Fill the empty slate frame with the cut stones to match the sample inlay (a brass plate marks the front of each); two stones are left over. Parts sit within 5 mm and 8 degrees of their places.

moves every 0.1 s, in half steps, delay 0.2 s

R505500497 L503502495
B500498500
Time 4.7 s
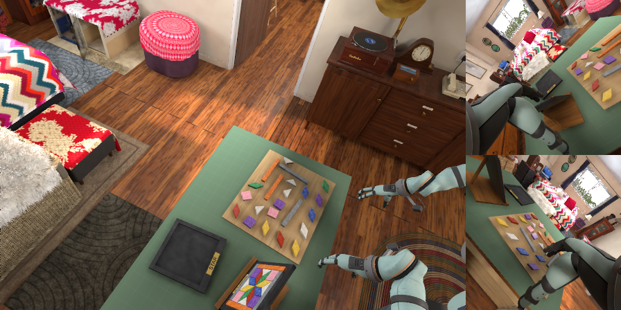C551 R662730385499600498406499535081t513490603i518589604m503590605e745640367 L601708312499600500594501467081t513510603i518411604m503411605e611658230

B500494500
B500489500
R508504502 B500483500
B501477500
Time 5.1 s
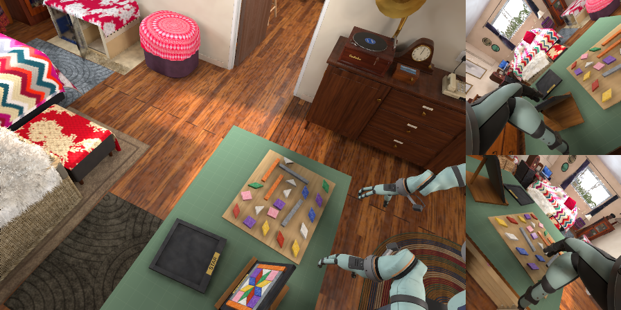C551 R663730387499600499406500535081t513490603i518589604m503590605e746640369 L602708314499600500594501467081t513510603i518411604m503411605e612658232

B501471500
L503500503 B501466499
B501461499
B501457500
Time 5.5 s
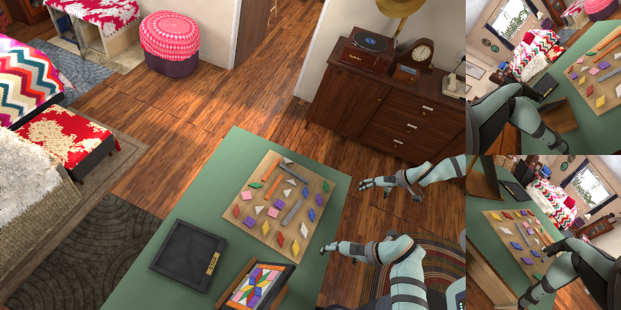C551 R666730397499600499406500535081t513490603i518589604m503590605e748640378 L605708324499600500594501467081t513510603i518411604m503411605e614658240

B501452500
B501448499
B501444499
B501440499
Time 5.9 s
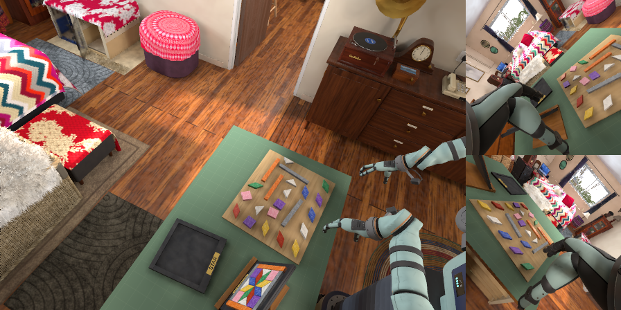C551 R674730419499600499406500535081t513490603i518589604m503590605e757640401 L612708346499600500594501466081t513510603i518411604m503411605e622658264

B501437499
B501435500
B502433500
B502432499
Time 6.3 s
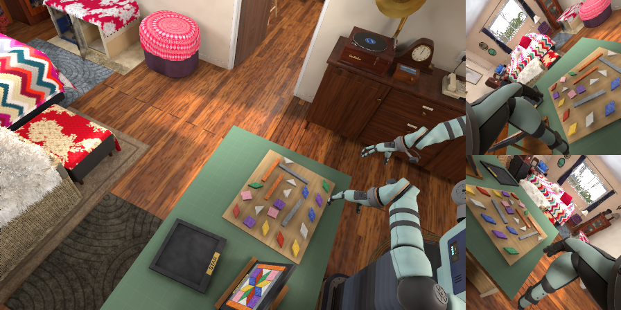C551 R683730446499600499406500535081t513490603i518589604m503590605e766640427 L621708373499600500594501466081t513510603i518411604m503411605e631658290

B501430499
B501429499
B502429499
B502430499
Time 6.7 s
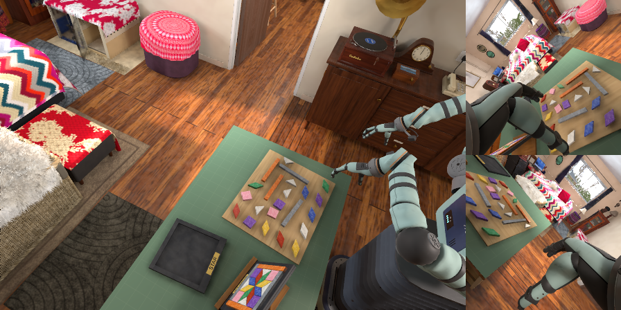C551 R693730475499600499406500535081t513490603i518589604m503590605e776640456 L631708403499600500594501466081t513510603i518411604m503411605e641658320

B502431500
B501432500
B501433499
B501435499
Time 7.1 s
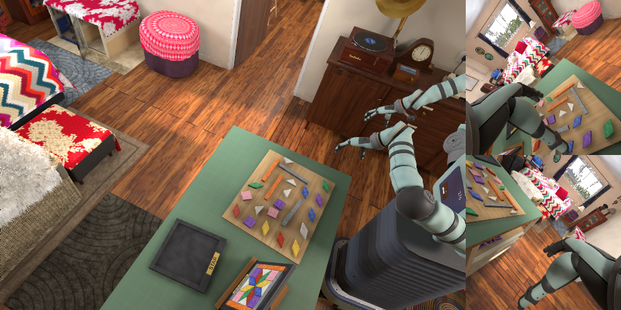C551 R702731502499600498406500535081t513490603i518589604m503590605e783640479 L640708429499600500594501466081t513510603i518411604m503411605e648658342

B501437499
B501441499
B502444500
B502448500
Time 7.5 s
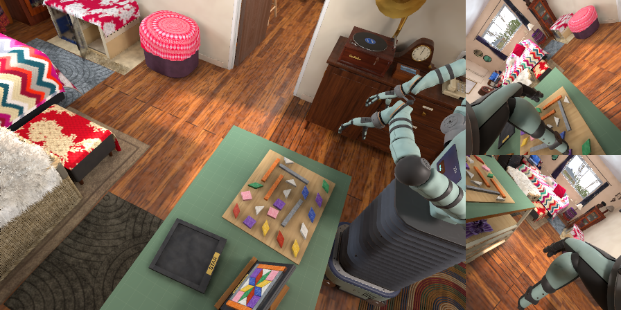C551 R712731529499600498407500536081t513490603i518589604m503590605e793640506 L650708456499600500594501466081t513510603i518411604m503411605e658658370

B500453499
B500457499
B501461500
R491498486 B501466500
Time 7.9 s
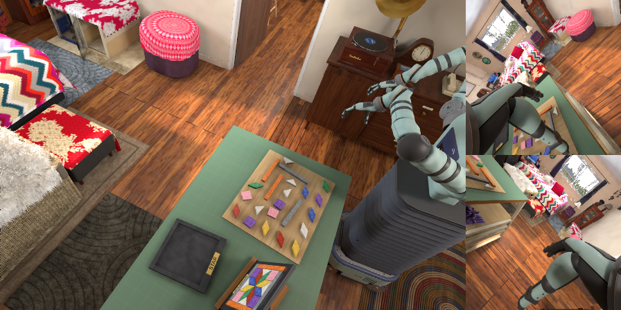C551 R721731551499600498407500536081t513490603i518589604m503590605e801640528 L659708479499600499594501465081t513510603i518411604m503411605e664659391

B501472500
B501478500
R504500493 B500483500
B500488499
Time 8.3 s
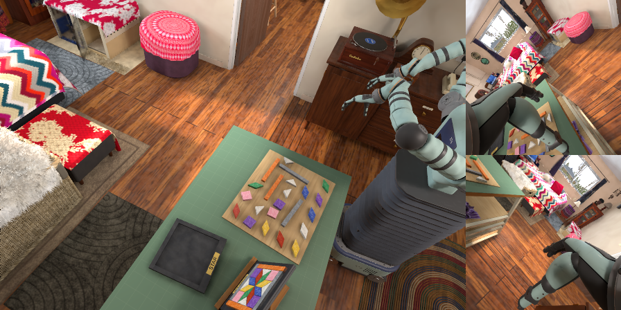C551 R724731563499600499407500536081t513490603i518589604m503590605e805641544 L662708491499600500594500466081t513510603i518411604m503411605e669660405

B500494500
B501496503
B502490511
B505481522
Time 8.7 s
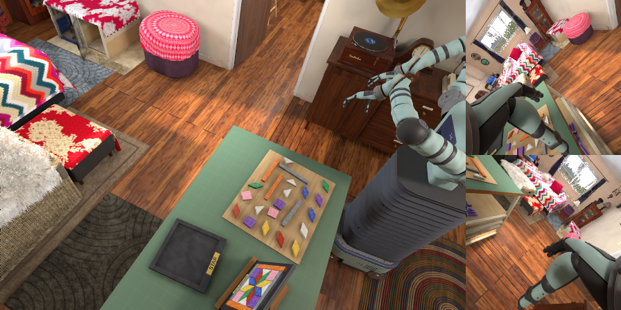C551 R726730567499600499406500535081t513490603i518589604m503590605e807641550 L664708495499600500594501466081t513510603i518411604m503411605e671660410

B507472532
B509464542
B512456550
B514449558
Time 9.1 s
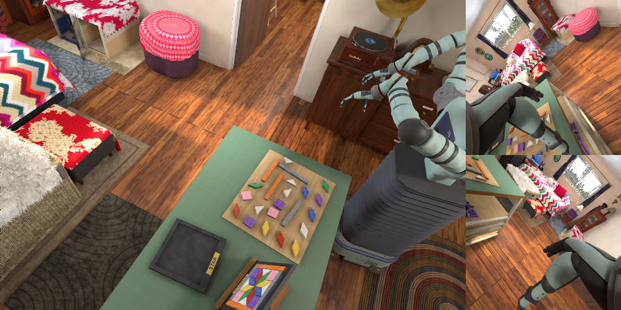C551 R717731573500600499404500528081t513490603i518589604m503590605e801641559 L660708496499600500596501473081t513510603i518411604m503411605e674660413

B515445564
R499500496 B517441568
B518438571
B518437573
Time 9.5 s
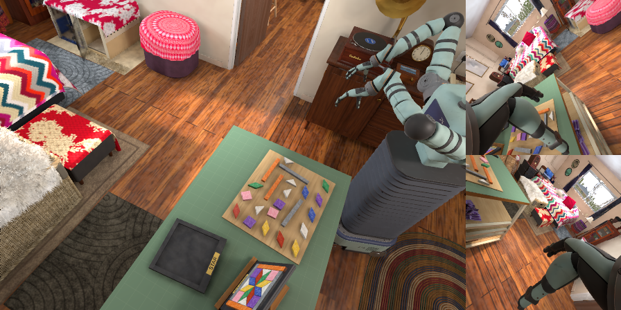C551 R692731586500600499400500507081t513490603i518589604m503590605e774641593 L653708498499600500600501494081t513510603i518411604m503411605e684660421

B518438572
B518439570
B517442566
B515447560
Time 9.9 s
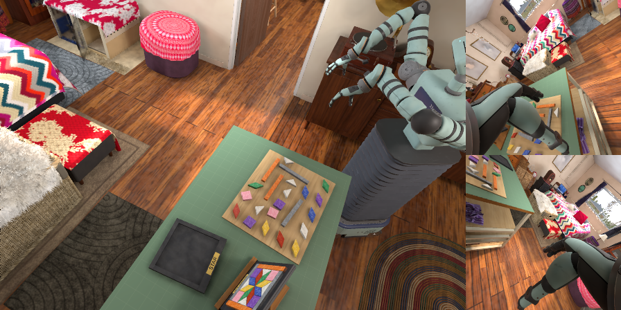C551 R667731593500600499401500488081t513490603i518589604m503590605e749643613 L645708500499600499599501513081t513510603i518411604m503411605e689661429

B513453553
B511460546
B508469537
B505478526
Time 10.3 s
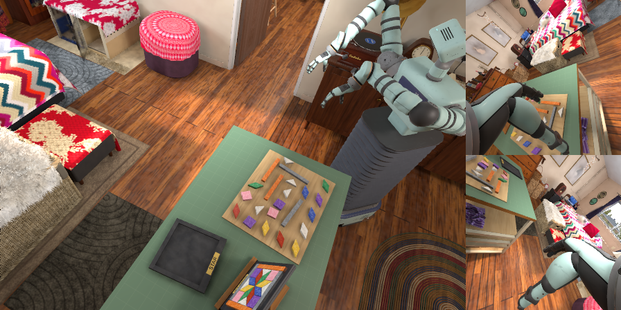C551 R639731595500600499405500469081t513490603i518589604m503590605e712642633 L636708499500600499595501532081t513510603i518411604m503411605e694661439

B503486515
hold
B502497501
B505495500
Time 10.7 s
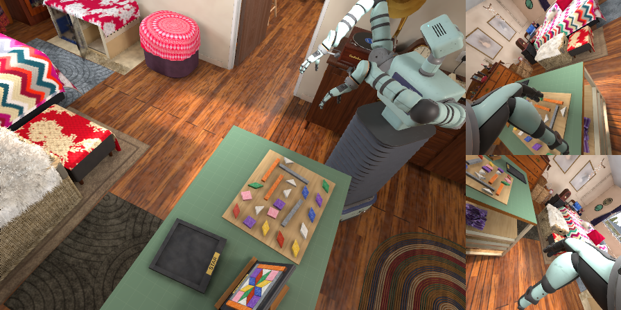C551 R632731594501600498407500464081t513490603i518589604m503590605e703642636 L634708499500600499593501537081t513510603i518411604m503411605e695660442

B508491501
B511486502
B515482503
B518478503
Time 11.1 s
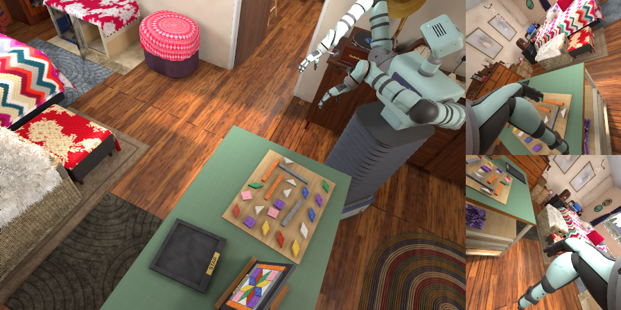C551 R629730595500600499407500463081t513490603i518589604m503590605e699643637 L632708499499600499593501538081t513510603i518411604m503411605e693661444

B520475503
B523472504
B526468505
B528465506
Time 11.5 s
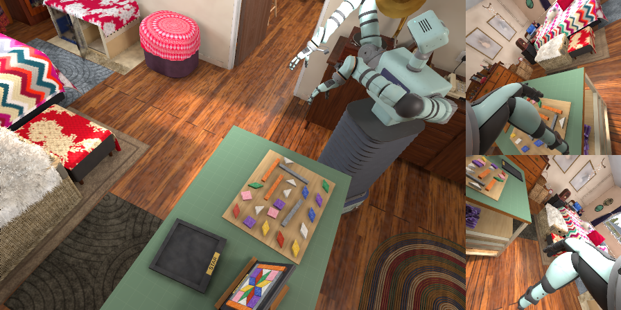C551 R614731601500600499407500462081t513490603i518589604m503590605e684643645 L618708506500600499592501539081t513510603i518411604m503411605e679661451

B531462506
B533459506
B535456507
B537454507
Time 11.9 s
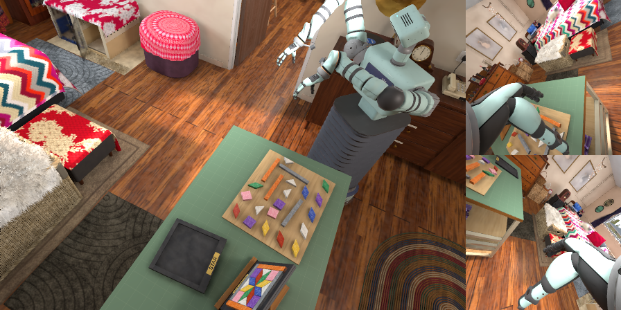C551 R594731609500600499408500461081t513490603i518589604m503590605e663643654 L600708514500600499591501540081t513510603i518411604m503411605e662661461

B539452507
B541450508
B542448508
B543447508
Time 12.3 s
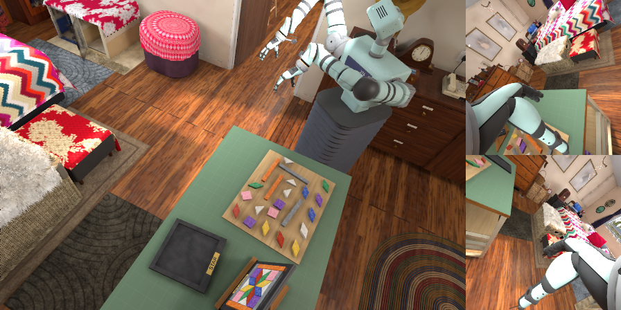C551 R569731619500600499409500459081t513490603i518589604m503590605e636643665 L576708524500600499591501542081t513510603i518411604m503411605e640661472

B544446508
B545444508
B546444509
B546443509
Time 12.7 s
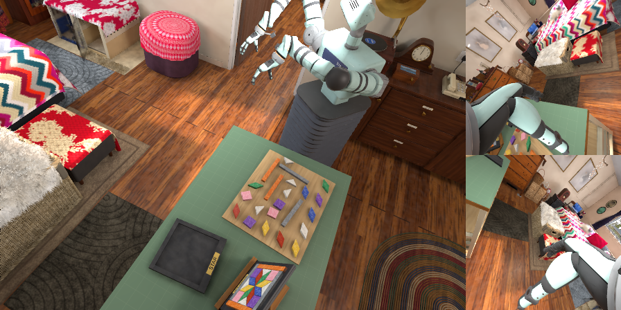C551 R539731630500600499410500456081t513490603i518589604m503590605e606643677 L549708535500600499589501545081t513510603i518411604m503411605e614661484

B546443509
B546444509
B546444508
B545444508
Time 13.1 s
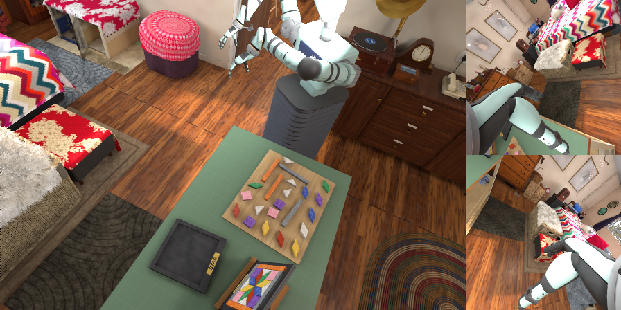C551 R512731638501600499411500454081t513490603i518589604m503590605e581643686 L524708544500600499588501547081t513510603i518411604m503411605e594661493

B545445509
B544446508
B542448508
B541450508
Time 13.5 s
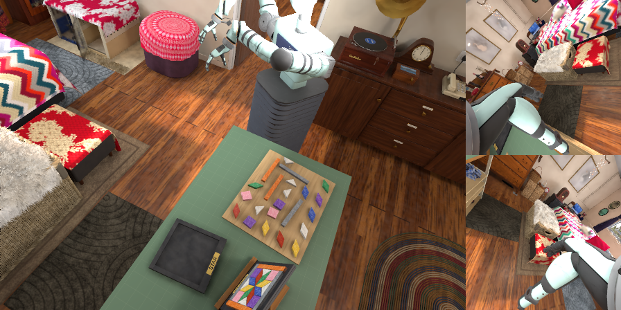C551 R481731647501600499412500452081t513490603i518589604m503590605e549642697 L496708553500600499587501549081t513510603i518411604m503411605e567661504

B540451507
B538453507
B536456507
B533459506
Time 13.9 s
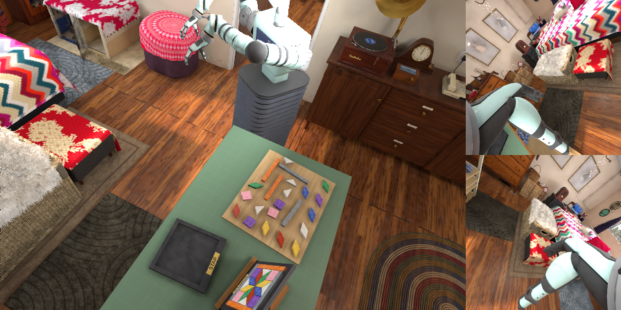C551 R450731656501600499414500449081t513490603i518589604m503590605e513642708 L467708562500600499586501551081t513510603i518411604m503411605e536660516

B531461506
B529464506
B527467505
B524471504
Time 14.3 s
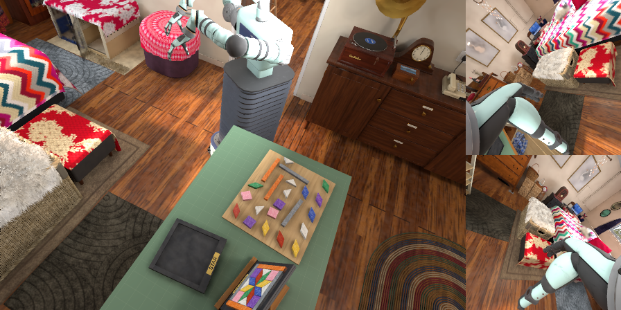C551 R431731660501600499415500448081t513490603i518589604m503590605e495642713 L450708567500600499585501553081t513510603i518411604m503411605e522660521

B521474504
B518477504
B515481503
B512485502
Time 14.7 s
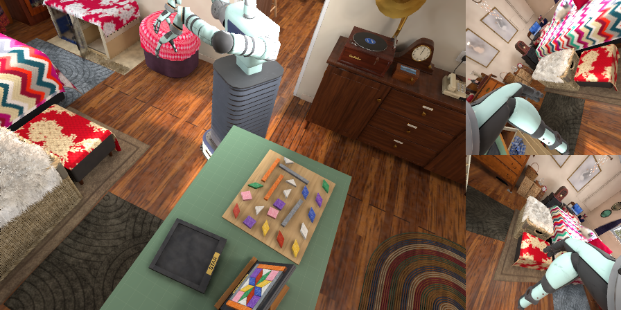C551 R413731664501600499415500447081t513490603i518589604m503590605e475642719 L433708571500600499584501554081t513510603i518411604m503411605e504660527

B509489502
B506493501
hold
hold
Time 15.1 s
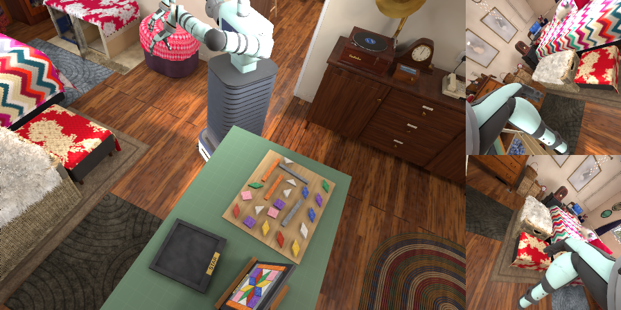C551 R407731666501600499416500446081t513490603i518589604m503590605e468642720 L427708572500600499584501555081t513510603i518411604m503411605e498660529

hold
hold
hold
hold
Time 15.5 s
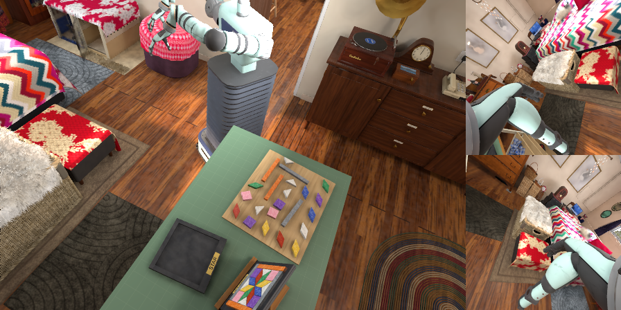C551 R407731666500600499416500446081t513490603i518589604m503590605e468642721 L428708572500600499584501555081t513510603i518411604m503411605e498660529

hold
hold
hold
hold
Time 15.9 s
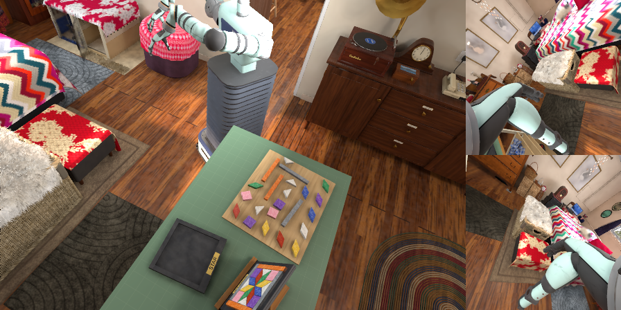C551 R407731666501600499416500446081t513490603i518589604m503590605e467643721 L427708572500600499584501555081t513510603i518411604m503411605e498661530

L504498501502502500500
L505502505505504497500
L509508508507508495500e496526489
L512510509511512494500e496546479
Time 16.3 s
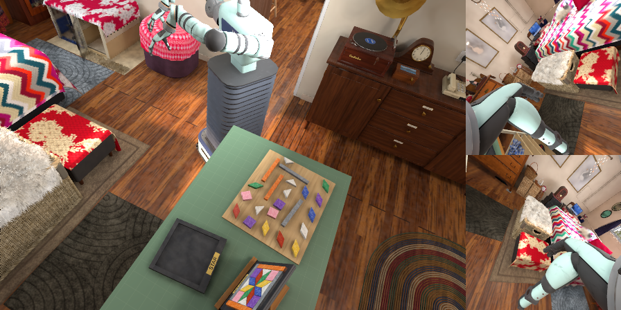C551 R407731666501600499416500446081t513490603i518589604m503590605e467643721 L428709573501600501585499553081t513510603i518411604m503411605e498661529

L514510509516516493500e497560475
L517512508520518494500e502568470
L518510502521520496500e507576469
L518508494525520497500e513588466
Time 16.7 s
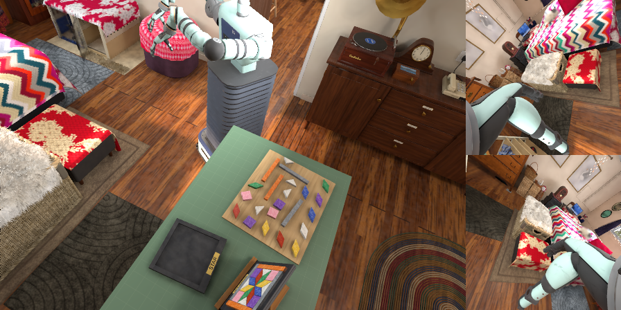C551 R407731666501600499416500446081t513490603i518589604m503590605e468642720 L430712576506599512590489543081t513510603i518411604m503411605e498673524

L521508480529520500500e522598466
L522508464528518502500e532608466
L524508444527516506500e543616470
L529514420529510510500e559622474
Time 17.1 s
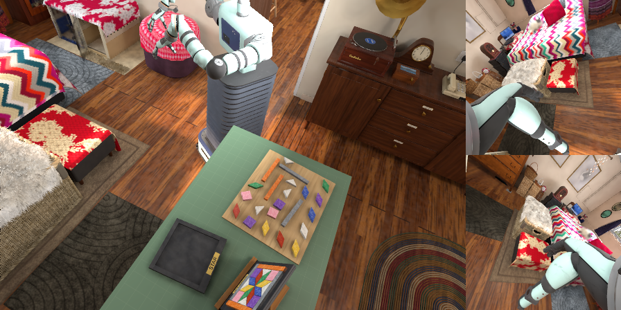C551 R407731666501600499416500446081t513490603i518589604m503590605e468642721 L434713572510595530595483526081t513510603i518411604m503411605e503694516

L538522398526504514500e574622479
L550534378521498515500e589620486
L567546359515492515500e603616495
L586558344507486514500e615608506
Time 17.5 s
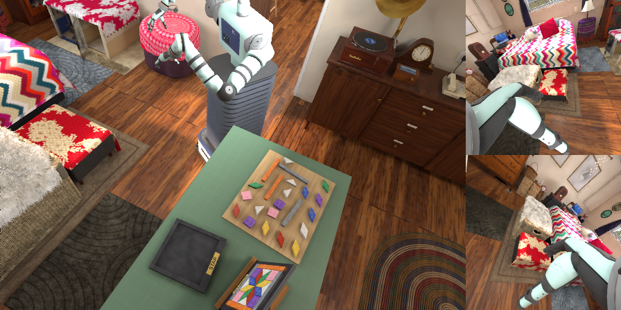C551 R407731666501600499416500446081t513490603i518589604m503590605e468642721 L442718551502588547597488519081t513510603i518411604m503411605e519721511

L610570339500480510500e628596515
L638578339492476507500e638582525
L664580345485472501500e644566535
L687576360479470493500e646548543
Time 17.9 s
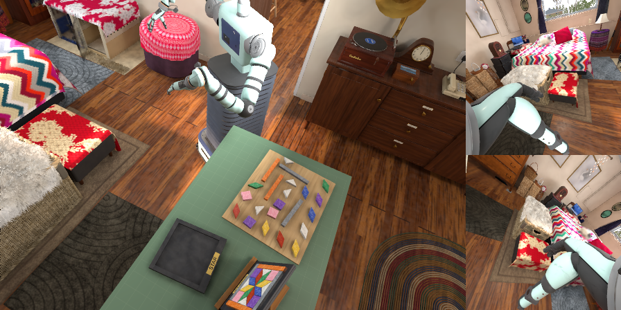C551 R407731665501600499416500446081t513490603i518589604m503590605e468642721 L461731520488586549595496530081t513510603i518411604m503411605e540738512

L706568378476470487500e645530549
L717552401477470483500e639514556
L723536422479468481500e634502563
L718520446481466482500e622492569
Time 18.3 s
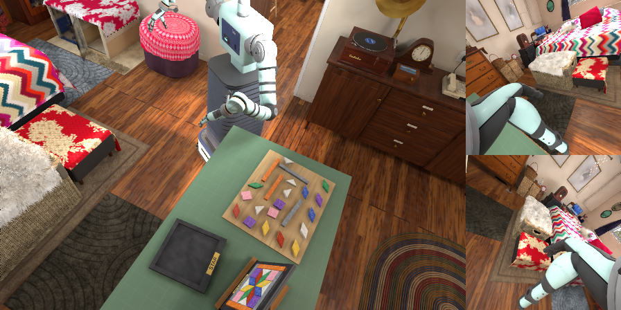C551 R407731665501600499416500446081t513490603i518589604m503590605e467643721 L503747490483593533586498551081t513510603i518411604m503411605e572750522

L709504467485464483500e611484573
L697488485487464485500
L680476497487466485500
L662468508489468485500
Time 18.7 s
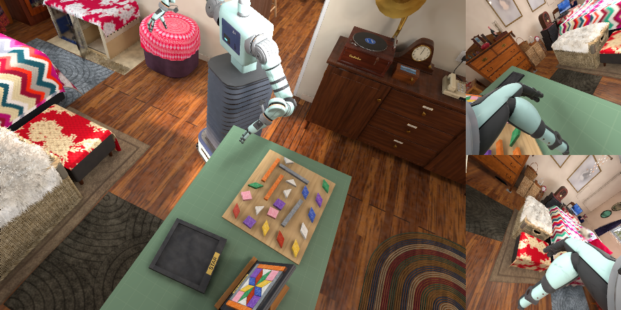C551 R407731665500600499416500446081t513490603i518589604m503590605e467643721 L550751478487598516569497573081t513510603i518411604m503411605e599749538

L638464513489472485500
L613462516491478486500
L590464517492484488500
L565470514494488491500
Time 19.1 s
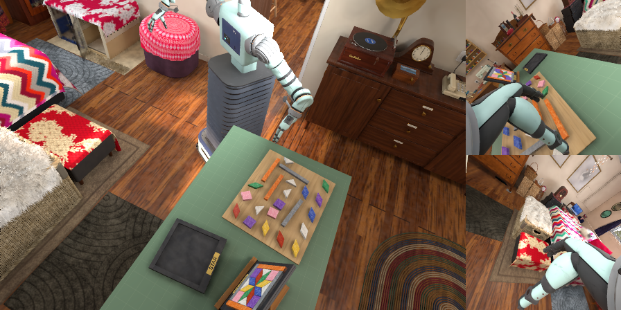C551 R407731666500600499416500446081t513490603i518589604m503590605e467643721 L584744480494600505551499586081t513510603i518411604m503411605e615743552

L541480511495492493500
L519490506497496497500
hold
hold
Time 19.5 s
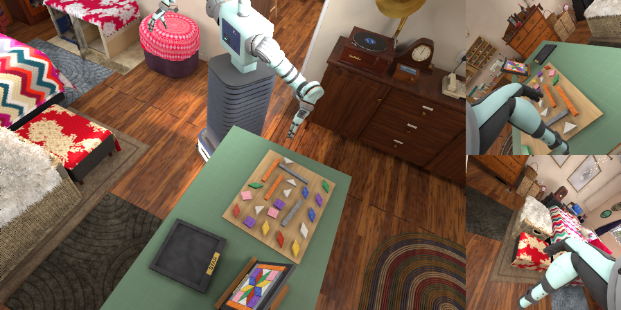C551 R407731666500600499416500446081t513490603i518589604m503590605e467643721 L598739482500600500543500590081t513510603i518411604m503411605e622738559

hold
L500496500
B502500501
B507500504
B514500508
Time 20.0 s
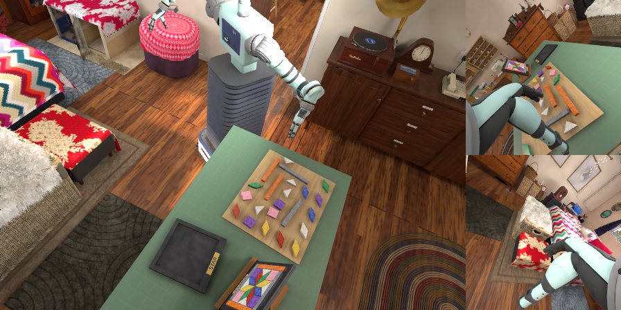C551 R407731665500600499416500446081t513490603i518589604m503590605e467643720 L598739482500600500543500590081t513510603i518411604m503411605e622738559

B522501513
B530501517
B537501522
B543502526
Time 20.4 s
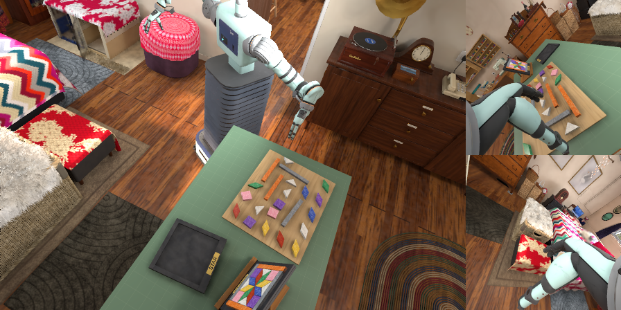C551 R401731658500600498417499444081t513490603i518589604m503590605e460643716 L597739481499600499540501591081t513510603i518411604m503411605e618738558

B549502529
B555502532
B560503535
B563503538
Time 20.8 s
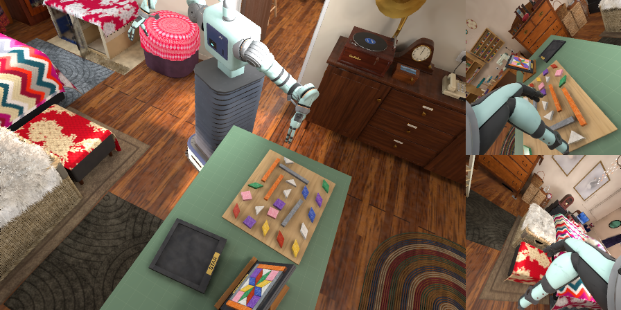C551 R382731634500600499422499437081t513490603i518589604m503590605e438643698 L592739474500600500533501594081t513510603i518411604m503411605e608738554

B566503540
B569504540
B570504541
L501500496 B570504541
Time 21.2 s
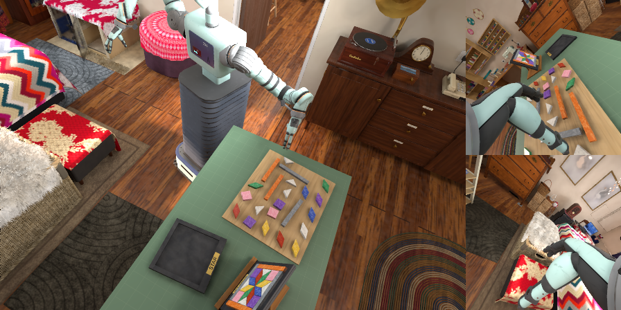C551 R356731594501600499431500427081t513490603i518589604m503590605e401643661 L586739463500600499520501598081t513510603i518411604m503411605e590738543

B569504541
B567504540
B565503538
B562503536
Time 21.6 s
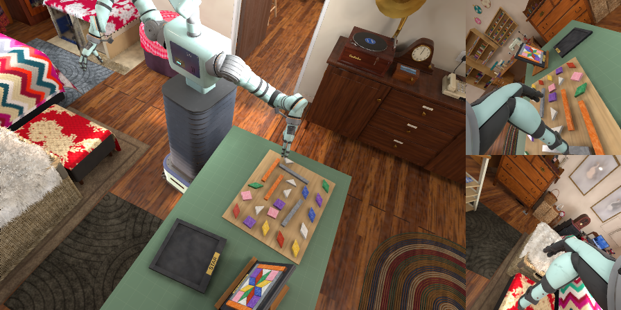C551 R339731557501600499440500420081t513490603i518589604m503590605e380643634 L582739453500600500509500600081t513510603i518411604m503411605e580738535

B557503534
B552502531
B546502528
B540502524
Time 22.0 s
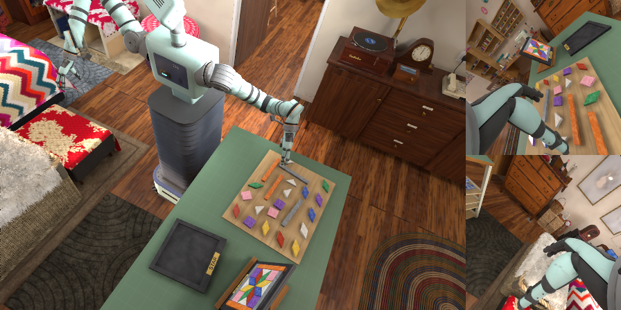C551 R327731520501600499449500414081t513490603i518589604m503590605e358643600 L580739442500600500498500600081t513510603i518411604m503411605e568738524

B533501519
B526500515
B519500511
B510500506
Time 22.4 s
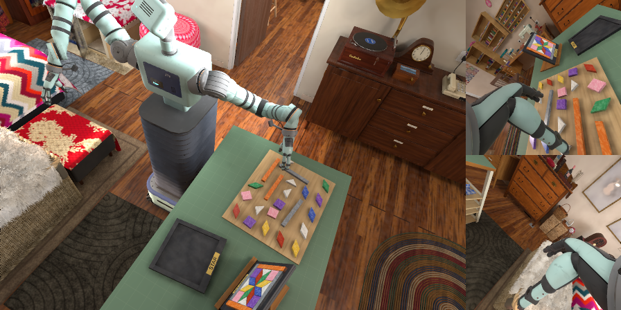C551 R321731494501600500456500410081t513490603i518589604m503590605e344642573 L579739436500600500490500600081t513510603i518411604m503411605e560738515

hold
hold
hold
hold
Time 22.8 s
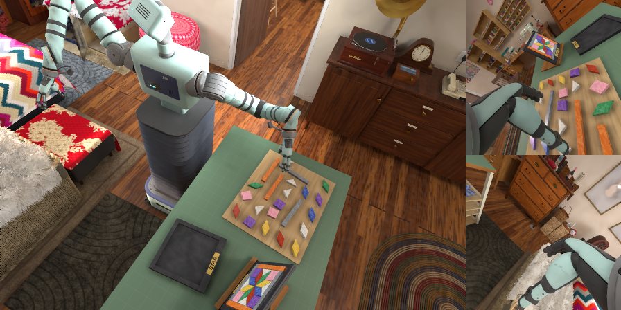C551 R320731491501600499457500410081t513490603i518589604m503590605e343642569 L579739435500600500489500599081t513510603i518411604m503411605e559738514

hold
hold
hold
hold
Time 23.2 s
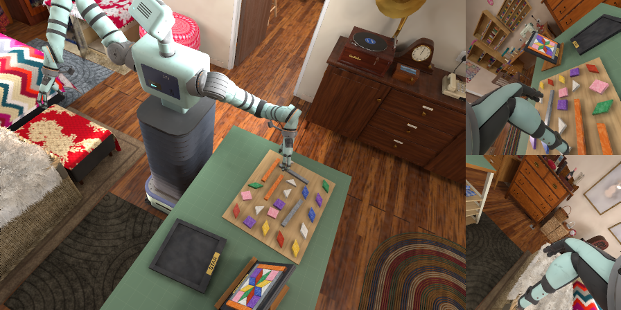C551 R320731491501600499456500410081t513490603i518589604m503590605e343643569 L579739435500600500489500599081t513510603i518411604m503411605e559738513

hold
hold
Li501500500
Li502500500m501500500
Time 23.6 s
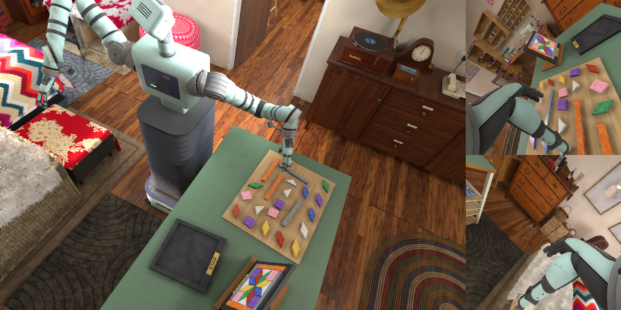C551 R321731491501600499456500410081t513490603i518589604m503590605e343643569 L579739435500600500489500599081t513510603i518411604m503411605e559738513

Lm502500500
hold
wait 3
L485508505500492500500t500499500i500504501m500502500
L469518512500484500500t500493501i500510501m500507500
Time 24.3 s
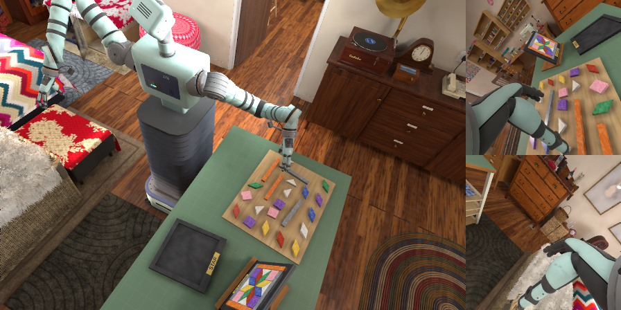C551 R321731491501600499456500410081t513490603i518589604m503590605e343643569 L579739435500600500489500599081t513510603i520411604m505411605e559738514

L459528518500478500500t500488501i500514501m500512500
L457534521502474500500t500485501i500512500m500512500e456536525
L458540524502470500500t500488500i500511500m500512500
L464544525500466500500t500489500i500511500m500512500
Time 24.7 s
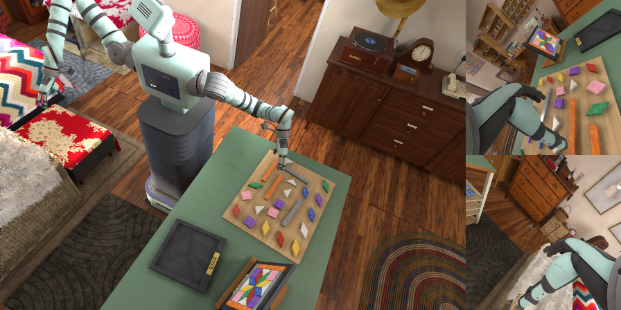C551 R321731491501600499456500410081t513490603i518589604m503590605e343643569 L573743438500600499479501598072t513504604i520421606m505418605e554742518

L476546526500466500500t500489500i500510500m500512500
L486546526502466500500t500495500i500505500m500505500
L496546528502466500500t500497500i500503500m500505500e435536509
L508546528500466500500t500501500m500501500e432534504
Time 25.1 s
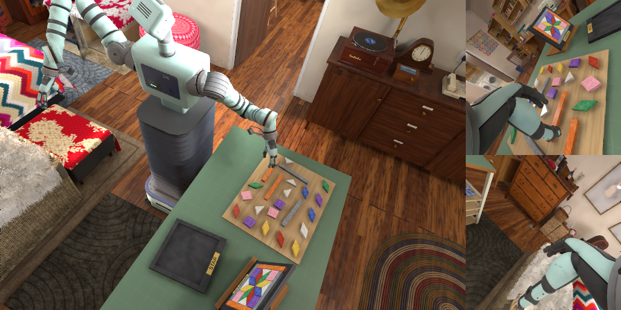C551 R320731491501600499456500410081t513490603i518589604m503590605e342643569 L565754444501600500452501588039t513487605i520436606m505434605e537753523

L519546526500466500500t500491499i500505499m500505499e440526502
L529544529502466500500t500498500i501500500m500501500e451518502
L537542528502468500500t500493499i500502499m500504499
L544538526500470498500t500501500i500498500m500499500
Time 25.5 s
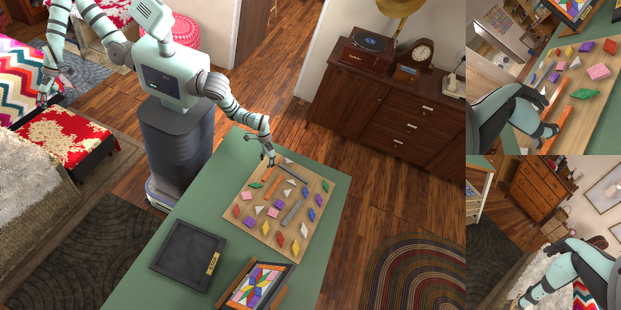C551 R320731491501600499456500410081t513490603i518589604m503590605e343643569 L567764449500600499433501574034t513485605i520439605m505437605e527758524

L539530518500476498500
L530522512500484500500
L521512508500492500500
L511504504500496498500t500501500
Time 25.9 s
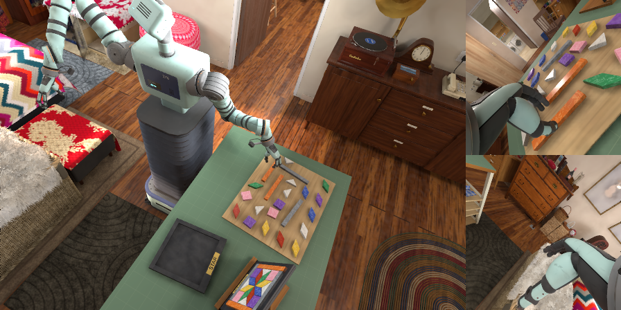C551 R320731491501600499456500410081t513490603i518589604m503590605e342643569 L576773455500600500417500556031t513482604i520439605m505438605e520760524

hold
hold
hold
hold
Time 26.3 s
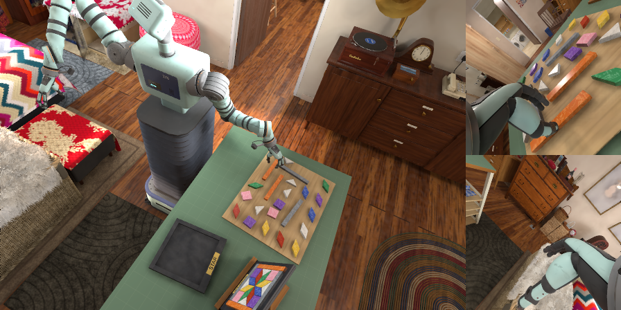C551 R320731491501600499456500410081t513490603i518589604m503590605e342643569 L578774456500600500416500554033t513483604i520438605m505438605e520760524

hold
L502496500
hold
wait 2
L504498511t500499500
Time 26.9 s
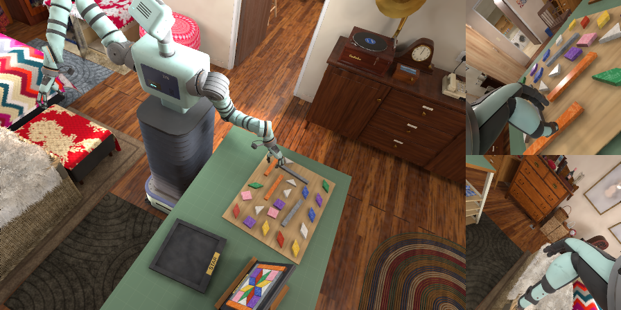C551 R320731491501600499456500410081t513490603i518589604m503590605e342643569 L578774456501600500416501554033t513483604i520438605m505438605e520760524

L507498524t501491498i500504499m500504499
L508498528t500498500i500502500m500501500
L507498524t500493499i500503500m500503500e504486528
L505498515t501484496i499508499m500508498e511484527
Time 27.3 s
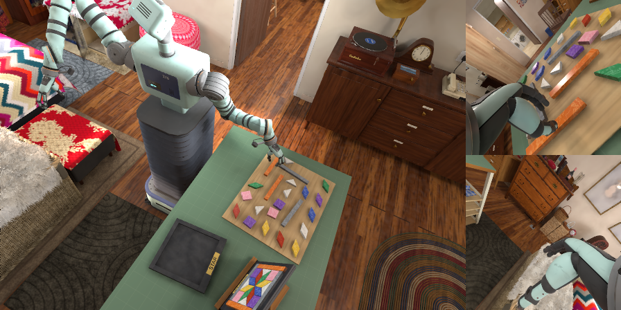C551 R320731491501600499456500410081t513490603i518589604m503590605e342643569 L579774459501600500416501554027t513479604i520440605m505440604e520759526

L502498509t500499500i500501500m500501500e510484519
Lt499508502i500497501m500498501e506490509
hold
hold
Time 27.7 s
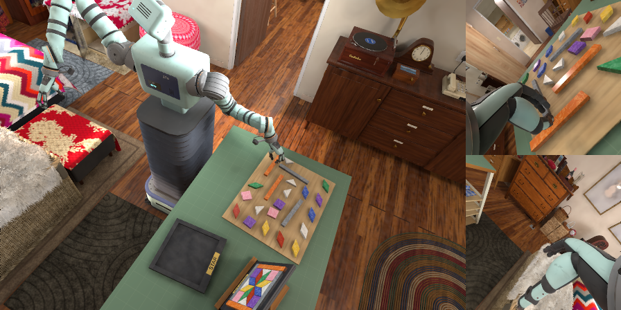C551 R320731491501600499456500410081t513490603i518589604m503590605e343643569 L580774462501600500416501554020t513475603i520443605m505442604e521756532

L502502498t500502500
L502506500e503494505
L500508500e504492509
L500508500e505492507
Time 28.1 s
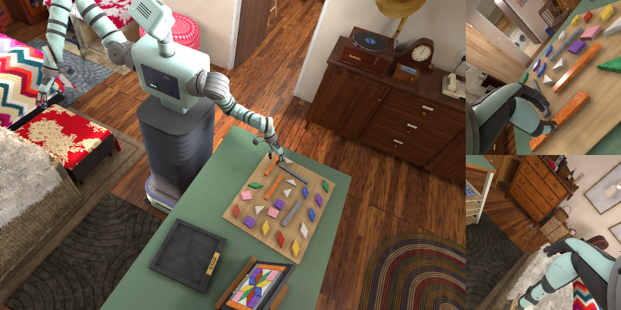C551 R320731491501600499456500410081t513490603i518589604m503590605e343643569 L580775462500600500416501554028t512481604i520440606m505441605e521755533

L500510500500498502500e505494507
L502510500e503494507
L502508500
L500508500
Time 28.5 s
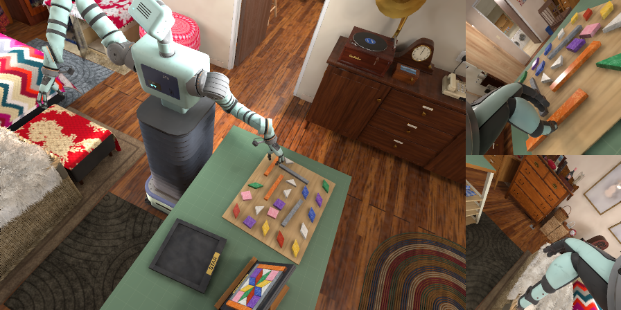C551 R320731491501600499456500410081t513490603i518589604m503590605e343643569 L580777462500600500415500553028t512481604i520440606m505441605e522754534

L500510500e501496504
L500510498e506492509
L502510498e506492509
L500510500e504492509
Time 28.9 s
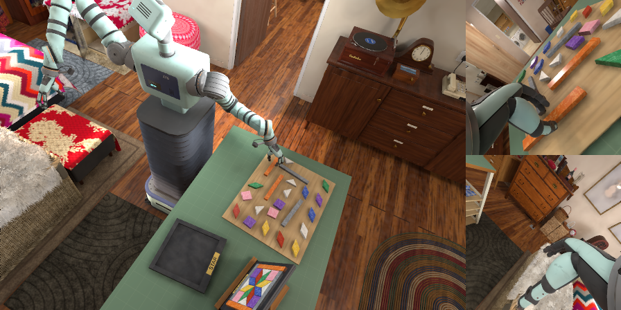C551 R320731491501600499456500410081t513490603i518589604m503590605e343643569 L580779462500600500415500553028t512481604i520440606m505441605e522754535

L500508500
L500508500
L500508500
L500510498
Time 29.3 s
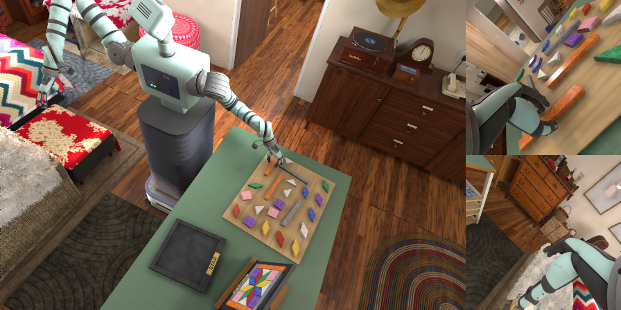C551 R320731491501600499456500410081t513490603i518589604m503590605e343643569 L580782462500600500416500553028t512481604i520440606m505441605e522752537

L500510498e501496504
L502510500e506490509
L502510500e508490510
L502508500e508490510
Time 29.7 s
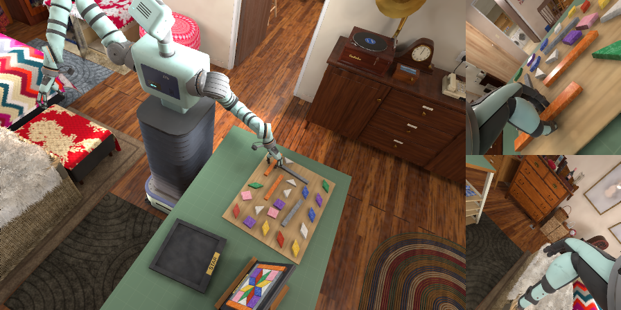C551 R320731491501600499456500410081t513490603i518589604m503590605e342643569 L580785462500600500416500554028t512481604i520440606m505441605e522752537

L500498500e498502498
hold
hold
hold
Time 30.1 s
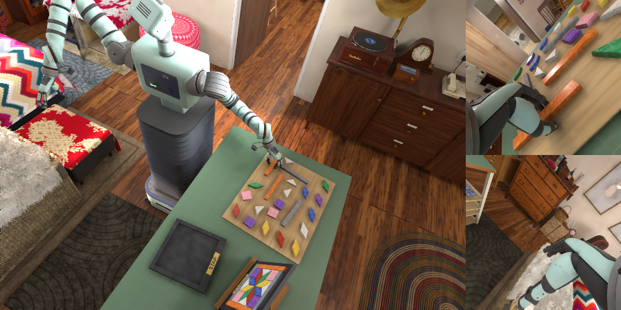C551 R320731491501600499456500410081t513490603i518589604m503590605e342643569 L580785462500600500416500554028t512481604i520440606m505441605e523751538

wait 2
L502494500500502498500t500497500i500504500m500503500
L504492499t500495500i500506500m500505500
Li500506500
Lt500496500i500506500m500505500
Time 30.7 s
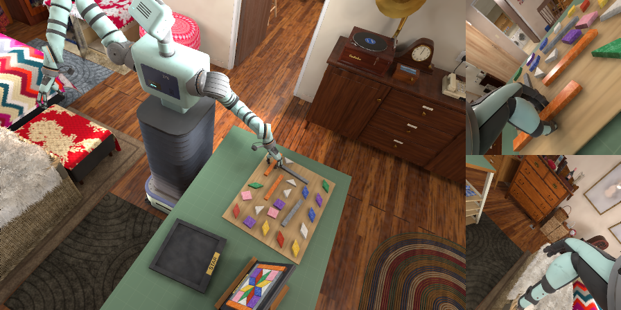C551 R320731491501600499456500410081t513490603i518589604m503590605e342643569 L580785462500600500416500554027t512480604i520441606m505441605e523751538

Lt500496500i500501499m500505500
L500496500t500501500m500505500
Lt500498499i500504499m500501499
Lt501493498i500506499m500502498
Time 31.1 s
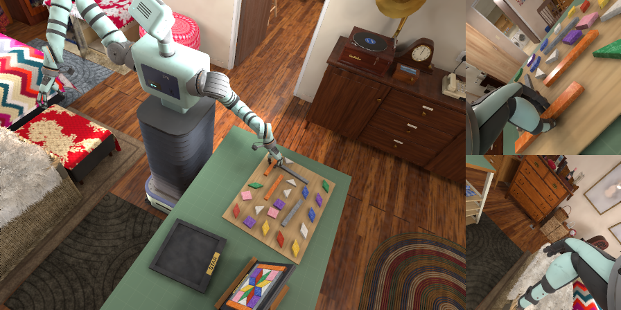C551 R321731491501600499456500410081t513490603i518589604m503590605e342643569 L581784462501600500416501554017t512476605i520447606m505447605e523751538

Lt501488497i499507499m500503498
Lt501488497
Lm500504499
Li499507498
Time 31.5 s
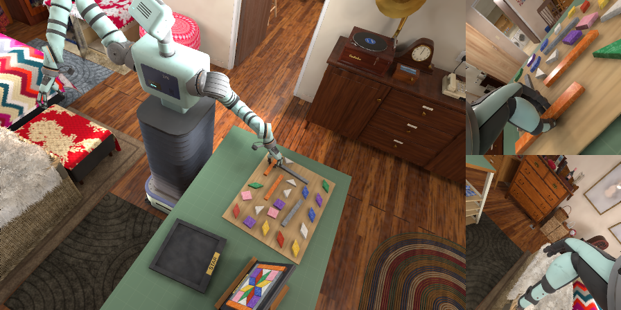C551 R320731491501600499456500410081t513490603i518589604m503590605e342643569 L580784462501600500416501554015t513476604i520448606m506448605e523751538

L500496498
L500484498
L499468496502502500500
L492460480502506500500e531488498
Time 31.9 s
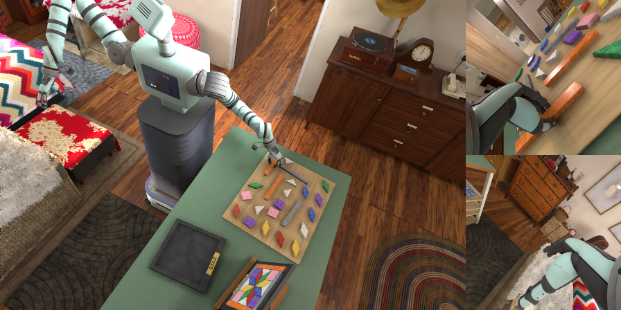C551 R320731491501600499456500410081t513490603i518589604m503590605e342643569 L580784462501600500416501554015t512475604i520448606m506448605e524751538

L480460457500514500500e554476497
L467470432500522502500e574468489
L455482413500528502500e569484465
L448492407500532500500
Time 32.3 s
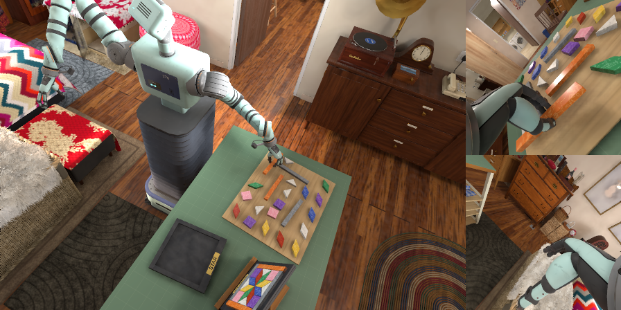C551 R320731491501600499456500410081t513490603i518589604m503590605e342643569 L577776455501600500420500561015t512475604i520449606m506448605e535746536

L446496407500532500500
L444496408500532502500
L441496412500532502500
L437496413498534500500
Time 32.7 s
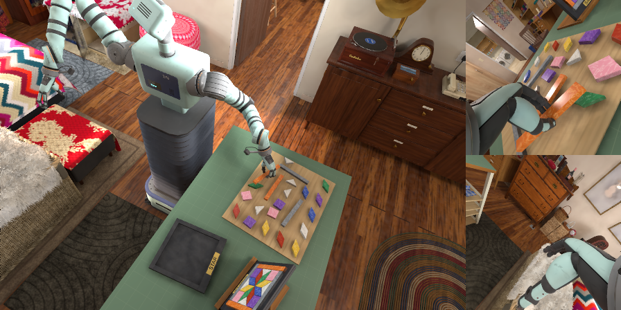C551 R321731491501600499456500410081t513490603i518589604m503590605e342643569 L566775435501600501437500577015t512475604i520449606m506448605e544749523

L436496415498534500500
L434496417500532502500t503489497m499504498
L430496418500532502500
L429496422498534502500
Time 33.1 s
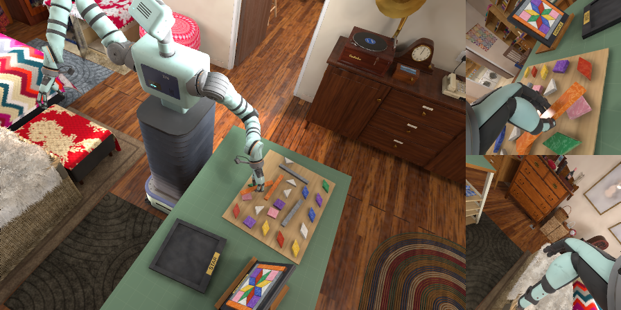C551 R321731491501600499456500410081t513490603i518589604m503590605e342643569 L552775416501600501458500591015t512475604i520449606m506448605e548751505

L426496423498532502500
L424496427500532502500e486508419
L421496428500534502500
L421496430498532502500
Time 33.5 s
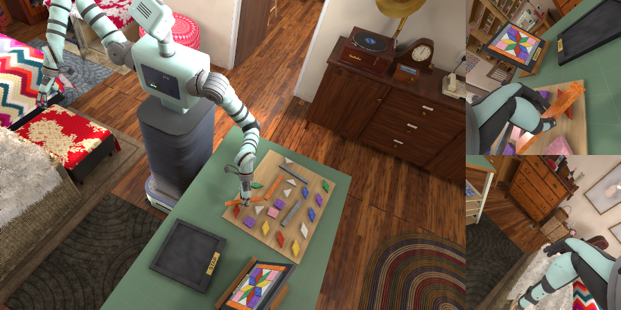C551 R321731491501600499456500410081t513490603i518589604m503590605e342643569 L535775398501600501482499598015t513476604i520448606m505448605e547753487

L418496432498532502500
L416496435498532502500
L415496437498532500500
L412498441500532502500
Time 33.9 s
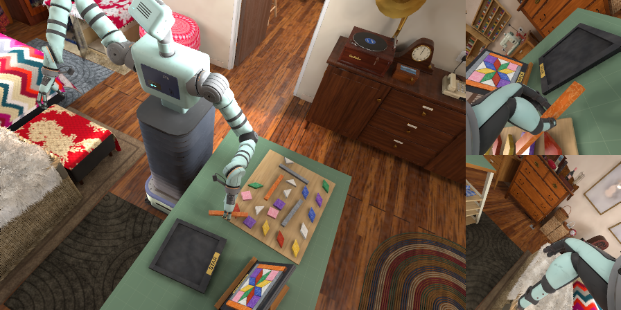C551 R320731491501600499456500410081t513490603i518589604m503590605e342643569 L518775382501600501507499600015t513476604i520448606m505448605e543752469

L414502445500532502500
L428508456498526502500
L447512470498518502500
L470510486498510502500
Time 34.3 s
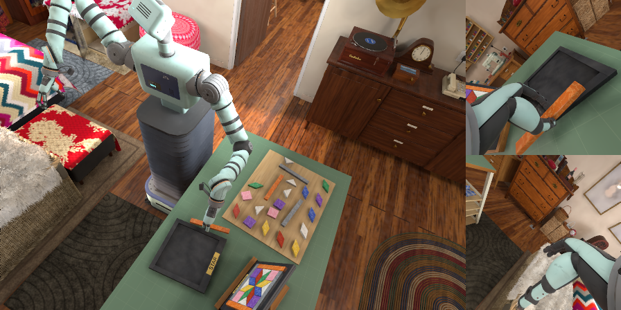C551 R320731491501600499456500410081t513490603i518589604m503590605e342643569 L499776369501600501530499595015t513476604i520448606m505448605e534750454

L489506496500504502500t501489497m500503499
L496502501
hold
hold
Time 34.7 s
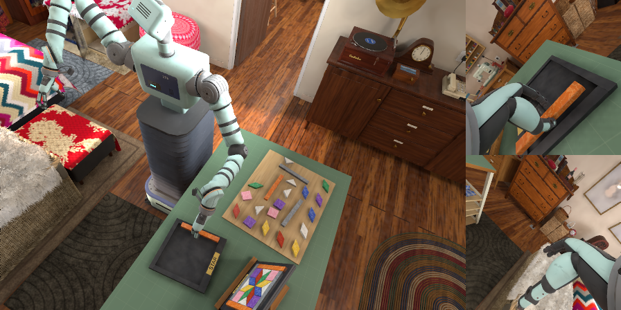C551 R320731491501600499456500410081t513490603i518589604m503590605e343643569 L493778366501600500536499593015t513476604i520448606m505448605e532750452

L502496500
L502498500
L502504500
L502512500
L502516500
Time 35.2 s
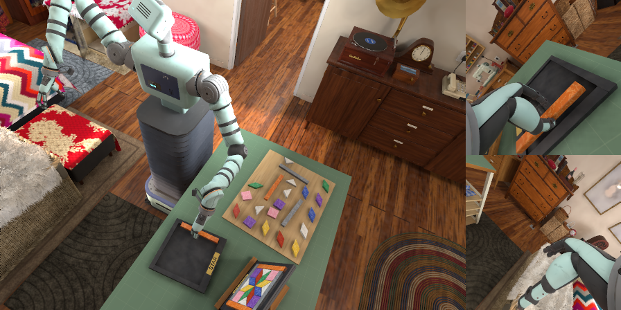C551 R320731491501600499456500410081t513490603i518589604m503590605e343643569 L493779366500600500536500593015t513476604i520448606m505448605e531750452

L502514500498500500500
L502508502
L503500503
L503498503
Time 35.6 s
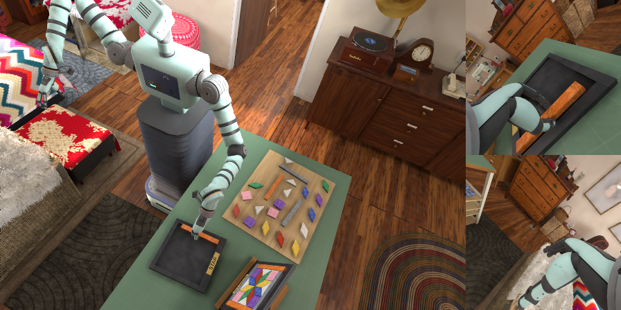C551 R320731491501600499456500410081t513490603i518589604m503590605e343643569 L493783365501600500536500593015t513476604i520448606m505448605e531751453

Le493504503
hold
L502496502t501490497i499508497
hold
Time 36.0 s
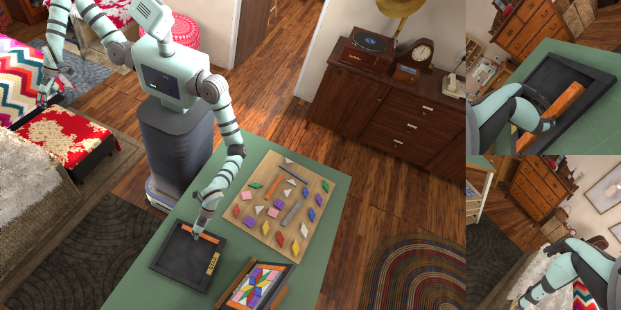C551 R320731491501600499456500410081t513490603i518589604m503590605e342643570 L494783365501600500536500593015t513475604i520448606m505448605e530752454

hold
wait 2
L502496502
L501496504
hold
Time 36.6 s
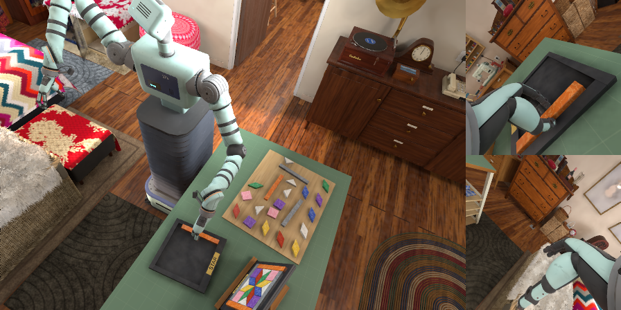C551 R320731491501600499456500410081t513490603i518589604m503590605e342643569 L494783366501600500536500593015t513476604i520449605m505448605e530752454

L502496502
hold
hold
Lt500495499i499504499m500502499
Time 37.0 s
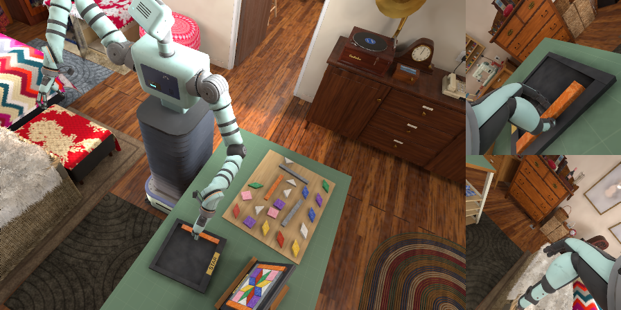C551 R320731491501600499456500410081t513490603i518589604m503590605e342643570 L494783366501600500536500593015t513475604i520448605m505448605e530752454

Lt501500500i500501500m500501500
Lt500501500i500499500m500499500
Lt500502500i500498500m500498500
Lt500502500i500498500m500497500
Lt500503500i500497500m500497500
Lt500504500i500494500m500495500
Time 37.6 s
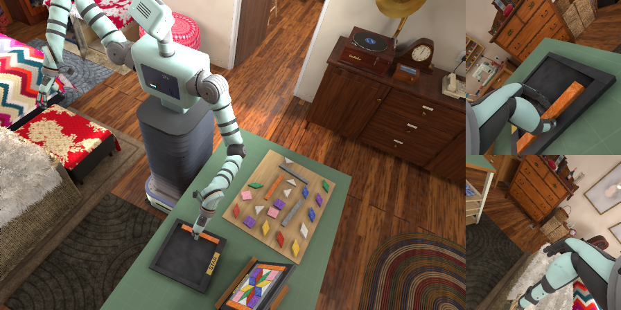C551 R320731491501600499456500410081t513490603i518589604m503590605e342643570 L494783366501600500536500593018t513477604i521446606m505446605e530752454

Lt500503500
Lm500497500
hold
hold
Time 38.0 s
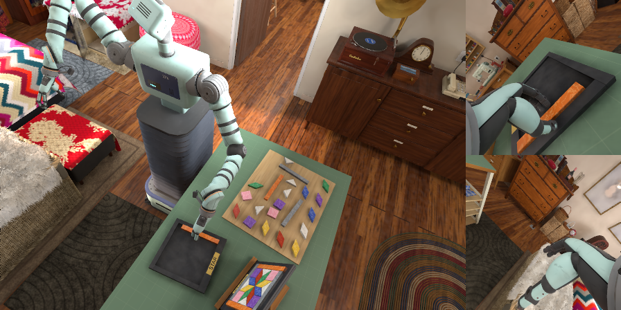C551 R320731491501600499456500410081t513490603i518589604m503590605e342643569 L494783366501600500536500593027t513481604i521441606m505441605e530752454

hold
L502492502
L502484502
L502476502
L500470500
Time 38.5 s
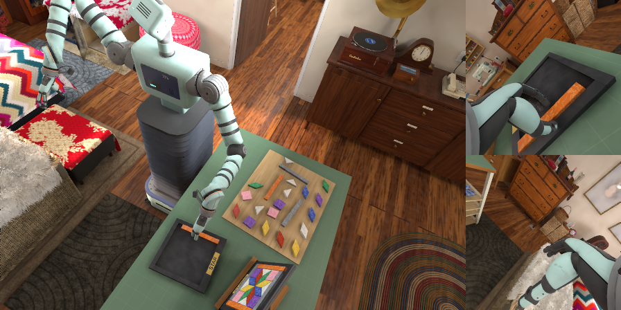C551 R320731491501600499456500410081t513490603i518589604m503590605e342643569 L494782366501600500536500593029t513481604i521440606m505440606e531752454

L500474500
hold
L502494502
hold
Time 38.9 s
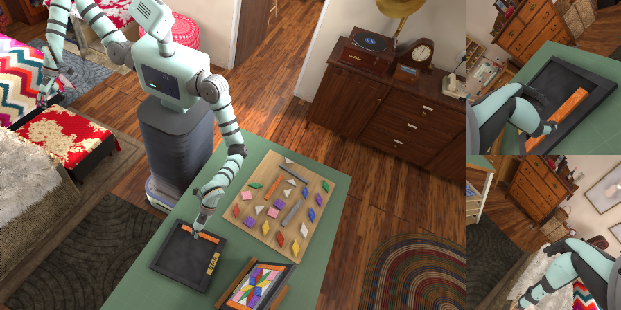C551 R320731491501600499456500410081t513490603i518589604m503590605e342643569 L494777366501600500536500593029t513481604i521440606m505440606e531751453

hold
L528492522500502502500i499501500
L558486543500504502500
L581488560500504500500
L595494571500506500500e566492575
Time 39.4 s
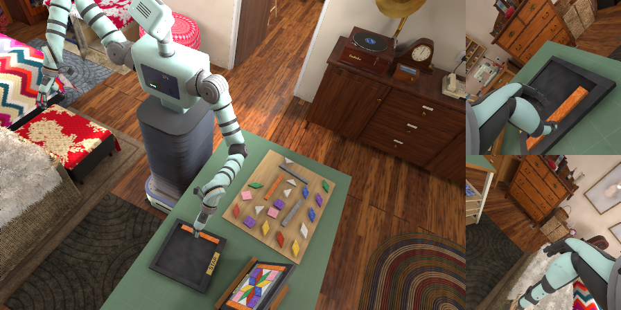C551 R320731491501600499457500410081t513490603i518589604m503590605e342643569 L498777369500600499537501593029t513481604i520440606m505440606e537750457

L600496576502508500500e562488585
L602498577502508500500e557482588
L602498577500506500500e551478588
L600498576500506500500e543476587
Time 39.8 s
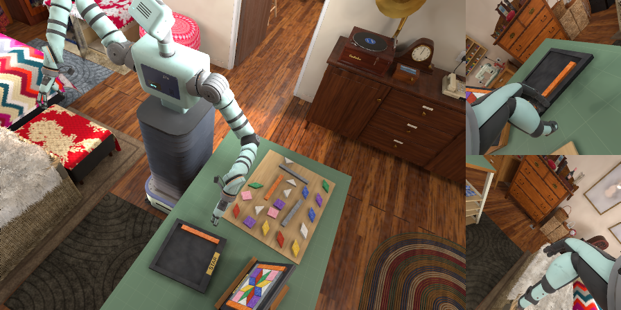C551 R321731491501600499456500410081t513490603i518589604m503590605e342643569 L518775384500600499542501591029t513481604i520441606m505440606e551747476

L602498579502506500500e535474585
L602498579502506500500e528472580
L602498577500508498500e521474574
L602496577500508498500e514474568
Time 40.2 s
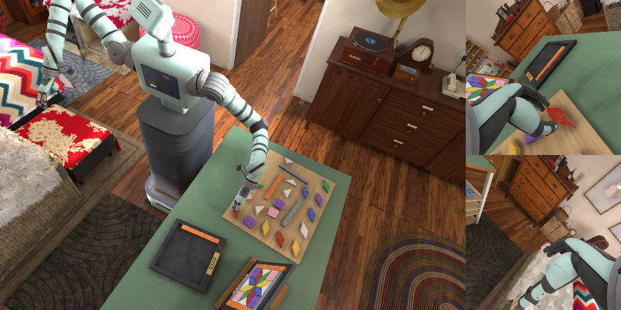C551 R320731491501600499456500410081t513490603i518589604m503590605e342643569 L540776401499600499546501589029t513481604i520441606m505440606e559742495

L602498577500506500500e510476561
L602498577502506500500e509474553
L600498576502506500500e509474543
L600498576500506500500e507476536
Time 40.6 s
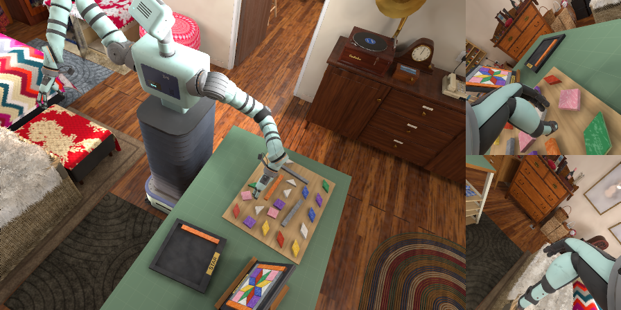C551 R321731491501600499456500410081t513490603i518589604m503590605e342643569 L563776418499600499551501586029t513481604i520441606m505440606e561737508

L600498576500506498500e509476526
L600498576500506498500e511476517
L600500576500506498500
L595500573502506498500
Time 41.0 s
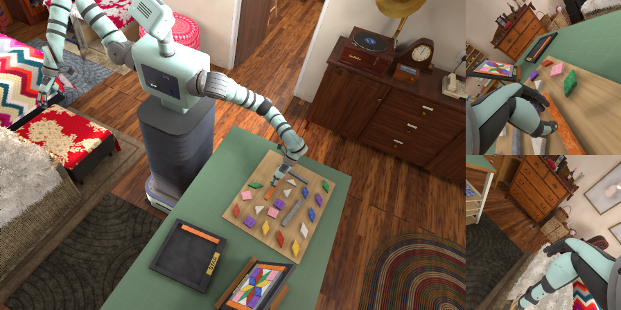C551 R321731491501600499456500410081t513490603i518589604m503590605e342643569 L582776432499600499555501584029t513481604i520441606m505440606e562733514

L579504560502506498500
L558508545500504498500
L533508525
L514506511
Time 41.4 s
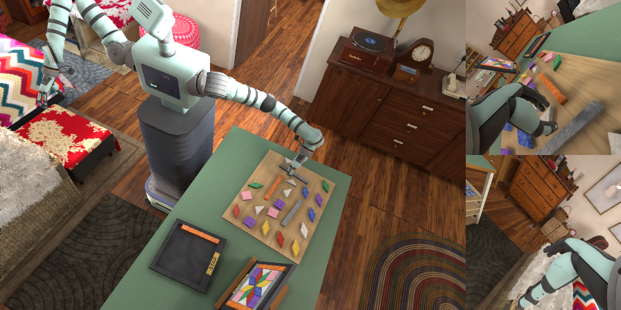C551 R321731491501600499456500410081t513490603i518589604m503590605e342643569 L604777449499600499559501581029t513481604i520441606m505440606e566727513

L505502503
hold
hold
hold
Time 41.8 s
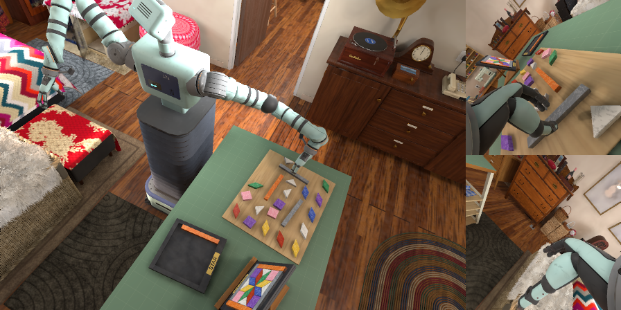C551 R321731491501600499456500410081t513490603i518589604m503590605e342643569 L608778452500600499559501580029t513481604i520441606m505440606e566727511

hold
L498498500
L496498499
hold
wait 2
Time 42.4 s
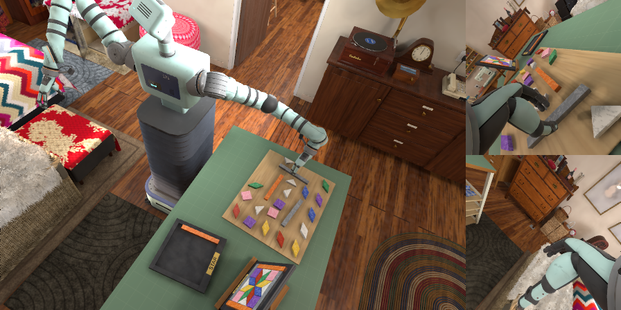C551 R321731491501600499456500410081t513490603i518589604m503590605e342643569 L607779451500600500559500581029t513481604i520441606m505440606e566727512

L500504500500502500500
L498514498
L498522498
L500526500
L500516500
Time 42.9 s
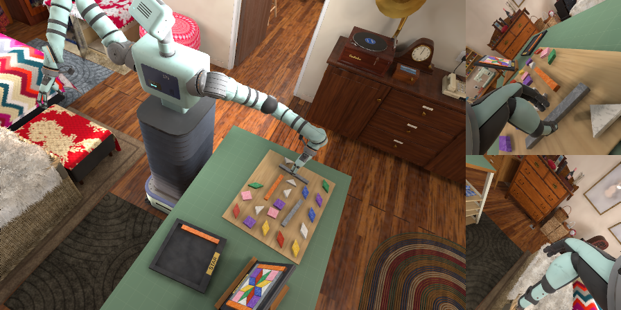C551 R321731491501600499456500410081t513490603i518589604m503590605e342643569 L607781451500600500560500580029t513481604i520441606m505440606e566729510

hold
L498498502
hold
Lt500497500i500504500m500503500
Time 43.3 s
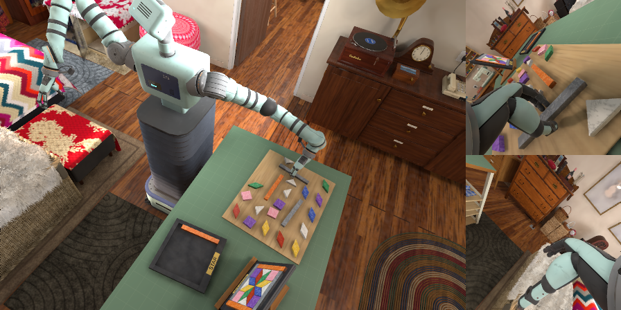C551 R321731491501600499456500410081t513490603i518589604m503590605e342643569 L607784451500600500560500580029t513481604i520441606m505440606e565730509

Lt500495500i500506500m500506500
L498496498i500507500
Lt500496500i500502499m500506499
Lt500496500m500506499
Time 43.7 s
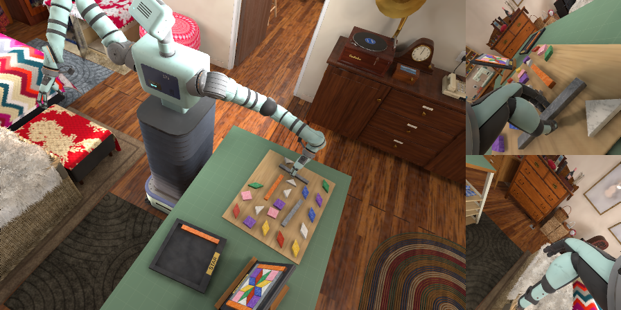C551 R321731491501600499456500410081t513490603i518589604m503590605e342643569 L607784451500600500560500580021t513478604i520445606m505444606e565730509

Lt500498500m500505500
Lt500497499i500503499m500501499
Lt500493498i500506499m500503498
Lt501489497i499507499m500504497
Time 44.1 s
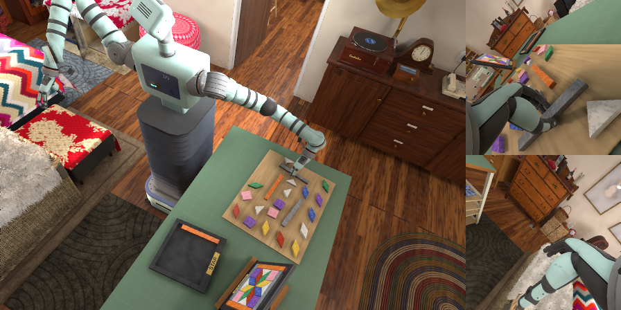C551 R321731491501600499456500410081t513490603i518589604m503590605e342643569 L607784451500600500560500580017t513476605i520446605m505447606e565730509

Lt501490497i499505499
Lt501490497i499506499m499505498
L498494500
L498480500
L496466499
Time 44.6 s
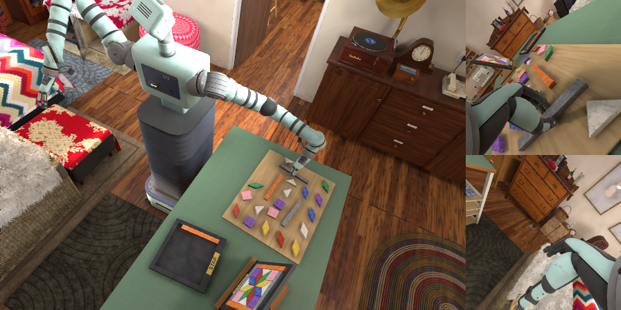C551 R321731491501600499456500410081t513490603i518589604m503590605e342643569 L607784451500600500560500580015t513475604i520448605m505448605e565730509

L480458490500506500500
L458458477500512500500
L432468463500518500500
L414480453500524500500
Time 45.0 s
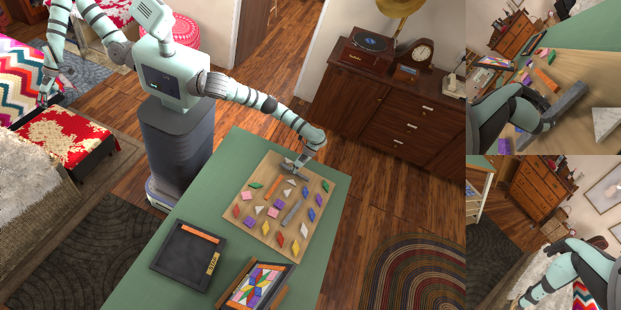C551 R321731491501600499456500410081t513490603i518589604m503590605e342643569 L604778449500600500562500578015t513476604i520448606m505448605e566727513

L406490450500526502500
L403496447500526502500e495518483
L403498447500526502500e495520474
L405498447500526502500e499516467
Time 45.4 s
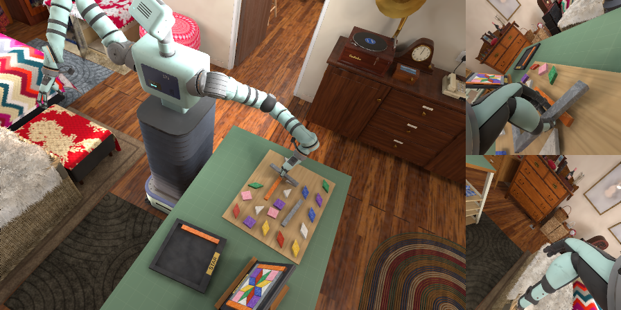C551 R321731491501600499456500410081t513490603i518589604m503590605e342643569 L588774441501600500573499568015t513476604i520448606m505448605e566728513

L405496447500526502500e500514461
L405496447500528502500
L405496447500528502500
L403496447500526502500i499506498m500504499
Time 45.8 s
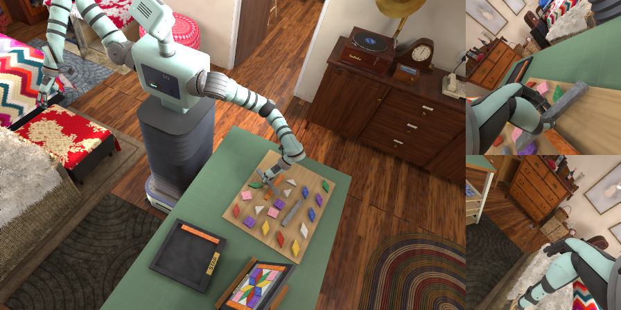C551 R321731491501600499456500410081t513490603i518589604m503590605e342643569 L564774427501600500587499550015t513475604i520448606m505448605e565732504

L403496447500526502500
L405496447500526502500
L405496447500526500500e485516425
L404496449498526500500
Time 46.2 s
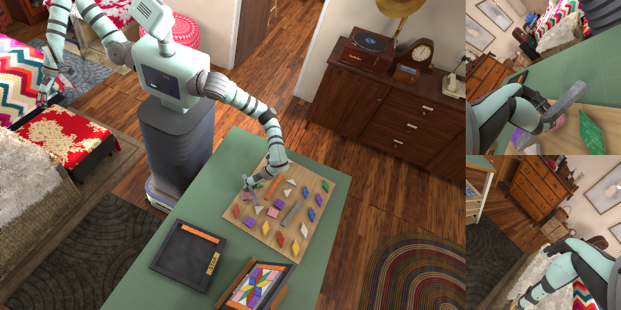C551 R321731491501600499456500410081t513490603i518589604m503590605e342643569 L543775416500600501595500531015t513475604i520448606m505448605e565734490

L404496449498526502500
L404494449500526502500
L404494449500526502500
L405496447498526502500e451512412
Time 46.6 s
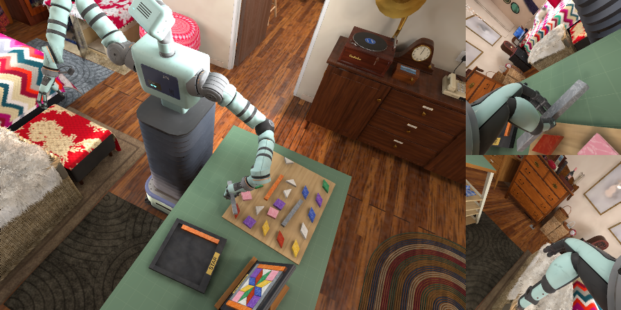C551 R321731491501600499456500410081t513490603i518589604m503590605e343643569 L523775404501600500599499512015t513475604i520448605m505448605e560736472

L405496447498526502500e441514414
L404494449498526502500e434508415
L404494449498526500500e430502416
L404494451500526500500e421500418
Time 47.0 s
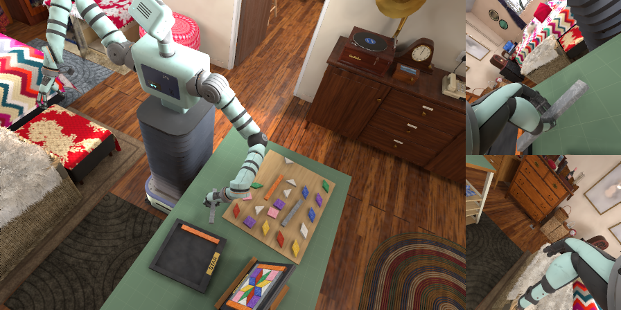C551 R321731491501600499456500410081t513490603i518589604m503590605e342643569 L502775393500600501600500492015t513475604i520448605m505448605e547738453

L406496452500526502500e412496424
L408496452498526502500
L423498459498520502500
L443500472498514500500
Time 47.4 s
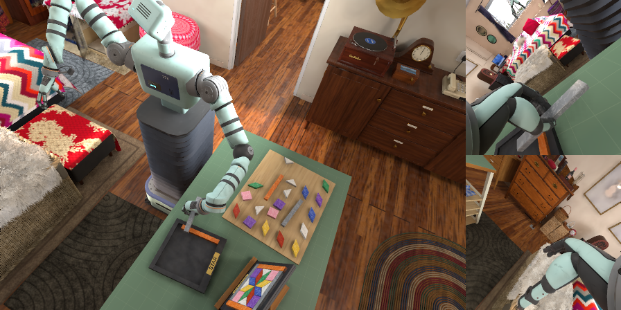C551 R321731491501600499456500410081t513490603i518589604m503590605e343643569 L483775383500600501597500474015t513475604i520448605m505448605e534738439

L466502485498510500500
L485500493
L496498499
hold
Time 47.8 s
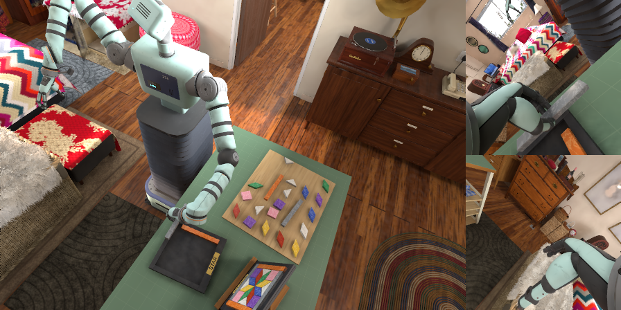C551 R320731491501600499456500410081t513490603i518589604m503590605e343642569 L470776375500600501592500462015t513475604i520448605m505448605e518735430

hold
hold
hold
hold
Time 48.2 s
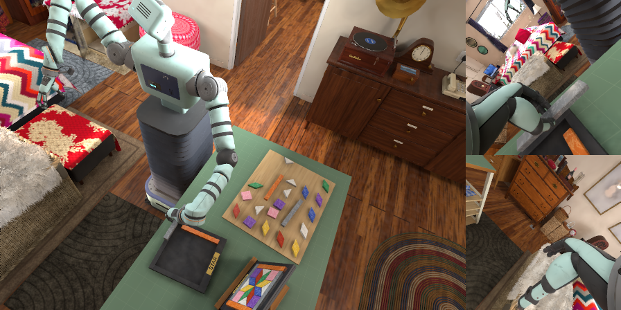C551 R320731491501600499456500410081t513490603i518589604m503590605e343642569 L470776375500600500592500462015t513475604i520448605m505448605e518735430

hold
Lt500491498i499507498
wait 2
L502496502 B504500501
B516502502
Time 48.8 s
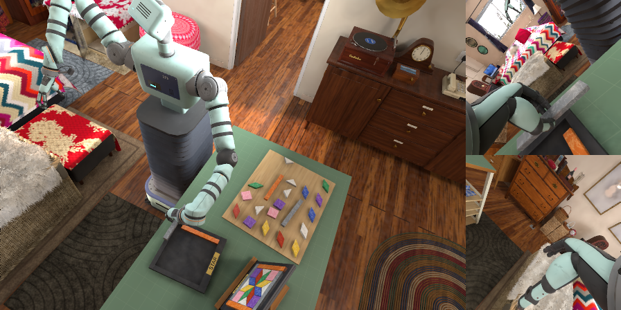C551 R320731491501600499456500410081t513490603i518589604m503590605e343642569 L470776375500600500592500462015t512476604i519449605m505448605e518735430

B531504504
B540505506
B540504506
B532503505
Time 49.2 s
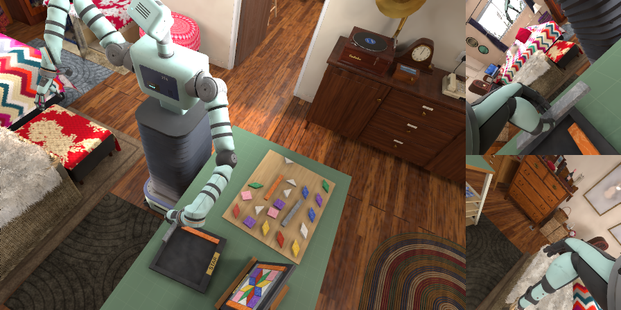C551 R318730483501600498457499410081t513490603i518589604m503590605e338643557 L469775368500600500593500463015t512476604i519449605m505448605e516735419

Lt502489498m500503499 B516502503
hold
hold
hold
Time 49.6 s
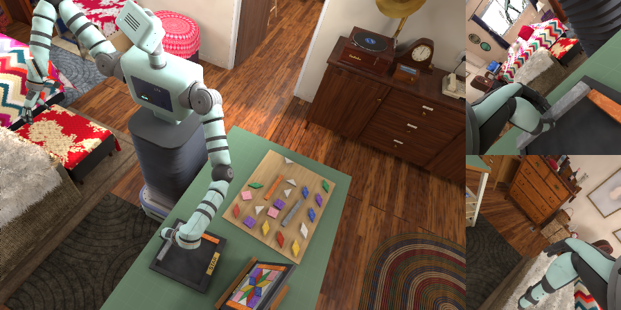C551 R316731467501600500458500409081t513490603i518589604m503590605e335643548 L467777356500600501593500464015t512476604i519449605m505448605e514735412

hold
hold
hold
hold
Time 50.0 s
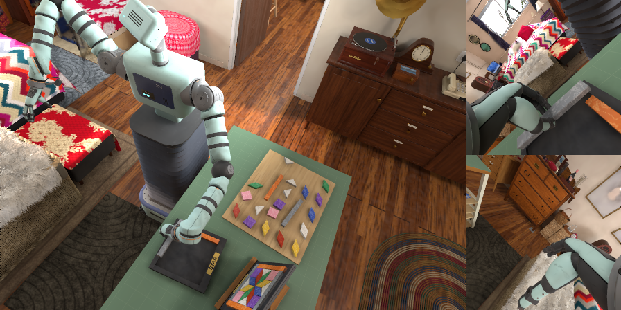C551 R315731469501600499458500409081t513490603i518589604m503590605e334644547 L466776357500600501593500464015t512476605i520449605m505448605e513735411

hold
hold
L493514492505496497500
L492524490509494496500
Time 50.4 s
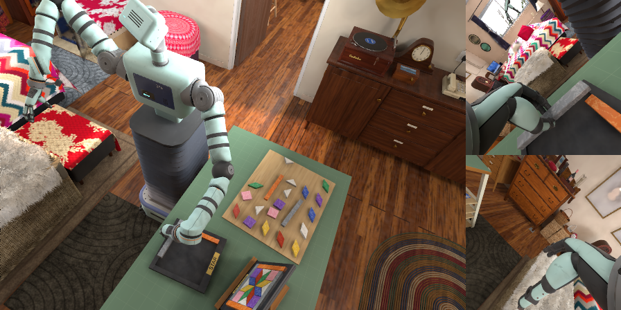C551 R316730470501600499458499409081t513490603i518589604m503590605e334644547 L467775357500600500593500464015t512476605i520449605m505448605e513735411

L493516494
L497506497
Lt503490497
hold
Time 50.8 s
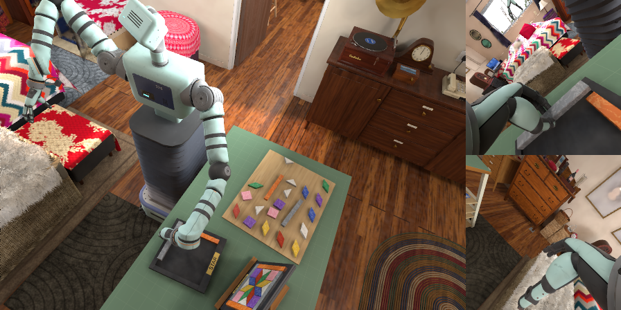C551 R315731469501600499458500409081t513490603i518589604m503590605e334644547 L466779356502600504594500466015t512476605i520449605m505448605e510735410

hold
hold
hold
L495502495
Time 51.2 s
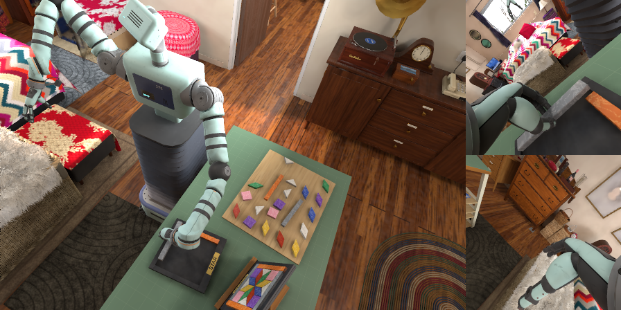C551 R315731469501600499458500409081t513490603i518589604m503590605e334644547 L466779356502600504594500466015t513476605i520449606m505448605e510735410

L493502494
hold
L497500497
hold
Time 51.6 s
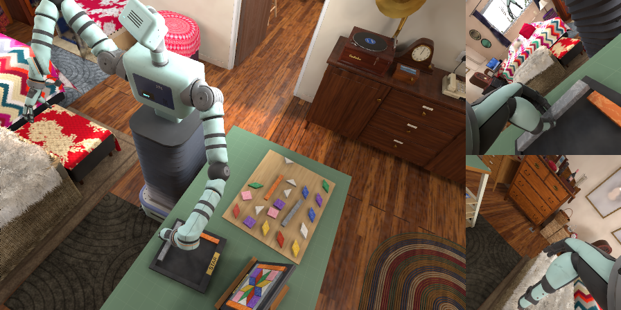C551 R315731469501600499458500409081t513490603i518589604m503590605e334644547 L466779356502600504594500466015t513476605i520449606m505448605e509734410

hold
L500500498500502500500
L502500500500506500500
L502502500
L500504498
L498506498
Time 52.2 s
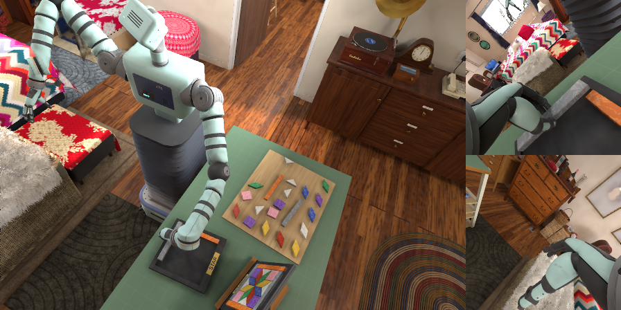C551 R315731469501600499458500409081t513490603i518589604m503590605e334644547 L466779356502600504593500464015t513476605i520449606m505448605e509734410

L496510499
L496518499
L497520497
L498512498
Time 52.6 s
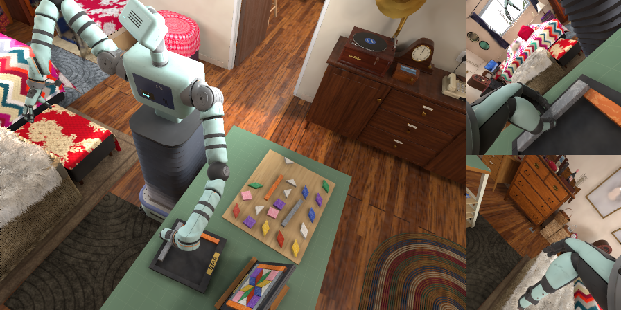C551 R315731469501600499458500409081t513490603i518589604m503590605e334644547 L466782356502600504593500464015t513476605i520449606m505448605e508735410

hold
hold
Lt500495499i500503499m500501500
L497502497t499500500i500501500m500500501
Lt500501500i500499500m500499500
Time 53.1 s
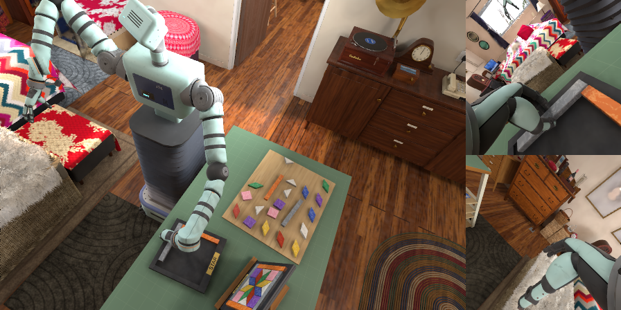C551 R315731469501600499458500409081t513490603i518589604m503590605e334644547 L467783356502600504593500464015t513476605i520449606m505448605e508735410

Lt500501500i500498500m500498500
Lt500501500i500497500m500496500
Lt500502500i500497500m500496500
Lt500506499i500493499m500491500
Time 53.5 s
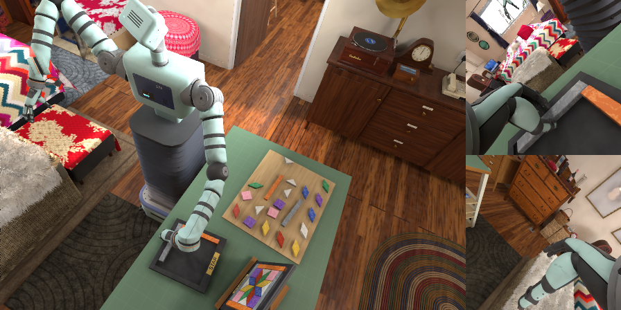C551 R315731469501600499458500409081t513490603i518589604m503590605e334644547 L466783356502600504593500464019t513478605i520447606m505447605e507735410

Lt500504499m500491500
Lt500501500i500496500m500493500
Lm500496500
hold
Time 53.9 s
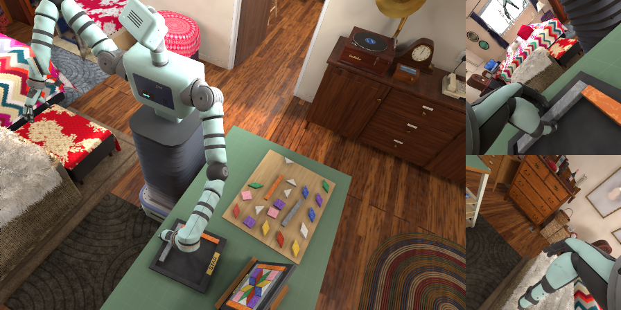C551 R315731469501600499458500409081t513490603i518589604m503590605e334644547 L466784356502600504593500464030t513482604i520440605m505439605e507735410

hold
L498496498m500500501
L498488498m500501501
L497480497m500503500
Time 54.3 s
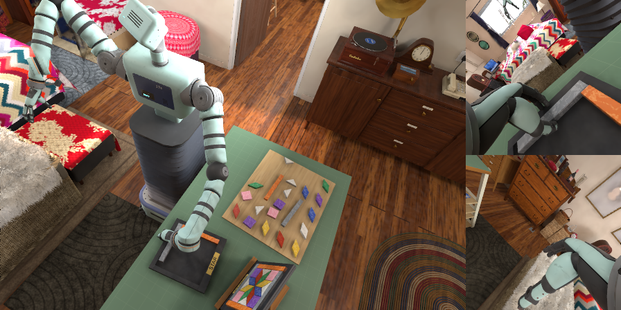C551 R315731469501600499458500409081t513490603i518589604m503590605e334644547 L466783356502600504593500464031t513482605i520440605m505436605e508735410

L497472497
L498476498m500502500
hold
Lm500501500
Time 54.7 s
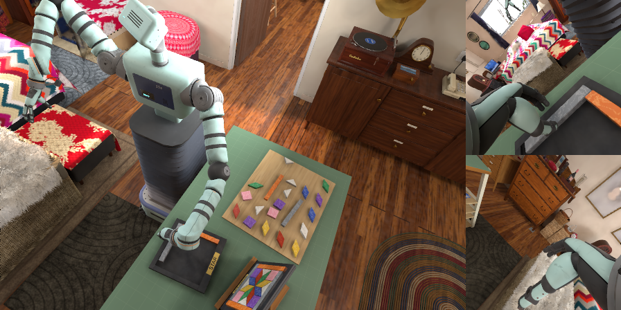C551 R315731469501600499458500409081t513490603i518589604m503590605e334644547 L466778356502600504593500464030t513482605i520440605m505439605e509734410

hold
hold
L521494515496482501500t500502500i500498500m500498500
L550490533491462502500
L574492546494446501500
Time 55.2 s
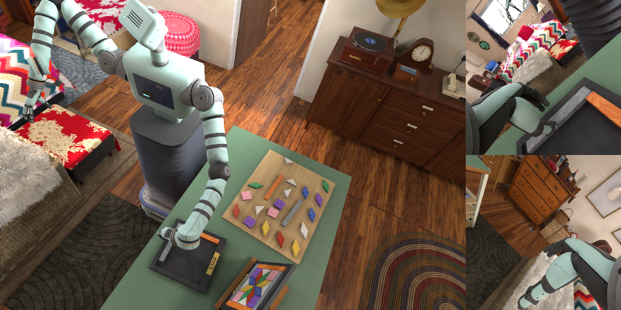C551 R315731469501600499458500409081t513490603i518589604m503590605e334644547 L468777357501600503595500469030t513482605i520439605m505439605e514736412

L586496555500436502500e616528608
L590498558502434500500e604522618
L590500558502432500500
L588502557502432500500
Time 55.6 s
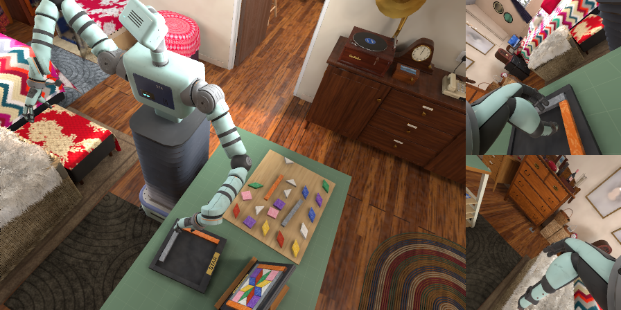C551 R316730470501600499458499409081t513490603i518589604m503590605e334644547 L484776367500600500600500508033t513483605i520438605m505438605e532741428

L590500558502432500500e563500628
L592500558500432498500e544500630
L590502558500432498500e530498629
L590502558502432498500e517498624
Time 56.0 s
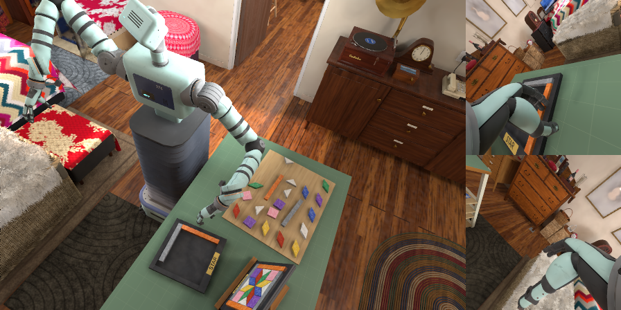C551 R316731469501600499458500409081t513490603i518589604m503590605e334644547 L506776382499600500579501562033t513483605i520438605m505438605e551743460

L590500558502432498500e503500621
L590500558500432498500e492500617
L590500560500432498500e481500608
L590500560502432498500e473500599
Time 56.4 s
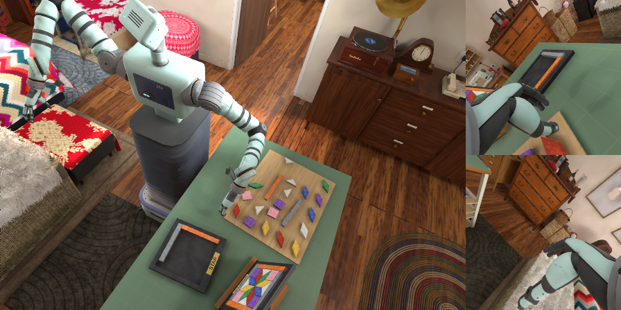C551 R316731469501600499458500409081t513490603i518589604m503590605e333644547 L524776393499600500544501590033t513483605i520438605m505438605e552743479

L590500558502432498500e467500587
L590500560500432498500e463502576
L590500560500432498500e462504565
L590500560502432498500
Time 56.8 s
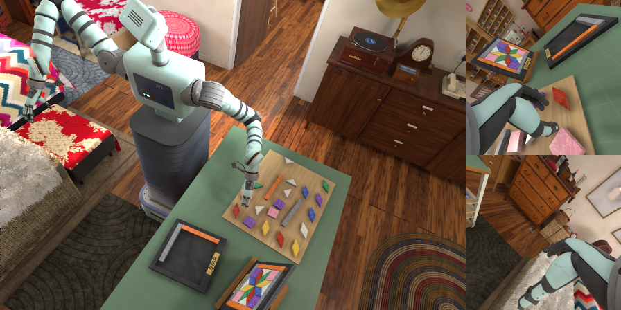C551 R315731470501600499458500409081t513490603i518589604m503590605e333644547 L547776408499600499488500599033t513483605i520438605m505438605e545744502

L590500560503430497500
L590502560503430497500
L586504557502434498500
L572506546500444498500
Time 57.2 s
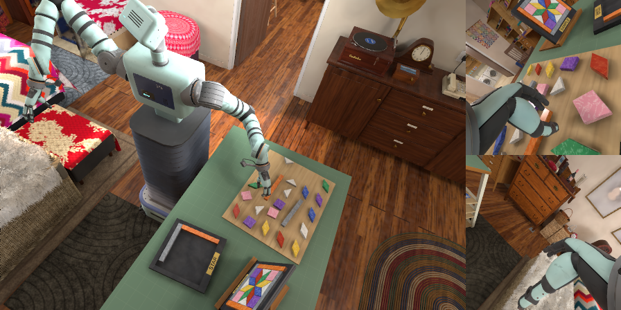C551 R315731470501600499458500409081t513490603i518589604m503590605e333644547 L567776421499600500440500580033t513483605i520438605m505438605e538745510

L554510536501456496500
L530510521503474497500
L512508509502488498500
L503502503
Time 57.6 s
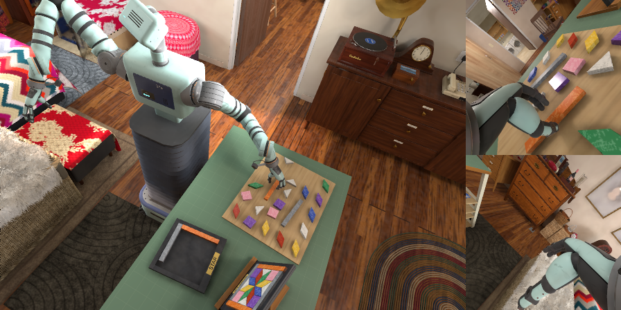C551 R316731470501600499458500409081t513490603i518589604m503590605e333644547 L579778429500600500418500557033t513483605i520438605m505438605e535747511

L500500502500498500500
hold
hold
L497498497
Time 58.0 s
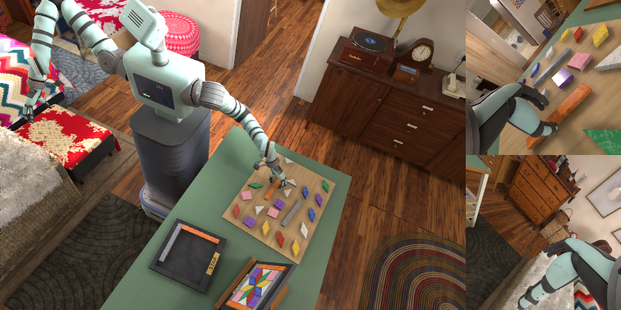C551 R316731470501600499458500409081t513490603i518589604m503590605e333644547 L580779430499600500416500555033t513483605i520438605m505438605e535748511

hold
L497510497t500494500i500505500m500505500
L497530497500500498500
L497532497t500494500i500505500m500506500
L496516499t500495500i500505500m500506500
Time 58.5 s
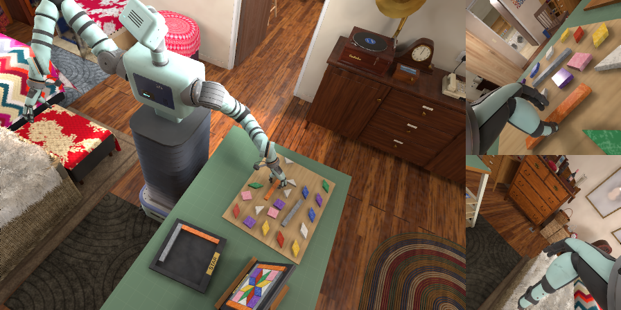C551 R315731469501600499458500409081t513490603i518589604m503590605e333644547 L580780429499600500416500555031t513482605i520439605m505439606e535748510

Lt500495500i500505500m500506500
Lt500495500i500506500m500506500
Lt500500499i500506500m500500499
Lt500495498i500502499m500503498
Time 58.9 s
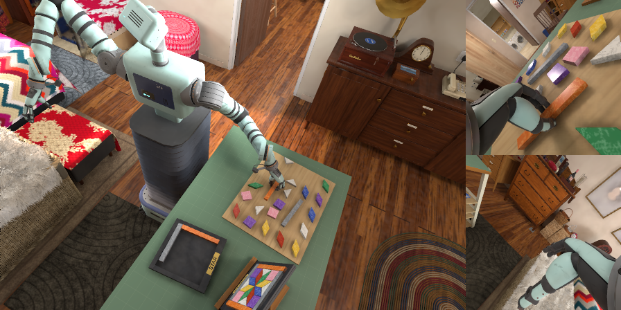C551 R316731469501600499458500409081t513490603i518589604m503590605e333644547 L580784429500600500416500555017t513475605i520446606m505446606e533750510

Lt501490497i499502498m500504498
Lt501486496i499504498m500505498
hold
Lm500506498
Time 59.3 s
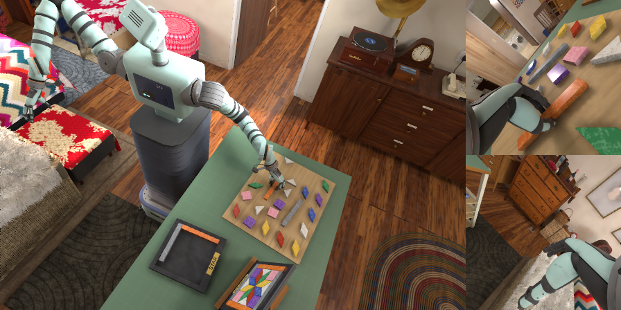C551 R316731469501600499458500409081t513490603i518589604m503590605e333644547 L580784429500600500416500555016t513475604i520447605m505447605e532750510

Lt501489497
hold
hold
L498494500
hold
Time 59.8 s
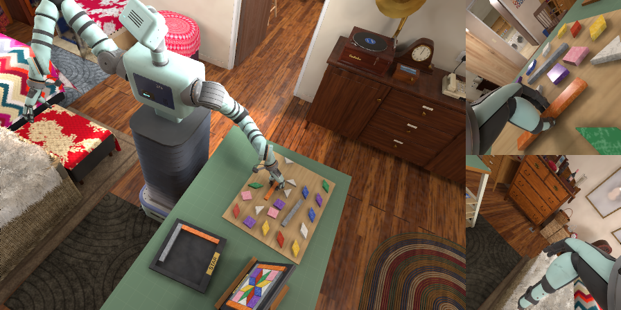C551 R316731469501600499458500409081t513490603i518589604m503590605e333644547 L580784429500600500416500555015t513474604i520447605m506447605e533750510

hold
hold
L496482499
L493466496500502500500
L479462481500506500500
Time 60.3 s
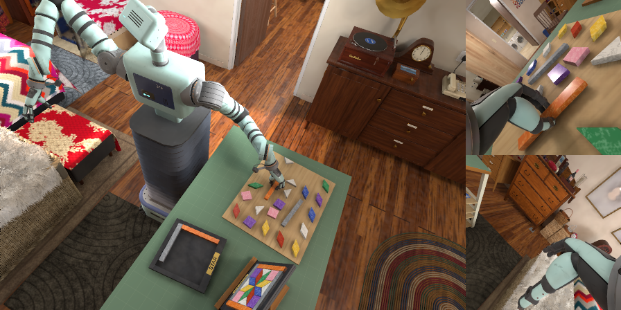C551 R316731469501600499458500409081t513490603i518589604m503590605e333644547 L580784429500600500416500555015t513474604i520447605m506447605e533749510

L463462464500512500500
L443470443500520500500
L427482429502528500500
L420492424502530500500e508516455
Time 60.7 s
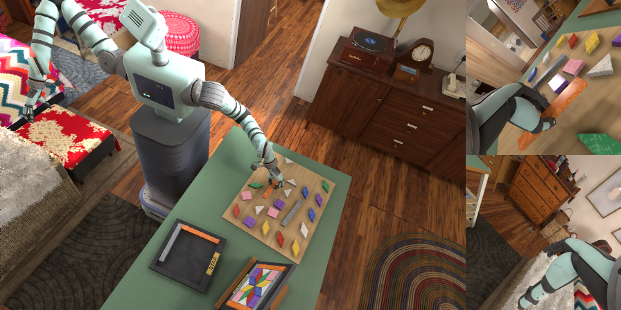C551 R316731470501600499458500409081t513490603i518589604m503590605e333644547 L574776424500600500420501561015t513474604i520447605m506447605e537749506

L420496422500528500500
L420498422500528502500
L420498422500530502500
L420498422498530500500
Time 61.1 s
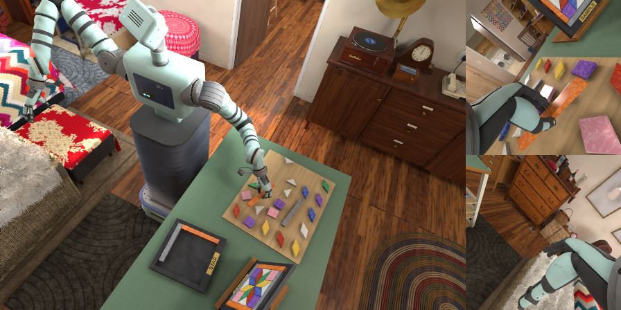C551 R315731469501600499458500409081t513490603i518589604m503590605e333644547 L558774407501600500435500576015t513474604i520447605m506447605e538753493

L420498424498530500500
L418498423500530502500
L418498423500530502500
L420498424500528502500
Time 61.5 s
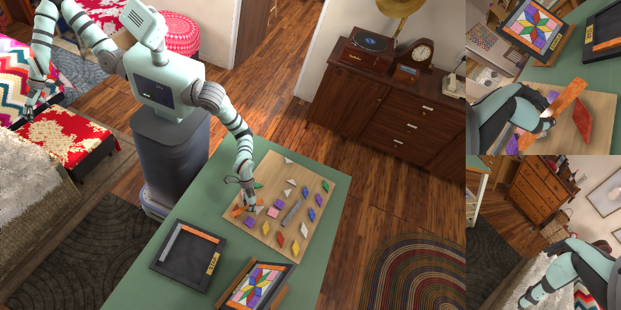C551 R316731469501600499458500409081t513490603i518589604m503590605e333644547 L542774393501600500452501588015t513474604i520447605m506447605e538756481

L420498422500528502500
L420498422500530502500
L420500424498530500500
L420498424498528500500
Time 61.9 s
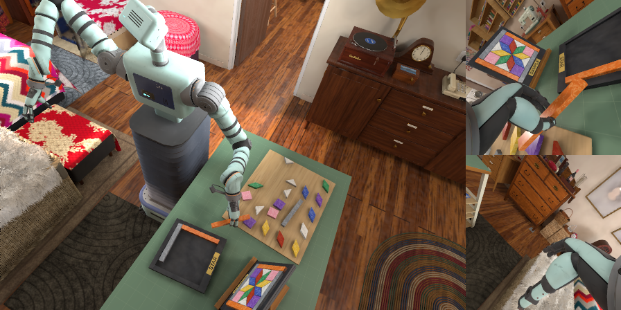C551 R316731469501600499458500409081t513490603i518589604m503590605e333644547 L523774373500600500475500597015t513474604i520447605m506447605e534756459

L420498424500528502500
L420498422500530502500
L420500422498530502500
L420500424498528502500
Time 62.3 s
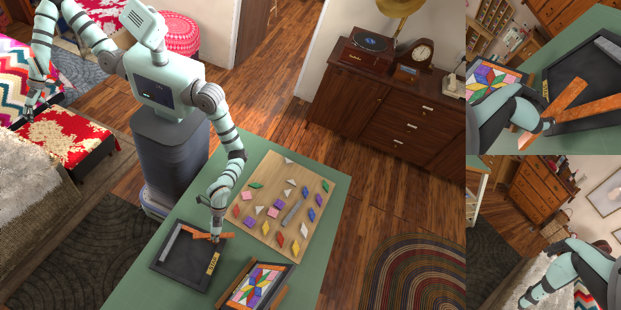C551 R315731469501600499458500409081t513490603i518589604m503590605e333644547 L506774357501600501497499600015t513474604i520447605m506447605e528754441

L420500424498528502500
L418502423500530502500
L422506426500528502500
L436510437498522502500
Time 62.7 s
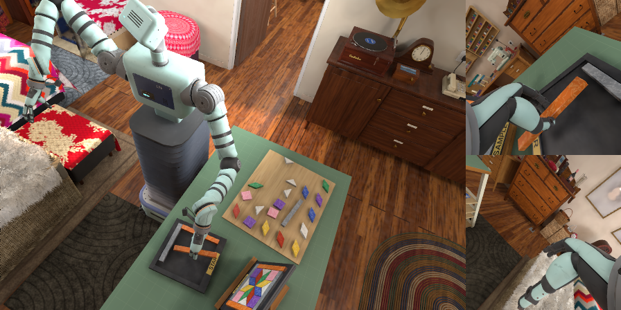C551 R315731469501600499458500409081t513490603i518589604m503590605e334644547 L489774340501600500520499598015t513474604i520447605m506447605e517747425

L452514455498518502500
L472514476
L486512489498504502500
hold
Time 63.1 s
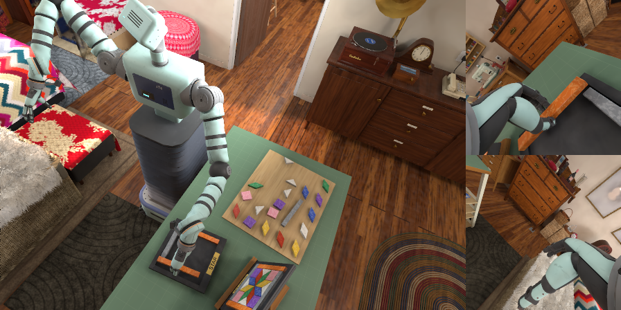C551 R315731469501600499458500409081t513490603i518589604m503590605e334644547 L476777328501600500535499594015t513474604i520447605m506447605e509742416

hold
hold
hold
L498502498
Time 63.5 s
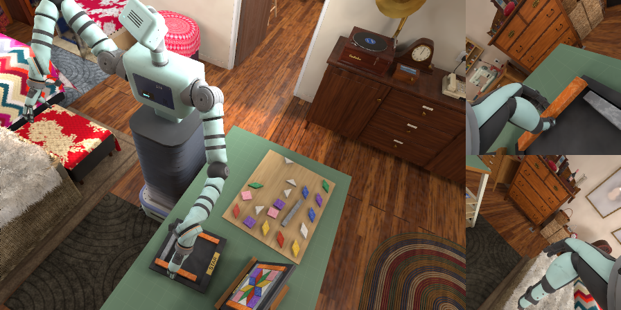C551 R315731469501600499458500409081t513490603i518589604m503590605e334644547 L476778327500600499536500593015t513474604i520447605m506447605e508742416

L498504498
hold
hold
hold
L498506500500502500500
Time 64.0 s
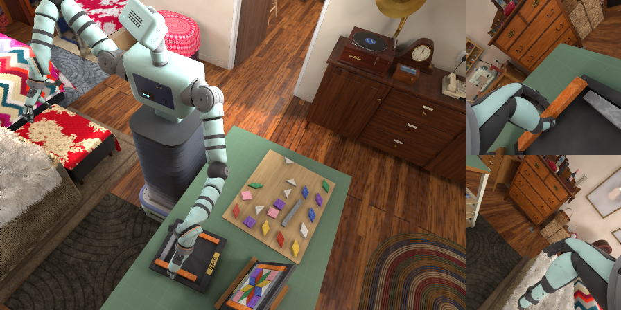C551 R315731469501600499458500409081t513490603i518589604m503590605e334644547 L476778327500600499536501593015t513474604i520447605m506447605e508742416

L498510500500506500500
hold
hold
hold
hold
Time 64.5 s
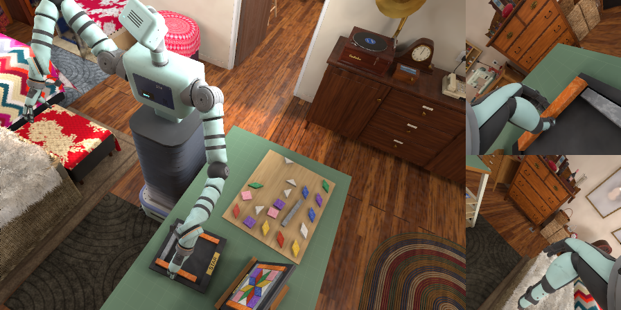C551 R315731469501600499458500409081t513490603i518589604m503590605e334644547 L476780327500600499538501592015t513474604i520447605m506447605e508742416

hold
L498506498502500498500
L498512498
L496514499500500500500
L496514499
L498510498
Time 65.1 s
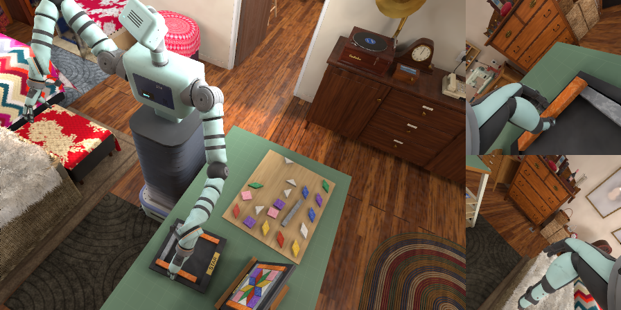C551 R315731469501600499458500409081t513490603i518589604m503590605e334644547 L476782327500600500538500592015t513474604i520447605m506447605e508742416

hold
hold
Lt501492498i500504499m499504499
Lt500497500i500501500m500501500
Lt500501500i500499500m500499500
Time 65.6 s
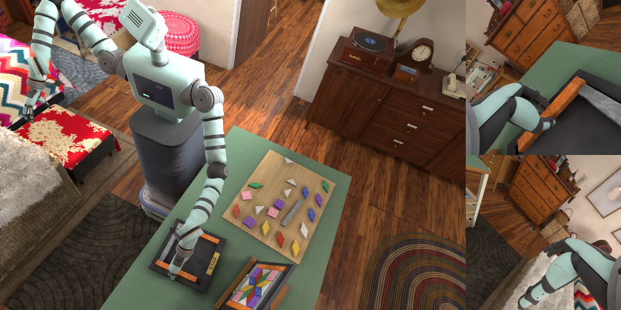C551 R315731469501600499458500409081t513490603i518589604m503590605e334644547 L476783327500600500538500592015t513474604i520447605m506447605e508743416

Lt500501500i500499500
Lt500501500i500498500m500498500
Lt500502500i500497500m500497500
Lt500505500i500495500m500494500
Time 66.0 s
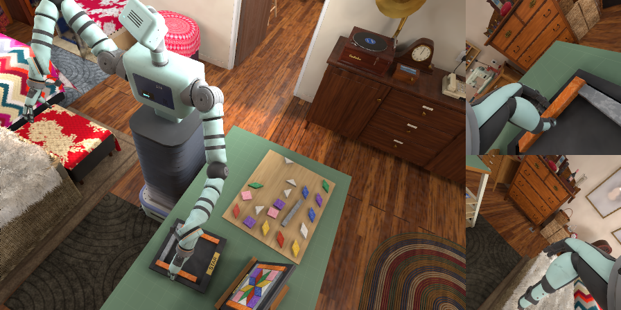C551 R315731469501600499458500409081t513490603i518589604m503590605e334644547 L476783327500600500538500592018t514476605i520445606m506446606e508743416

hold
Lt499503500
hold
hold
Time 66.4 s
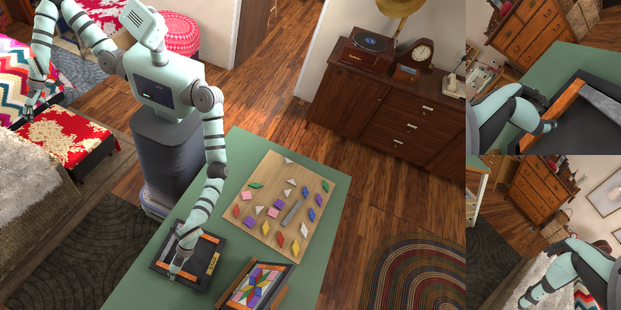C551 R315731469501600499458500409081t513490603i518589604m503590605e334644547 L476783327500600500538500592028t513481605i520440606m506440606e508743416

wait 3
L496500499
L496492499
L498484498
L498476498
L497474497
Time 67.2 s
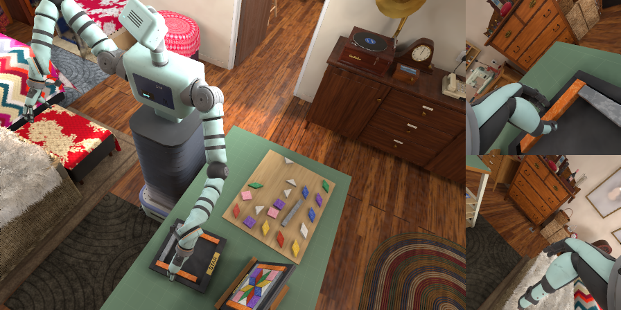C551 R315731469501600499458500409081t513490603i518589604m503590605e334644547 L476782327500600500538500592029t513481605i520440606m506440606e508743416

L497482497
hold
hold
hold
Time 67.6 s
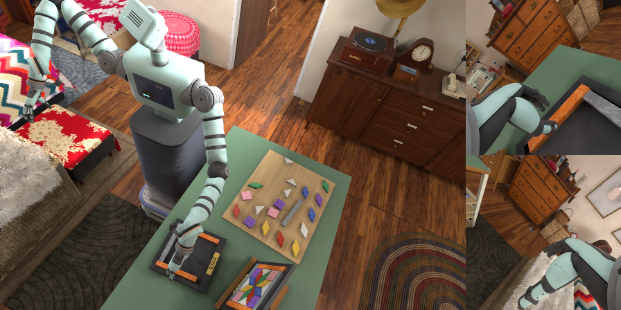C551 R315731469501600499458500409081t513490603i518589604m503590605e334644547 L476777327500600500538500592029t513481605i520440606m506440606e509742415

L528496514500490500500t500502500i500498500m500498500
L558492533500480500500
L584494548500474500500
L601498556500470500500
L606500559500468498500e568526574
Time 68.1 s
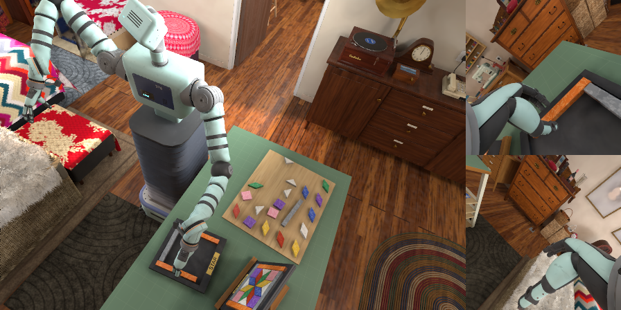C551 R315731469501600499458500409081t513490603i518589604m503590605e334644547 L485776332500600500529500596032t513482605i520438606m506438606e518746423

L608500560502468498500e560520574
L606500559502468498500
L606502559502466498500
L608502560502466498500
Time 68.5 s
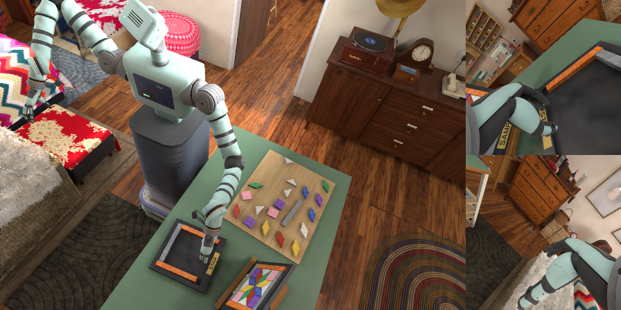C551 R316731469501600499458500409081t513490603i518589604m503590605e334644547 L505776344500600499508501600032t513483605i520438606m506438606e528749434

L608500560502468498500
L608500560500468498500
L608500562500466498500
L606500561502466498500
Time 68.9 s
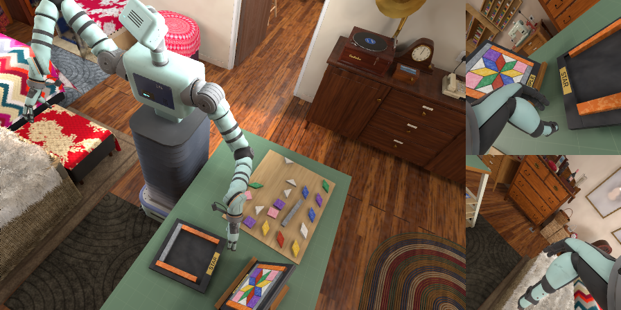C551 R316731469501600499458500409081t513490603i518589604m503590605e333644547 L532776359500600500480500598032t513483605i520438606m506438606e540750453

L606500561502466498500
L608500560500466498500
L608500560500466498500
L608500562502466498500
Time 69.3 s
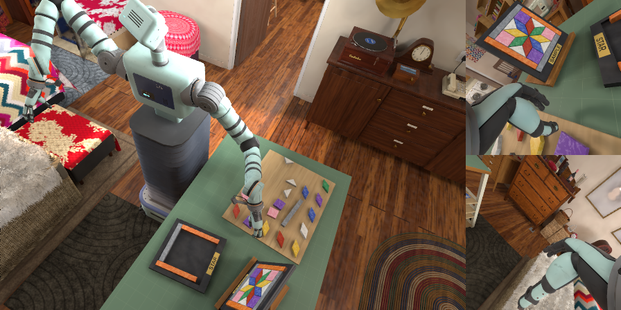C551 R316731469501600499458500409081t513490603i518589604m503590605e333644547 L556776373500600500456500590032t513483605i520438606m506438606e546749466

L606500561502466498500
L606502561500468498500
L604504559500468498500
L586506549500472498500
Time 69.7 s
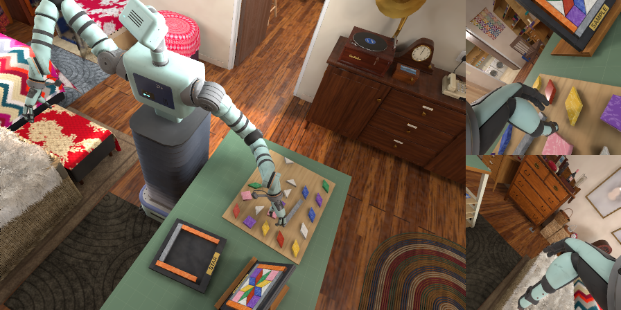C551 R316731469501600499458500409081t513490603i518589604m503590605e333644547 L580776386499600500435500576032t513483605i520438606m506438606e549746475

L562508536500480498500
L534510522500488498500
L512508509500494498500
L503504503
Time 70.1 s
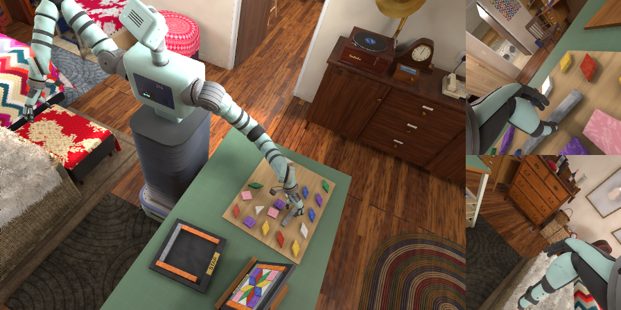C551 R316731470501600499458500409081t513490603i518589604m503590605e333644547 L598778396500600500423500563032t513483605i520438606m506438606e551744478

hold
hold
hold
hold
hold
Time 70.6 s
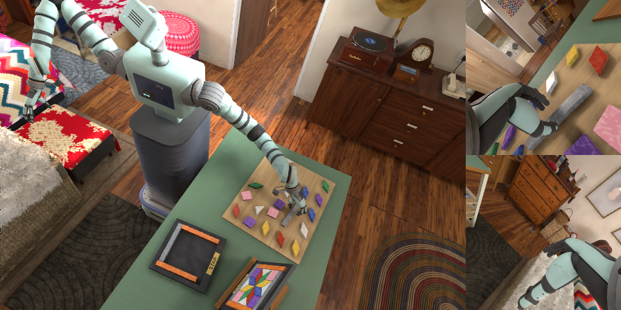C551 R316731469501600499458500409081t513490603i518589604m503590605e333644547 L599779396500600500421500562032t513483605i520438606m506438606e551744478

L496496499
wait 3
L496520499t500493500i500506500m500506500
L494536499
L496526499t500494500i500506500m500506500
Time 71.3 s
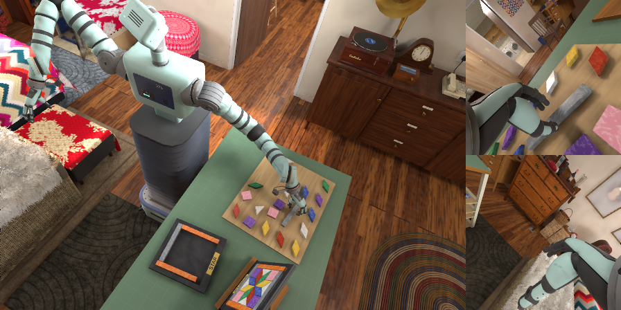C551 R316731469501600499458500409081t513490603i518589604m503590605e333644547 L599779396500600500422500562032t513483605i520438606m506438606e550745478

Lt500495500i500506500m500506500
Lt500495500i500506500m500506500
L496498499t500497500i500503500m500504500
Lt500495498i499503498m499502498
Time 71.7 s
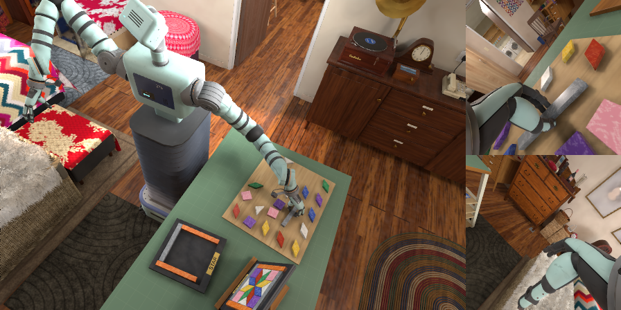C551 R316731469501600499458500409081t513490603i518589604m503590605e333644547 L599784396500600500422500562018t513476605i521445606m506445606e549746478

Lt501490497i499504498m499503498
Lt501487496i499506498m499505497
Lm500505498
Lm500506498
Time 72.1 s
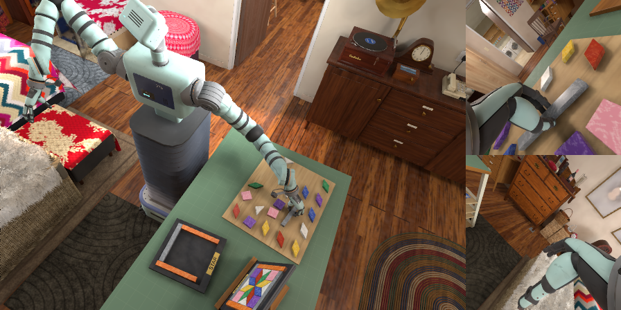C551 R316731469501600499458500409081t513490603i518589604m503590605e333644547 L599784396500600500422500562016t513475605i520447605m505447605e549746478

hold
L498494500
L498482500
L493468496
L477462485500498500500
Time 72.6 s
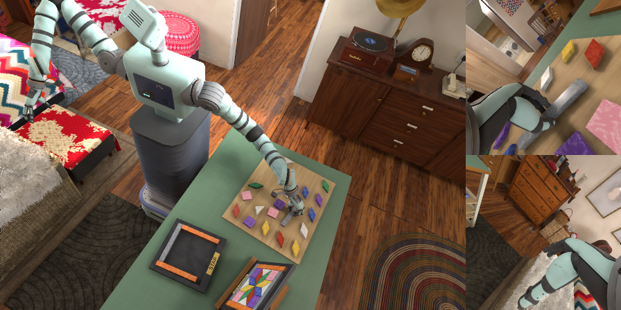C551 R316731469501600499458500409081t513490603i518589604m503590605e333644547 L599783397500600500422500562015t513474605i521447605m505447605e550746478

L455462470
L430472455502494500500e483518466
L412484443502492500500
L405492439500492500500
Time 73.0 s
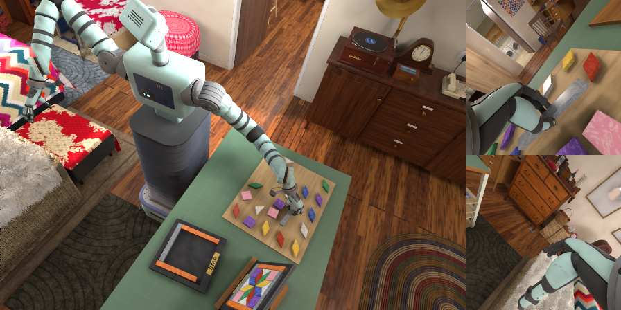C551 R316731470501600499458500409081t513490603i518589604m503590605e333644547 L594777393500600500421500561015t513474605i521447605m505447605e550746476

L405496439500492500500
L405500439502492500500
L405500439502492500500
L403498439500492500500
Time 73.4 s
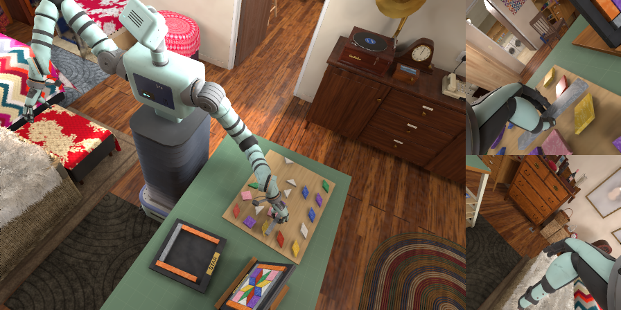C551 R316731469501600499458500409081t513490603i518589604m503590605e333644547 L572774379500600500417500555015t513474605i521447605m505447605e539753460

L403498439500492500500
L403500439500492500500
L405500439500492500500e445502443
L405498439500492500500e445496443
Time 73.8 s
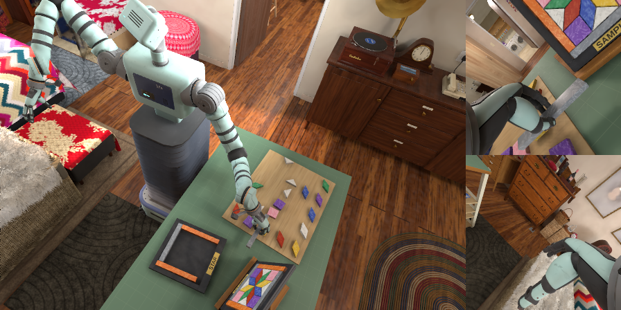C551 R316731469501600499458500409081t513490603i518589604m503590605e333644547 L553774367500600500413500550015t513474605i521447605m505447605e528756448

L406498441500492500500e440492444
L404498441500492500500e440486446
L405500439500492500500e440480446
L405502439500492500500e441476449
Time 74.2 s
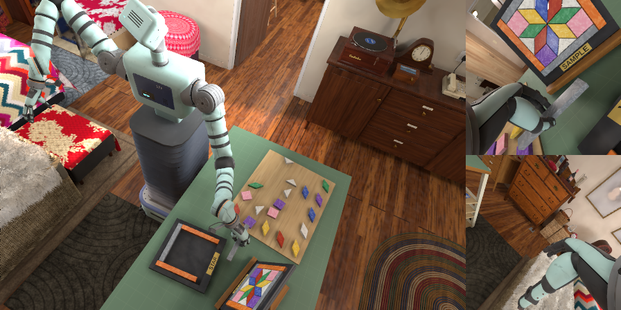C551 R316731469501600499458500409081t513490603i518589604m503590605e334644547 L533774354500600500410500544015t513474605i521447605m505447605e514756434

L408506442500492500500e445472452
L424512453500494502500e456474464
L444514466498496502500e472480478
L467512481
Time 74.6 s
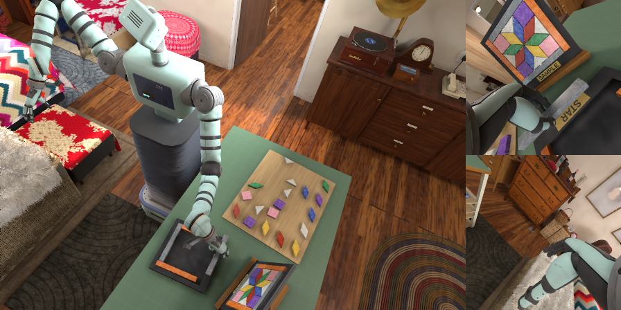C551 R315731469501600499458500409081t513490603i518589604m503590605e334644547 L510776340500600501407500538015t513474605i521447605m505447605e497748419

L486510491
hold
L498502498500500500500
hold
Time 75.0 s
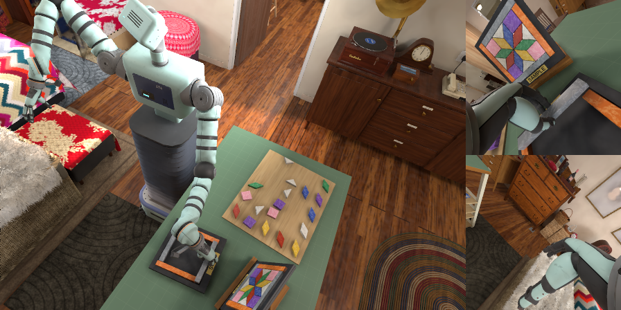C551 R315731469501600499458500409081t513490603i518589604m503590605e334644547 L504778336500600500407500536015t513474605i521447605m505447605e495746417

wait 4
L498500498
hold
hold
L498502500500498500500
L500504500
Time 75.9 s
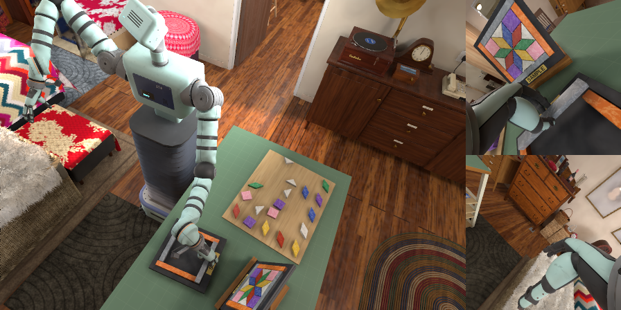C551 R315731469501600499458500409081t513490603i518589604m503590605e334644547 L505778336500600500407500536015t513474605i521447605m505447605e495745417

L498504498
hold
hold
hold
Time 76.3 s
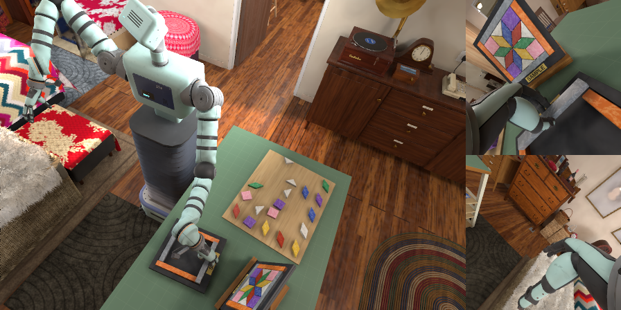C551 R316731469501600499458500409081t513490603i518589604m503590605e334644547 L505779336500600500407500535015t513474605i521447605m505447605e495746417

L498498500
hold
L497504497
L497512497
L498516498
L498518498
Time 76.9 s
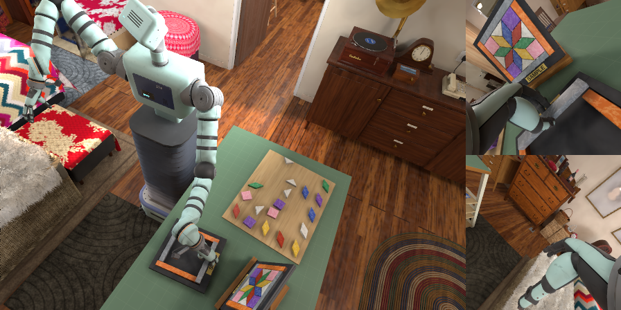C551 R315731469501600499458500409081t513490603i518589604m503590605e334644547 L505780336500600500407500536015t513474605i521447605m505447605e495746417

L498512500
hold
hold
hold
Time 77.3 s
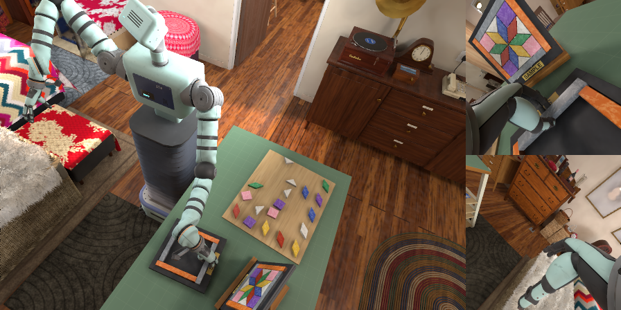C551 R315731469501600499458500409081t513490603i518589604m503590605e334644547 L505783336500600500407500536015t513474605i521447605m505447605e495746417

Lt501494498i499503499m500503499
Lt500499500i500500501m500501500
Lt500501500i500499500m500499500
Lt500501500i500498500m500498500
Lt500501500i500497500m500497500
Lt500502500i500496500m500497500
Lt500506500i500493500m500494500
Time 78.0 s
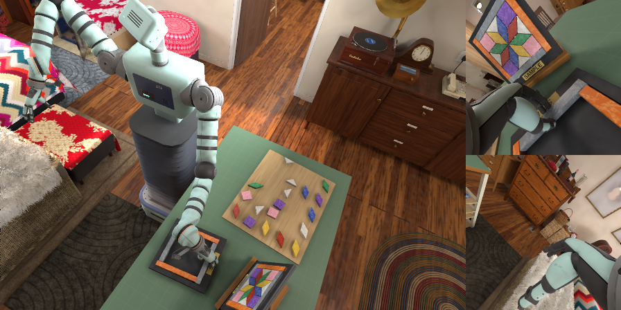C551 R315731469501600499458500409081t513490603i518589604m503590605e334644547 L505783336500600500407500536019t512477605i520446606m506446606e495746417

Lt500505500m500496500
Lt500503500
hold
Li499500500
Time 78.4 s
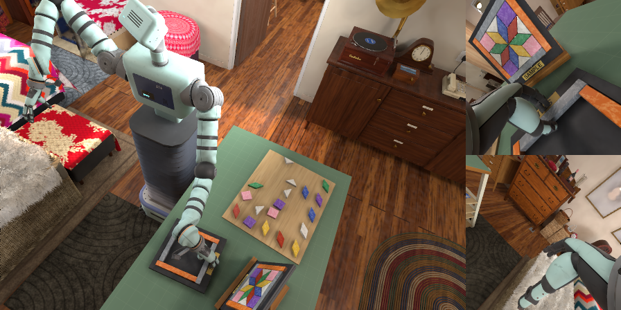C551 R315731469501600499458500409081t513490603i518589604m503590605e334644547 L505783336500600500407500536030t512482605i520439606m506440606e495746417

Li500501500
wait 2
L497496497
L497488497
L497480497
L498474498
L498478498
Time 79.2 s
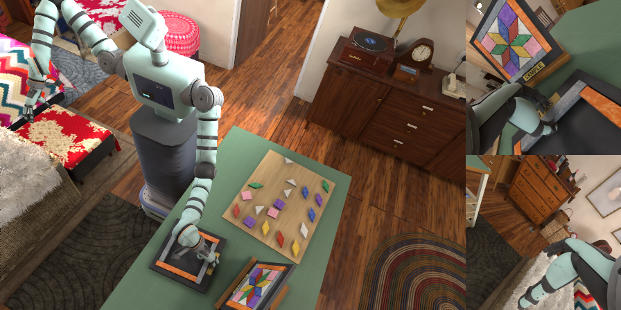C551 R315731469501600499458500409081t513490603i518589604m503590605e334644547 L505781336500600500407500536029t512482605i520440606m506440606e495746417

L497490497
L497498497500500498500
hold
hold
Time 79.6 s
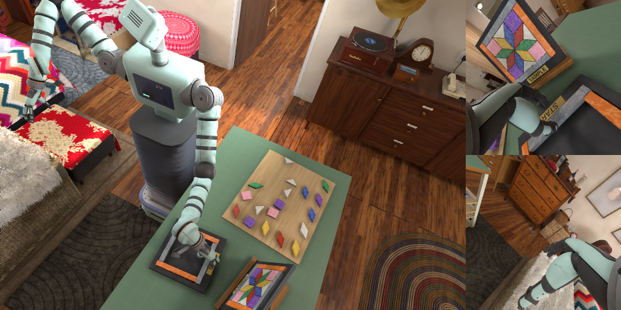C551 R315731469501600499458500409081t513490603i518589604m503590605e334644547 L505777336500600500407500536029t512482605i520440606m506440606e494745417

Li499498500m500500499
Lt500506501i498491502m499507496
Lt500517501i496481501m499519482
Lt500524499i496476498m499522466
Lt501522497i497481496m499514467
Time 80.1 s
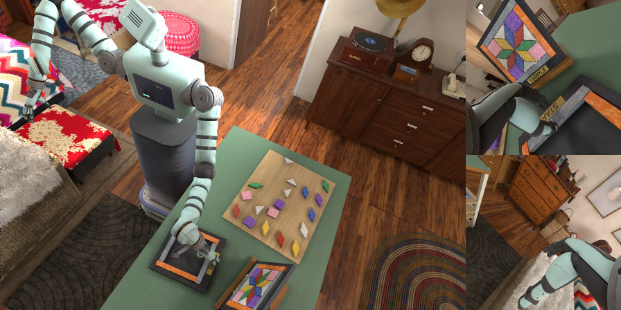C551 R315731469501600499458500409081t513490603i518589604m503590605e334644547 L505777336500600500407500536034t512485606i519433607m505445602e494745416

Li498489497m501504477
Li497496499
Lm501500496
hold
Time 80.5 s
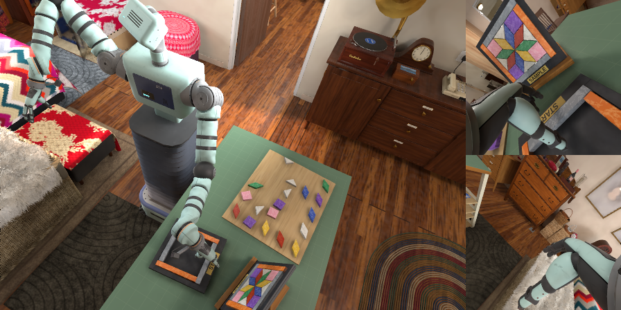C551 R315731469501600499458500409081t513490603i518589604m503590605e334644547 L505777336500600500407500536059t513509604i515411604m505463565e494745416

Lt500499500
L512496511t500491500i500506502
L537492530500502500500t500487496i500511498
L561494550t500485489i500512495e548542551
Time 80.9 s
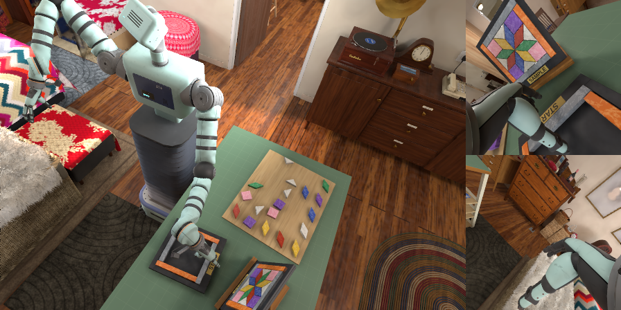C551 R315731469501600499458500409081t513490603i518589604m503590605e334644547 L505777336500600500407500536059t513509603i513411604m505463563e495746417

L577496563500502500500t500494494i500511488e560544564
L586498569500504500500t499496493i499503494
L589500572i499502494
L589500572502502498500t500496498i500501501m500500499
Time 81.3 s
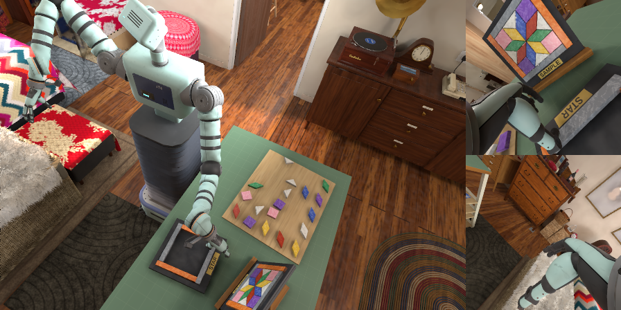C551 R316731469501600499458500409081t513490603i518589604m503590605e334644547 L520776348500600499407500538036t513494596i513428597m505464563e506755430

L587500572502504498500t500500499i500501498e566520573
L587500572i500501498e570512576
L587500572500502500500
L587500572500504500500i500500499
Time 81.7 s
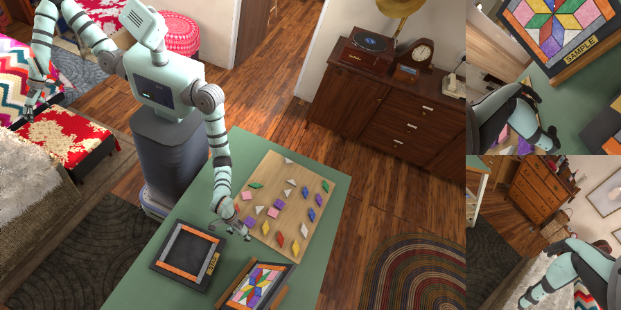C551 R315731469501600499458500409081t513490603i518589604m503590605e334644547 L537776363500600499408500540033t513492593i513429596m505463562e516759441

L587500574m500500501
L587502574502502498500e562488583
L587506572502502498500e562480585
L575512561500502500500
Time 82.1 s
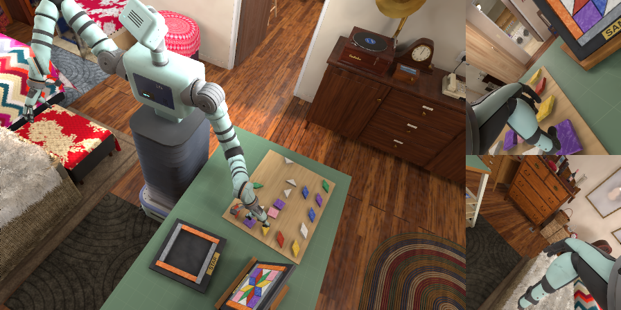C551 R316731470501600499458500409081t513490603i518589604m503590605e334644547 L557776379500600499409500542034t513493593i513429593m505464562e528760458

L556518547500502500500
L533518529
L514514511
L502508502
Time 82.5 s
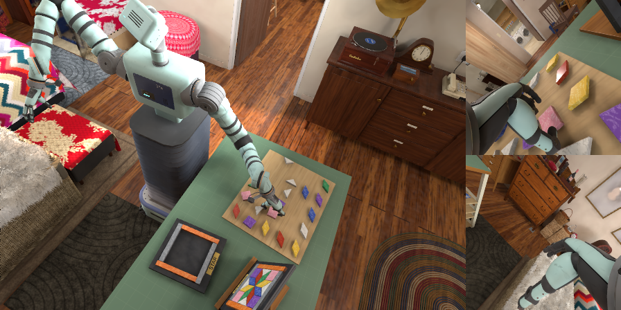C551 R316731470501600499458499409081t513490603i518589604m503590605e334644547 L575779394500600500410500544034t513493593i513429593m505464563e538756474

L498504500
hold
hold
hold
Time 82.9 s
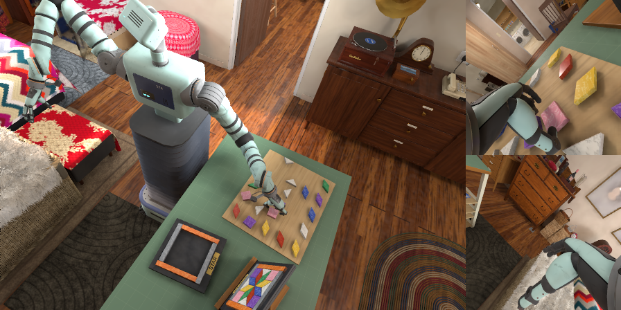C551 R315731469501600499458500409081t513490603i518589604m503590605e333644547 L576781394500600500410500544034t513493593i513429593m505464563e538756475

hold
L496498499
L496496499
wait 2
L497500497
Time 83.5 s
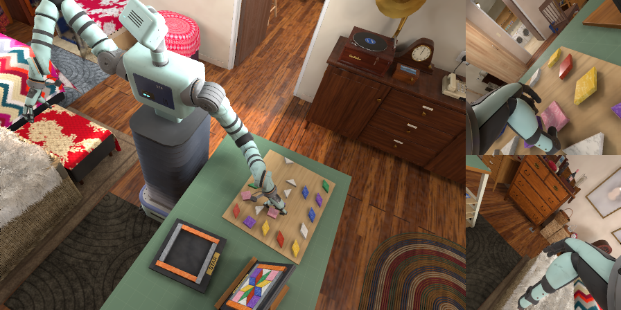C551 R316731469501600499458500409081t513490603i518589604m503590605e334644547 L576781395500600500410500544034t513493593i513429593m505464563e538756475

L496506499
L498514500
L498524500
L496528499500502500500
L498518500
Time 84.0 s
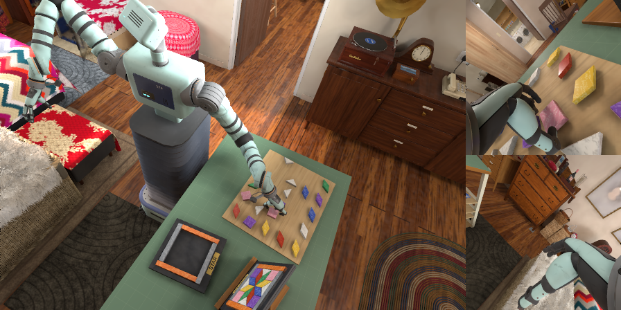C551 R315731469501600499458500409081t513490603i518589604m503590605e334644547 L576783394500600500410500544034t513493593i513429593m505464563e538756475

L498506500
hold
hold
L496498499t500497498i500503498
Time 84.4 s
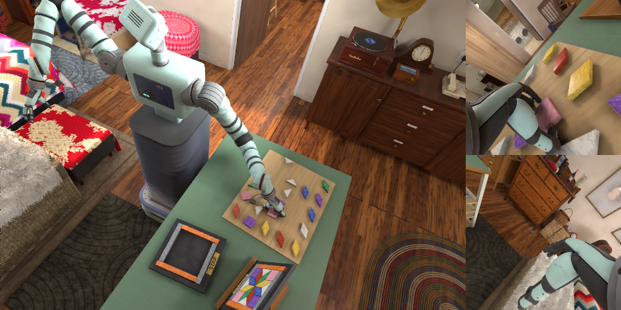C551 R315731469501600499458500409081t513490603i518589604m503590605e334644547 L576787394500600500411500545034t513493593i513429593m505464563e538756476

L496498501t501494498i501505498
hold
Li500505500
Lt500495500i500505500
Lt500499500i500501500
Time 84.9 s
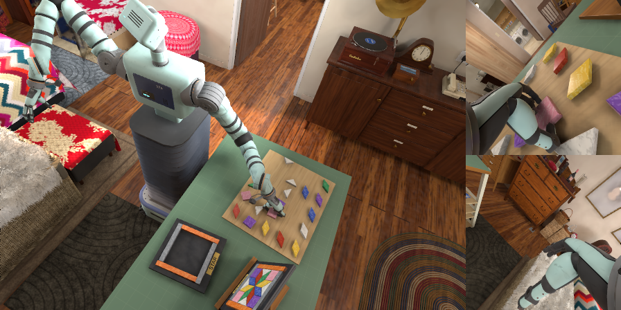C551 R315731469501600499458500409081t513490603i518589604m503590605e334644547 L576787395500600500411500545027t513488591i513433591m505464563e538756476

Lt500497499i500502499m500500499
L496500499t500495499i501505499m500500497
Lt500494499i501506498
Li501507498m500500497
L498496498t501494499m500500497
L498484498
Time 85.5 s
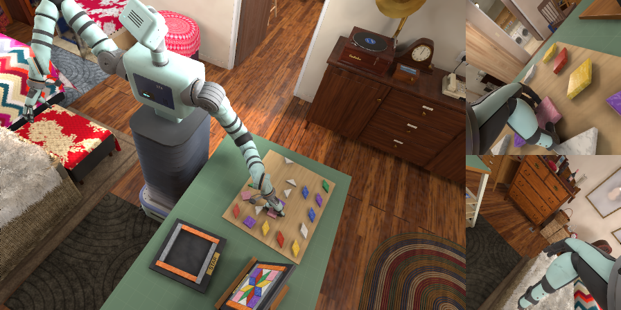C551 R316731469501600499458500409081t513490603i518589604m503590605e334644547 L576787395500600500411500545025t513486590i513435591m505463560e538756476

L495470497i501506499m500500497
L482462480500498498500e504496482
L466462458
L448472438500498500500m500500498
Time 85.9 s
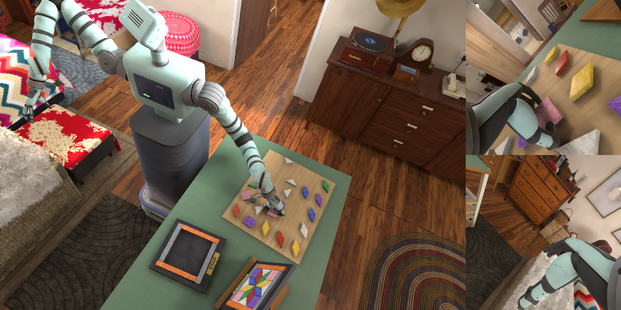C551 R316731469501600499458500409081t513490603i518589604m503590605e333644547 L575783394500600500410500545024t514486591i514436591m505463557e538756473

L430482424500496500500
L418492421
L414498425500496500500m500499498e459506432
L410498432500496500500
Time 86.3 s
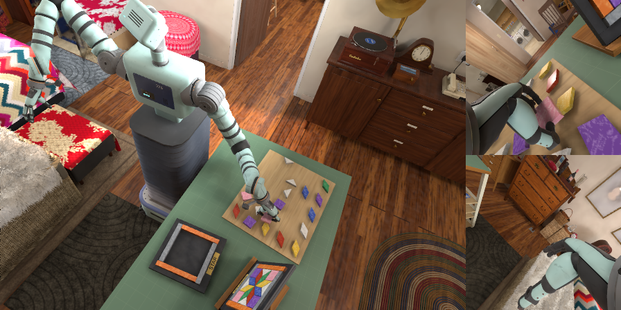C551 R316731469501600499458500409081t513490603i518589604m503590605e333644547 L563777380500600500409501542024t514486591i514436591m505463554e530758457

L407498437500496500500
L402498442
L400498450500498500500
L397500458500496500500e440500463
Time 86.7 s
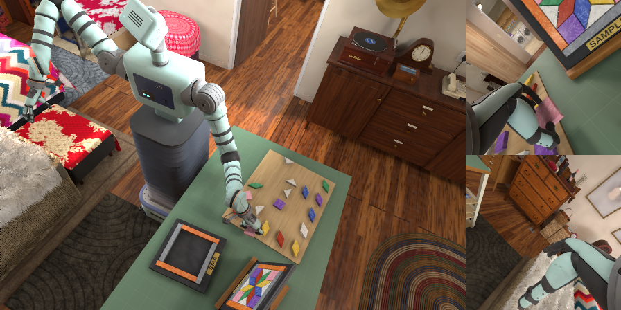C551 R316731469501600499458500409081t513490603i518589604m503590605e334644547 L543777365500600500408500539025t514486591i514436591m505462553e517759442

L393500465500496500500e439498469
L392502471500496500500e434498476
L394506478e436498482
L411512485500498500500e451500492
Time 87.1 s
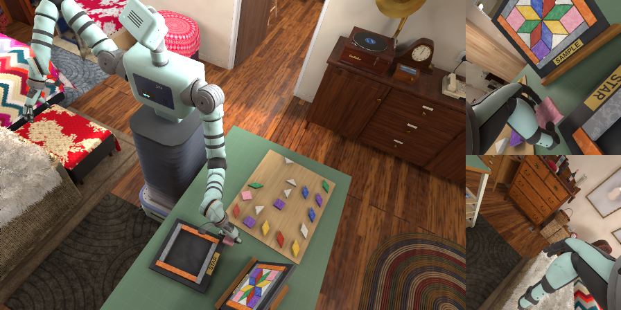C551 R316731469501600499458500409081t513490603i518589604m503590605e334644547 L520777357501600500407501537025t514486591i514436591m505462553e501758434

L434516492
L462514496
L484510497
L494506499
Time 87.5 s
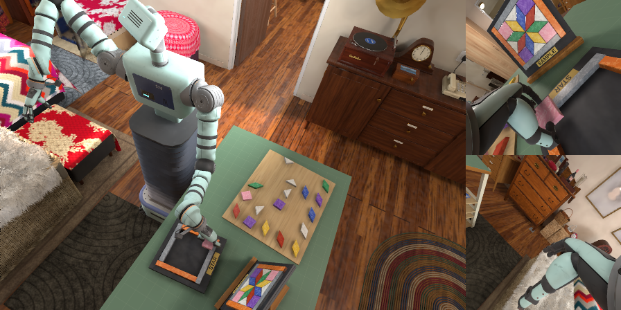C551 R315731469501600499458500409081t513490603i518589604m503590605e334644547 L504780354501600500406501535025t514486591i514436591m505462553e493758432

hold
hold
hold
hold
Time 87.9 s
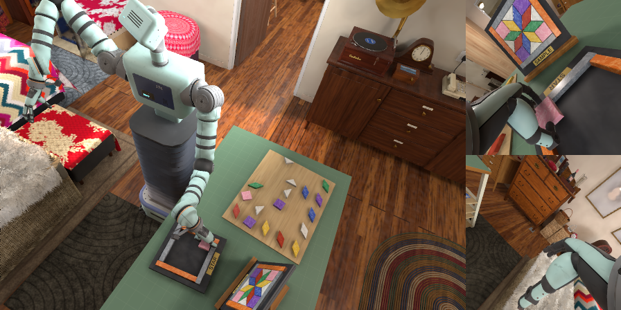C551 R315731469501600499458500409081t513490603i518589604m503590605e334644547 L502781354500600500407500536025t514486591i514436591m505462553e493758432

hold
L498502500
hold
L498500498
L498500498500498500500
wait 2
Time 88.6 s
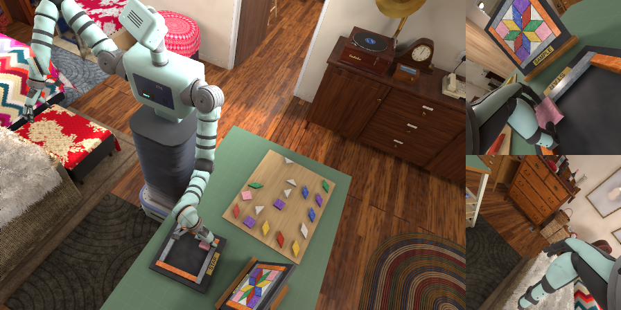C551 R315731469501600499458500409081t513490603i518589604m503590605e334644547 L502781354500600500406500535025t514486591i514436591m505462553e493758432

L500502500496500501500
L500508500
L498516498
L500516498
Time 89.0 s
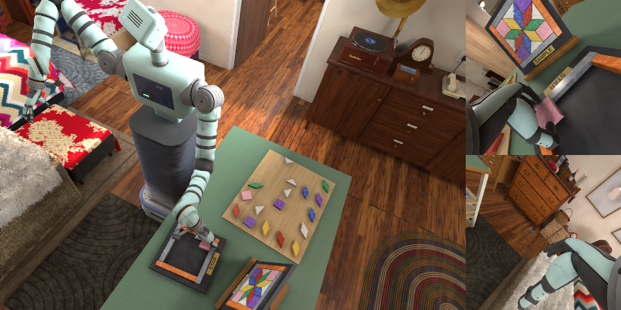C551 R315731469501600499458500409081t513490603i518589604m503590605e334644547 L503782354500600498406500535025t514486591i514436591m505462553e493759433

L502510498
L502504498
hold
hold
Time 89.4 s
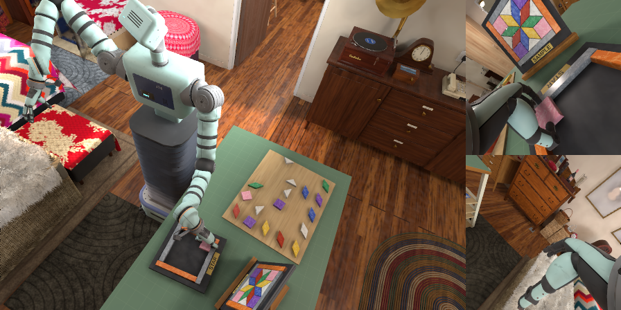C551 R315731469501600499458500409081t513490603i518589604m503590605e334644547 L503785354500600498406500535025t514487591i514436591m505462553e494759434

L500500498
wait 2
Lt500496499i500502499
Lt500499500i500500501
Lt500501500i500499500
Lt499502500i500498500
Lt499503500i499497500
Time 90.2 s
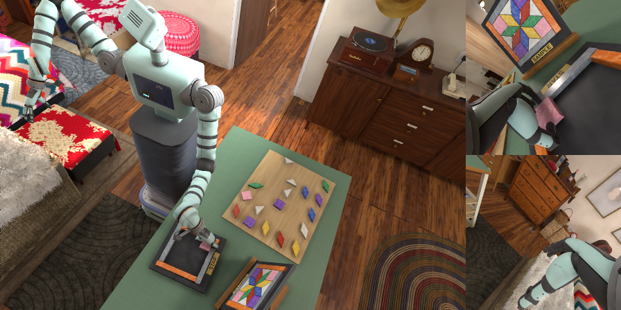C551 R315731469501600499458500409081t513490603i518589604m503590605e334644547 L503785354500600498406500535026t514487591i514436591m505462553e494759434

Lt499504500i499495500m500501502
Lt499502500m500501503
Lt500501500i500496500
hold
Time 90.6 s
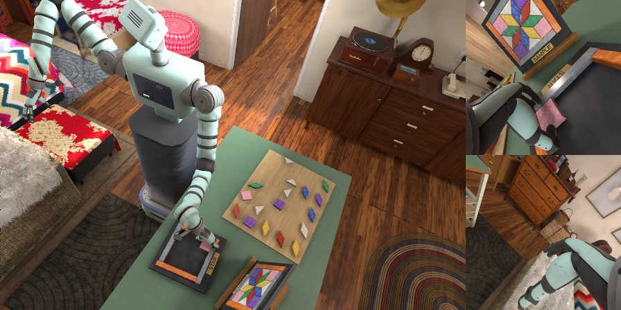C551 R315731469501600499458500409081t513490603i518589604m503590605e334644547 L504785354500600498406500535031t513491591i513432591m506463554e495759434

hold
L498496500
L498488500
L497480497i500501500m500500503
L497474497500500500500m500500505
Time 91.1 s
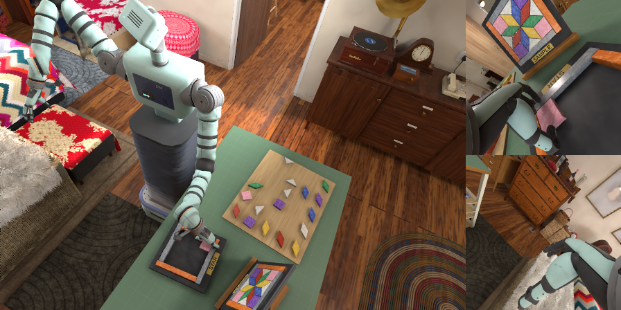C551 R315731469501600499458500409081t513490603i518589604m503590605e334644547 L504784354500600498406500535032t513491591i513429591m505463556e494759434

L496476499m500500505
hold
L498498498m500500502
L498500498
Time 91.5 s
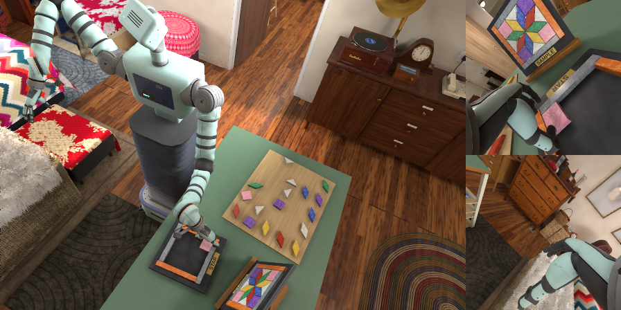C551 R315731469501600499458500409081t513490603i518589604m503590605e334644547 L504779354499600497406500535032t513491591i513430591m505464560e493758433

hold
L511494498500502500500t500503503i499497504
L535486497504506499500e535498501
L562484499505510497500t500502502i500498502e556498504
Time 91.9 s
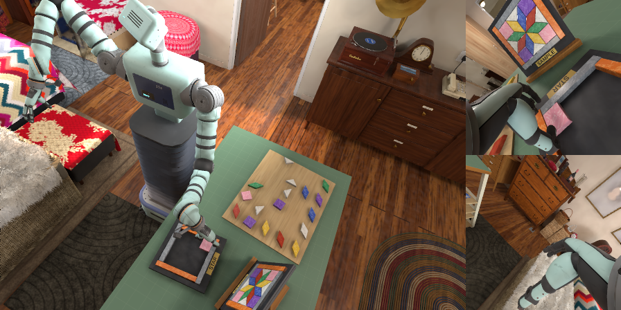C551 R315731469501600499458500409081t513490603i518589604m503590605e334644547 L504779354499600498406500535032t513491591i513430591m505464562e493758433

L585488506502512498500e572504517
L594494518500514500500e583508534
L594496530500516500500
L589498545500518500500
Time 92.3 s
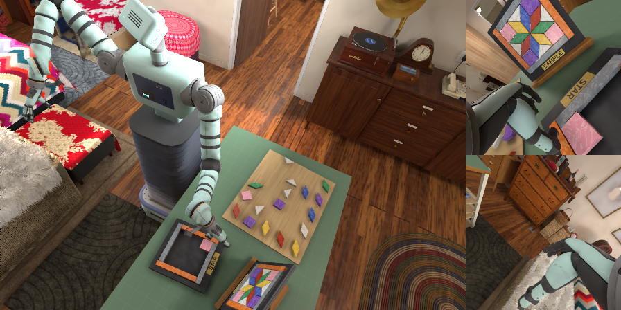C551 R315731469501600499458500409081t513490603i518589604m503590605e334644547 L520776355500600500409500542036t513494594i513427595m505464562e507758435

L580500558500518500500
L569502568500516500500e572504587
L562506576500514500500e567500598
L546512573500512500500e553498595
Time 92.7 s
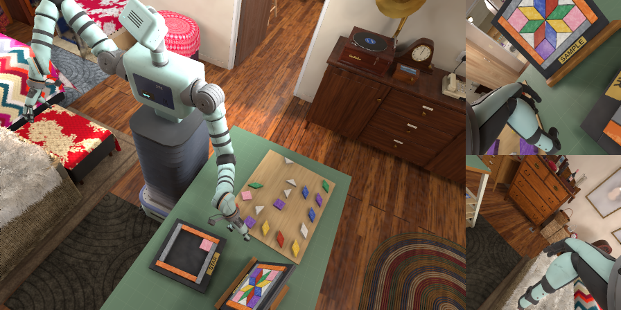C551 R316731469501600499458500409081t513490603i518589604m503590605e334644547 L539776366500600500416500554036t513494594i513427595m505464562e523760450

L529518557500510500500
L515520536
L506516518502502500500
L501510504
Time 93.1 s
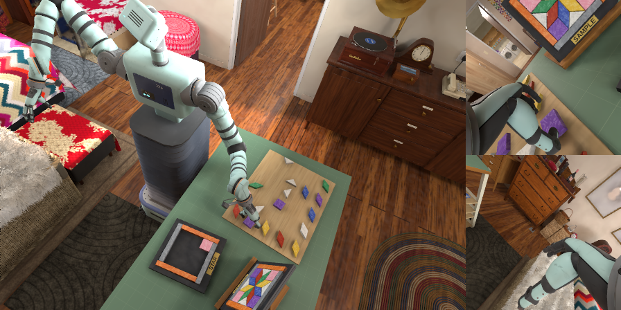C551 R316731470501600499458500409081t513490603i518589604m503590605e333644547 L548779381500600499421501562036t513494594i513427595m505464562e531759466

L498504500
hold
hold
L496522499t500498498i500503497
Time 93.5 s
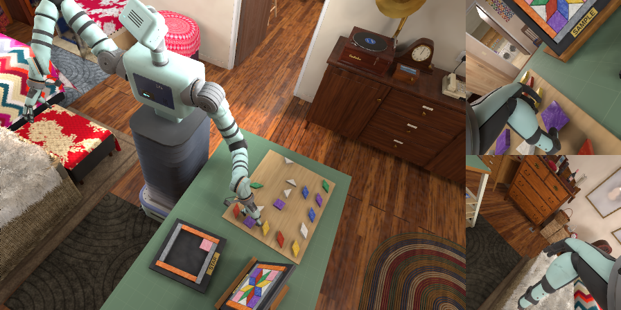C551 R315731469501600499458500409081t513490603i518589604m503590605e333644547 L549781382500600500422500562036t513494594i513427595m505464562e532759467

L496540499t500496497i500505497
L498530500t500496497i500505498
Lt500495498i500504499
Li501505500
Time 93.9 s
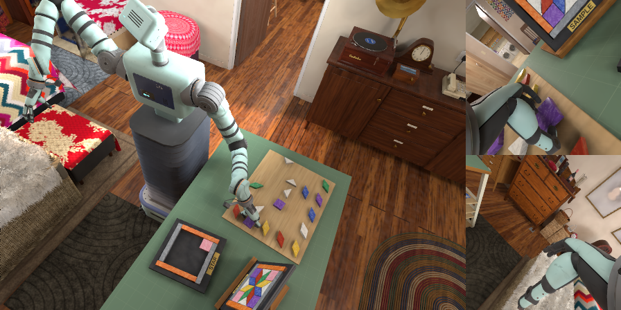C551 R316731469501600499458500409081t513490603i518589604m503590605e333644547 L549787382500600500422500562030t513490591i513432592m505464562e531760469

L496498499t501494500i501505500
Lt500498500i500501500
Lt500498500i500502499
Lt500495499i500505498m500500498
Lt501494499i501507498m500500497
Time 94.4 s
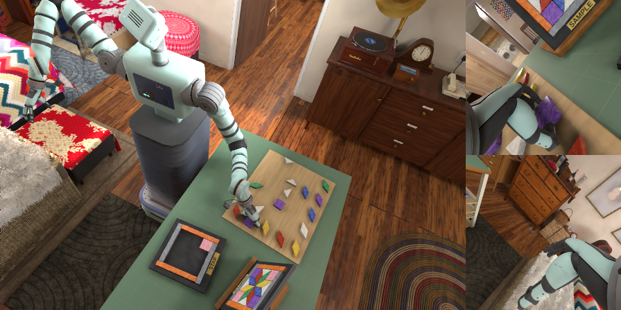C551 R315731469501600499458500409081t513490603i518589604m503590605e333644547 L549787382500600500422500562026t513487591i513435592m505464562e531760469

hold
Lt501494499m500500497
hold
Lm500500497
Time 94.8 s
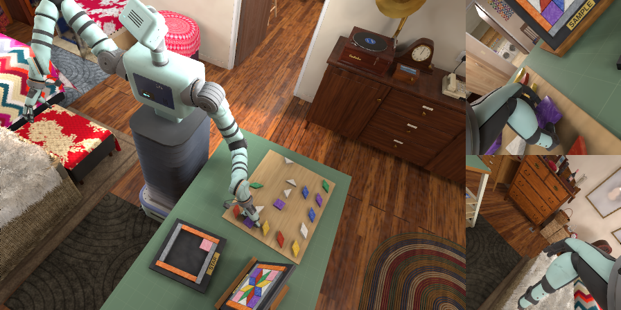C551 R316731469501600499458500409081t513490603i518589604m503590605e333644547 L549787382500600500422500562025t513487591i513435591m505463559e531760469

L498490500
L498476500
L490466490500506498500m500500498
L474462476500514498500
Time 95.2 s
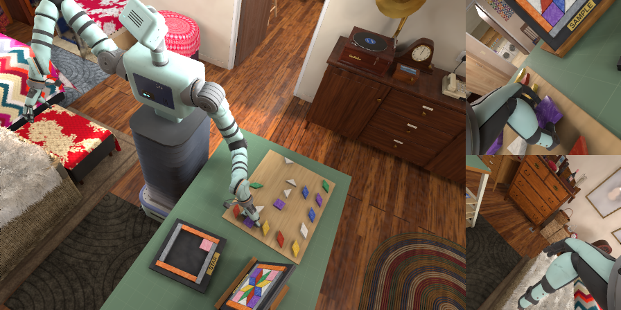C551 R316731469501600499458500409081t513490603i518589604m503590605e333644547 L549785382500600500422500562025t513486591i513435591m505463556e531760469

L457468460500526500500e515490477
L440478444500536500500m500499498e519484469
L430486434500544500500e516484463
L427494431500546502500e513482460
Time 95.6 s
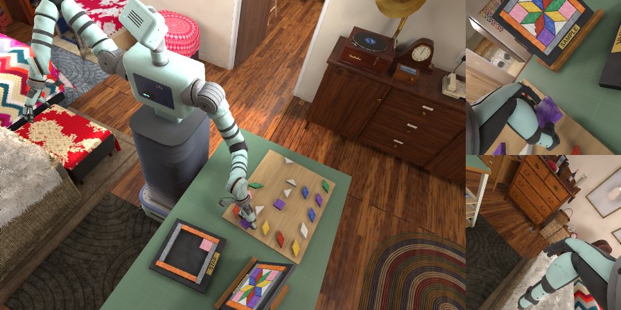C551 R315731469501600499458500409081t513490603i518589604m503590605e334644547 L542778376501600500432500573025t513486591i513435591m506463554e532759464

L427498431500546502500
L427498431498546502500
L429500432498546502500
L429500432500546502500
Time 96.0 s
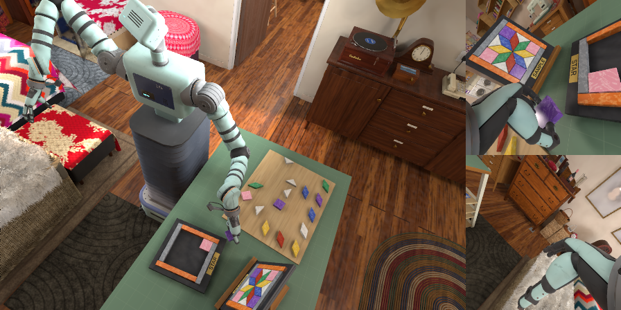C551 R316731469501600499458500409081t513490603i518589604m503590605e334644547 L527777361501600500460500592025t513486591i513435591m506462553e533755452

L426498433500546502500
L427498431498548502500
L427502431498548502500
L427504431498546502500
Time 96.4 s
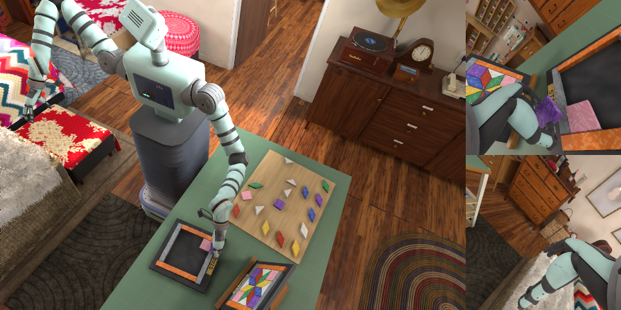C551 R316731469501600499458500409081t513490603i518589604m503590605e334644547 L511777346500600500495500600025t513486591i513435591m506462553e531750439

L435508439498540502500
L449514452498532502500
L466514468500520502500
L483512484500510500500
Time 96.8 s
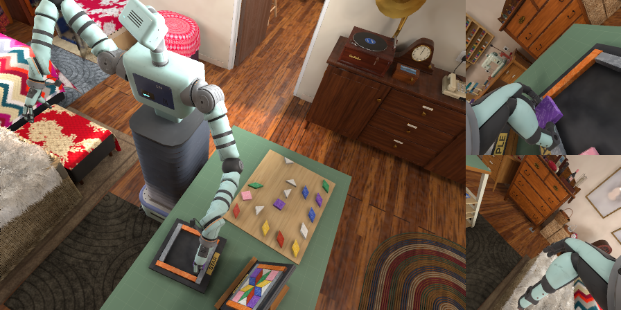C551 R315731469501600499458500409081t513490603i518589604m503590605e334644547 L496779332500600500529500596025t513486591i513435591m506462553e522743423

L493508494
hold
hold
hold
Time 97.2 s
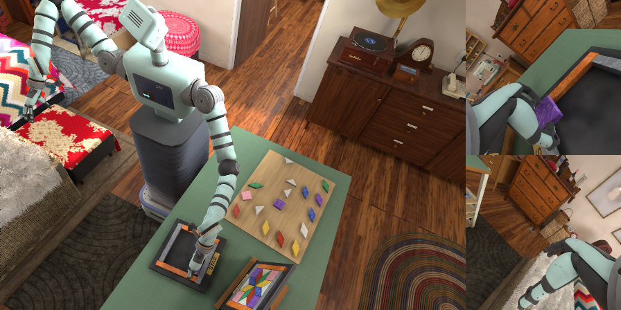C551 R316731469501600499458500409081t513490603i518589604m503590605e334644547 L494781330500600500533500594025t513486591i513435591m506462553e520742421

L497506497500502500500
L497510497
L496516499500502500500t499494498
L496518499
L499512496500502500500
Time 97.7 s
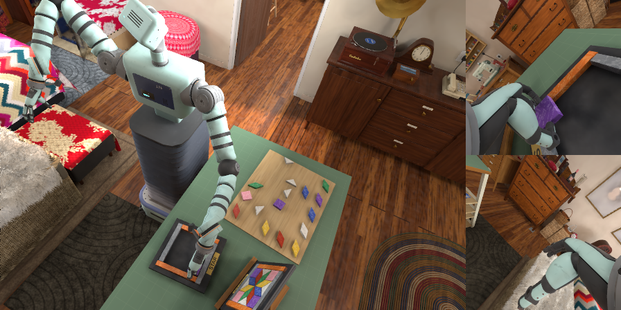C551 R315731469501600499458500409081t513490603i518589604m503590605e334644547 L493783330500600500534500594025t513486591i513435591m506462553e519743421

L500506492
hold
hold
hold
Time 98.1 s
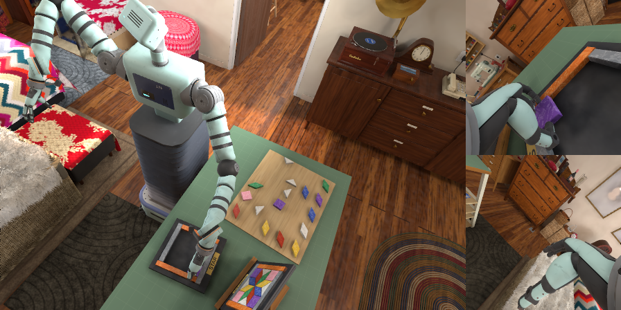C551 R315731469501600499458500409081t513490603i518589604m503590605e334644547 L494785329500600500536500593025t513486590i513435591m506462553e518743420

L498500498500502500500t500497499i500504499
Lt500501500i500501500
Li500499500
Lt499502500i500498500
Li500498500
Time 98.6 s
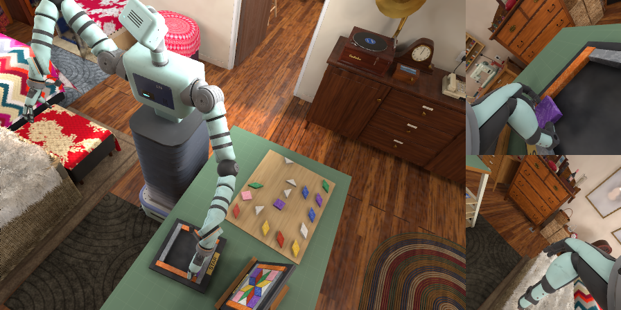C551 R315731469501600499458500409081t513490603i518589604m503590605e334644547 L494785329500600500536501593026t513487591i513434591m506462553e519742420

Lt498503500i500497500
Lt500503500m500501502
Lm500501503
hold
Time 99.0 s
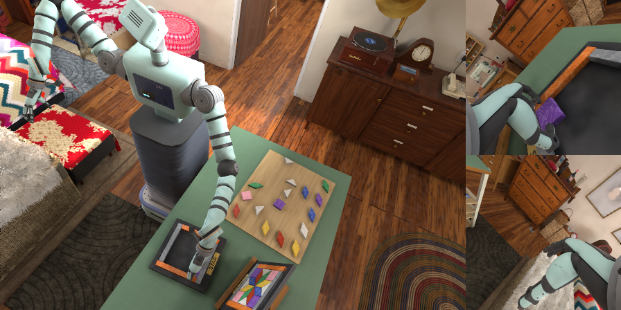C551 R315731469501600499458500409081t513490603i518589604m503590605e334644547 L494785329500600500536501593030t512489591i513431591m506462553e519742420

hold
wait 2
L497496497
L497488497
L498480500m500500502
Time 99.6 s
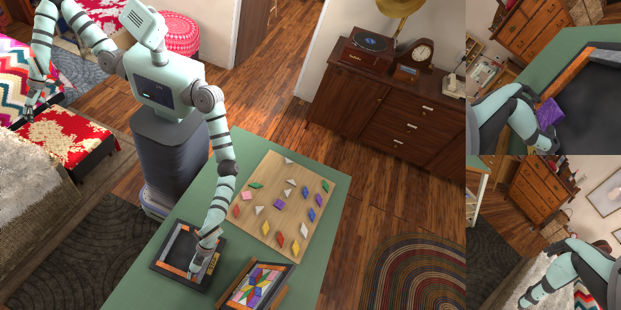C551 R315731469501600499458500409081t513490603i518589604m503590605e334644547 L494785329500600500536500593031t512491591i513431591m505463556e519742420

L498472500m500500504
L498476498m500500505
Lm500500504
Lm500500503
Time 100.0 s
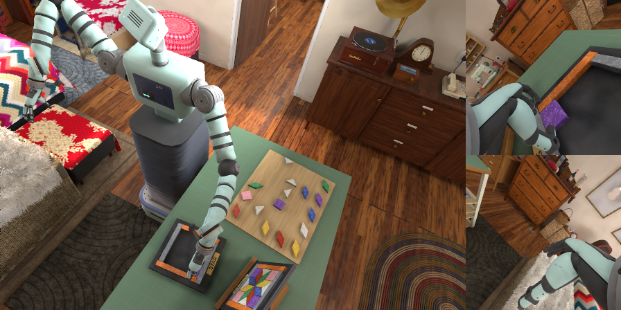C551 R316731469501600499458500409081t513490603i518589604m503590605e334644547 L494780329500600500536501593031t512491591i513430591m505464558e520741420

L496500499
hold
hold
L521490517500502500500t502503503i500498503
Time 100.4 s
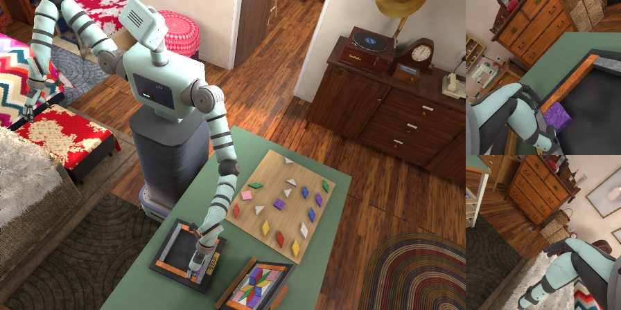C551 R315731469501600499458500409081t513490603i518589604m503590605e334644547 L494779329500600500536501593031t512491591i513430591m505464562e520741419

L547480539500504500500
L568482557500506500500t501502502
L582490568500508500500
L587496574500508500500t499500500
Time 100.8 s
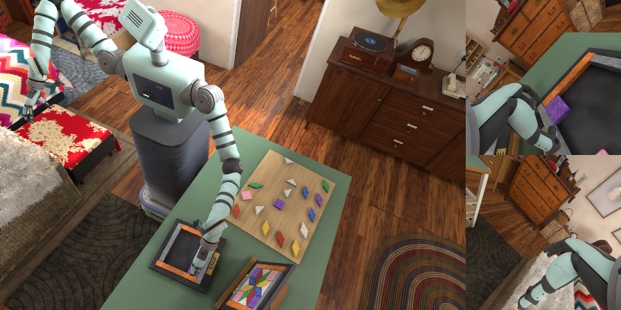C551 R315731469501600499458500409081t513490603i518589604m503590605e334644547 L501777335500600499538501592035t514493593i513428594m505464562e530742427

L588500576502508498500e572498585
L588500576502508500500e564494585
L588500576502508500500e559488586
L588498576502508500500e552486585
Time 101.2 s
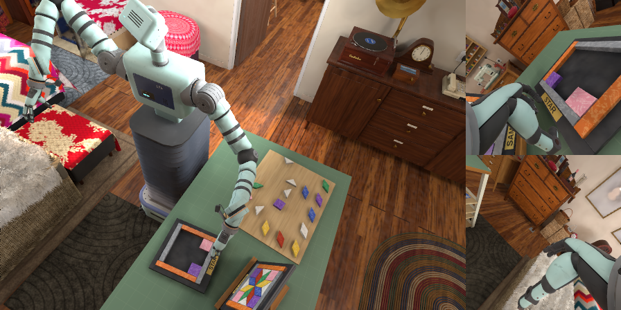C551 R316731470501600499458500409081t513490603i518589604m503590605e334644547 L517776349500600499543501590035t513493593i513428594m505464562e541742439

L590498576500510500500e544484583
L588500576500510498500e536484581
L588500576502508498500e529482576
L588498576502508500500e524482570
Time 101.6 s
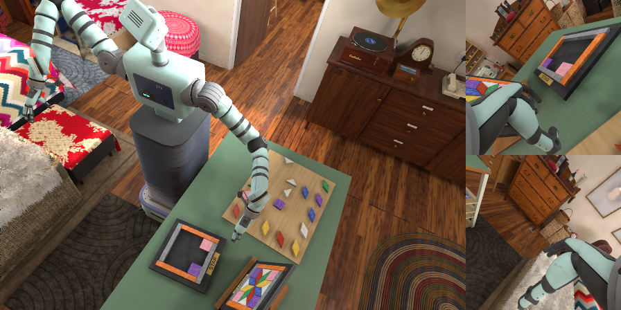C551 R316731469501600499458500409081t513490603i518589604m503590605e334644547 L540776368500600499550501587035t513493593i513428594m505464562e554739461

L588498576500508500500
L588500576500508498500
L588500576500508498500
L588504576502508500500
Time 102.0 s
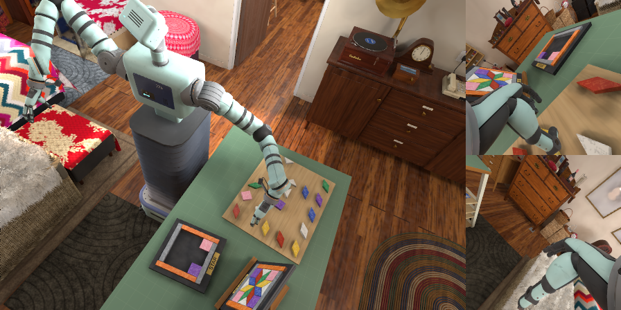C551 R316731469501600499458500409081t513490603i518589604m503590605e333644547 L557776383499600499554501584035t513493593i513428594m505464562e557736472

L585508573502508500500
L567514559500506498500
L546520542500504498500
L526518524
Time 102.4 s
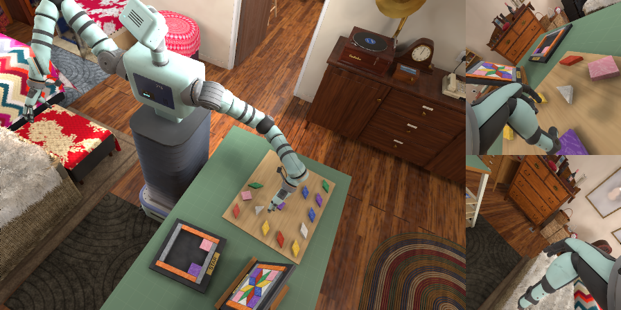C551 R316731470501600499458500409081t513490603i518589604m503590605e333644547 L579777402499600499560501580035t513493593i513428594m505464562e560732482

L509512508
L500506500
hold
hold
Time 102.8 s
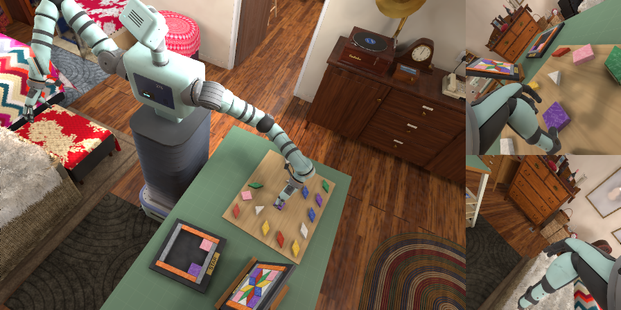C551 R316731469501600499458500409081t513490603i518589604m503590605e333644547 L584781406500600499561501579035t513493593i513428594m505464562e560732482

hold
hold
hold
L496496499
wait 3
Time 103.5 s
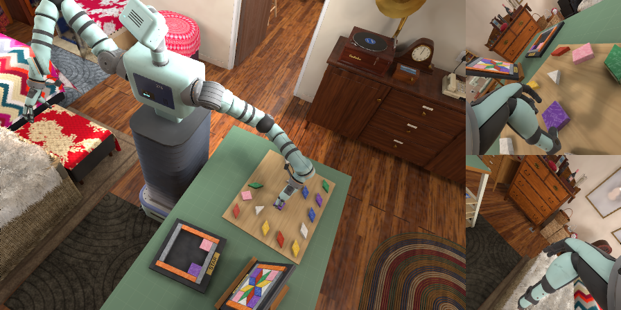C551 R316731469501600499458500409081t513490603i518589604m503590605e333644547 L584781406500600499561501579035t513493593i513428594m505464562e560732482

L498506500
L498516500
L496528499
L496532499
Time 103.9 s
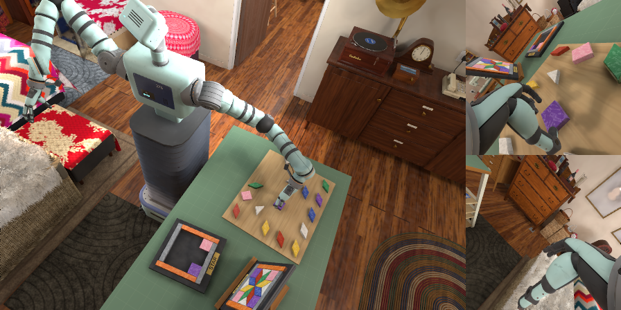C551 R316731470501600499458500409081t513490603i518589604m503590605e333644547 L584783406500600499561501579035t513493593i513428594m505464562e559733482

L496522499
hold
hold
hold
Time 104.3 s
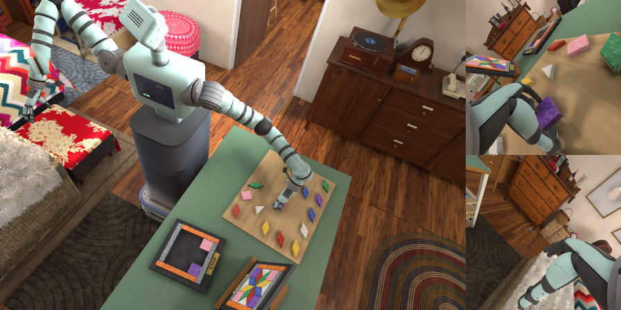C551 R316731469501600499458500409081t513490603i518589604m503590605e333644547 L584788406500600499561501579035t513493593i513428594m505464562e558735480

L498498500t500496497i500504497
hold
Lt500495498i500504498
Lt500496499i500504499
L498498502t500495500i500505500
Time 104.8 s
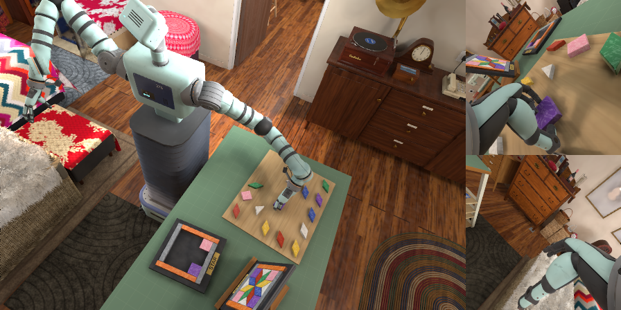C551 R316731469501600499458500409081t513490603i518589604m503590605e333644547 L584788406500600499561501579029t513490591i513432592m505464562e558735480

Lt500498500i500505500
Li500502500
Lt500496499i500504499m500500498
Lt501493499i501505498m500500497
hold
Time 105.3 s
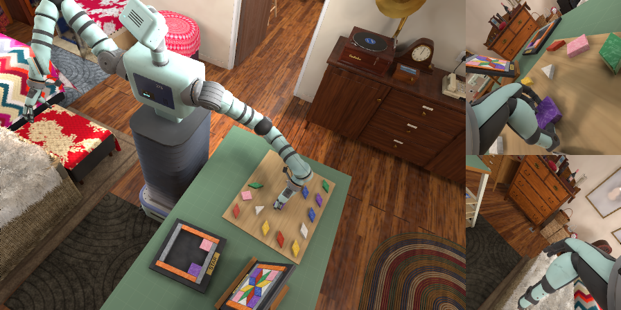C551 R316731469501600499458500409081t513490603i518589604m503590605e333644547 L584787406500600499561501579026t513488591i513435592m505464562e558735481

L497494497t501493498i501506498m500500497
L497480497e502498502
L494464499t500494499m500500497
L477460491
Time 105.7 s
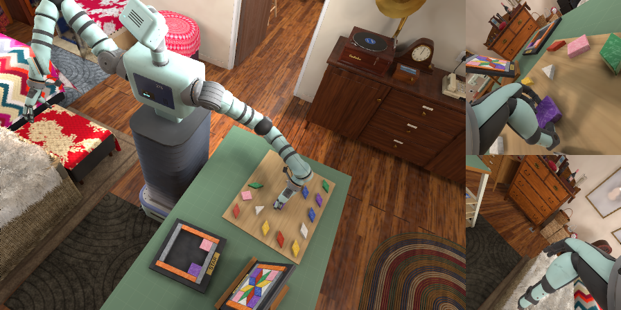C551 R316731469501600499458500409081t513490603i518589604m503590605e333644547 L584787406500600499561501579024t513486590i513435591m505463558e558735481

L457462483502498500500
L430472471502494500500m500500498
L411482465500492500500
L404490461500492500500
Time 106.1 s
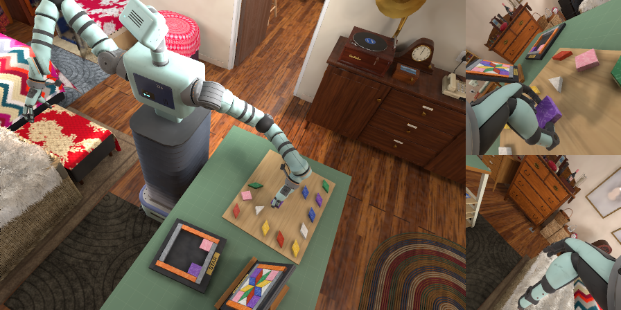C551 R316731470501600499458500409081t513490603i518589604m503590605e333644547 L575778403500600500559500581024t513486591i513435591m506463556e559733484

L402496459500494500500m500499498e487522495
L402500459500494502500
L402500461500492502500
L402498461500492502500
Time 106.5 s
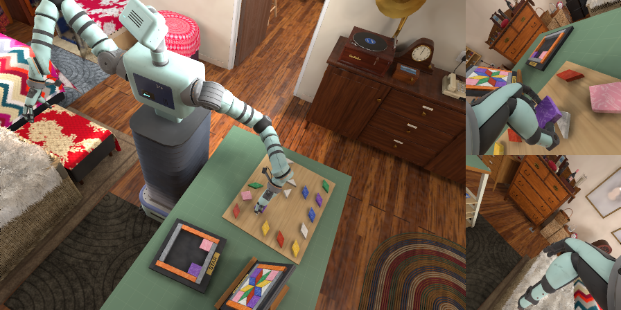C551 R316731469501600499458500409081t513490603i518589604m503590605e334644547 L555777394501600500554499584025t513486591i513435591m506463553e557737482

L402498459500492502500e483522474
L402500461500492500500e480526467
L402500461500494500500e479524465
L402498459500494500500e478524461
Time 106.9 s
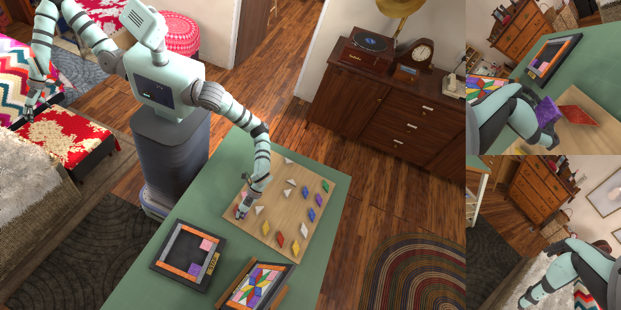C551 R315731470501600499458500409081t513490603i518589604m503590605e333644547 L533777386501600500549499587025t513486591i513435591m506462553e553742475

L404498459500492500500e473524455
L404500461500492502500e469526455
L402498461500494502500e463526451
L402498461500494500500e455526450
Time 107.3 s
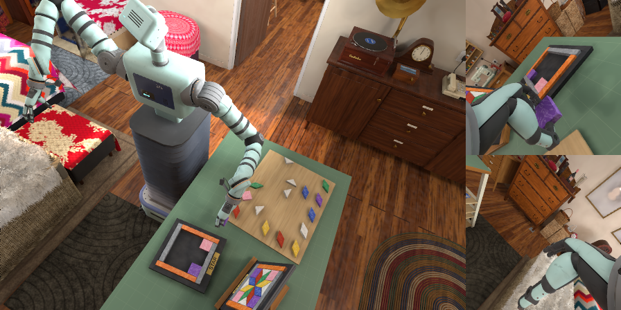C551 R315731469501600499458500409081t513490603i518589604m503590605e333644547 L515777378501600500544499590025t513486591i513435591m506462553e549746466

L404500461500492500500e449526450
L404502461500492500500
L405506464500494500500
L423512469498496500500
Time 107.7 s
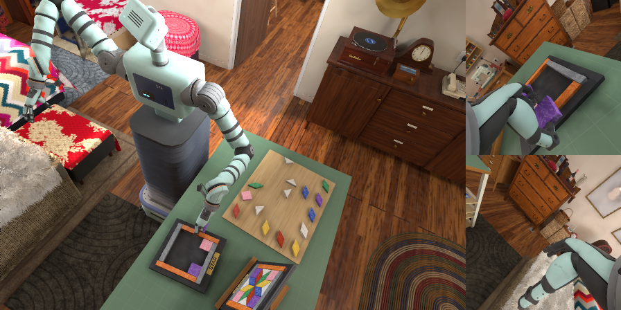C551 R315731469501600499458500409081t513490603i518589604m503590605e334644547 L491777368501600501538499592025t513486591i513435591m506462553e534753449

L443516478498496500500
L468512487
L487510495
hold
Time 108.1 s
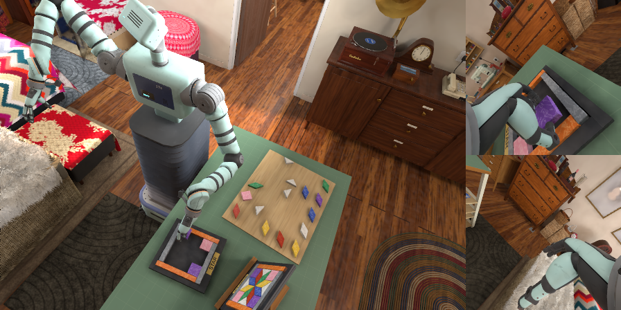C551 R315731469501600499458500409081t513490603i518589604m503590605e334644547 L479780363501600500535500594025t513486591i513435591m506462553e525756443

L498502500
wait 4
L498502498
hold
hold
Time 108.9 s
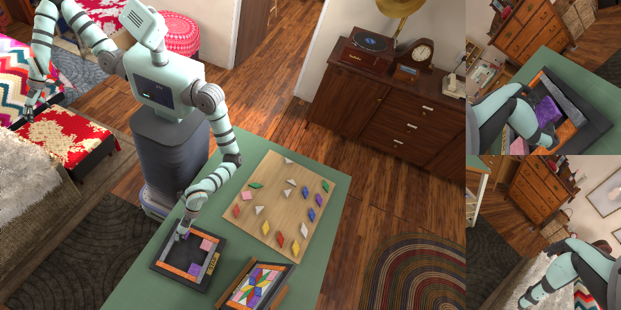C551 R315731469501600499458500409081t513490603i518589604m503590605e334644547 L479781363501600500535500594025t513486591i513435591m506462553e525756443

hold
L496504501
L496508501
L498514500
L498518500
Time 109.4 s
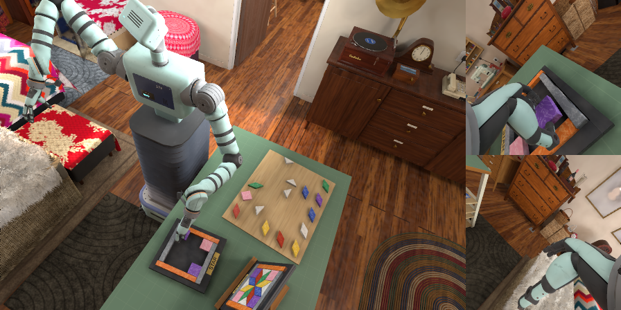C551 R315731469501600499458500409081t513490603i518589604m503590605e334644547 L478782363501600500535500594025t513486591i513435591m506462553e525756443

L495512503
L493504503500502502500
L494500501
hold
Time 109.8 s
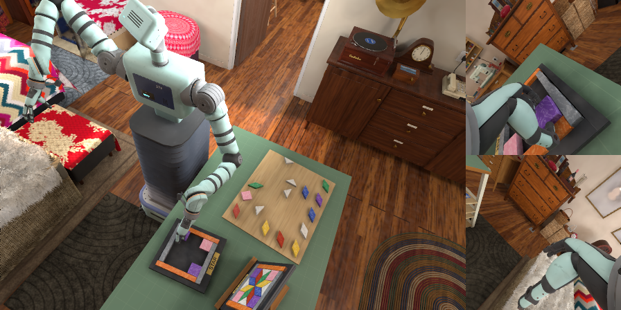C551 R316731469501600499458500409081t513490603i518589604m503590605e334644547 L478785364501600500535500594025t513486591i513435591m506462553e524757444

hold
hold
L498500500t500497499i500503499
Lt500499500i500501500
Lt500501500i500499500
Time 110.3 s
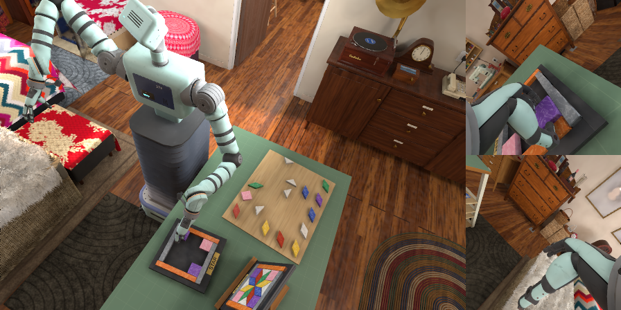C551 R315731469501600499458500409081t513490603i518589604m503590605e334644547 L478785364500600500536500593025t513486591i513435591m506462553e525757445

Lt499502500i500499500
Lt499503500i500498500
Lt499503500i500498500
Lt500503500m500501503
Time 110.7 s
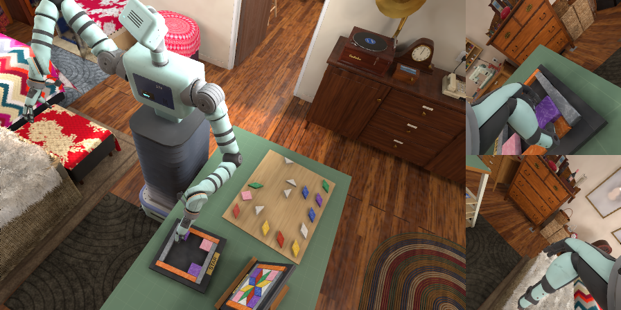C551 R315731469501600499458500409081t513490603i518589604m503590605e334644547 L478785364500600500536500593027t513487591i513433591m506462553e525757445

Li500498500m500500505
Lm500500505
Lm500500505
L496496499m500500504
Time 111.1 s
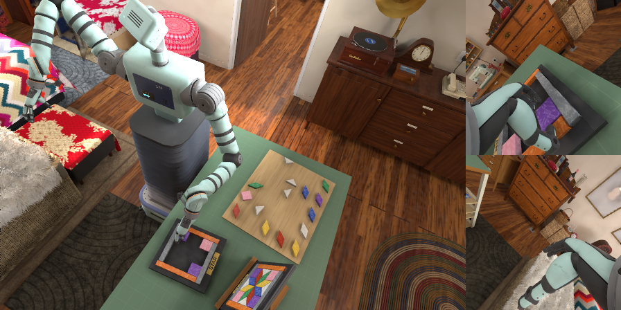C551 R315731469501600499458500409081t513490603i518589604m503590605e334644547 L478785364500600500536500593031t512491591i513431591m506463556e525757445

L496488499m500500503
L498478498
L498472498m500500501
L498478500
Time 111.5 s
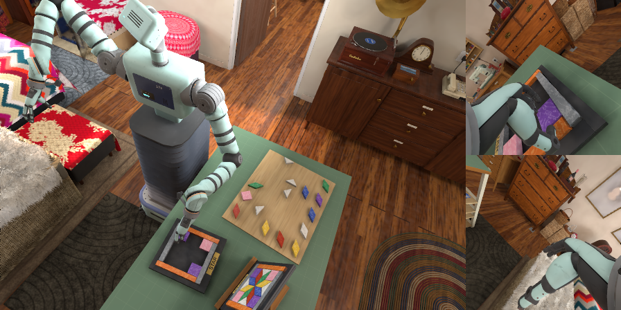C551 R315731469501600499458500409081t513490603i518589604m503590605e334644547 L478783364500600500536500593032t512491591i513430591m506463561e525756444

L496490499
hold
hold
hold
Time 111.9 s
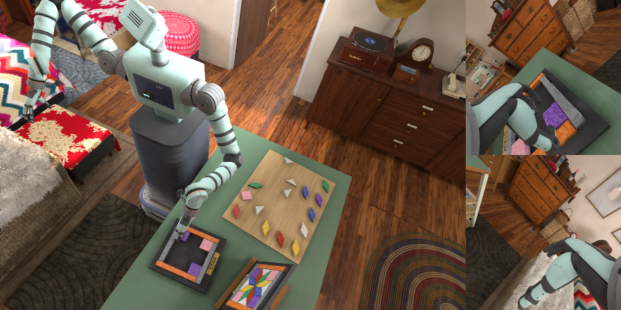C551 R315731469501600499458500409081t513490603i518589604m503590605e334644547 L478779364500600500536500593032t512491591i513430591m506463562e525756443

L525488518500494498500t501503503i500497504
L553480540500486498500
L574484557500480500500e550500574
L590492568502478500500t500501501e553498595
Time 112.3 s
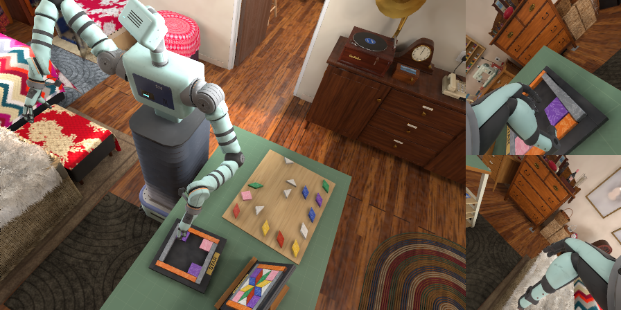C551 R315731469501600499458500409081t513490603i518589604m503590605e334644547 L482777367500600500533500594034t513492592i513428594m506463562e527756444

L597496574502476498500
L597500574500474498500
L597502574500474498500
L598500576502474498500
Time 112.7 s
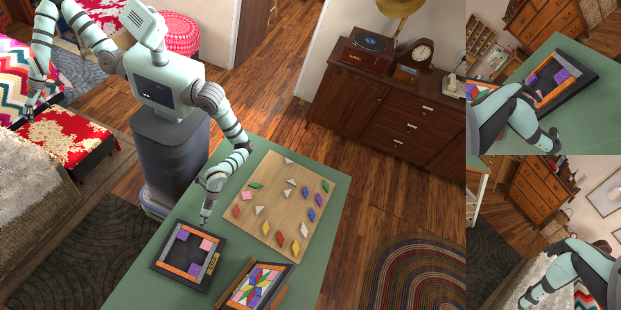C551 R316731470501600499458500409081t513490603i518589604m503590605e334644547 L505776384500600500514500599036t513494594i513427595m506463562e540754468

L598500576502474498500e520470617
L599500574500474498500
L599502574500474498500
L593508573500474498500
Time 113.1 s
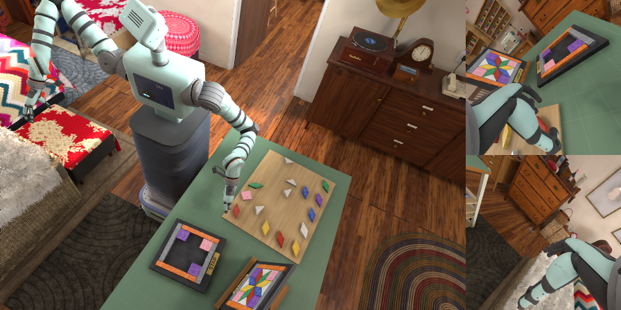C551 R316731470501600499458500409081t513490603i518589604m503590605e334644547 L527776401500600500494500600036t513494594i513427595m506463562e545748492

L575516559500478498500
L554520542502486498500
L528518522502492500500
L509514506500496500500
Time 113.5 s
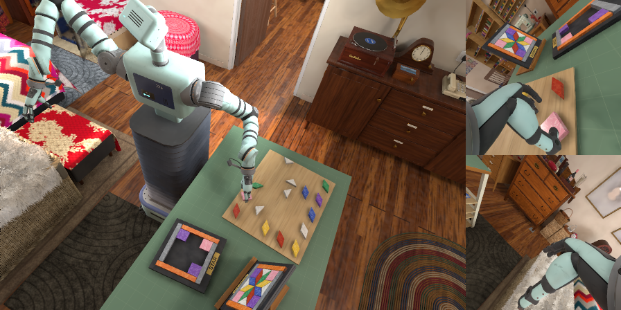C551 R316731470501600499458500409081t513490603i518589604m503590605e333644547 L543778413500600500480500598036t513494594i513427595m506463562e544743506

L500508500
hold
hold
hold
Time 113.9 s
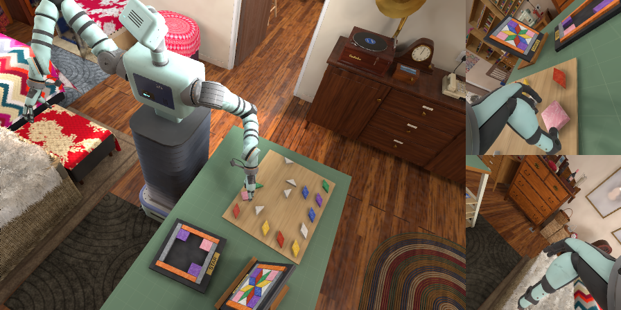C551 R316731469501600499458500409081t513490603i518589604m503590605e333644547 L546781415500600500477500597036t513494594i513427595m506463562e542742510

hold
hold
L497496497
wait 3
L496524499t500495496i500505496
L494544499e473518511
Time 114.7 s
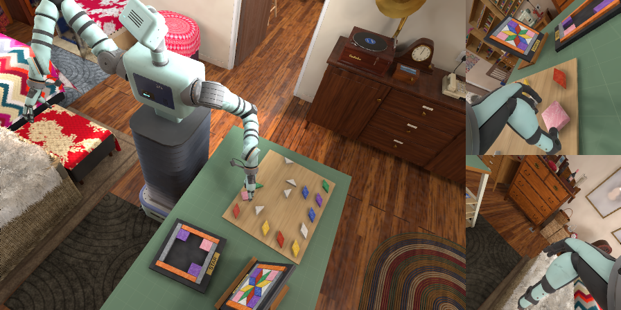C551 R316731469501600499458500409081t513490603i518589604m503590605e333644547 L546781415500600500478500597036t513494594i513427595m506463562e542742510

L494532499t500495497i500504497
Lt500496499i500503499
Lt500495500i500505500
L498498500
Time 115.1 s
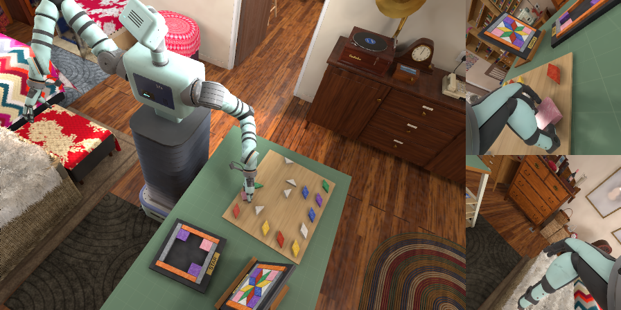C551 R316731469501600499458500409081t513490603i518589604m503590605e334644547 L545787415500600500478500597029t513489590i513432591m506463562e538745510

Lt500499500i500501500
Lt500498500i500503499m500500499
Lt500495499i501506498m500500497
hold
Lt501494499i501507499m500500497
Lm500500497
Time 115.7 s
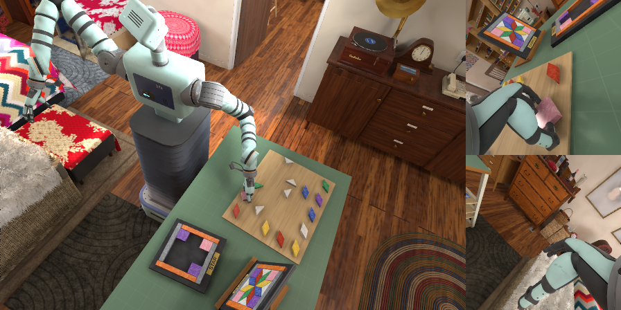C551 R316731469501600499458500409081t513490603i518589604m503590605e334644547 L546787415500600500478500597025t513486591i513435591m506463559e538745510

L496496499
L496482499t500494499m500500497
L495466495
L481460482500504498500
L463462464500508498500i501506498m500500498
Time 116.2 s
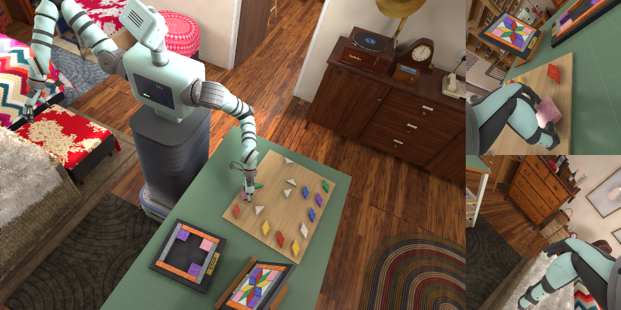C551 R316731469501600499458500409081t513490603i518589604m503590605e334644547 L545785415500600500477500597025t513486591i513435592m506463556e540744510

L444474445500512500500
L429484430500516500500
L422492422500516500500e501528418
L420496422500516502500e493530417
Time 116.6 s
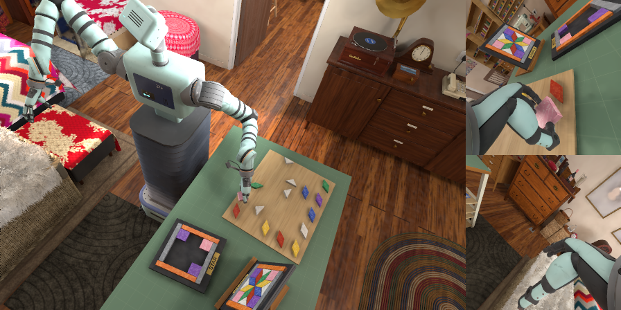C551 R316731470501600499458500409081t513490603i518589604m503590605e333644547 L538778408501600500483500599025t513486591i513436591m506463554e543746501

L420498424500516502500e489524416
L422498424500516500500e485520415
L420498424500518500500
L420498424500516500500
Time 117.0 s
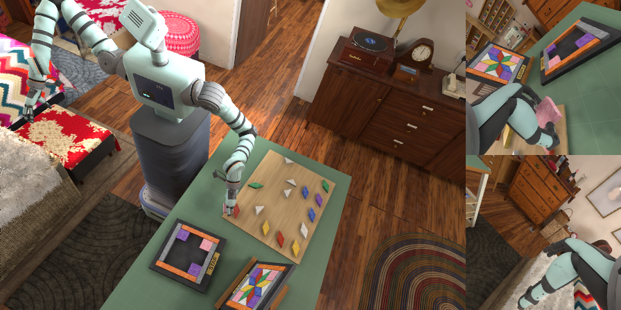C551 R316731469501600499458500409081t513490603i518589604m503590605e334644547 L520777389500600500496500600025t513486591i514436591m506463553e541754475

L422498422500516500500
L422498422498518502500
L422498424498516502500
L422500424500516502500
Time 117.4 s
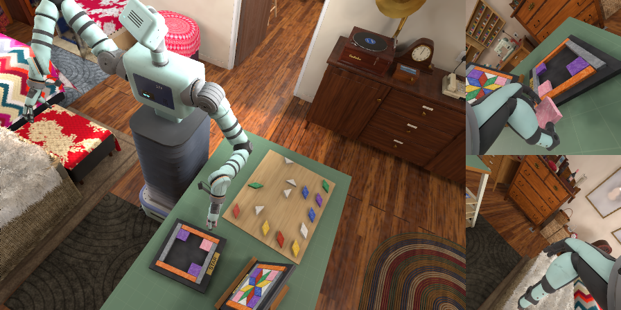C551 R315731469501600499458500409081t513490603i518589604m503590605e334644547 L505777374501600501508499600025t513486591i514436591m506463553e536755459

L420500424500516502500
L420500424498516500500
L422502424498516502500
L425506427500516502500
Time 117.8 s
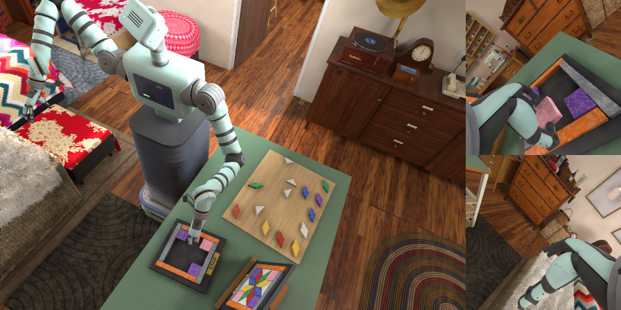C551 R315731469501600499458500409081t513490603i518589604m503590605e334644547 L486777355501600501521499598025t513486591i514436591m506463553e523753436

L437512440500514502500
L454516458498510502500
L472516476
L488512489498502500500
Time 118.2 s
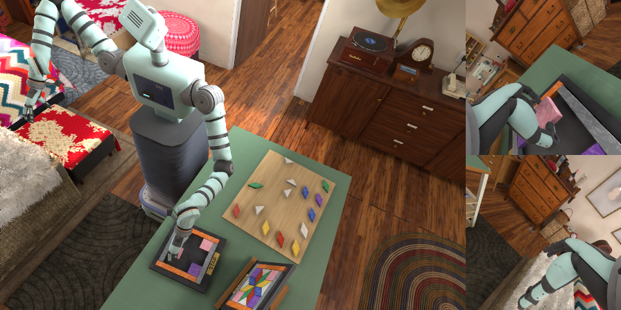C551 R315731469501600499458500409081t513490603i518589604m503590605e334644547 L471779341501600501532499595025t513486591i514436591m506463553e512749423

L495508497
hold
hold
hold
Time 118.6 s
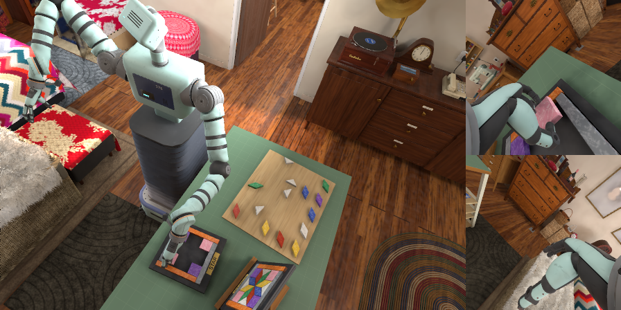C551 R316731469501600499458500409081t513490603i518589604m503590605e334644547 L469781338501600500534500594025t513486591i514436591m506463553e510749423

hold
hold
L498502500
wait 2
L498500498
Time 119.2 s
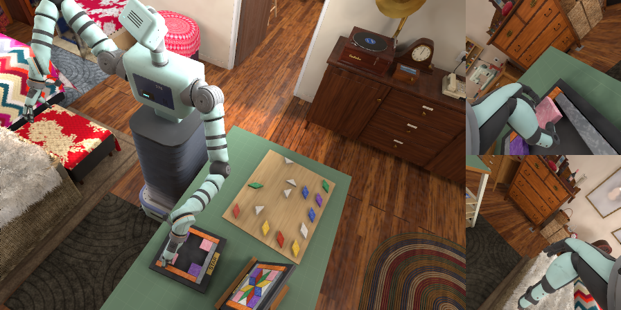C551 R315731469501600499458500409081t513490603i518589604m503590605e334644547 L469781339501600500534500594025t513486591i514436591m506463553e510749423

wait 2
L496504499500502500500
L496508499500504500500
L496514499
L497518497
L495514497
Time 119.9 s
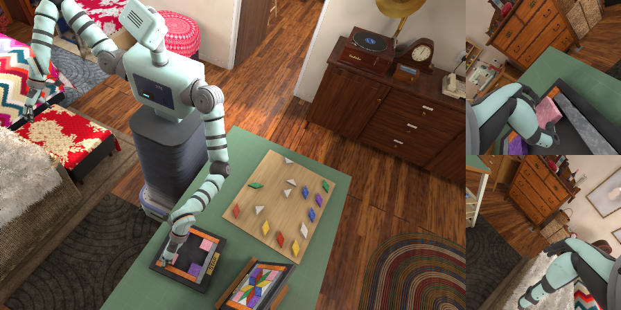C551 R315731469501600499458500409081t513490603i518589604m503590605e334644547 L469782339501600500535500594025t513486591i514436591m506463553e510749423

L492506498
hold
hold
hold
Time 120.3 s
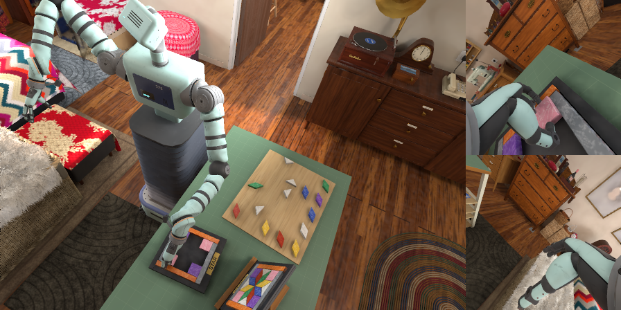C551 R315731469501600499458500409081t513490603i518589604m503590605e334644547 L468785338501600500535500594025t513486591i514436591m506463553e510749423

Lt500497499i500503499
Lt499500500i500501500
L497500497t500501500i500499500
Lt499502500i500499500
Lt499502500i500498500
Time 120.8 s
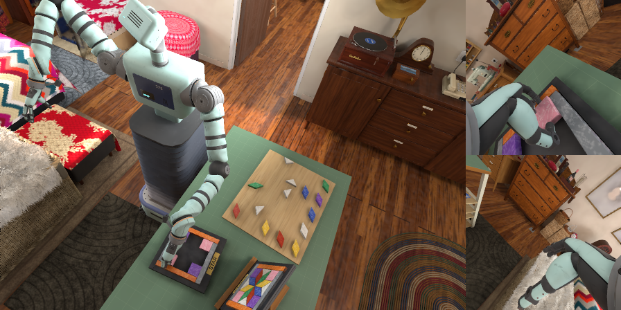C551 R315731469501600499458500409081t513490603i518589604m503590605e334644547 L468785338501600500535500594025t513487591i513435591m506463553e510749423

Lt500503500i500496500m500500501
Lm500501505
Lm500500505
Lm500500505
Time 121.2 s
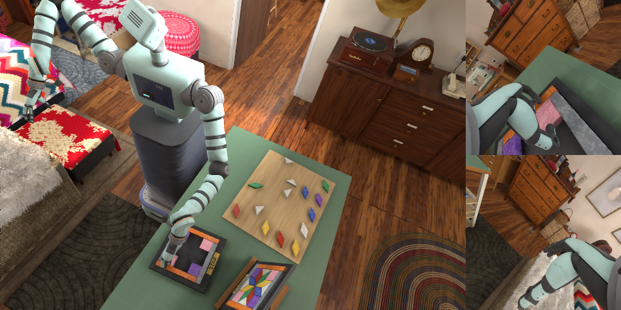C551 R315731469501600499458500409081t513490603i518589604m503590605e334644547 L468785338500600500535500594029t512489591i513432591m506463554e510749423

Lm500500504
Lm500500503
Lm500500502
L498496500
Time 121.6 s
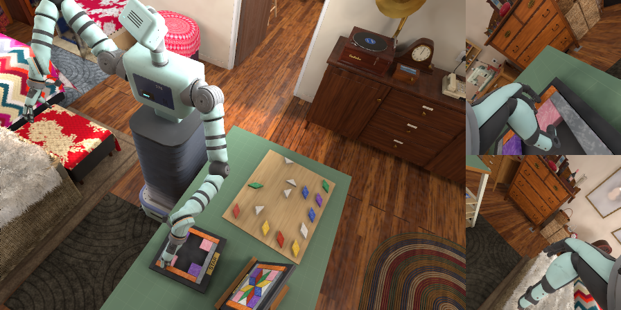C551 R315731469501600499458500409081t513490603i518589604m503590605e334644547 L468785338501600500535500594031t513491591i513430591m506464560e510749423

L498488500
L498480498
L497472497
L497478497
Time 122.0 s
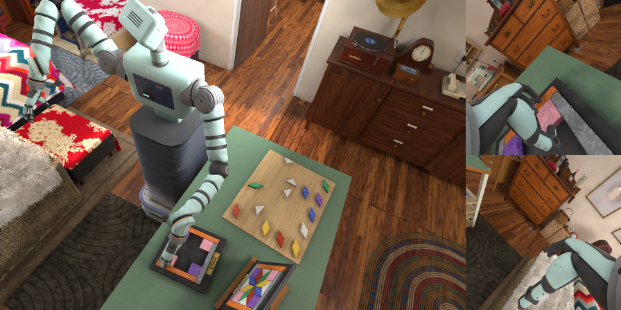C551 R315731469501600499458500409081t513490603i518589604m503590605e334644547 L468783339500600500535500594031t513491591i513430591m506464562e510749423

L498490500
L498498500
hold
hold
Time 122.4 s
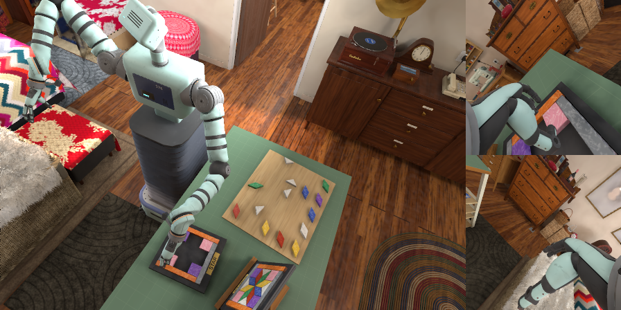C551 R315731469501600499458500409081t513490603i518589604m503590605e334644547 L468779339500600500535500594031t513491591i513430591m506464562e510748422

Lt500500501i499499502
Lt501503506i499495508
Lt503510511i499488512
Lt499516511i500486510
Lt500516506i501490504
Lt500509501i501494500
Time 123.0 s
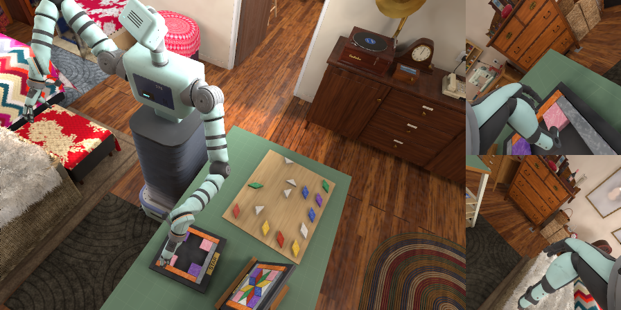C551 R315731469501600499458500409081t513490603i518589604m503590605e334644547 L468779338501600500535500594039t514495597i512423600m506464562e510748422

Lt499504499
hold
hold
hold
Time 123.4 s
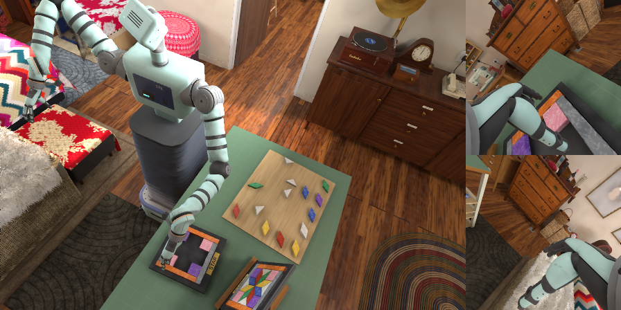C551 R315731469501600499458500409081t513490603i518589604m503590605e334644547 L468779338501600500535500594059t514510603i513412604m506464562e510748422

L523490515500512502500t500489502i500505502
L550480533500526502500t500484502i500511502
L576484549502536500500t500485501i500511501e585498544
L592492558502544500500t500489500i500511500e594492557
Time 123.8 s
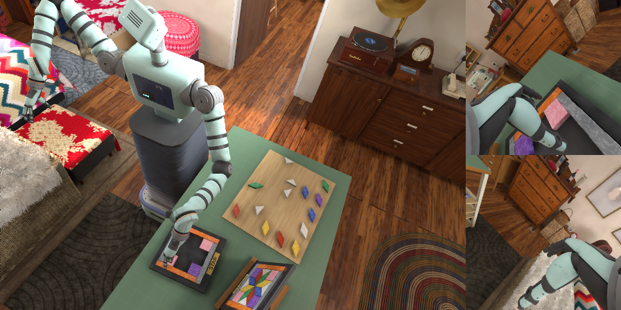C551 R315731469501600499458500409081t513490603i518589604m503590605e334644547 L472778341500600499541501591054t513505604i513414605m506464562e513748424

L597496563500548500500t500490500i500510500e595484561
L599498564500548500500i500511500e589480562
L599498564502548500500t500498500i500499500e579476560
L599498564502548500500t500494499i500502500m500500499e570474556
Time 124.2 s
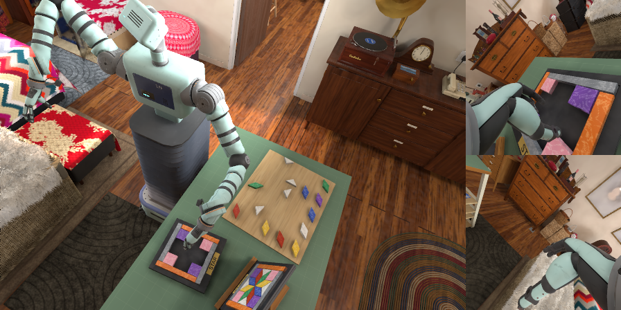C551 R316731470501600499458500409081t513490603i518589604m503590605e334644547 L492776354500600499569501573031t513490605i513429606m506464562e531747434

L599498564502548500500t500501500i500503500m500500501e561470552
L599500564502548500500t500499500i500504500e553470548
L599500564502548500500t500501500i500501500e546468542
L599500566502548500500t500495499i500504499m500500499
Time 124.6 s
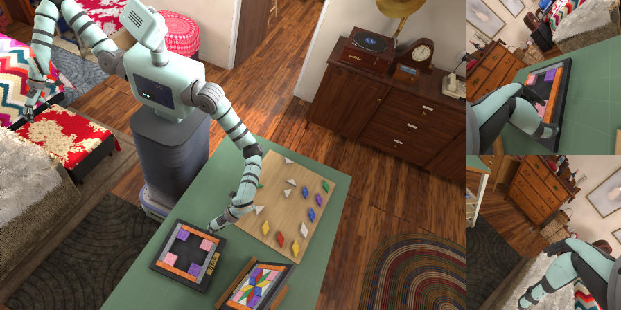C551 R316731469501600499458500409081t513490603i518589604m503590605e334644547 L514776369500600499590501544026t513486605i513433606m506464562e546742445

L599498564500548498500t500499500i500502500m499500500
L597498563500548498500t500497500i500504500
L597500565502548498500t500501500i500500501
L595502563502546498500i500499500
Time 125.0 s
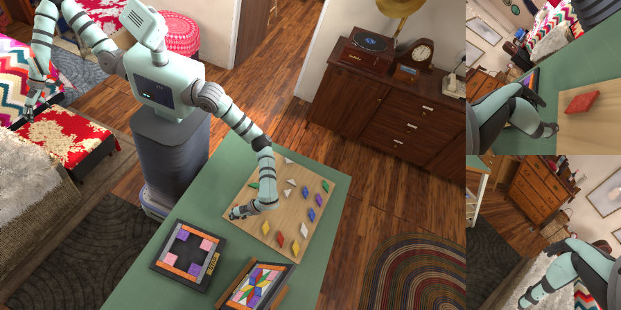C551 R316731469501600499458500409081t513490603i518589604m503590605e334644547 L539776385500600499600500504022t513484604i513436605m505464562e556732454

L579506551500538498500i500499500
L557508539500530498500
L534508524502518498500
L514508509502508498500
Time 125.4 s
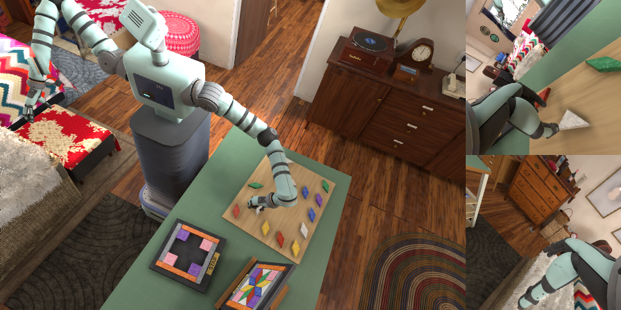C551 R316731470501600499458500409081t513490603i518589604m503590605e334644547 L556777396500600499598500478023t513485604i513435606m505464563e560727456

L503504503
hold
hold
hold
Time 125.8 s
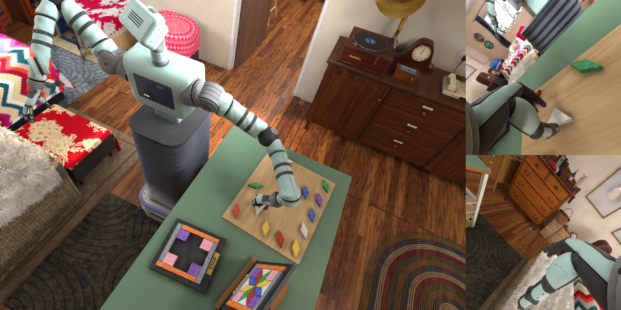C551 R316731469501600499458500409081t513490603i518589604m503590605e334644547 L559778398500600500596500472023t513485604i513435606m505464563e561726456

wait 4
L496522499t500495500i500506499m501500500
L496542499
L497530497i500505500e486524499
Lt500496500i500504500
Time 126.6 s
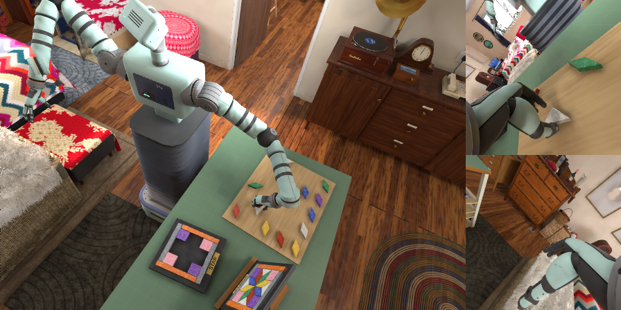C551 R316731470501600499458500409081t513490603i518589604m503590605e334644547 L559783398500600500596500472018t513482604i513440605m505464562e559729455

L498498500i500504500
Lt500497500i500504500
Lt500501500i499500500
Lt500496499i500504499m500500499
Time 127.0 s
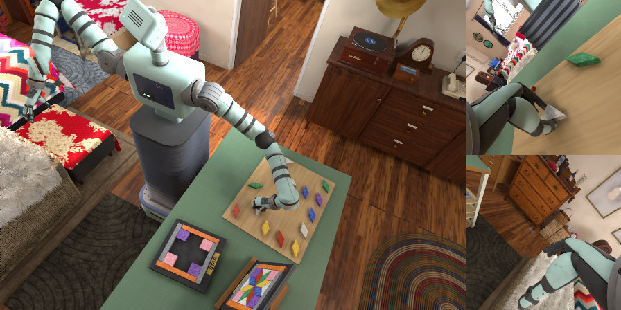C551 R315731469501600499458500409081t513490603i518589604m503590605e333644547 L559784398500600500596500472014t513479604i513443605m506464562e558730455

Li501504499m500500497
Lt500495499i501505499
Lm500500497
Lm500500497
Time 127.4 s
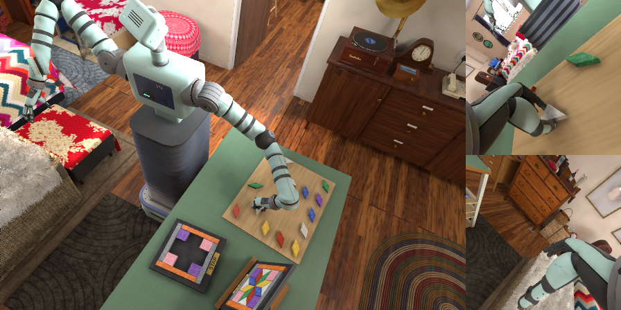C551 R316731469501600499458500409081t513490603i518589604m503590605e333644547 L559784398500600500596500472012t513479604i513444605m506464561e558730455

L498496500t500495499
L498482500t501495499m500500498
L495466497500498500500i501505499m500499498
L482462490500488500500t501494499
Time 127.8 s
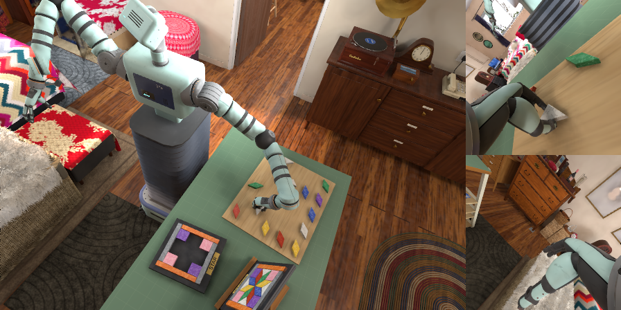C551 R316731469501600499458500409081t513490603i518589604m503590605e333644547 L559783398500600500596500472012t513478604i513444605m506463557e559729455

L465466480500474500500
L449474471500460500500i500506499m500500499
L436482464500452502500t500493498i500507498m500500498
L432490463500448502500t501492498i501508498e487532522
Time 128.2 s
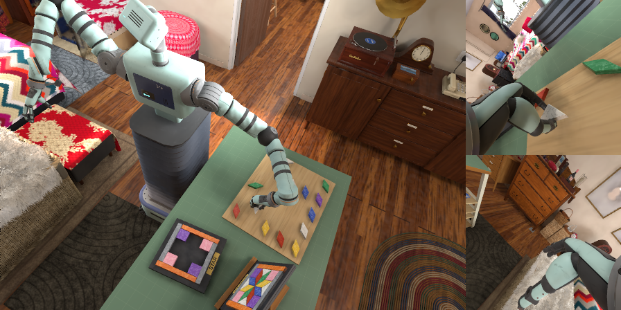C551 R316731469501600499458500409081t513490603i518589604m503590605e333644547 L552776394501600500600499491012t513478604i513444605m506463555e560728458

L432496463500446502500t501491498i502509497m500500498
L430498463500446502500t501490498i502509498
L431500461500446500500i501510498
L431502461500446500500
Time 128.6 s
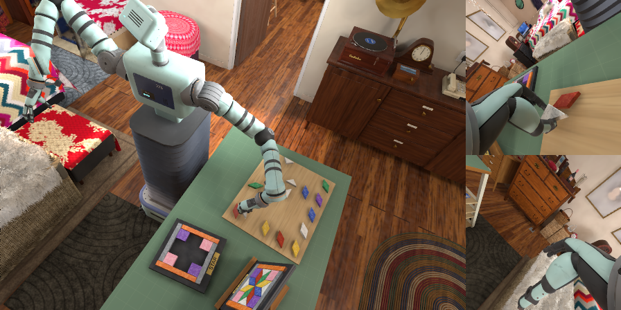C551 R316731469501600499458500409081t513490603i518589604m503590605e333644547 L538774386500600500595500531011t513478604i513445605m506463553e557734461

L430502463500448500500e480532508
L430500463500448500500e477532503
L431500461500446500500e476530497
L430500463500446500500
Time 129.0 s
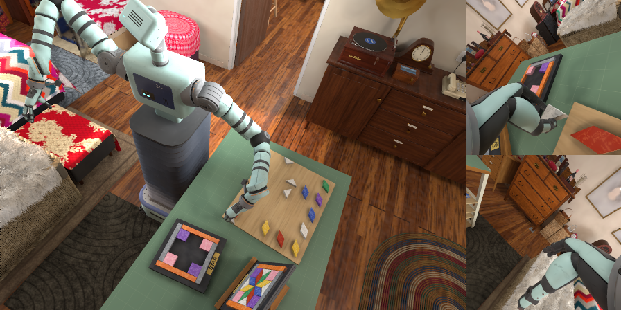C551 R316731469501600499458500409081t513490603i518589604m503590605e333644547 L523775378501600501575499566011t513477604i513445605m506463553e553740461

L430500463498448500500
L431500461498448500500e460534477
L429502460500446500500e447540470
L428506462500446500500e438540466
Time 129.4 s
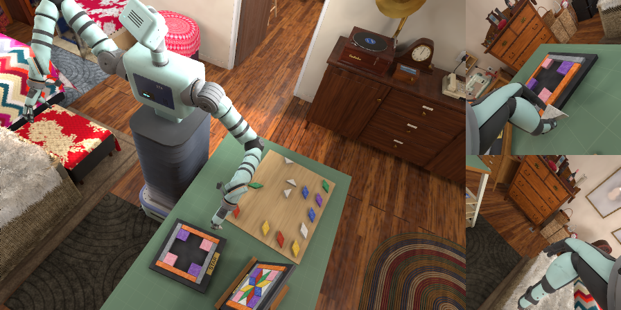C551 R316731469501600499458500409081t513490603i518589604m503590605e334644547 L509774370500600500543499590011t513477604i513445605m506463553e545746455

L432510463498448500500
L441512469498456498500
L454514476500468498500
L472514486500482500500
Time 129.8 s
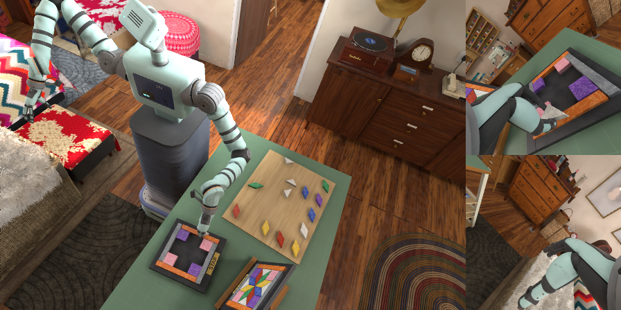C551 R315731469501600499458500409081t513490603i518589604m503590605e334644547 L495776362500600500507500600011t513477604i513445605m506463553e530754446

L487510495498492500500
L495506497
hold
hold
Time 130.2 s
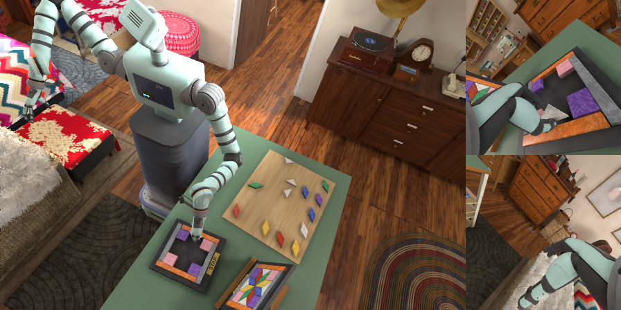C551 R315731469501600499458500409081t513490603i518589604m503590605e334644547 L492778361500600500498500600011t513477604i513445605m506463553e526756444

hold
L500502500
L502506502500502498500
L500510500
L498514500
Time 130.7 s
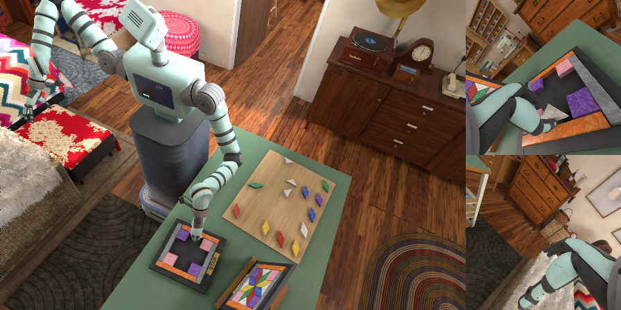C551 R315731469501600499458500409081t513490603i518589604m503590605e334644547 L492779361500600500499500600011t513477604i513445605m506463553e526756445

L498510500
L498504502
hold
hold
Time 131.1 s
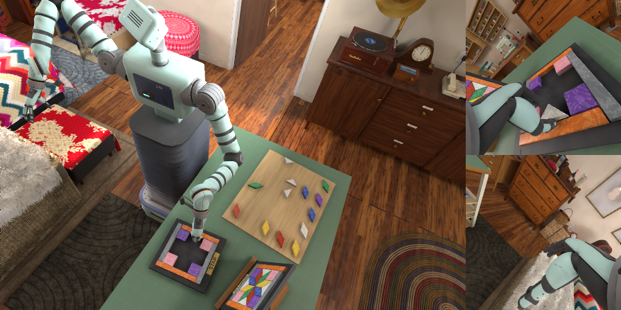C551 R315731469501600499458500409081t513490603i518589604m503590605e334644547 L492781361501600500499500600011t513477604i513445605m506463553e526757445

hold
Lt500495499i501505499
Lt500499500i500501500
Lt500501500i500499500
Lt500502500i500499500
Lt500502500i500498500
Lt500503500i500497500
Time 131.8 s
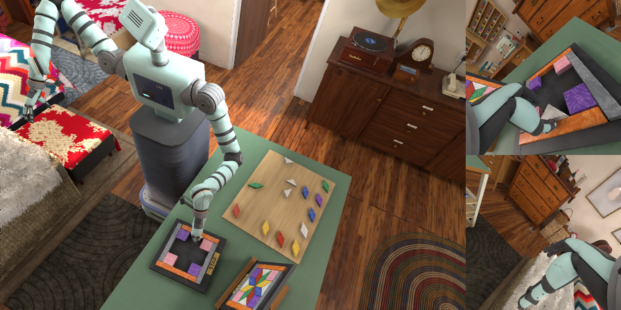C551 R315731469501600499458500409081t513490603i518589604m503590605e334644547 L492781361501600500499500600014t513479604i512443606m506463553e526757446

Lt500506500i500493500m500501503
Lt500505500m500500505
Lm499500506
Lm499500505
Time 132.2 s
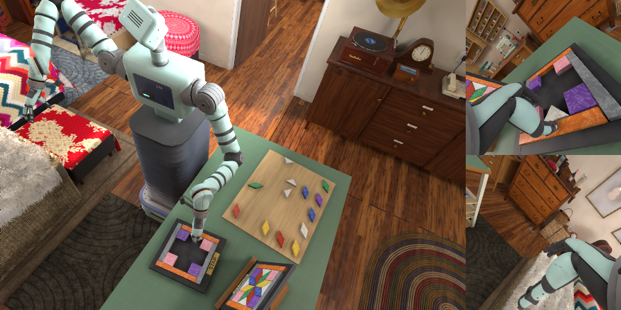C551 R315731469501600499458500409081t513490603i518589604m503590605e334644547 L492781361501600500499500600021t513484604i512437606m506463556e526757446

Lm500500504
Lm500500503
hold
hold
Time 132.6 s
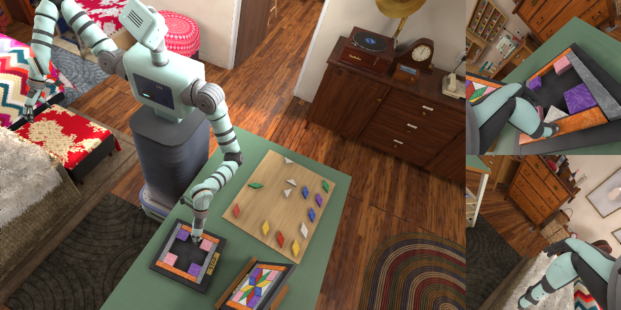C551 R315731469501600499458500409081t513490603i518589604m503590605e334644547 L492781361501600500499500600023t513485604i512436606m505463561e526757446

L498496500i500501499
L498488500
L498480498
L498472498
L498476500
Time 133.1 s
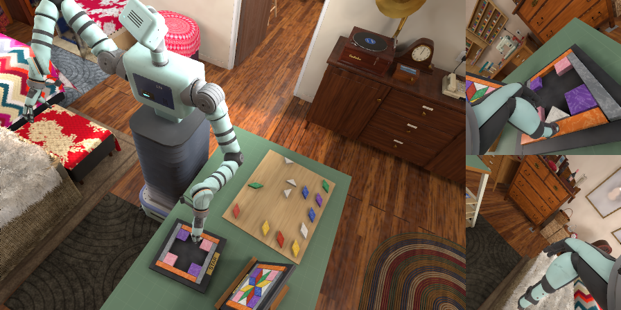C551 R315731469501600499458500409081t513490603i518589604m503590605e334644547 L492779361500600500499500600023t513485604i513437605m505463562e526756445

hold
L497498497
hold
hold
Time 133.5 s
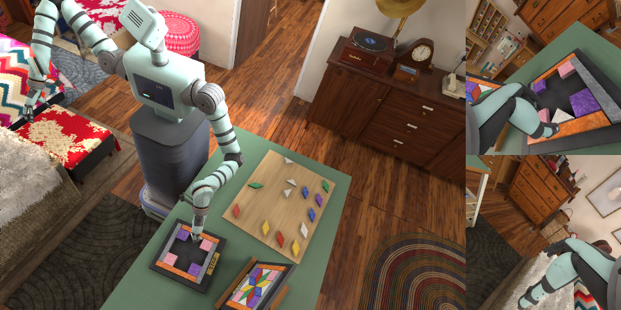C551 R315731469501600499458500409081t513490603i518589604m503590605e334644547 L492775361501600500499500600023t513485604i513437605m505463562e526756444

L525500516502496500500i500499500
L556502534502490500500
L580502548500486500500
L593500554500482500500
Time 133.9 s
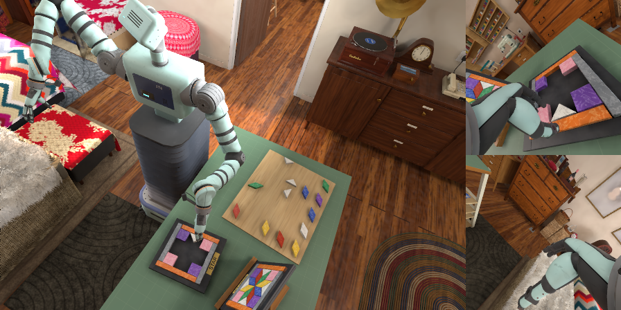C551 R315731469501600499458500409081t513490603i518589604m503590605e334644547 L496775364500600500496500600023t513485604i513436605m505463562e527756445

L596500559500480500500
L596500559500480500500
L596500557500482498500
L598500558500482498500
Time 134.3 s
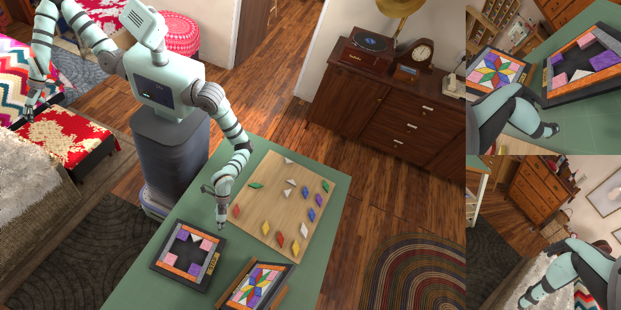C551 R316731470501600499458500409081t513490603i518589604m503590605e334644547 L520776378499600500481500598023t513485604i513436605m505463562e540754466

L598500560502480498500
L598500560502480498500
L598500560500482498500
L596500557500482498500
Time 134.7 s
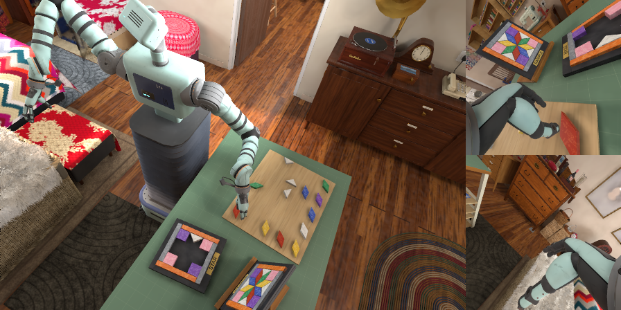C551 R316731470501600499458500409081t513490603i518589604m503590605e334644547 L539776389499600500469500595023t513485604i513436605m505463562e545750479

L596500557500480498500
L596500559500480500500
L596498559500482500500
L596498559500482498500e500476549
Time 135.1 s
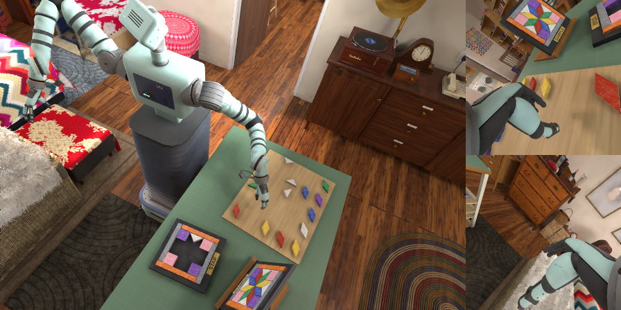C551 R316731469501600499458500409081t513490603i518589604m503590605e333644547 L564776404499600500454500589023t513485604i513436605m505463562e549742497

L596500559500480498500e498480540
L592502556500482498500e499480535
L576506547500486498500
L556510534500488498500
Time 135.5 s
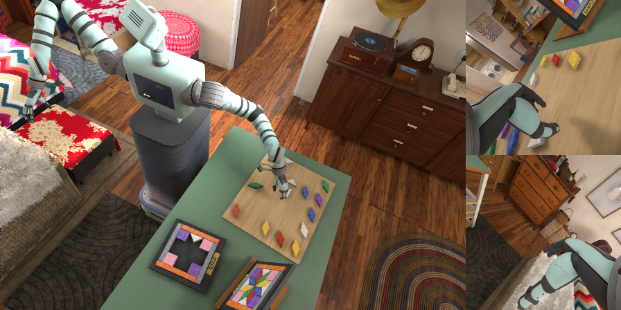C551 R316731469501600499458500409081t513490603i518589604m503590605e333644547 L586776417499600500443500582023t513485604i513436605m505463562e549737506

L531510519
L511506506500496498500
L502502502
hold
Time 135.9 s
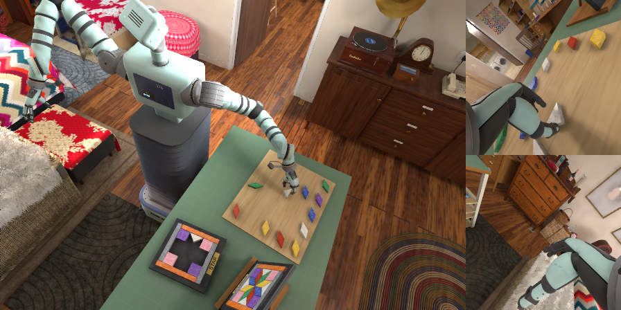C551 R316731469501600499458500409081t513490603i518589604m503590605e333644547 L595778423500600500438500578023t513485604i513436605m505463562e549736507

hold
hold
L495520497t500495500i500504500
L495540497
L497528497i500504500
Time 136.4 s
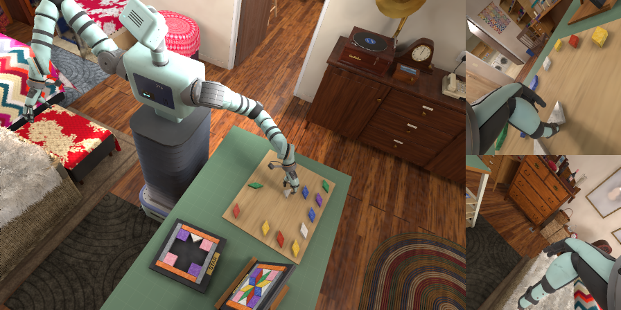C551 R316731469501600499458500409081t513490603i518589604m503590605e333644547 L595779423500600500438500578023t513485604i513436605m505463562e549736507

L497508497t500496500i500504500
Lt500496500
Li500503500
Lt499500500i500500501
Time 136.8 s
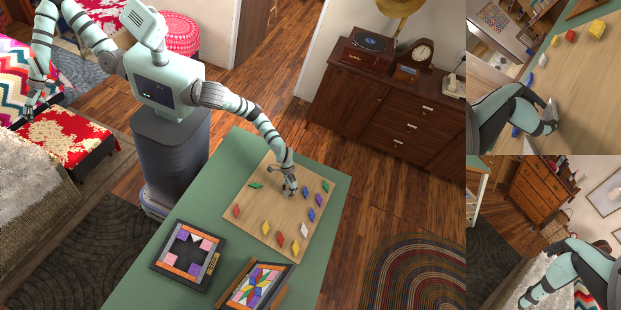C551 R316731469501600499458500409081t513490603i518589604m503590605e333644547 L595784423500600500438500578016t513480604i513440605m505463562e547739506

Lt500496499i501504499m500500499
Lm500500497
Lt500494499i500505499
Lm500500497
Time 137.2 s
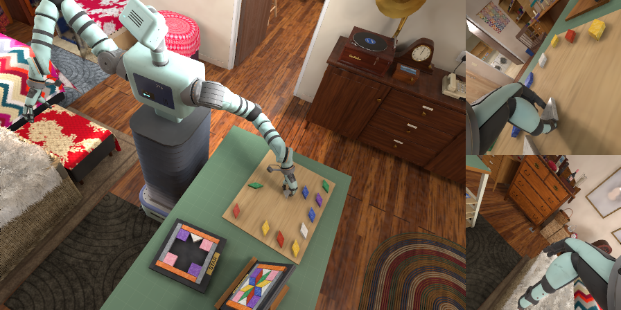C551 R316731469501600499458500409081t513490603i518589604m503590605e333644547 L595784423500600500438500578013t513478604i513442605m505463561e547739506

Lm500500497
L498496500i501506499
L498482500m500500498
L495468497t501494499
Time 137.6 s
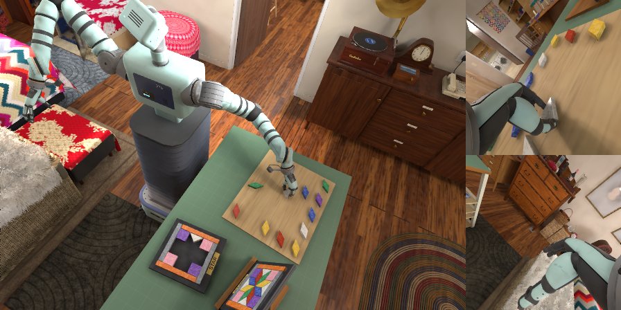C551 R316731469501600499458500409081t513490603i518589604m503590605e333644547 L595784423500600500438500578012t513477604i513442605m505463557e547739506

L479462483m500500499
L462462469i501506499m500500499
L443472451502498500500t500493498i500507498
L427484438t500492498i500508498m500499498e500522463
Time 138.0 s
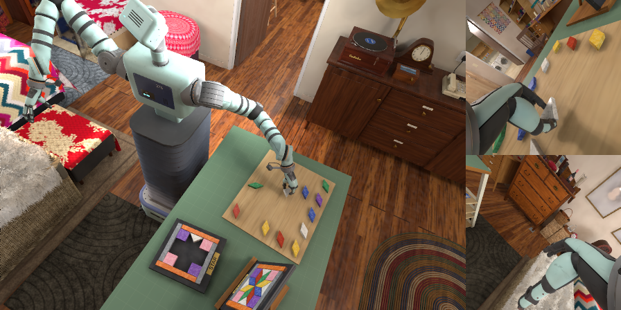C551 R316731470501600499458500409081t513490603i518589604m503590605e333644547 L592778420500600500438500578012t513477605i513442605m505463556e549737506

L422492432500498500500t501491498i501509498
L420496432500496500500t501490498i502510498
L418498432t501489497m500500499
L418498432500498502500i502511497
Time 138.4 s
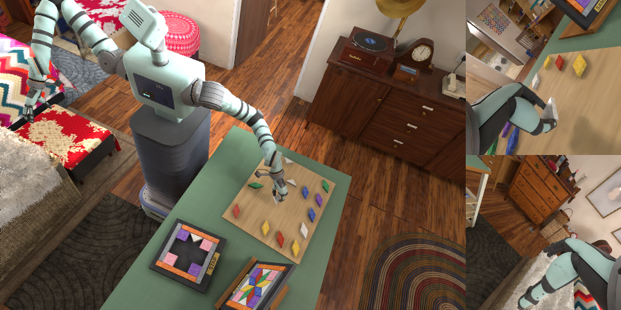C551 R315731469501600499458500409081t513490603i518589604m503590605e333644547 L577775407500600500436500577012t513477604i513443605m505462554e549741498

L420498432500498500500i501511497
L420500432500498500500
L418500432500496502500
L420500432
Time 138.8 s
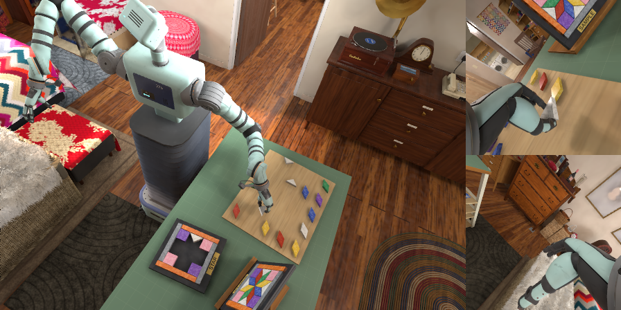C551 R316731469501600499458500409081t513490603i518589604m503590605e333644547 L558775391500600500434500575012t513477604i513443605m505462553e546750479

L420498432502498500500
L418498432500498500500
L420500434500498500500
L420500434500496500500
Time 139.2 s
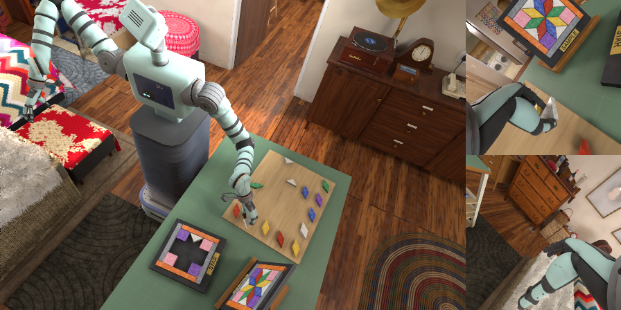C551 R316731469501600499458500409081t513490603i518589604m503590605e333644547 L543775378500600500432500574012t513477604i513443605m505462553e539754465

L420498432
L420498432500498500500
L418500434500498500500
L420500434500496500500e454490439
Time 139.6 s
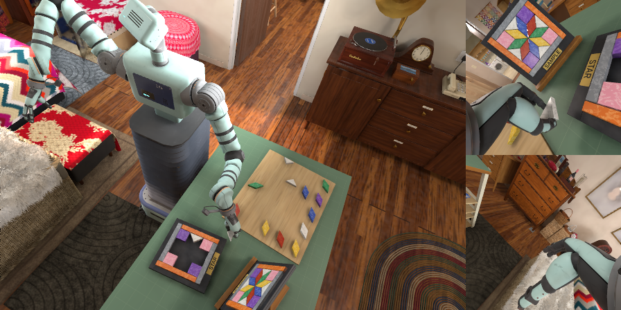C551 R315731469501600499458500409081t513490603i518589604m503590605e334644547 L523775361500600501430499572012t513477604i513443605m505462553e524757444

L420504434e457484442
L424508435498498500500e456482448
L437512448498498500500e464484460
L455514462e477488475
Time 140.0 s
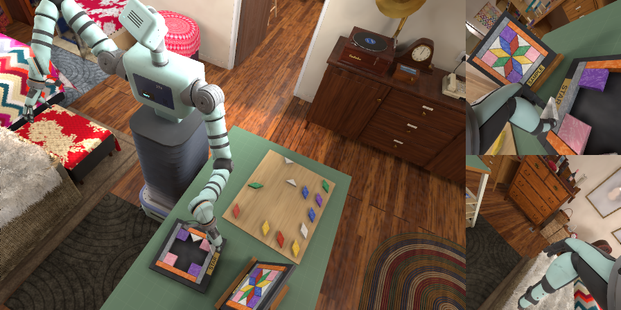C551 R315731469501600499458500409081t513490603i518589604m503590605e334644547 L508775348500600501429499570012t513477604i513443605m505462553e514755432

L474514478e492494490
L488510491e502500500
L497506497e507502506
Le507504506
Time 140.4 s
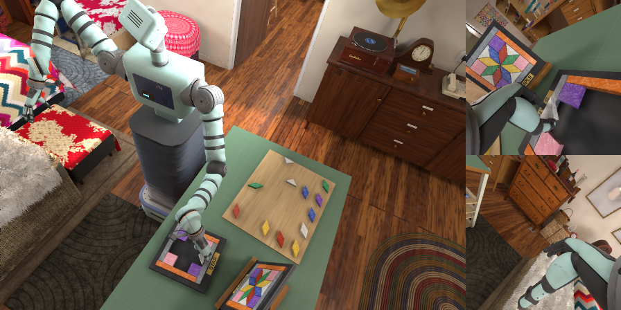C551 R315731469501600499458500409081t513490603i518589604m503590605e334643547 L500778341500600501428500569012t513477604i513443605m505462553e507751425

hold
L496500499500498500500
hold
hold
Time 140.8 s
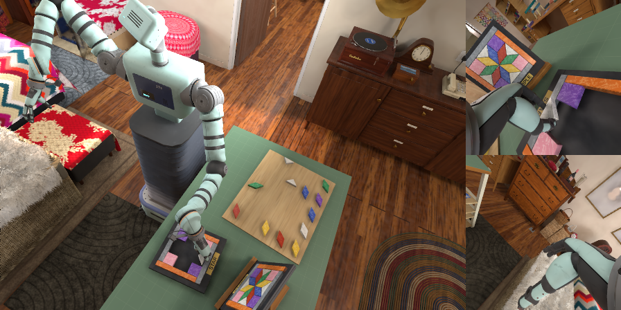C551 R315731469501600499458500409081t513490603i518589604m503590605e334644547 L500778341500600500428500569012t513477604i513443605m505462553e507751425

L498504498
L500508498500502500500
L500510500
L498512500
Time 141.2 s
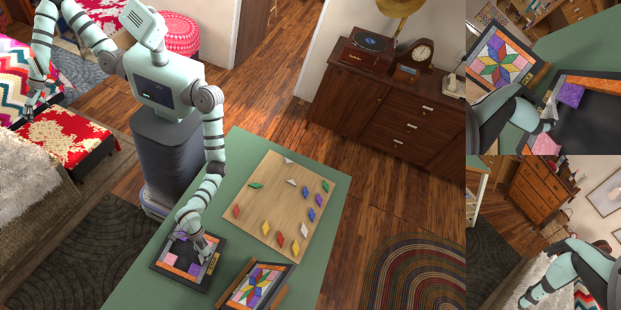C551 R315731469501600499458500409081t513490603i518589604m503590605e334643547 L500779341500600500428500569012t513477604i513443605m505462553e507751425

L498510498
hold
hold
hold
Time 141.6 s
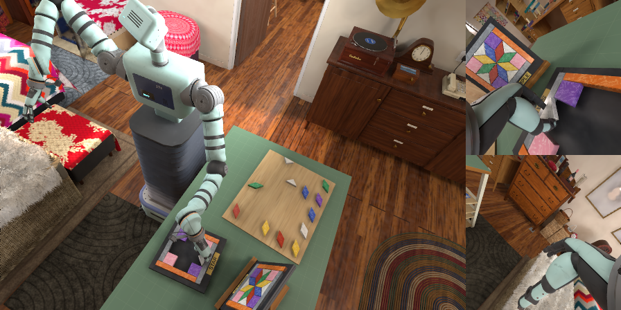C551 R315731469501600499458500409081t513490603i518589604m503590605e334643547 L500781341500600500428500569012t513477604i513443605m505462553e508751425

hold
Lt500495499i501505499
Lt500499500i500501500
Lt500501500i500499500
Lt500501500i500499500
Lt500502500i500498500
Lt500503500i500497500
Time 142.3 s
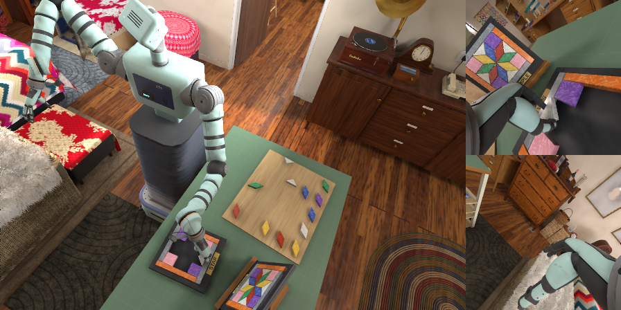C551 R315731469501600499458500409081t513490603i518589604m503590605e334644547 L500781341500600500428500569014t513478605i512441605m505462553e508751425

Lt500506500i500496500m500501503
Lm500501506
Lm500501506
Lt500502500m500500505
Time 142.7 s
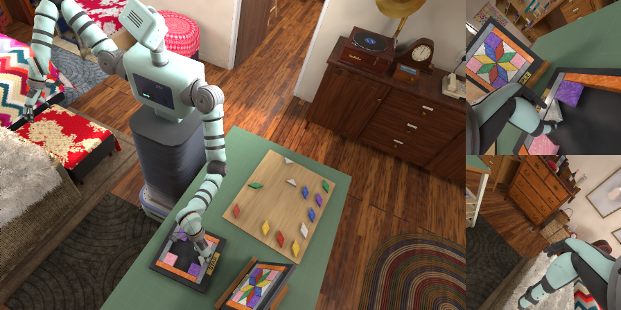C551 R315731469501600499458500409081t513490603i518589604m503590605e334644547 L500781341500600500428500569019t513482605i512438605m505463555e508751425

Lm500500504
hold
L498496498
L498488498
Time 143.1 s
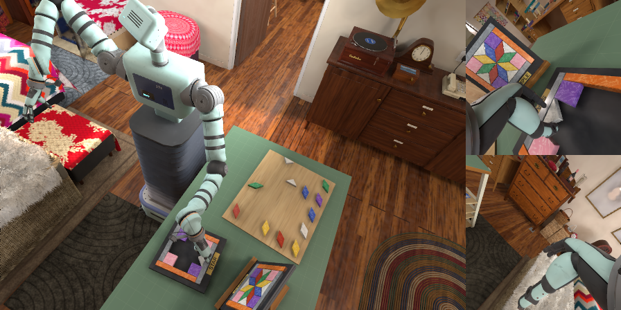C551 R315731469501600499458500409081t513490603i518589604m503590605e334644547 L500781341500600500428500569022t513485605i512437605m505464561e508751425

L498480498
L496474499
L496476499
hold
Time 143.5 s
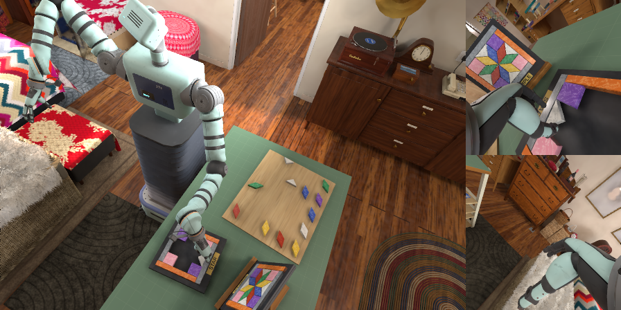C551 R315731469501600499458500409081t513490603i518589604m503590605e334643547 L500778341500600500428500569022t513485605i512437605m505464562e507751425

hold
hold
hold
L522500521500506500500i500499500
L551500548500514500500e568522557
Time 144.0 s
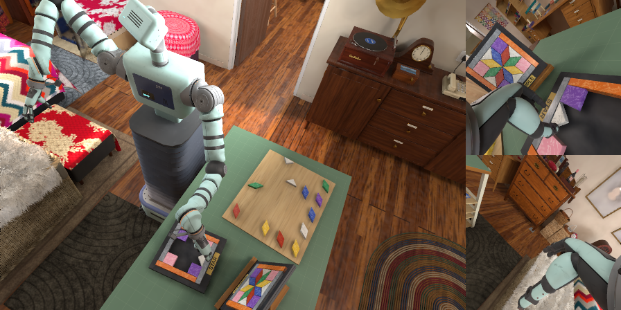C551 R315731469501600499458500409081t513490603i518589604m503590605e334644547 L500775341500600500428500569022t513485605i512437605m505464562e506751424

L571502568500520500500e592522579
L583502579500522500500e599514594
L589500582500522500500e601504603
L589498584500524498500e600490609
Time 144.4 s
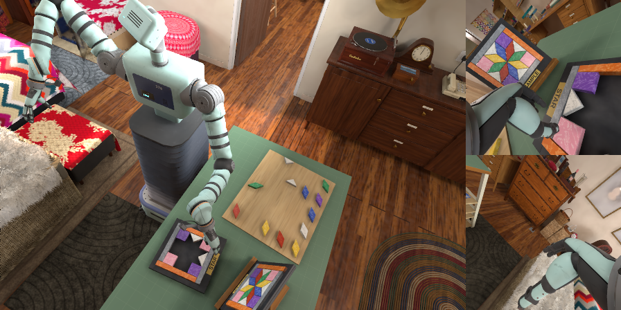C551 R316731469501600499458500409081t513490603i518589604m503590605e334643547 L513776353500600500437500577023t513485605i512436605m505464562e523755440

L589500584500524498500e596476614
L589498584500524500500e587464619
L589498584502524500500
L589498584502524500500
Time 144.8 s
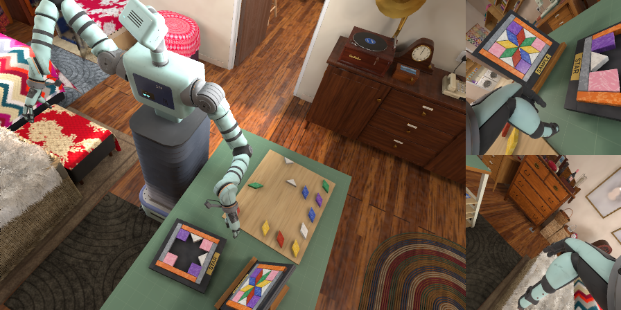C551 R316731469501600499458500409081t513490603i518589604m503590605e334644547 L532776371500600499452501588023t513485605i512436605m505464562e543751463

L589498584500524500500
L589498584500524500500
L589500584500522500500
L589500582500522500500e513446595
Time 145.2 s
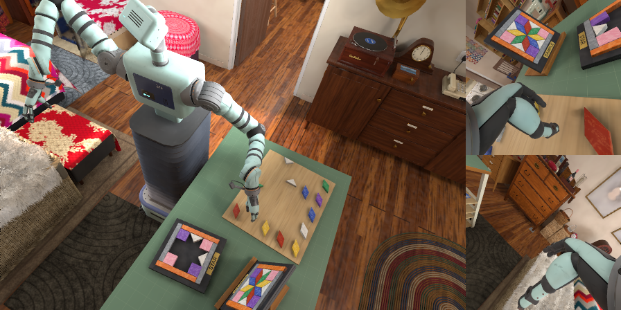C551 R316731469501600499458500409081t513490603i518589604m503590605e334644547 L552776390500600499469501595023t513485605i513436605m505464562e554739487

L587498582500524498500e507448581
L587498584500524498500e504448570
L587498584500524500500e498458557
L587500584500524500500e495470542
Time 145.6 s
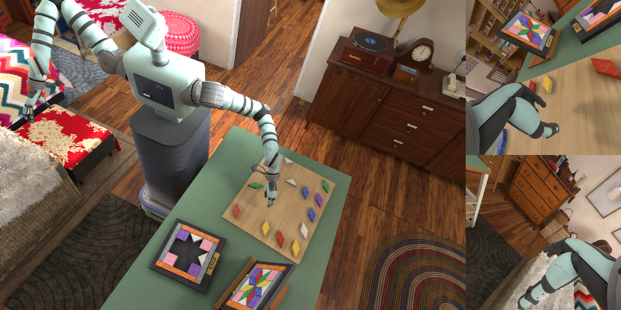C551 R316731470501600499458500409081t513490603i518589604m503590605e334644547 L572776409500600500487500599023t513485605i513436605m505464562e556728505

L587502584500524498500e494484527
L583502581500522498500e498494512
L568506565500520500500
L547508547500514498500
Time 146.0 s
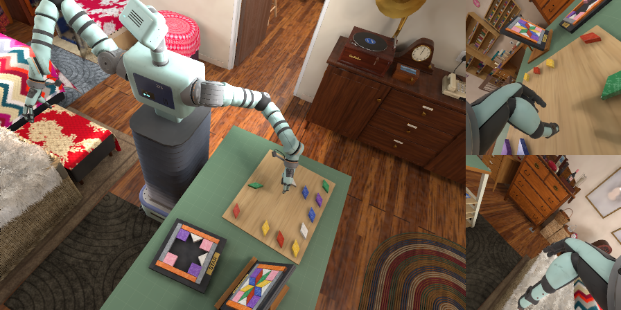C551 R316731470501600499458500409081t513490603i518589604m503590605e333644547 L593776428500600499505501600023t513485605i513436605m505464562e556723511

L527508528502508498500
L510508512502504498500
hold
hold
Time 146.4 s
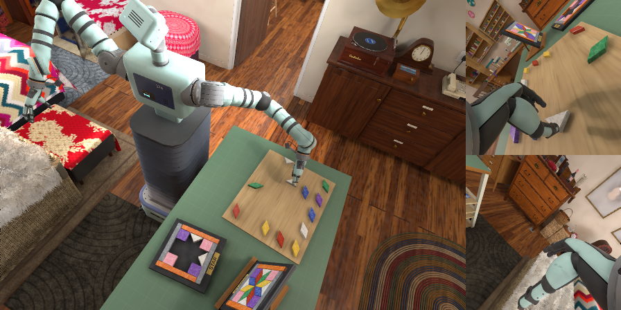C551 R316731470501600499458500409081t513490603i518589604m503590605e333644547 L602778437500600499514501599023t513485605i513436605m505464562e556723510

hold
L496522499t500497500i500503500
L496540501t500495500i500505500
L496528499t500495500i500505500
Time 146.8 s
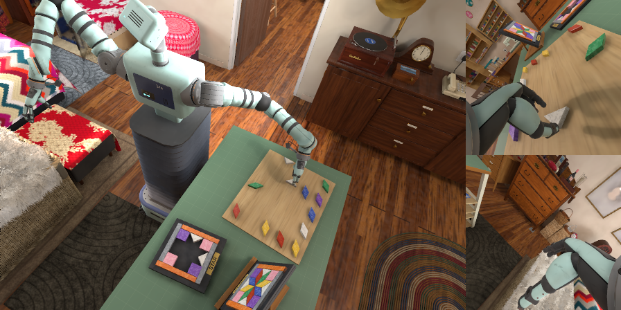C551 R316731469501600499458500409081t513490603i518589604m503590605e333644547 L603779438500600500515500599023t513485605i513436605m505464562e556724510

L496508499t500495500i500505500
L496500499t500496500i500505500
Lt500496500i500505500
Lt500498499i500504499
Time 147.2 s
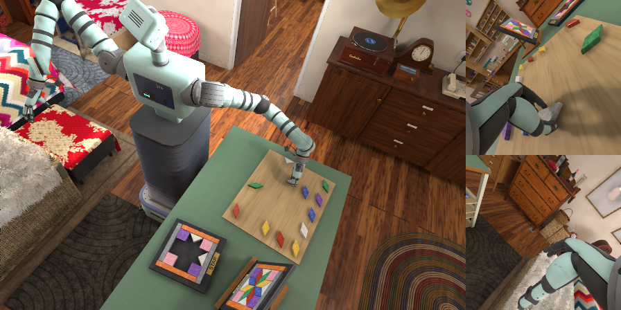C551 R316731469501600499458500409081t513490603i518589604m503590605e333644547 L603785438500600500515500599015t513480605i513441605m505464562e555727508

Lt500494498i501507498m500500498
Lt501491497i502509497m500500497
Lt501490498
Lt501490498i501509498m500500497
hold
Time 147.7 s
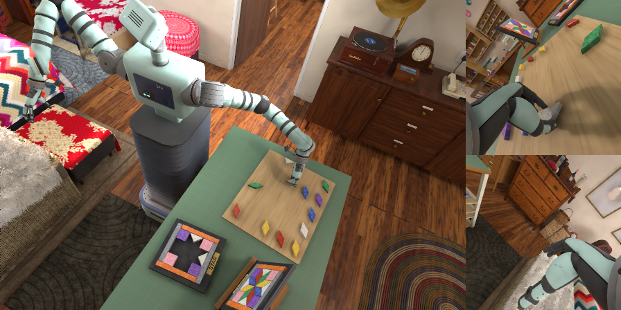C551 R316731469501600499458500409081t513490603i518589604m503590605e333644547 L603785438500600500515500599012t513478604i513444605m505464560e555727508

Lt501490498m500500497
Li501510498
L498496500m500500497
hold
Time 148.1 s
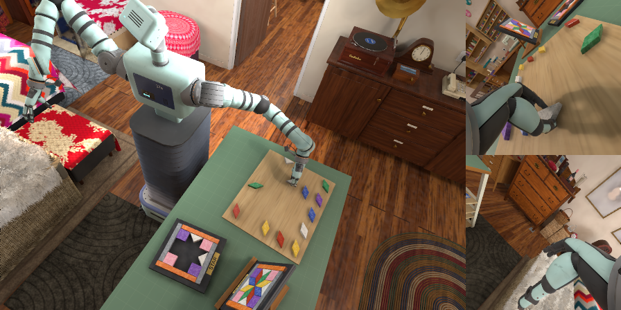C551 R316731469501600499458500409081t513490603i518589604m503590605e333644547 L603785438500600500515500599012t513478604i513443605m505463557e555727508

L496496499
Li501510497m500499498
hold
hold
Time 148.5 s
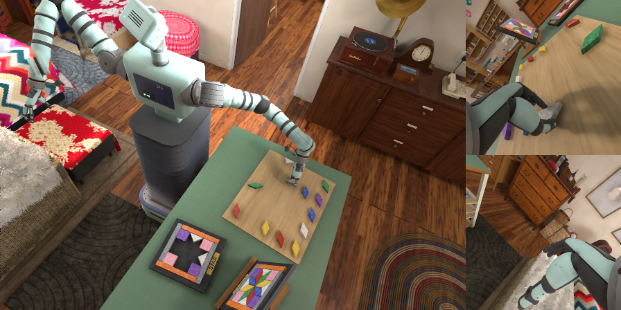C551 R316731469501600499458500409081t513490603i518589604m503590605e333644547 L603784438500600500515500599012t513478604i513443605m505463555e555727508

L496480499
L495464497
L481458486
L462462467500498500500
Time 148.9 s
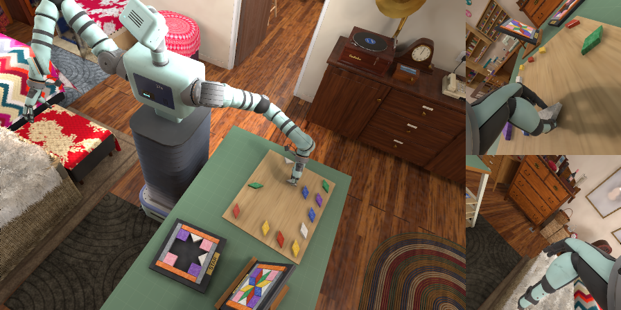C551 R316731469501600499458500409081t513490603i518589604m503590605e333644547 L602782438500600500514500599012t513478604i513444605m505462553e556725510

L443472451
L427482438500496502500
L420490432
L419496430500498500500e503510484
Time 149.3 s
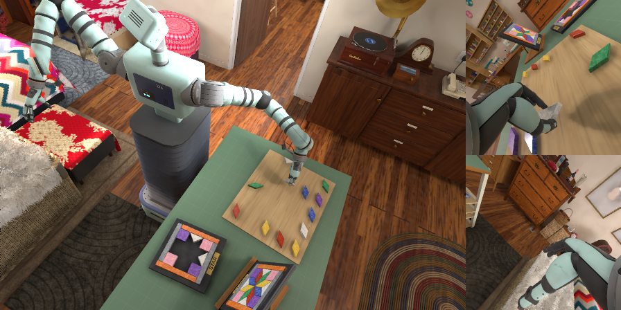C551 R316731470501600499458500409081t513490603i518589604m503590605e333644547 L595775432501600500514500599012t513478604i513444605m505462553e556722511

L419498430500498500500e505514477
L418498432500496500500e506514471
L420498432e507516465
L418498432500498502500e507520458
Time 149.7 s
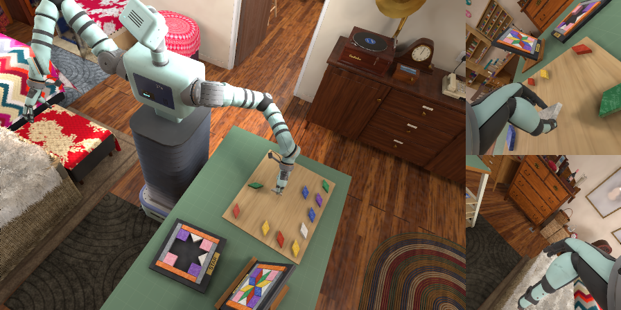C551 R316731469501600499458500409081t513490603i518589604m503590605e333644547 L576774415501600500510500599012t513478604i513444605m505462553e559723505

L419498430500496502500e506520452
L419498430e503524447
L418500432500498500500e498528442
L418500432500498500500e497526438
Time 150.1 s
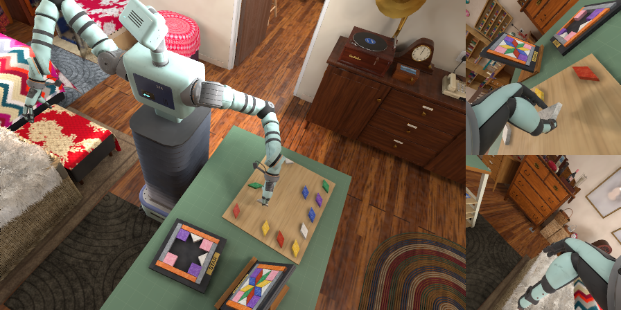C551 R316731469501600499458500409081t513490603i518589604m503590605e334644547 L558774400500600500508500600012t513478604i513444605m505462553e560728492

L418498432500496500500e494524433
L418498432e488528432
L418498432500498500500e482528429
L418500432500498502500e476526428
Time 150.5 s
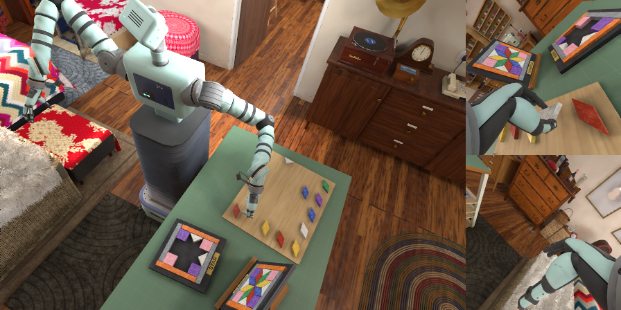C551 R316731469501600499458500409081t513490603i518589604m503590605e334644547 L541774384500600500505500600012t513478604i513444605m505462553e559734475

L418498432500496502500
L418498432
L418500432500498500500
L418500432500498500500
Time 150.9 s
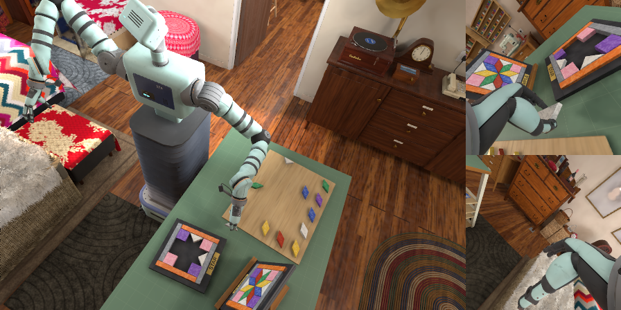C551 R316731469501600499458500409081t513490603i518589604m503590605e334644547 L526774371500600500503500600012t513478604i513444605m505462553e554739461

L418500432500496500500
L420500434
L420500434498498500500e435514439
L418500432498498500500
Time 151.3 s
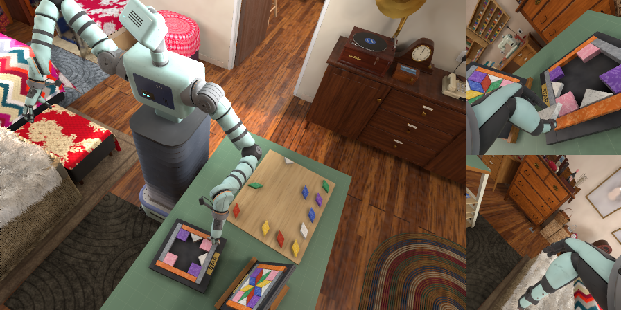C551 R316731469501600499458500409081t513490603i518589604m503590605e334644547 L506774354500600501500499600012t513478604i513444605m505462553e539743437

L418504432500496502500
L422510434
L435514448498498500500
L453516461
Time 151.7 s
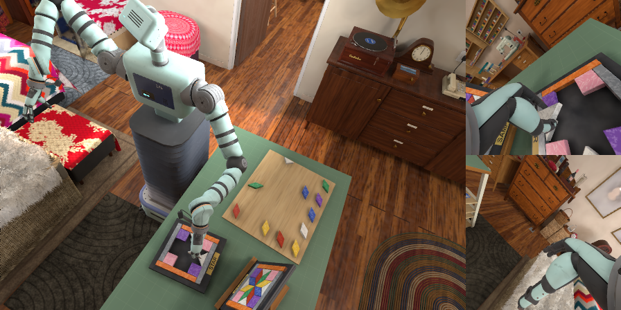C551 R315731469501600499458500409081t513490603i518589604m503590605e334644547 L489774339500600501498499600012t513478604i513444605m505462553e522743423

L474516478
L490514492
hold
L498504500
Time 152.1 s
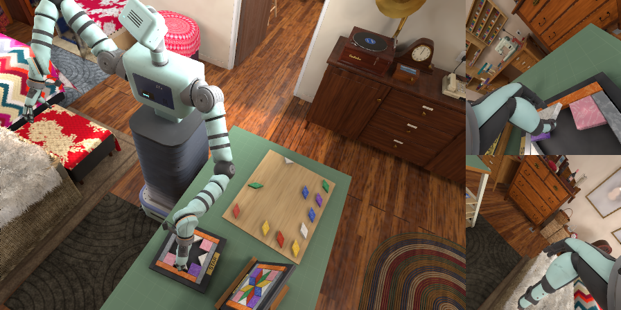C551 R315731469501600499458500409081t513490603i518589604m503590605e334643547 L480777332500600500497500600012t513478604i513444605m505462553e514743418

hold
hold
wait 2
L497504497
hold
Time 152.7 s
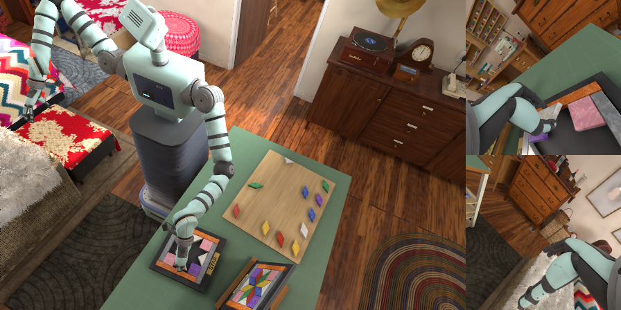C551 R315731469501600499458500409081t513490603i518589604m503590605e334643547 L480778332500600500497500600012t513478604i513444605m505462553e515743419

hold
hold
L496504499
L494508499500498500500
L494512499
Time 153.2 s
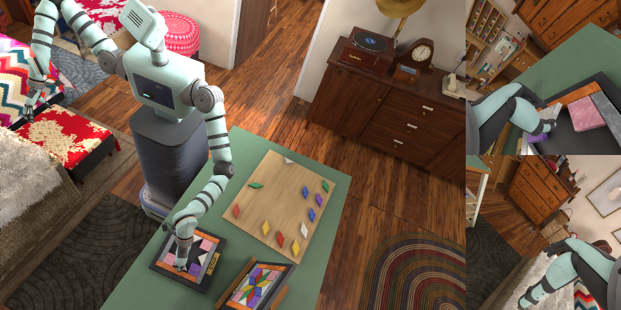C551 R315731469501600499458500409081t513490603i518589604m503590605e334643547 L480778332500600500497500600012t513478604i513444605m505462553e514743419

L497514497
L497510497500502500500
L495504497
L497502497500502500500
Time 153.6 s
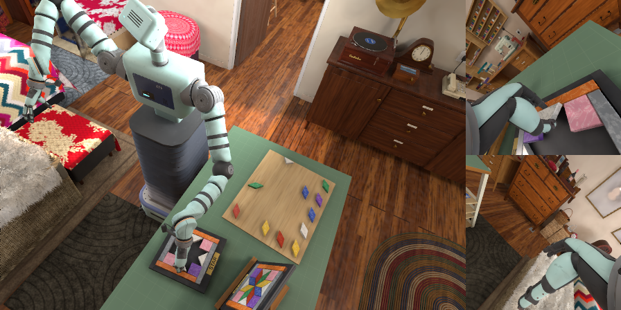C551 R315731469501600499458500409081t513490603i518589604m503590605e334643547 L479781332500600500497500600012t513478604i513444605m505462553e513743419

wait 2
Lt500492498i501507498
Lt500497500i500502500
Lt500501500i500499500
Lt500501500i500499500
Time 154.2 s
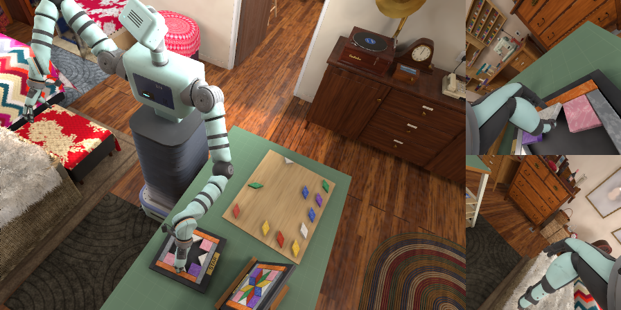C551 R315731469501600499458500409081t513490603i518589604m503590605e334643547 L479781332500600500498500600013t513478604i513443605m505462553e513743419

Lt500502500i500499500
Lt500502500i500498500
Lt500505500i500495500m500500501
Li500495500m500501505
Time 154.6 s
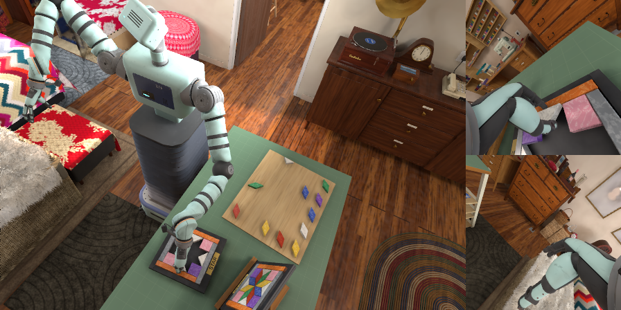C551 R315731469501600499458500409081t513490603i518589604m503590605e334643547 L479781332500600499498500600016t513480605i513442605m505462553e513743419

Lm500500505
Lm500500505
Lm500500505
hold
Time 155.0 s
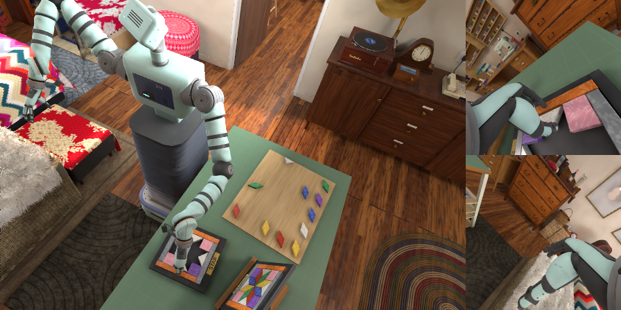C551 R315731469501600499458500409081t513490603i518589604m503590605e334643547 L479781332500600500498500600022t513484605i512437605m505463557e513743419

hold
L498492498m500500501
L498482498
L497476497
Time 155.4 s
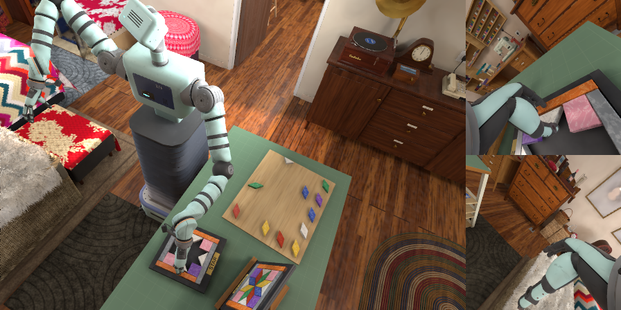C551 R315731469501600499458500409081t513490603i518589604m503590605e334643547 L479781332500600500498500600022t513485605i512436605m505463562e513743419

L496474499
L496482499
hold
hold
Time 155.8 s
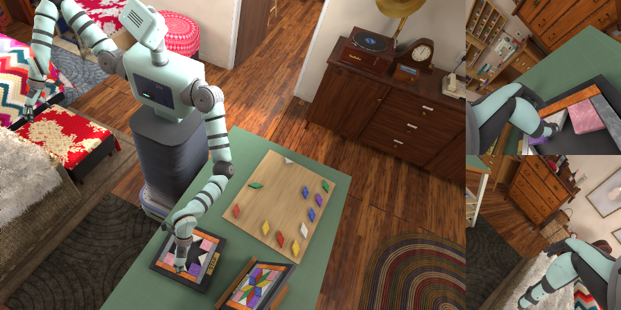C551 R315731469501600499458500409081t513490603i518589604m503590605e334643547 L479776332500600499498501600022t513485605i512436605m505463562e514742418

hold
L522502523500518500500t500501500
L548502553500538500500
L568500574500552500500
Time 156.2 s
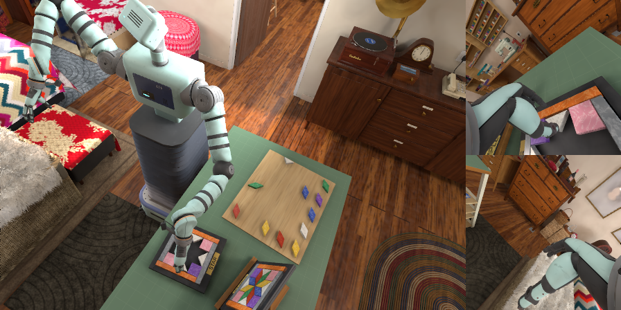C551 R315731469501600499458500409081t513490603i518589604m503590605e334643547 L481776334500600500503500600023t513485605i513436605m505463562e517743420

L577500588502562500500
L581500593502568500500
L581498593502568500500
L581498591502566500500e584460585
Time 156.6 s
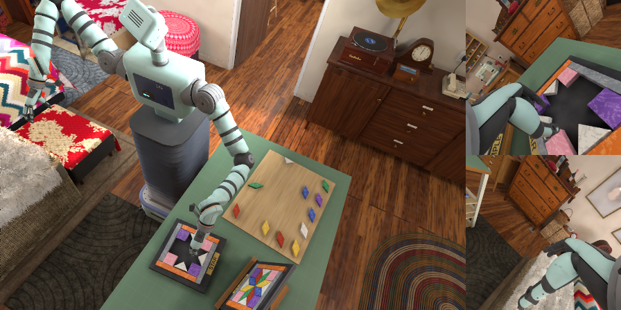C551 R316731470501600499458499409081t513490603i518589604m503590605e334643547 L498776352500600499546500589023t513486605i513436605m505463562e542739436

L581498591502568500500e565468581
L583500593502568500500e553470577
L583500593502568500500
L581498593502568500500
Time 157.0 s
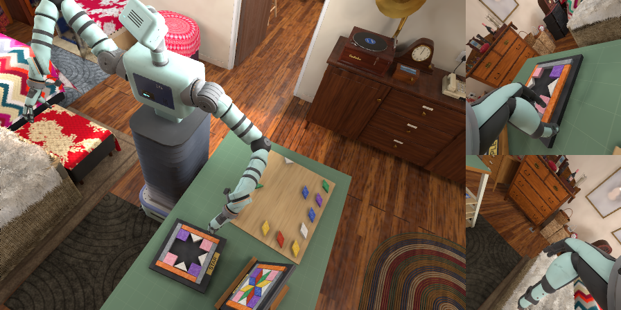C551 R315731469501600499458500409081t513490603i518589604m503590605e334644547 L516776373501600499584500555023t513486605i513436605m505463562e556732452

L581498593502566500500
L581500593502568500500
L583500593502568500500
L583500593502568498500
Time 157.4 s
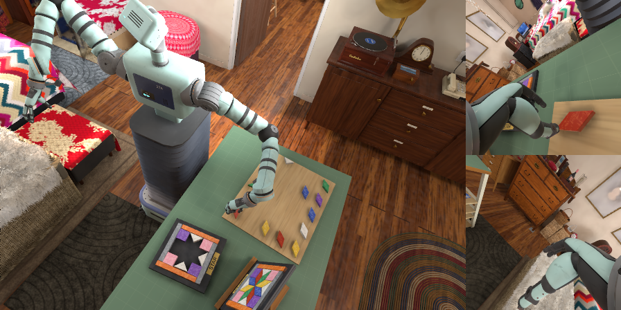C551 R316731469501600499458500409081t513490603i518589604m503590605e334644547 L534776394500600499600500507023t513486605i513436605m505463562e563725463

L581500593502568498500
L581498593502568498500
L580498595502568498500
L582500595502568498500e509474545
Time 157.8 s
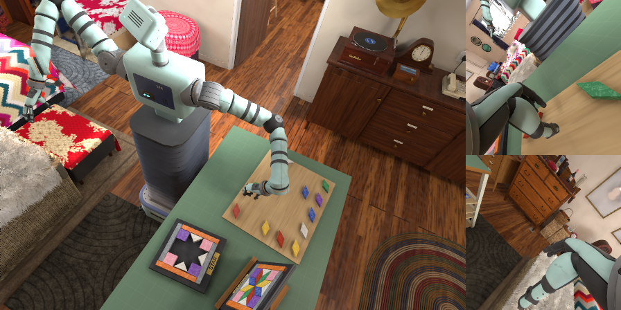C551 R316731469501600499458500409081t513490603i518589604m503590605e334644547 L550776412500600499593500463023t513486605i513436605m505463562e566719469

L583500593502566498500e504484550
L580500595502566498500e503484556
L580498595500568498500e502480560
L582498595500568498500e496486567
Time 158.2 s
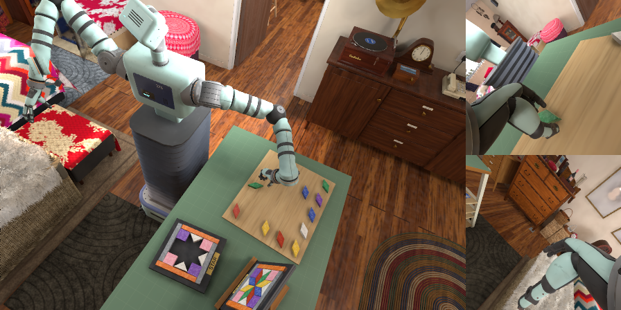C551 R316731470501600499458500409081t513490603i518589604m503590605e333644547 L569776433499600499564500423023t513486605i513436605m505463562e568713478

L582498595503568497500e489498571
L582500595503568497500e477520579
L579500592500566498500e464542584
L565504577501556496500e456558571
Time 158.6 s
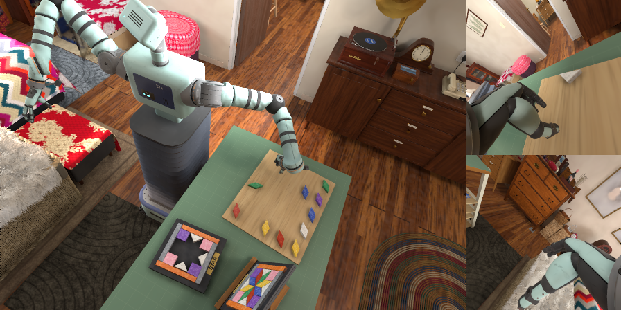C551 R316731469501600499458500409081t513490603i518589604m503590605e334644547 L590776456499600499511499401023t513486605i513436605m505463562e566711496

L547508559501542496500
L525508536503524497500
L509508516503510497500
hold
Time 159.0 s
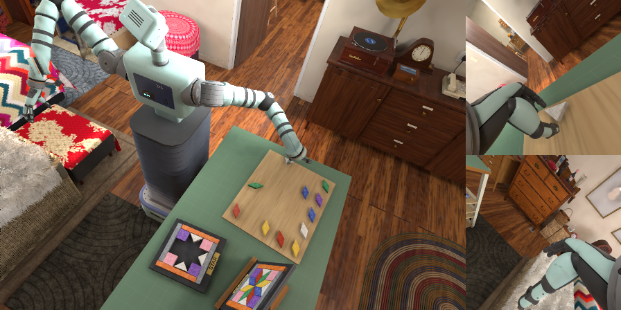C551 R316731470501600499458500409081t513490603i518589604m503590605e333644547 L601778469498600499481499402023t513486605i513436605m505463562e560720506

L498498502500502498500
L496496499
hold
hold
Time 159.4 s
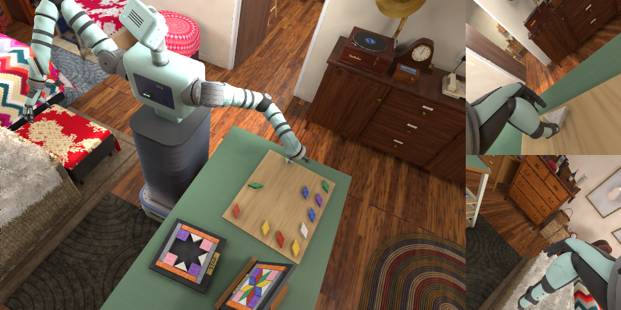C551 R316731469501600499458500409081t513490603i518589604m503590605e333644547 L602779470500600500478500402023t513486605i513436605m505463562e557724508

hold
L497494497
L497492497
hold
L497496497
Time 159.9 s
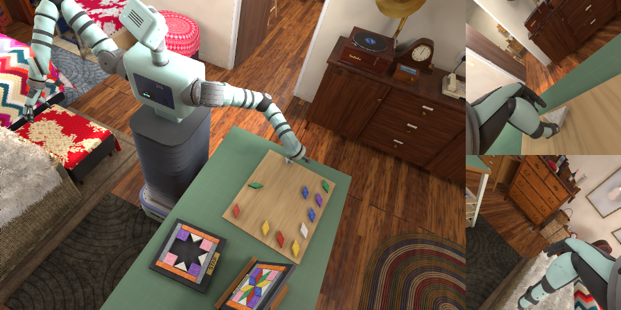C551 R316731469501600499458500409081t513490603i518589604m503590605e333644547 L602779470500600500478500402023t513486605i513436605m505463562e557723508

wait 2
L497520497t500495500i500504500
L495540497t500494500i500505500
L493528496i500505500
Lt500495500i500505500
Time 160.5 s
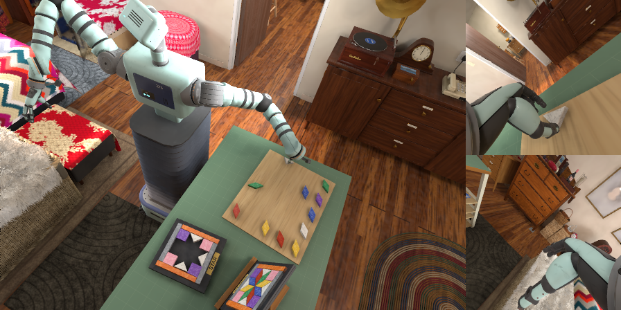C551 R315731470501600499458500409081t513490603i518589604m503590605e333644547 L602782469500600500478500402020t513483605i513438605m505463562e556727507

Lt500496500i500505500
Lt500499500i500502500
Lt500495499i501505499m500500499
Lt500494498i501506498m500500497
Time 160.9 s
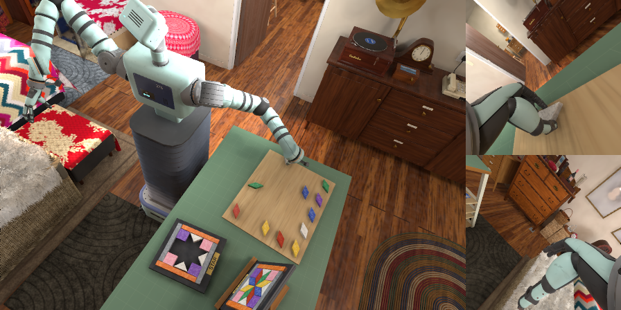C551 R315731470501600499458500409081t513490603i518589604m503590605e333644547 L602784470500600500478500402015t513480605i512442606m505463562e555729506

Lt501492498i501508498
Lm500500497
Lm500500497
Lt501492499
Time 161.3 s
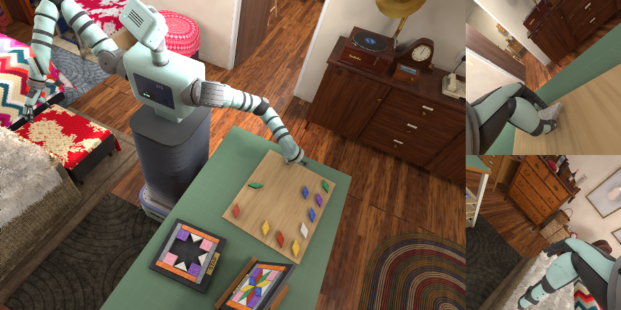C551 R316731469501600499458500409081t513490603i518589604m503590605e333644547 L602784469500600500478500402013t513479604i513443605m506463559e555729506

L497494497i501508498m500500497
L498480498
L495464495t500491498m500500498
L481458484500494500500m500499498
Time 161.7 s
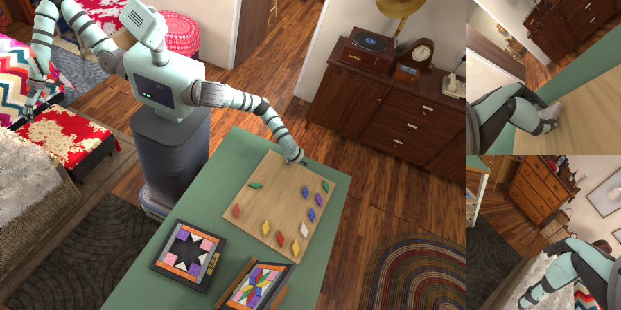C551 R316731469501600499458500409081t513490603i518589604m503590605e333644547 L602783469500600500478500402013t513479605i513443605m506463555e556727507

L464460466500486500500i501509498
L444468447500476500500t501490497i501510497
L426480433502470500500t501488497i501511497m500500499
L419488428502468502500
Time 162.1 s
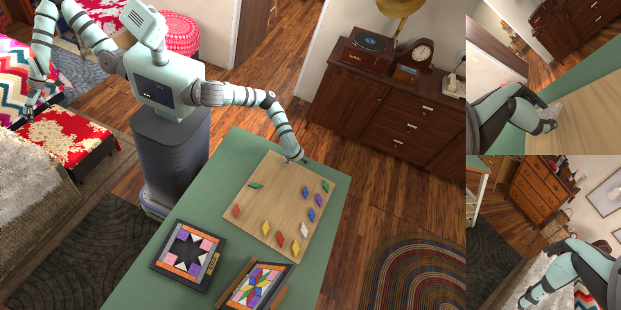C551 R316731470501600499458500409081t513490603i518589604m503590605e333644547 L594775463501600500488500401013t513478605i513443605m506462554e563713504

L420494426500468502500
L420496426500468502500
L420496426500466502500e511494439
L420498426500466502500
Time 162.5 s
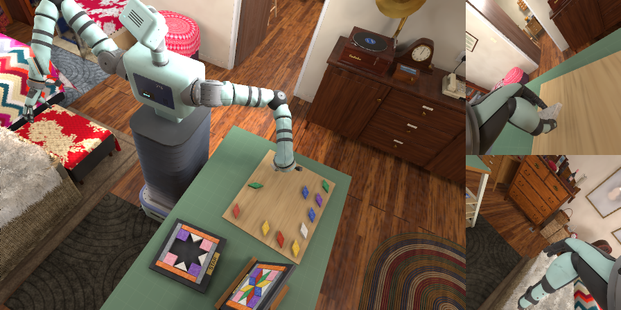C551 R316731469501600499458500409081t513490603i518589604m503590605e333644547 L577774448501600501512500401013t513478604i512444605m506462553e570703488

L420498426498468502500
L418498425498468502500
L418498425500468502500
L420498424500468502500
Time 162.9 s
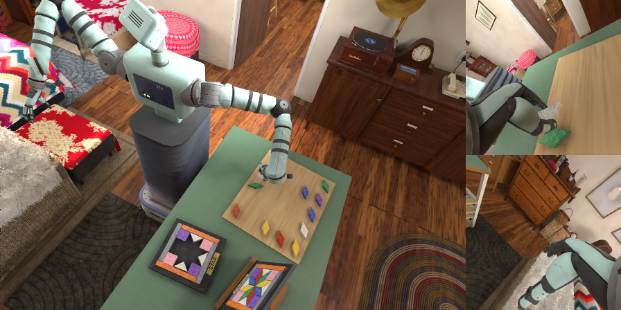C551 R316731469501600499458500409081t513490603i518589604m503590605e334644547 L562774434501600500533500405013t513478604i512444605m506462553e570703477

L420498424498468502500e490524453
L418498425497468503500e487526454
L418498425497468503500e485524454
L418498425498466502500
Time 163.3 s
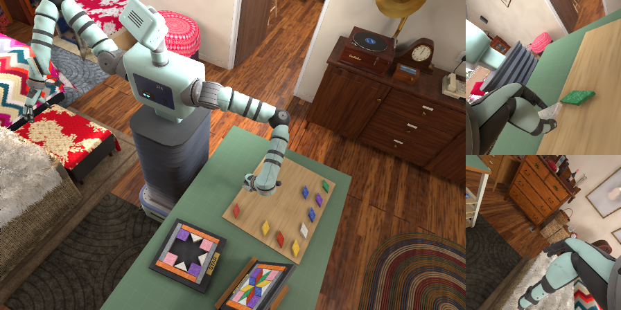C551 R316731469501600499458500409081t513490603i518589604m503590605e334644547 L545774418501600501554500416013t513478604i512444605m506462553e569705462

L418500425500466502500
L418500425500468502500
L418498425498468502500
L418498425498468502500
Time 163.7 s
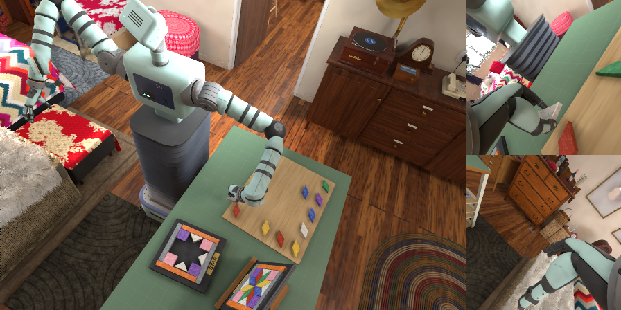C551 R316731469501600499458500409081t513490603i518589604m503590605e334644547 L525774401500600501575501434013t513478604i512444605m506462553e563711446

L418500425498468502500
L418500425498468502500
L418498425498468500500
L418498425498466500500
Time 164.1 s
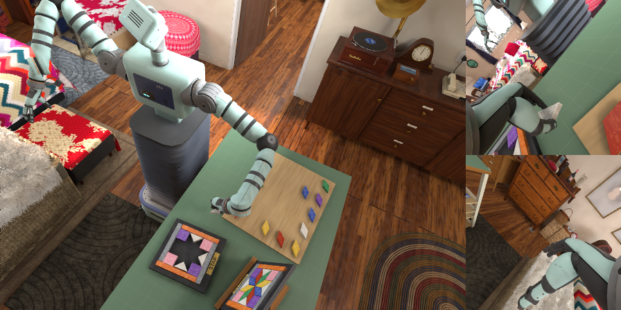C551 R316731469501600499458500409081t513490603i518589604m503590605e334644547 L508774385500600501589500454013t513478604i512444605m506462553e554719435

L418500425498466502500
L418500425498468502500
L418498425498468500500
L418502425498468500500
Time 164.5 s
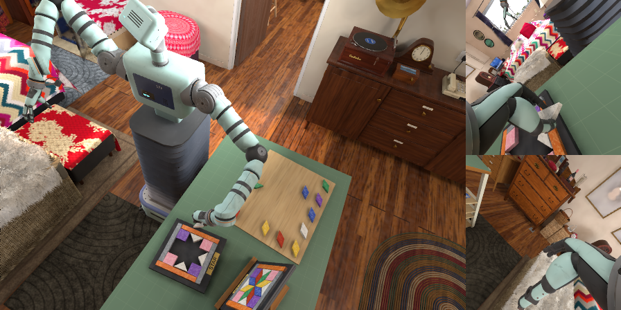C551 R315731469501600499458500409081t513490603i518589604m503590605e334643547 L493774371500600501596500474013t513478604i512444605m506462553e546723426

L421506430498468502500
L435512441496474501500
L450514457496480499500
L471514473498488500500
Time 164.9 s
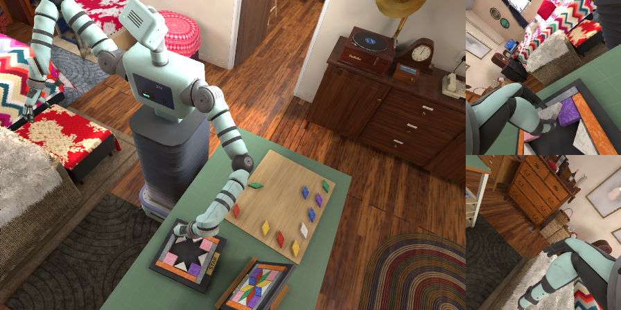C551 R315731469501600499458500409081t513490603i518589604m503590605e334643547 L477775356500600501600500496013t513478604i512444605m506462553e532727416

L486510487
L493506494
hold
L497500497498498500500
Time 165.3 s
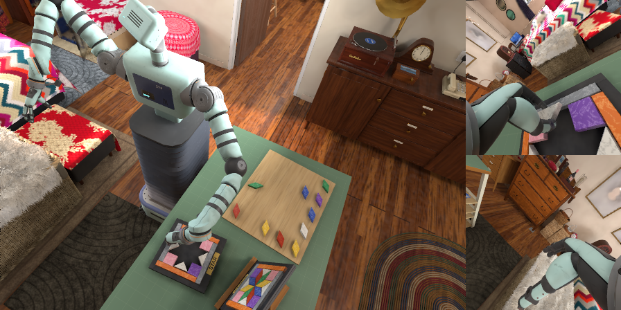C551 R316731469501600499458500409081t513490603i518589604m503590605e334643547 L472778352500600500600500503013t513478604i512444605m506462553e525729413

hold
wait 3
L498502500
L498504500
hold
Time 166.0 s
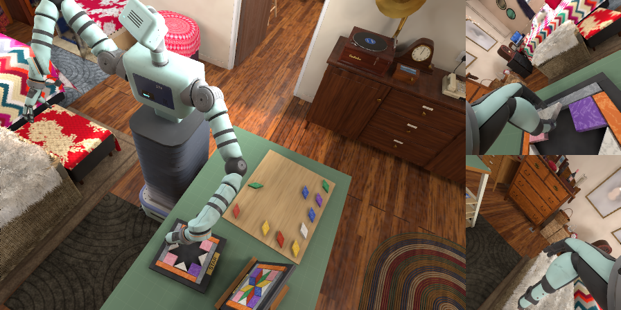C551 R315731469501600499458500409081t513490603i518589604m503590605e334643547 L471778352500600500600500504013t513478604i512444605m506462553e526729413

hold
hold
L498506500500502500500
L500510502
L500514500
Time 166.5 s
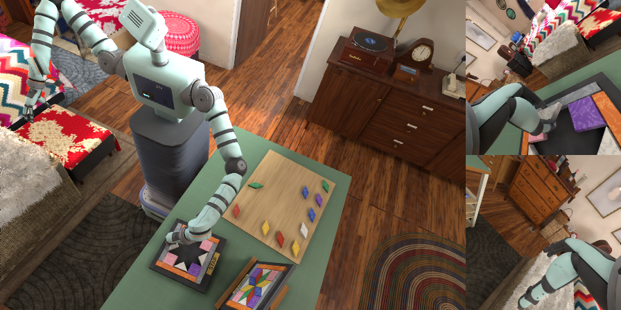C551 R315731469501600499458500409081t513490603i518589604m503590605e334643547 L471778352500600500600500504013t513478604i512444605m506462553e526729414

L498514500500502498500
L494510499
L492504500500502500500
hold
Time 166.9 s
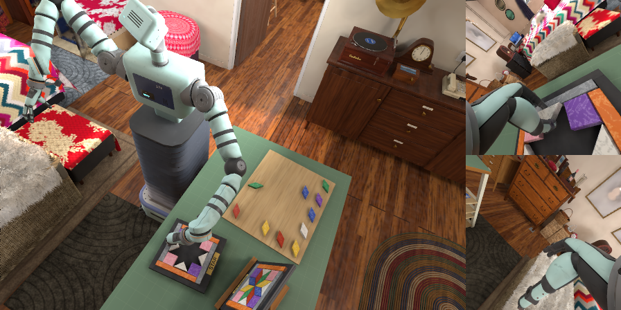C551 R316731469501600499458500409081t513490603i518589604m503590605e334643547 L472781352500600500600500503013t513478604i512444605m506462553e525730414

hold
hold
Lt500494499i501506499
Lt501500500i500501500
Lt500501500i500499500
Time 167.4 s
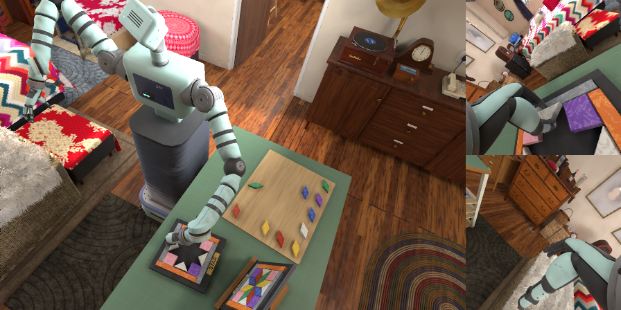C551 R316731469501600499458500409081t513490603i518589604m503590605e334643547 L471782353500600500600500502013t513478604i512443605m506462553e524731414

Lt500501500i500499500
Lt500502500i500498500
Lt500503500i500497500
L497502497t500505500i500496500m500501503
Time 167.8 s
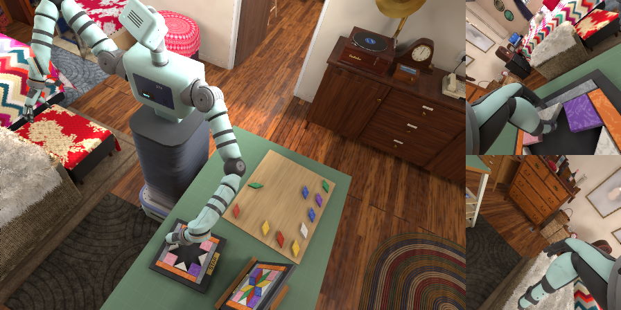C551 R315731469501600499458500409081t513490603i518589604m503590605e334643547 L471782353500600500600500502015t513480605i512442605m506462553e524731414

Lm500501506
Li500498500m500501507
Lm500500505
Lm500500504
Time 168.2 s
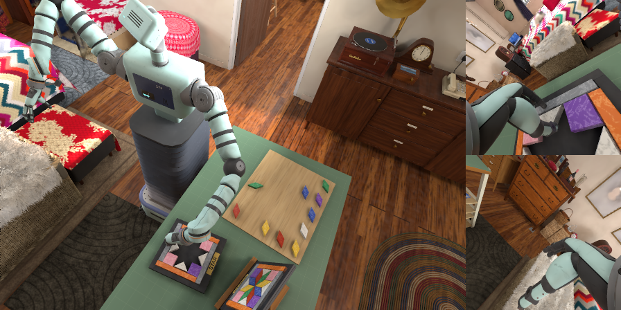C551 R315731469501600499458500409081t513490603i518589604m503590605e334643547 L471782353500600500600500502021t513484605i512438605m506463556e524731414

hold
hold
hold
L498496500
L498488500
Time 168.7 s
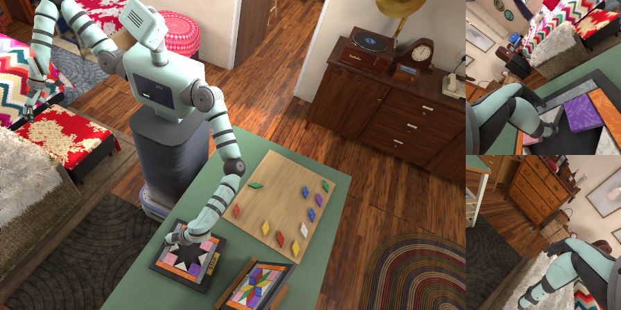C551 R315731469501600499458500409081t513490603i518589604m503590605e334643547 L471782353500600500600500502022t513485605i512437605m506464562e524731414

L498478498
L498472498
L496478499
L497490497
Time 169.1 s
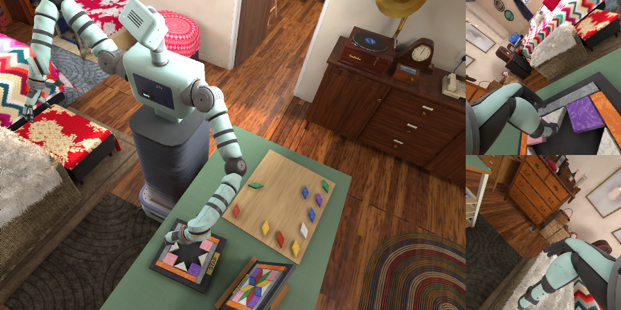C551 R315731469501600499458500409081t513490603i518589604m503590605e334643547 L471777353500600499600500502022t513485605i512437605m506464562e526729413

L498498498
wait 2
Lt500501500i500498500
Lt500506501i500492501
Lt500515501i500483501
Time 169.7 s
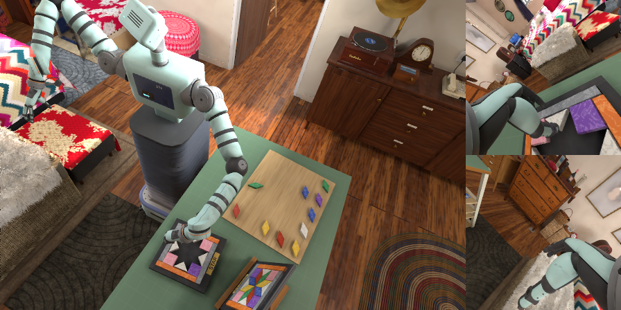C551 R316731469501600499458500409081t513490603i518589604m503590605e334643547 L471776353500600500600500502022t513485605i512437605m506464562e526728413

Lt500521499i501479499
Lt500519497i501484497
hold
Lt500506499
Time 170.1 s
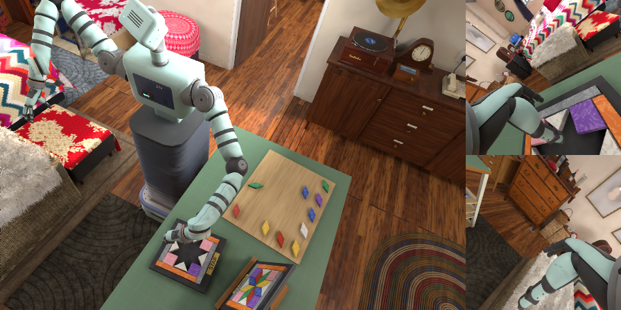C551 R315731469501600499458500409081t513490603i518589604m503590605e334643547 L471776353500600500600500502053t512505605i513415605m506464562e526728413

hold
Li500496499
hold
hold
L523500515500498500500t500493502i500503501
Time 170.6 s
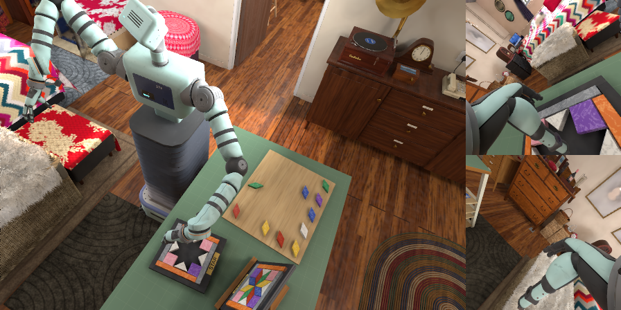C551 R315731469501600499458500409081t513490603i518589604m503590605e334643547 L471776353500600500600500502059t512511603i513414605m506464562e526728413

L552500534500494498500t501490499i500508499
L572498548502490500500t500487494i500512494
L584498557502486500500t500488488i500512488e591490574
L590500560502486500500t500490488i500510488
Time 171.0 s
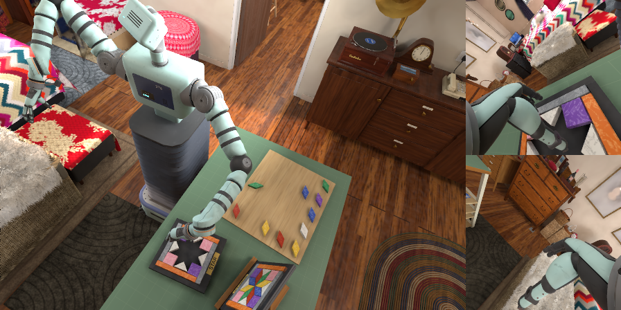C551 R315731469501600499458500409081t513490603i518589604m503590605e334643547 L479776358500600499600500505048t513502604i513420605m506464562e537727421

L590502560502488500500t500495496i500503498
L590500560500488500500t500496498i500502500m500500499
L591500562500486500500t500497498i500503498m499500500
L591500562502486498500i500502496
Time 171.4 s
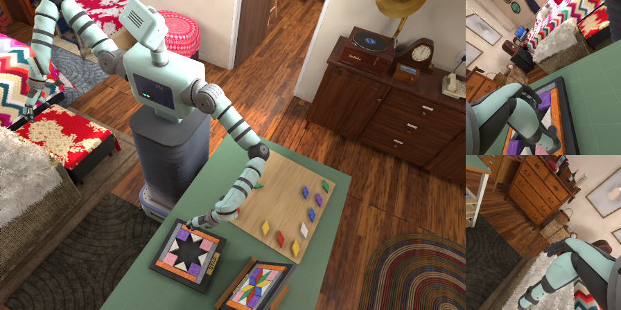C551 R316731470501600499458500409081t513490603i518589604m503590605e334643547 L497776370500600500599500514031t513491593i513431594m506464562e551724433

L592500560502488498500i500501497m500500501
L590506560502488500500t500499499i500501499
L586512557502488500500i500501500
L570520545502490498500
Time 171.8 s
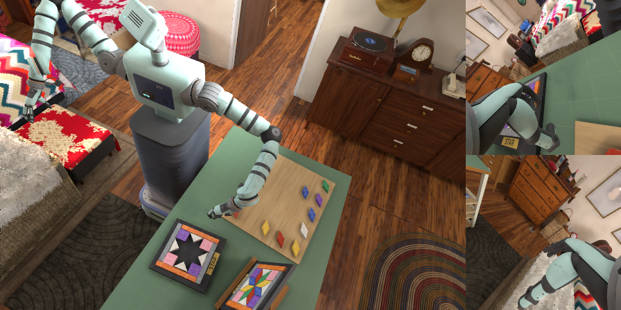C551 R316731470501600499458500409081t513490603i518589604m503590605e334644547 L520776385500600499597500525027t513488591i513433591m505464562e565716457

L548528533500492498500
L525524518
L507514506502498498500
L500506500
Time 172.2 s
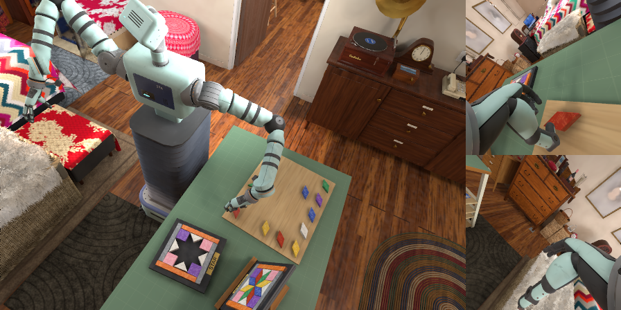C551 R316731470501600499458500409081t513490603i518589604m503590605e334644547 L533781395500600499595501532026t513487591i513434591m505464563e566717467

hold
hold
L496520499t500498500i500503500
L496538499t501496500i501505500
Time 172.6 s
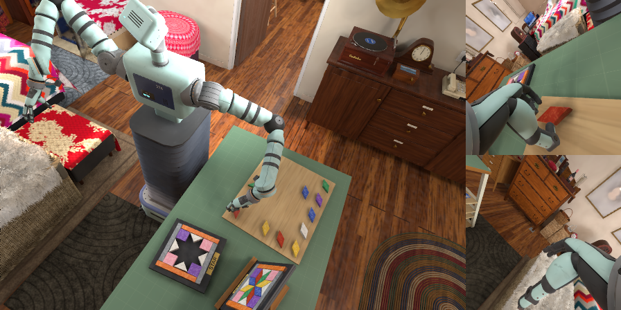C551 R315731469501600499458500409081t513490603i518589604m503590605e334644547 L534782395500600500595500532026t513487590i513434591m505464563e566717467

L496526499498500500500t501496500i501505500
L498508500i501505500
Lt500498500i500505500
Lt500498500i500505500
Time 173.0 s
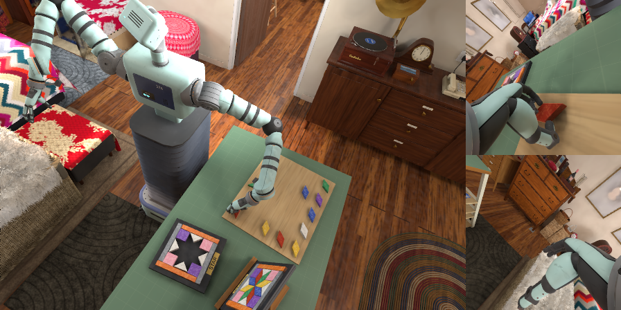C551 R316731469501600499458500409081t513490603i518589604m503590605e334644547 L534787395500600500595500532020t514484590i514439592m505464563e565721467

Lt500498500i500505500
Lt500500499i500501499
Lt500497499i501503498m500500498
Lt500495498i501505497m500500497
Lt500495499
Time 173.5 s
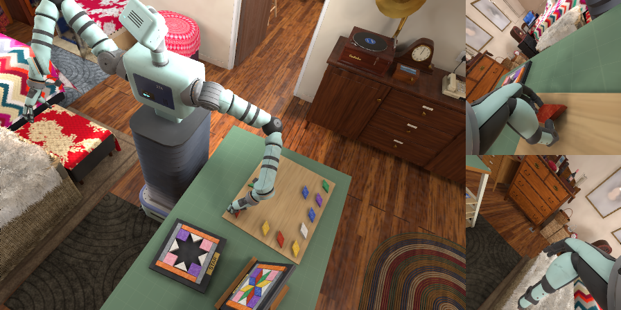C551 R315731469501600499458500409081t513490603i518589604m503590605e334644547 L534787395500600500595500532017t514483591i514443592m505464563e565721467

Lt500494499i501507498m500500497
L496496499
L496482499m500500497
L495466495
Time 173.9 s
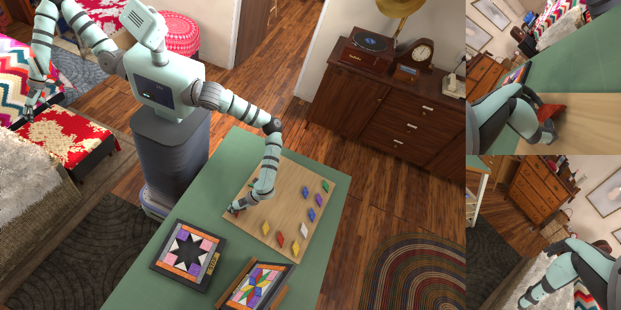C551 R316731469501600499458500409081t513490603i518589604m503590605e334644547 L534787395500600500595500532016t514481591i514443591m505464559e565721467

L479462483
L458462469500498500500m500500497
L437472450500496500500
L420484436502496500500
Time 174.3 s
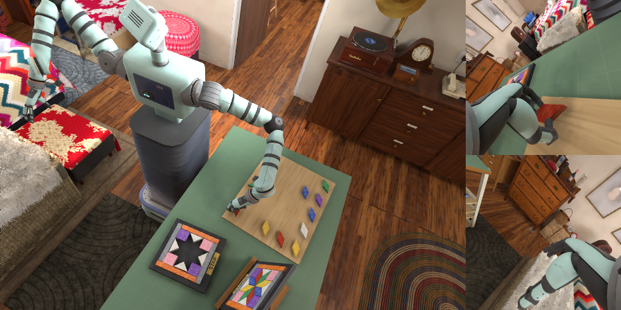C551 R316731470501600499458499409081t513490603i518589604m503590605e334644547 L531780393500600500595500533015t514481591i514443592m505464556e566716463

L413492430502496500500
L411498430500496502500m500499499
L411500430498496502500
L411500430498494500500
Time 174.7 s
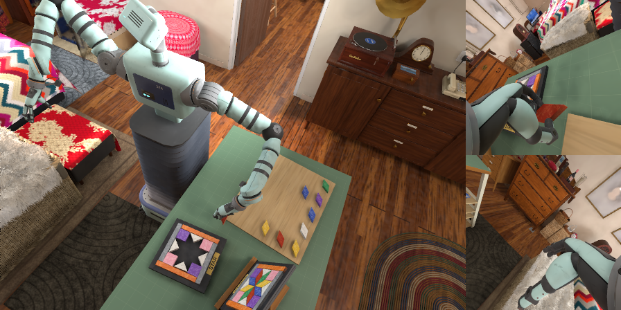C551 R315731469501600499458500409081t513490603i518589604m503590605e334644547 L514777379501600501593499536015t514481591i514443592m505464554e561718447

L411502430500494500500
L414506433500496502500
L428512444
L446516458498498500500
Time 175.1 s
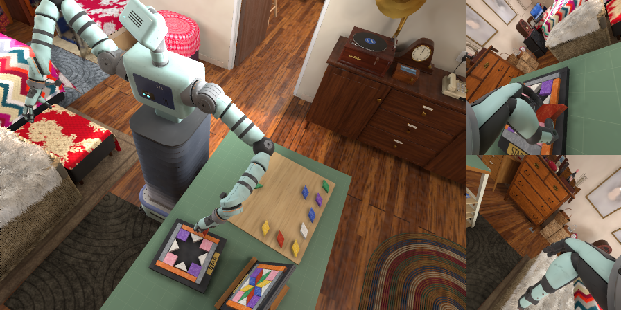C551 R316731469501600499458500409081t513490603i518589604m503590605e334643547 L498778366501600501592499539016t514481591i514443592m505463553e552723434

L468516477
L486512491
L493506496
hold
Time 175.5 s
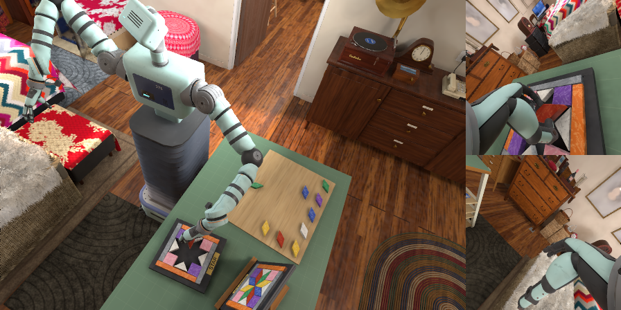C551 R315731469501600499458500409081t513490603i518589604m503590605e334643547 L486780357500600500592500540016t514481591i514443592m505463553e542728425

L498502500500498500500
hold
hold
L495504495
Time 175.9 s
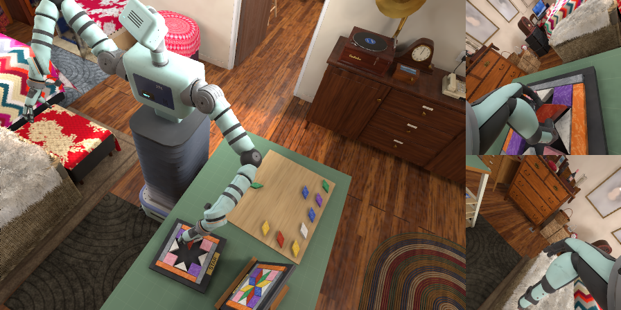C551 R315731469501600499458500409081t513490603i518589604m503590605e334643547 L486781356500600500591500541016t514481591i514443592m505463553e541729425

L491508492
L493514494
L496518499
L497514503
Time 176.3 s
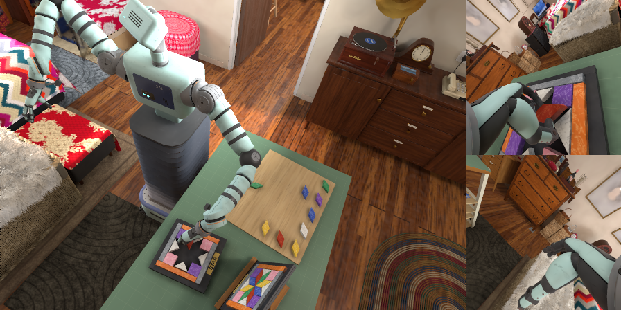C551 R315731469501600499458500409081t513490603i518589604m503590605e334643547 L485783356500600500591500541016t514481591i514443592m505463553e540730425

L498508508
L499502506500502500500
hold
hold
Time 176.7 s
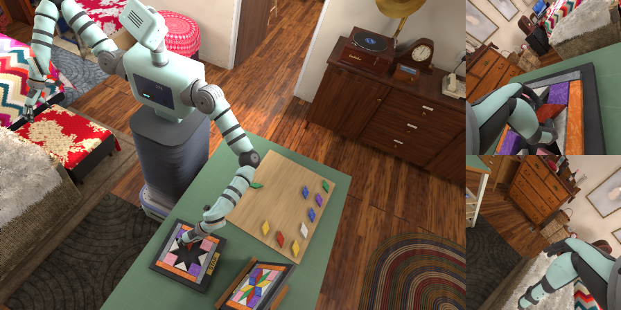C551 R316731469501600499458500409081t513490603i518589604m503590605e334643547 L485785357500600500591500541016t514481591i514443592m505463553e540731426

L496500499t501496498i501505498
Lt500499499i500502499
Lt500501500i500499500
Lt499502500i500499500
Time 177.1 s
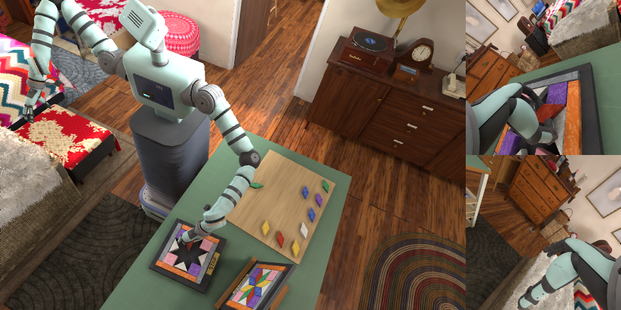C551 R315731469501600499458500409081t513490603i518589604m503590605e334643547 L485785357500600500592500540016t514481591i514443592m505463553e540731426

Lt499502500i500498500
Lt499504500i499496500m500500501
Lt499506500i499493500m500501505
Lt499504500m500501506
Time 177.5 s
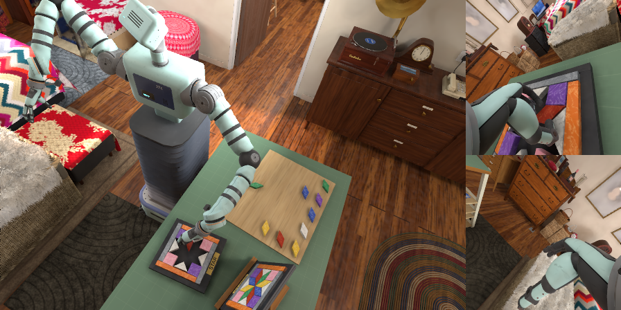C551 R315731469501600499458500409081t513490603i518589604m503590605e334643547 L485785357500600500592500540019t514483591i514440592m505463553e540731426

Lt500502500m500501506
Lm500500504
Lm500500503
hold
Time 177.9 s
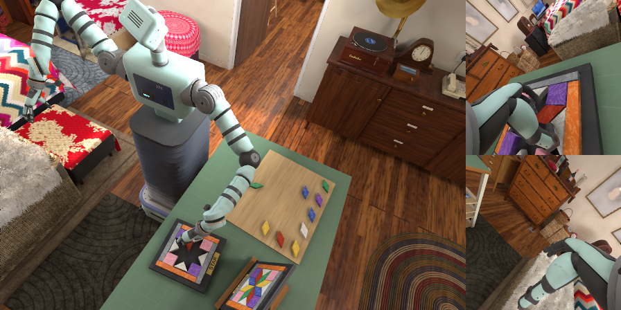C551 R316731469501600499458500409081t513490603i518589604m503590605e334643547 L485785357500600500592500540026t513488591i513434592m505464560e540731426

hold
L498492498
L498482498
L496474499
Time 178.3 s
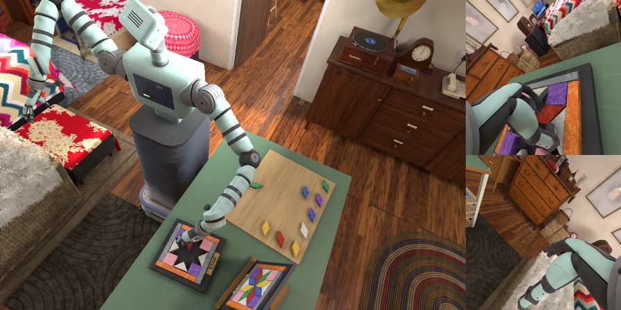C551 R316731469501600499458500409081t513490603i518589604m503590605e334643547 L485784357500600500592500540026t513488591i513434592m505464562e540731426

L496474499
L498484498
L498494498
hold
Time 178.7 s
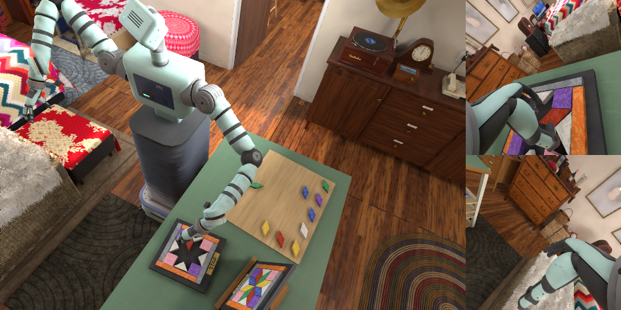C551 R315731469501600499458500409081t513490603i518589604m503590605e334643547 L485780357500600500592500540026t513488591i513434592m505464562e542728425

hold
Li500499500
Lt512494502i500494502m500499505
Lt533478501i501478506m499492526
Lt542460491i505459498m497456543
Lt532447478i506456488m498419524
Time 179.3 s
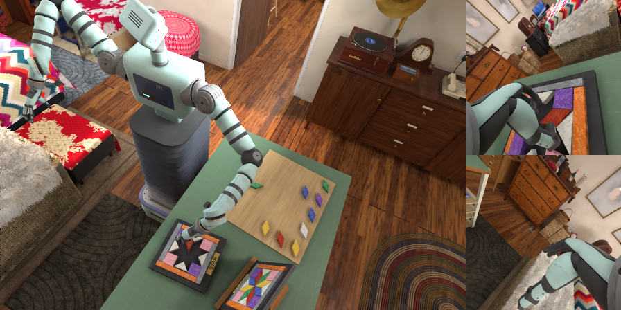C551 R316731469501600499458500409081t513490603i518589604m503590605e334643547 L485779357500600500592500540025t520485593i513430594m505464566e542728425

Lt506446470i507473487m500421498
Lt489461477i506488491
Lt486480488i503496496m501485489
Lt492496500i499506507m500500499
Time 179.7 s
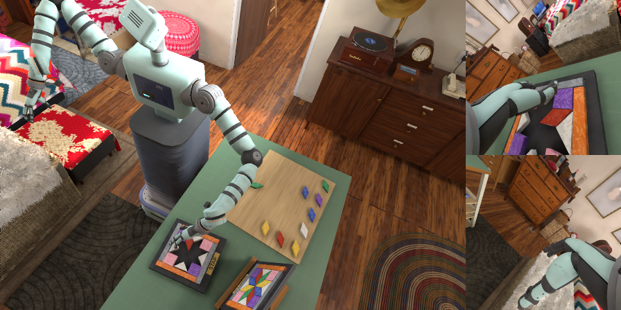C551 R315731469501600499458500409081t513490603i518589604m503590605e334643547 L485779357500600500592500540033t562433574i519385587m503390601e542728425

Lt496511508i493531521m499535515
Lt492523511i492559523m500574502
Lt483533507i495562513m501577472
Lt474538497i499546501m502548458
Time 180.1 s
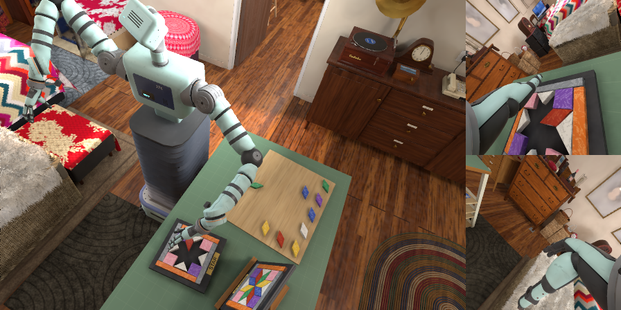C551 R315731469501600499458500409081t513490603i518589604m503590605e334643547 L485779357500600500592500540016t548417567i519391593m503386597e542728425

Lt480527495i501522497
Li501509498
Lm500501496
L493500494t497503498i500504499
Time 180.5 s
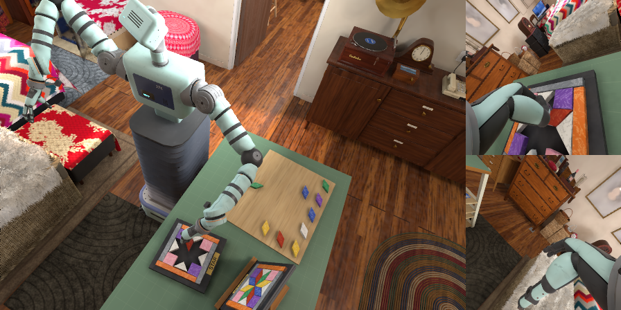C551 R316731469501600499458500409081t513490603i518589604m503590605e334643547 L485779357500600500592500540000t522458569i514456606m505463565e542728425

L474502478m500500499
L457504462
L450506455
L453508459
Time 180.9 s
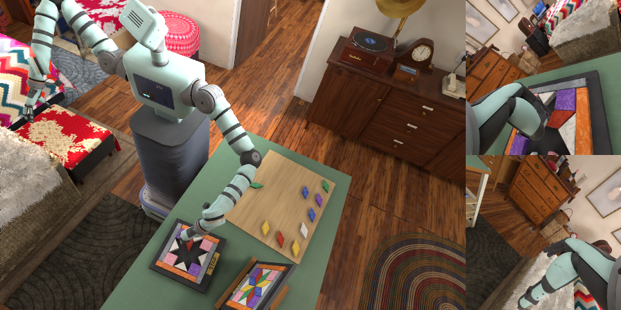C551 R316731470501600499458499409081t513490603i518589604m503590605e334643547 L483780355500600500592500540000t518462568i514459605m505464562e539729423

L471506473
L486506487
L493512494
L497518497
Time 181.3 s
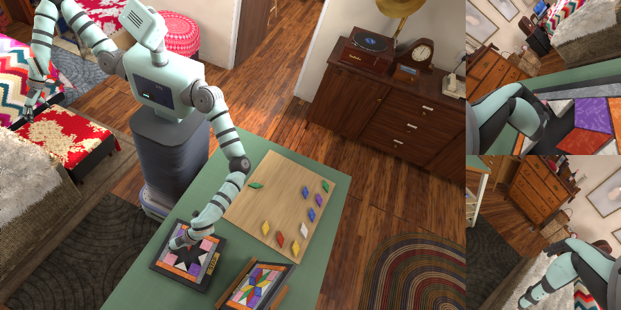C551 R315731469501600499458500409081t513490603i518589604m503590605e334643547 L474781347500600500592500540000t518463567i514460605m505464562e529731416

L498518500
L498514500
L496508501
L493504503
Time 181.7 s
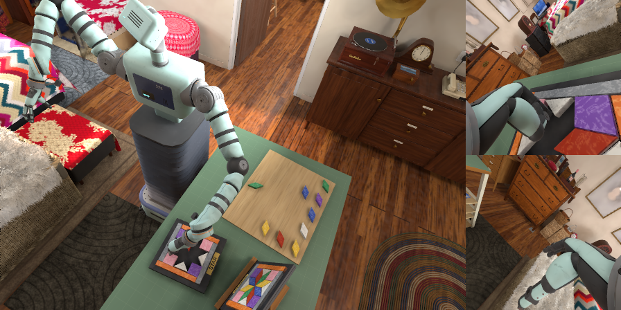C551 R315731469501600499458500409081t513490603i518589604m503590605e334643547 L474784347500600500592500540000t518463567i514460604m505464562e527732416

L493502505
L493500503
L494500501
L496500499i500499500
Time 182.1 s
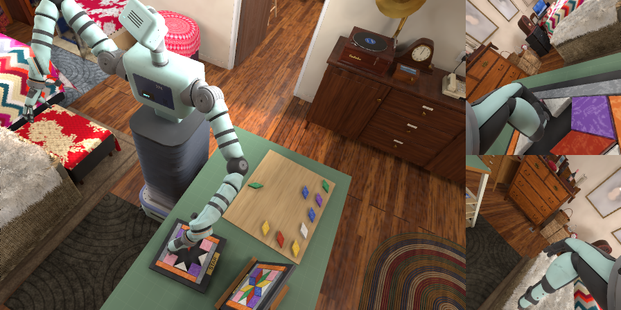C551 R315731469501600499458500409081t513490603i518589604m503590605e334643547 L473785348500600500592500540000t518463567i514460604m505464562e528733417

L498500498
L501498494i500499500
L501488494
L499476496
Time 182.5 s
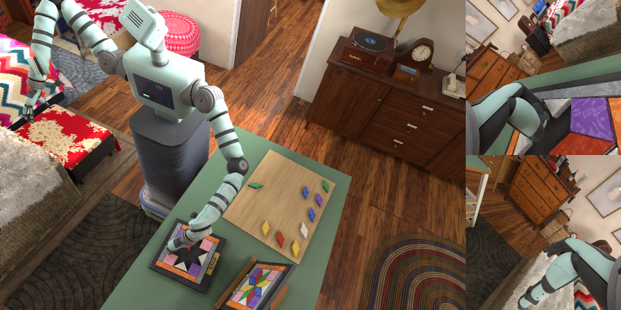C551 R315731469501600499458500409081t513490603i518589604m503590605e334643547 L473785348500600500592500540000t518463567i515460604m505464562e528732417

L493474492
L488480487
L485488483
L487494483
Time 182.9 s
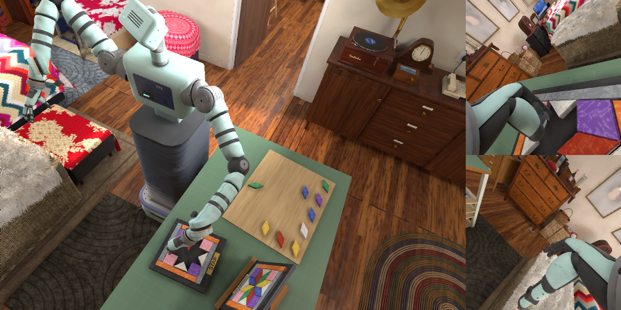C551 R316731469501600499458500409081t513490603i518589604m503590605e334643547 L473781347500600500592500540000t518463567i515460604m505464562e528731416

L492498490
hold
hold
Li500502500
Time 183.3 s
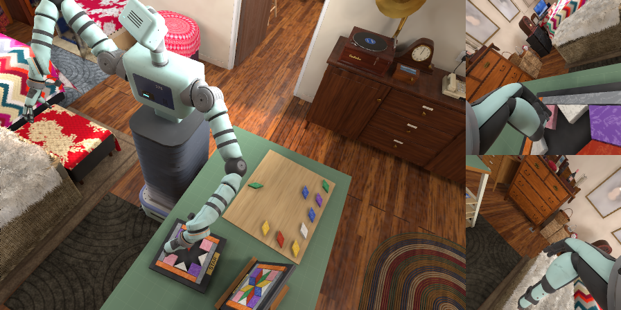C551 R315731469501600499458500409081t513490603i518589604m503590605e334643547 L471779344500600500592500540000t518463567i515460604m505464562e525730414

L497500497t499500507i499495502
Lt498507525i498478504
Lt496528536i498462502
Lt496543527i500462498
Lt497538512i500472496
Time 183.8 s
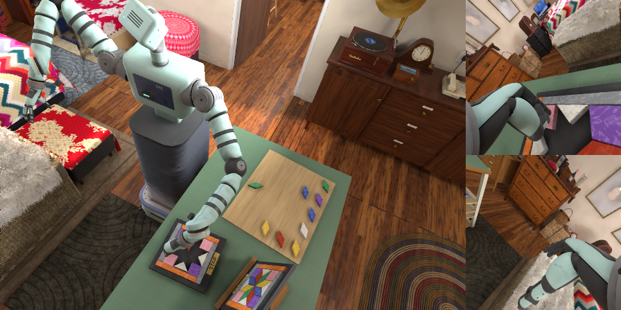C551 R315731469501600499458500409081t513490603i518589604m503590605e334643547 L471779344500600500592500540000t517463577i513452607m505464562e525730413

Lt499524500
Lt500511498
hold
hold
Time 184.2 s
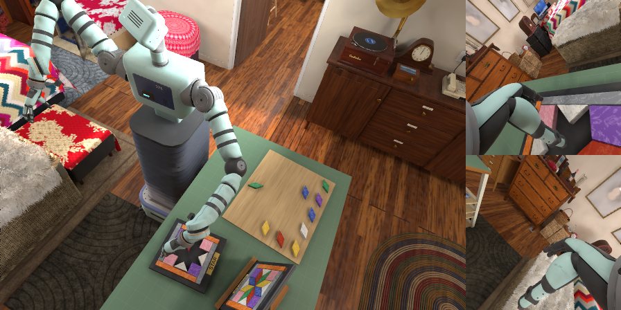C551 R315731469501600499458500409081t513490603i518589604m503590605e334643547 L471779344500600500592500540054t513506604i513415605m505464562e525730413

Lt500501500
Lt500498500i500501500
L516494503500494500500t500491500i500506500
L543484509500486498500t500487495i500511493
L574482518500476498500t500485489i500511490
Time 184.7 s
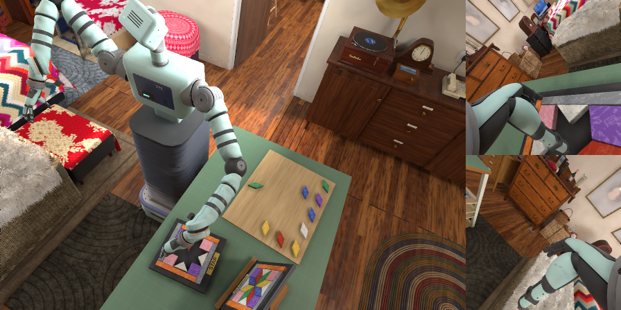C551 R315731469501600499458500409081t513490603i518589604m503590605e334643547 L471779344500600500591500541057t513509603i513415605m505464562e525730413

L597490527500468500500t499488488i500510487
L605494535500462500500t500493494i500505496e591476572
L606498541500460500500t499497499m500500499
L603500546500460500500t500501499i500501498m500499500
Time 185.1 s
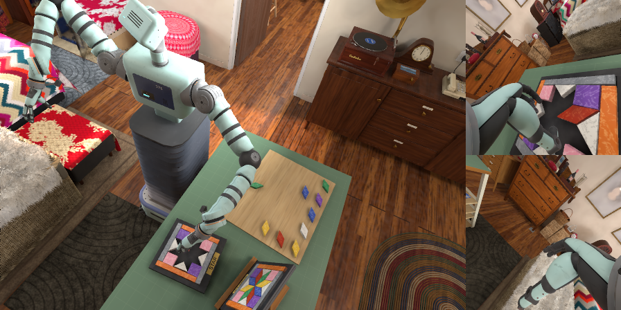C551 R316731469501600499458500409081t513490603i518589604m503590605e334643547 L492776350500600499579500562031t513491593i513431594m505464562e544725426

L599502552502460500500t500498498i500502497m500500501
L596502557502460498500m500500501
L593502565502460498500t500500499i500499500e557446588
L587500572502458498500t500495499i500504499m500500498e548456594
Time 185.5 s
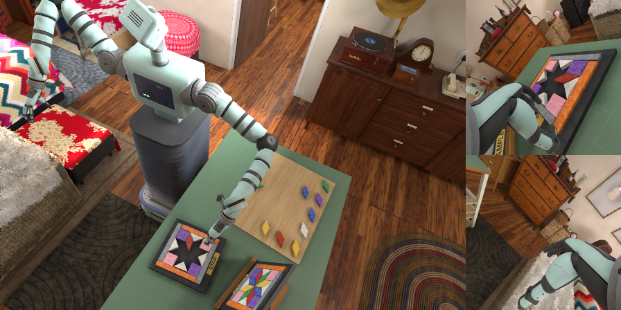C551 R316731469501600499458500409081t513490603i518589604m503590605e334643547 L515776362500600499556500583028t513489591i513433592m505463563e560715442

L582500577500456498500t500499499i500501499m500500499e540466602
L576502584500458498500e529486613
L573502589502458498500t500501500m500500501e517506622
L568502592502458498500e508508628
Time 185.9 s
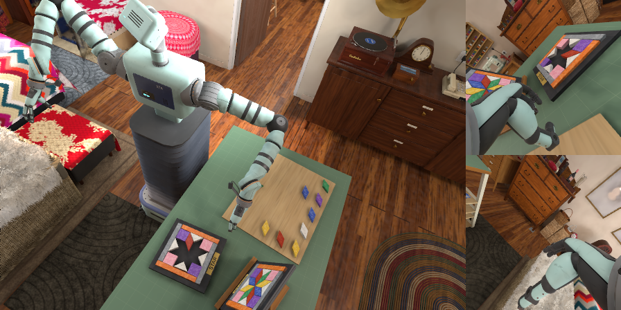C551 R316731470501600499458500409081t513490603i518589604m503590605e334643547 L534776379500600500527500596026t513487590i513434591m505463562e568708463

L561502599500458498500
L554502603500458498500
L547502604502458498500e470514631
L543506607502460498500e444540639
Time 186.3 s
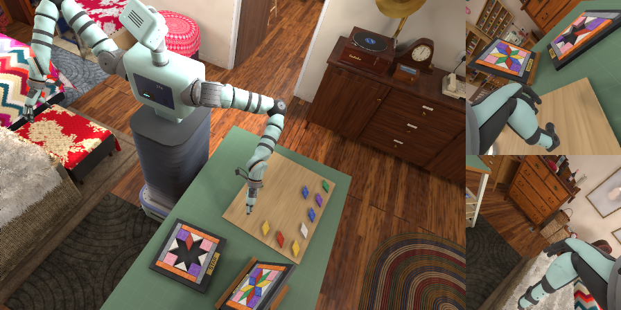C551 R316731470501600499458500409081t513490603i518589604m503590605e334643547 L547776401500600499496501600027t513487591i513433591m505463562e568711490

L536512610502462498500e412568645
L526520598502468498500e404566617
L515528573502476500500e414554580
L507528544502484500500e437538548
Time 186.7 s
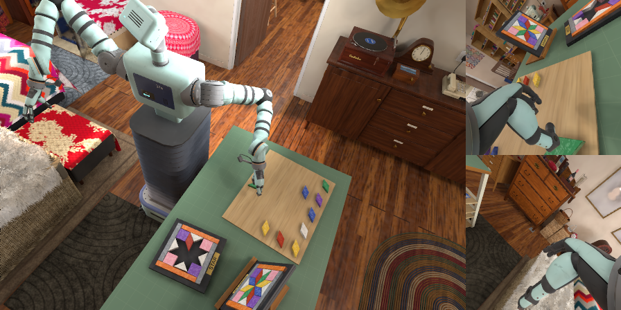C551 R316731470501600499458500409081t513490603i518589604m503590605e334643547 L555777421500600500471500596027t513487591i513433591m505463562e557719512

L500522518
L497512503
hold
hold
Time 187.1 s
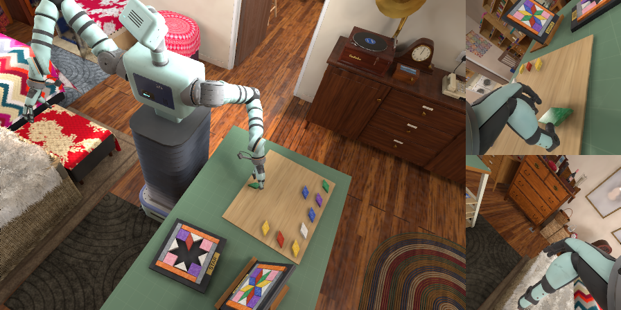C551 R315731469501600499458500409081t513490603i518589604m503590605e334643547 L557782430500600500462500592027t513487591i513433591m505463562e544728523

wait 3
L496498499
hold
hold
L496518499t500497500i500503500
L496536499t501495500i501505500
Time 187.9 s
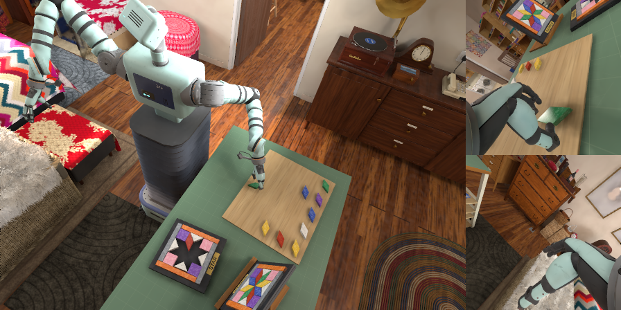C551 R316731470501600499458500409081t513490603i518589604m503590605e334643547 L557782430500600500462500592027t513487591i513433591m505463562e544728523

L496526499
Li501505500
Li500505500
L497498497t500499500i500505500
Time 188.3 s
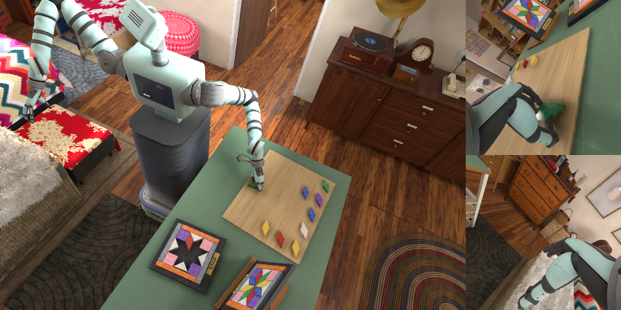C551 R316731469501600499458500409081t513490603i518589604m503590605e334643547 L557787430500600500462500592019t514483591i514439591m505463562e542731523

Lt500498500i500505500
Lt500500499i500501500
Lt500498499i500502499m500500499
Lt501495499i501504498m500500497
Li501505498
Lt500494499i501507498m500500497
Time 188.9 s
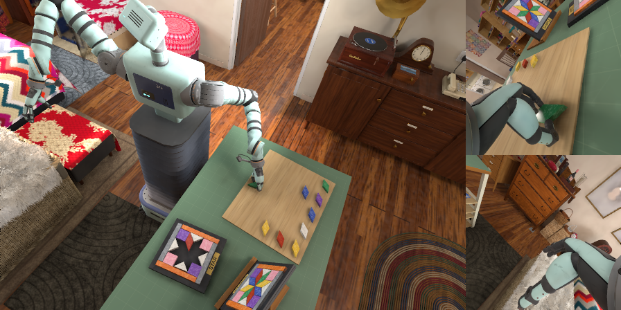C551 R316731470501600499458500409081t513490603i518589604m503590605e334643547 L557787430500600500462500592017t514482590i514442591m505463562e542731523

L496496499t500494498m500500497
L497482497
L497466495m500500497
L490462479500494500500
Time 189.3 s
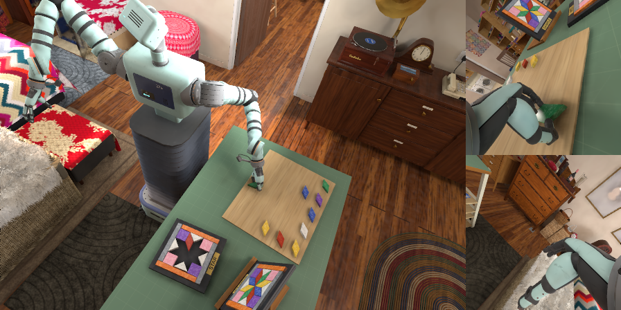C551 R316731470501600499458500409081t513490603i518589604m503590605e334643547 L557787430500600500462500592016t514481591i514443592m505463558e542731523

L481464455500490500500
L470474430500486500500m500500498
L461484412500480500500
L454490407500478498500
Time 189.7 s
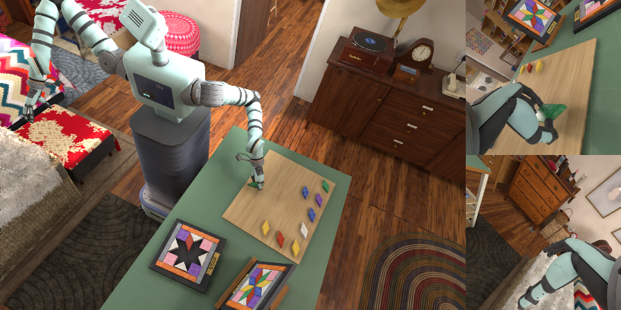C551 R315731470501600499458499409081t513490603i518589604m503590605e334643547 L555779425500600500458500591015t514481591i514442592m505463555e545731519

L450496408500478498500m500499498
L447498411500476498500
L443498412500476500500
L438498415502478500500
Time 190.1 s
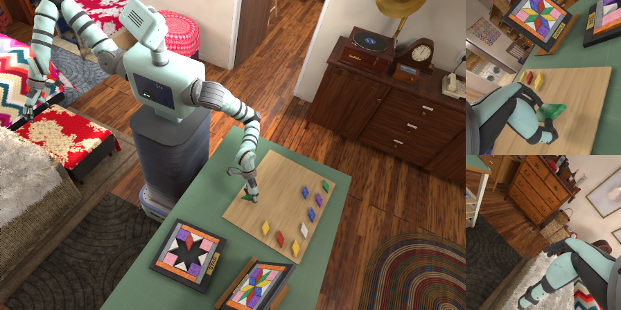C551 R316731469501600499458500409081t513490603i518589604m503590605e334643547 L545777403500600500442500581015t514480591i514442592m505463553e544749490

L434500417502478498500
L431500420500476498500
L428498424498476500500
L425498429500478500500
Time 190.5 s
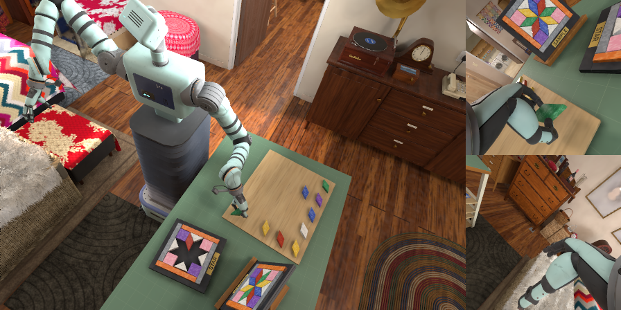C551 R316731469501600499458500409081t513490603i518589604m503590605e334643547 L534777387500600501430500571016t514480591i514442592m505462552e534758470

L423500431500478498500
L418500434500478498500e423498429
L417500438500478500500
L414504441498478500500
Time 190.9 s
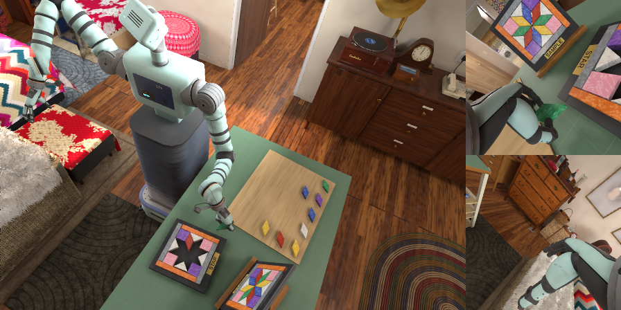C551 R315731469501600499458500409081t513490603i518589604m503590605e334643547 L516777369500600501417500555016t514480591i514442592m505462552e510762445

L415508447498478500500
L429512458500484500500
L447516470500488500500
L469514483
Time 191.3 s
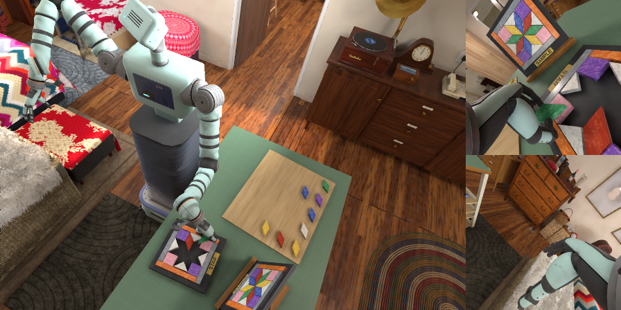C551 R315731469501600499458500409081t513490603i518589604m503590605e334643547 L500778358500600501409500542016t514480591i514442592m505462552e496759434

L487510493498498500500
hold
hold
hold
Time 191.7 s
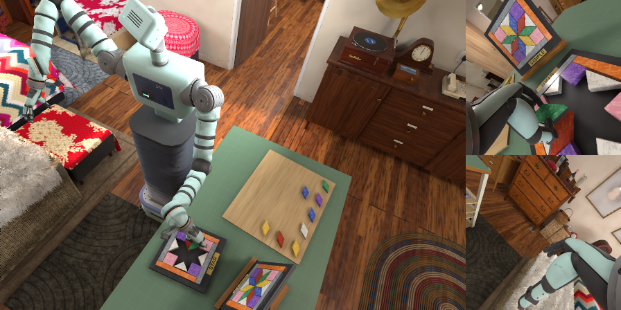C551 R315731469501600499458500409081t513490603i518589604m503590605e334643547 L493781354500600500407500536016t514480591i514442592m505462552e490757430

hold
hold
L498502498
hold
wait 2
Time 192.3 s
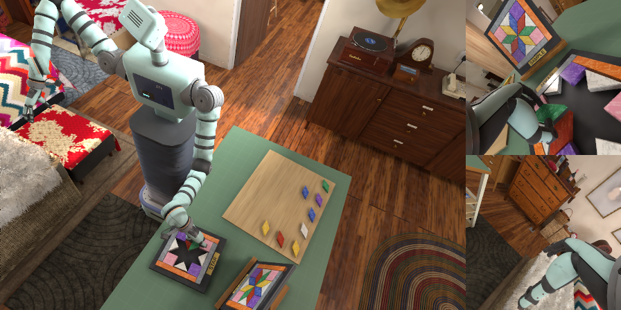C551 R315731469501600499458500409081t513490603i518589604m503590605e334643547 L493781353500600500407500536016t514480591i514442592m505462552e490757430

L498502500500498500500e511504504
L498506500
L498512498
L498516498
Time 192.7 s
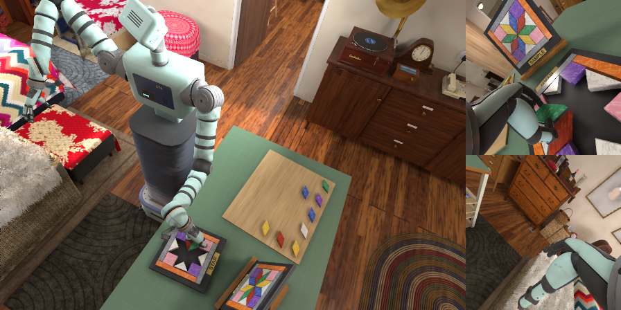C551 R315731469501600499458500409081t513490603i518589604m503590605e334643547 L493782354500600500407500536016t514480591i514442592m505462552e491757430

L500514502
L500508502
L500502500
hold
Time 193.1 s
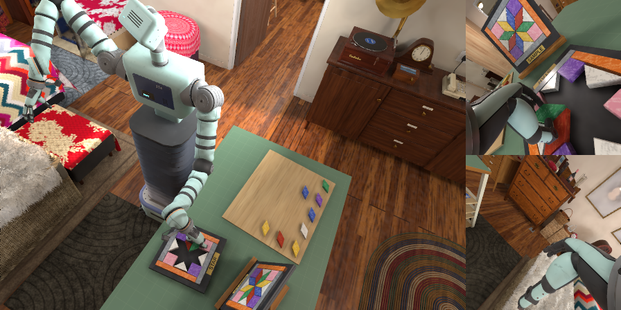C551 R315731469501600499458500409081t513490603i518589604m503590605e334643547 L493785354500600500407500536016t514480591i514442592m505462552e492757431

hold
Lt500496499i501506498
Lt500499499i500502499
Lt500501500i500499500
Li500498500
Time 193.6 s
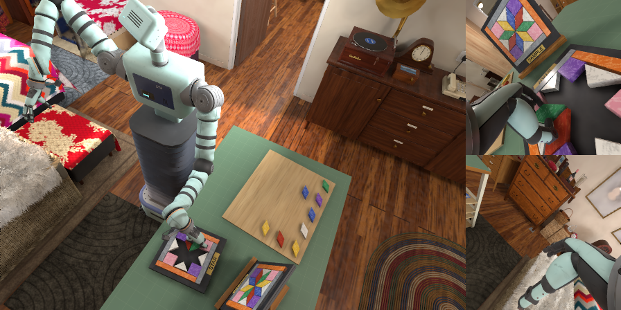C551 R315731469501600499458500409081t513490603i518589604m503590605e334643547 L493785354500600500407500536016t514480591i514442592m505462552e492757431

Lt500502500i500498500
Lt500503500i500497500
Lt499506500i499493500m500500502
Li499491500m500501505
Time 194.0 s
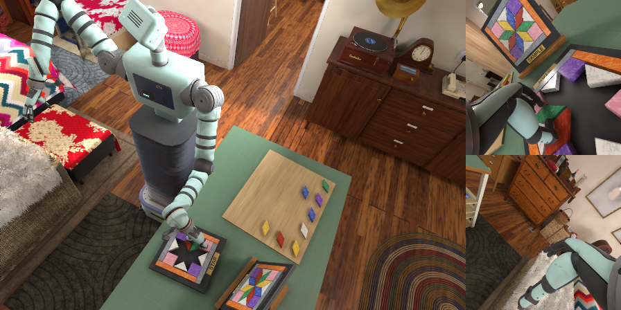C551 R315731469501600499458500409081t513490603i518589604m503590605e334643547 L493785354500600500407500536018t514482591i514441592m505462552e492757431

hold
Li499495499m500500505
Lm500500505
Li499500500m500500504
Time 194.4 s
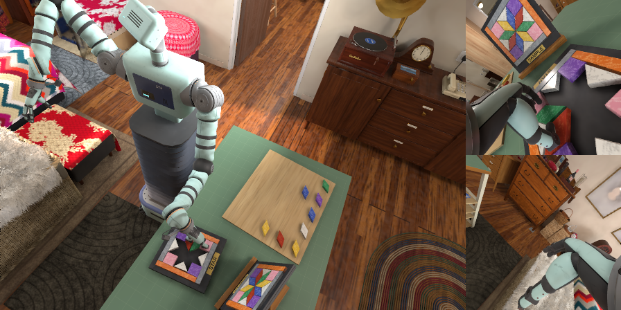C551 R315731469501600499458500409081t513490603i518589604m503590605e334643547 L493785354500600500407500536027t513487591i513433592m505463556e492757431

Li500502501m500500503
L496492499i500503501
L496482499i500503500
L498476498
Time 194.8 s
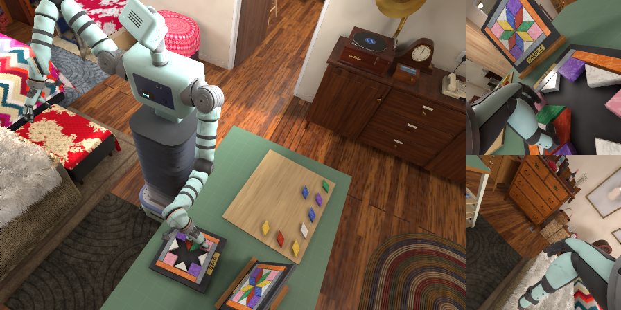C551 R315731469501600499458500409081t513490603i518589604m503590605e334643547 L493784354500600500407500536028t513488591i513432592m505463562e492757431

L498474498
L496482499
L496494499
hold
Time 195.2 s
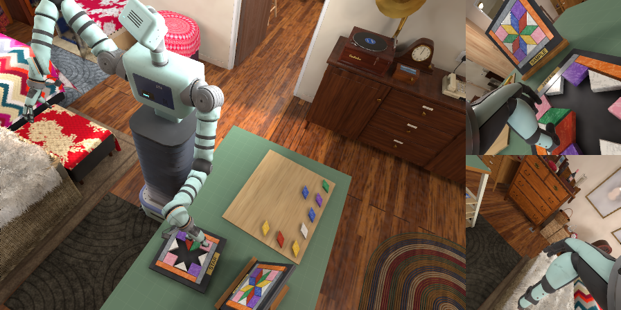C551 R315731469501600499458500409081t513490603i518589604m503590605e334643547 L493779354500600500407500536027t513488591i513434591m505463562e490757430

hold
L525490505500502500500
L556482516500504500500
L581486523500506500500e565516532
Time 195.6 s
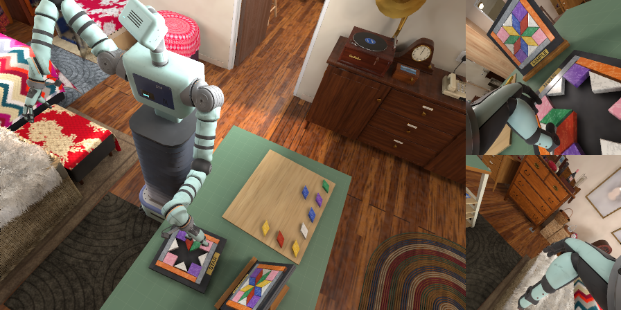C551 R315731469501600499458500409081t513490603i518589604m503590605e334643547 L496778355500600500407500536027t513488591i513434591m505463562e491757431

L598492529500506498500e584514538
L606496531500508500500
L606500531500508500500
L606500531500508498500
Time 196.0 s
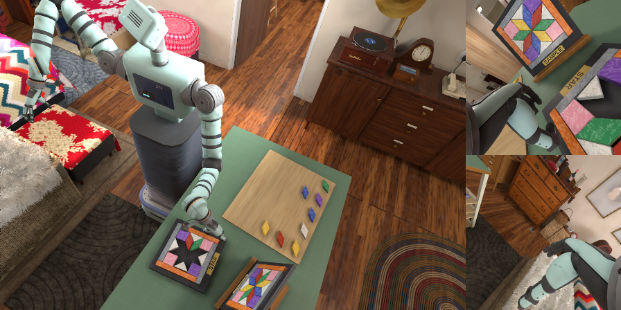C551 R316731469501600499458500409081t513490603i518589604m503590605e334643547 L513776360500600500408500540027t513488591i513434591m505463562e502759436

L606498533500508500500
L604498532500508500500e591484554
L604500530500508500500e592476556
L604504530500508500500e584470559
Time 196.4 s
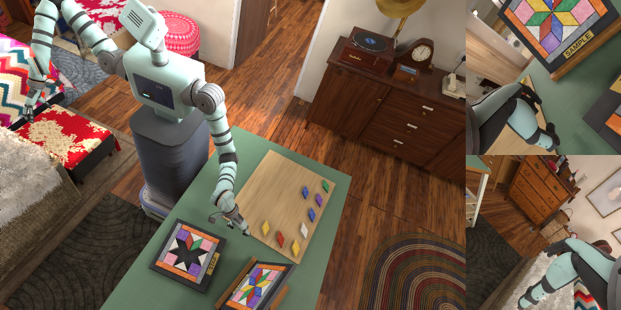C551 R315731469501600499458500409081t513490603i518589604m503590605e334643547 L541776368500600500412500547027t513488591i513434591m505463562e526758448

L600510531500506500500e573468558
L581520525500504498500
L556524516500504498500
L529520508
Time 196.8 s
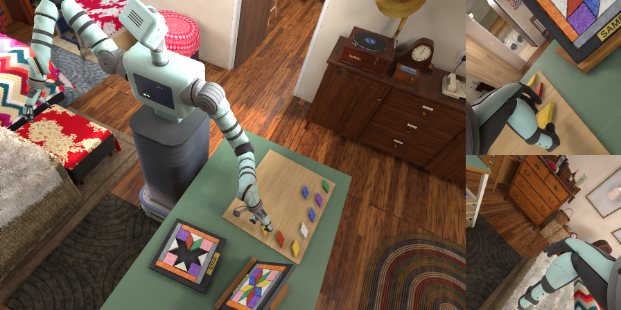C551 R316731470501600499458499409081t513490603i518589604m503590605e334643547 L562779375500600500414500552027t513488591i513434591m505463562e540752458

L509514504
L498506500498500500500
L496502499
hold
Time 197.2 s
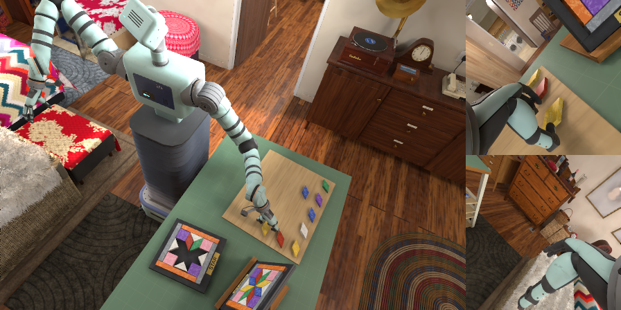C551 R315731469501600499458500409081t513490603i518589604m503590605e334643547 L566782376500600500415500552027t513488591i513434591m505463562e542751461

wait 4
L496498499
hold
hold
L498516500t500497500i500503500
L498532500t501495500i501505500
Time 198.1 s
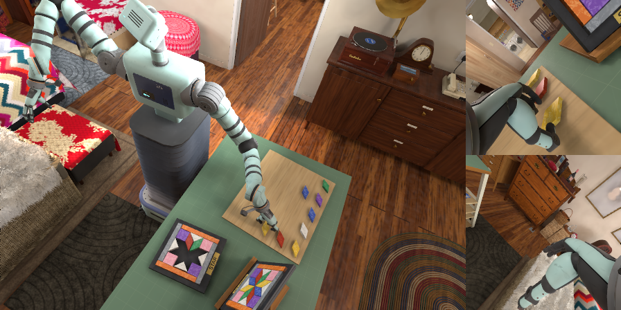C551 R316731469501600499458500409081t513490603i518589604m503590605e334643547 L566782376500600500415500552027t513488591i513434591m505463562e542751461

L498524500i501505500
Li500505500
Li500505500
Lt500498500i501505500
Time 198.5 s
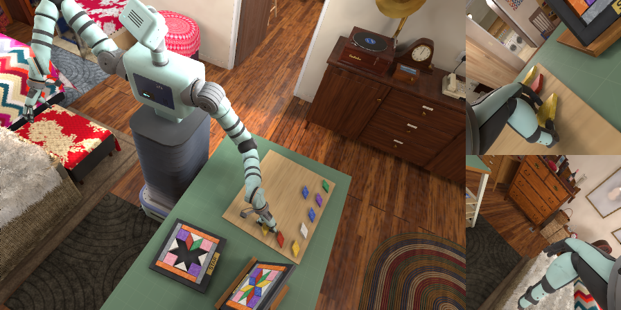C551 R316731469501600499458500409081t513490603i518589604m503590605e334643547 L566787376500600500415500553019t514483591i514440592m505463562e542752462

Lt500497500i500503500
Lt499499499i500501499
Lt500497498i501503498m500500498
Lt500495498i501506497m500500497
hold
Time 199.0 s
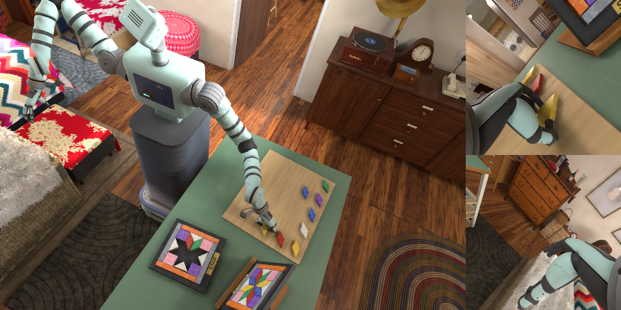C551 R315731469501600499458500409081t513490603i518589604m503590605e334643547 L566787376500600500415500553017t514482591i514442592m505463562e542752462

Lt501494499i501507498m500500497
L498496500
L498484500m500500497
L495470497500502500500t500494498
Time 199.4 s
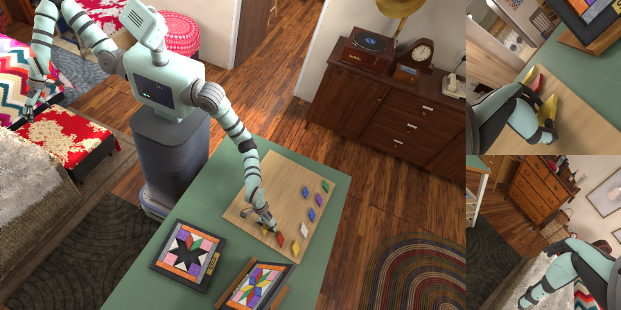C551 R315731469501600499458500409081t513490603i518589604m503590605e334643547 L566787376500600500415500553016t514481591i514443591m505463558e542752462

L476462489500512500500
L457462481500522500500m500500498
L434472472502536500500
L416482464502546500500e512488492
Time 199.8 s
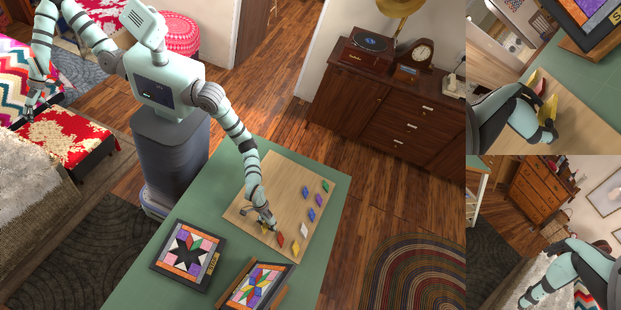C551 R316731469501600499458500409081t513490603i518589604m503590605e334643547 L564781375500600500417500556016t515481591i514443592m505463556e542751461

L408490460500548500500m500499498e510488490
L408496460500550500500
L406500460500550502500
L406500460500550502500
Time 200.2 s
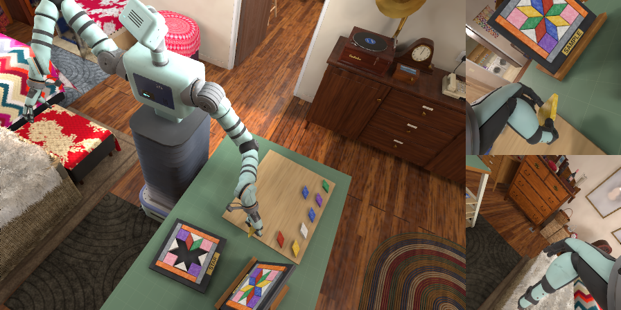C551 R316731469501600499458500409081t513490603i518589604m503590605e334643547 L548777368501600500438500579016t515481591i514443592m505463554e543749458

L406500462500550502500
L408500462500550502500
L408500460500550502500
L406500460500550502500
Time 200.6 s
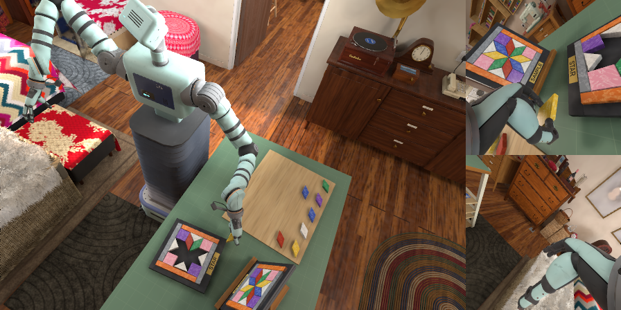C551 R316731469501600499458500409081t513490603i518589604m503590605e334643547 L525777359501600500477500597016t515481591i514443592m505462553e541748448

L406502460500550502500
L410506461500548502500
L425512468500540502500
L444516476500530502500
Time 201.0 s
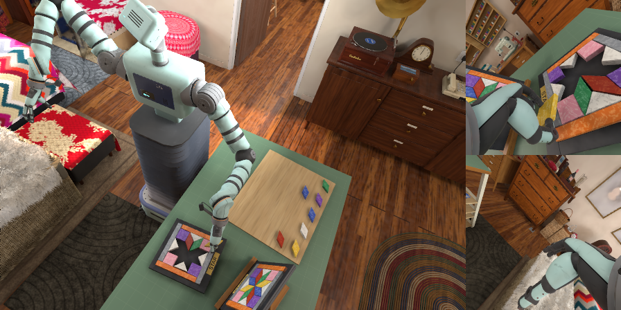C551 R315731469501600499458500409081t513490603i518589604m503590605e334643547 L505778351501600500514499599016t515481591i514443592m505462553e536746437

L468514487498516502500
L485510495498506502500
L495504497500502502500
hold
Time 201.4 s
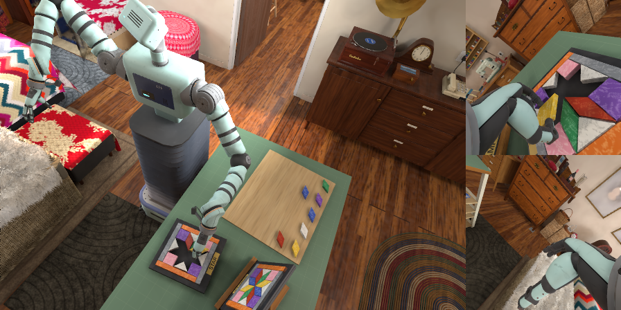C551 R315731469501600499458500409081t513490603i518589604m503590605e334643547 L495781346501600500532500595016t515481591i514443592m505462553e532746433

hold
L496504499
L496510499
L497516497
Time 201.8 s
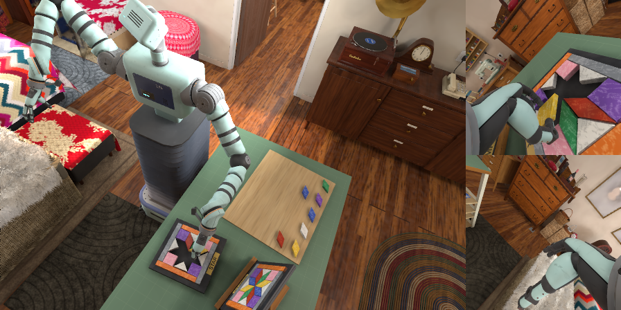C551 R315731469501600499458500409081t513490603i518589604m503590605e334643547 L495781346500600500533500594016t515481591i514443592m505462553e532746433

L498518498500502500500
L502514500500504500500
L504508501500506500500
hold
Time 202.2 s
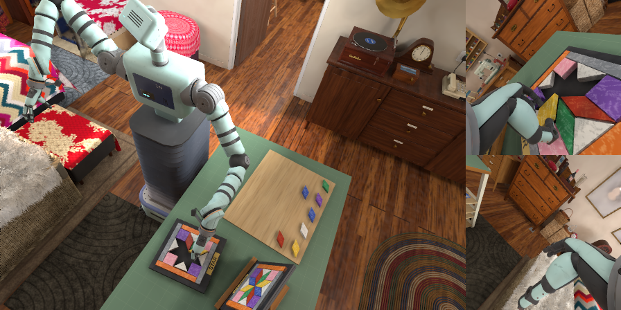C551 R315731469501600499458500409081t513490603i518589604m503590605e334643547 L495784346500600500534500594016t515481591i514443592m505462553e531747434

L500500498
hold
hold
hold
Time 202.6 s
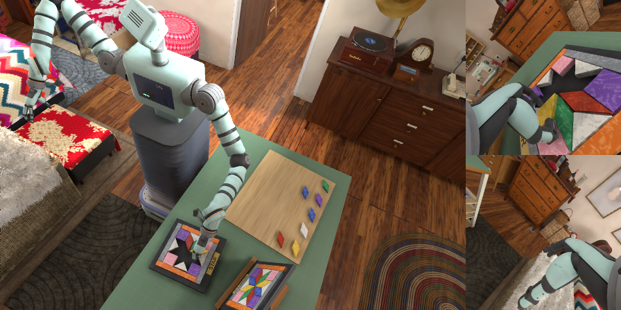C551 R316731469501600499458500409081t513490603i518589604m503590605e334643547 L496785346500600500536500593016t515481591i514443592m505462553e532746434

Lt500497499i501504499
Lt501500500i500501500
Lt500501500i500499500
Lt500502500i500498500
Lt499503500i499497500
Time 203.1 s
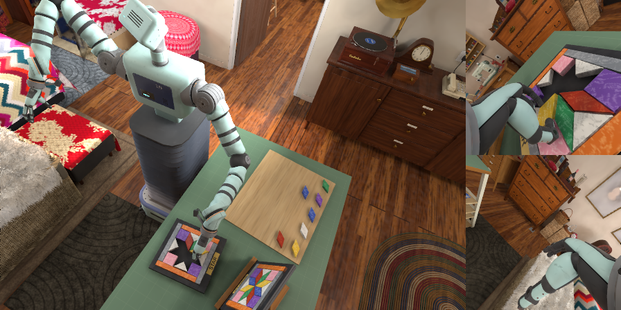C551 R316731469501600499458500409081t513490603i518589604m503590605e334643547 L496785346500600500536500593016t515481591i514443592m505462553e532746434

Lt499505500i499494500m500501502
Lt499505499i499493499m500501505
Lt499503499m500502506
Lm500501506
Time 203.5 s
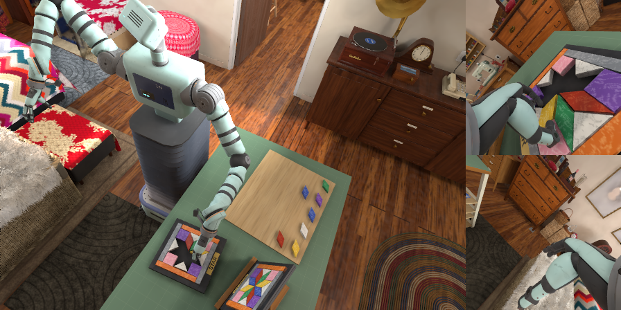C551 R316731469501600499458500409081t513490603i518589604m503590605e334643547 L496785346500600500536500593023t514485591i514438592m505463554e532746434

Li500499500m500500504
Lm500499503
hold
L496496499m500500501
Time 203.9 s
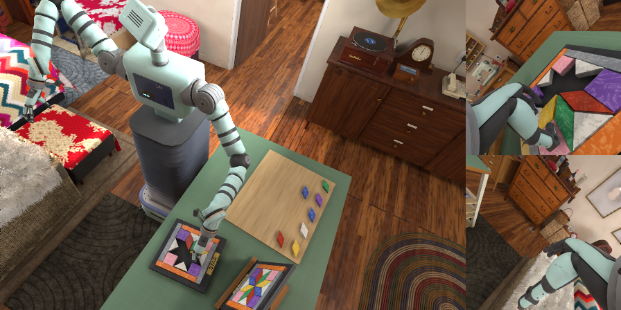C551 R316731469501600499458500409081t513490603i518589604m503590605e334643547 L496785346500600500536500593026t513487590i513434591m505463562e532746434

L496488499
L498478500
L498472500
L498478498
L498488498
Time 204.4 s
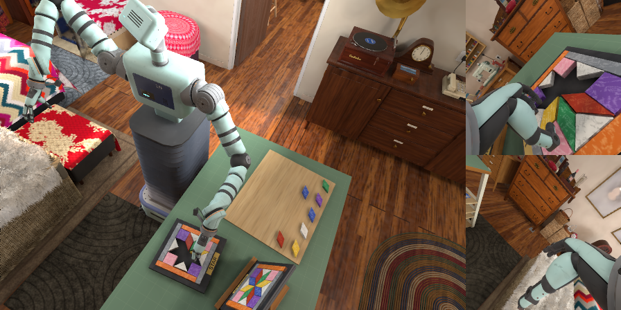C551 R315731469501600499458500409081t513490603i518589604m503590605e334643547 L496782346500600500536501593026t513487590i513434591m505463562e533745434

hold
hold
hold
L525490509500492498500
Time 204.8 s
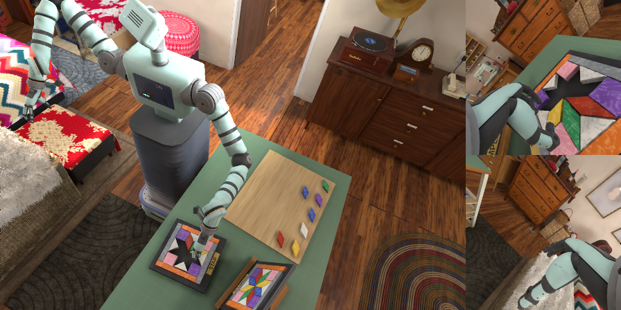C551 R315731469501600499458500409081t513490603i518589604m503590605e334643547 L496779346500600500536500593026t513487590i513434591m505463562e534744433

L557480522500480498500
L585484534502472500500
L600492540502466500500e551496566
L608498541500462498500
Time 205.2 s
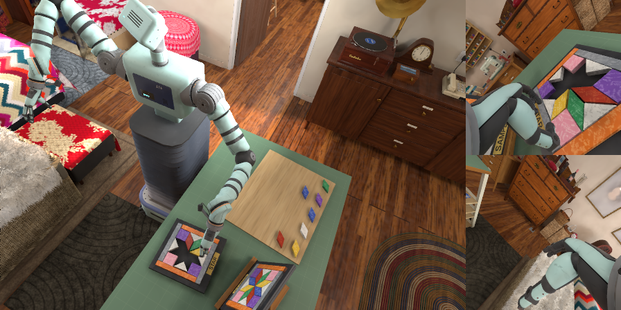C551 R315731469501600499458500409081t513490603i518589604m503590605e334643547 L508776351500600500523500597026t513487590i513434591m505463562e541743439

L610500542500462498500
L610500542500462498500
L610500542500462498500
L610500542502462498500
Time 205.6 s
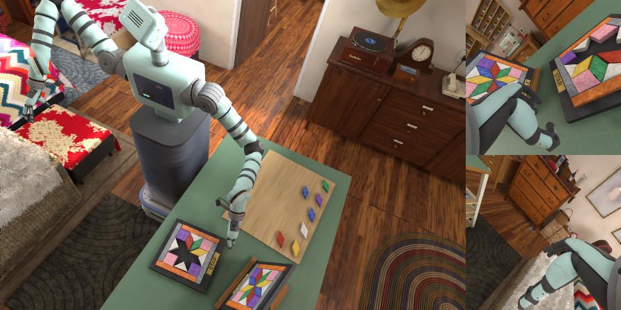C551 R316731469501600499458500409081t513490603i518589604m503590605e334643547 L529776359500600500498500600026t513487590i513434591m505463562e547742450

L609502544502462498500
L609502544500462498500
L609500544500460498500e510496547
L612500542500460498500
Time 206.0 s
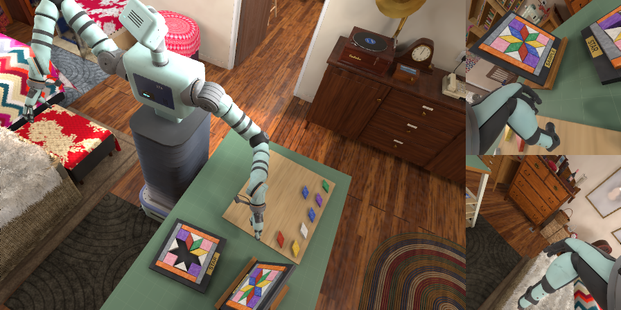C551 R316731469501600499458500409081t513490603i518589604m503590605e334643547 L554776369500600500470500595026t513487590i513434591m505463562e553740462

L612502542500462498500
L609502544500462498500
L607500543500462498500
L609500544502462498500
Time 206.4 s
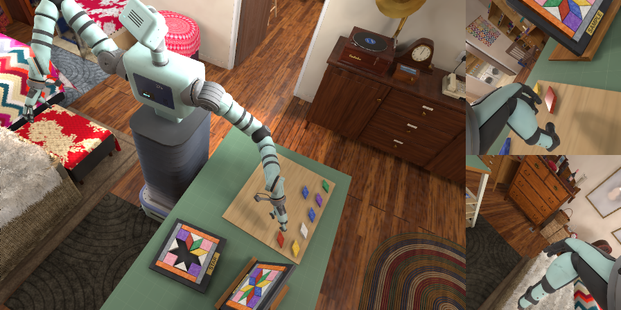C551 R316731469501600499458500409081t513490603i518589604m503590605e334643547 L579776378500600500444500583026t513487590i513434591m505463562e556738469

L609502544502462498500
L609506544500460498500
L605510543500462498500
L583520534500470498500
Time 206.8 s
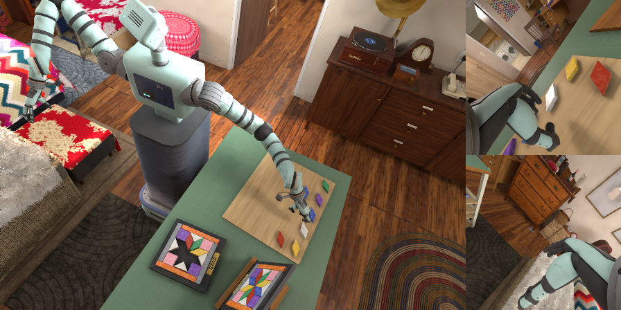C551 R316731469501600499458500409081t513490603i518589604m503590605e334643547 L607776389499600500420499560026t513487590i513434591m505464562e558735471

L556526524500480498500
L530524512501488496500
L509516504
hold
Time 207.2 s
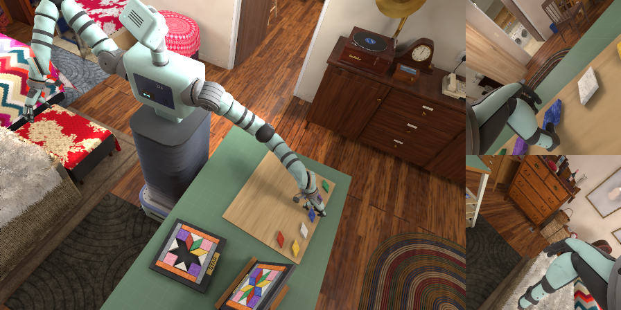C551 R316731469501600499458500409081t513490603i518589604m503590605e334643547 L621781395499600500412499547026t513487590i513434591m505464562e559733468

hold
hold
L496518499t500498500i500503500
L496534499t500496500i500505500
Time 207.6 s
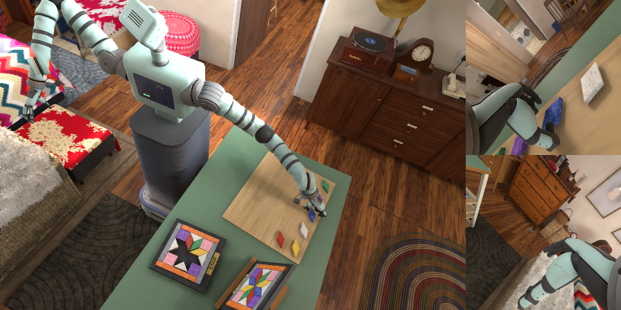C551 R316731469501600499458500409081t513490603i518589604m503590605e334643547 L621782395500600500411500546026t513487590i513434591m505464562e559734467

L496524499
L496508499t501497500i501505500
Li501505500
Li500505500
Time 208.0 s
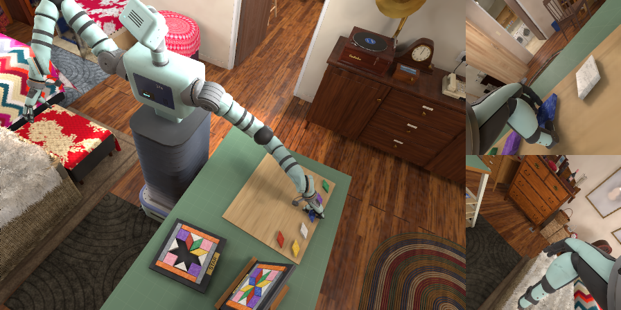C551 R316731469501600499458500409081t513490603i518589604m503590605e334643547 L621787395500600500411500546021t513484590i514438591m505464562e558735466

Lt500498500i500505500
Lt499500500i500501500
Lt500497499i501502499m500500499
Lt500495499i501504498m500500497
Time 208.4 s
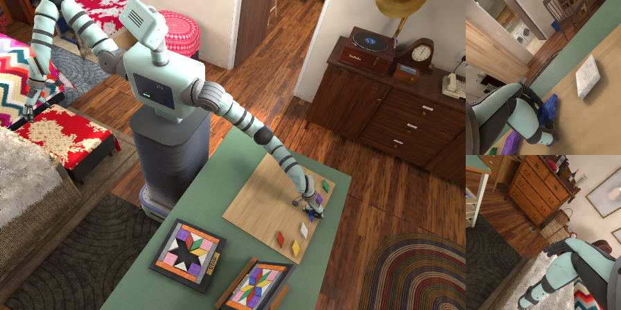C551 R316731469501600499458500409081t513490603i518589604m503590605e334643547 L621787395500600500411500546017t514483591i514443592m505464562e557735466

Lt500495499i501505498
Lt500494499i501507498m500500497
L496496499m500500497
L498482500
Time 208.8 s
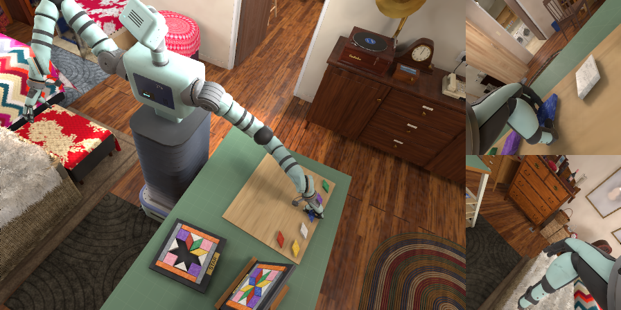C551 R316731469501600499458500409081t513490603i518589604m503590605e334643547 L621787395500600500411500546016t514481591i515443591m505463560e557735466

L494468499500502500500m500500497
L473460494500512502500
L448460487500522502500
L421470477500534500500t501494498m500500498
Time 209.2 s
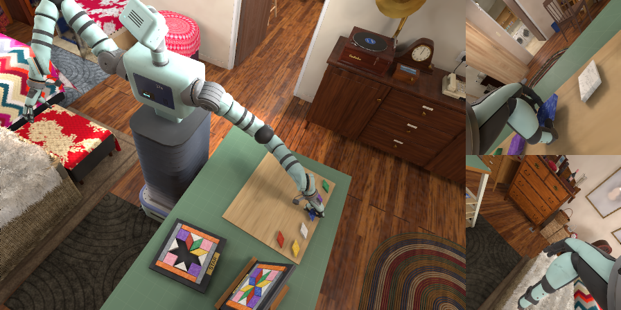C551 R316731469501600499458500409081t513490603i518589604m503590605e334643547 L620783395500600500412500548015t514481591i515443592m505463556e558734467

L400482469500544500500
L392492467502548500500
L391496467502548502500m500499499
L389500466500548502500
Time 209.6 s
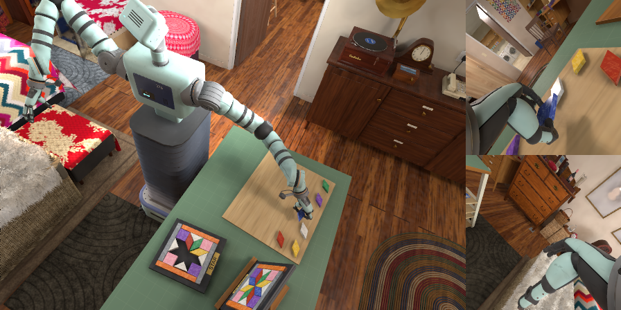C551 R316731470501600499458500409081t513490603i518589604m503590605e334643547 L603777390501600500428501570015t514481591i515443592m505463554e558735474

L389500466500550502500
L389498466500550502500
L389498466500550502500
L389500466500548502500
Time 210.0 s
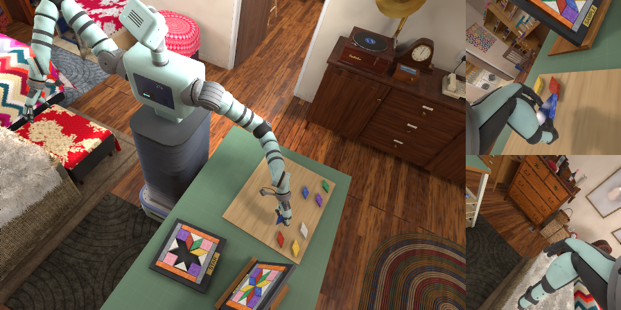C551 R316731469501600499458500409081t513490603i518589604m503590605e334643547 L579777383501600500458500591016t515481591i515443592m505462553e557737476

L389500466500548502500
L388498468502550502500
L389498466502550502500
L389498466500550502500
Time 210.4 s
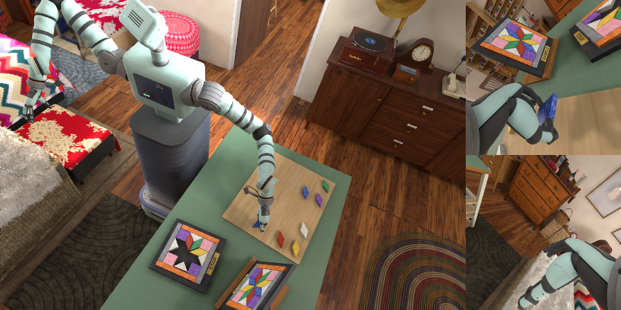C551 R316731469501600499458500409081t513490603i518589604m503590605e334643547 L555777376501600500494500600016t515481591i515443592m505462553e557737472

L389498466500548502500e488508459
L389498466500548502500e484510452
L389498466500550502500e481506447
L389498466500550502500
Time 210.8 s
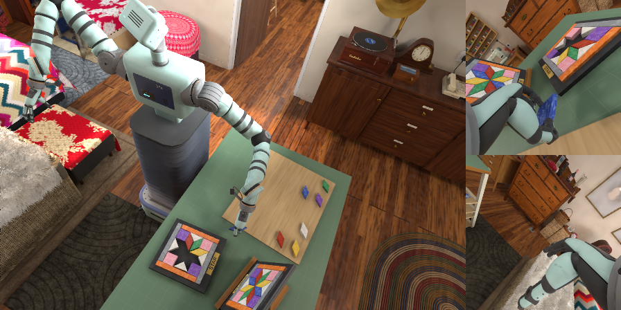C551 R316731469501600499458500409081t513490603i518589604m503590605e334643547 L528777368501600500534500594016t515481591i515443592m505462553e554738458

L389500466500550502500
L389500466500548502500
L389500466500548502500
L388502468500550502500e445510433
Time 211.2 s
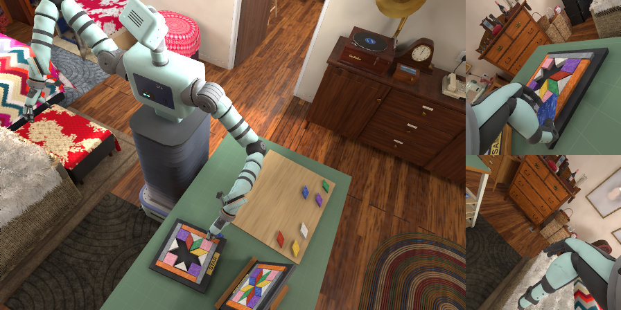C551 R316731469501600499458500409081t513490603i518589604m503590605e334643547 L505778361501600500566500575016t515481591i515443592m505462553e547739443

L392504469500548502500e438512436
L412510473500538500500
L435514480500526500500
L461512490500516502500
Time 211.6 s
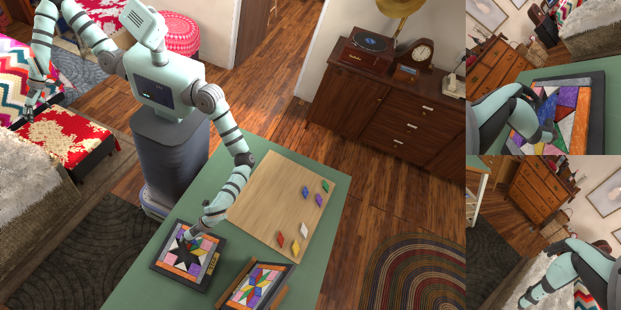C551 R315731469501600499458500409081t513490603i518589604m503590605e334643547 L483779355501600500588499548016t515481591i515443592m505462553e533741428

L482510496
hold
L498502498
hold
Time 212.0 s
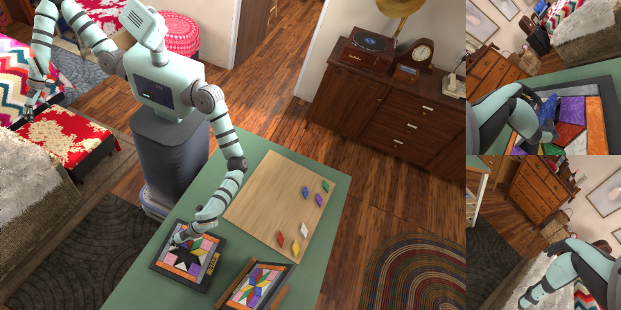C551 R316731469501600499458500409081t513490603i518589604m503590605e334643547 L478781354500600500591500542016t515481591i515443592m505462553e529742425

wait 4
L498500498
hold
hold
L498504500
L498510500
L498516500
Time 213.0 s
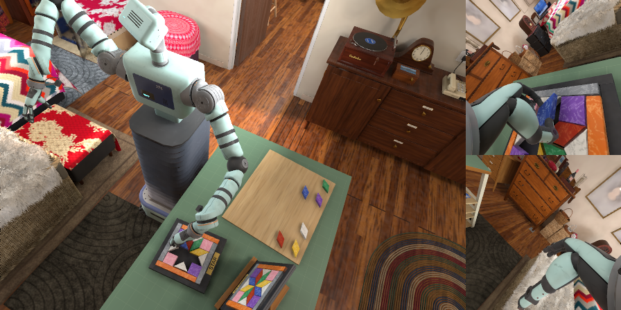C551 R315731469501600499458500409081t513490603i518589604m503590605e334643547 L478781353500600500591500542016t515481591i515443592m505462553e529742426

L496518499
L494512501500502498500
hold
L496500499500502500500
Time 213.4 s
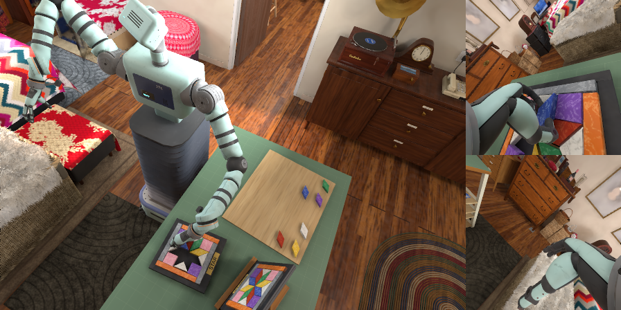C551 R316731469501600499458500409081t513490603i518589604m503590605e334643547 L478785354500600500591500542016t515481591i515443592m505462553e528743426

hold
L498500500
hold
hold
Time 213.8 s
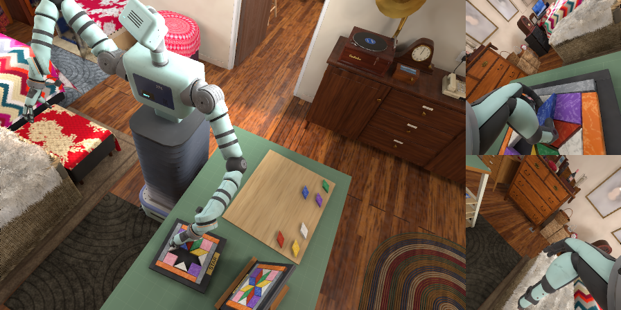C551 R316731469501600499458500409081t513490603i518589604m503590605e334643547 L478785354500600500591500540016t515481591i515443592m505462553e528743426

Lt500496499i501506498
Lt500499499i500502499
Lt500501500i500499500
Lt500502500i500499500
Lt500502500i500498500
Lt500503500i500498500
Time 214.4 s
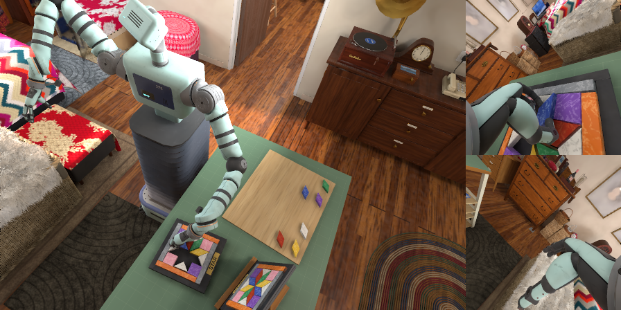C551 R316731469501600499458500409081t513490603i518589604m503590605e334643547 L478785354500600500591500540017t515482591i514441592m505462553e528743426

Lt499505500i499494500m500500502
Li499494499m500501505
Lm500500505
Lm500500505
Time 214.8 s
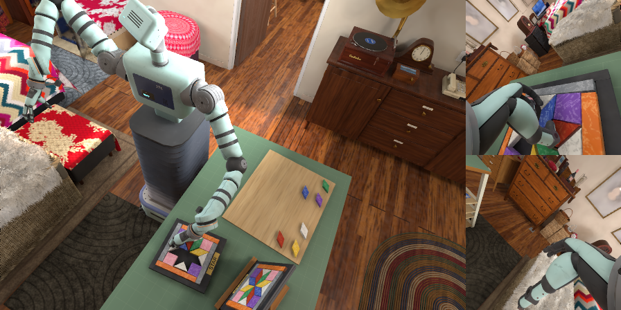C551 R315731469501600499458500409081t513490603i518589604m503590605e334643547 L478785354500600500591500540024t514486591i514437592m505463554e528743426

Lm500500504
Lm500501503
Lm500500502
L496492499
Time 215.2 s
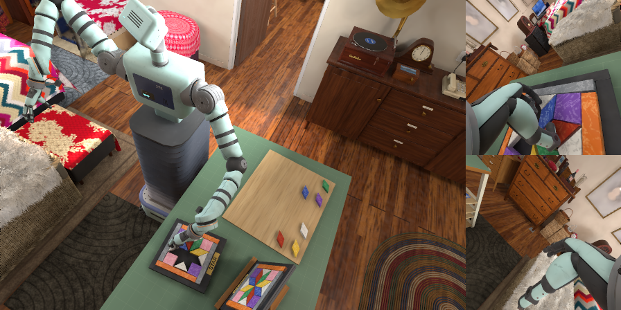C551 R315731469501600499458500409081t513490603i518589604m503590605e334643547 L478785354500600500591500540026t514488591i513434591m505463561e528743426

L496484499m500500501
L498476498
L498472498
L498482500
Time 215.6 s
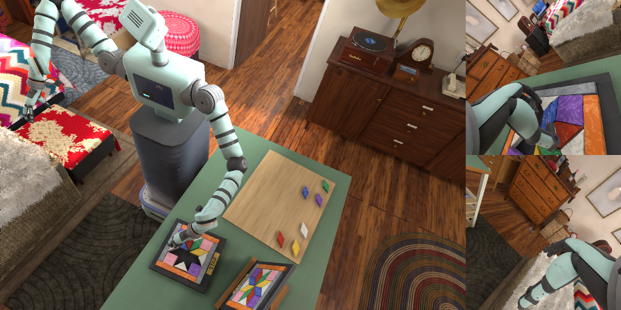C551 R315731469501600499458500409081t513490603i518589604m503590605e334643547 L478782354500600500591500540027t514488591i513434591m505463562e529742425

hold
hold
hold
L527490510500484500500
L559480521500468500500
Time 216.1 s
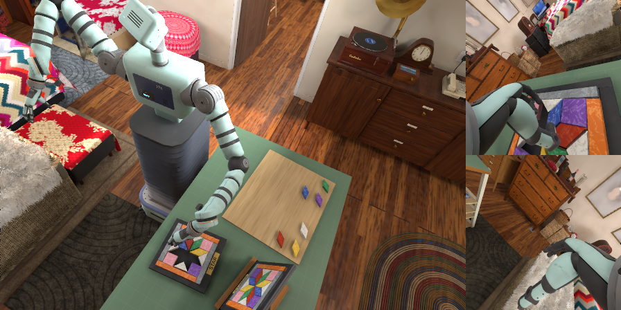C551 R315731469501600499458500409081t513490603i518589604m503590605e334643547 L478779354500600500591500540026t514488591i513434591m505464562e530741425

L586484530500454500500e575494573
L605492535500444500500e575496589
Re508496510 L614498532500440498500e568492592
L615500528502438498500e555490587
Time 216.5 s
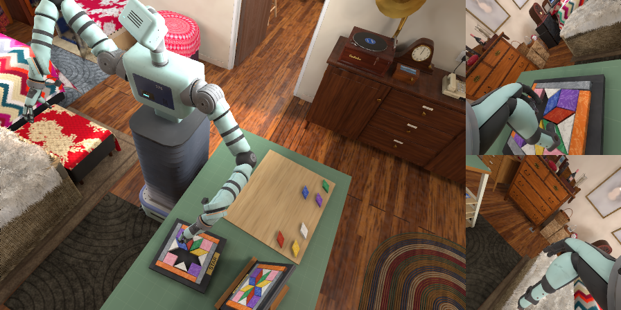C551 R316731469501600499458500409081t513490603i518589604m503590605e334643547 L490776358500600500580500560026t514488591i513434591m505464562e540740434

L618500523502436498500e544492581
L619502517500436498500e534494573
L620502511500436498500e522496562
L621500507500436498500e514498548
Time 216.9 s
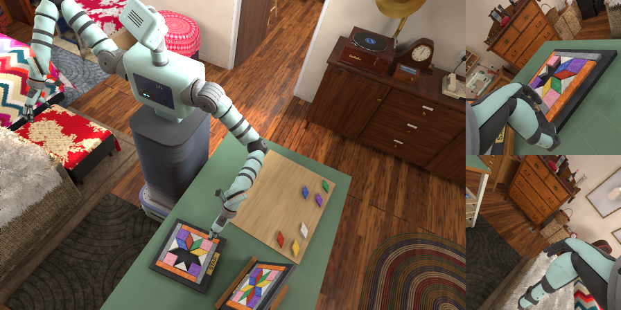C551 R315731470501600499458500409081t513490603i518589604m503590605e334644547 L515776365500600500544500590026t514488591i513434591m505464562e551738452

L620502501500436498500e509500533
L620502495500434498500e505502517
L619502488501434496500e500500502
L620502484503436497500e495500485
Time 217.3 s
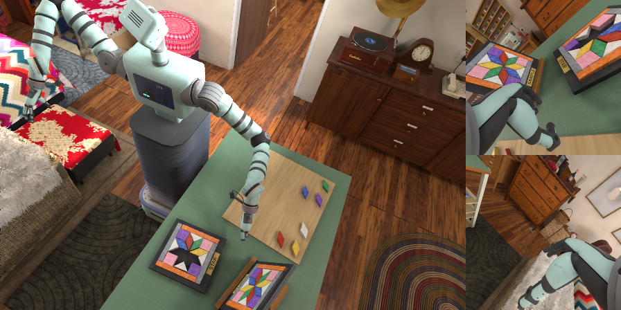C551 R315731470501600499458500409081t513490603i518589604m503590605e334644547 L542776367499600500498500600026t514488591i513434591m505464562e555738461

L619500478500436498500e494496470
L616502473500436498500
L613506469501436496500
L607512465501440496500
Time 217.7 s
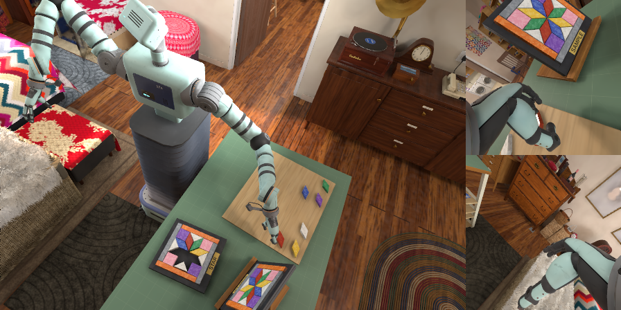C551 R316731469501600499458500409081t513490603i518589604m503590605e333644547 L573776363499600500446499584026t514488591i513434591m505464562e553737453

L586520469501452496500
L558526476501466496500
L530522486501482496500
L509514496500492498500
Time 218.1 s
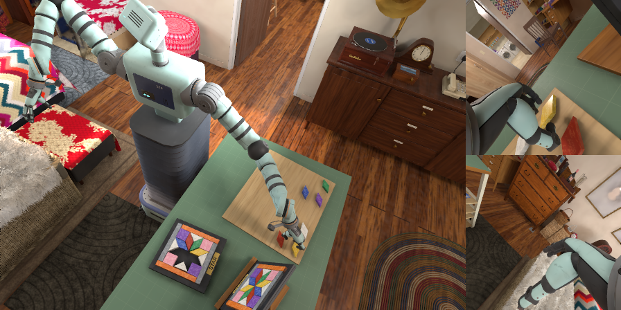C551 R316731469501600499458500409081t513490603i518589604m503590605e333644547 L593778357499600501419499559026t514488591i513434591m505464562e550733440

L500508500498498498500
hold
hold
hold
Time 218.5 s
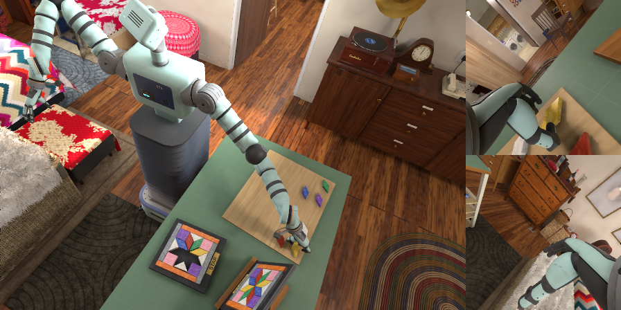C551 R316731469501600499458500409081t513490603i518589604m503590605e333644547 L597782355500600500414500551026t514488591i513434591m505464562e547731434

L498518500t500495499i500505500
L498534500
L497524497i500505500
L497506497t500498500i500505500
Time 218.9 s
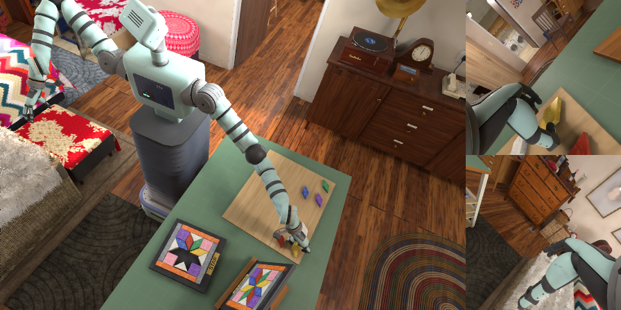C551 R315731470501600499458500409081t513490603i518589604m503590605e333644547 L597785355500600500414500552023t514485591i513436591m505464562e546732433

Li500505500
Lt500498500i500505500
Lt500501500i500501500
Lt500498499i500502499m500500499
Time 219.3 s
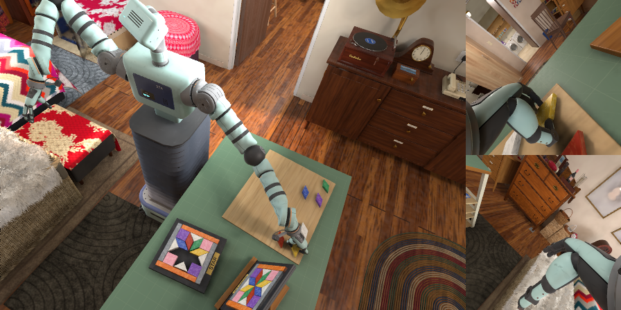C551 R316731469501600499458500409081t513490603i518589604m503590605e333644547 L597787355500600500414500552018t514483590i514441592m505464562e546732433

Lt501495499i501504498m500500497
Lt501494499i501505498
Lm500500497
Lt500494499i501507498m500500497
Lt500494498
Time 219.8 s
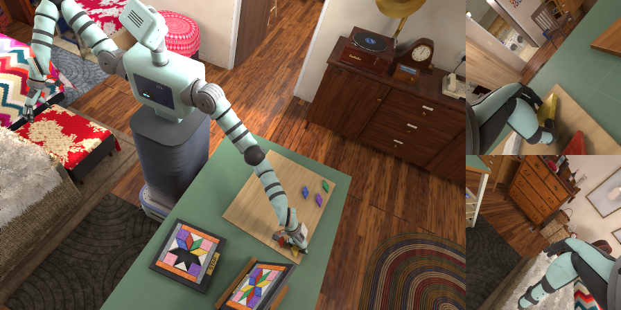C551 R316731469501600499458500409081t513490603i518589604m503590605e333644547 L597787355500600500414500552016t514481590i514442591m505463559e546732433

Lm500500497
hold
L496498499
Lm500500498
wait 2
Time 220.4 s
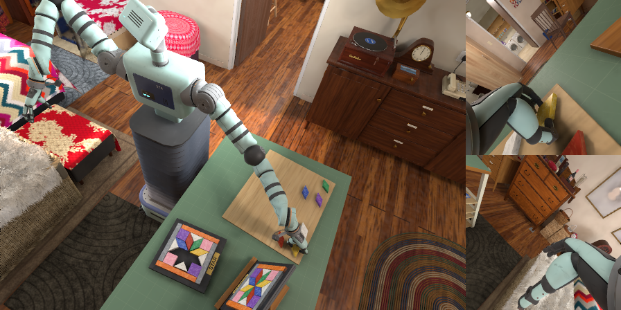C551 R316731469501600499458500409081t513490603i518589604m503590605e333644547 L597787355500600500414500552015t514481591i514442592m505463555e546732433

L498482500m500499499
L494468501
L476462505500506500500
L454462513500514500500
L428472520502522500500
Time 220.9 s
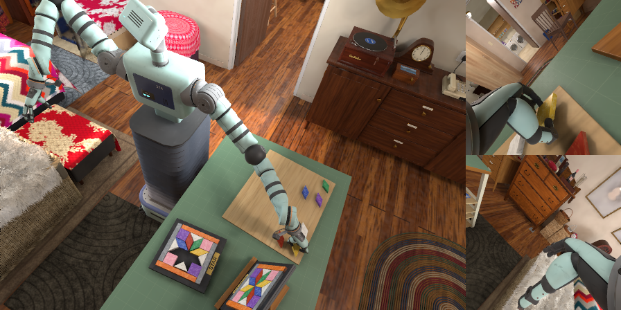C551 R316731469501600499458500409081t513490603i518589604m503590605e333644547 L596783355500600500415500552016t514480591i514442592m505462553e548733437

L410482522502530500500
L399492522502532500500
L396498519502534502500
L395500515502534502500e505516544
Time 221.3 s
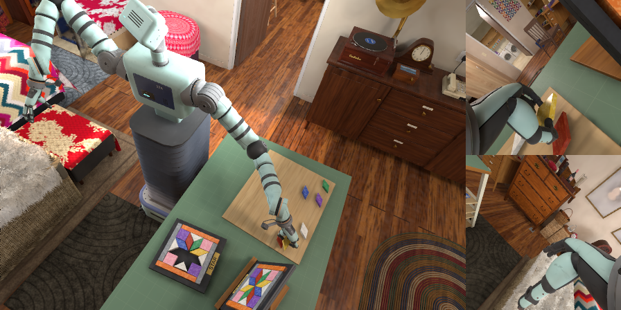C551 R316731470501600499458500409081t513490603i518589604m503590605e333644547 L580777359501600500426501567016t514480591i514442592m505462553e550739449

L396500511500534502500e505510536
L396502507502534502500
L395500504502534502500
L394500500502534502500
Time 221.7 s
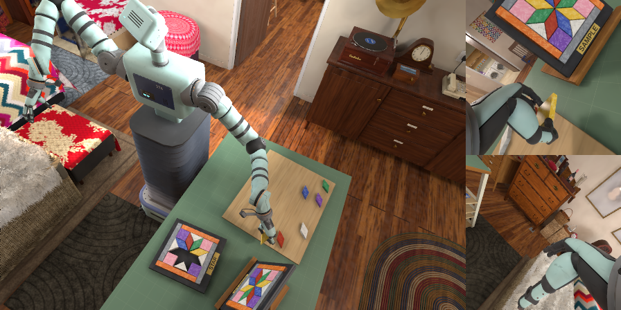C551 R316731469501600499458500409081t513490603i518589604m503590605e334644547 L560777363501600500442501582016t514480591i514442592m505462553e550742455

L393500496502536502500
L394500490500536502500
L394500488500536502500
L393500484500536502500
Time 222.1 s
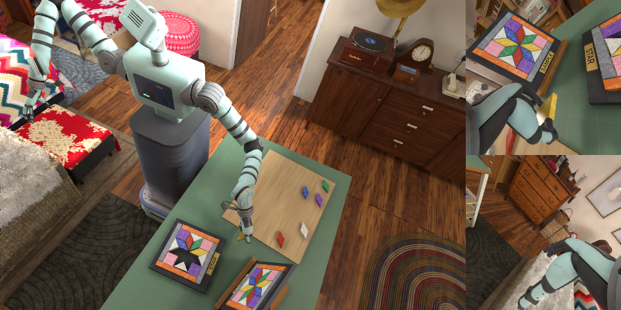C551 R315731469501600499458500409081t513490603i518589604m503590605e333644547 L538777363501600500465500594016t514480591i514442592m505462553e547745455

L394500480500534500500
L397500476502534500500
L398500472502534502500
L398500470500534502500
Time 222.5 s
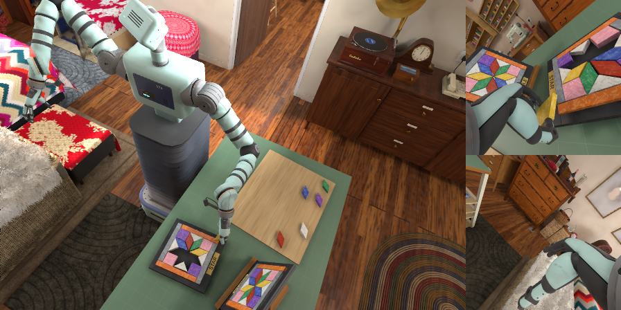C551 R316731469501600499458500409081t513490603i518589604m503590605e334644547 L515777360501600500491500600016t514480591i514442592m505462553e542746448

L399500466500534502500
L402502463500534502500
L406506462500532502500
L422512465500526502500
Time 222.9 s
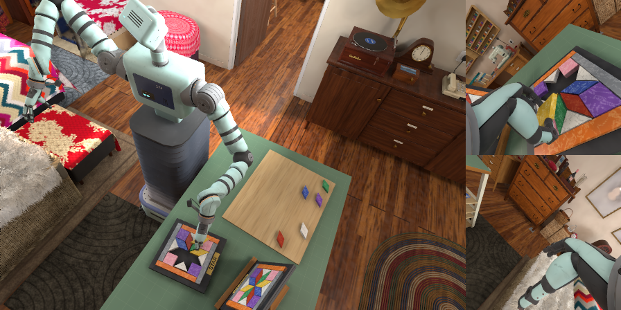C551 R315731469501600499458500409081t513490603i518589604m503590605e334644547 L493777354501600500516500599016t514480591i514442592m505462553e534747437

L442514473500518500500
L466514485500510500500
L485510493
L495506497498502502500
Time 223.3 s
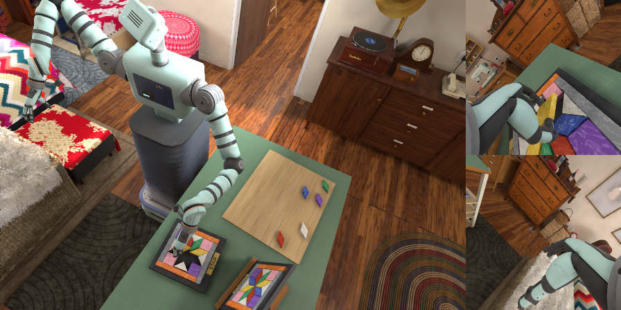C551 R315731469501600499458500409081t513490603i518589604m503590605e334644547 L477780347501600500535499594016t514480591i514442592m505462553e524746428

hold
hold
hold
L496502499500498500500
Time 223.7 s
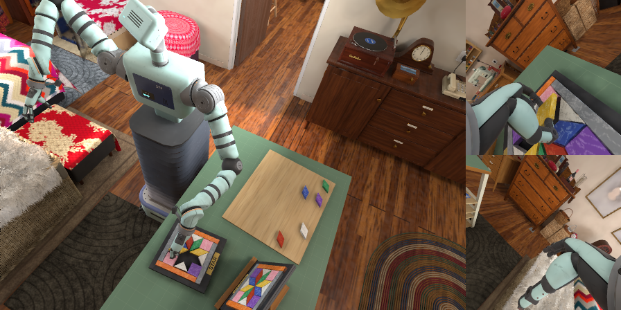C551 R316731469501600499458500409081t513490603i518589604m503590605e334644547 L475781346500600500537500593016t514480591i514442592m505462553e523747427

L496506499
L496514499
L496518499
L494514499
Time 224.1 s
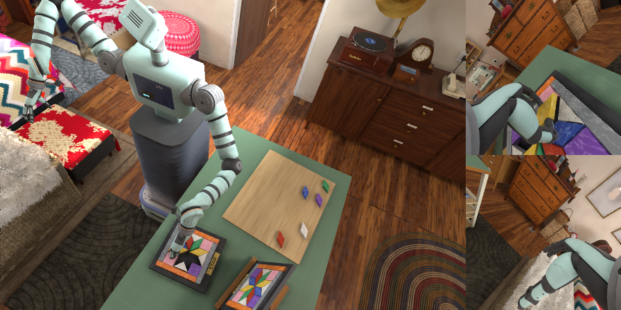C551 R315731469501600499458500409081t513490603i518589604m503590605e334644547 L475782346500600499537500593016t514480591i514442592m505462553e523747427

L492506498
L494502499
hold
hold
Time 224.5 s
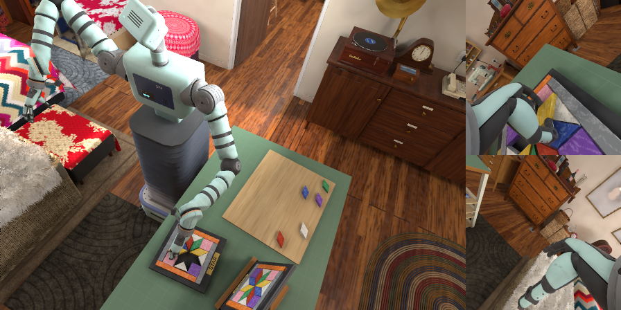C551 R315731469501600499458500409081t513490603i518589604m503590605e334644547 L474785346500600500537500593016t514480591i514442592m505462553e522748428

hold
Lt500497499i501504498
Lt501500500i500501500
Lt500501500i500499500
Lt500502500i500498500
Lt499503500i500498500
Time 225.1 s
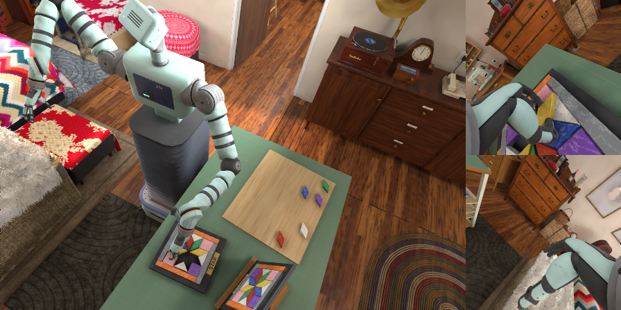C551 R315731469501600499458500409081t513490603i518589604m503590605e334644547 L474785346500600500537500593017t515481591i514441592m505462553e522748428

Lt499503500i499498500
Lt499506500i499494500m500501503
Lt499504500m500500505
Li500496499m500500505
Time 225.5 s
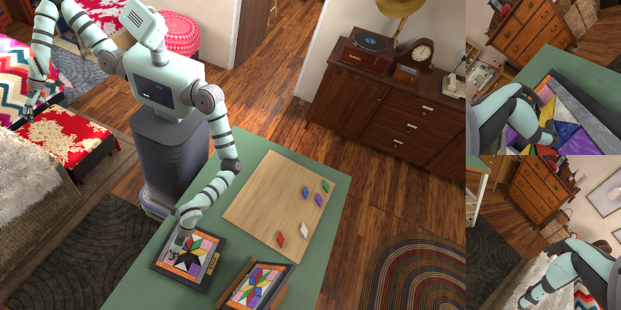C551 R315731469501600499458500409081t513490603i518589604m503590605e334644547 L474785346500600500537500593023t514485591i513438592m505463554e522748428

Lm500500505
Lm500501504
hold
L498496500m500500502
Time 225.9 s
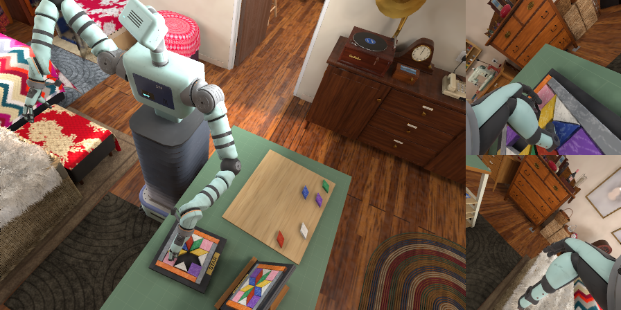C551 R315731469501600499458500409081t513490603i518589604m503590605e334644547 L474785346500600500537500593027t513488591i513434591m505463561e522748428

L498488500
L497480497
L497472497
L496476499
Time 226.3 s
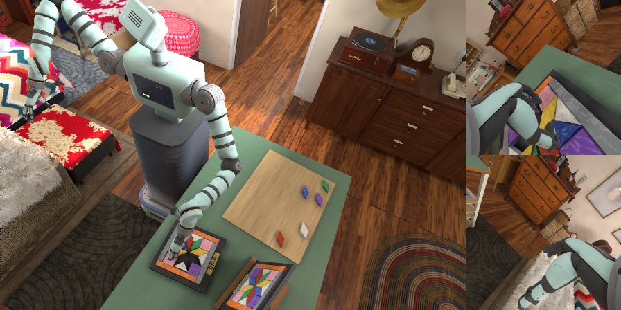C551 R315731469501600499458500409081t513490603i518589604m503590605e334644547 L474782346500600499537500593027t513488591i513434591m505463562e523747427

L498490500
hold
hold
hold
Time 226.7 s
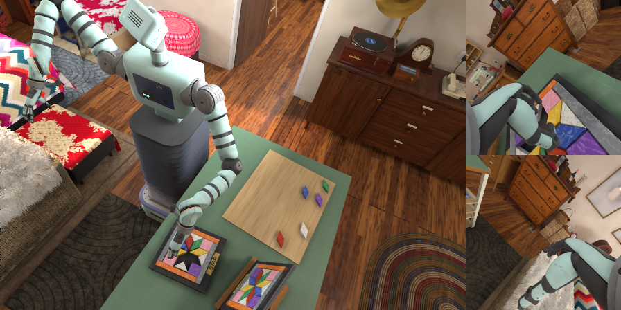C551 R315731469501600499458500409081t513490603i518589604m503590605e334644547 L474779346500600500537500593027t513488591i513434591m505463562e523746427

hold
hold
L498502498
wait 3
L524490513502488500500
L555480530502474500500
L581484544500464498500
L597492553500456498500e556512573
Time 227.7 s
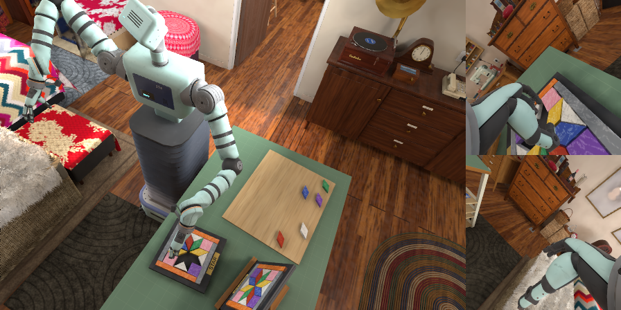C551 R315731469501600499458500409081t513490603i518589604m503590605e334644547 L478778348500600500530500595027t513488591i513434591m505463563e527747430

L603498556500452498500
L604500557502452498500
L606500557502452498500
L606500557500452498500
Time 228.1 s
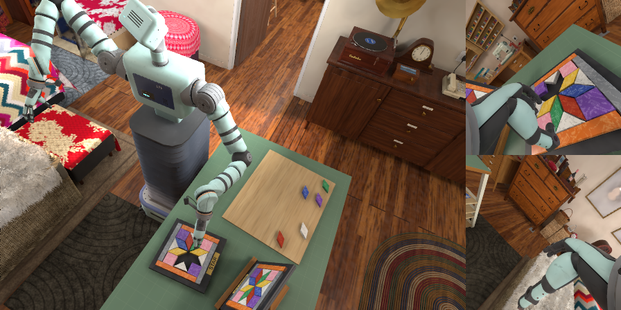C551 R316731470501600499458500409081t513490603i518589604m503590605e334644547 L500776360500600500498500600027t513488591i513434591m505463563e538749446

L606502557500450498500
L606502557502450498500
L604500559502452498500
L604500559502452498500
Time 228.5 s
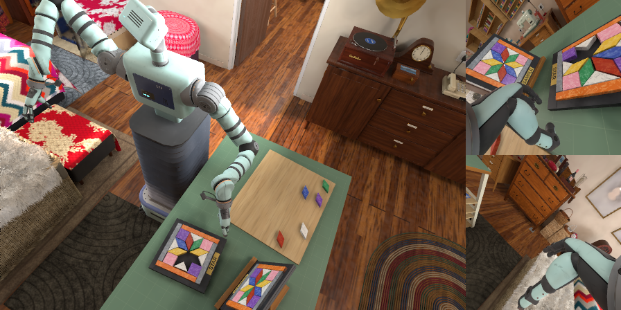C551 R316731470501600499458500409081t513490603i518589604m503590605e333644547 L524776373499600500462500592027t513488591i513434591m505463563e544749462

L606500559503450497500
L606500559501450496500
L604500559500452498500
L604500557502452498500
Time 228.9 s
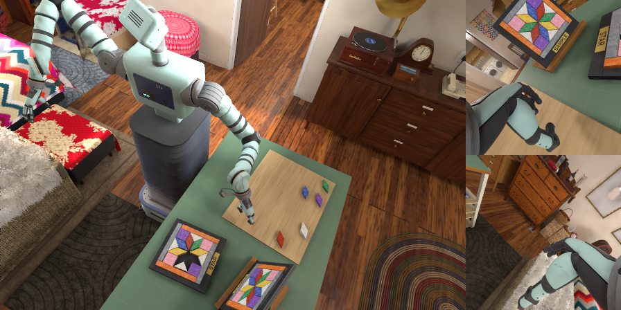C551 R316731469501600499458500409081t513490603i518589604m503590605e333644547 L545776385499600500435499576027t513488591i513434591m505463563e546749472

L606500557502452498500
L606500559500452498500
L606498559500450498500e509488526
L606498559502450498500e512486519
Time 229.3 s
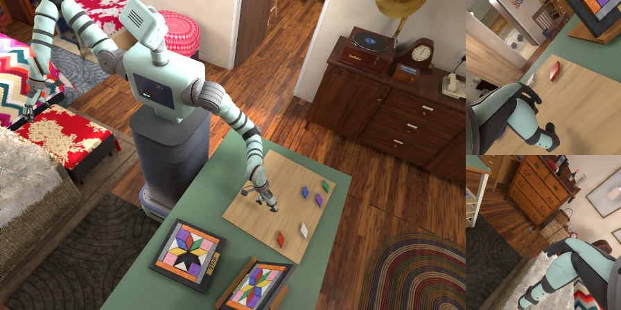C551 R316731469501600499458500409081t513490603i518589604m503590605e333644547 L571776399499600500410499544027t513488591i513434591m505463563e546749482

L604500559502452498500e512486511
L604500559501452496500e513486505
L604502559501452496500e517484497
L599510556502454498500e521480490
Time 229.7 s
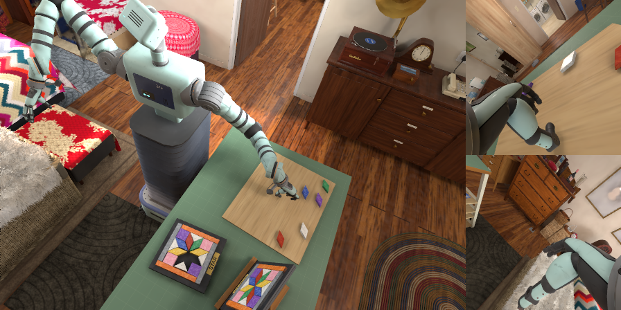C551 R316731469501600499458500409081t513490603i518589604m503590605e333644547 L592776410498600500401498513027t513488591i513434591m505463563e548747483

L580518546502462498500
L557524532500472498500
L529522518500484498500
L507514506
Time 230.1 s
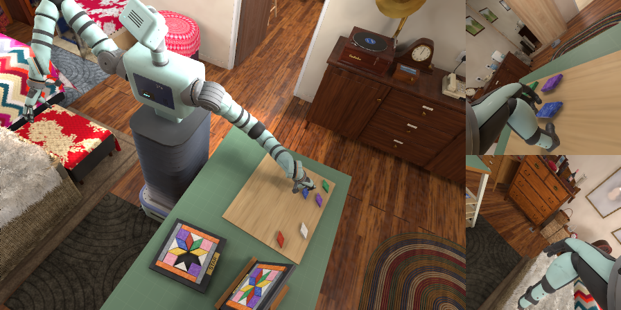C551 R316731469501600499458500409081t513490603i518589604m503590605e333644547 L615779423499600500403499478027t513488591i513434591m505463563e552743480

L498506500
L498500500500500498500
hold
L496498499
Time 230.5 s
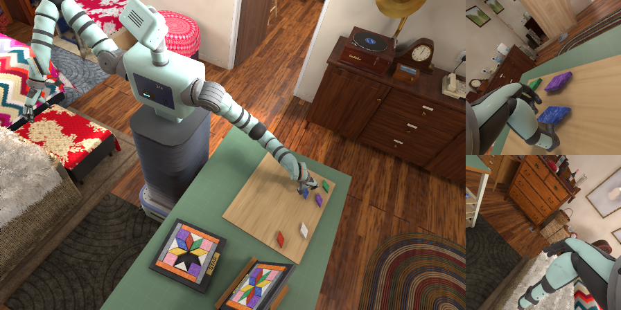C551 R315731469501600499458500409081t513490603i518589604m503590605e333644547 L618782424499600500404499473027t513488591i513434591m505463563e552743479

L496502499t501497500i500503500
L496516499500498500500t501495500i500505500
L496530499
L496522499i500505500
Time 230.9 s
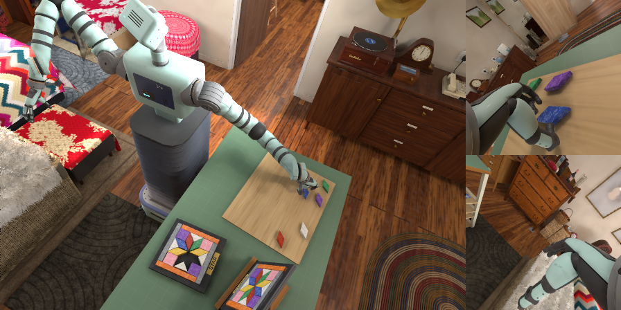C551 R315731469501600499458500409081t513490603i518589604m503590605e333644547 L618783425500600500404500473025t513486591i513435591m505463563e552743479

L498506500i501505500
Lt500499499i501505500
Lt500498499i500505500
Lt500500499i500501500
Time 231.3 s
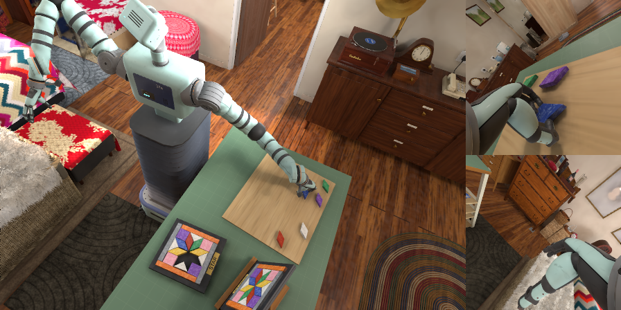C551 R316731469501600499458500409081t513490603i518589604m503590605e333644547 L618787425499600500404499472018t514483591i514441591m505463563e551744479

Lt500497500i500502499m500500498
Lt500495499i501505498m500500497
hold
Lt500493498i501507497m500500497
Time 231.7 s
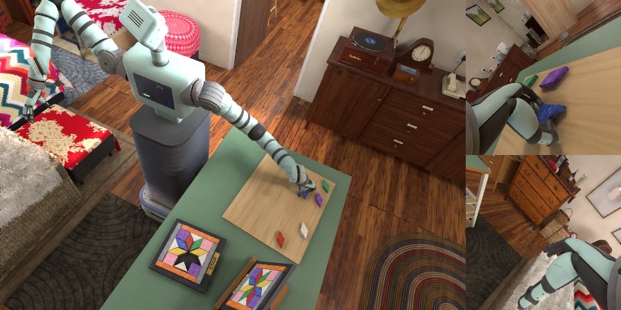C551 R316731469501600499458500409081t513490603i518589604m503590605e333644547 L618787425499600500404499473017t514482590i514442592m505463561e552744479

hold
Lm500500497
hold
L496496499
Lm500500498
hold
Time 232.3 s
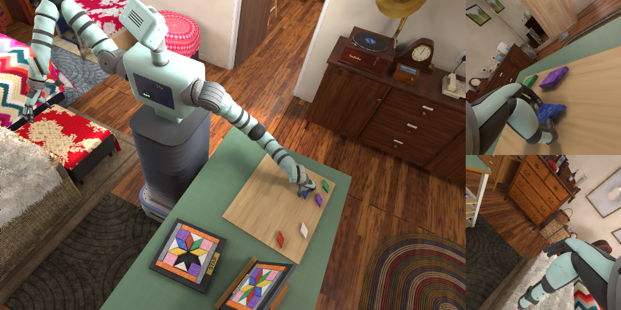C551 R316731469501600499458500409081t513490603i518589604m503590605e333644547 L618787425499600500404499473015t514481591i514442591m505463556e551744479

hold
L496480499m500500498
L495464497500502498500
L478460487500510498500
L459462473500518500500
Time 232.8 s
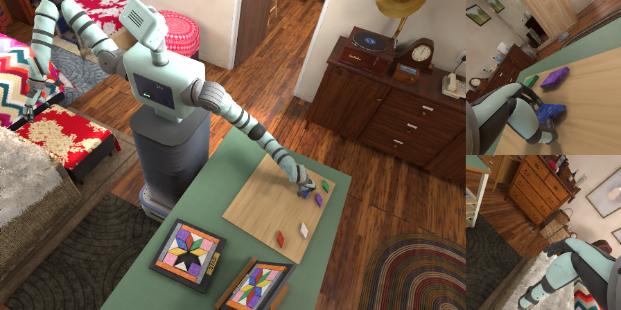C551 R316731469501600499458500409081t513490603i518589604m503590605e333644547 L618785425499600500404499472015t514481591i514442591m505463554e552744479

L436472456500530500500e496502518
L418482444500540500500
L412490441500544500500
L410496440500544502500
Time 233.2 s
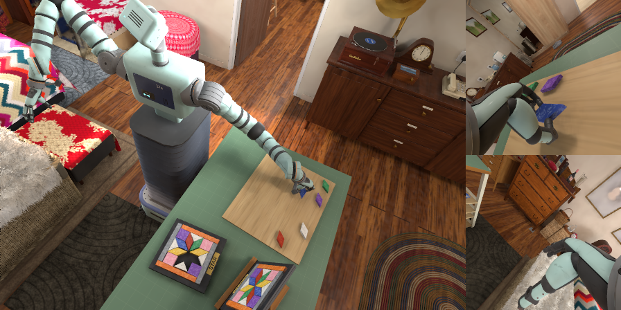C551 R316731469501600499458500409081t513490603i518589604m503590605e333644547 L610778419501600500401501486015t514481591i514442591m505463553e551744481

L410500440500544502500
L409500438500544502500e502498500
L409498438500544502500
L411498438500546502500
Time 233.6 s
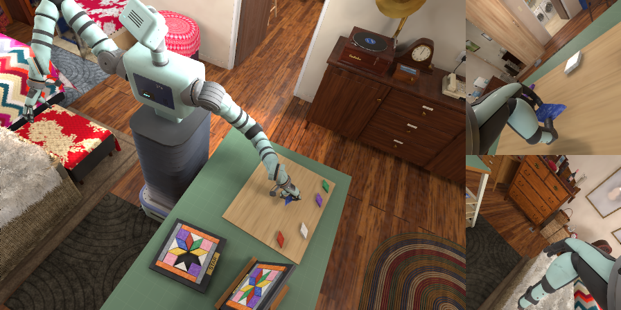C551 R316731469501600499458500409081t513490603i518589604m503590605e333644547 L588777405501600500403501523015t514481591i514442591m505463553e549747481

L409500438500546502500
L409500438500544502500
L409498438500544502500
L409498438500546502500e508492473
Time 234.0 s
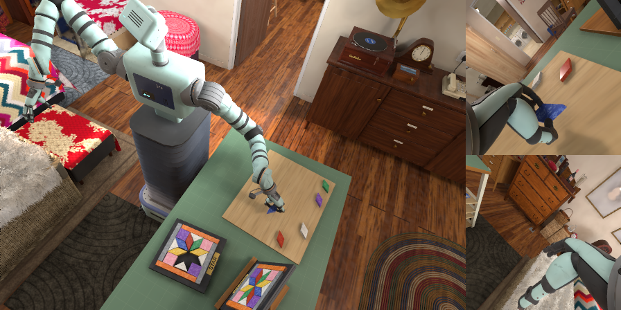C551 R316731469501600499458500409081t513490603i518589604m503590605e333644547 L572777393501600500414501551015t514481591i514442591m505463553e548747478

L410500440498546502500e508490471
L411498438498544502500
L409498438500544502500
L409498438500544502500
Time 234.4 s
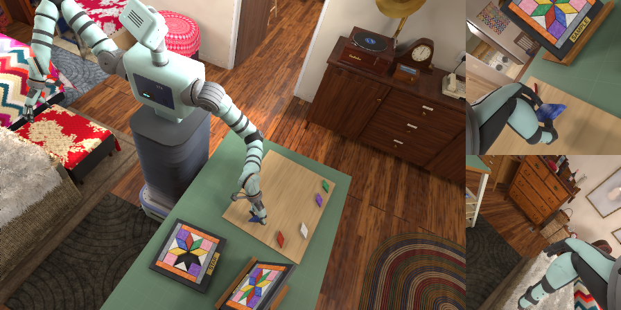C551 R316731469501600499458500409081t513490603i518589604m503590605e333644547 L550777379501600500439501579015t514481591i514442591m505463553e548747467

L409498438500546502500
L410500440500546502500
L410500440500544502500
L409498438498544502500
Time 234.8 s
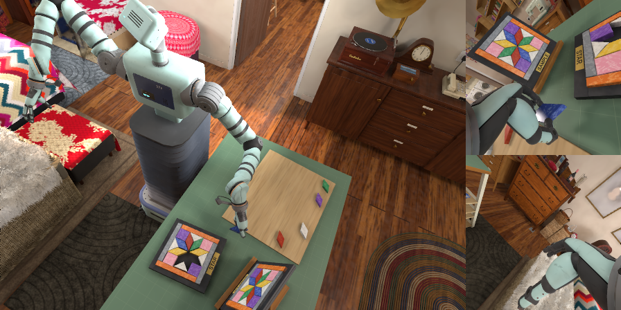C551 R315731469501600499458500409081t513490603i518589604m503590605e334644547 L533777367501600500465500594015t514481591i514442591m505463553e547746457

L409498438498544502500
L411500438500544502500
L411502438500544502500
L412506441498544502500
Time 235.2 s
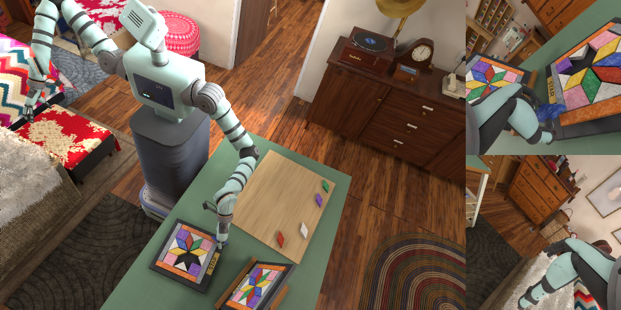C551 R316731469501600499458500409081t513490603i518589604m503590605e334644547 L514777354501600500497500600015t514481591i514442591m505463553e541745443

L428510452498536502500
L448514465500526502500
L468514479500514502500
L486510491498506502500
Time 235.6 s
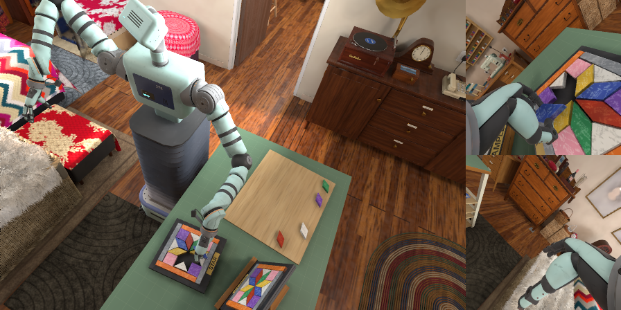C551 R315731469501600499458500409081t513490603i518589604m503590605e334644547 L496779342501600500528500596015t514481591i514442591m505463553e532743429

hold
L496502499500500500500
hold
hold
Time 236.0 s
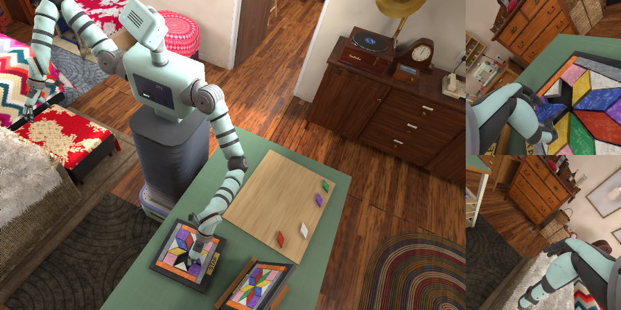C551 R316731469501600499458500409081t513490603i518589604m503590605e334644547 L492781340500600499535501594015t514481591i514442591m505463553e529743427

L498500498
hold
L498502498
L498508500
L496510499500502500500
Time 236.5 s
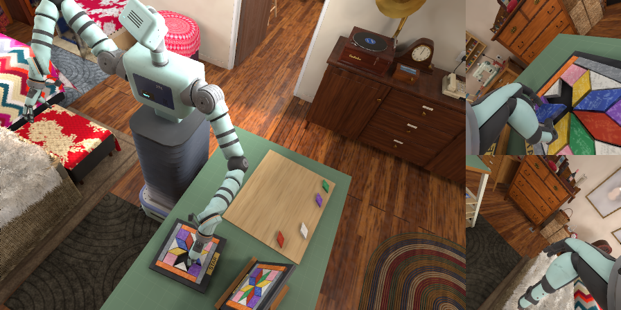C551 R315731469501600499458500409081t513490603i518589604m503590605e334644547 L492781339500600500535500594015t514481591i514442591m505463553e529743427

hold
hold
hold
hold
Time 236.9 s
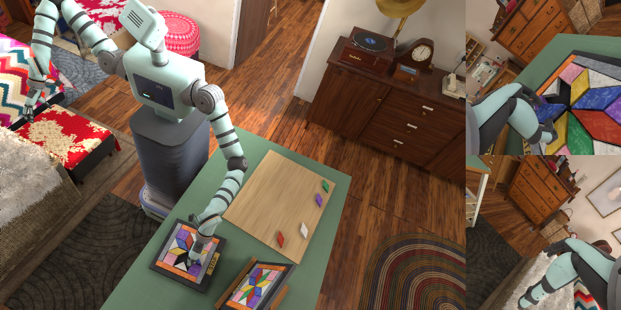C551 R315731469501600499458500409081t513490603i518589604m503590605e334644547 L492782340499600500536501593015t514481591i514442591m505463553e529743427

hold
L498502498
hold
L498500500
L498500500
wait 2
L498498500500500498500
L498500500
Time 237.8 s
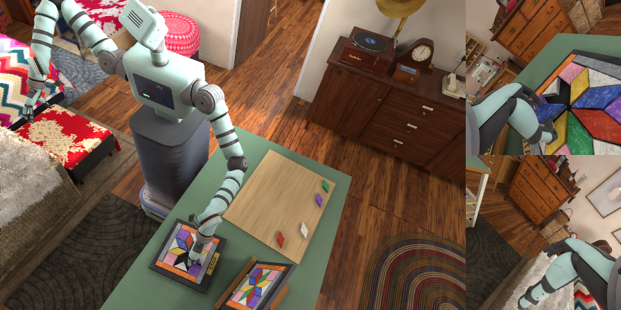C551 R315731469501600499458500409081t513490603i518589604m503590605e334644547 L492783340499600500536501593015t514481591i514442591m505463553e529743427

L498508498
L498516498
L501512496
L504506493500502500500
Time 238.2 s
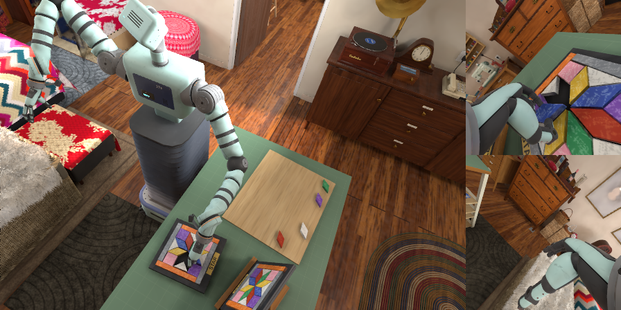C551 R315731469501600499458500409081t513490603i518589604m503590605e334644547 L492784340500600500536500593015t514481591i514442591m505463553e528743427

hold
hold
hold
Lt500497499i500504499
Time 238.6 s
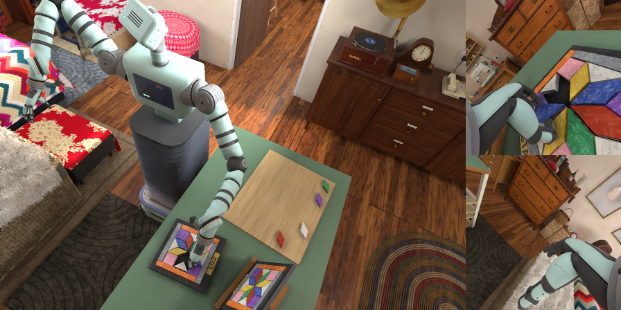C551 R316731469501600499458500409081t513490603i518589604m503590605e334644547 L493785339500600500536500593015t514481591i514442591m505463553e528743427

Lt501500500i500501500
Lt500501500i500499500
Lt500502500i500498500
Lt499503500i500498500
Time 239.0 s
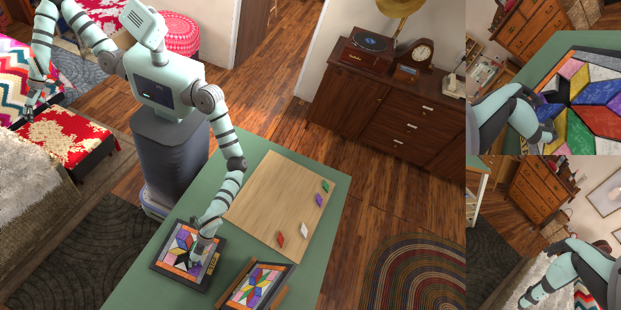C551 R315731469501600499458500409081t513490603i518589604m503590605e334644547 L493785339500600500536500593016t515481591i514442592m505463553e528743427

Lt499503500i500497500
Lt499505500i499494500m500500503
Lm500500505
Lm500500505
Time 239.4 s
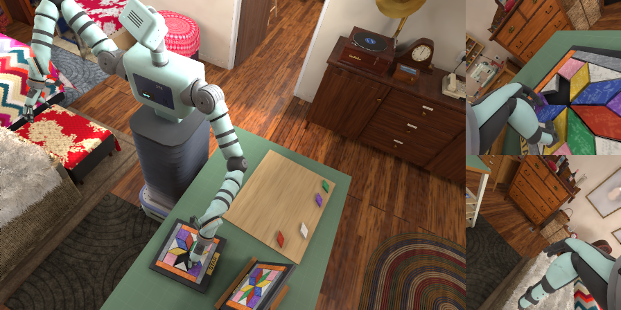C551 R315731469501600499458500409081t513490603i518589604m503590605e334644547 L493785339500600500536500593022t513485591i514438592m505463554e528743427

Li500497500m500500505
Li500499500m500500504
Lm500500503
L498496500
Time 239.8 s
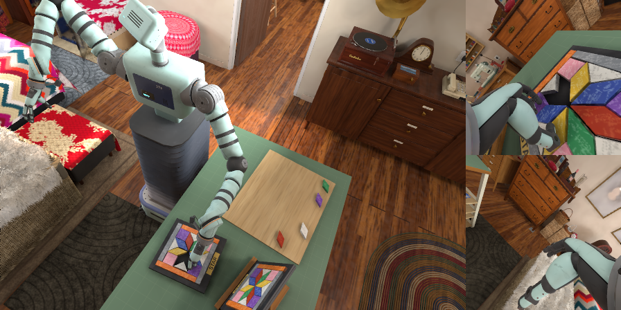C551 R315731469501600499458500409081t513490603i518589604m503590605e334644547 L493785339500600500536500593027t513488591i513434592m505464561e528743427

L498488500m500500501
L498480498
L497474497
L496476499
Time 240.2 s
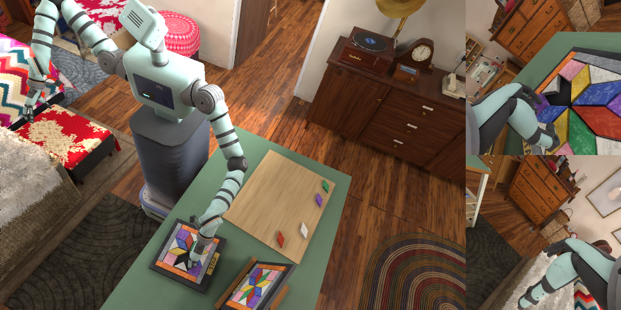C551 R315731469501600499458500409081t513490603i518589604m503590605e334644547 L493783339500600500537500593027t513488591i513434592m505464562e529743427

hold
L498498498
hold
hold
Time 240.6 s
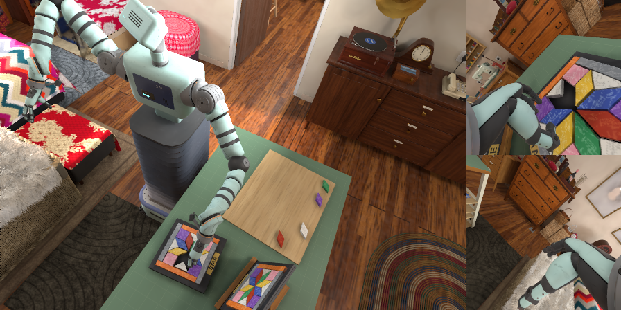C551 R315731469501600499458500409081t513490603i518589604m503590605e334644547 L493779339500600500536500593027t513488591i513434592m505464562e530741426

L521488519500486500500
L546478542500470498500
L569484560500458498500e557508569
L588492568502450500500e556512583
L599498566502444500500
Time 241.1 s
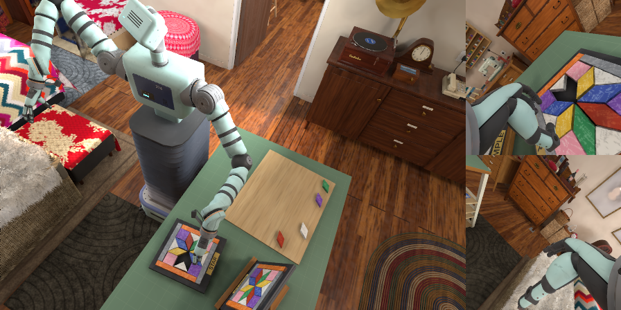C551 R315731469501600499458500409081t513490603i518589604m503590605e334644547 L498777343500600500526500597027t513488591i513434592m505464562e535742431

L604500559500440498500
L610500552500438498500
L611500544502438498500
L615502535502440498500
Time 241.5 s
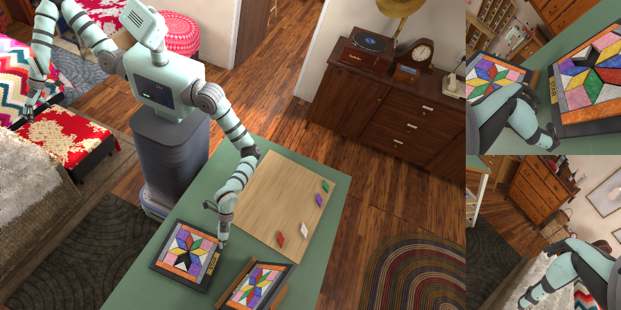C551 R316731470501600499458500409081t513490603i518589604m503590605e334644547 L520776358500600499485501599027t513488591i513434592m505464562e545744447

L619502525502440498500
L619500515502438498500
L621500507501438496500
L621504497501442496500
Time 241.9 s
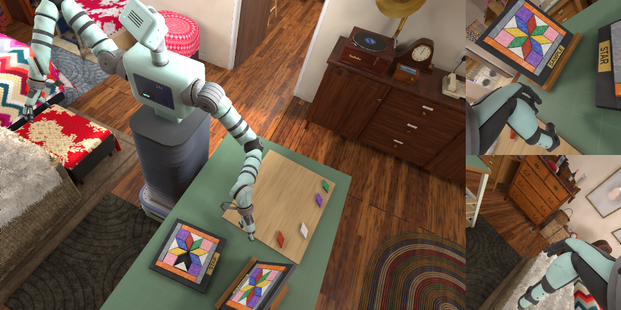C551 R316731470501600499458500409081t513490603i518589604m503590605e334644547 L549776366499600500438499578027t513488591i513434592m505464562e548744455

L616510492501444496500
L590520488500456498500
L562526489500470498500
L534522493501482496500
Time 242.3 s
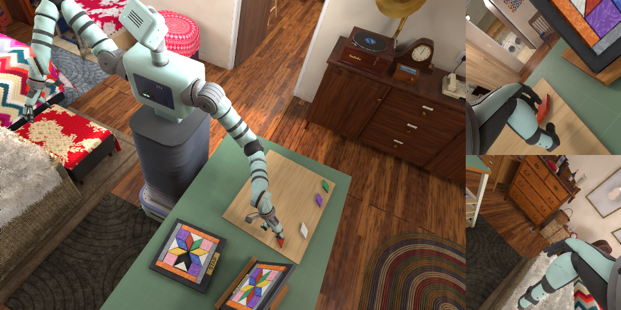C551 R316731469501600499458500409081t513490603i518589604m503590605e334644547 L572777366499600500413499549027t513488591i513434592m505464562e547743450

L513514497
hold
L498502500
hold
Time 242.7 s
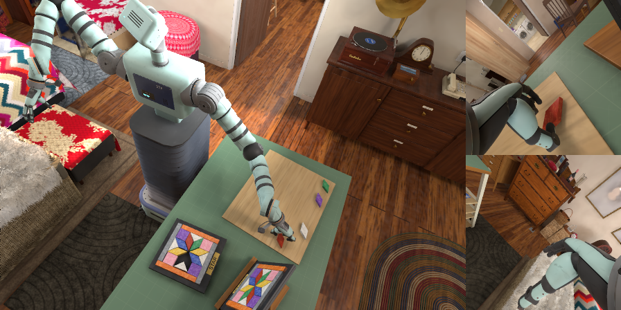C551 R316731469501600499458500409081t513490603i518589604m503590605e334644547 L582782364500600501407500536027t513488591i513434592m505464562e546741445

L496500499
L496502499t500497500i500503500
L498518500t501495500i501505500
L498534500i501505500
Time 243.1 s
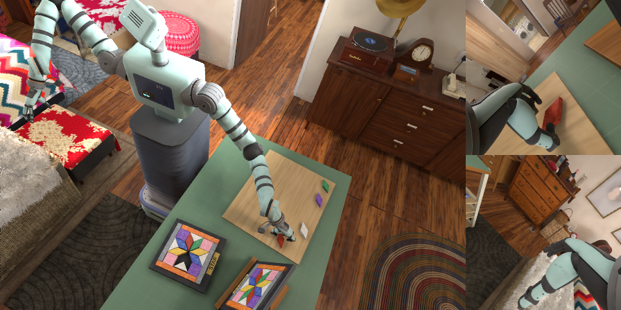C551 R316731469501600499458500409081t513490603i518589604m503590605e334644547 L582782364500600501407500536027t513488591i513434592m505464562e546741445

L498524500i500505500
L498506500498498500500i500505500
Li501505500
L496498499500500500500t500498500
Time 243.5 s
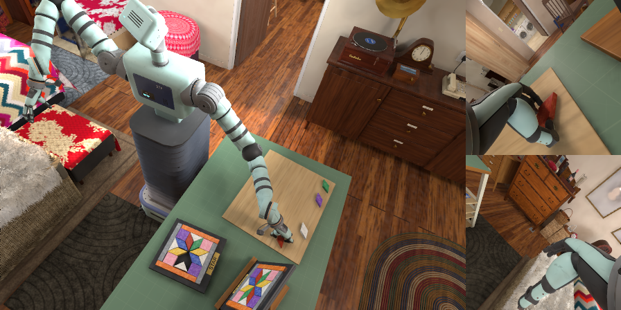C551 R316731469501600499458500409081t513490603i518589604m503590605e334644547 L582787364500600501407500536019t514483591i514439592m505464562e545742445

Lt499499499i500501499
Lt500497498i500503498m500500499
Lt500495498i500505497m500500497
Lt500495499i501506498
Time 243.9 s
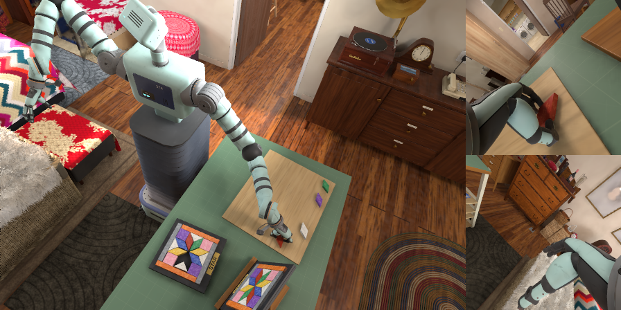C551 R316731469501600499458500409081t513490603i518589604m503590605e334644547 L582787364500600500406500535017t514483591i514442592m505464562e545743446

Lt500494499i501507498m500500497
Lm500500497
hold
Lm500500497
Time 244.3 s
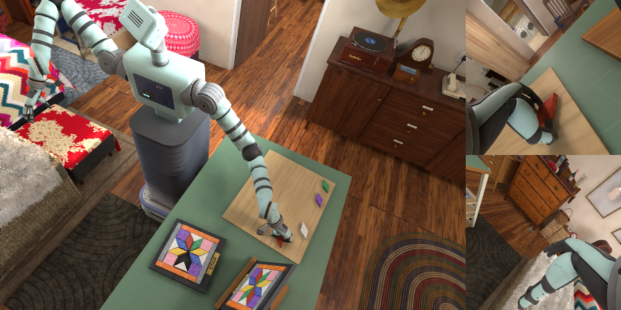C551 R316731469501600499458500409081t513490603i518589604m503590605e334644547 L582787364500600500406500535016t514481591i514443591m505463559e545743446

hold
hold
Lm500500498
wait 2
L498480498m500499499
L494464499
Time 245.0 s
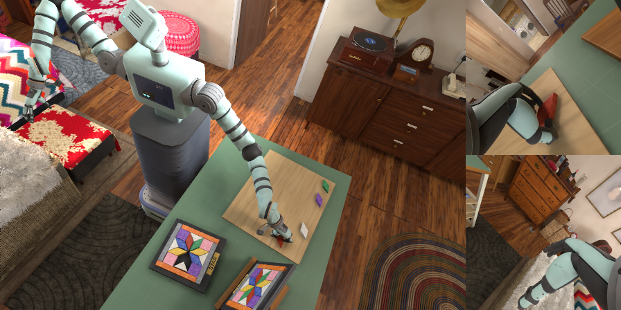C551 R316731469501600499458500409081t513490603i518589604m503590605e334644547 L582787364500600500406500535015t514481591i514442592m505463554e545743446

L475462503
L452464506e501508516
L427472507
L405484506
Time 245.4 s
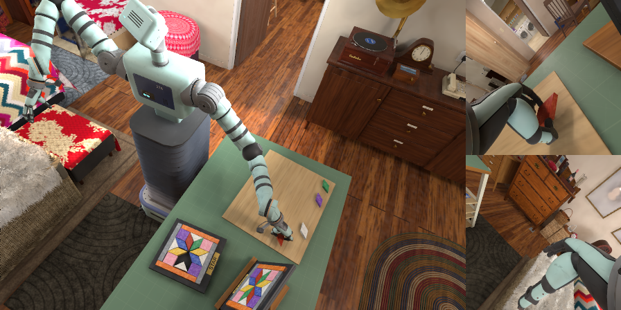C551 R316731469501600499458500409081t513490603i518589604m503590605e334644547 L578780365500600500406500535016t514481591i514442592m505462553e545743447

L395492502
L392498498
L393502494502498500500
L392502489e442528484
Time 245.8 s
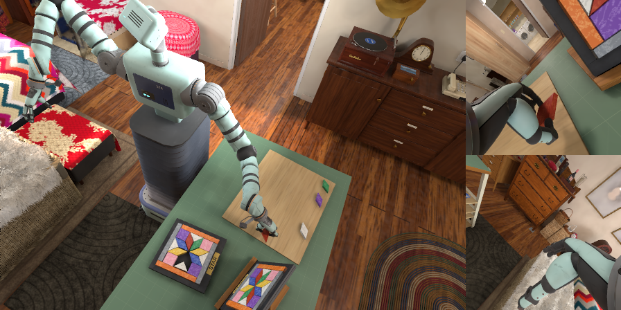C551 R315731469501600499458500409081t513490603i518589604m503590605e334644547 L561777366500600499406501535016t514481591i514443592m505462553e538749447

L394500482e441522477
L395500476e436518472
L398500470e435512470
L399500466e436504466
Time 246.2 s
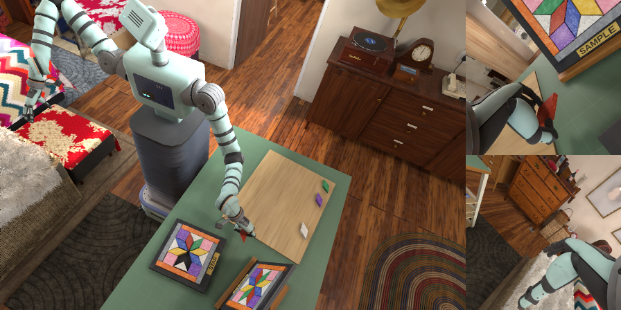C551 R315731469501600499458500409081t513490603i518589604m503590605e334644547 L538777364500600499406501534016t514481591i514443592m505462553e524756442

L402500461e438496462
L405500455e441490459
L406500450500498500500e444482455
L409500446e447474452
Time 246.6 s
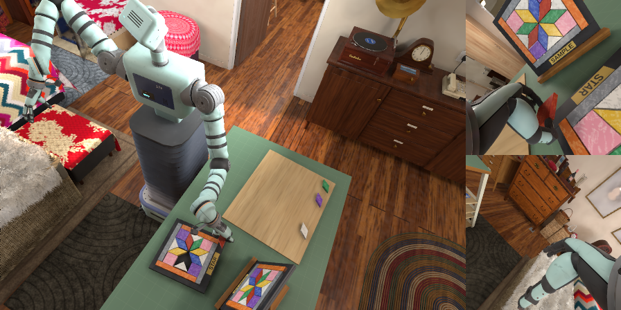C551 R315731469501600499458500409081t513490603i518589604m503590605e334644547 L514777356500600500406500534016t514481591i514443592m505462553e505756431

L412502441e451466451
L419506440e455458450
L435512449500500502500e467462460
L453516461
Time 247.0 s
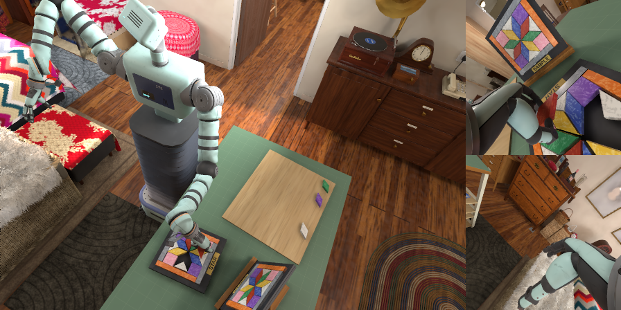C551 R315731469501600499458500409081t513490603i518589604m503590605e334644547 L494778343501600501406500533016t514481591i514443592m505462553e493747418

L474514476
L490510488
L495506495
hold
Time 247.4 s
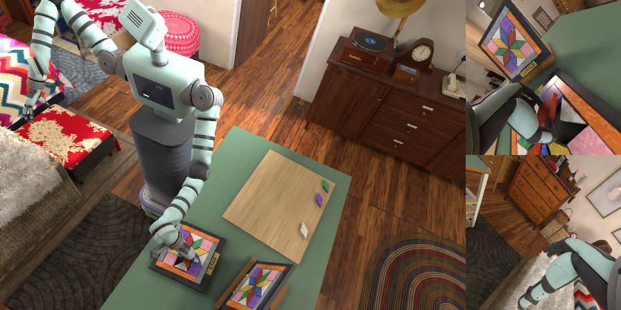C551 R315731469501600499458500409081t513490603i518589604m503590605e334644547 L486780337500600501406500533016t514481591i514443592m505462553e488742413

hold
L498502498
hold
L498506498496500501500
L497510497494502501500
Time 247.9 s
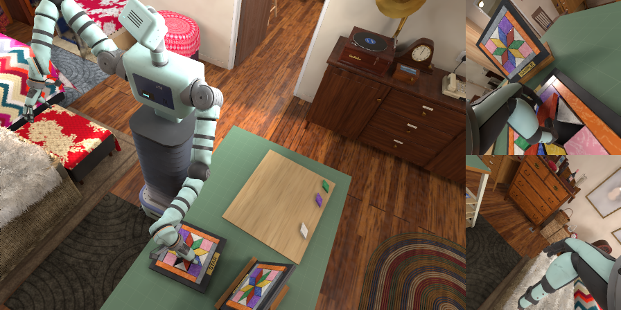C551 R315731469501600499458500409081t513490603i518589604m503590605e334644547 L486781336500600500406500533016t514481591i514442592m505462553e489742413

L497514497496502501500
L497516497
L497512495500502500500
L500506492500506500500t501495498
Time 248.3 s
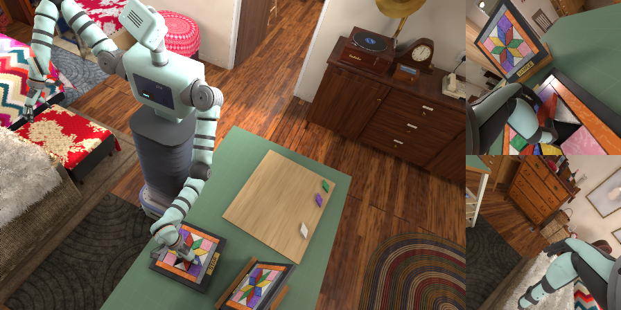C551 R315731469501600499458500409081t513490603i518589604m503590605e334644547 L486784336499600497406500534016t514481591i514442592m505462553e490743414

hold
hold
hold
L497496497
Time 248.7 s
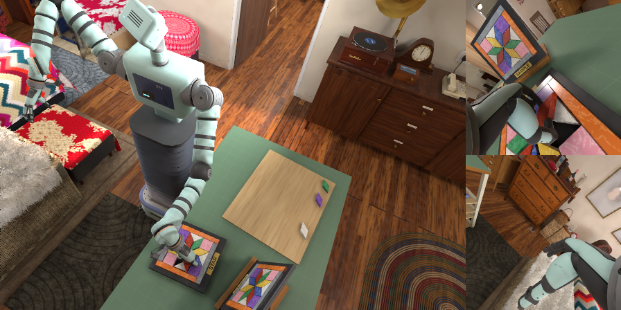C551 R315731470501600499458500409081t513490603i518589604m503590605e334644547 L486784335498600497407500537016t514481590i514442592m505462553e491743414

L498490498
L498488498
L497488497
hold
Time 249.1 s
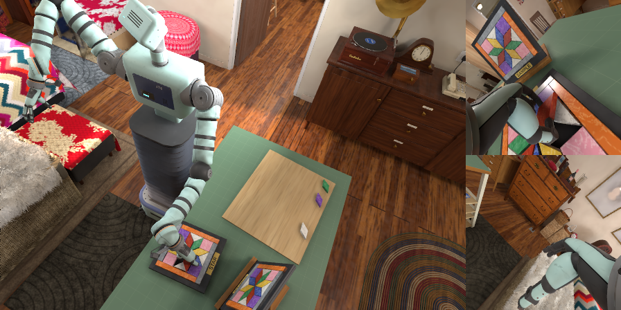C551 R315731469501600499458500409081t513490603i518589604m503590605e334644547 L486782335498600497407500536016t515481591i514442592m505462553e490743414

hold
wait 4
L497502497
hold
hold
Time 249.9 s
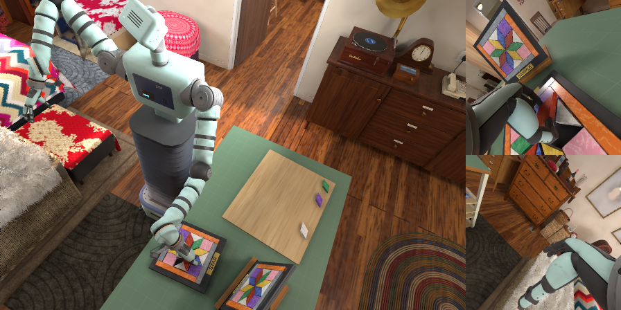C551 R315731469501600499458500409081t513490603i518589604m503590605e334644547 L486781335499600497407500536016t515481591i514442592m505462553e490743414

L498500498
hold
L498504502503498497500
L495506503507494495500
L494506501
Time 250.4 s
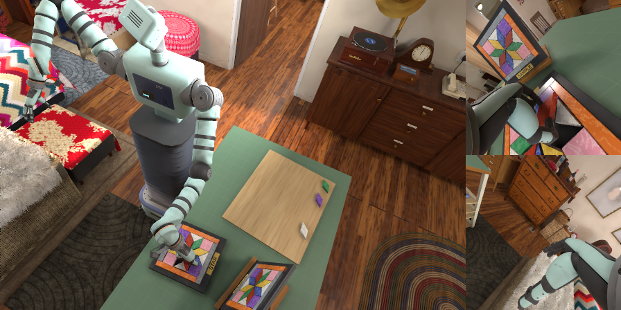C551 R315731469501600499458500409081t513490603i518589604m503590605e334644547 L486782335499600497407500536016t515481591i514442592m505462553e490743414

L496506499
L498510498
L498514498
L499512496500504500500
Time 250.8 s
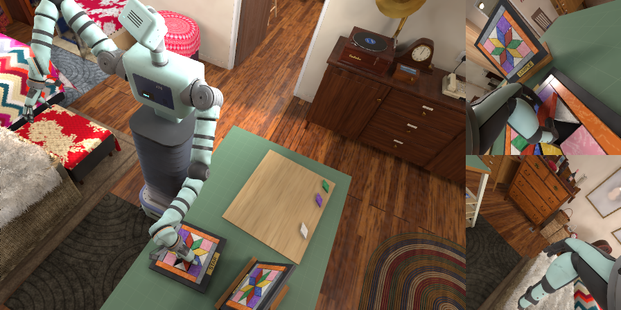C551 R315731469501600499458500409081t513490603i518589604m503590605e334644547 L486783336501600500406501534016t515481591i514442592m505462553e488742413

L499508494500508500500
hold
hold
hold
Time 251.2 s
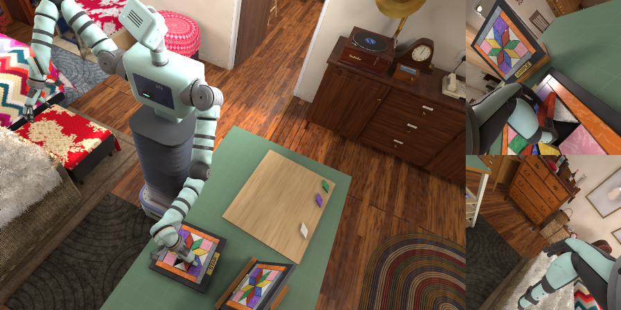C551 R315731470501600499458500409081t513490603i518589604m503590605e334644547 L486784336500600500407500537016t514481590i514442592m505462553e489742414

L499498496
L499490496
L498484498
L496482499
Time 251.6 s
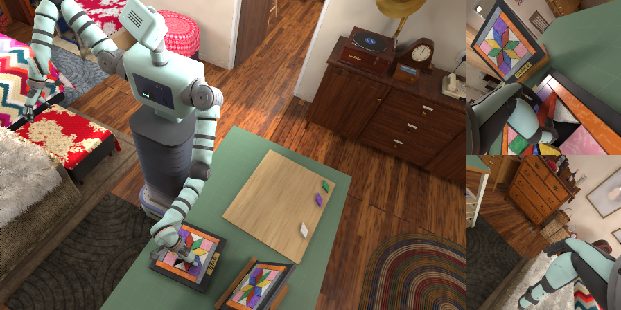C551 R315731469501600499458500409081t513490603i518589604m503590605e334644547 L486784335500600500407500537016t514481591i514442592m505462553e489742414

hold
L497498497
hold
hold
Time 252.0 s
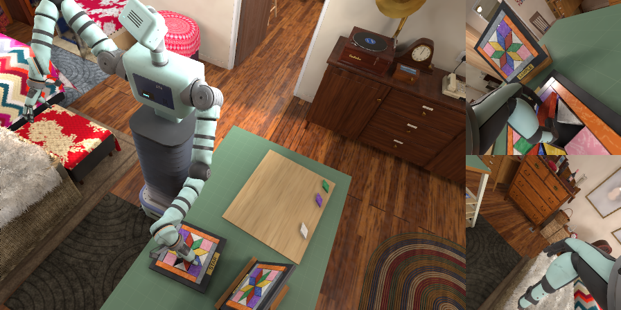C551 R316731469501600499458500409081t513490603i518589604m503590605e334644547 L486781336500600500407500537016t515481591i514442592m505462553e489742414

hold
L496506499511494496500
L496512501518490494500
L494510499513494497500
L495506497504498499500
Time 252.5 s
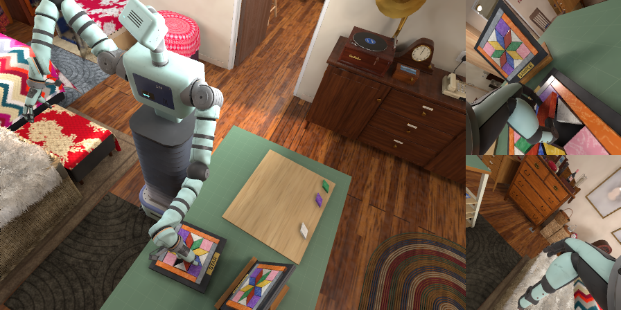C551 R316731470501600499458500409081t513490603i518589604m503590605e334644547 L486782336503600507406500533016t515481591i514442592m505462553e486739411

L498508498
L498512498
L499510496500504500500
L497508493500506500500
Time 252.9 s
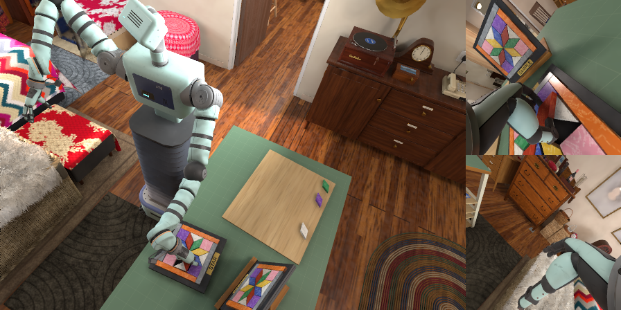C551 R316731470501600499458500409081t513490603i518589604m503590605e334644547 L486784336503600508405500533016t515481591i514442592m505462553e485737410

L497506493500504500500
hold
hold
L499498496
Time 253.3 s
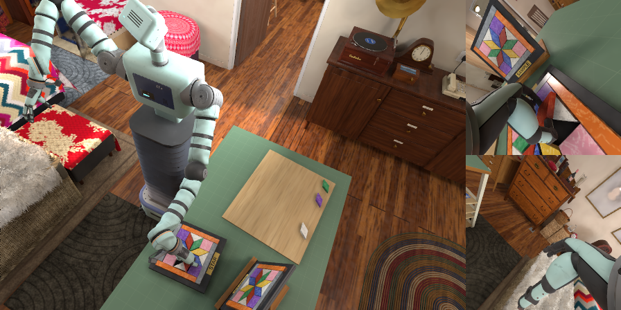C551 R315731470501600499458500409081t513490603i518589604m503590605e334644547 L486784336503600508406500535016t514480590i514442592m505462553e486738410

L499490496
L497488497
L497490497
L497494497
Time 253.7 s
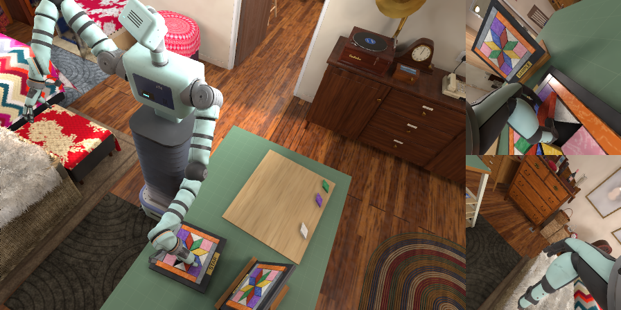C551 R315731469501600499458500409081t513490603i518589604m503590605e334644547 L486783336503600508406500535016t515481591i514442592m505462553e486738410

hold
L497500497
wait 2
L498504500505496497500
L498506502507492495500
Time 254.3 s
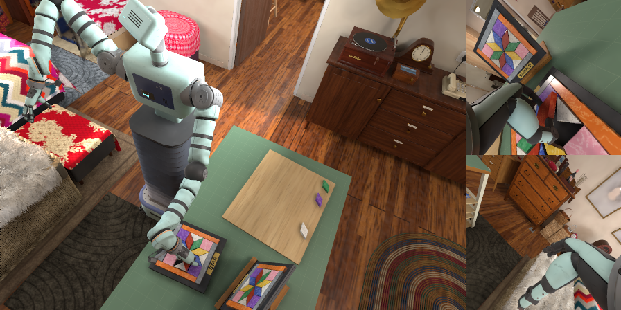C551 R315731469501600499458500409081t513490603i518589604m503590605e334644547 L486782336503600508406500535016t515481591i514442592m505462553e486738410

L498506500505494497500
L497506497
L497508497
L498512498
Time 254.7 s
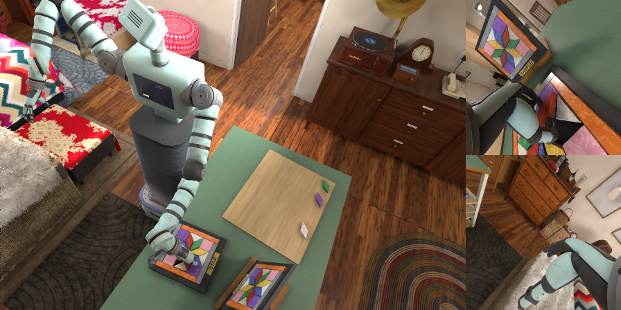C551 R315731469501600499458500409081t513490603i518589604m503590605e334644547 L486783336505599512405501532016t515481591i514442592m505462553e484735409

L499512496500502500500
L499506494500506500500
L499506494
hold
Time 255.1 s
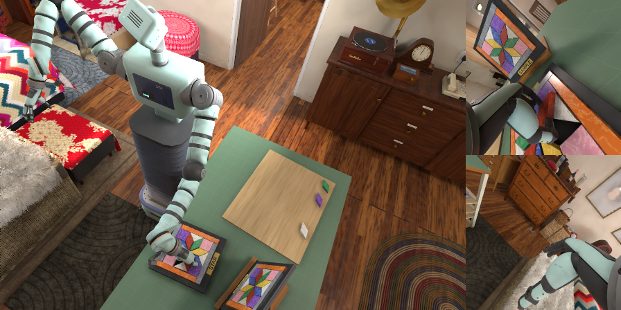C551 R315731470501600499458500409081t513490603i518589604m503590605e334644547 L486784336505599512405501532016t514481591i514442592m505462553e484735409

hold
hold
Lt500498499i501504499
Lt500501500i500501500
Li500499500
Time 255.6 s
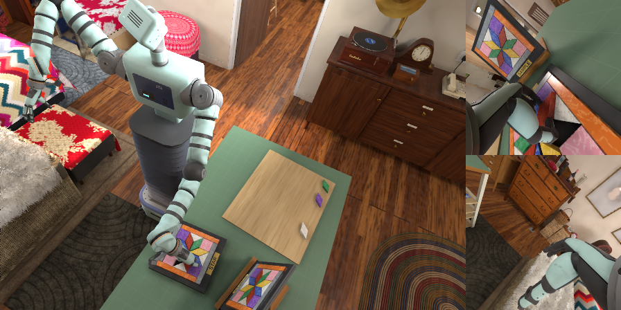C551 R315731469501600499458500409081t513490603i518589604m503590605e334644547 L487785336505599512406501534016t515481591i514442592m505462553e485736409

Lt500502500i500498500
Lt500502500i500497500
Lt499503500i499496500
Lt498506499i498491500m500501503
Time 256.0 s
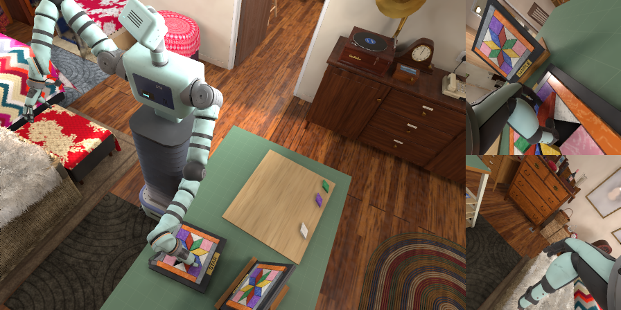C551 R315731469501600499458500409081t513490603i518589604m503590605e334644547 L487785336505599512406501534018t515482591i514442591m505462553e484736409

Lt499504499i499491500m500500505
Li499492500m500500505
Lm500500505
Lm500501504
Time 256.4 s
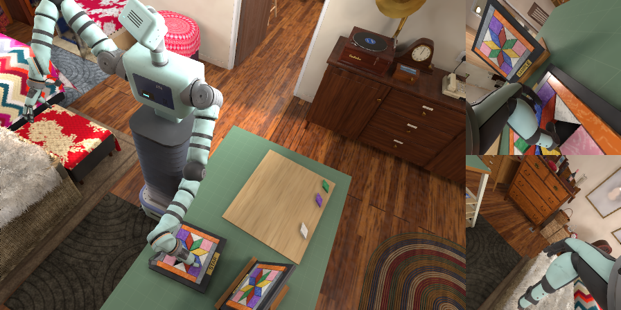C551 R315731469501600499458500409081t513490603i518589604m503590605e334644547 L487785336505599512406501534026t513488591i513434591m505463556e484736409

hold
L497498497i500500501m500500502
L497488497t499500500i500501501
L497480495i500503500
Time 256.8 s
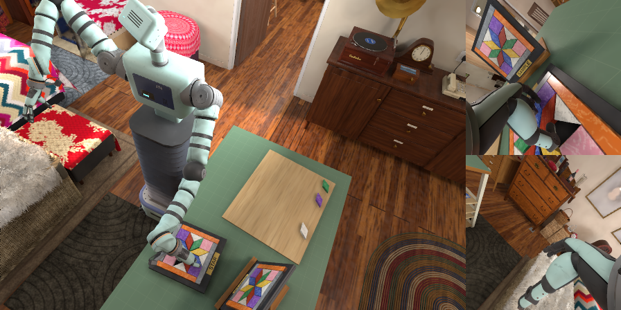C551 R315731469501600499458500409081t513490603i518589604m503590605e334644547 L487785336505599512406501534028t514488590i513430591m505464561e485736409

L497474495e514506503
L497478497i500502500
L497490497
hold
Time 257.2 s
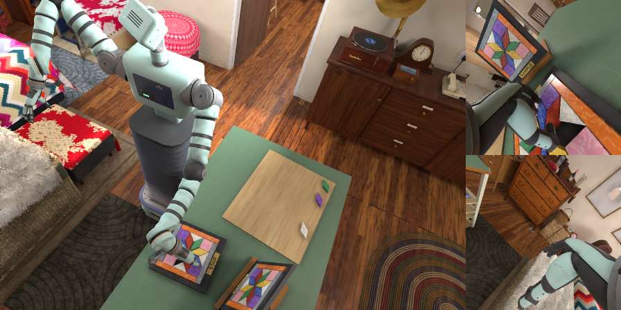C551 R315731469501600499458500409081t513490603i518589604m503590605e334644547 L486780336505599511406501534027t513488590i513433591m505463562e485736409

hold
B499500500
B491499501
B479499502
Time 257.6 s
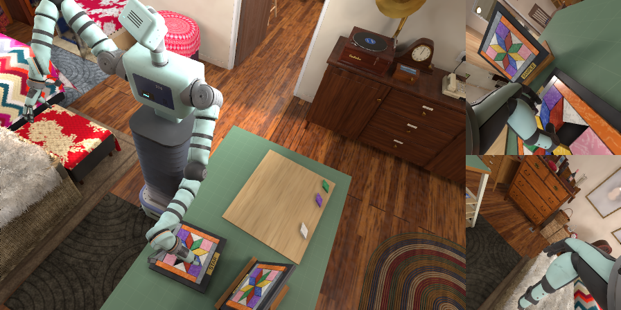C551 R315731469501600499458500409081t513490603i518589604m503590605e334644548 L486779336505599512406501534027t513488590i513434592m505463562e485736409

B473499502
B477499501
hold
L504500499
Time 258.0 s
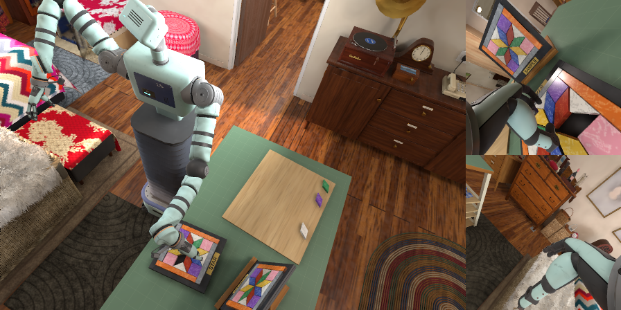C551 R318731477501600499459500409081t513490603i518589604m503590605e339642556 L490779344505599512406501534027t513488590i513434592m505463562e490737418

hold
hold
hold
hold
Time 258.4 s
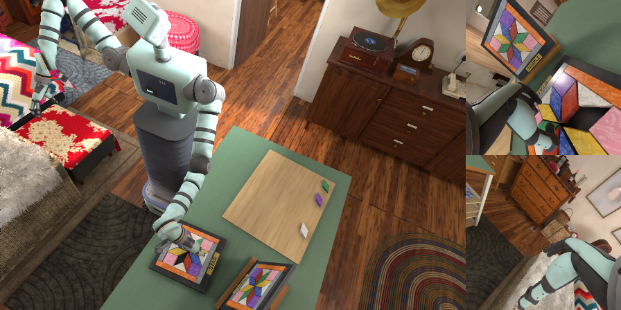C551 R318731477501600499459500409081t513490603i518589604m503590605e339643557 L490780344505599512406501534027t513488590i513434592m505463562e490737419

hold
hold
hold
L528488514
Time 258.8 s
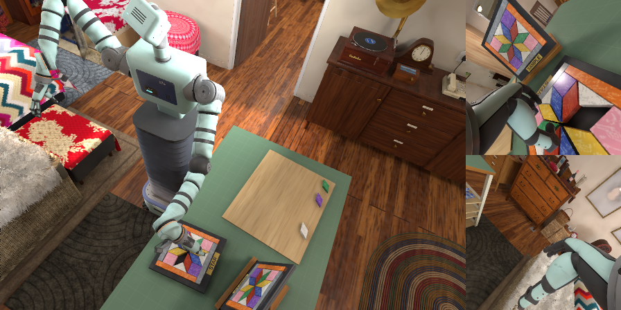C551 R319731478501600499459500409081t513490603i518589604m503590605e339642557 L491779345505599512406501534027t513488590i513434592m505463562e490737419

L558478533
L585480551498500502500
L603488563
L611494564498498500500e572546558
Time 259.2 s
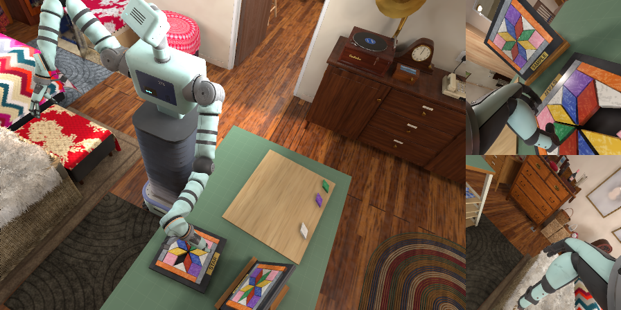C551 R318731477501600499459500409081t513490603i518589604m503590605e339642557 L501776351504599511406500534027t513488590i513434592m505463562e498745426

L611498564498498500500e575536559
L609500564e575528561
L609498564500500500500e575520561
L609496564498498500500e575512563
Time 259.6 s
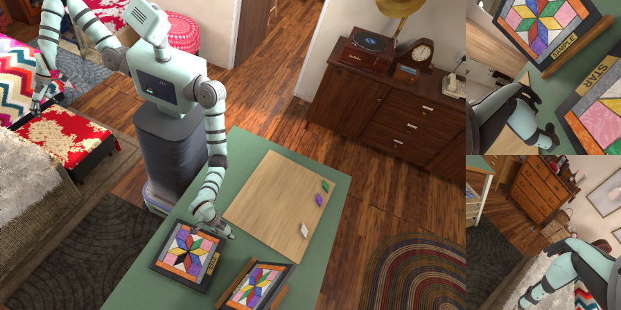C551 R319731478501600499459500409081t513490603i518589604m503590605e339642557 L525776365503600509406500533027t513488590i513434592m505463562e514754440

L609496564498498500500
L609498564
L607498564498500502500
L607498564e575482571
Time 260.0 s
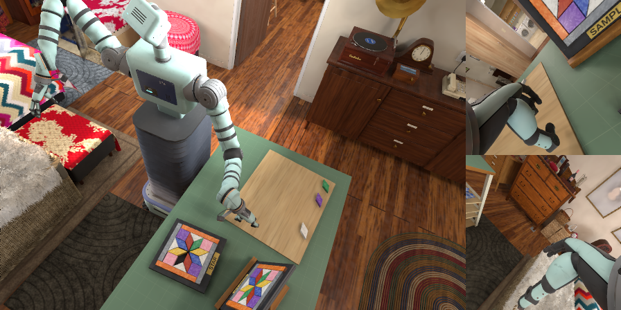C551 R319731478501600499459500409081t513490603i518589604m503590605e339642557 L549776379503600507406501533027t513488590i513434592m505463562e531756455

L607496564498498500500e573474571
L607496564498498500500e565470569
L607496564498498500500e557468569
L607496564498498502500e549464568
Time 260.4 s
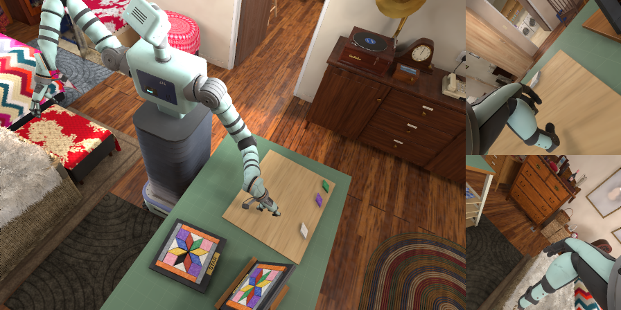C551 R319731478501600499459500409081t513490603i518589604m503590605e339643557 L573776393502600506405500533027t513488590i513434592m505463562e547751471

L605496563496500501500e542464564
L605496563496500499500e537464559
L607496564e532464552
L607496564498498500500e528464543
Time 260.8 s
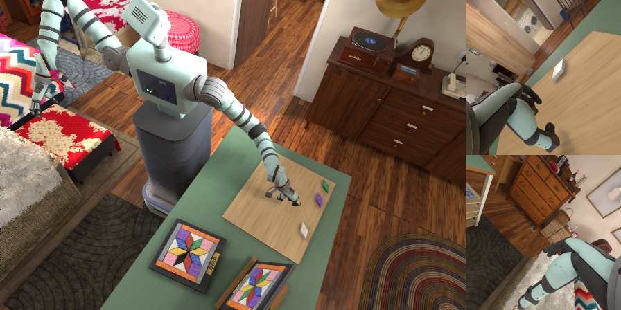C551 R319731478501600499459500409081t513490603i518589604m503590605e339643557 L597776406501600504405500532027t513488590i513434592m505463562e556743484

L605498563496498501500
L605496563
L605498565
L605502565496498499500
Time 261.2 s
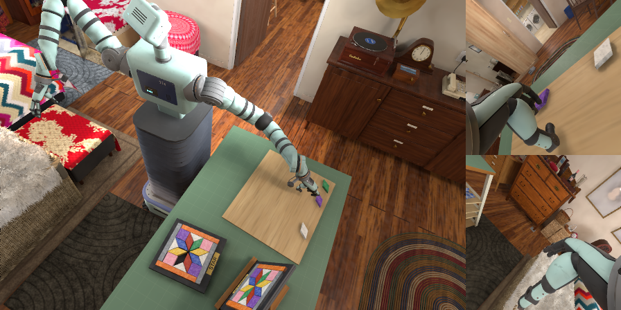C551 R319731478501600499459500409081t513490603i518589604m503590605e339643557 L620776420500600502405499532027t513488590i513434592m505463562e562735492

L600508560
L580518548
L554524534498500498500
L529522518
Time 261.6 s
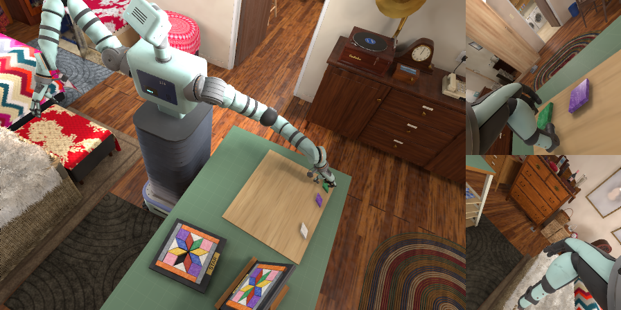C551 R319731478501600499459500409081t513490603i518589604m503590605e339643557 L642778433499600501405499531027t513488590i513434592m505463562e566728490

L509514506
L500506502
hold
hold
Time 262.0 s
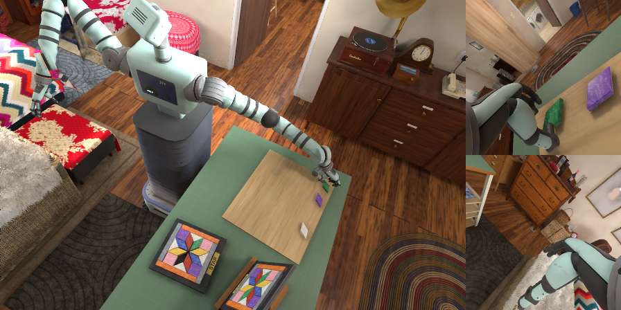C551 R319731478501600499459500409081t513490603i518589604m503590605e339643557 L646782435500600500405500531027t513488590i513434592m505463562e566728488

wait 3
L500494502
hold
L500496502
hold
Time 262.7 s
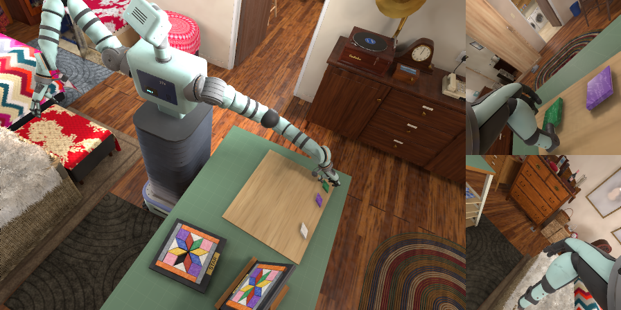C551 R319731478501600499459500409081t513490603i518589604m503590605e339643557 L646782435500600500405500531027t513488590i513434592m505463562e566728488

hold
L498516502t500499500i500502500
L496534501t501496500i501505500
L496524499t501496500i501505500
Lt501496500i501505500
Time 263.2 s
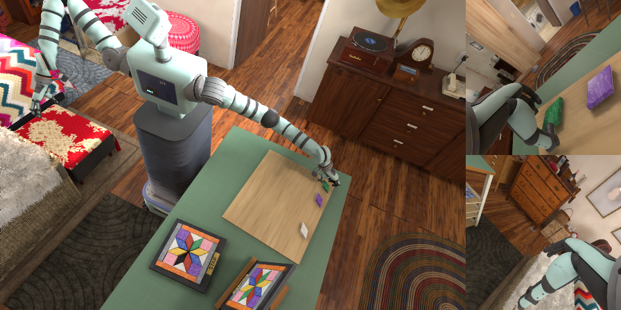C551 R319731478501600499459500409081t513490603i518589604m503590605e339643557 L646785436500600500405500531026t513487590i513435592m505463562e565730487

Li500505500
Li500505500
Lt500498500i500505500
Lt499500500i500501499
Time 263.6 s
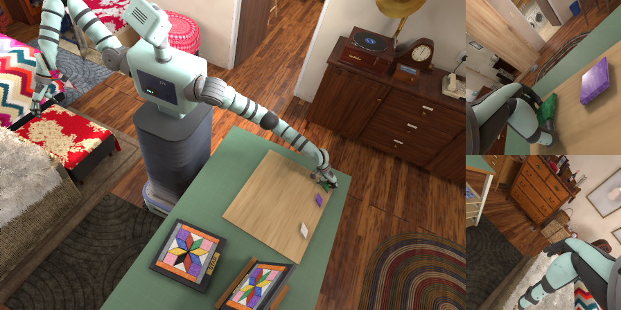C551 R319731478501600499459500409081t513490603i518589604m503590605e339643557 L646787435500600500405500531018t514483590i514441592m505463562e565730486

Lt500498499i501502498m500500499
Lt500496499i501504498m500500497
Lt501494499i501506498
Lm500500497
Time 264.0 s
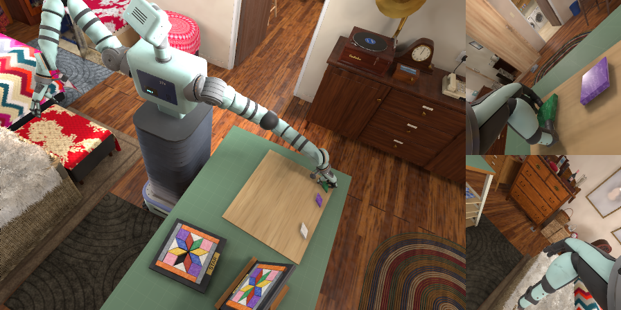C551 R319731478501600499459500409081t513490603i518589604m503590605e339643557 L646787435500600500405500531017t514483590i514443591m505463562e565730486

L500494500t501494498i501507498m500500497
L500480500t500494498
L496464499m500500497
L478458489500502500500
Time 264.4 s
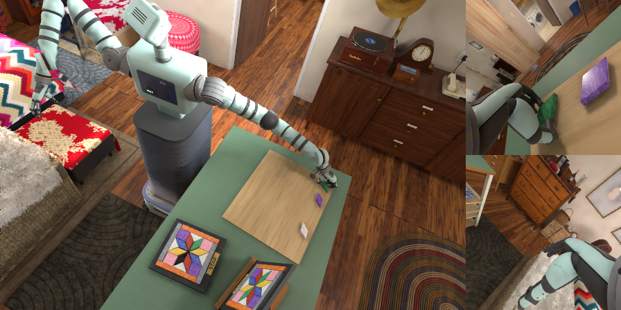C551 R319731478501600499459500409081t513490603i518589604m503590605e339643557 L646787435500600500405500531016t514481591i514443592m505463558e565730486

L456458476500506500500
L432468463500510502500t500495498i501508497m500500498
L414480451500512502500
L407490446500514502500
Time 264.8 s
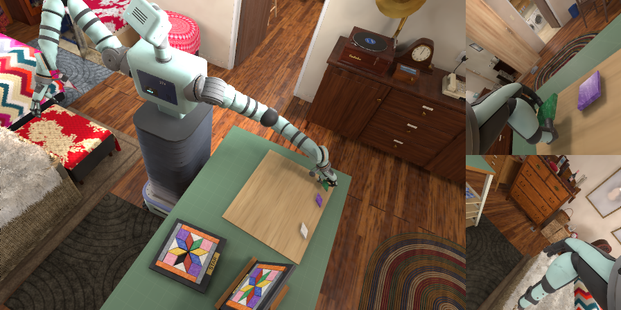C551 R319731478501600499459500409081t513490603i518589604m503590605e339643557 L641779433501600500406501533015t514481591i514442592m505463555e565729492

L405496445500514502500m500499499
L405498445500514502500
L405498445500514502500
L403498445500514502500
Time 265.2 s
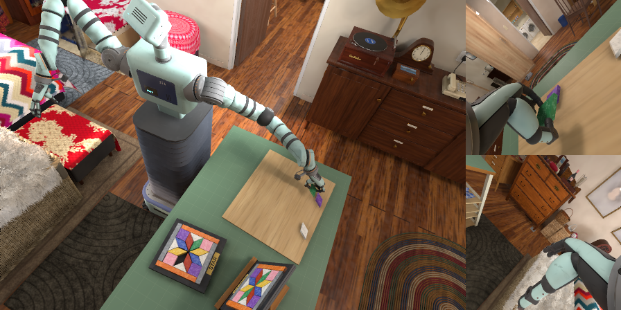C551 R319731478501600499459500409081t513490603i518589604m503590605e339643557 L622777421501600500409501542015t514481591i514442592m505463554e562734495

L403498445500514502500
L406498443500514502500
L406498443502514502500
L405498445502514500500
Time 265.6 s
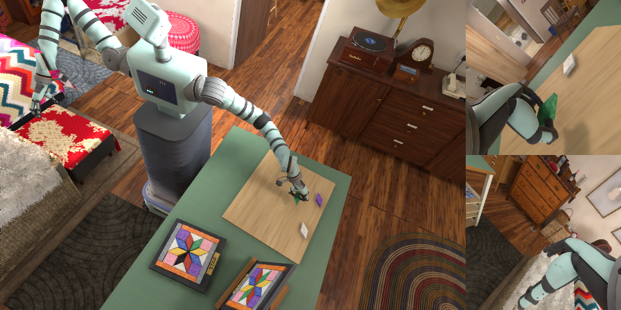C551 R319731478501600499459500409081t513490603i518589604m503590605e339643557 L598777408501600500415501552016t514481591i514442592m505462553e558741491

L405498445500514500500
L405496447500512502500
L407496448500512502500
L407498446500514502500e480514451
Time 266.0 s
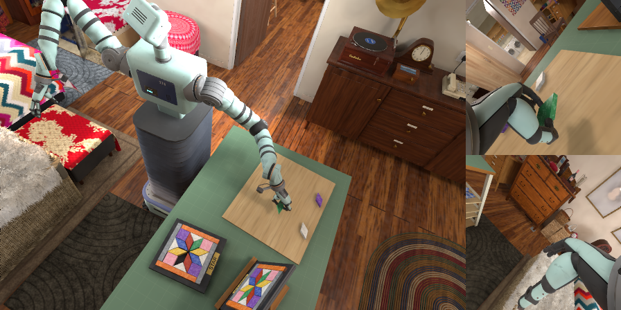C551 R319731478501600499459500409081t513490603i518589604m503590605e339643557 L577777395501600500420501561016t514481591i514443592m505462553e554746482

L407498446500514502500
L407496448500514502500
L407496448500514500500
L409496448500514500500
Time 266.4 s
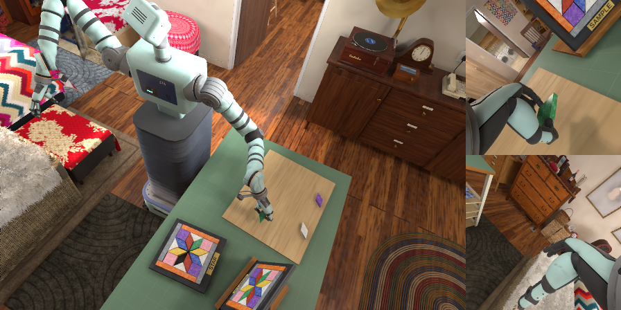C551 R319731478501600499459500409081t513490603i518589604m503590605e339643557 L556777383500600500427500568016t514481591i514442592m505462553e548749471

L407498448500514502500
L407496448500514502500
L409496448500512502500e459502440
L409496448500512500500
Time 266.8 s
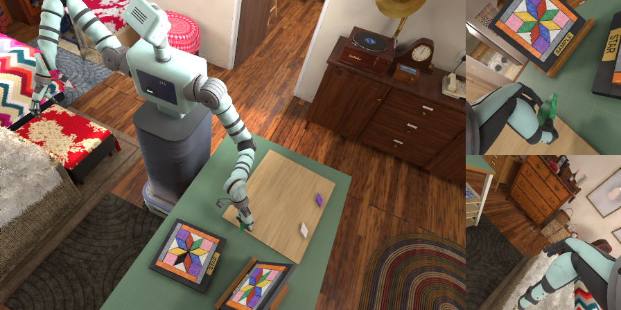C551 R319731478501600499459500409081t513490603i518589604m503590605e339643557 L538777373500600500433500575016t514481591i514442592m505462553e541752460

L409496448498514500500
L406496450498514502500
L406496450500514502500
L409496448500514502500
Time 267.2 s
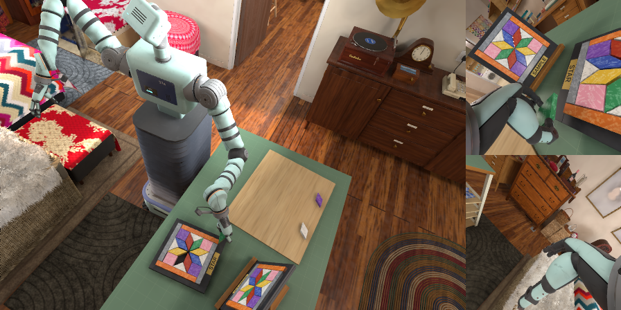C551 R319731478501600499459500409081t513490603i518589604m503590605e339642557 L515777359501600500442500582016t514481591i514442592m505462553e527752444

L409496448498514502500
L409500448498514502500
L412504451500512502500e445470450
L429508460500510502500
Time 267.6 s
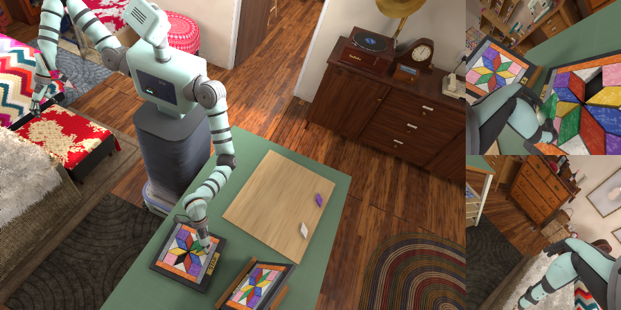C551 R319731478501600499459500409081t513490603i518589604m503590605e339642557 L497777349500600500450500586016t514481591i514442592m505462553e517749435

L449512471498508502500
L472512486
L491508496
hold
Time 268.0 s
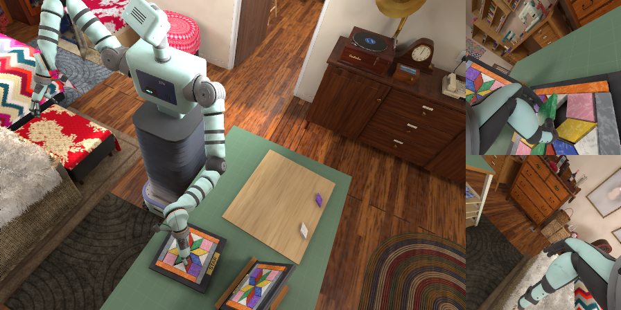C551 R318731478501600499459500409081t513490603i518589604m503590605e339642557 L479780339500600500457500590016t514481591i514442592m505462553e506744425

hold
L502498502
hold
hold
hold
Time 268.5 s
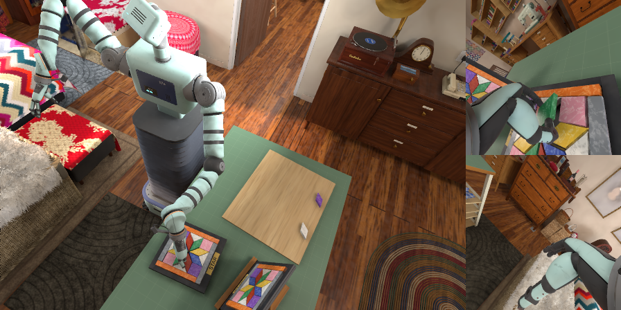C551 R319731478501600499459500409081t513490603i518589604m503590605e339642557 L479781338500600500457500590016t514481591i514442592m505462553e506744425

L503496503
hold
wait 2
L502502502500502502500
L501506504497502505500
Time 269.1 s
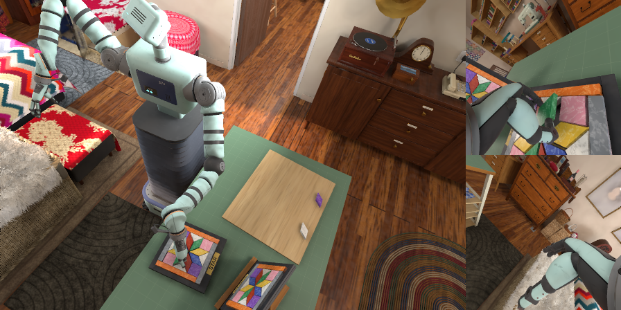C551 R319731478501600499459500409081t513490603i518589604m503590605e339642557 L479781339500600500457500590016t514481591i514442592m505462553e506744425

hold
hold
hold
L500496500501500496500
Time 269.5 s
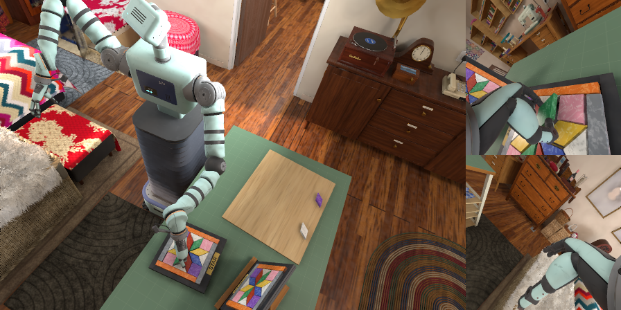C551 R319731478501600499459500409081t513490603i518589604m503590605e339642557 L479782339497600498458500591016t514481591i514442592m505462553e507745426

L498494502503498495500
L500504502
L502514500
L500510500500504500500
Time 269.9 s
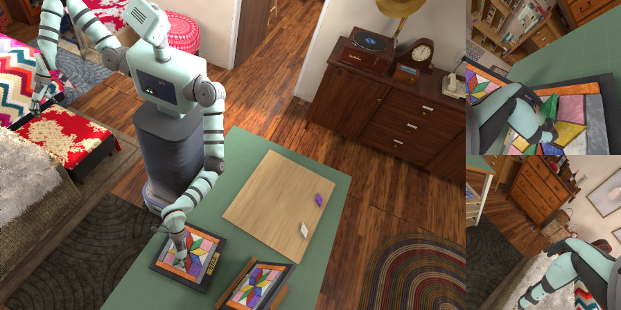C551 R319731478501600499459500409081t513490603i518589604m503590605e339642557 L478782339500600500457500590016t514481591i514442592m505462553e506744426

L498502498500506500500
hold
L500498500
hold
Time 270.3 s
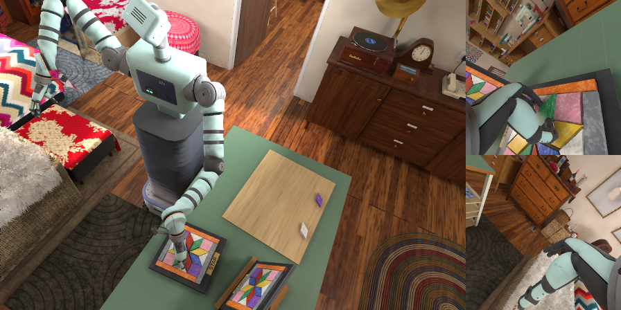C551 R319731478501600499459500409081t513490603i518589604m503590605e339642557 L478785338500600500459500591016t514481591i514442592m505462553e505744425

hold
Lt499496498i501506498
Lt500499499i501502499
Lt500501500i500499500
Lt500502500i500499500
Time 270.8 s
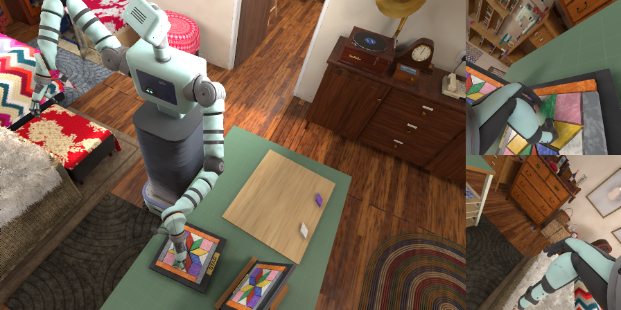C551 R319731478501600499459500409081t513490603i518589604m503590605e339642557 L478785338500600500459500591016t514481591i514442592m505462553e505744425

Lt500502500i500498500
Lt500503500i500498500
Lt499506500i499493500m500501502
Lt499505500i499493500m500500505
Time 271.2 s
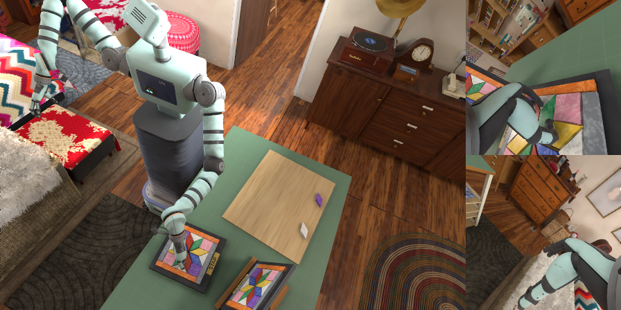C551 R319731478501600499459500409081t513490603i518589604m503590605e339642557 L478785338500600500459500591019t514483591i514441592m505462553e505744425

Li499494500m500500505
Li499496499m500500505
Lm500501504
Li500499500m500501503
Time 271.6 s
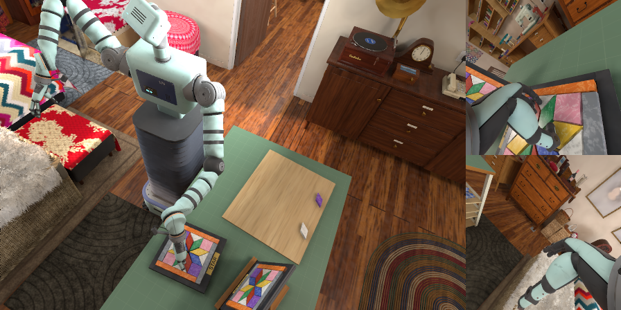C551 R319731478501600499459500409081t513490603i518589604m503590605e339642557 L478785338500600500459500591027t513488591i513434592m505463557e505744425

L502494502t500499500i500501500m500500502
L502488502i500502500
L502480500
L500472500
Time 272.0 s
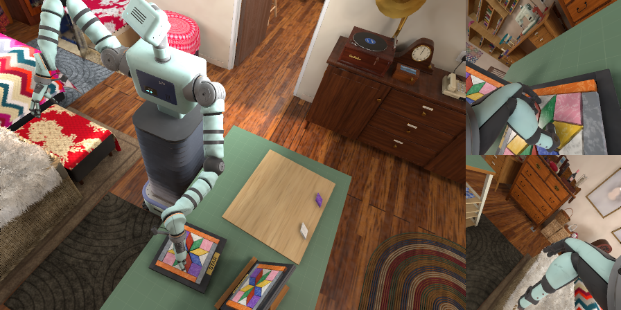C551 R319731478501600499459500409081t513490603i518589604m503590605e339642557 L478784338500600500459500591027t513488591i513432591m505463562e505744425

L500470502
L500480502
hold
L502496500
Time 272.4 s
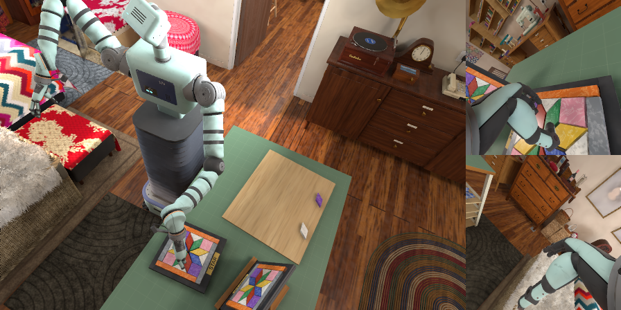C551 R319731478501600499459500409081t513490603i518589604m503590605e339642557 L478779338500600500459500591026t513487591i513434591m505463562e505743425

hold
L503492503t500503500i500497500
L502468509t499509505i499492506
L503442517t500512510i500487513
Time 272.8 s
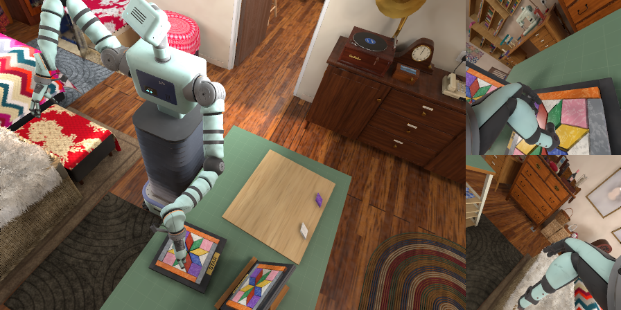C551 R319731478501600499459500409081t513490603i518589604m503590605e339642557 L478779338500600500459500591026t513487591i513434591m505463562e505743425

L506430540t500510511i500492511e512510511
L511428566t500507507
L514448587500502498500i500499501
L514468597
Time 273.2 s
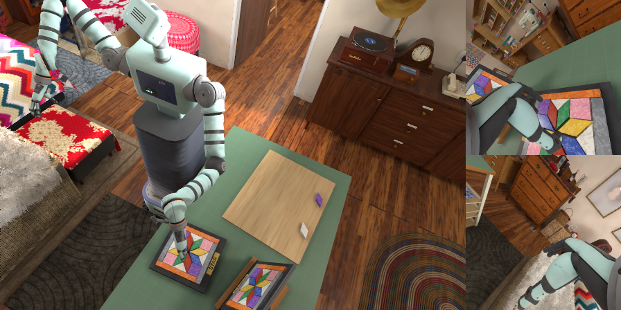C551 R319731478501600499459500409081t513490603i518589604m503590605e339642557 L479765347500600499459501591046t513501602i513421604m505463562e508746428

L514468597
L514458591
L511458572
L507464553e461516520
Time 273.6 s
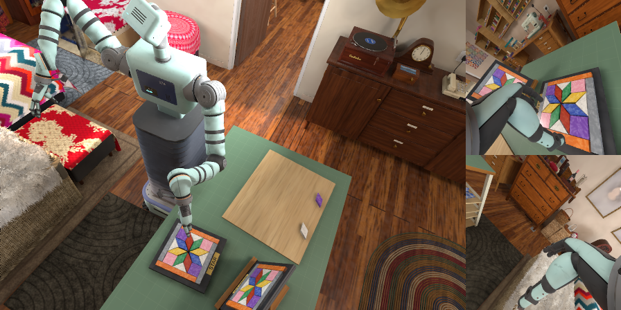C551 R319731478501600499459500409081t513490603i518589604m503590605e339642557 L482757367500600498460501592048t513502603i512420604m505463562e506756440

L506476532
L505488515
L503494507
hold
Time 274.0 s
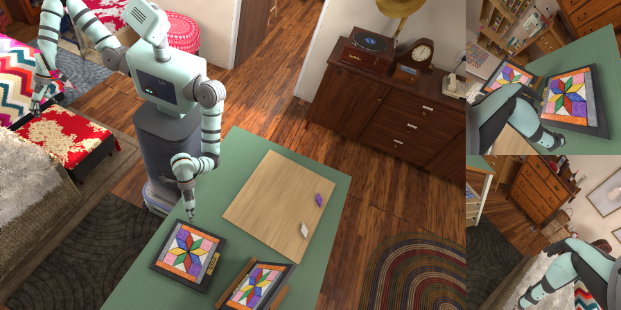C551 R318731478501600499459500409081t513490603i518589604m503590605e339642557 L483752375500600499460501592048t513502603i512420604m505463562e501759443

hold
hold
hold
hold
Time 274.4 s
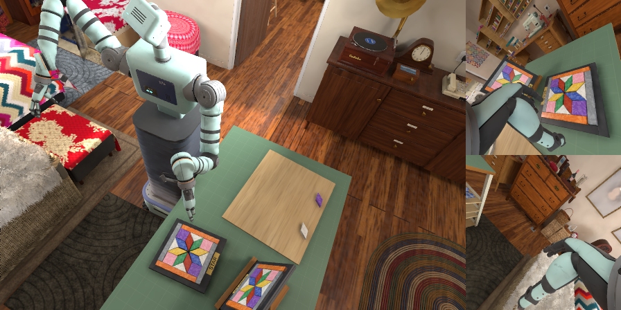C551 R319731478501600499459500409081t513490603i518589604m503590605e339642557 L483751375500600500460500592048t513502603i512420604m505463562e499759444

L502498502
hold
hold
hold
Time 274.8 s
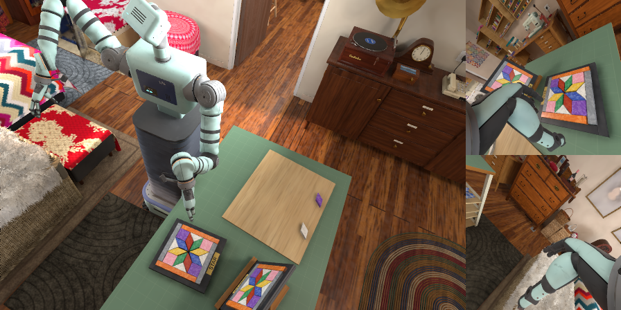C551 R319731478501600499459500409081t513490603i518589604m503590605e339642557 L483751375500600500460500592048t513502603i512420604m505463562e499759444

hold
hold
hold
hold
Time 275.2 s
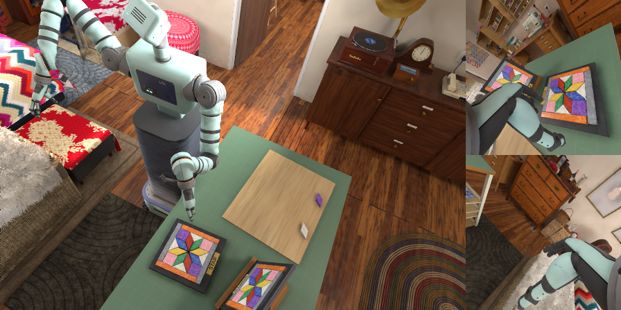C551 R319731478501600499459500409081t513490603i518589604m503590605e339642557 L483751375500600500460500592048t513502603i512420604m505463562e499759444

done
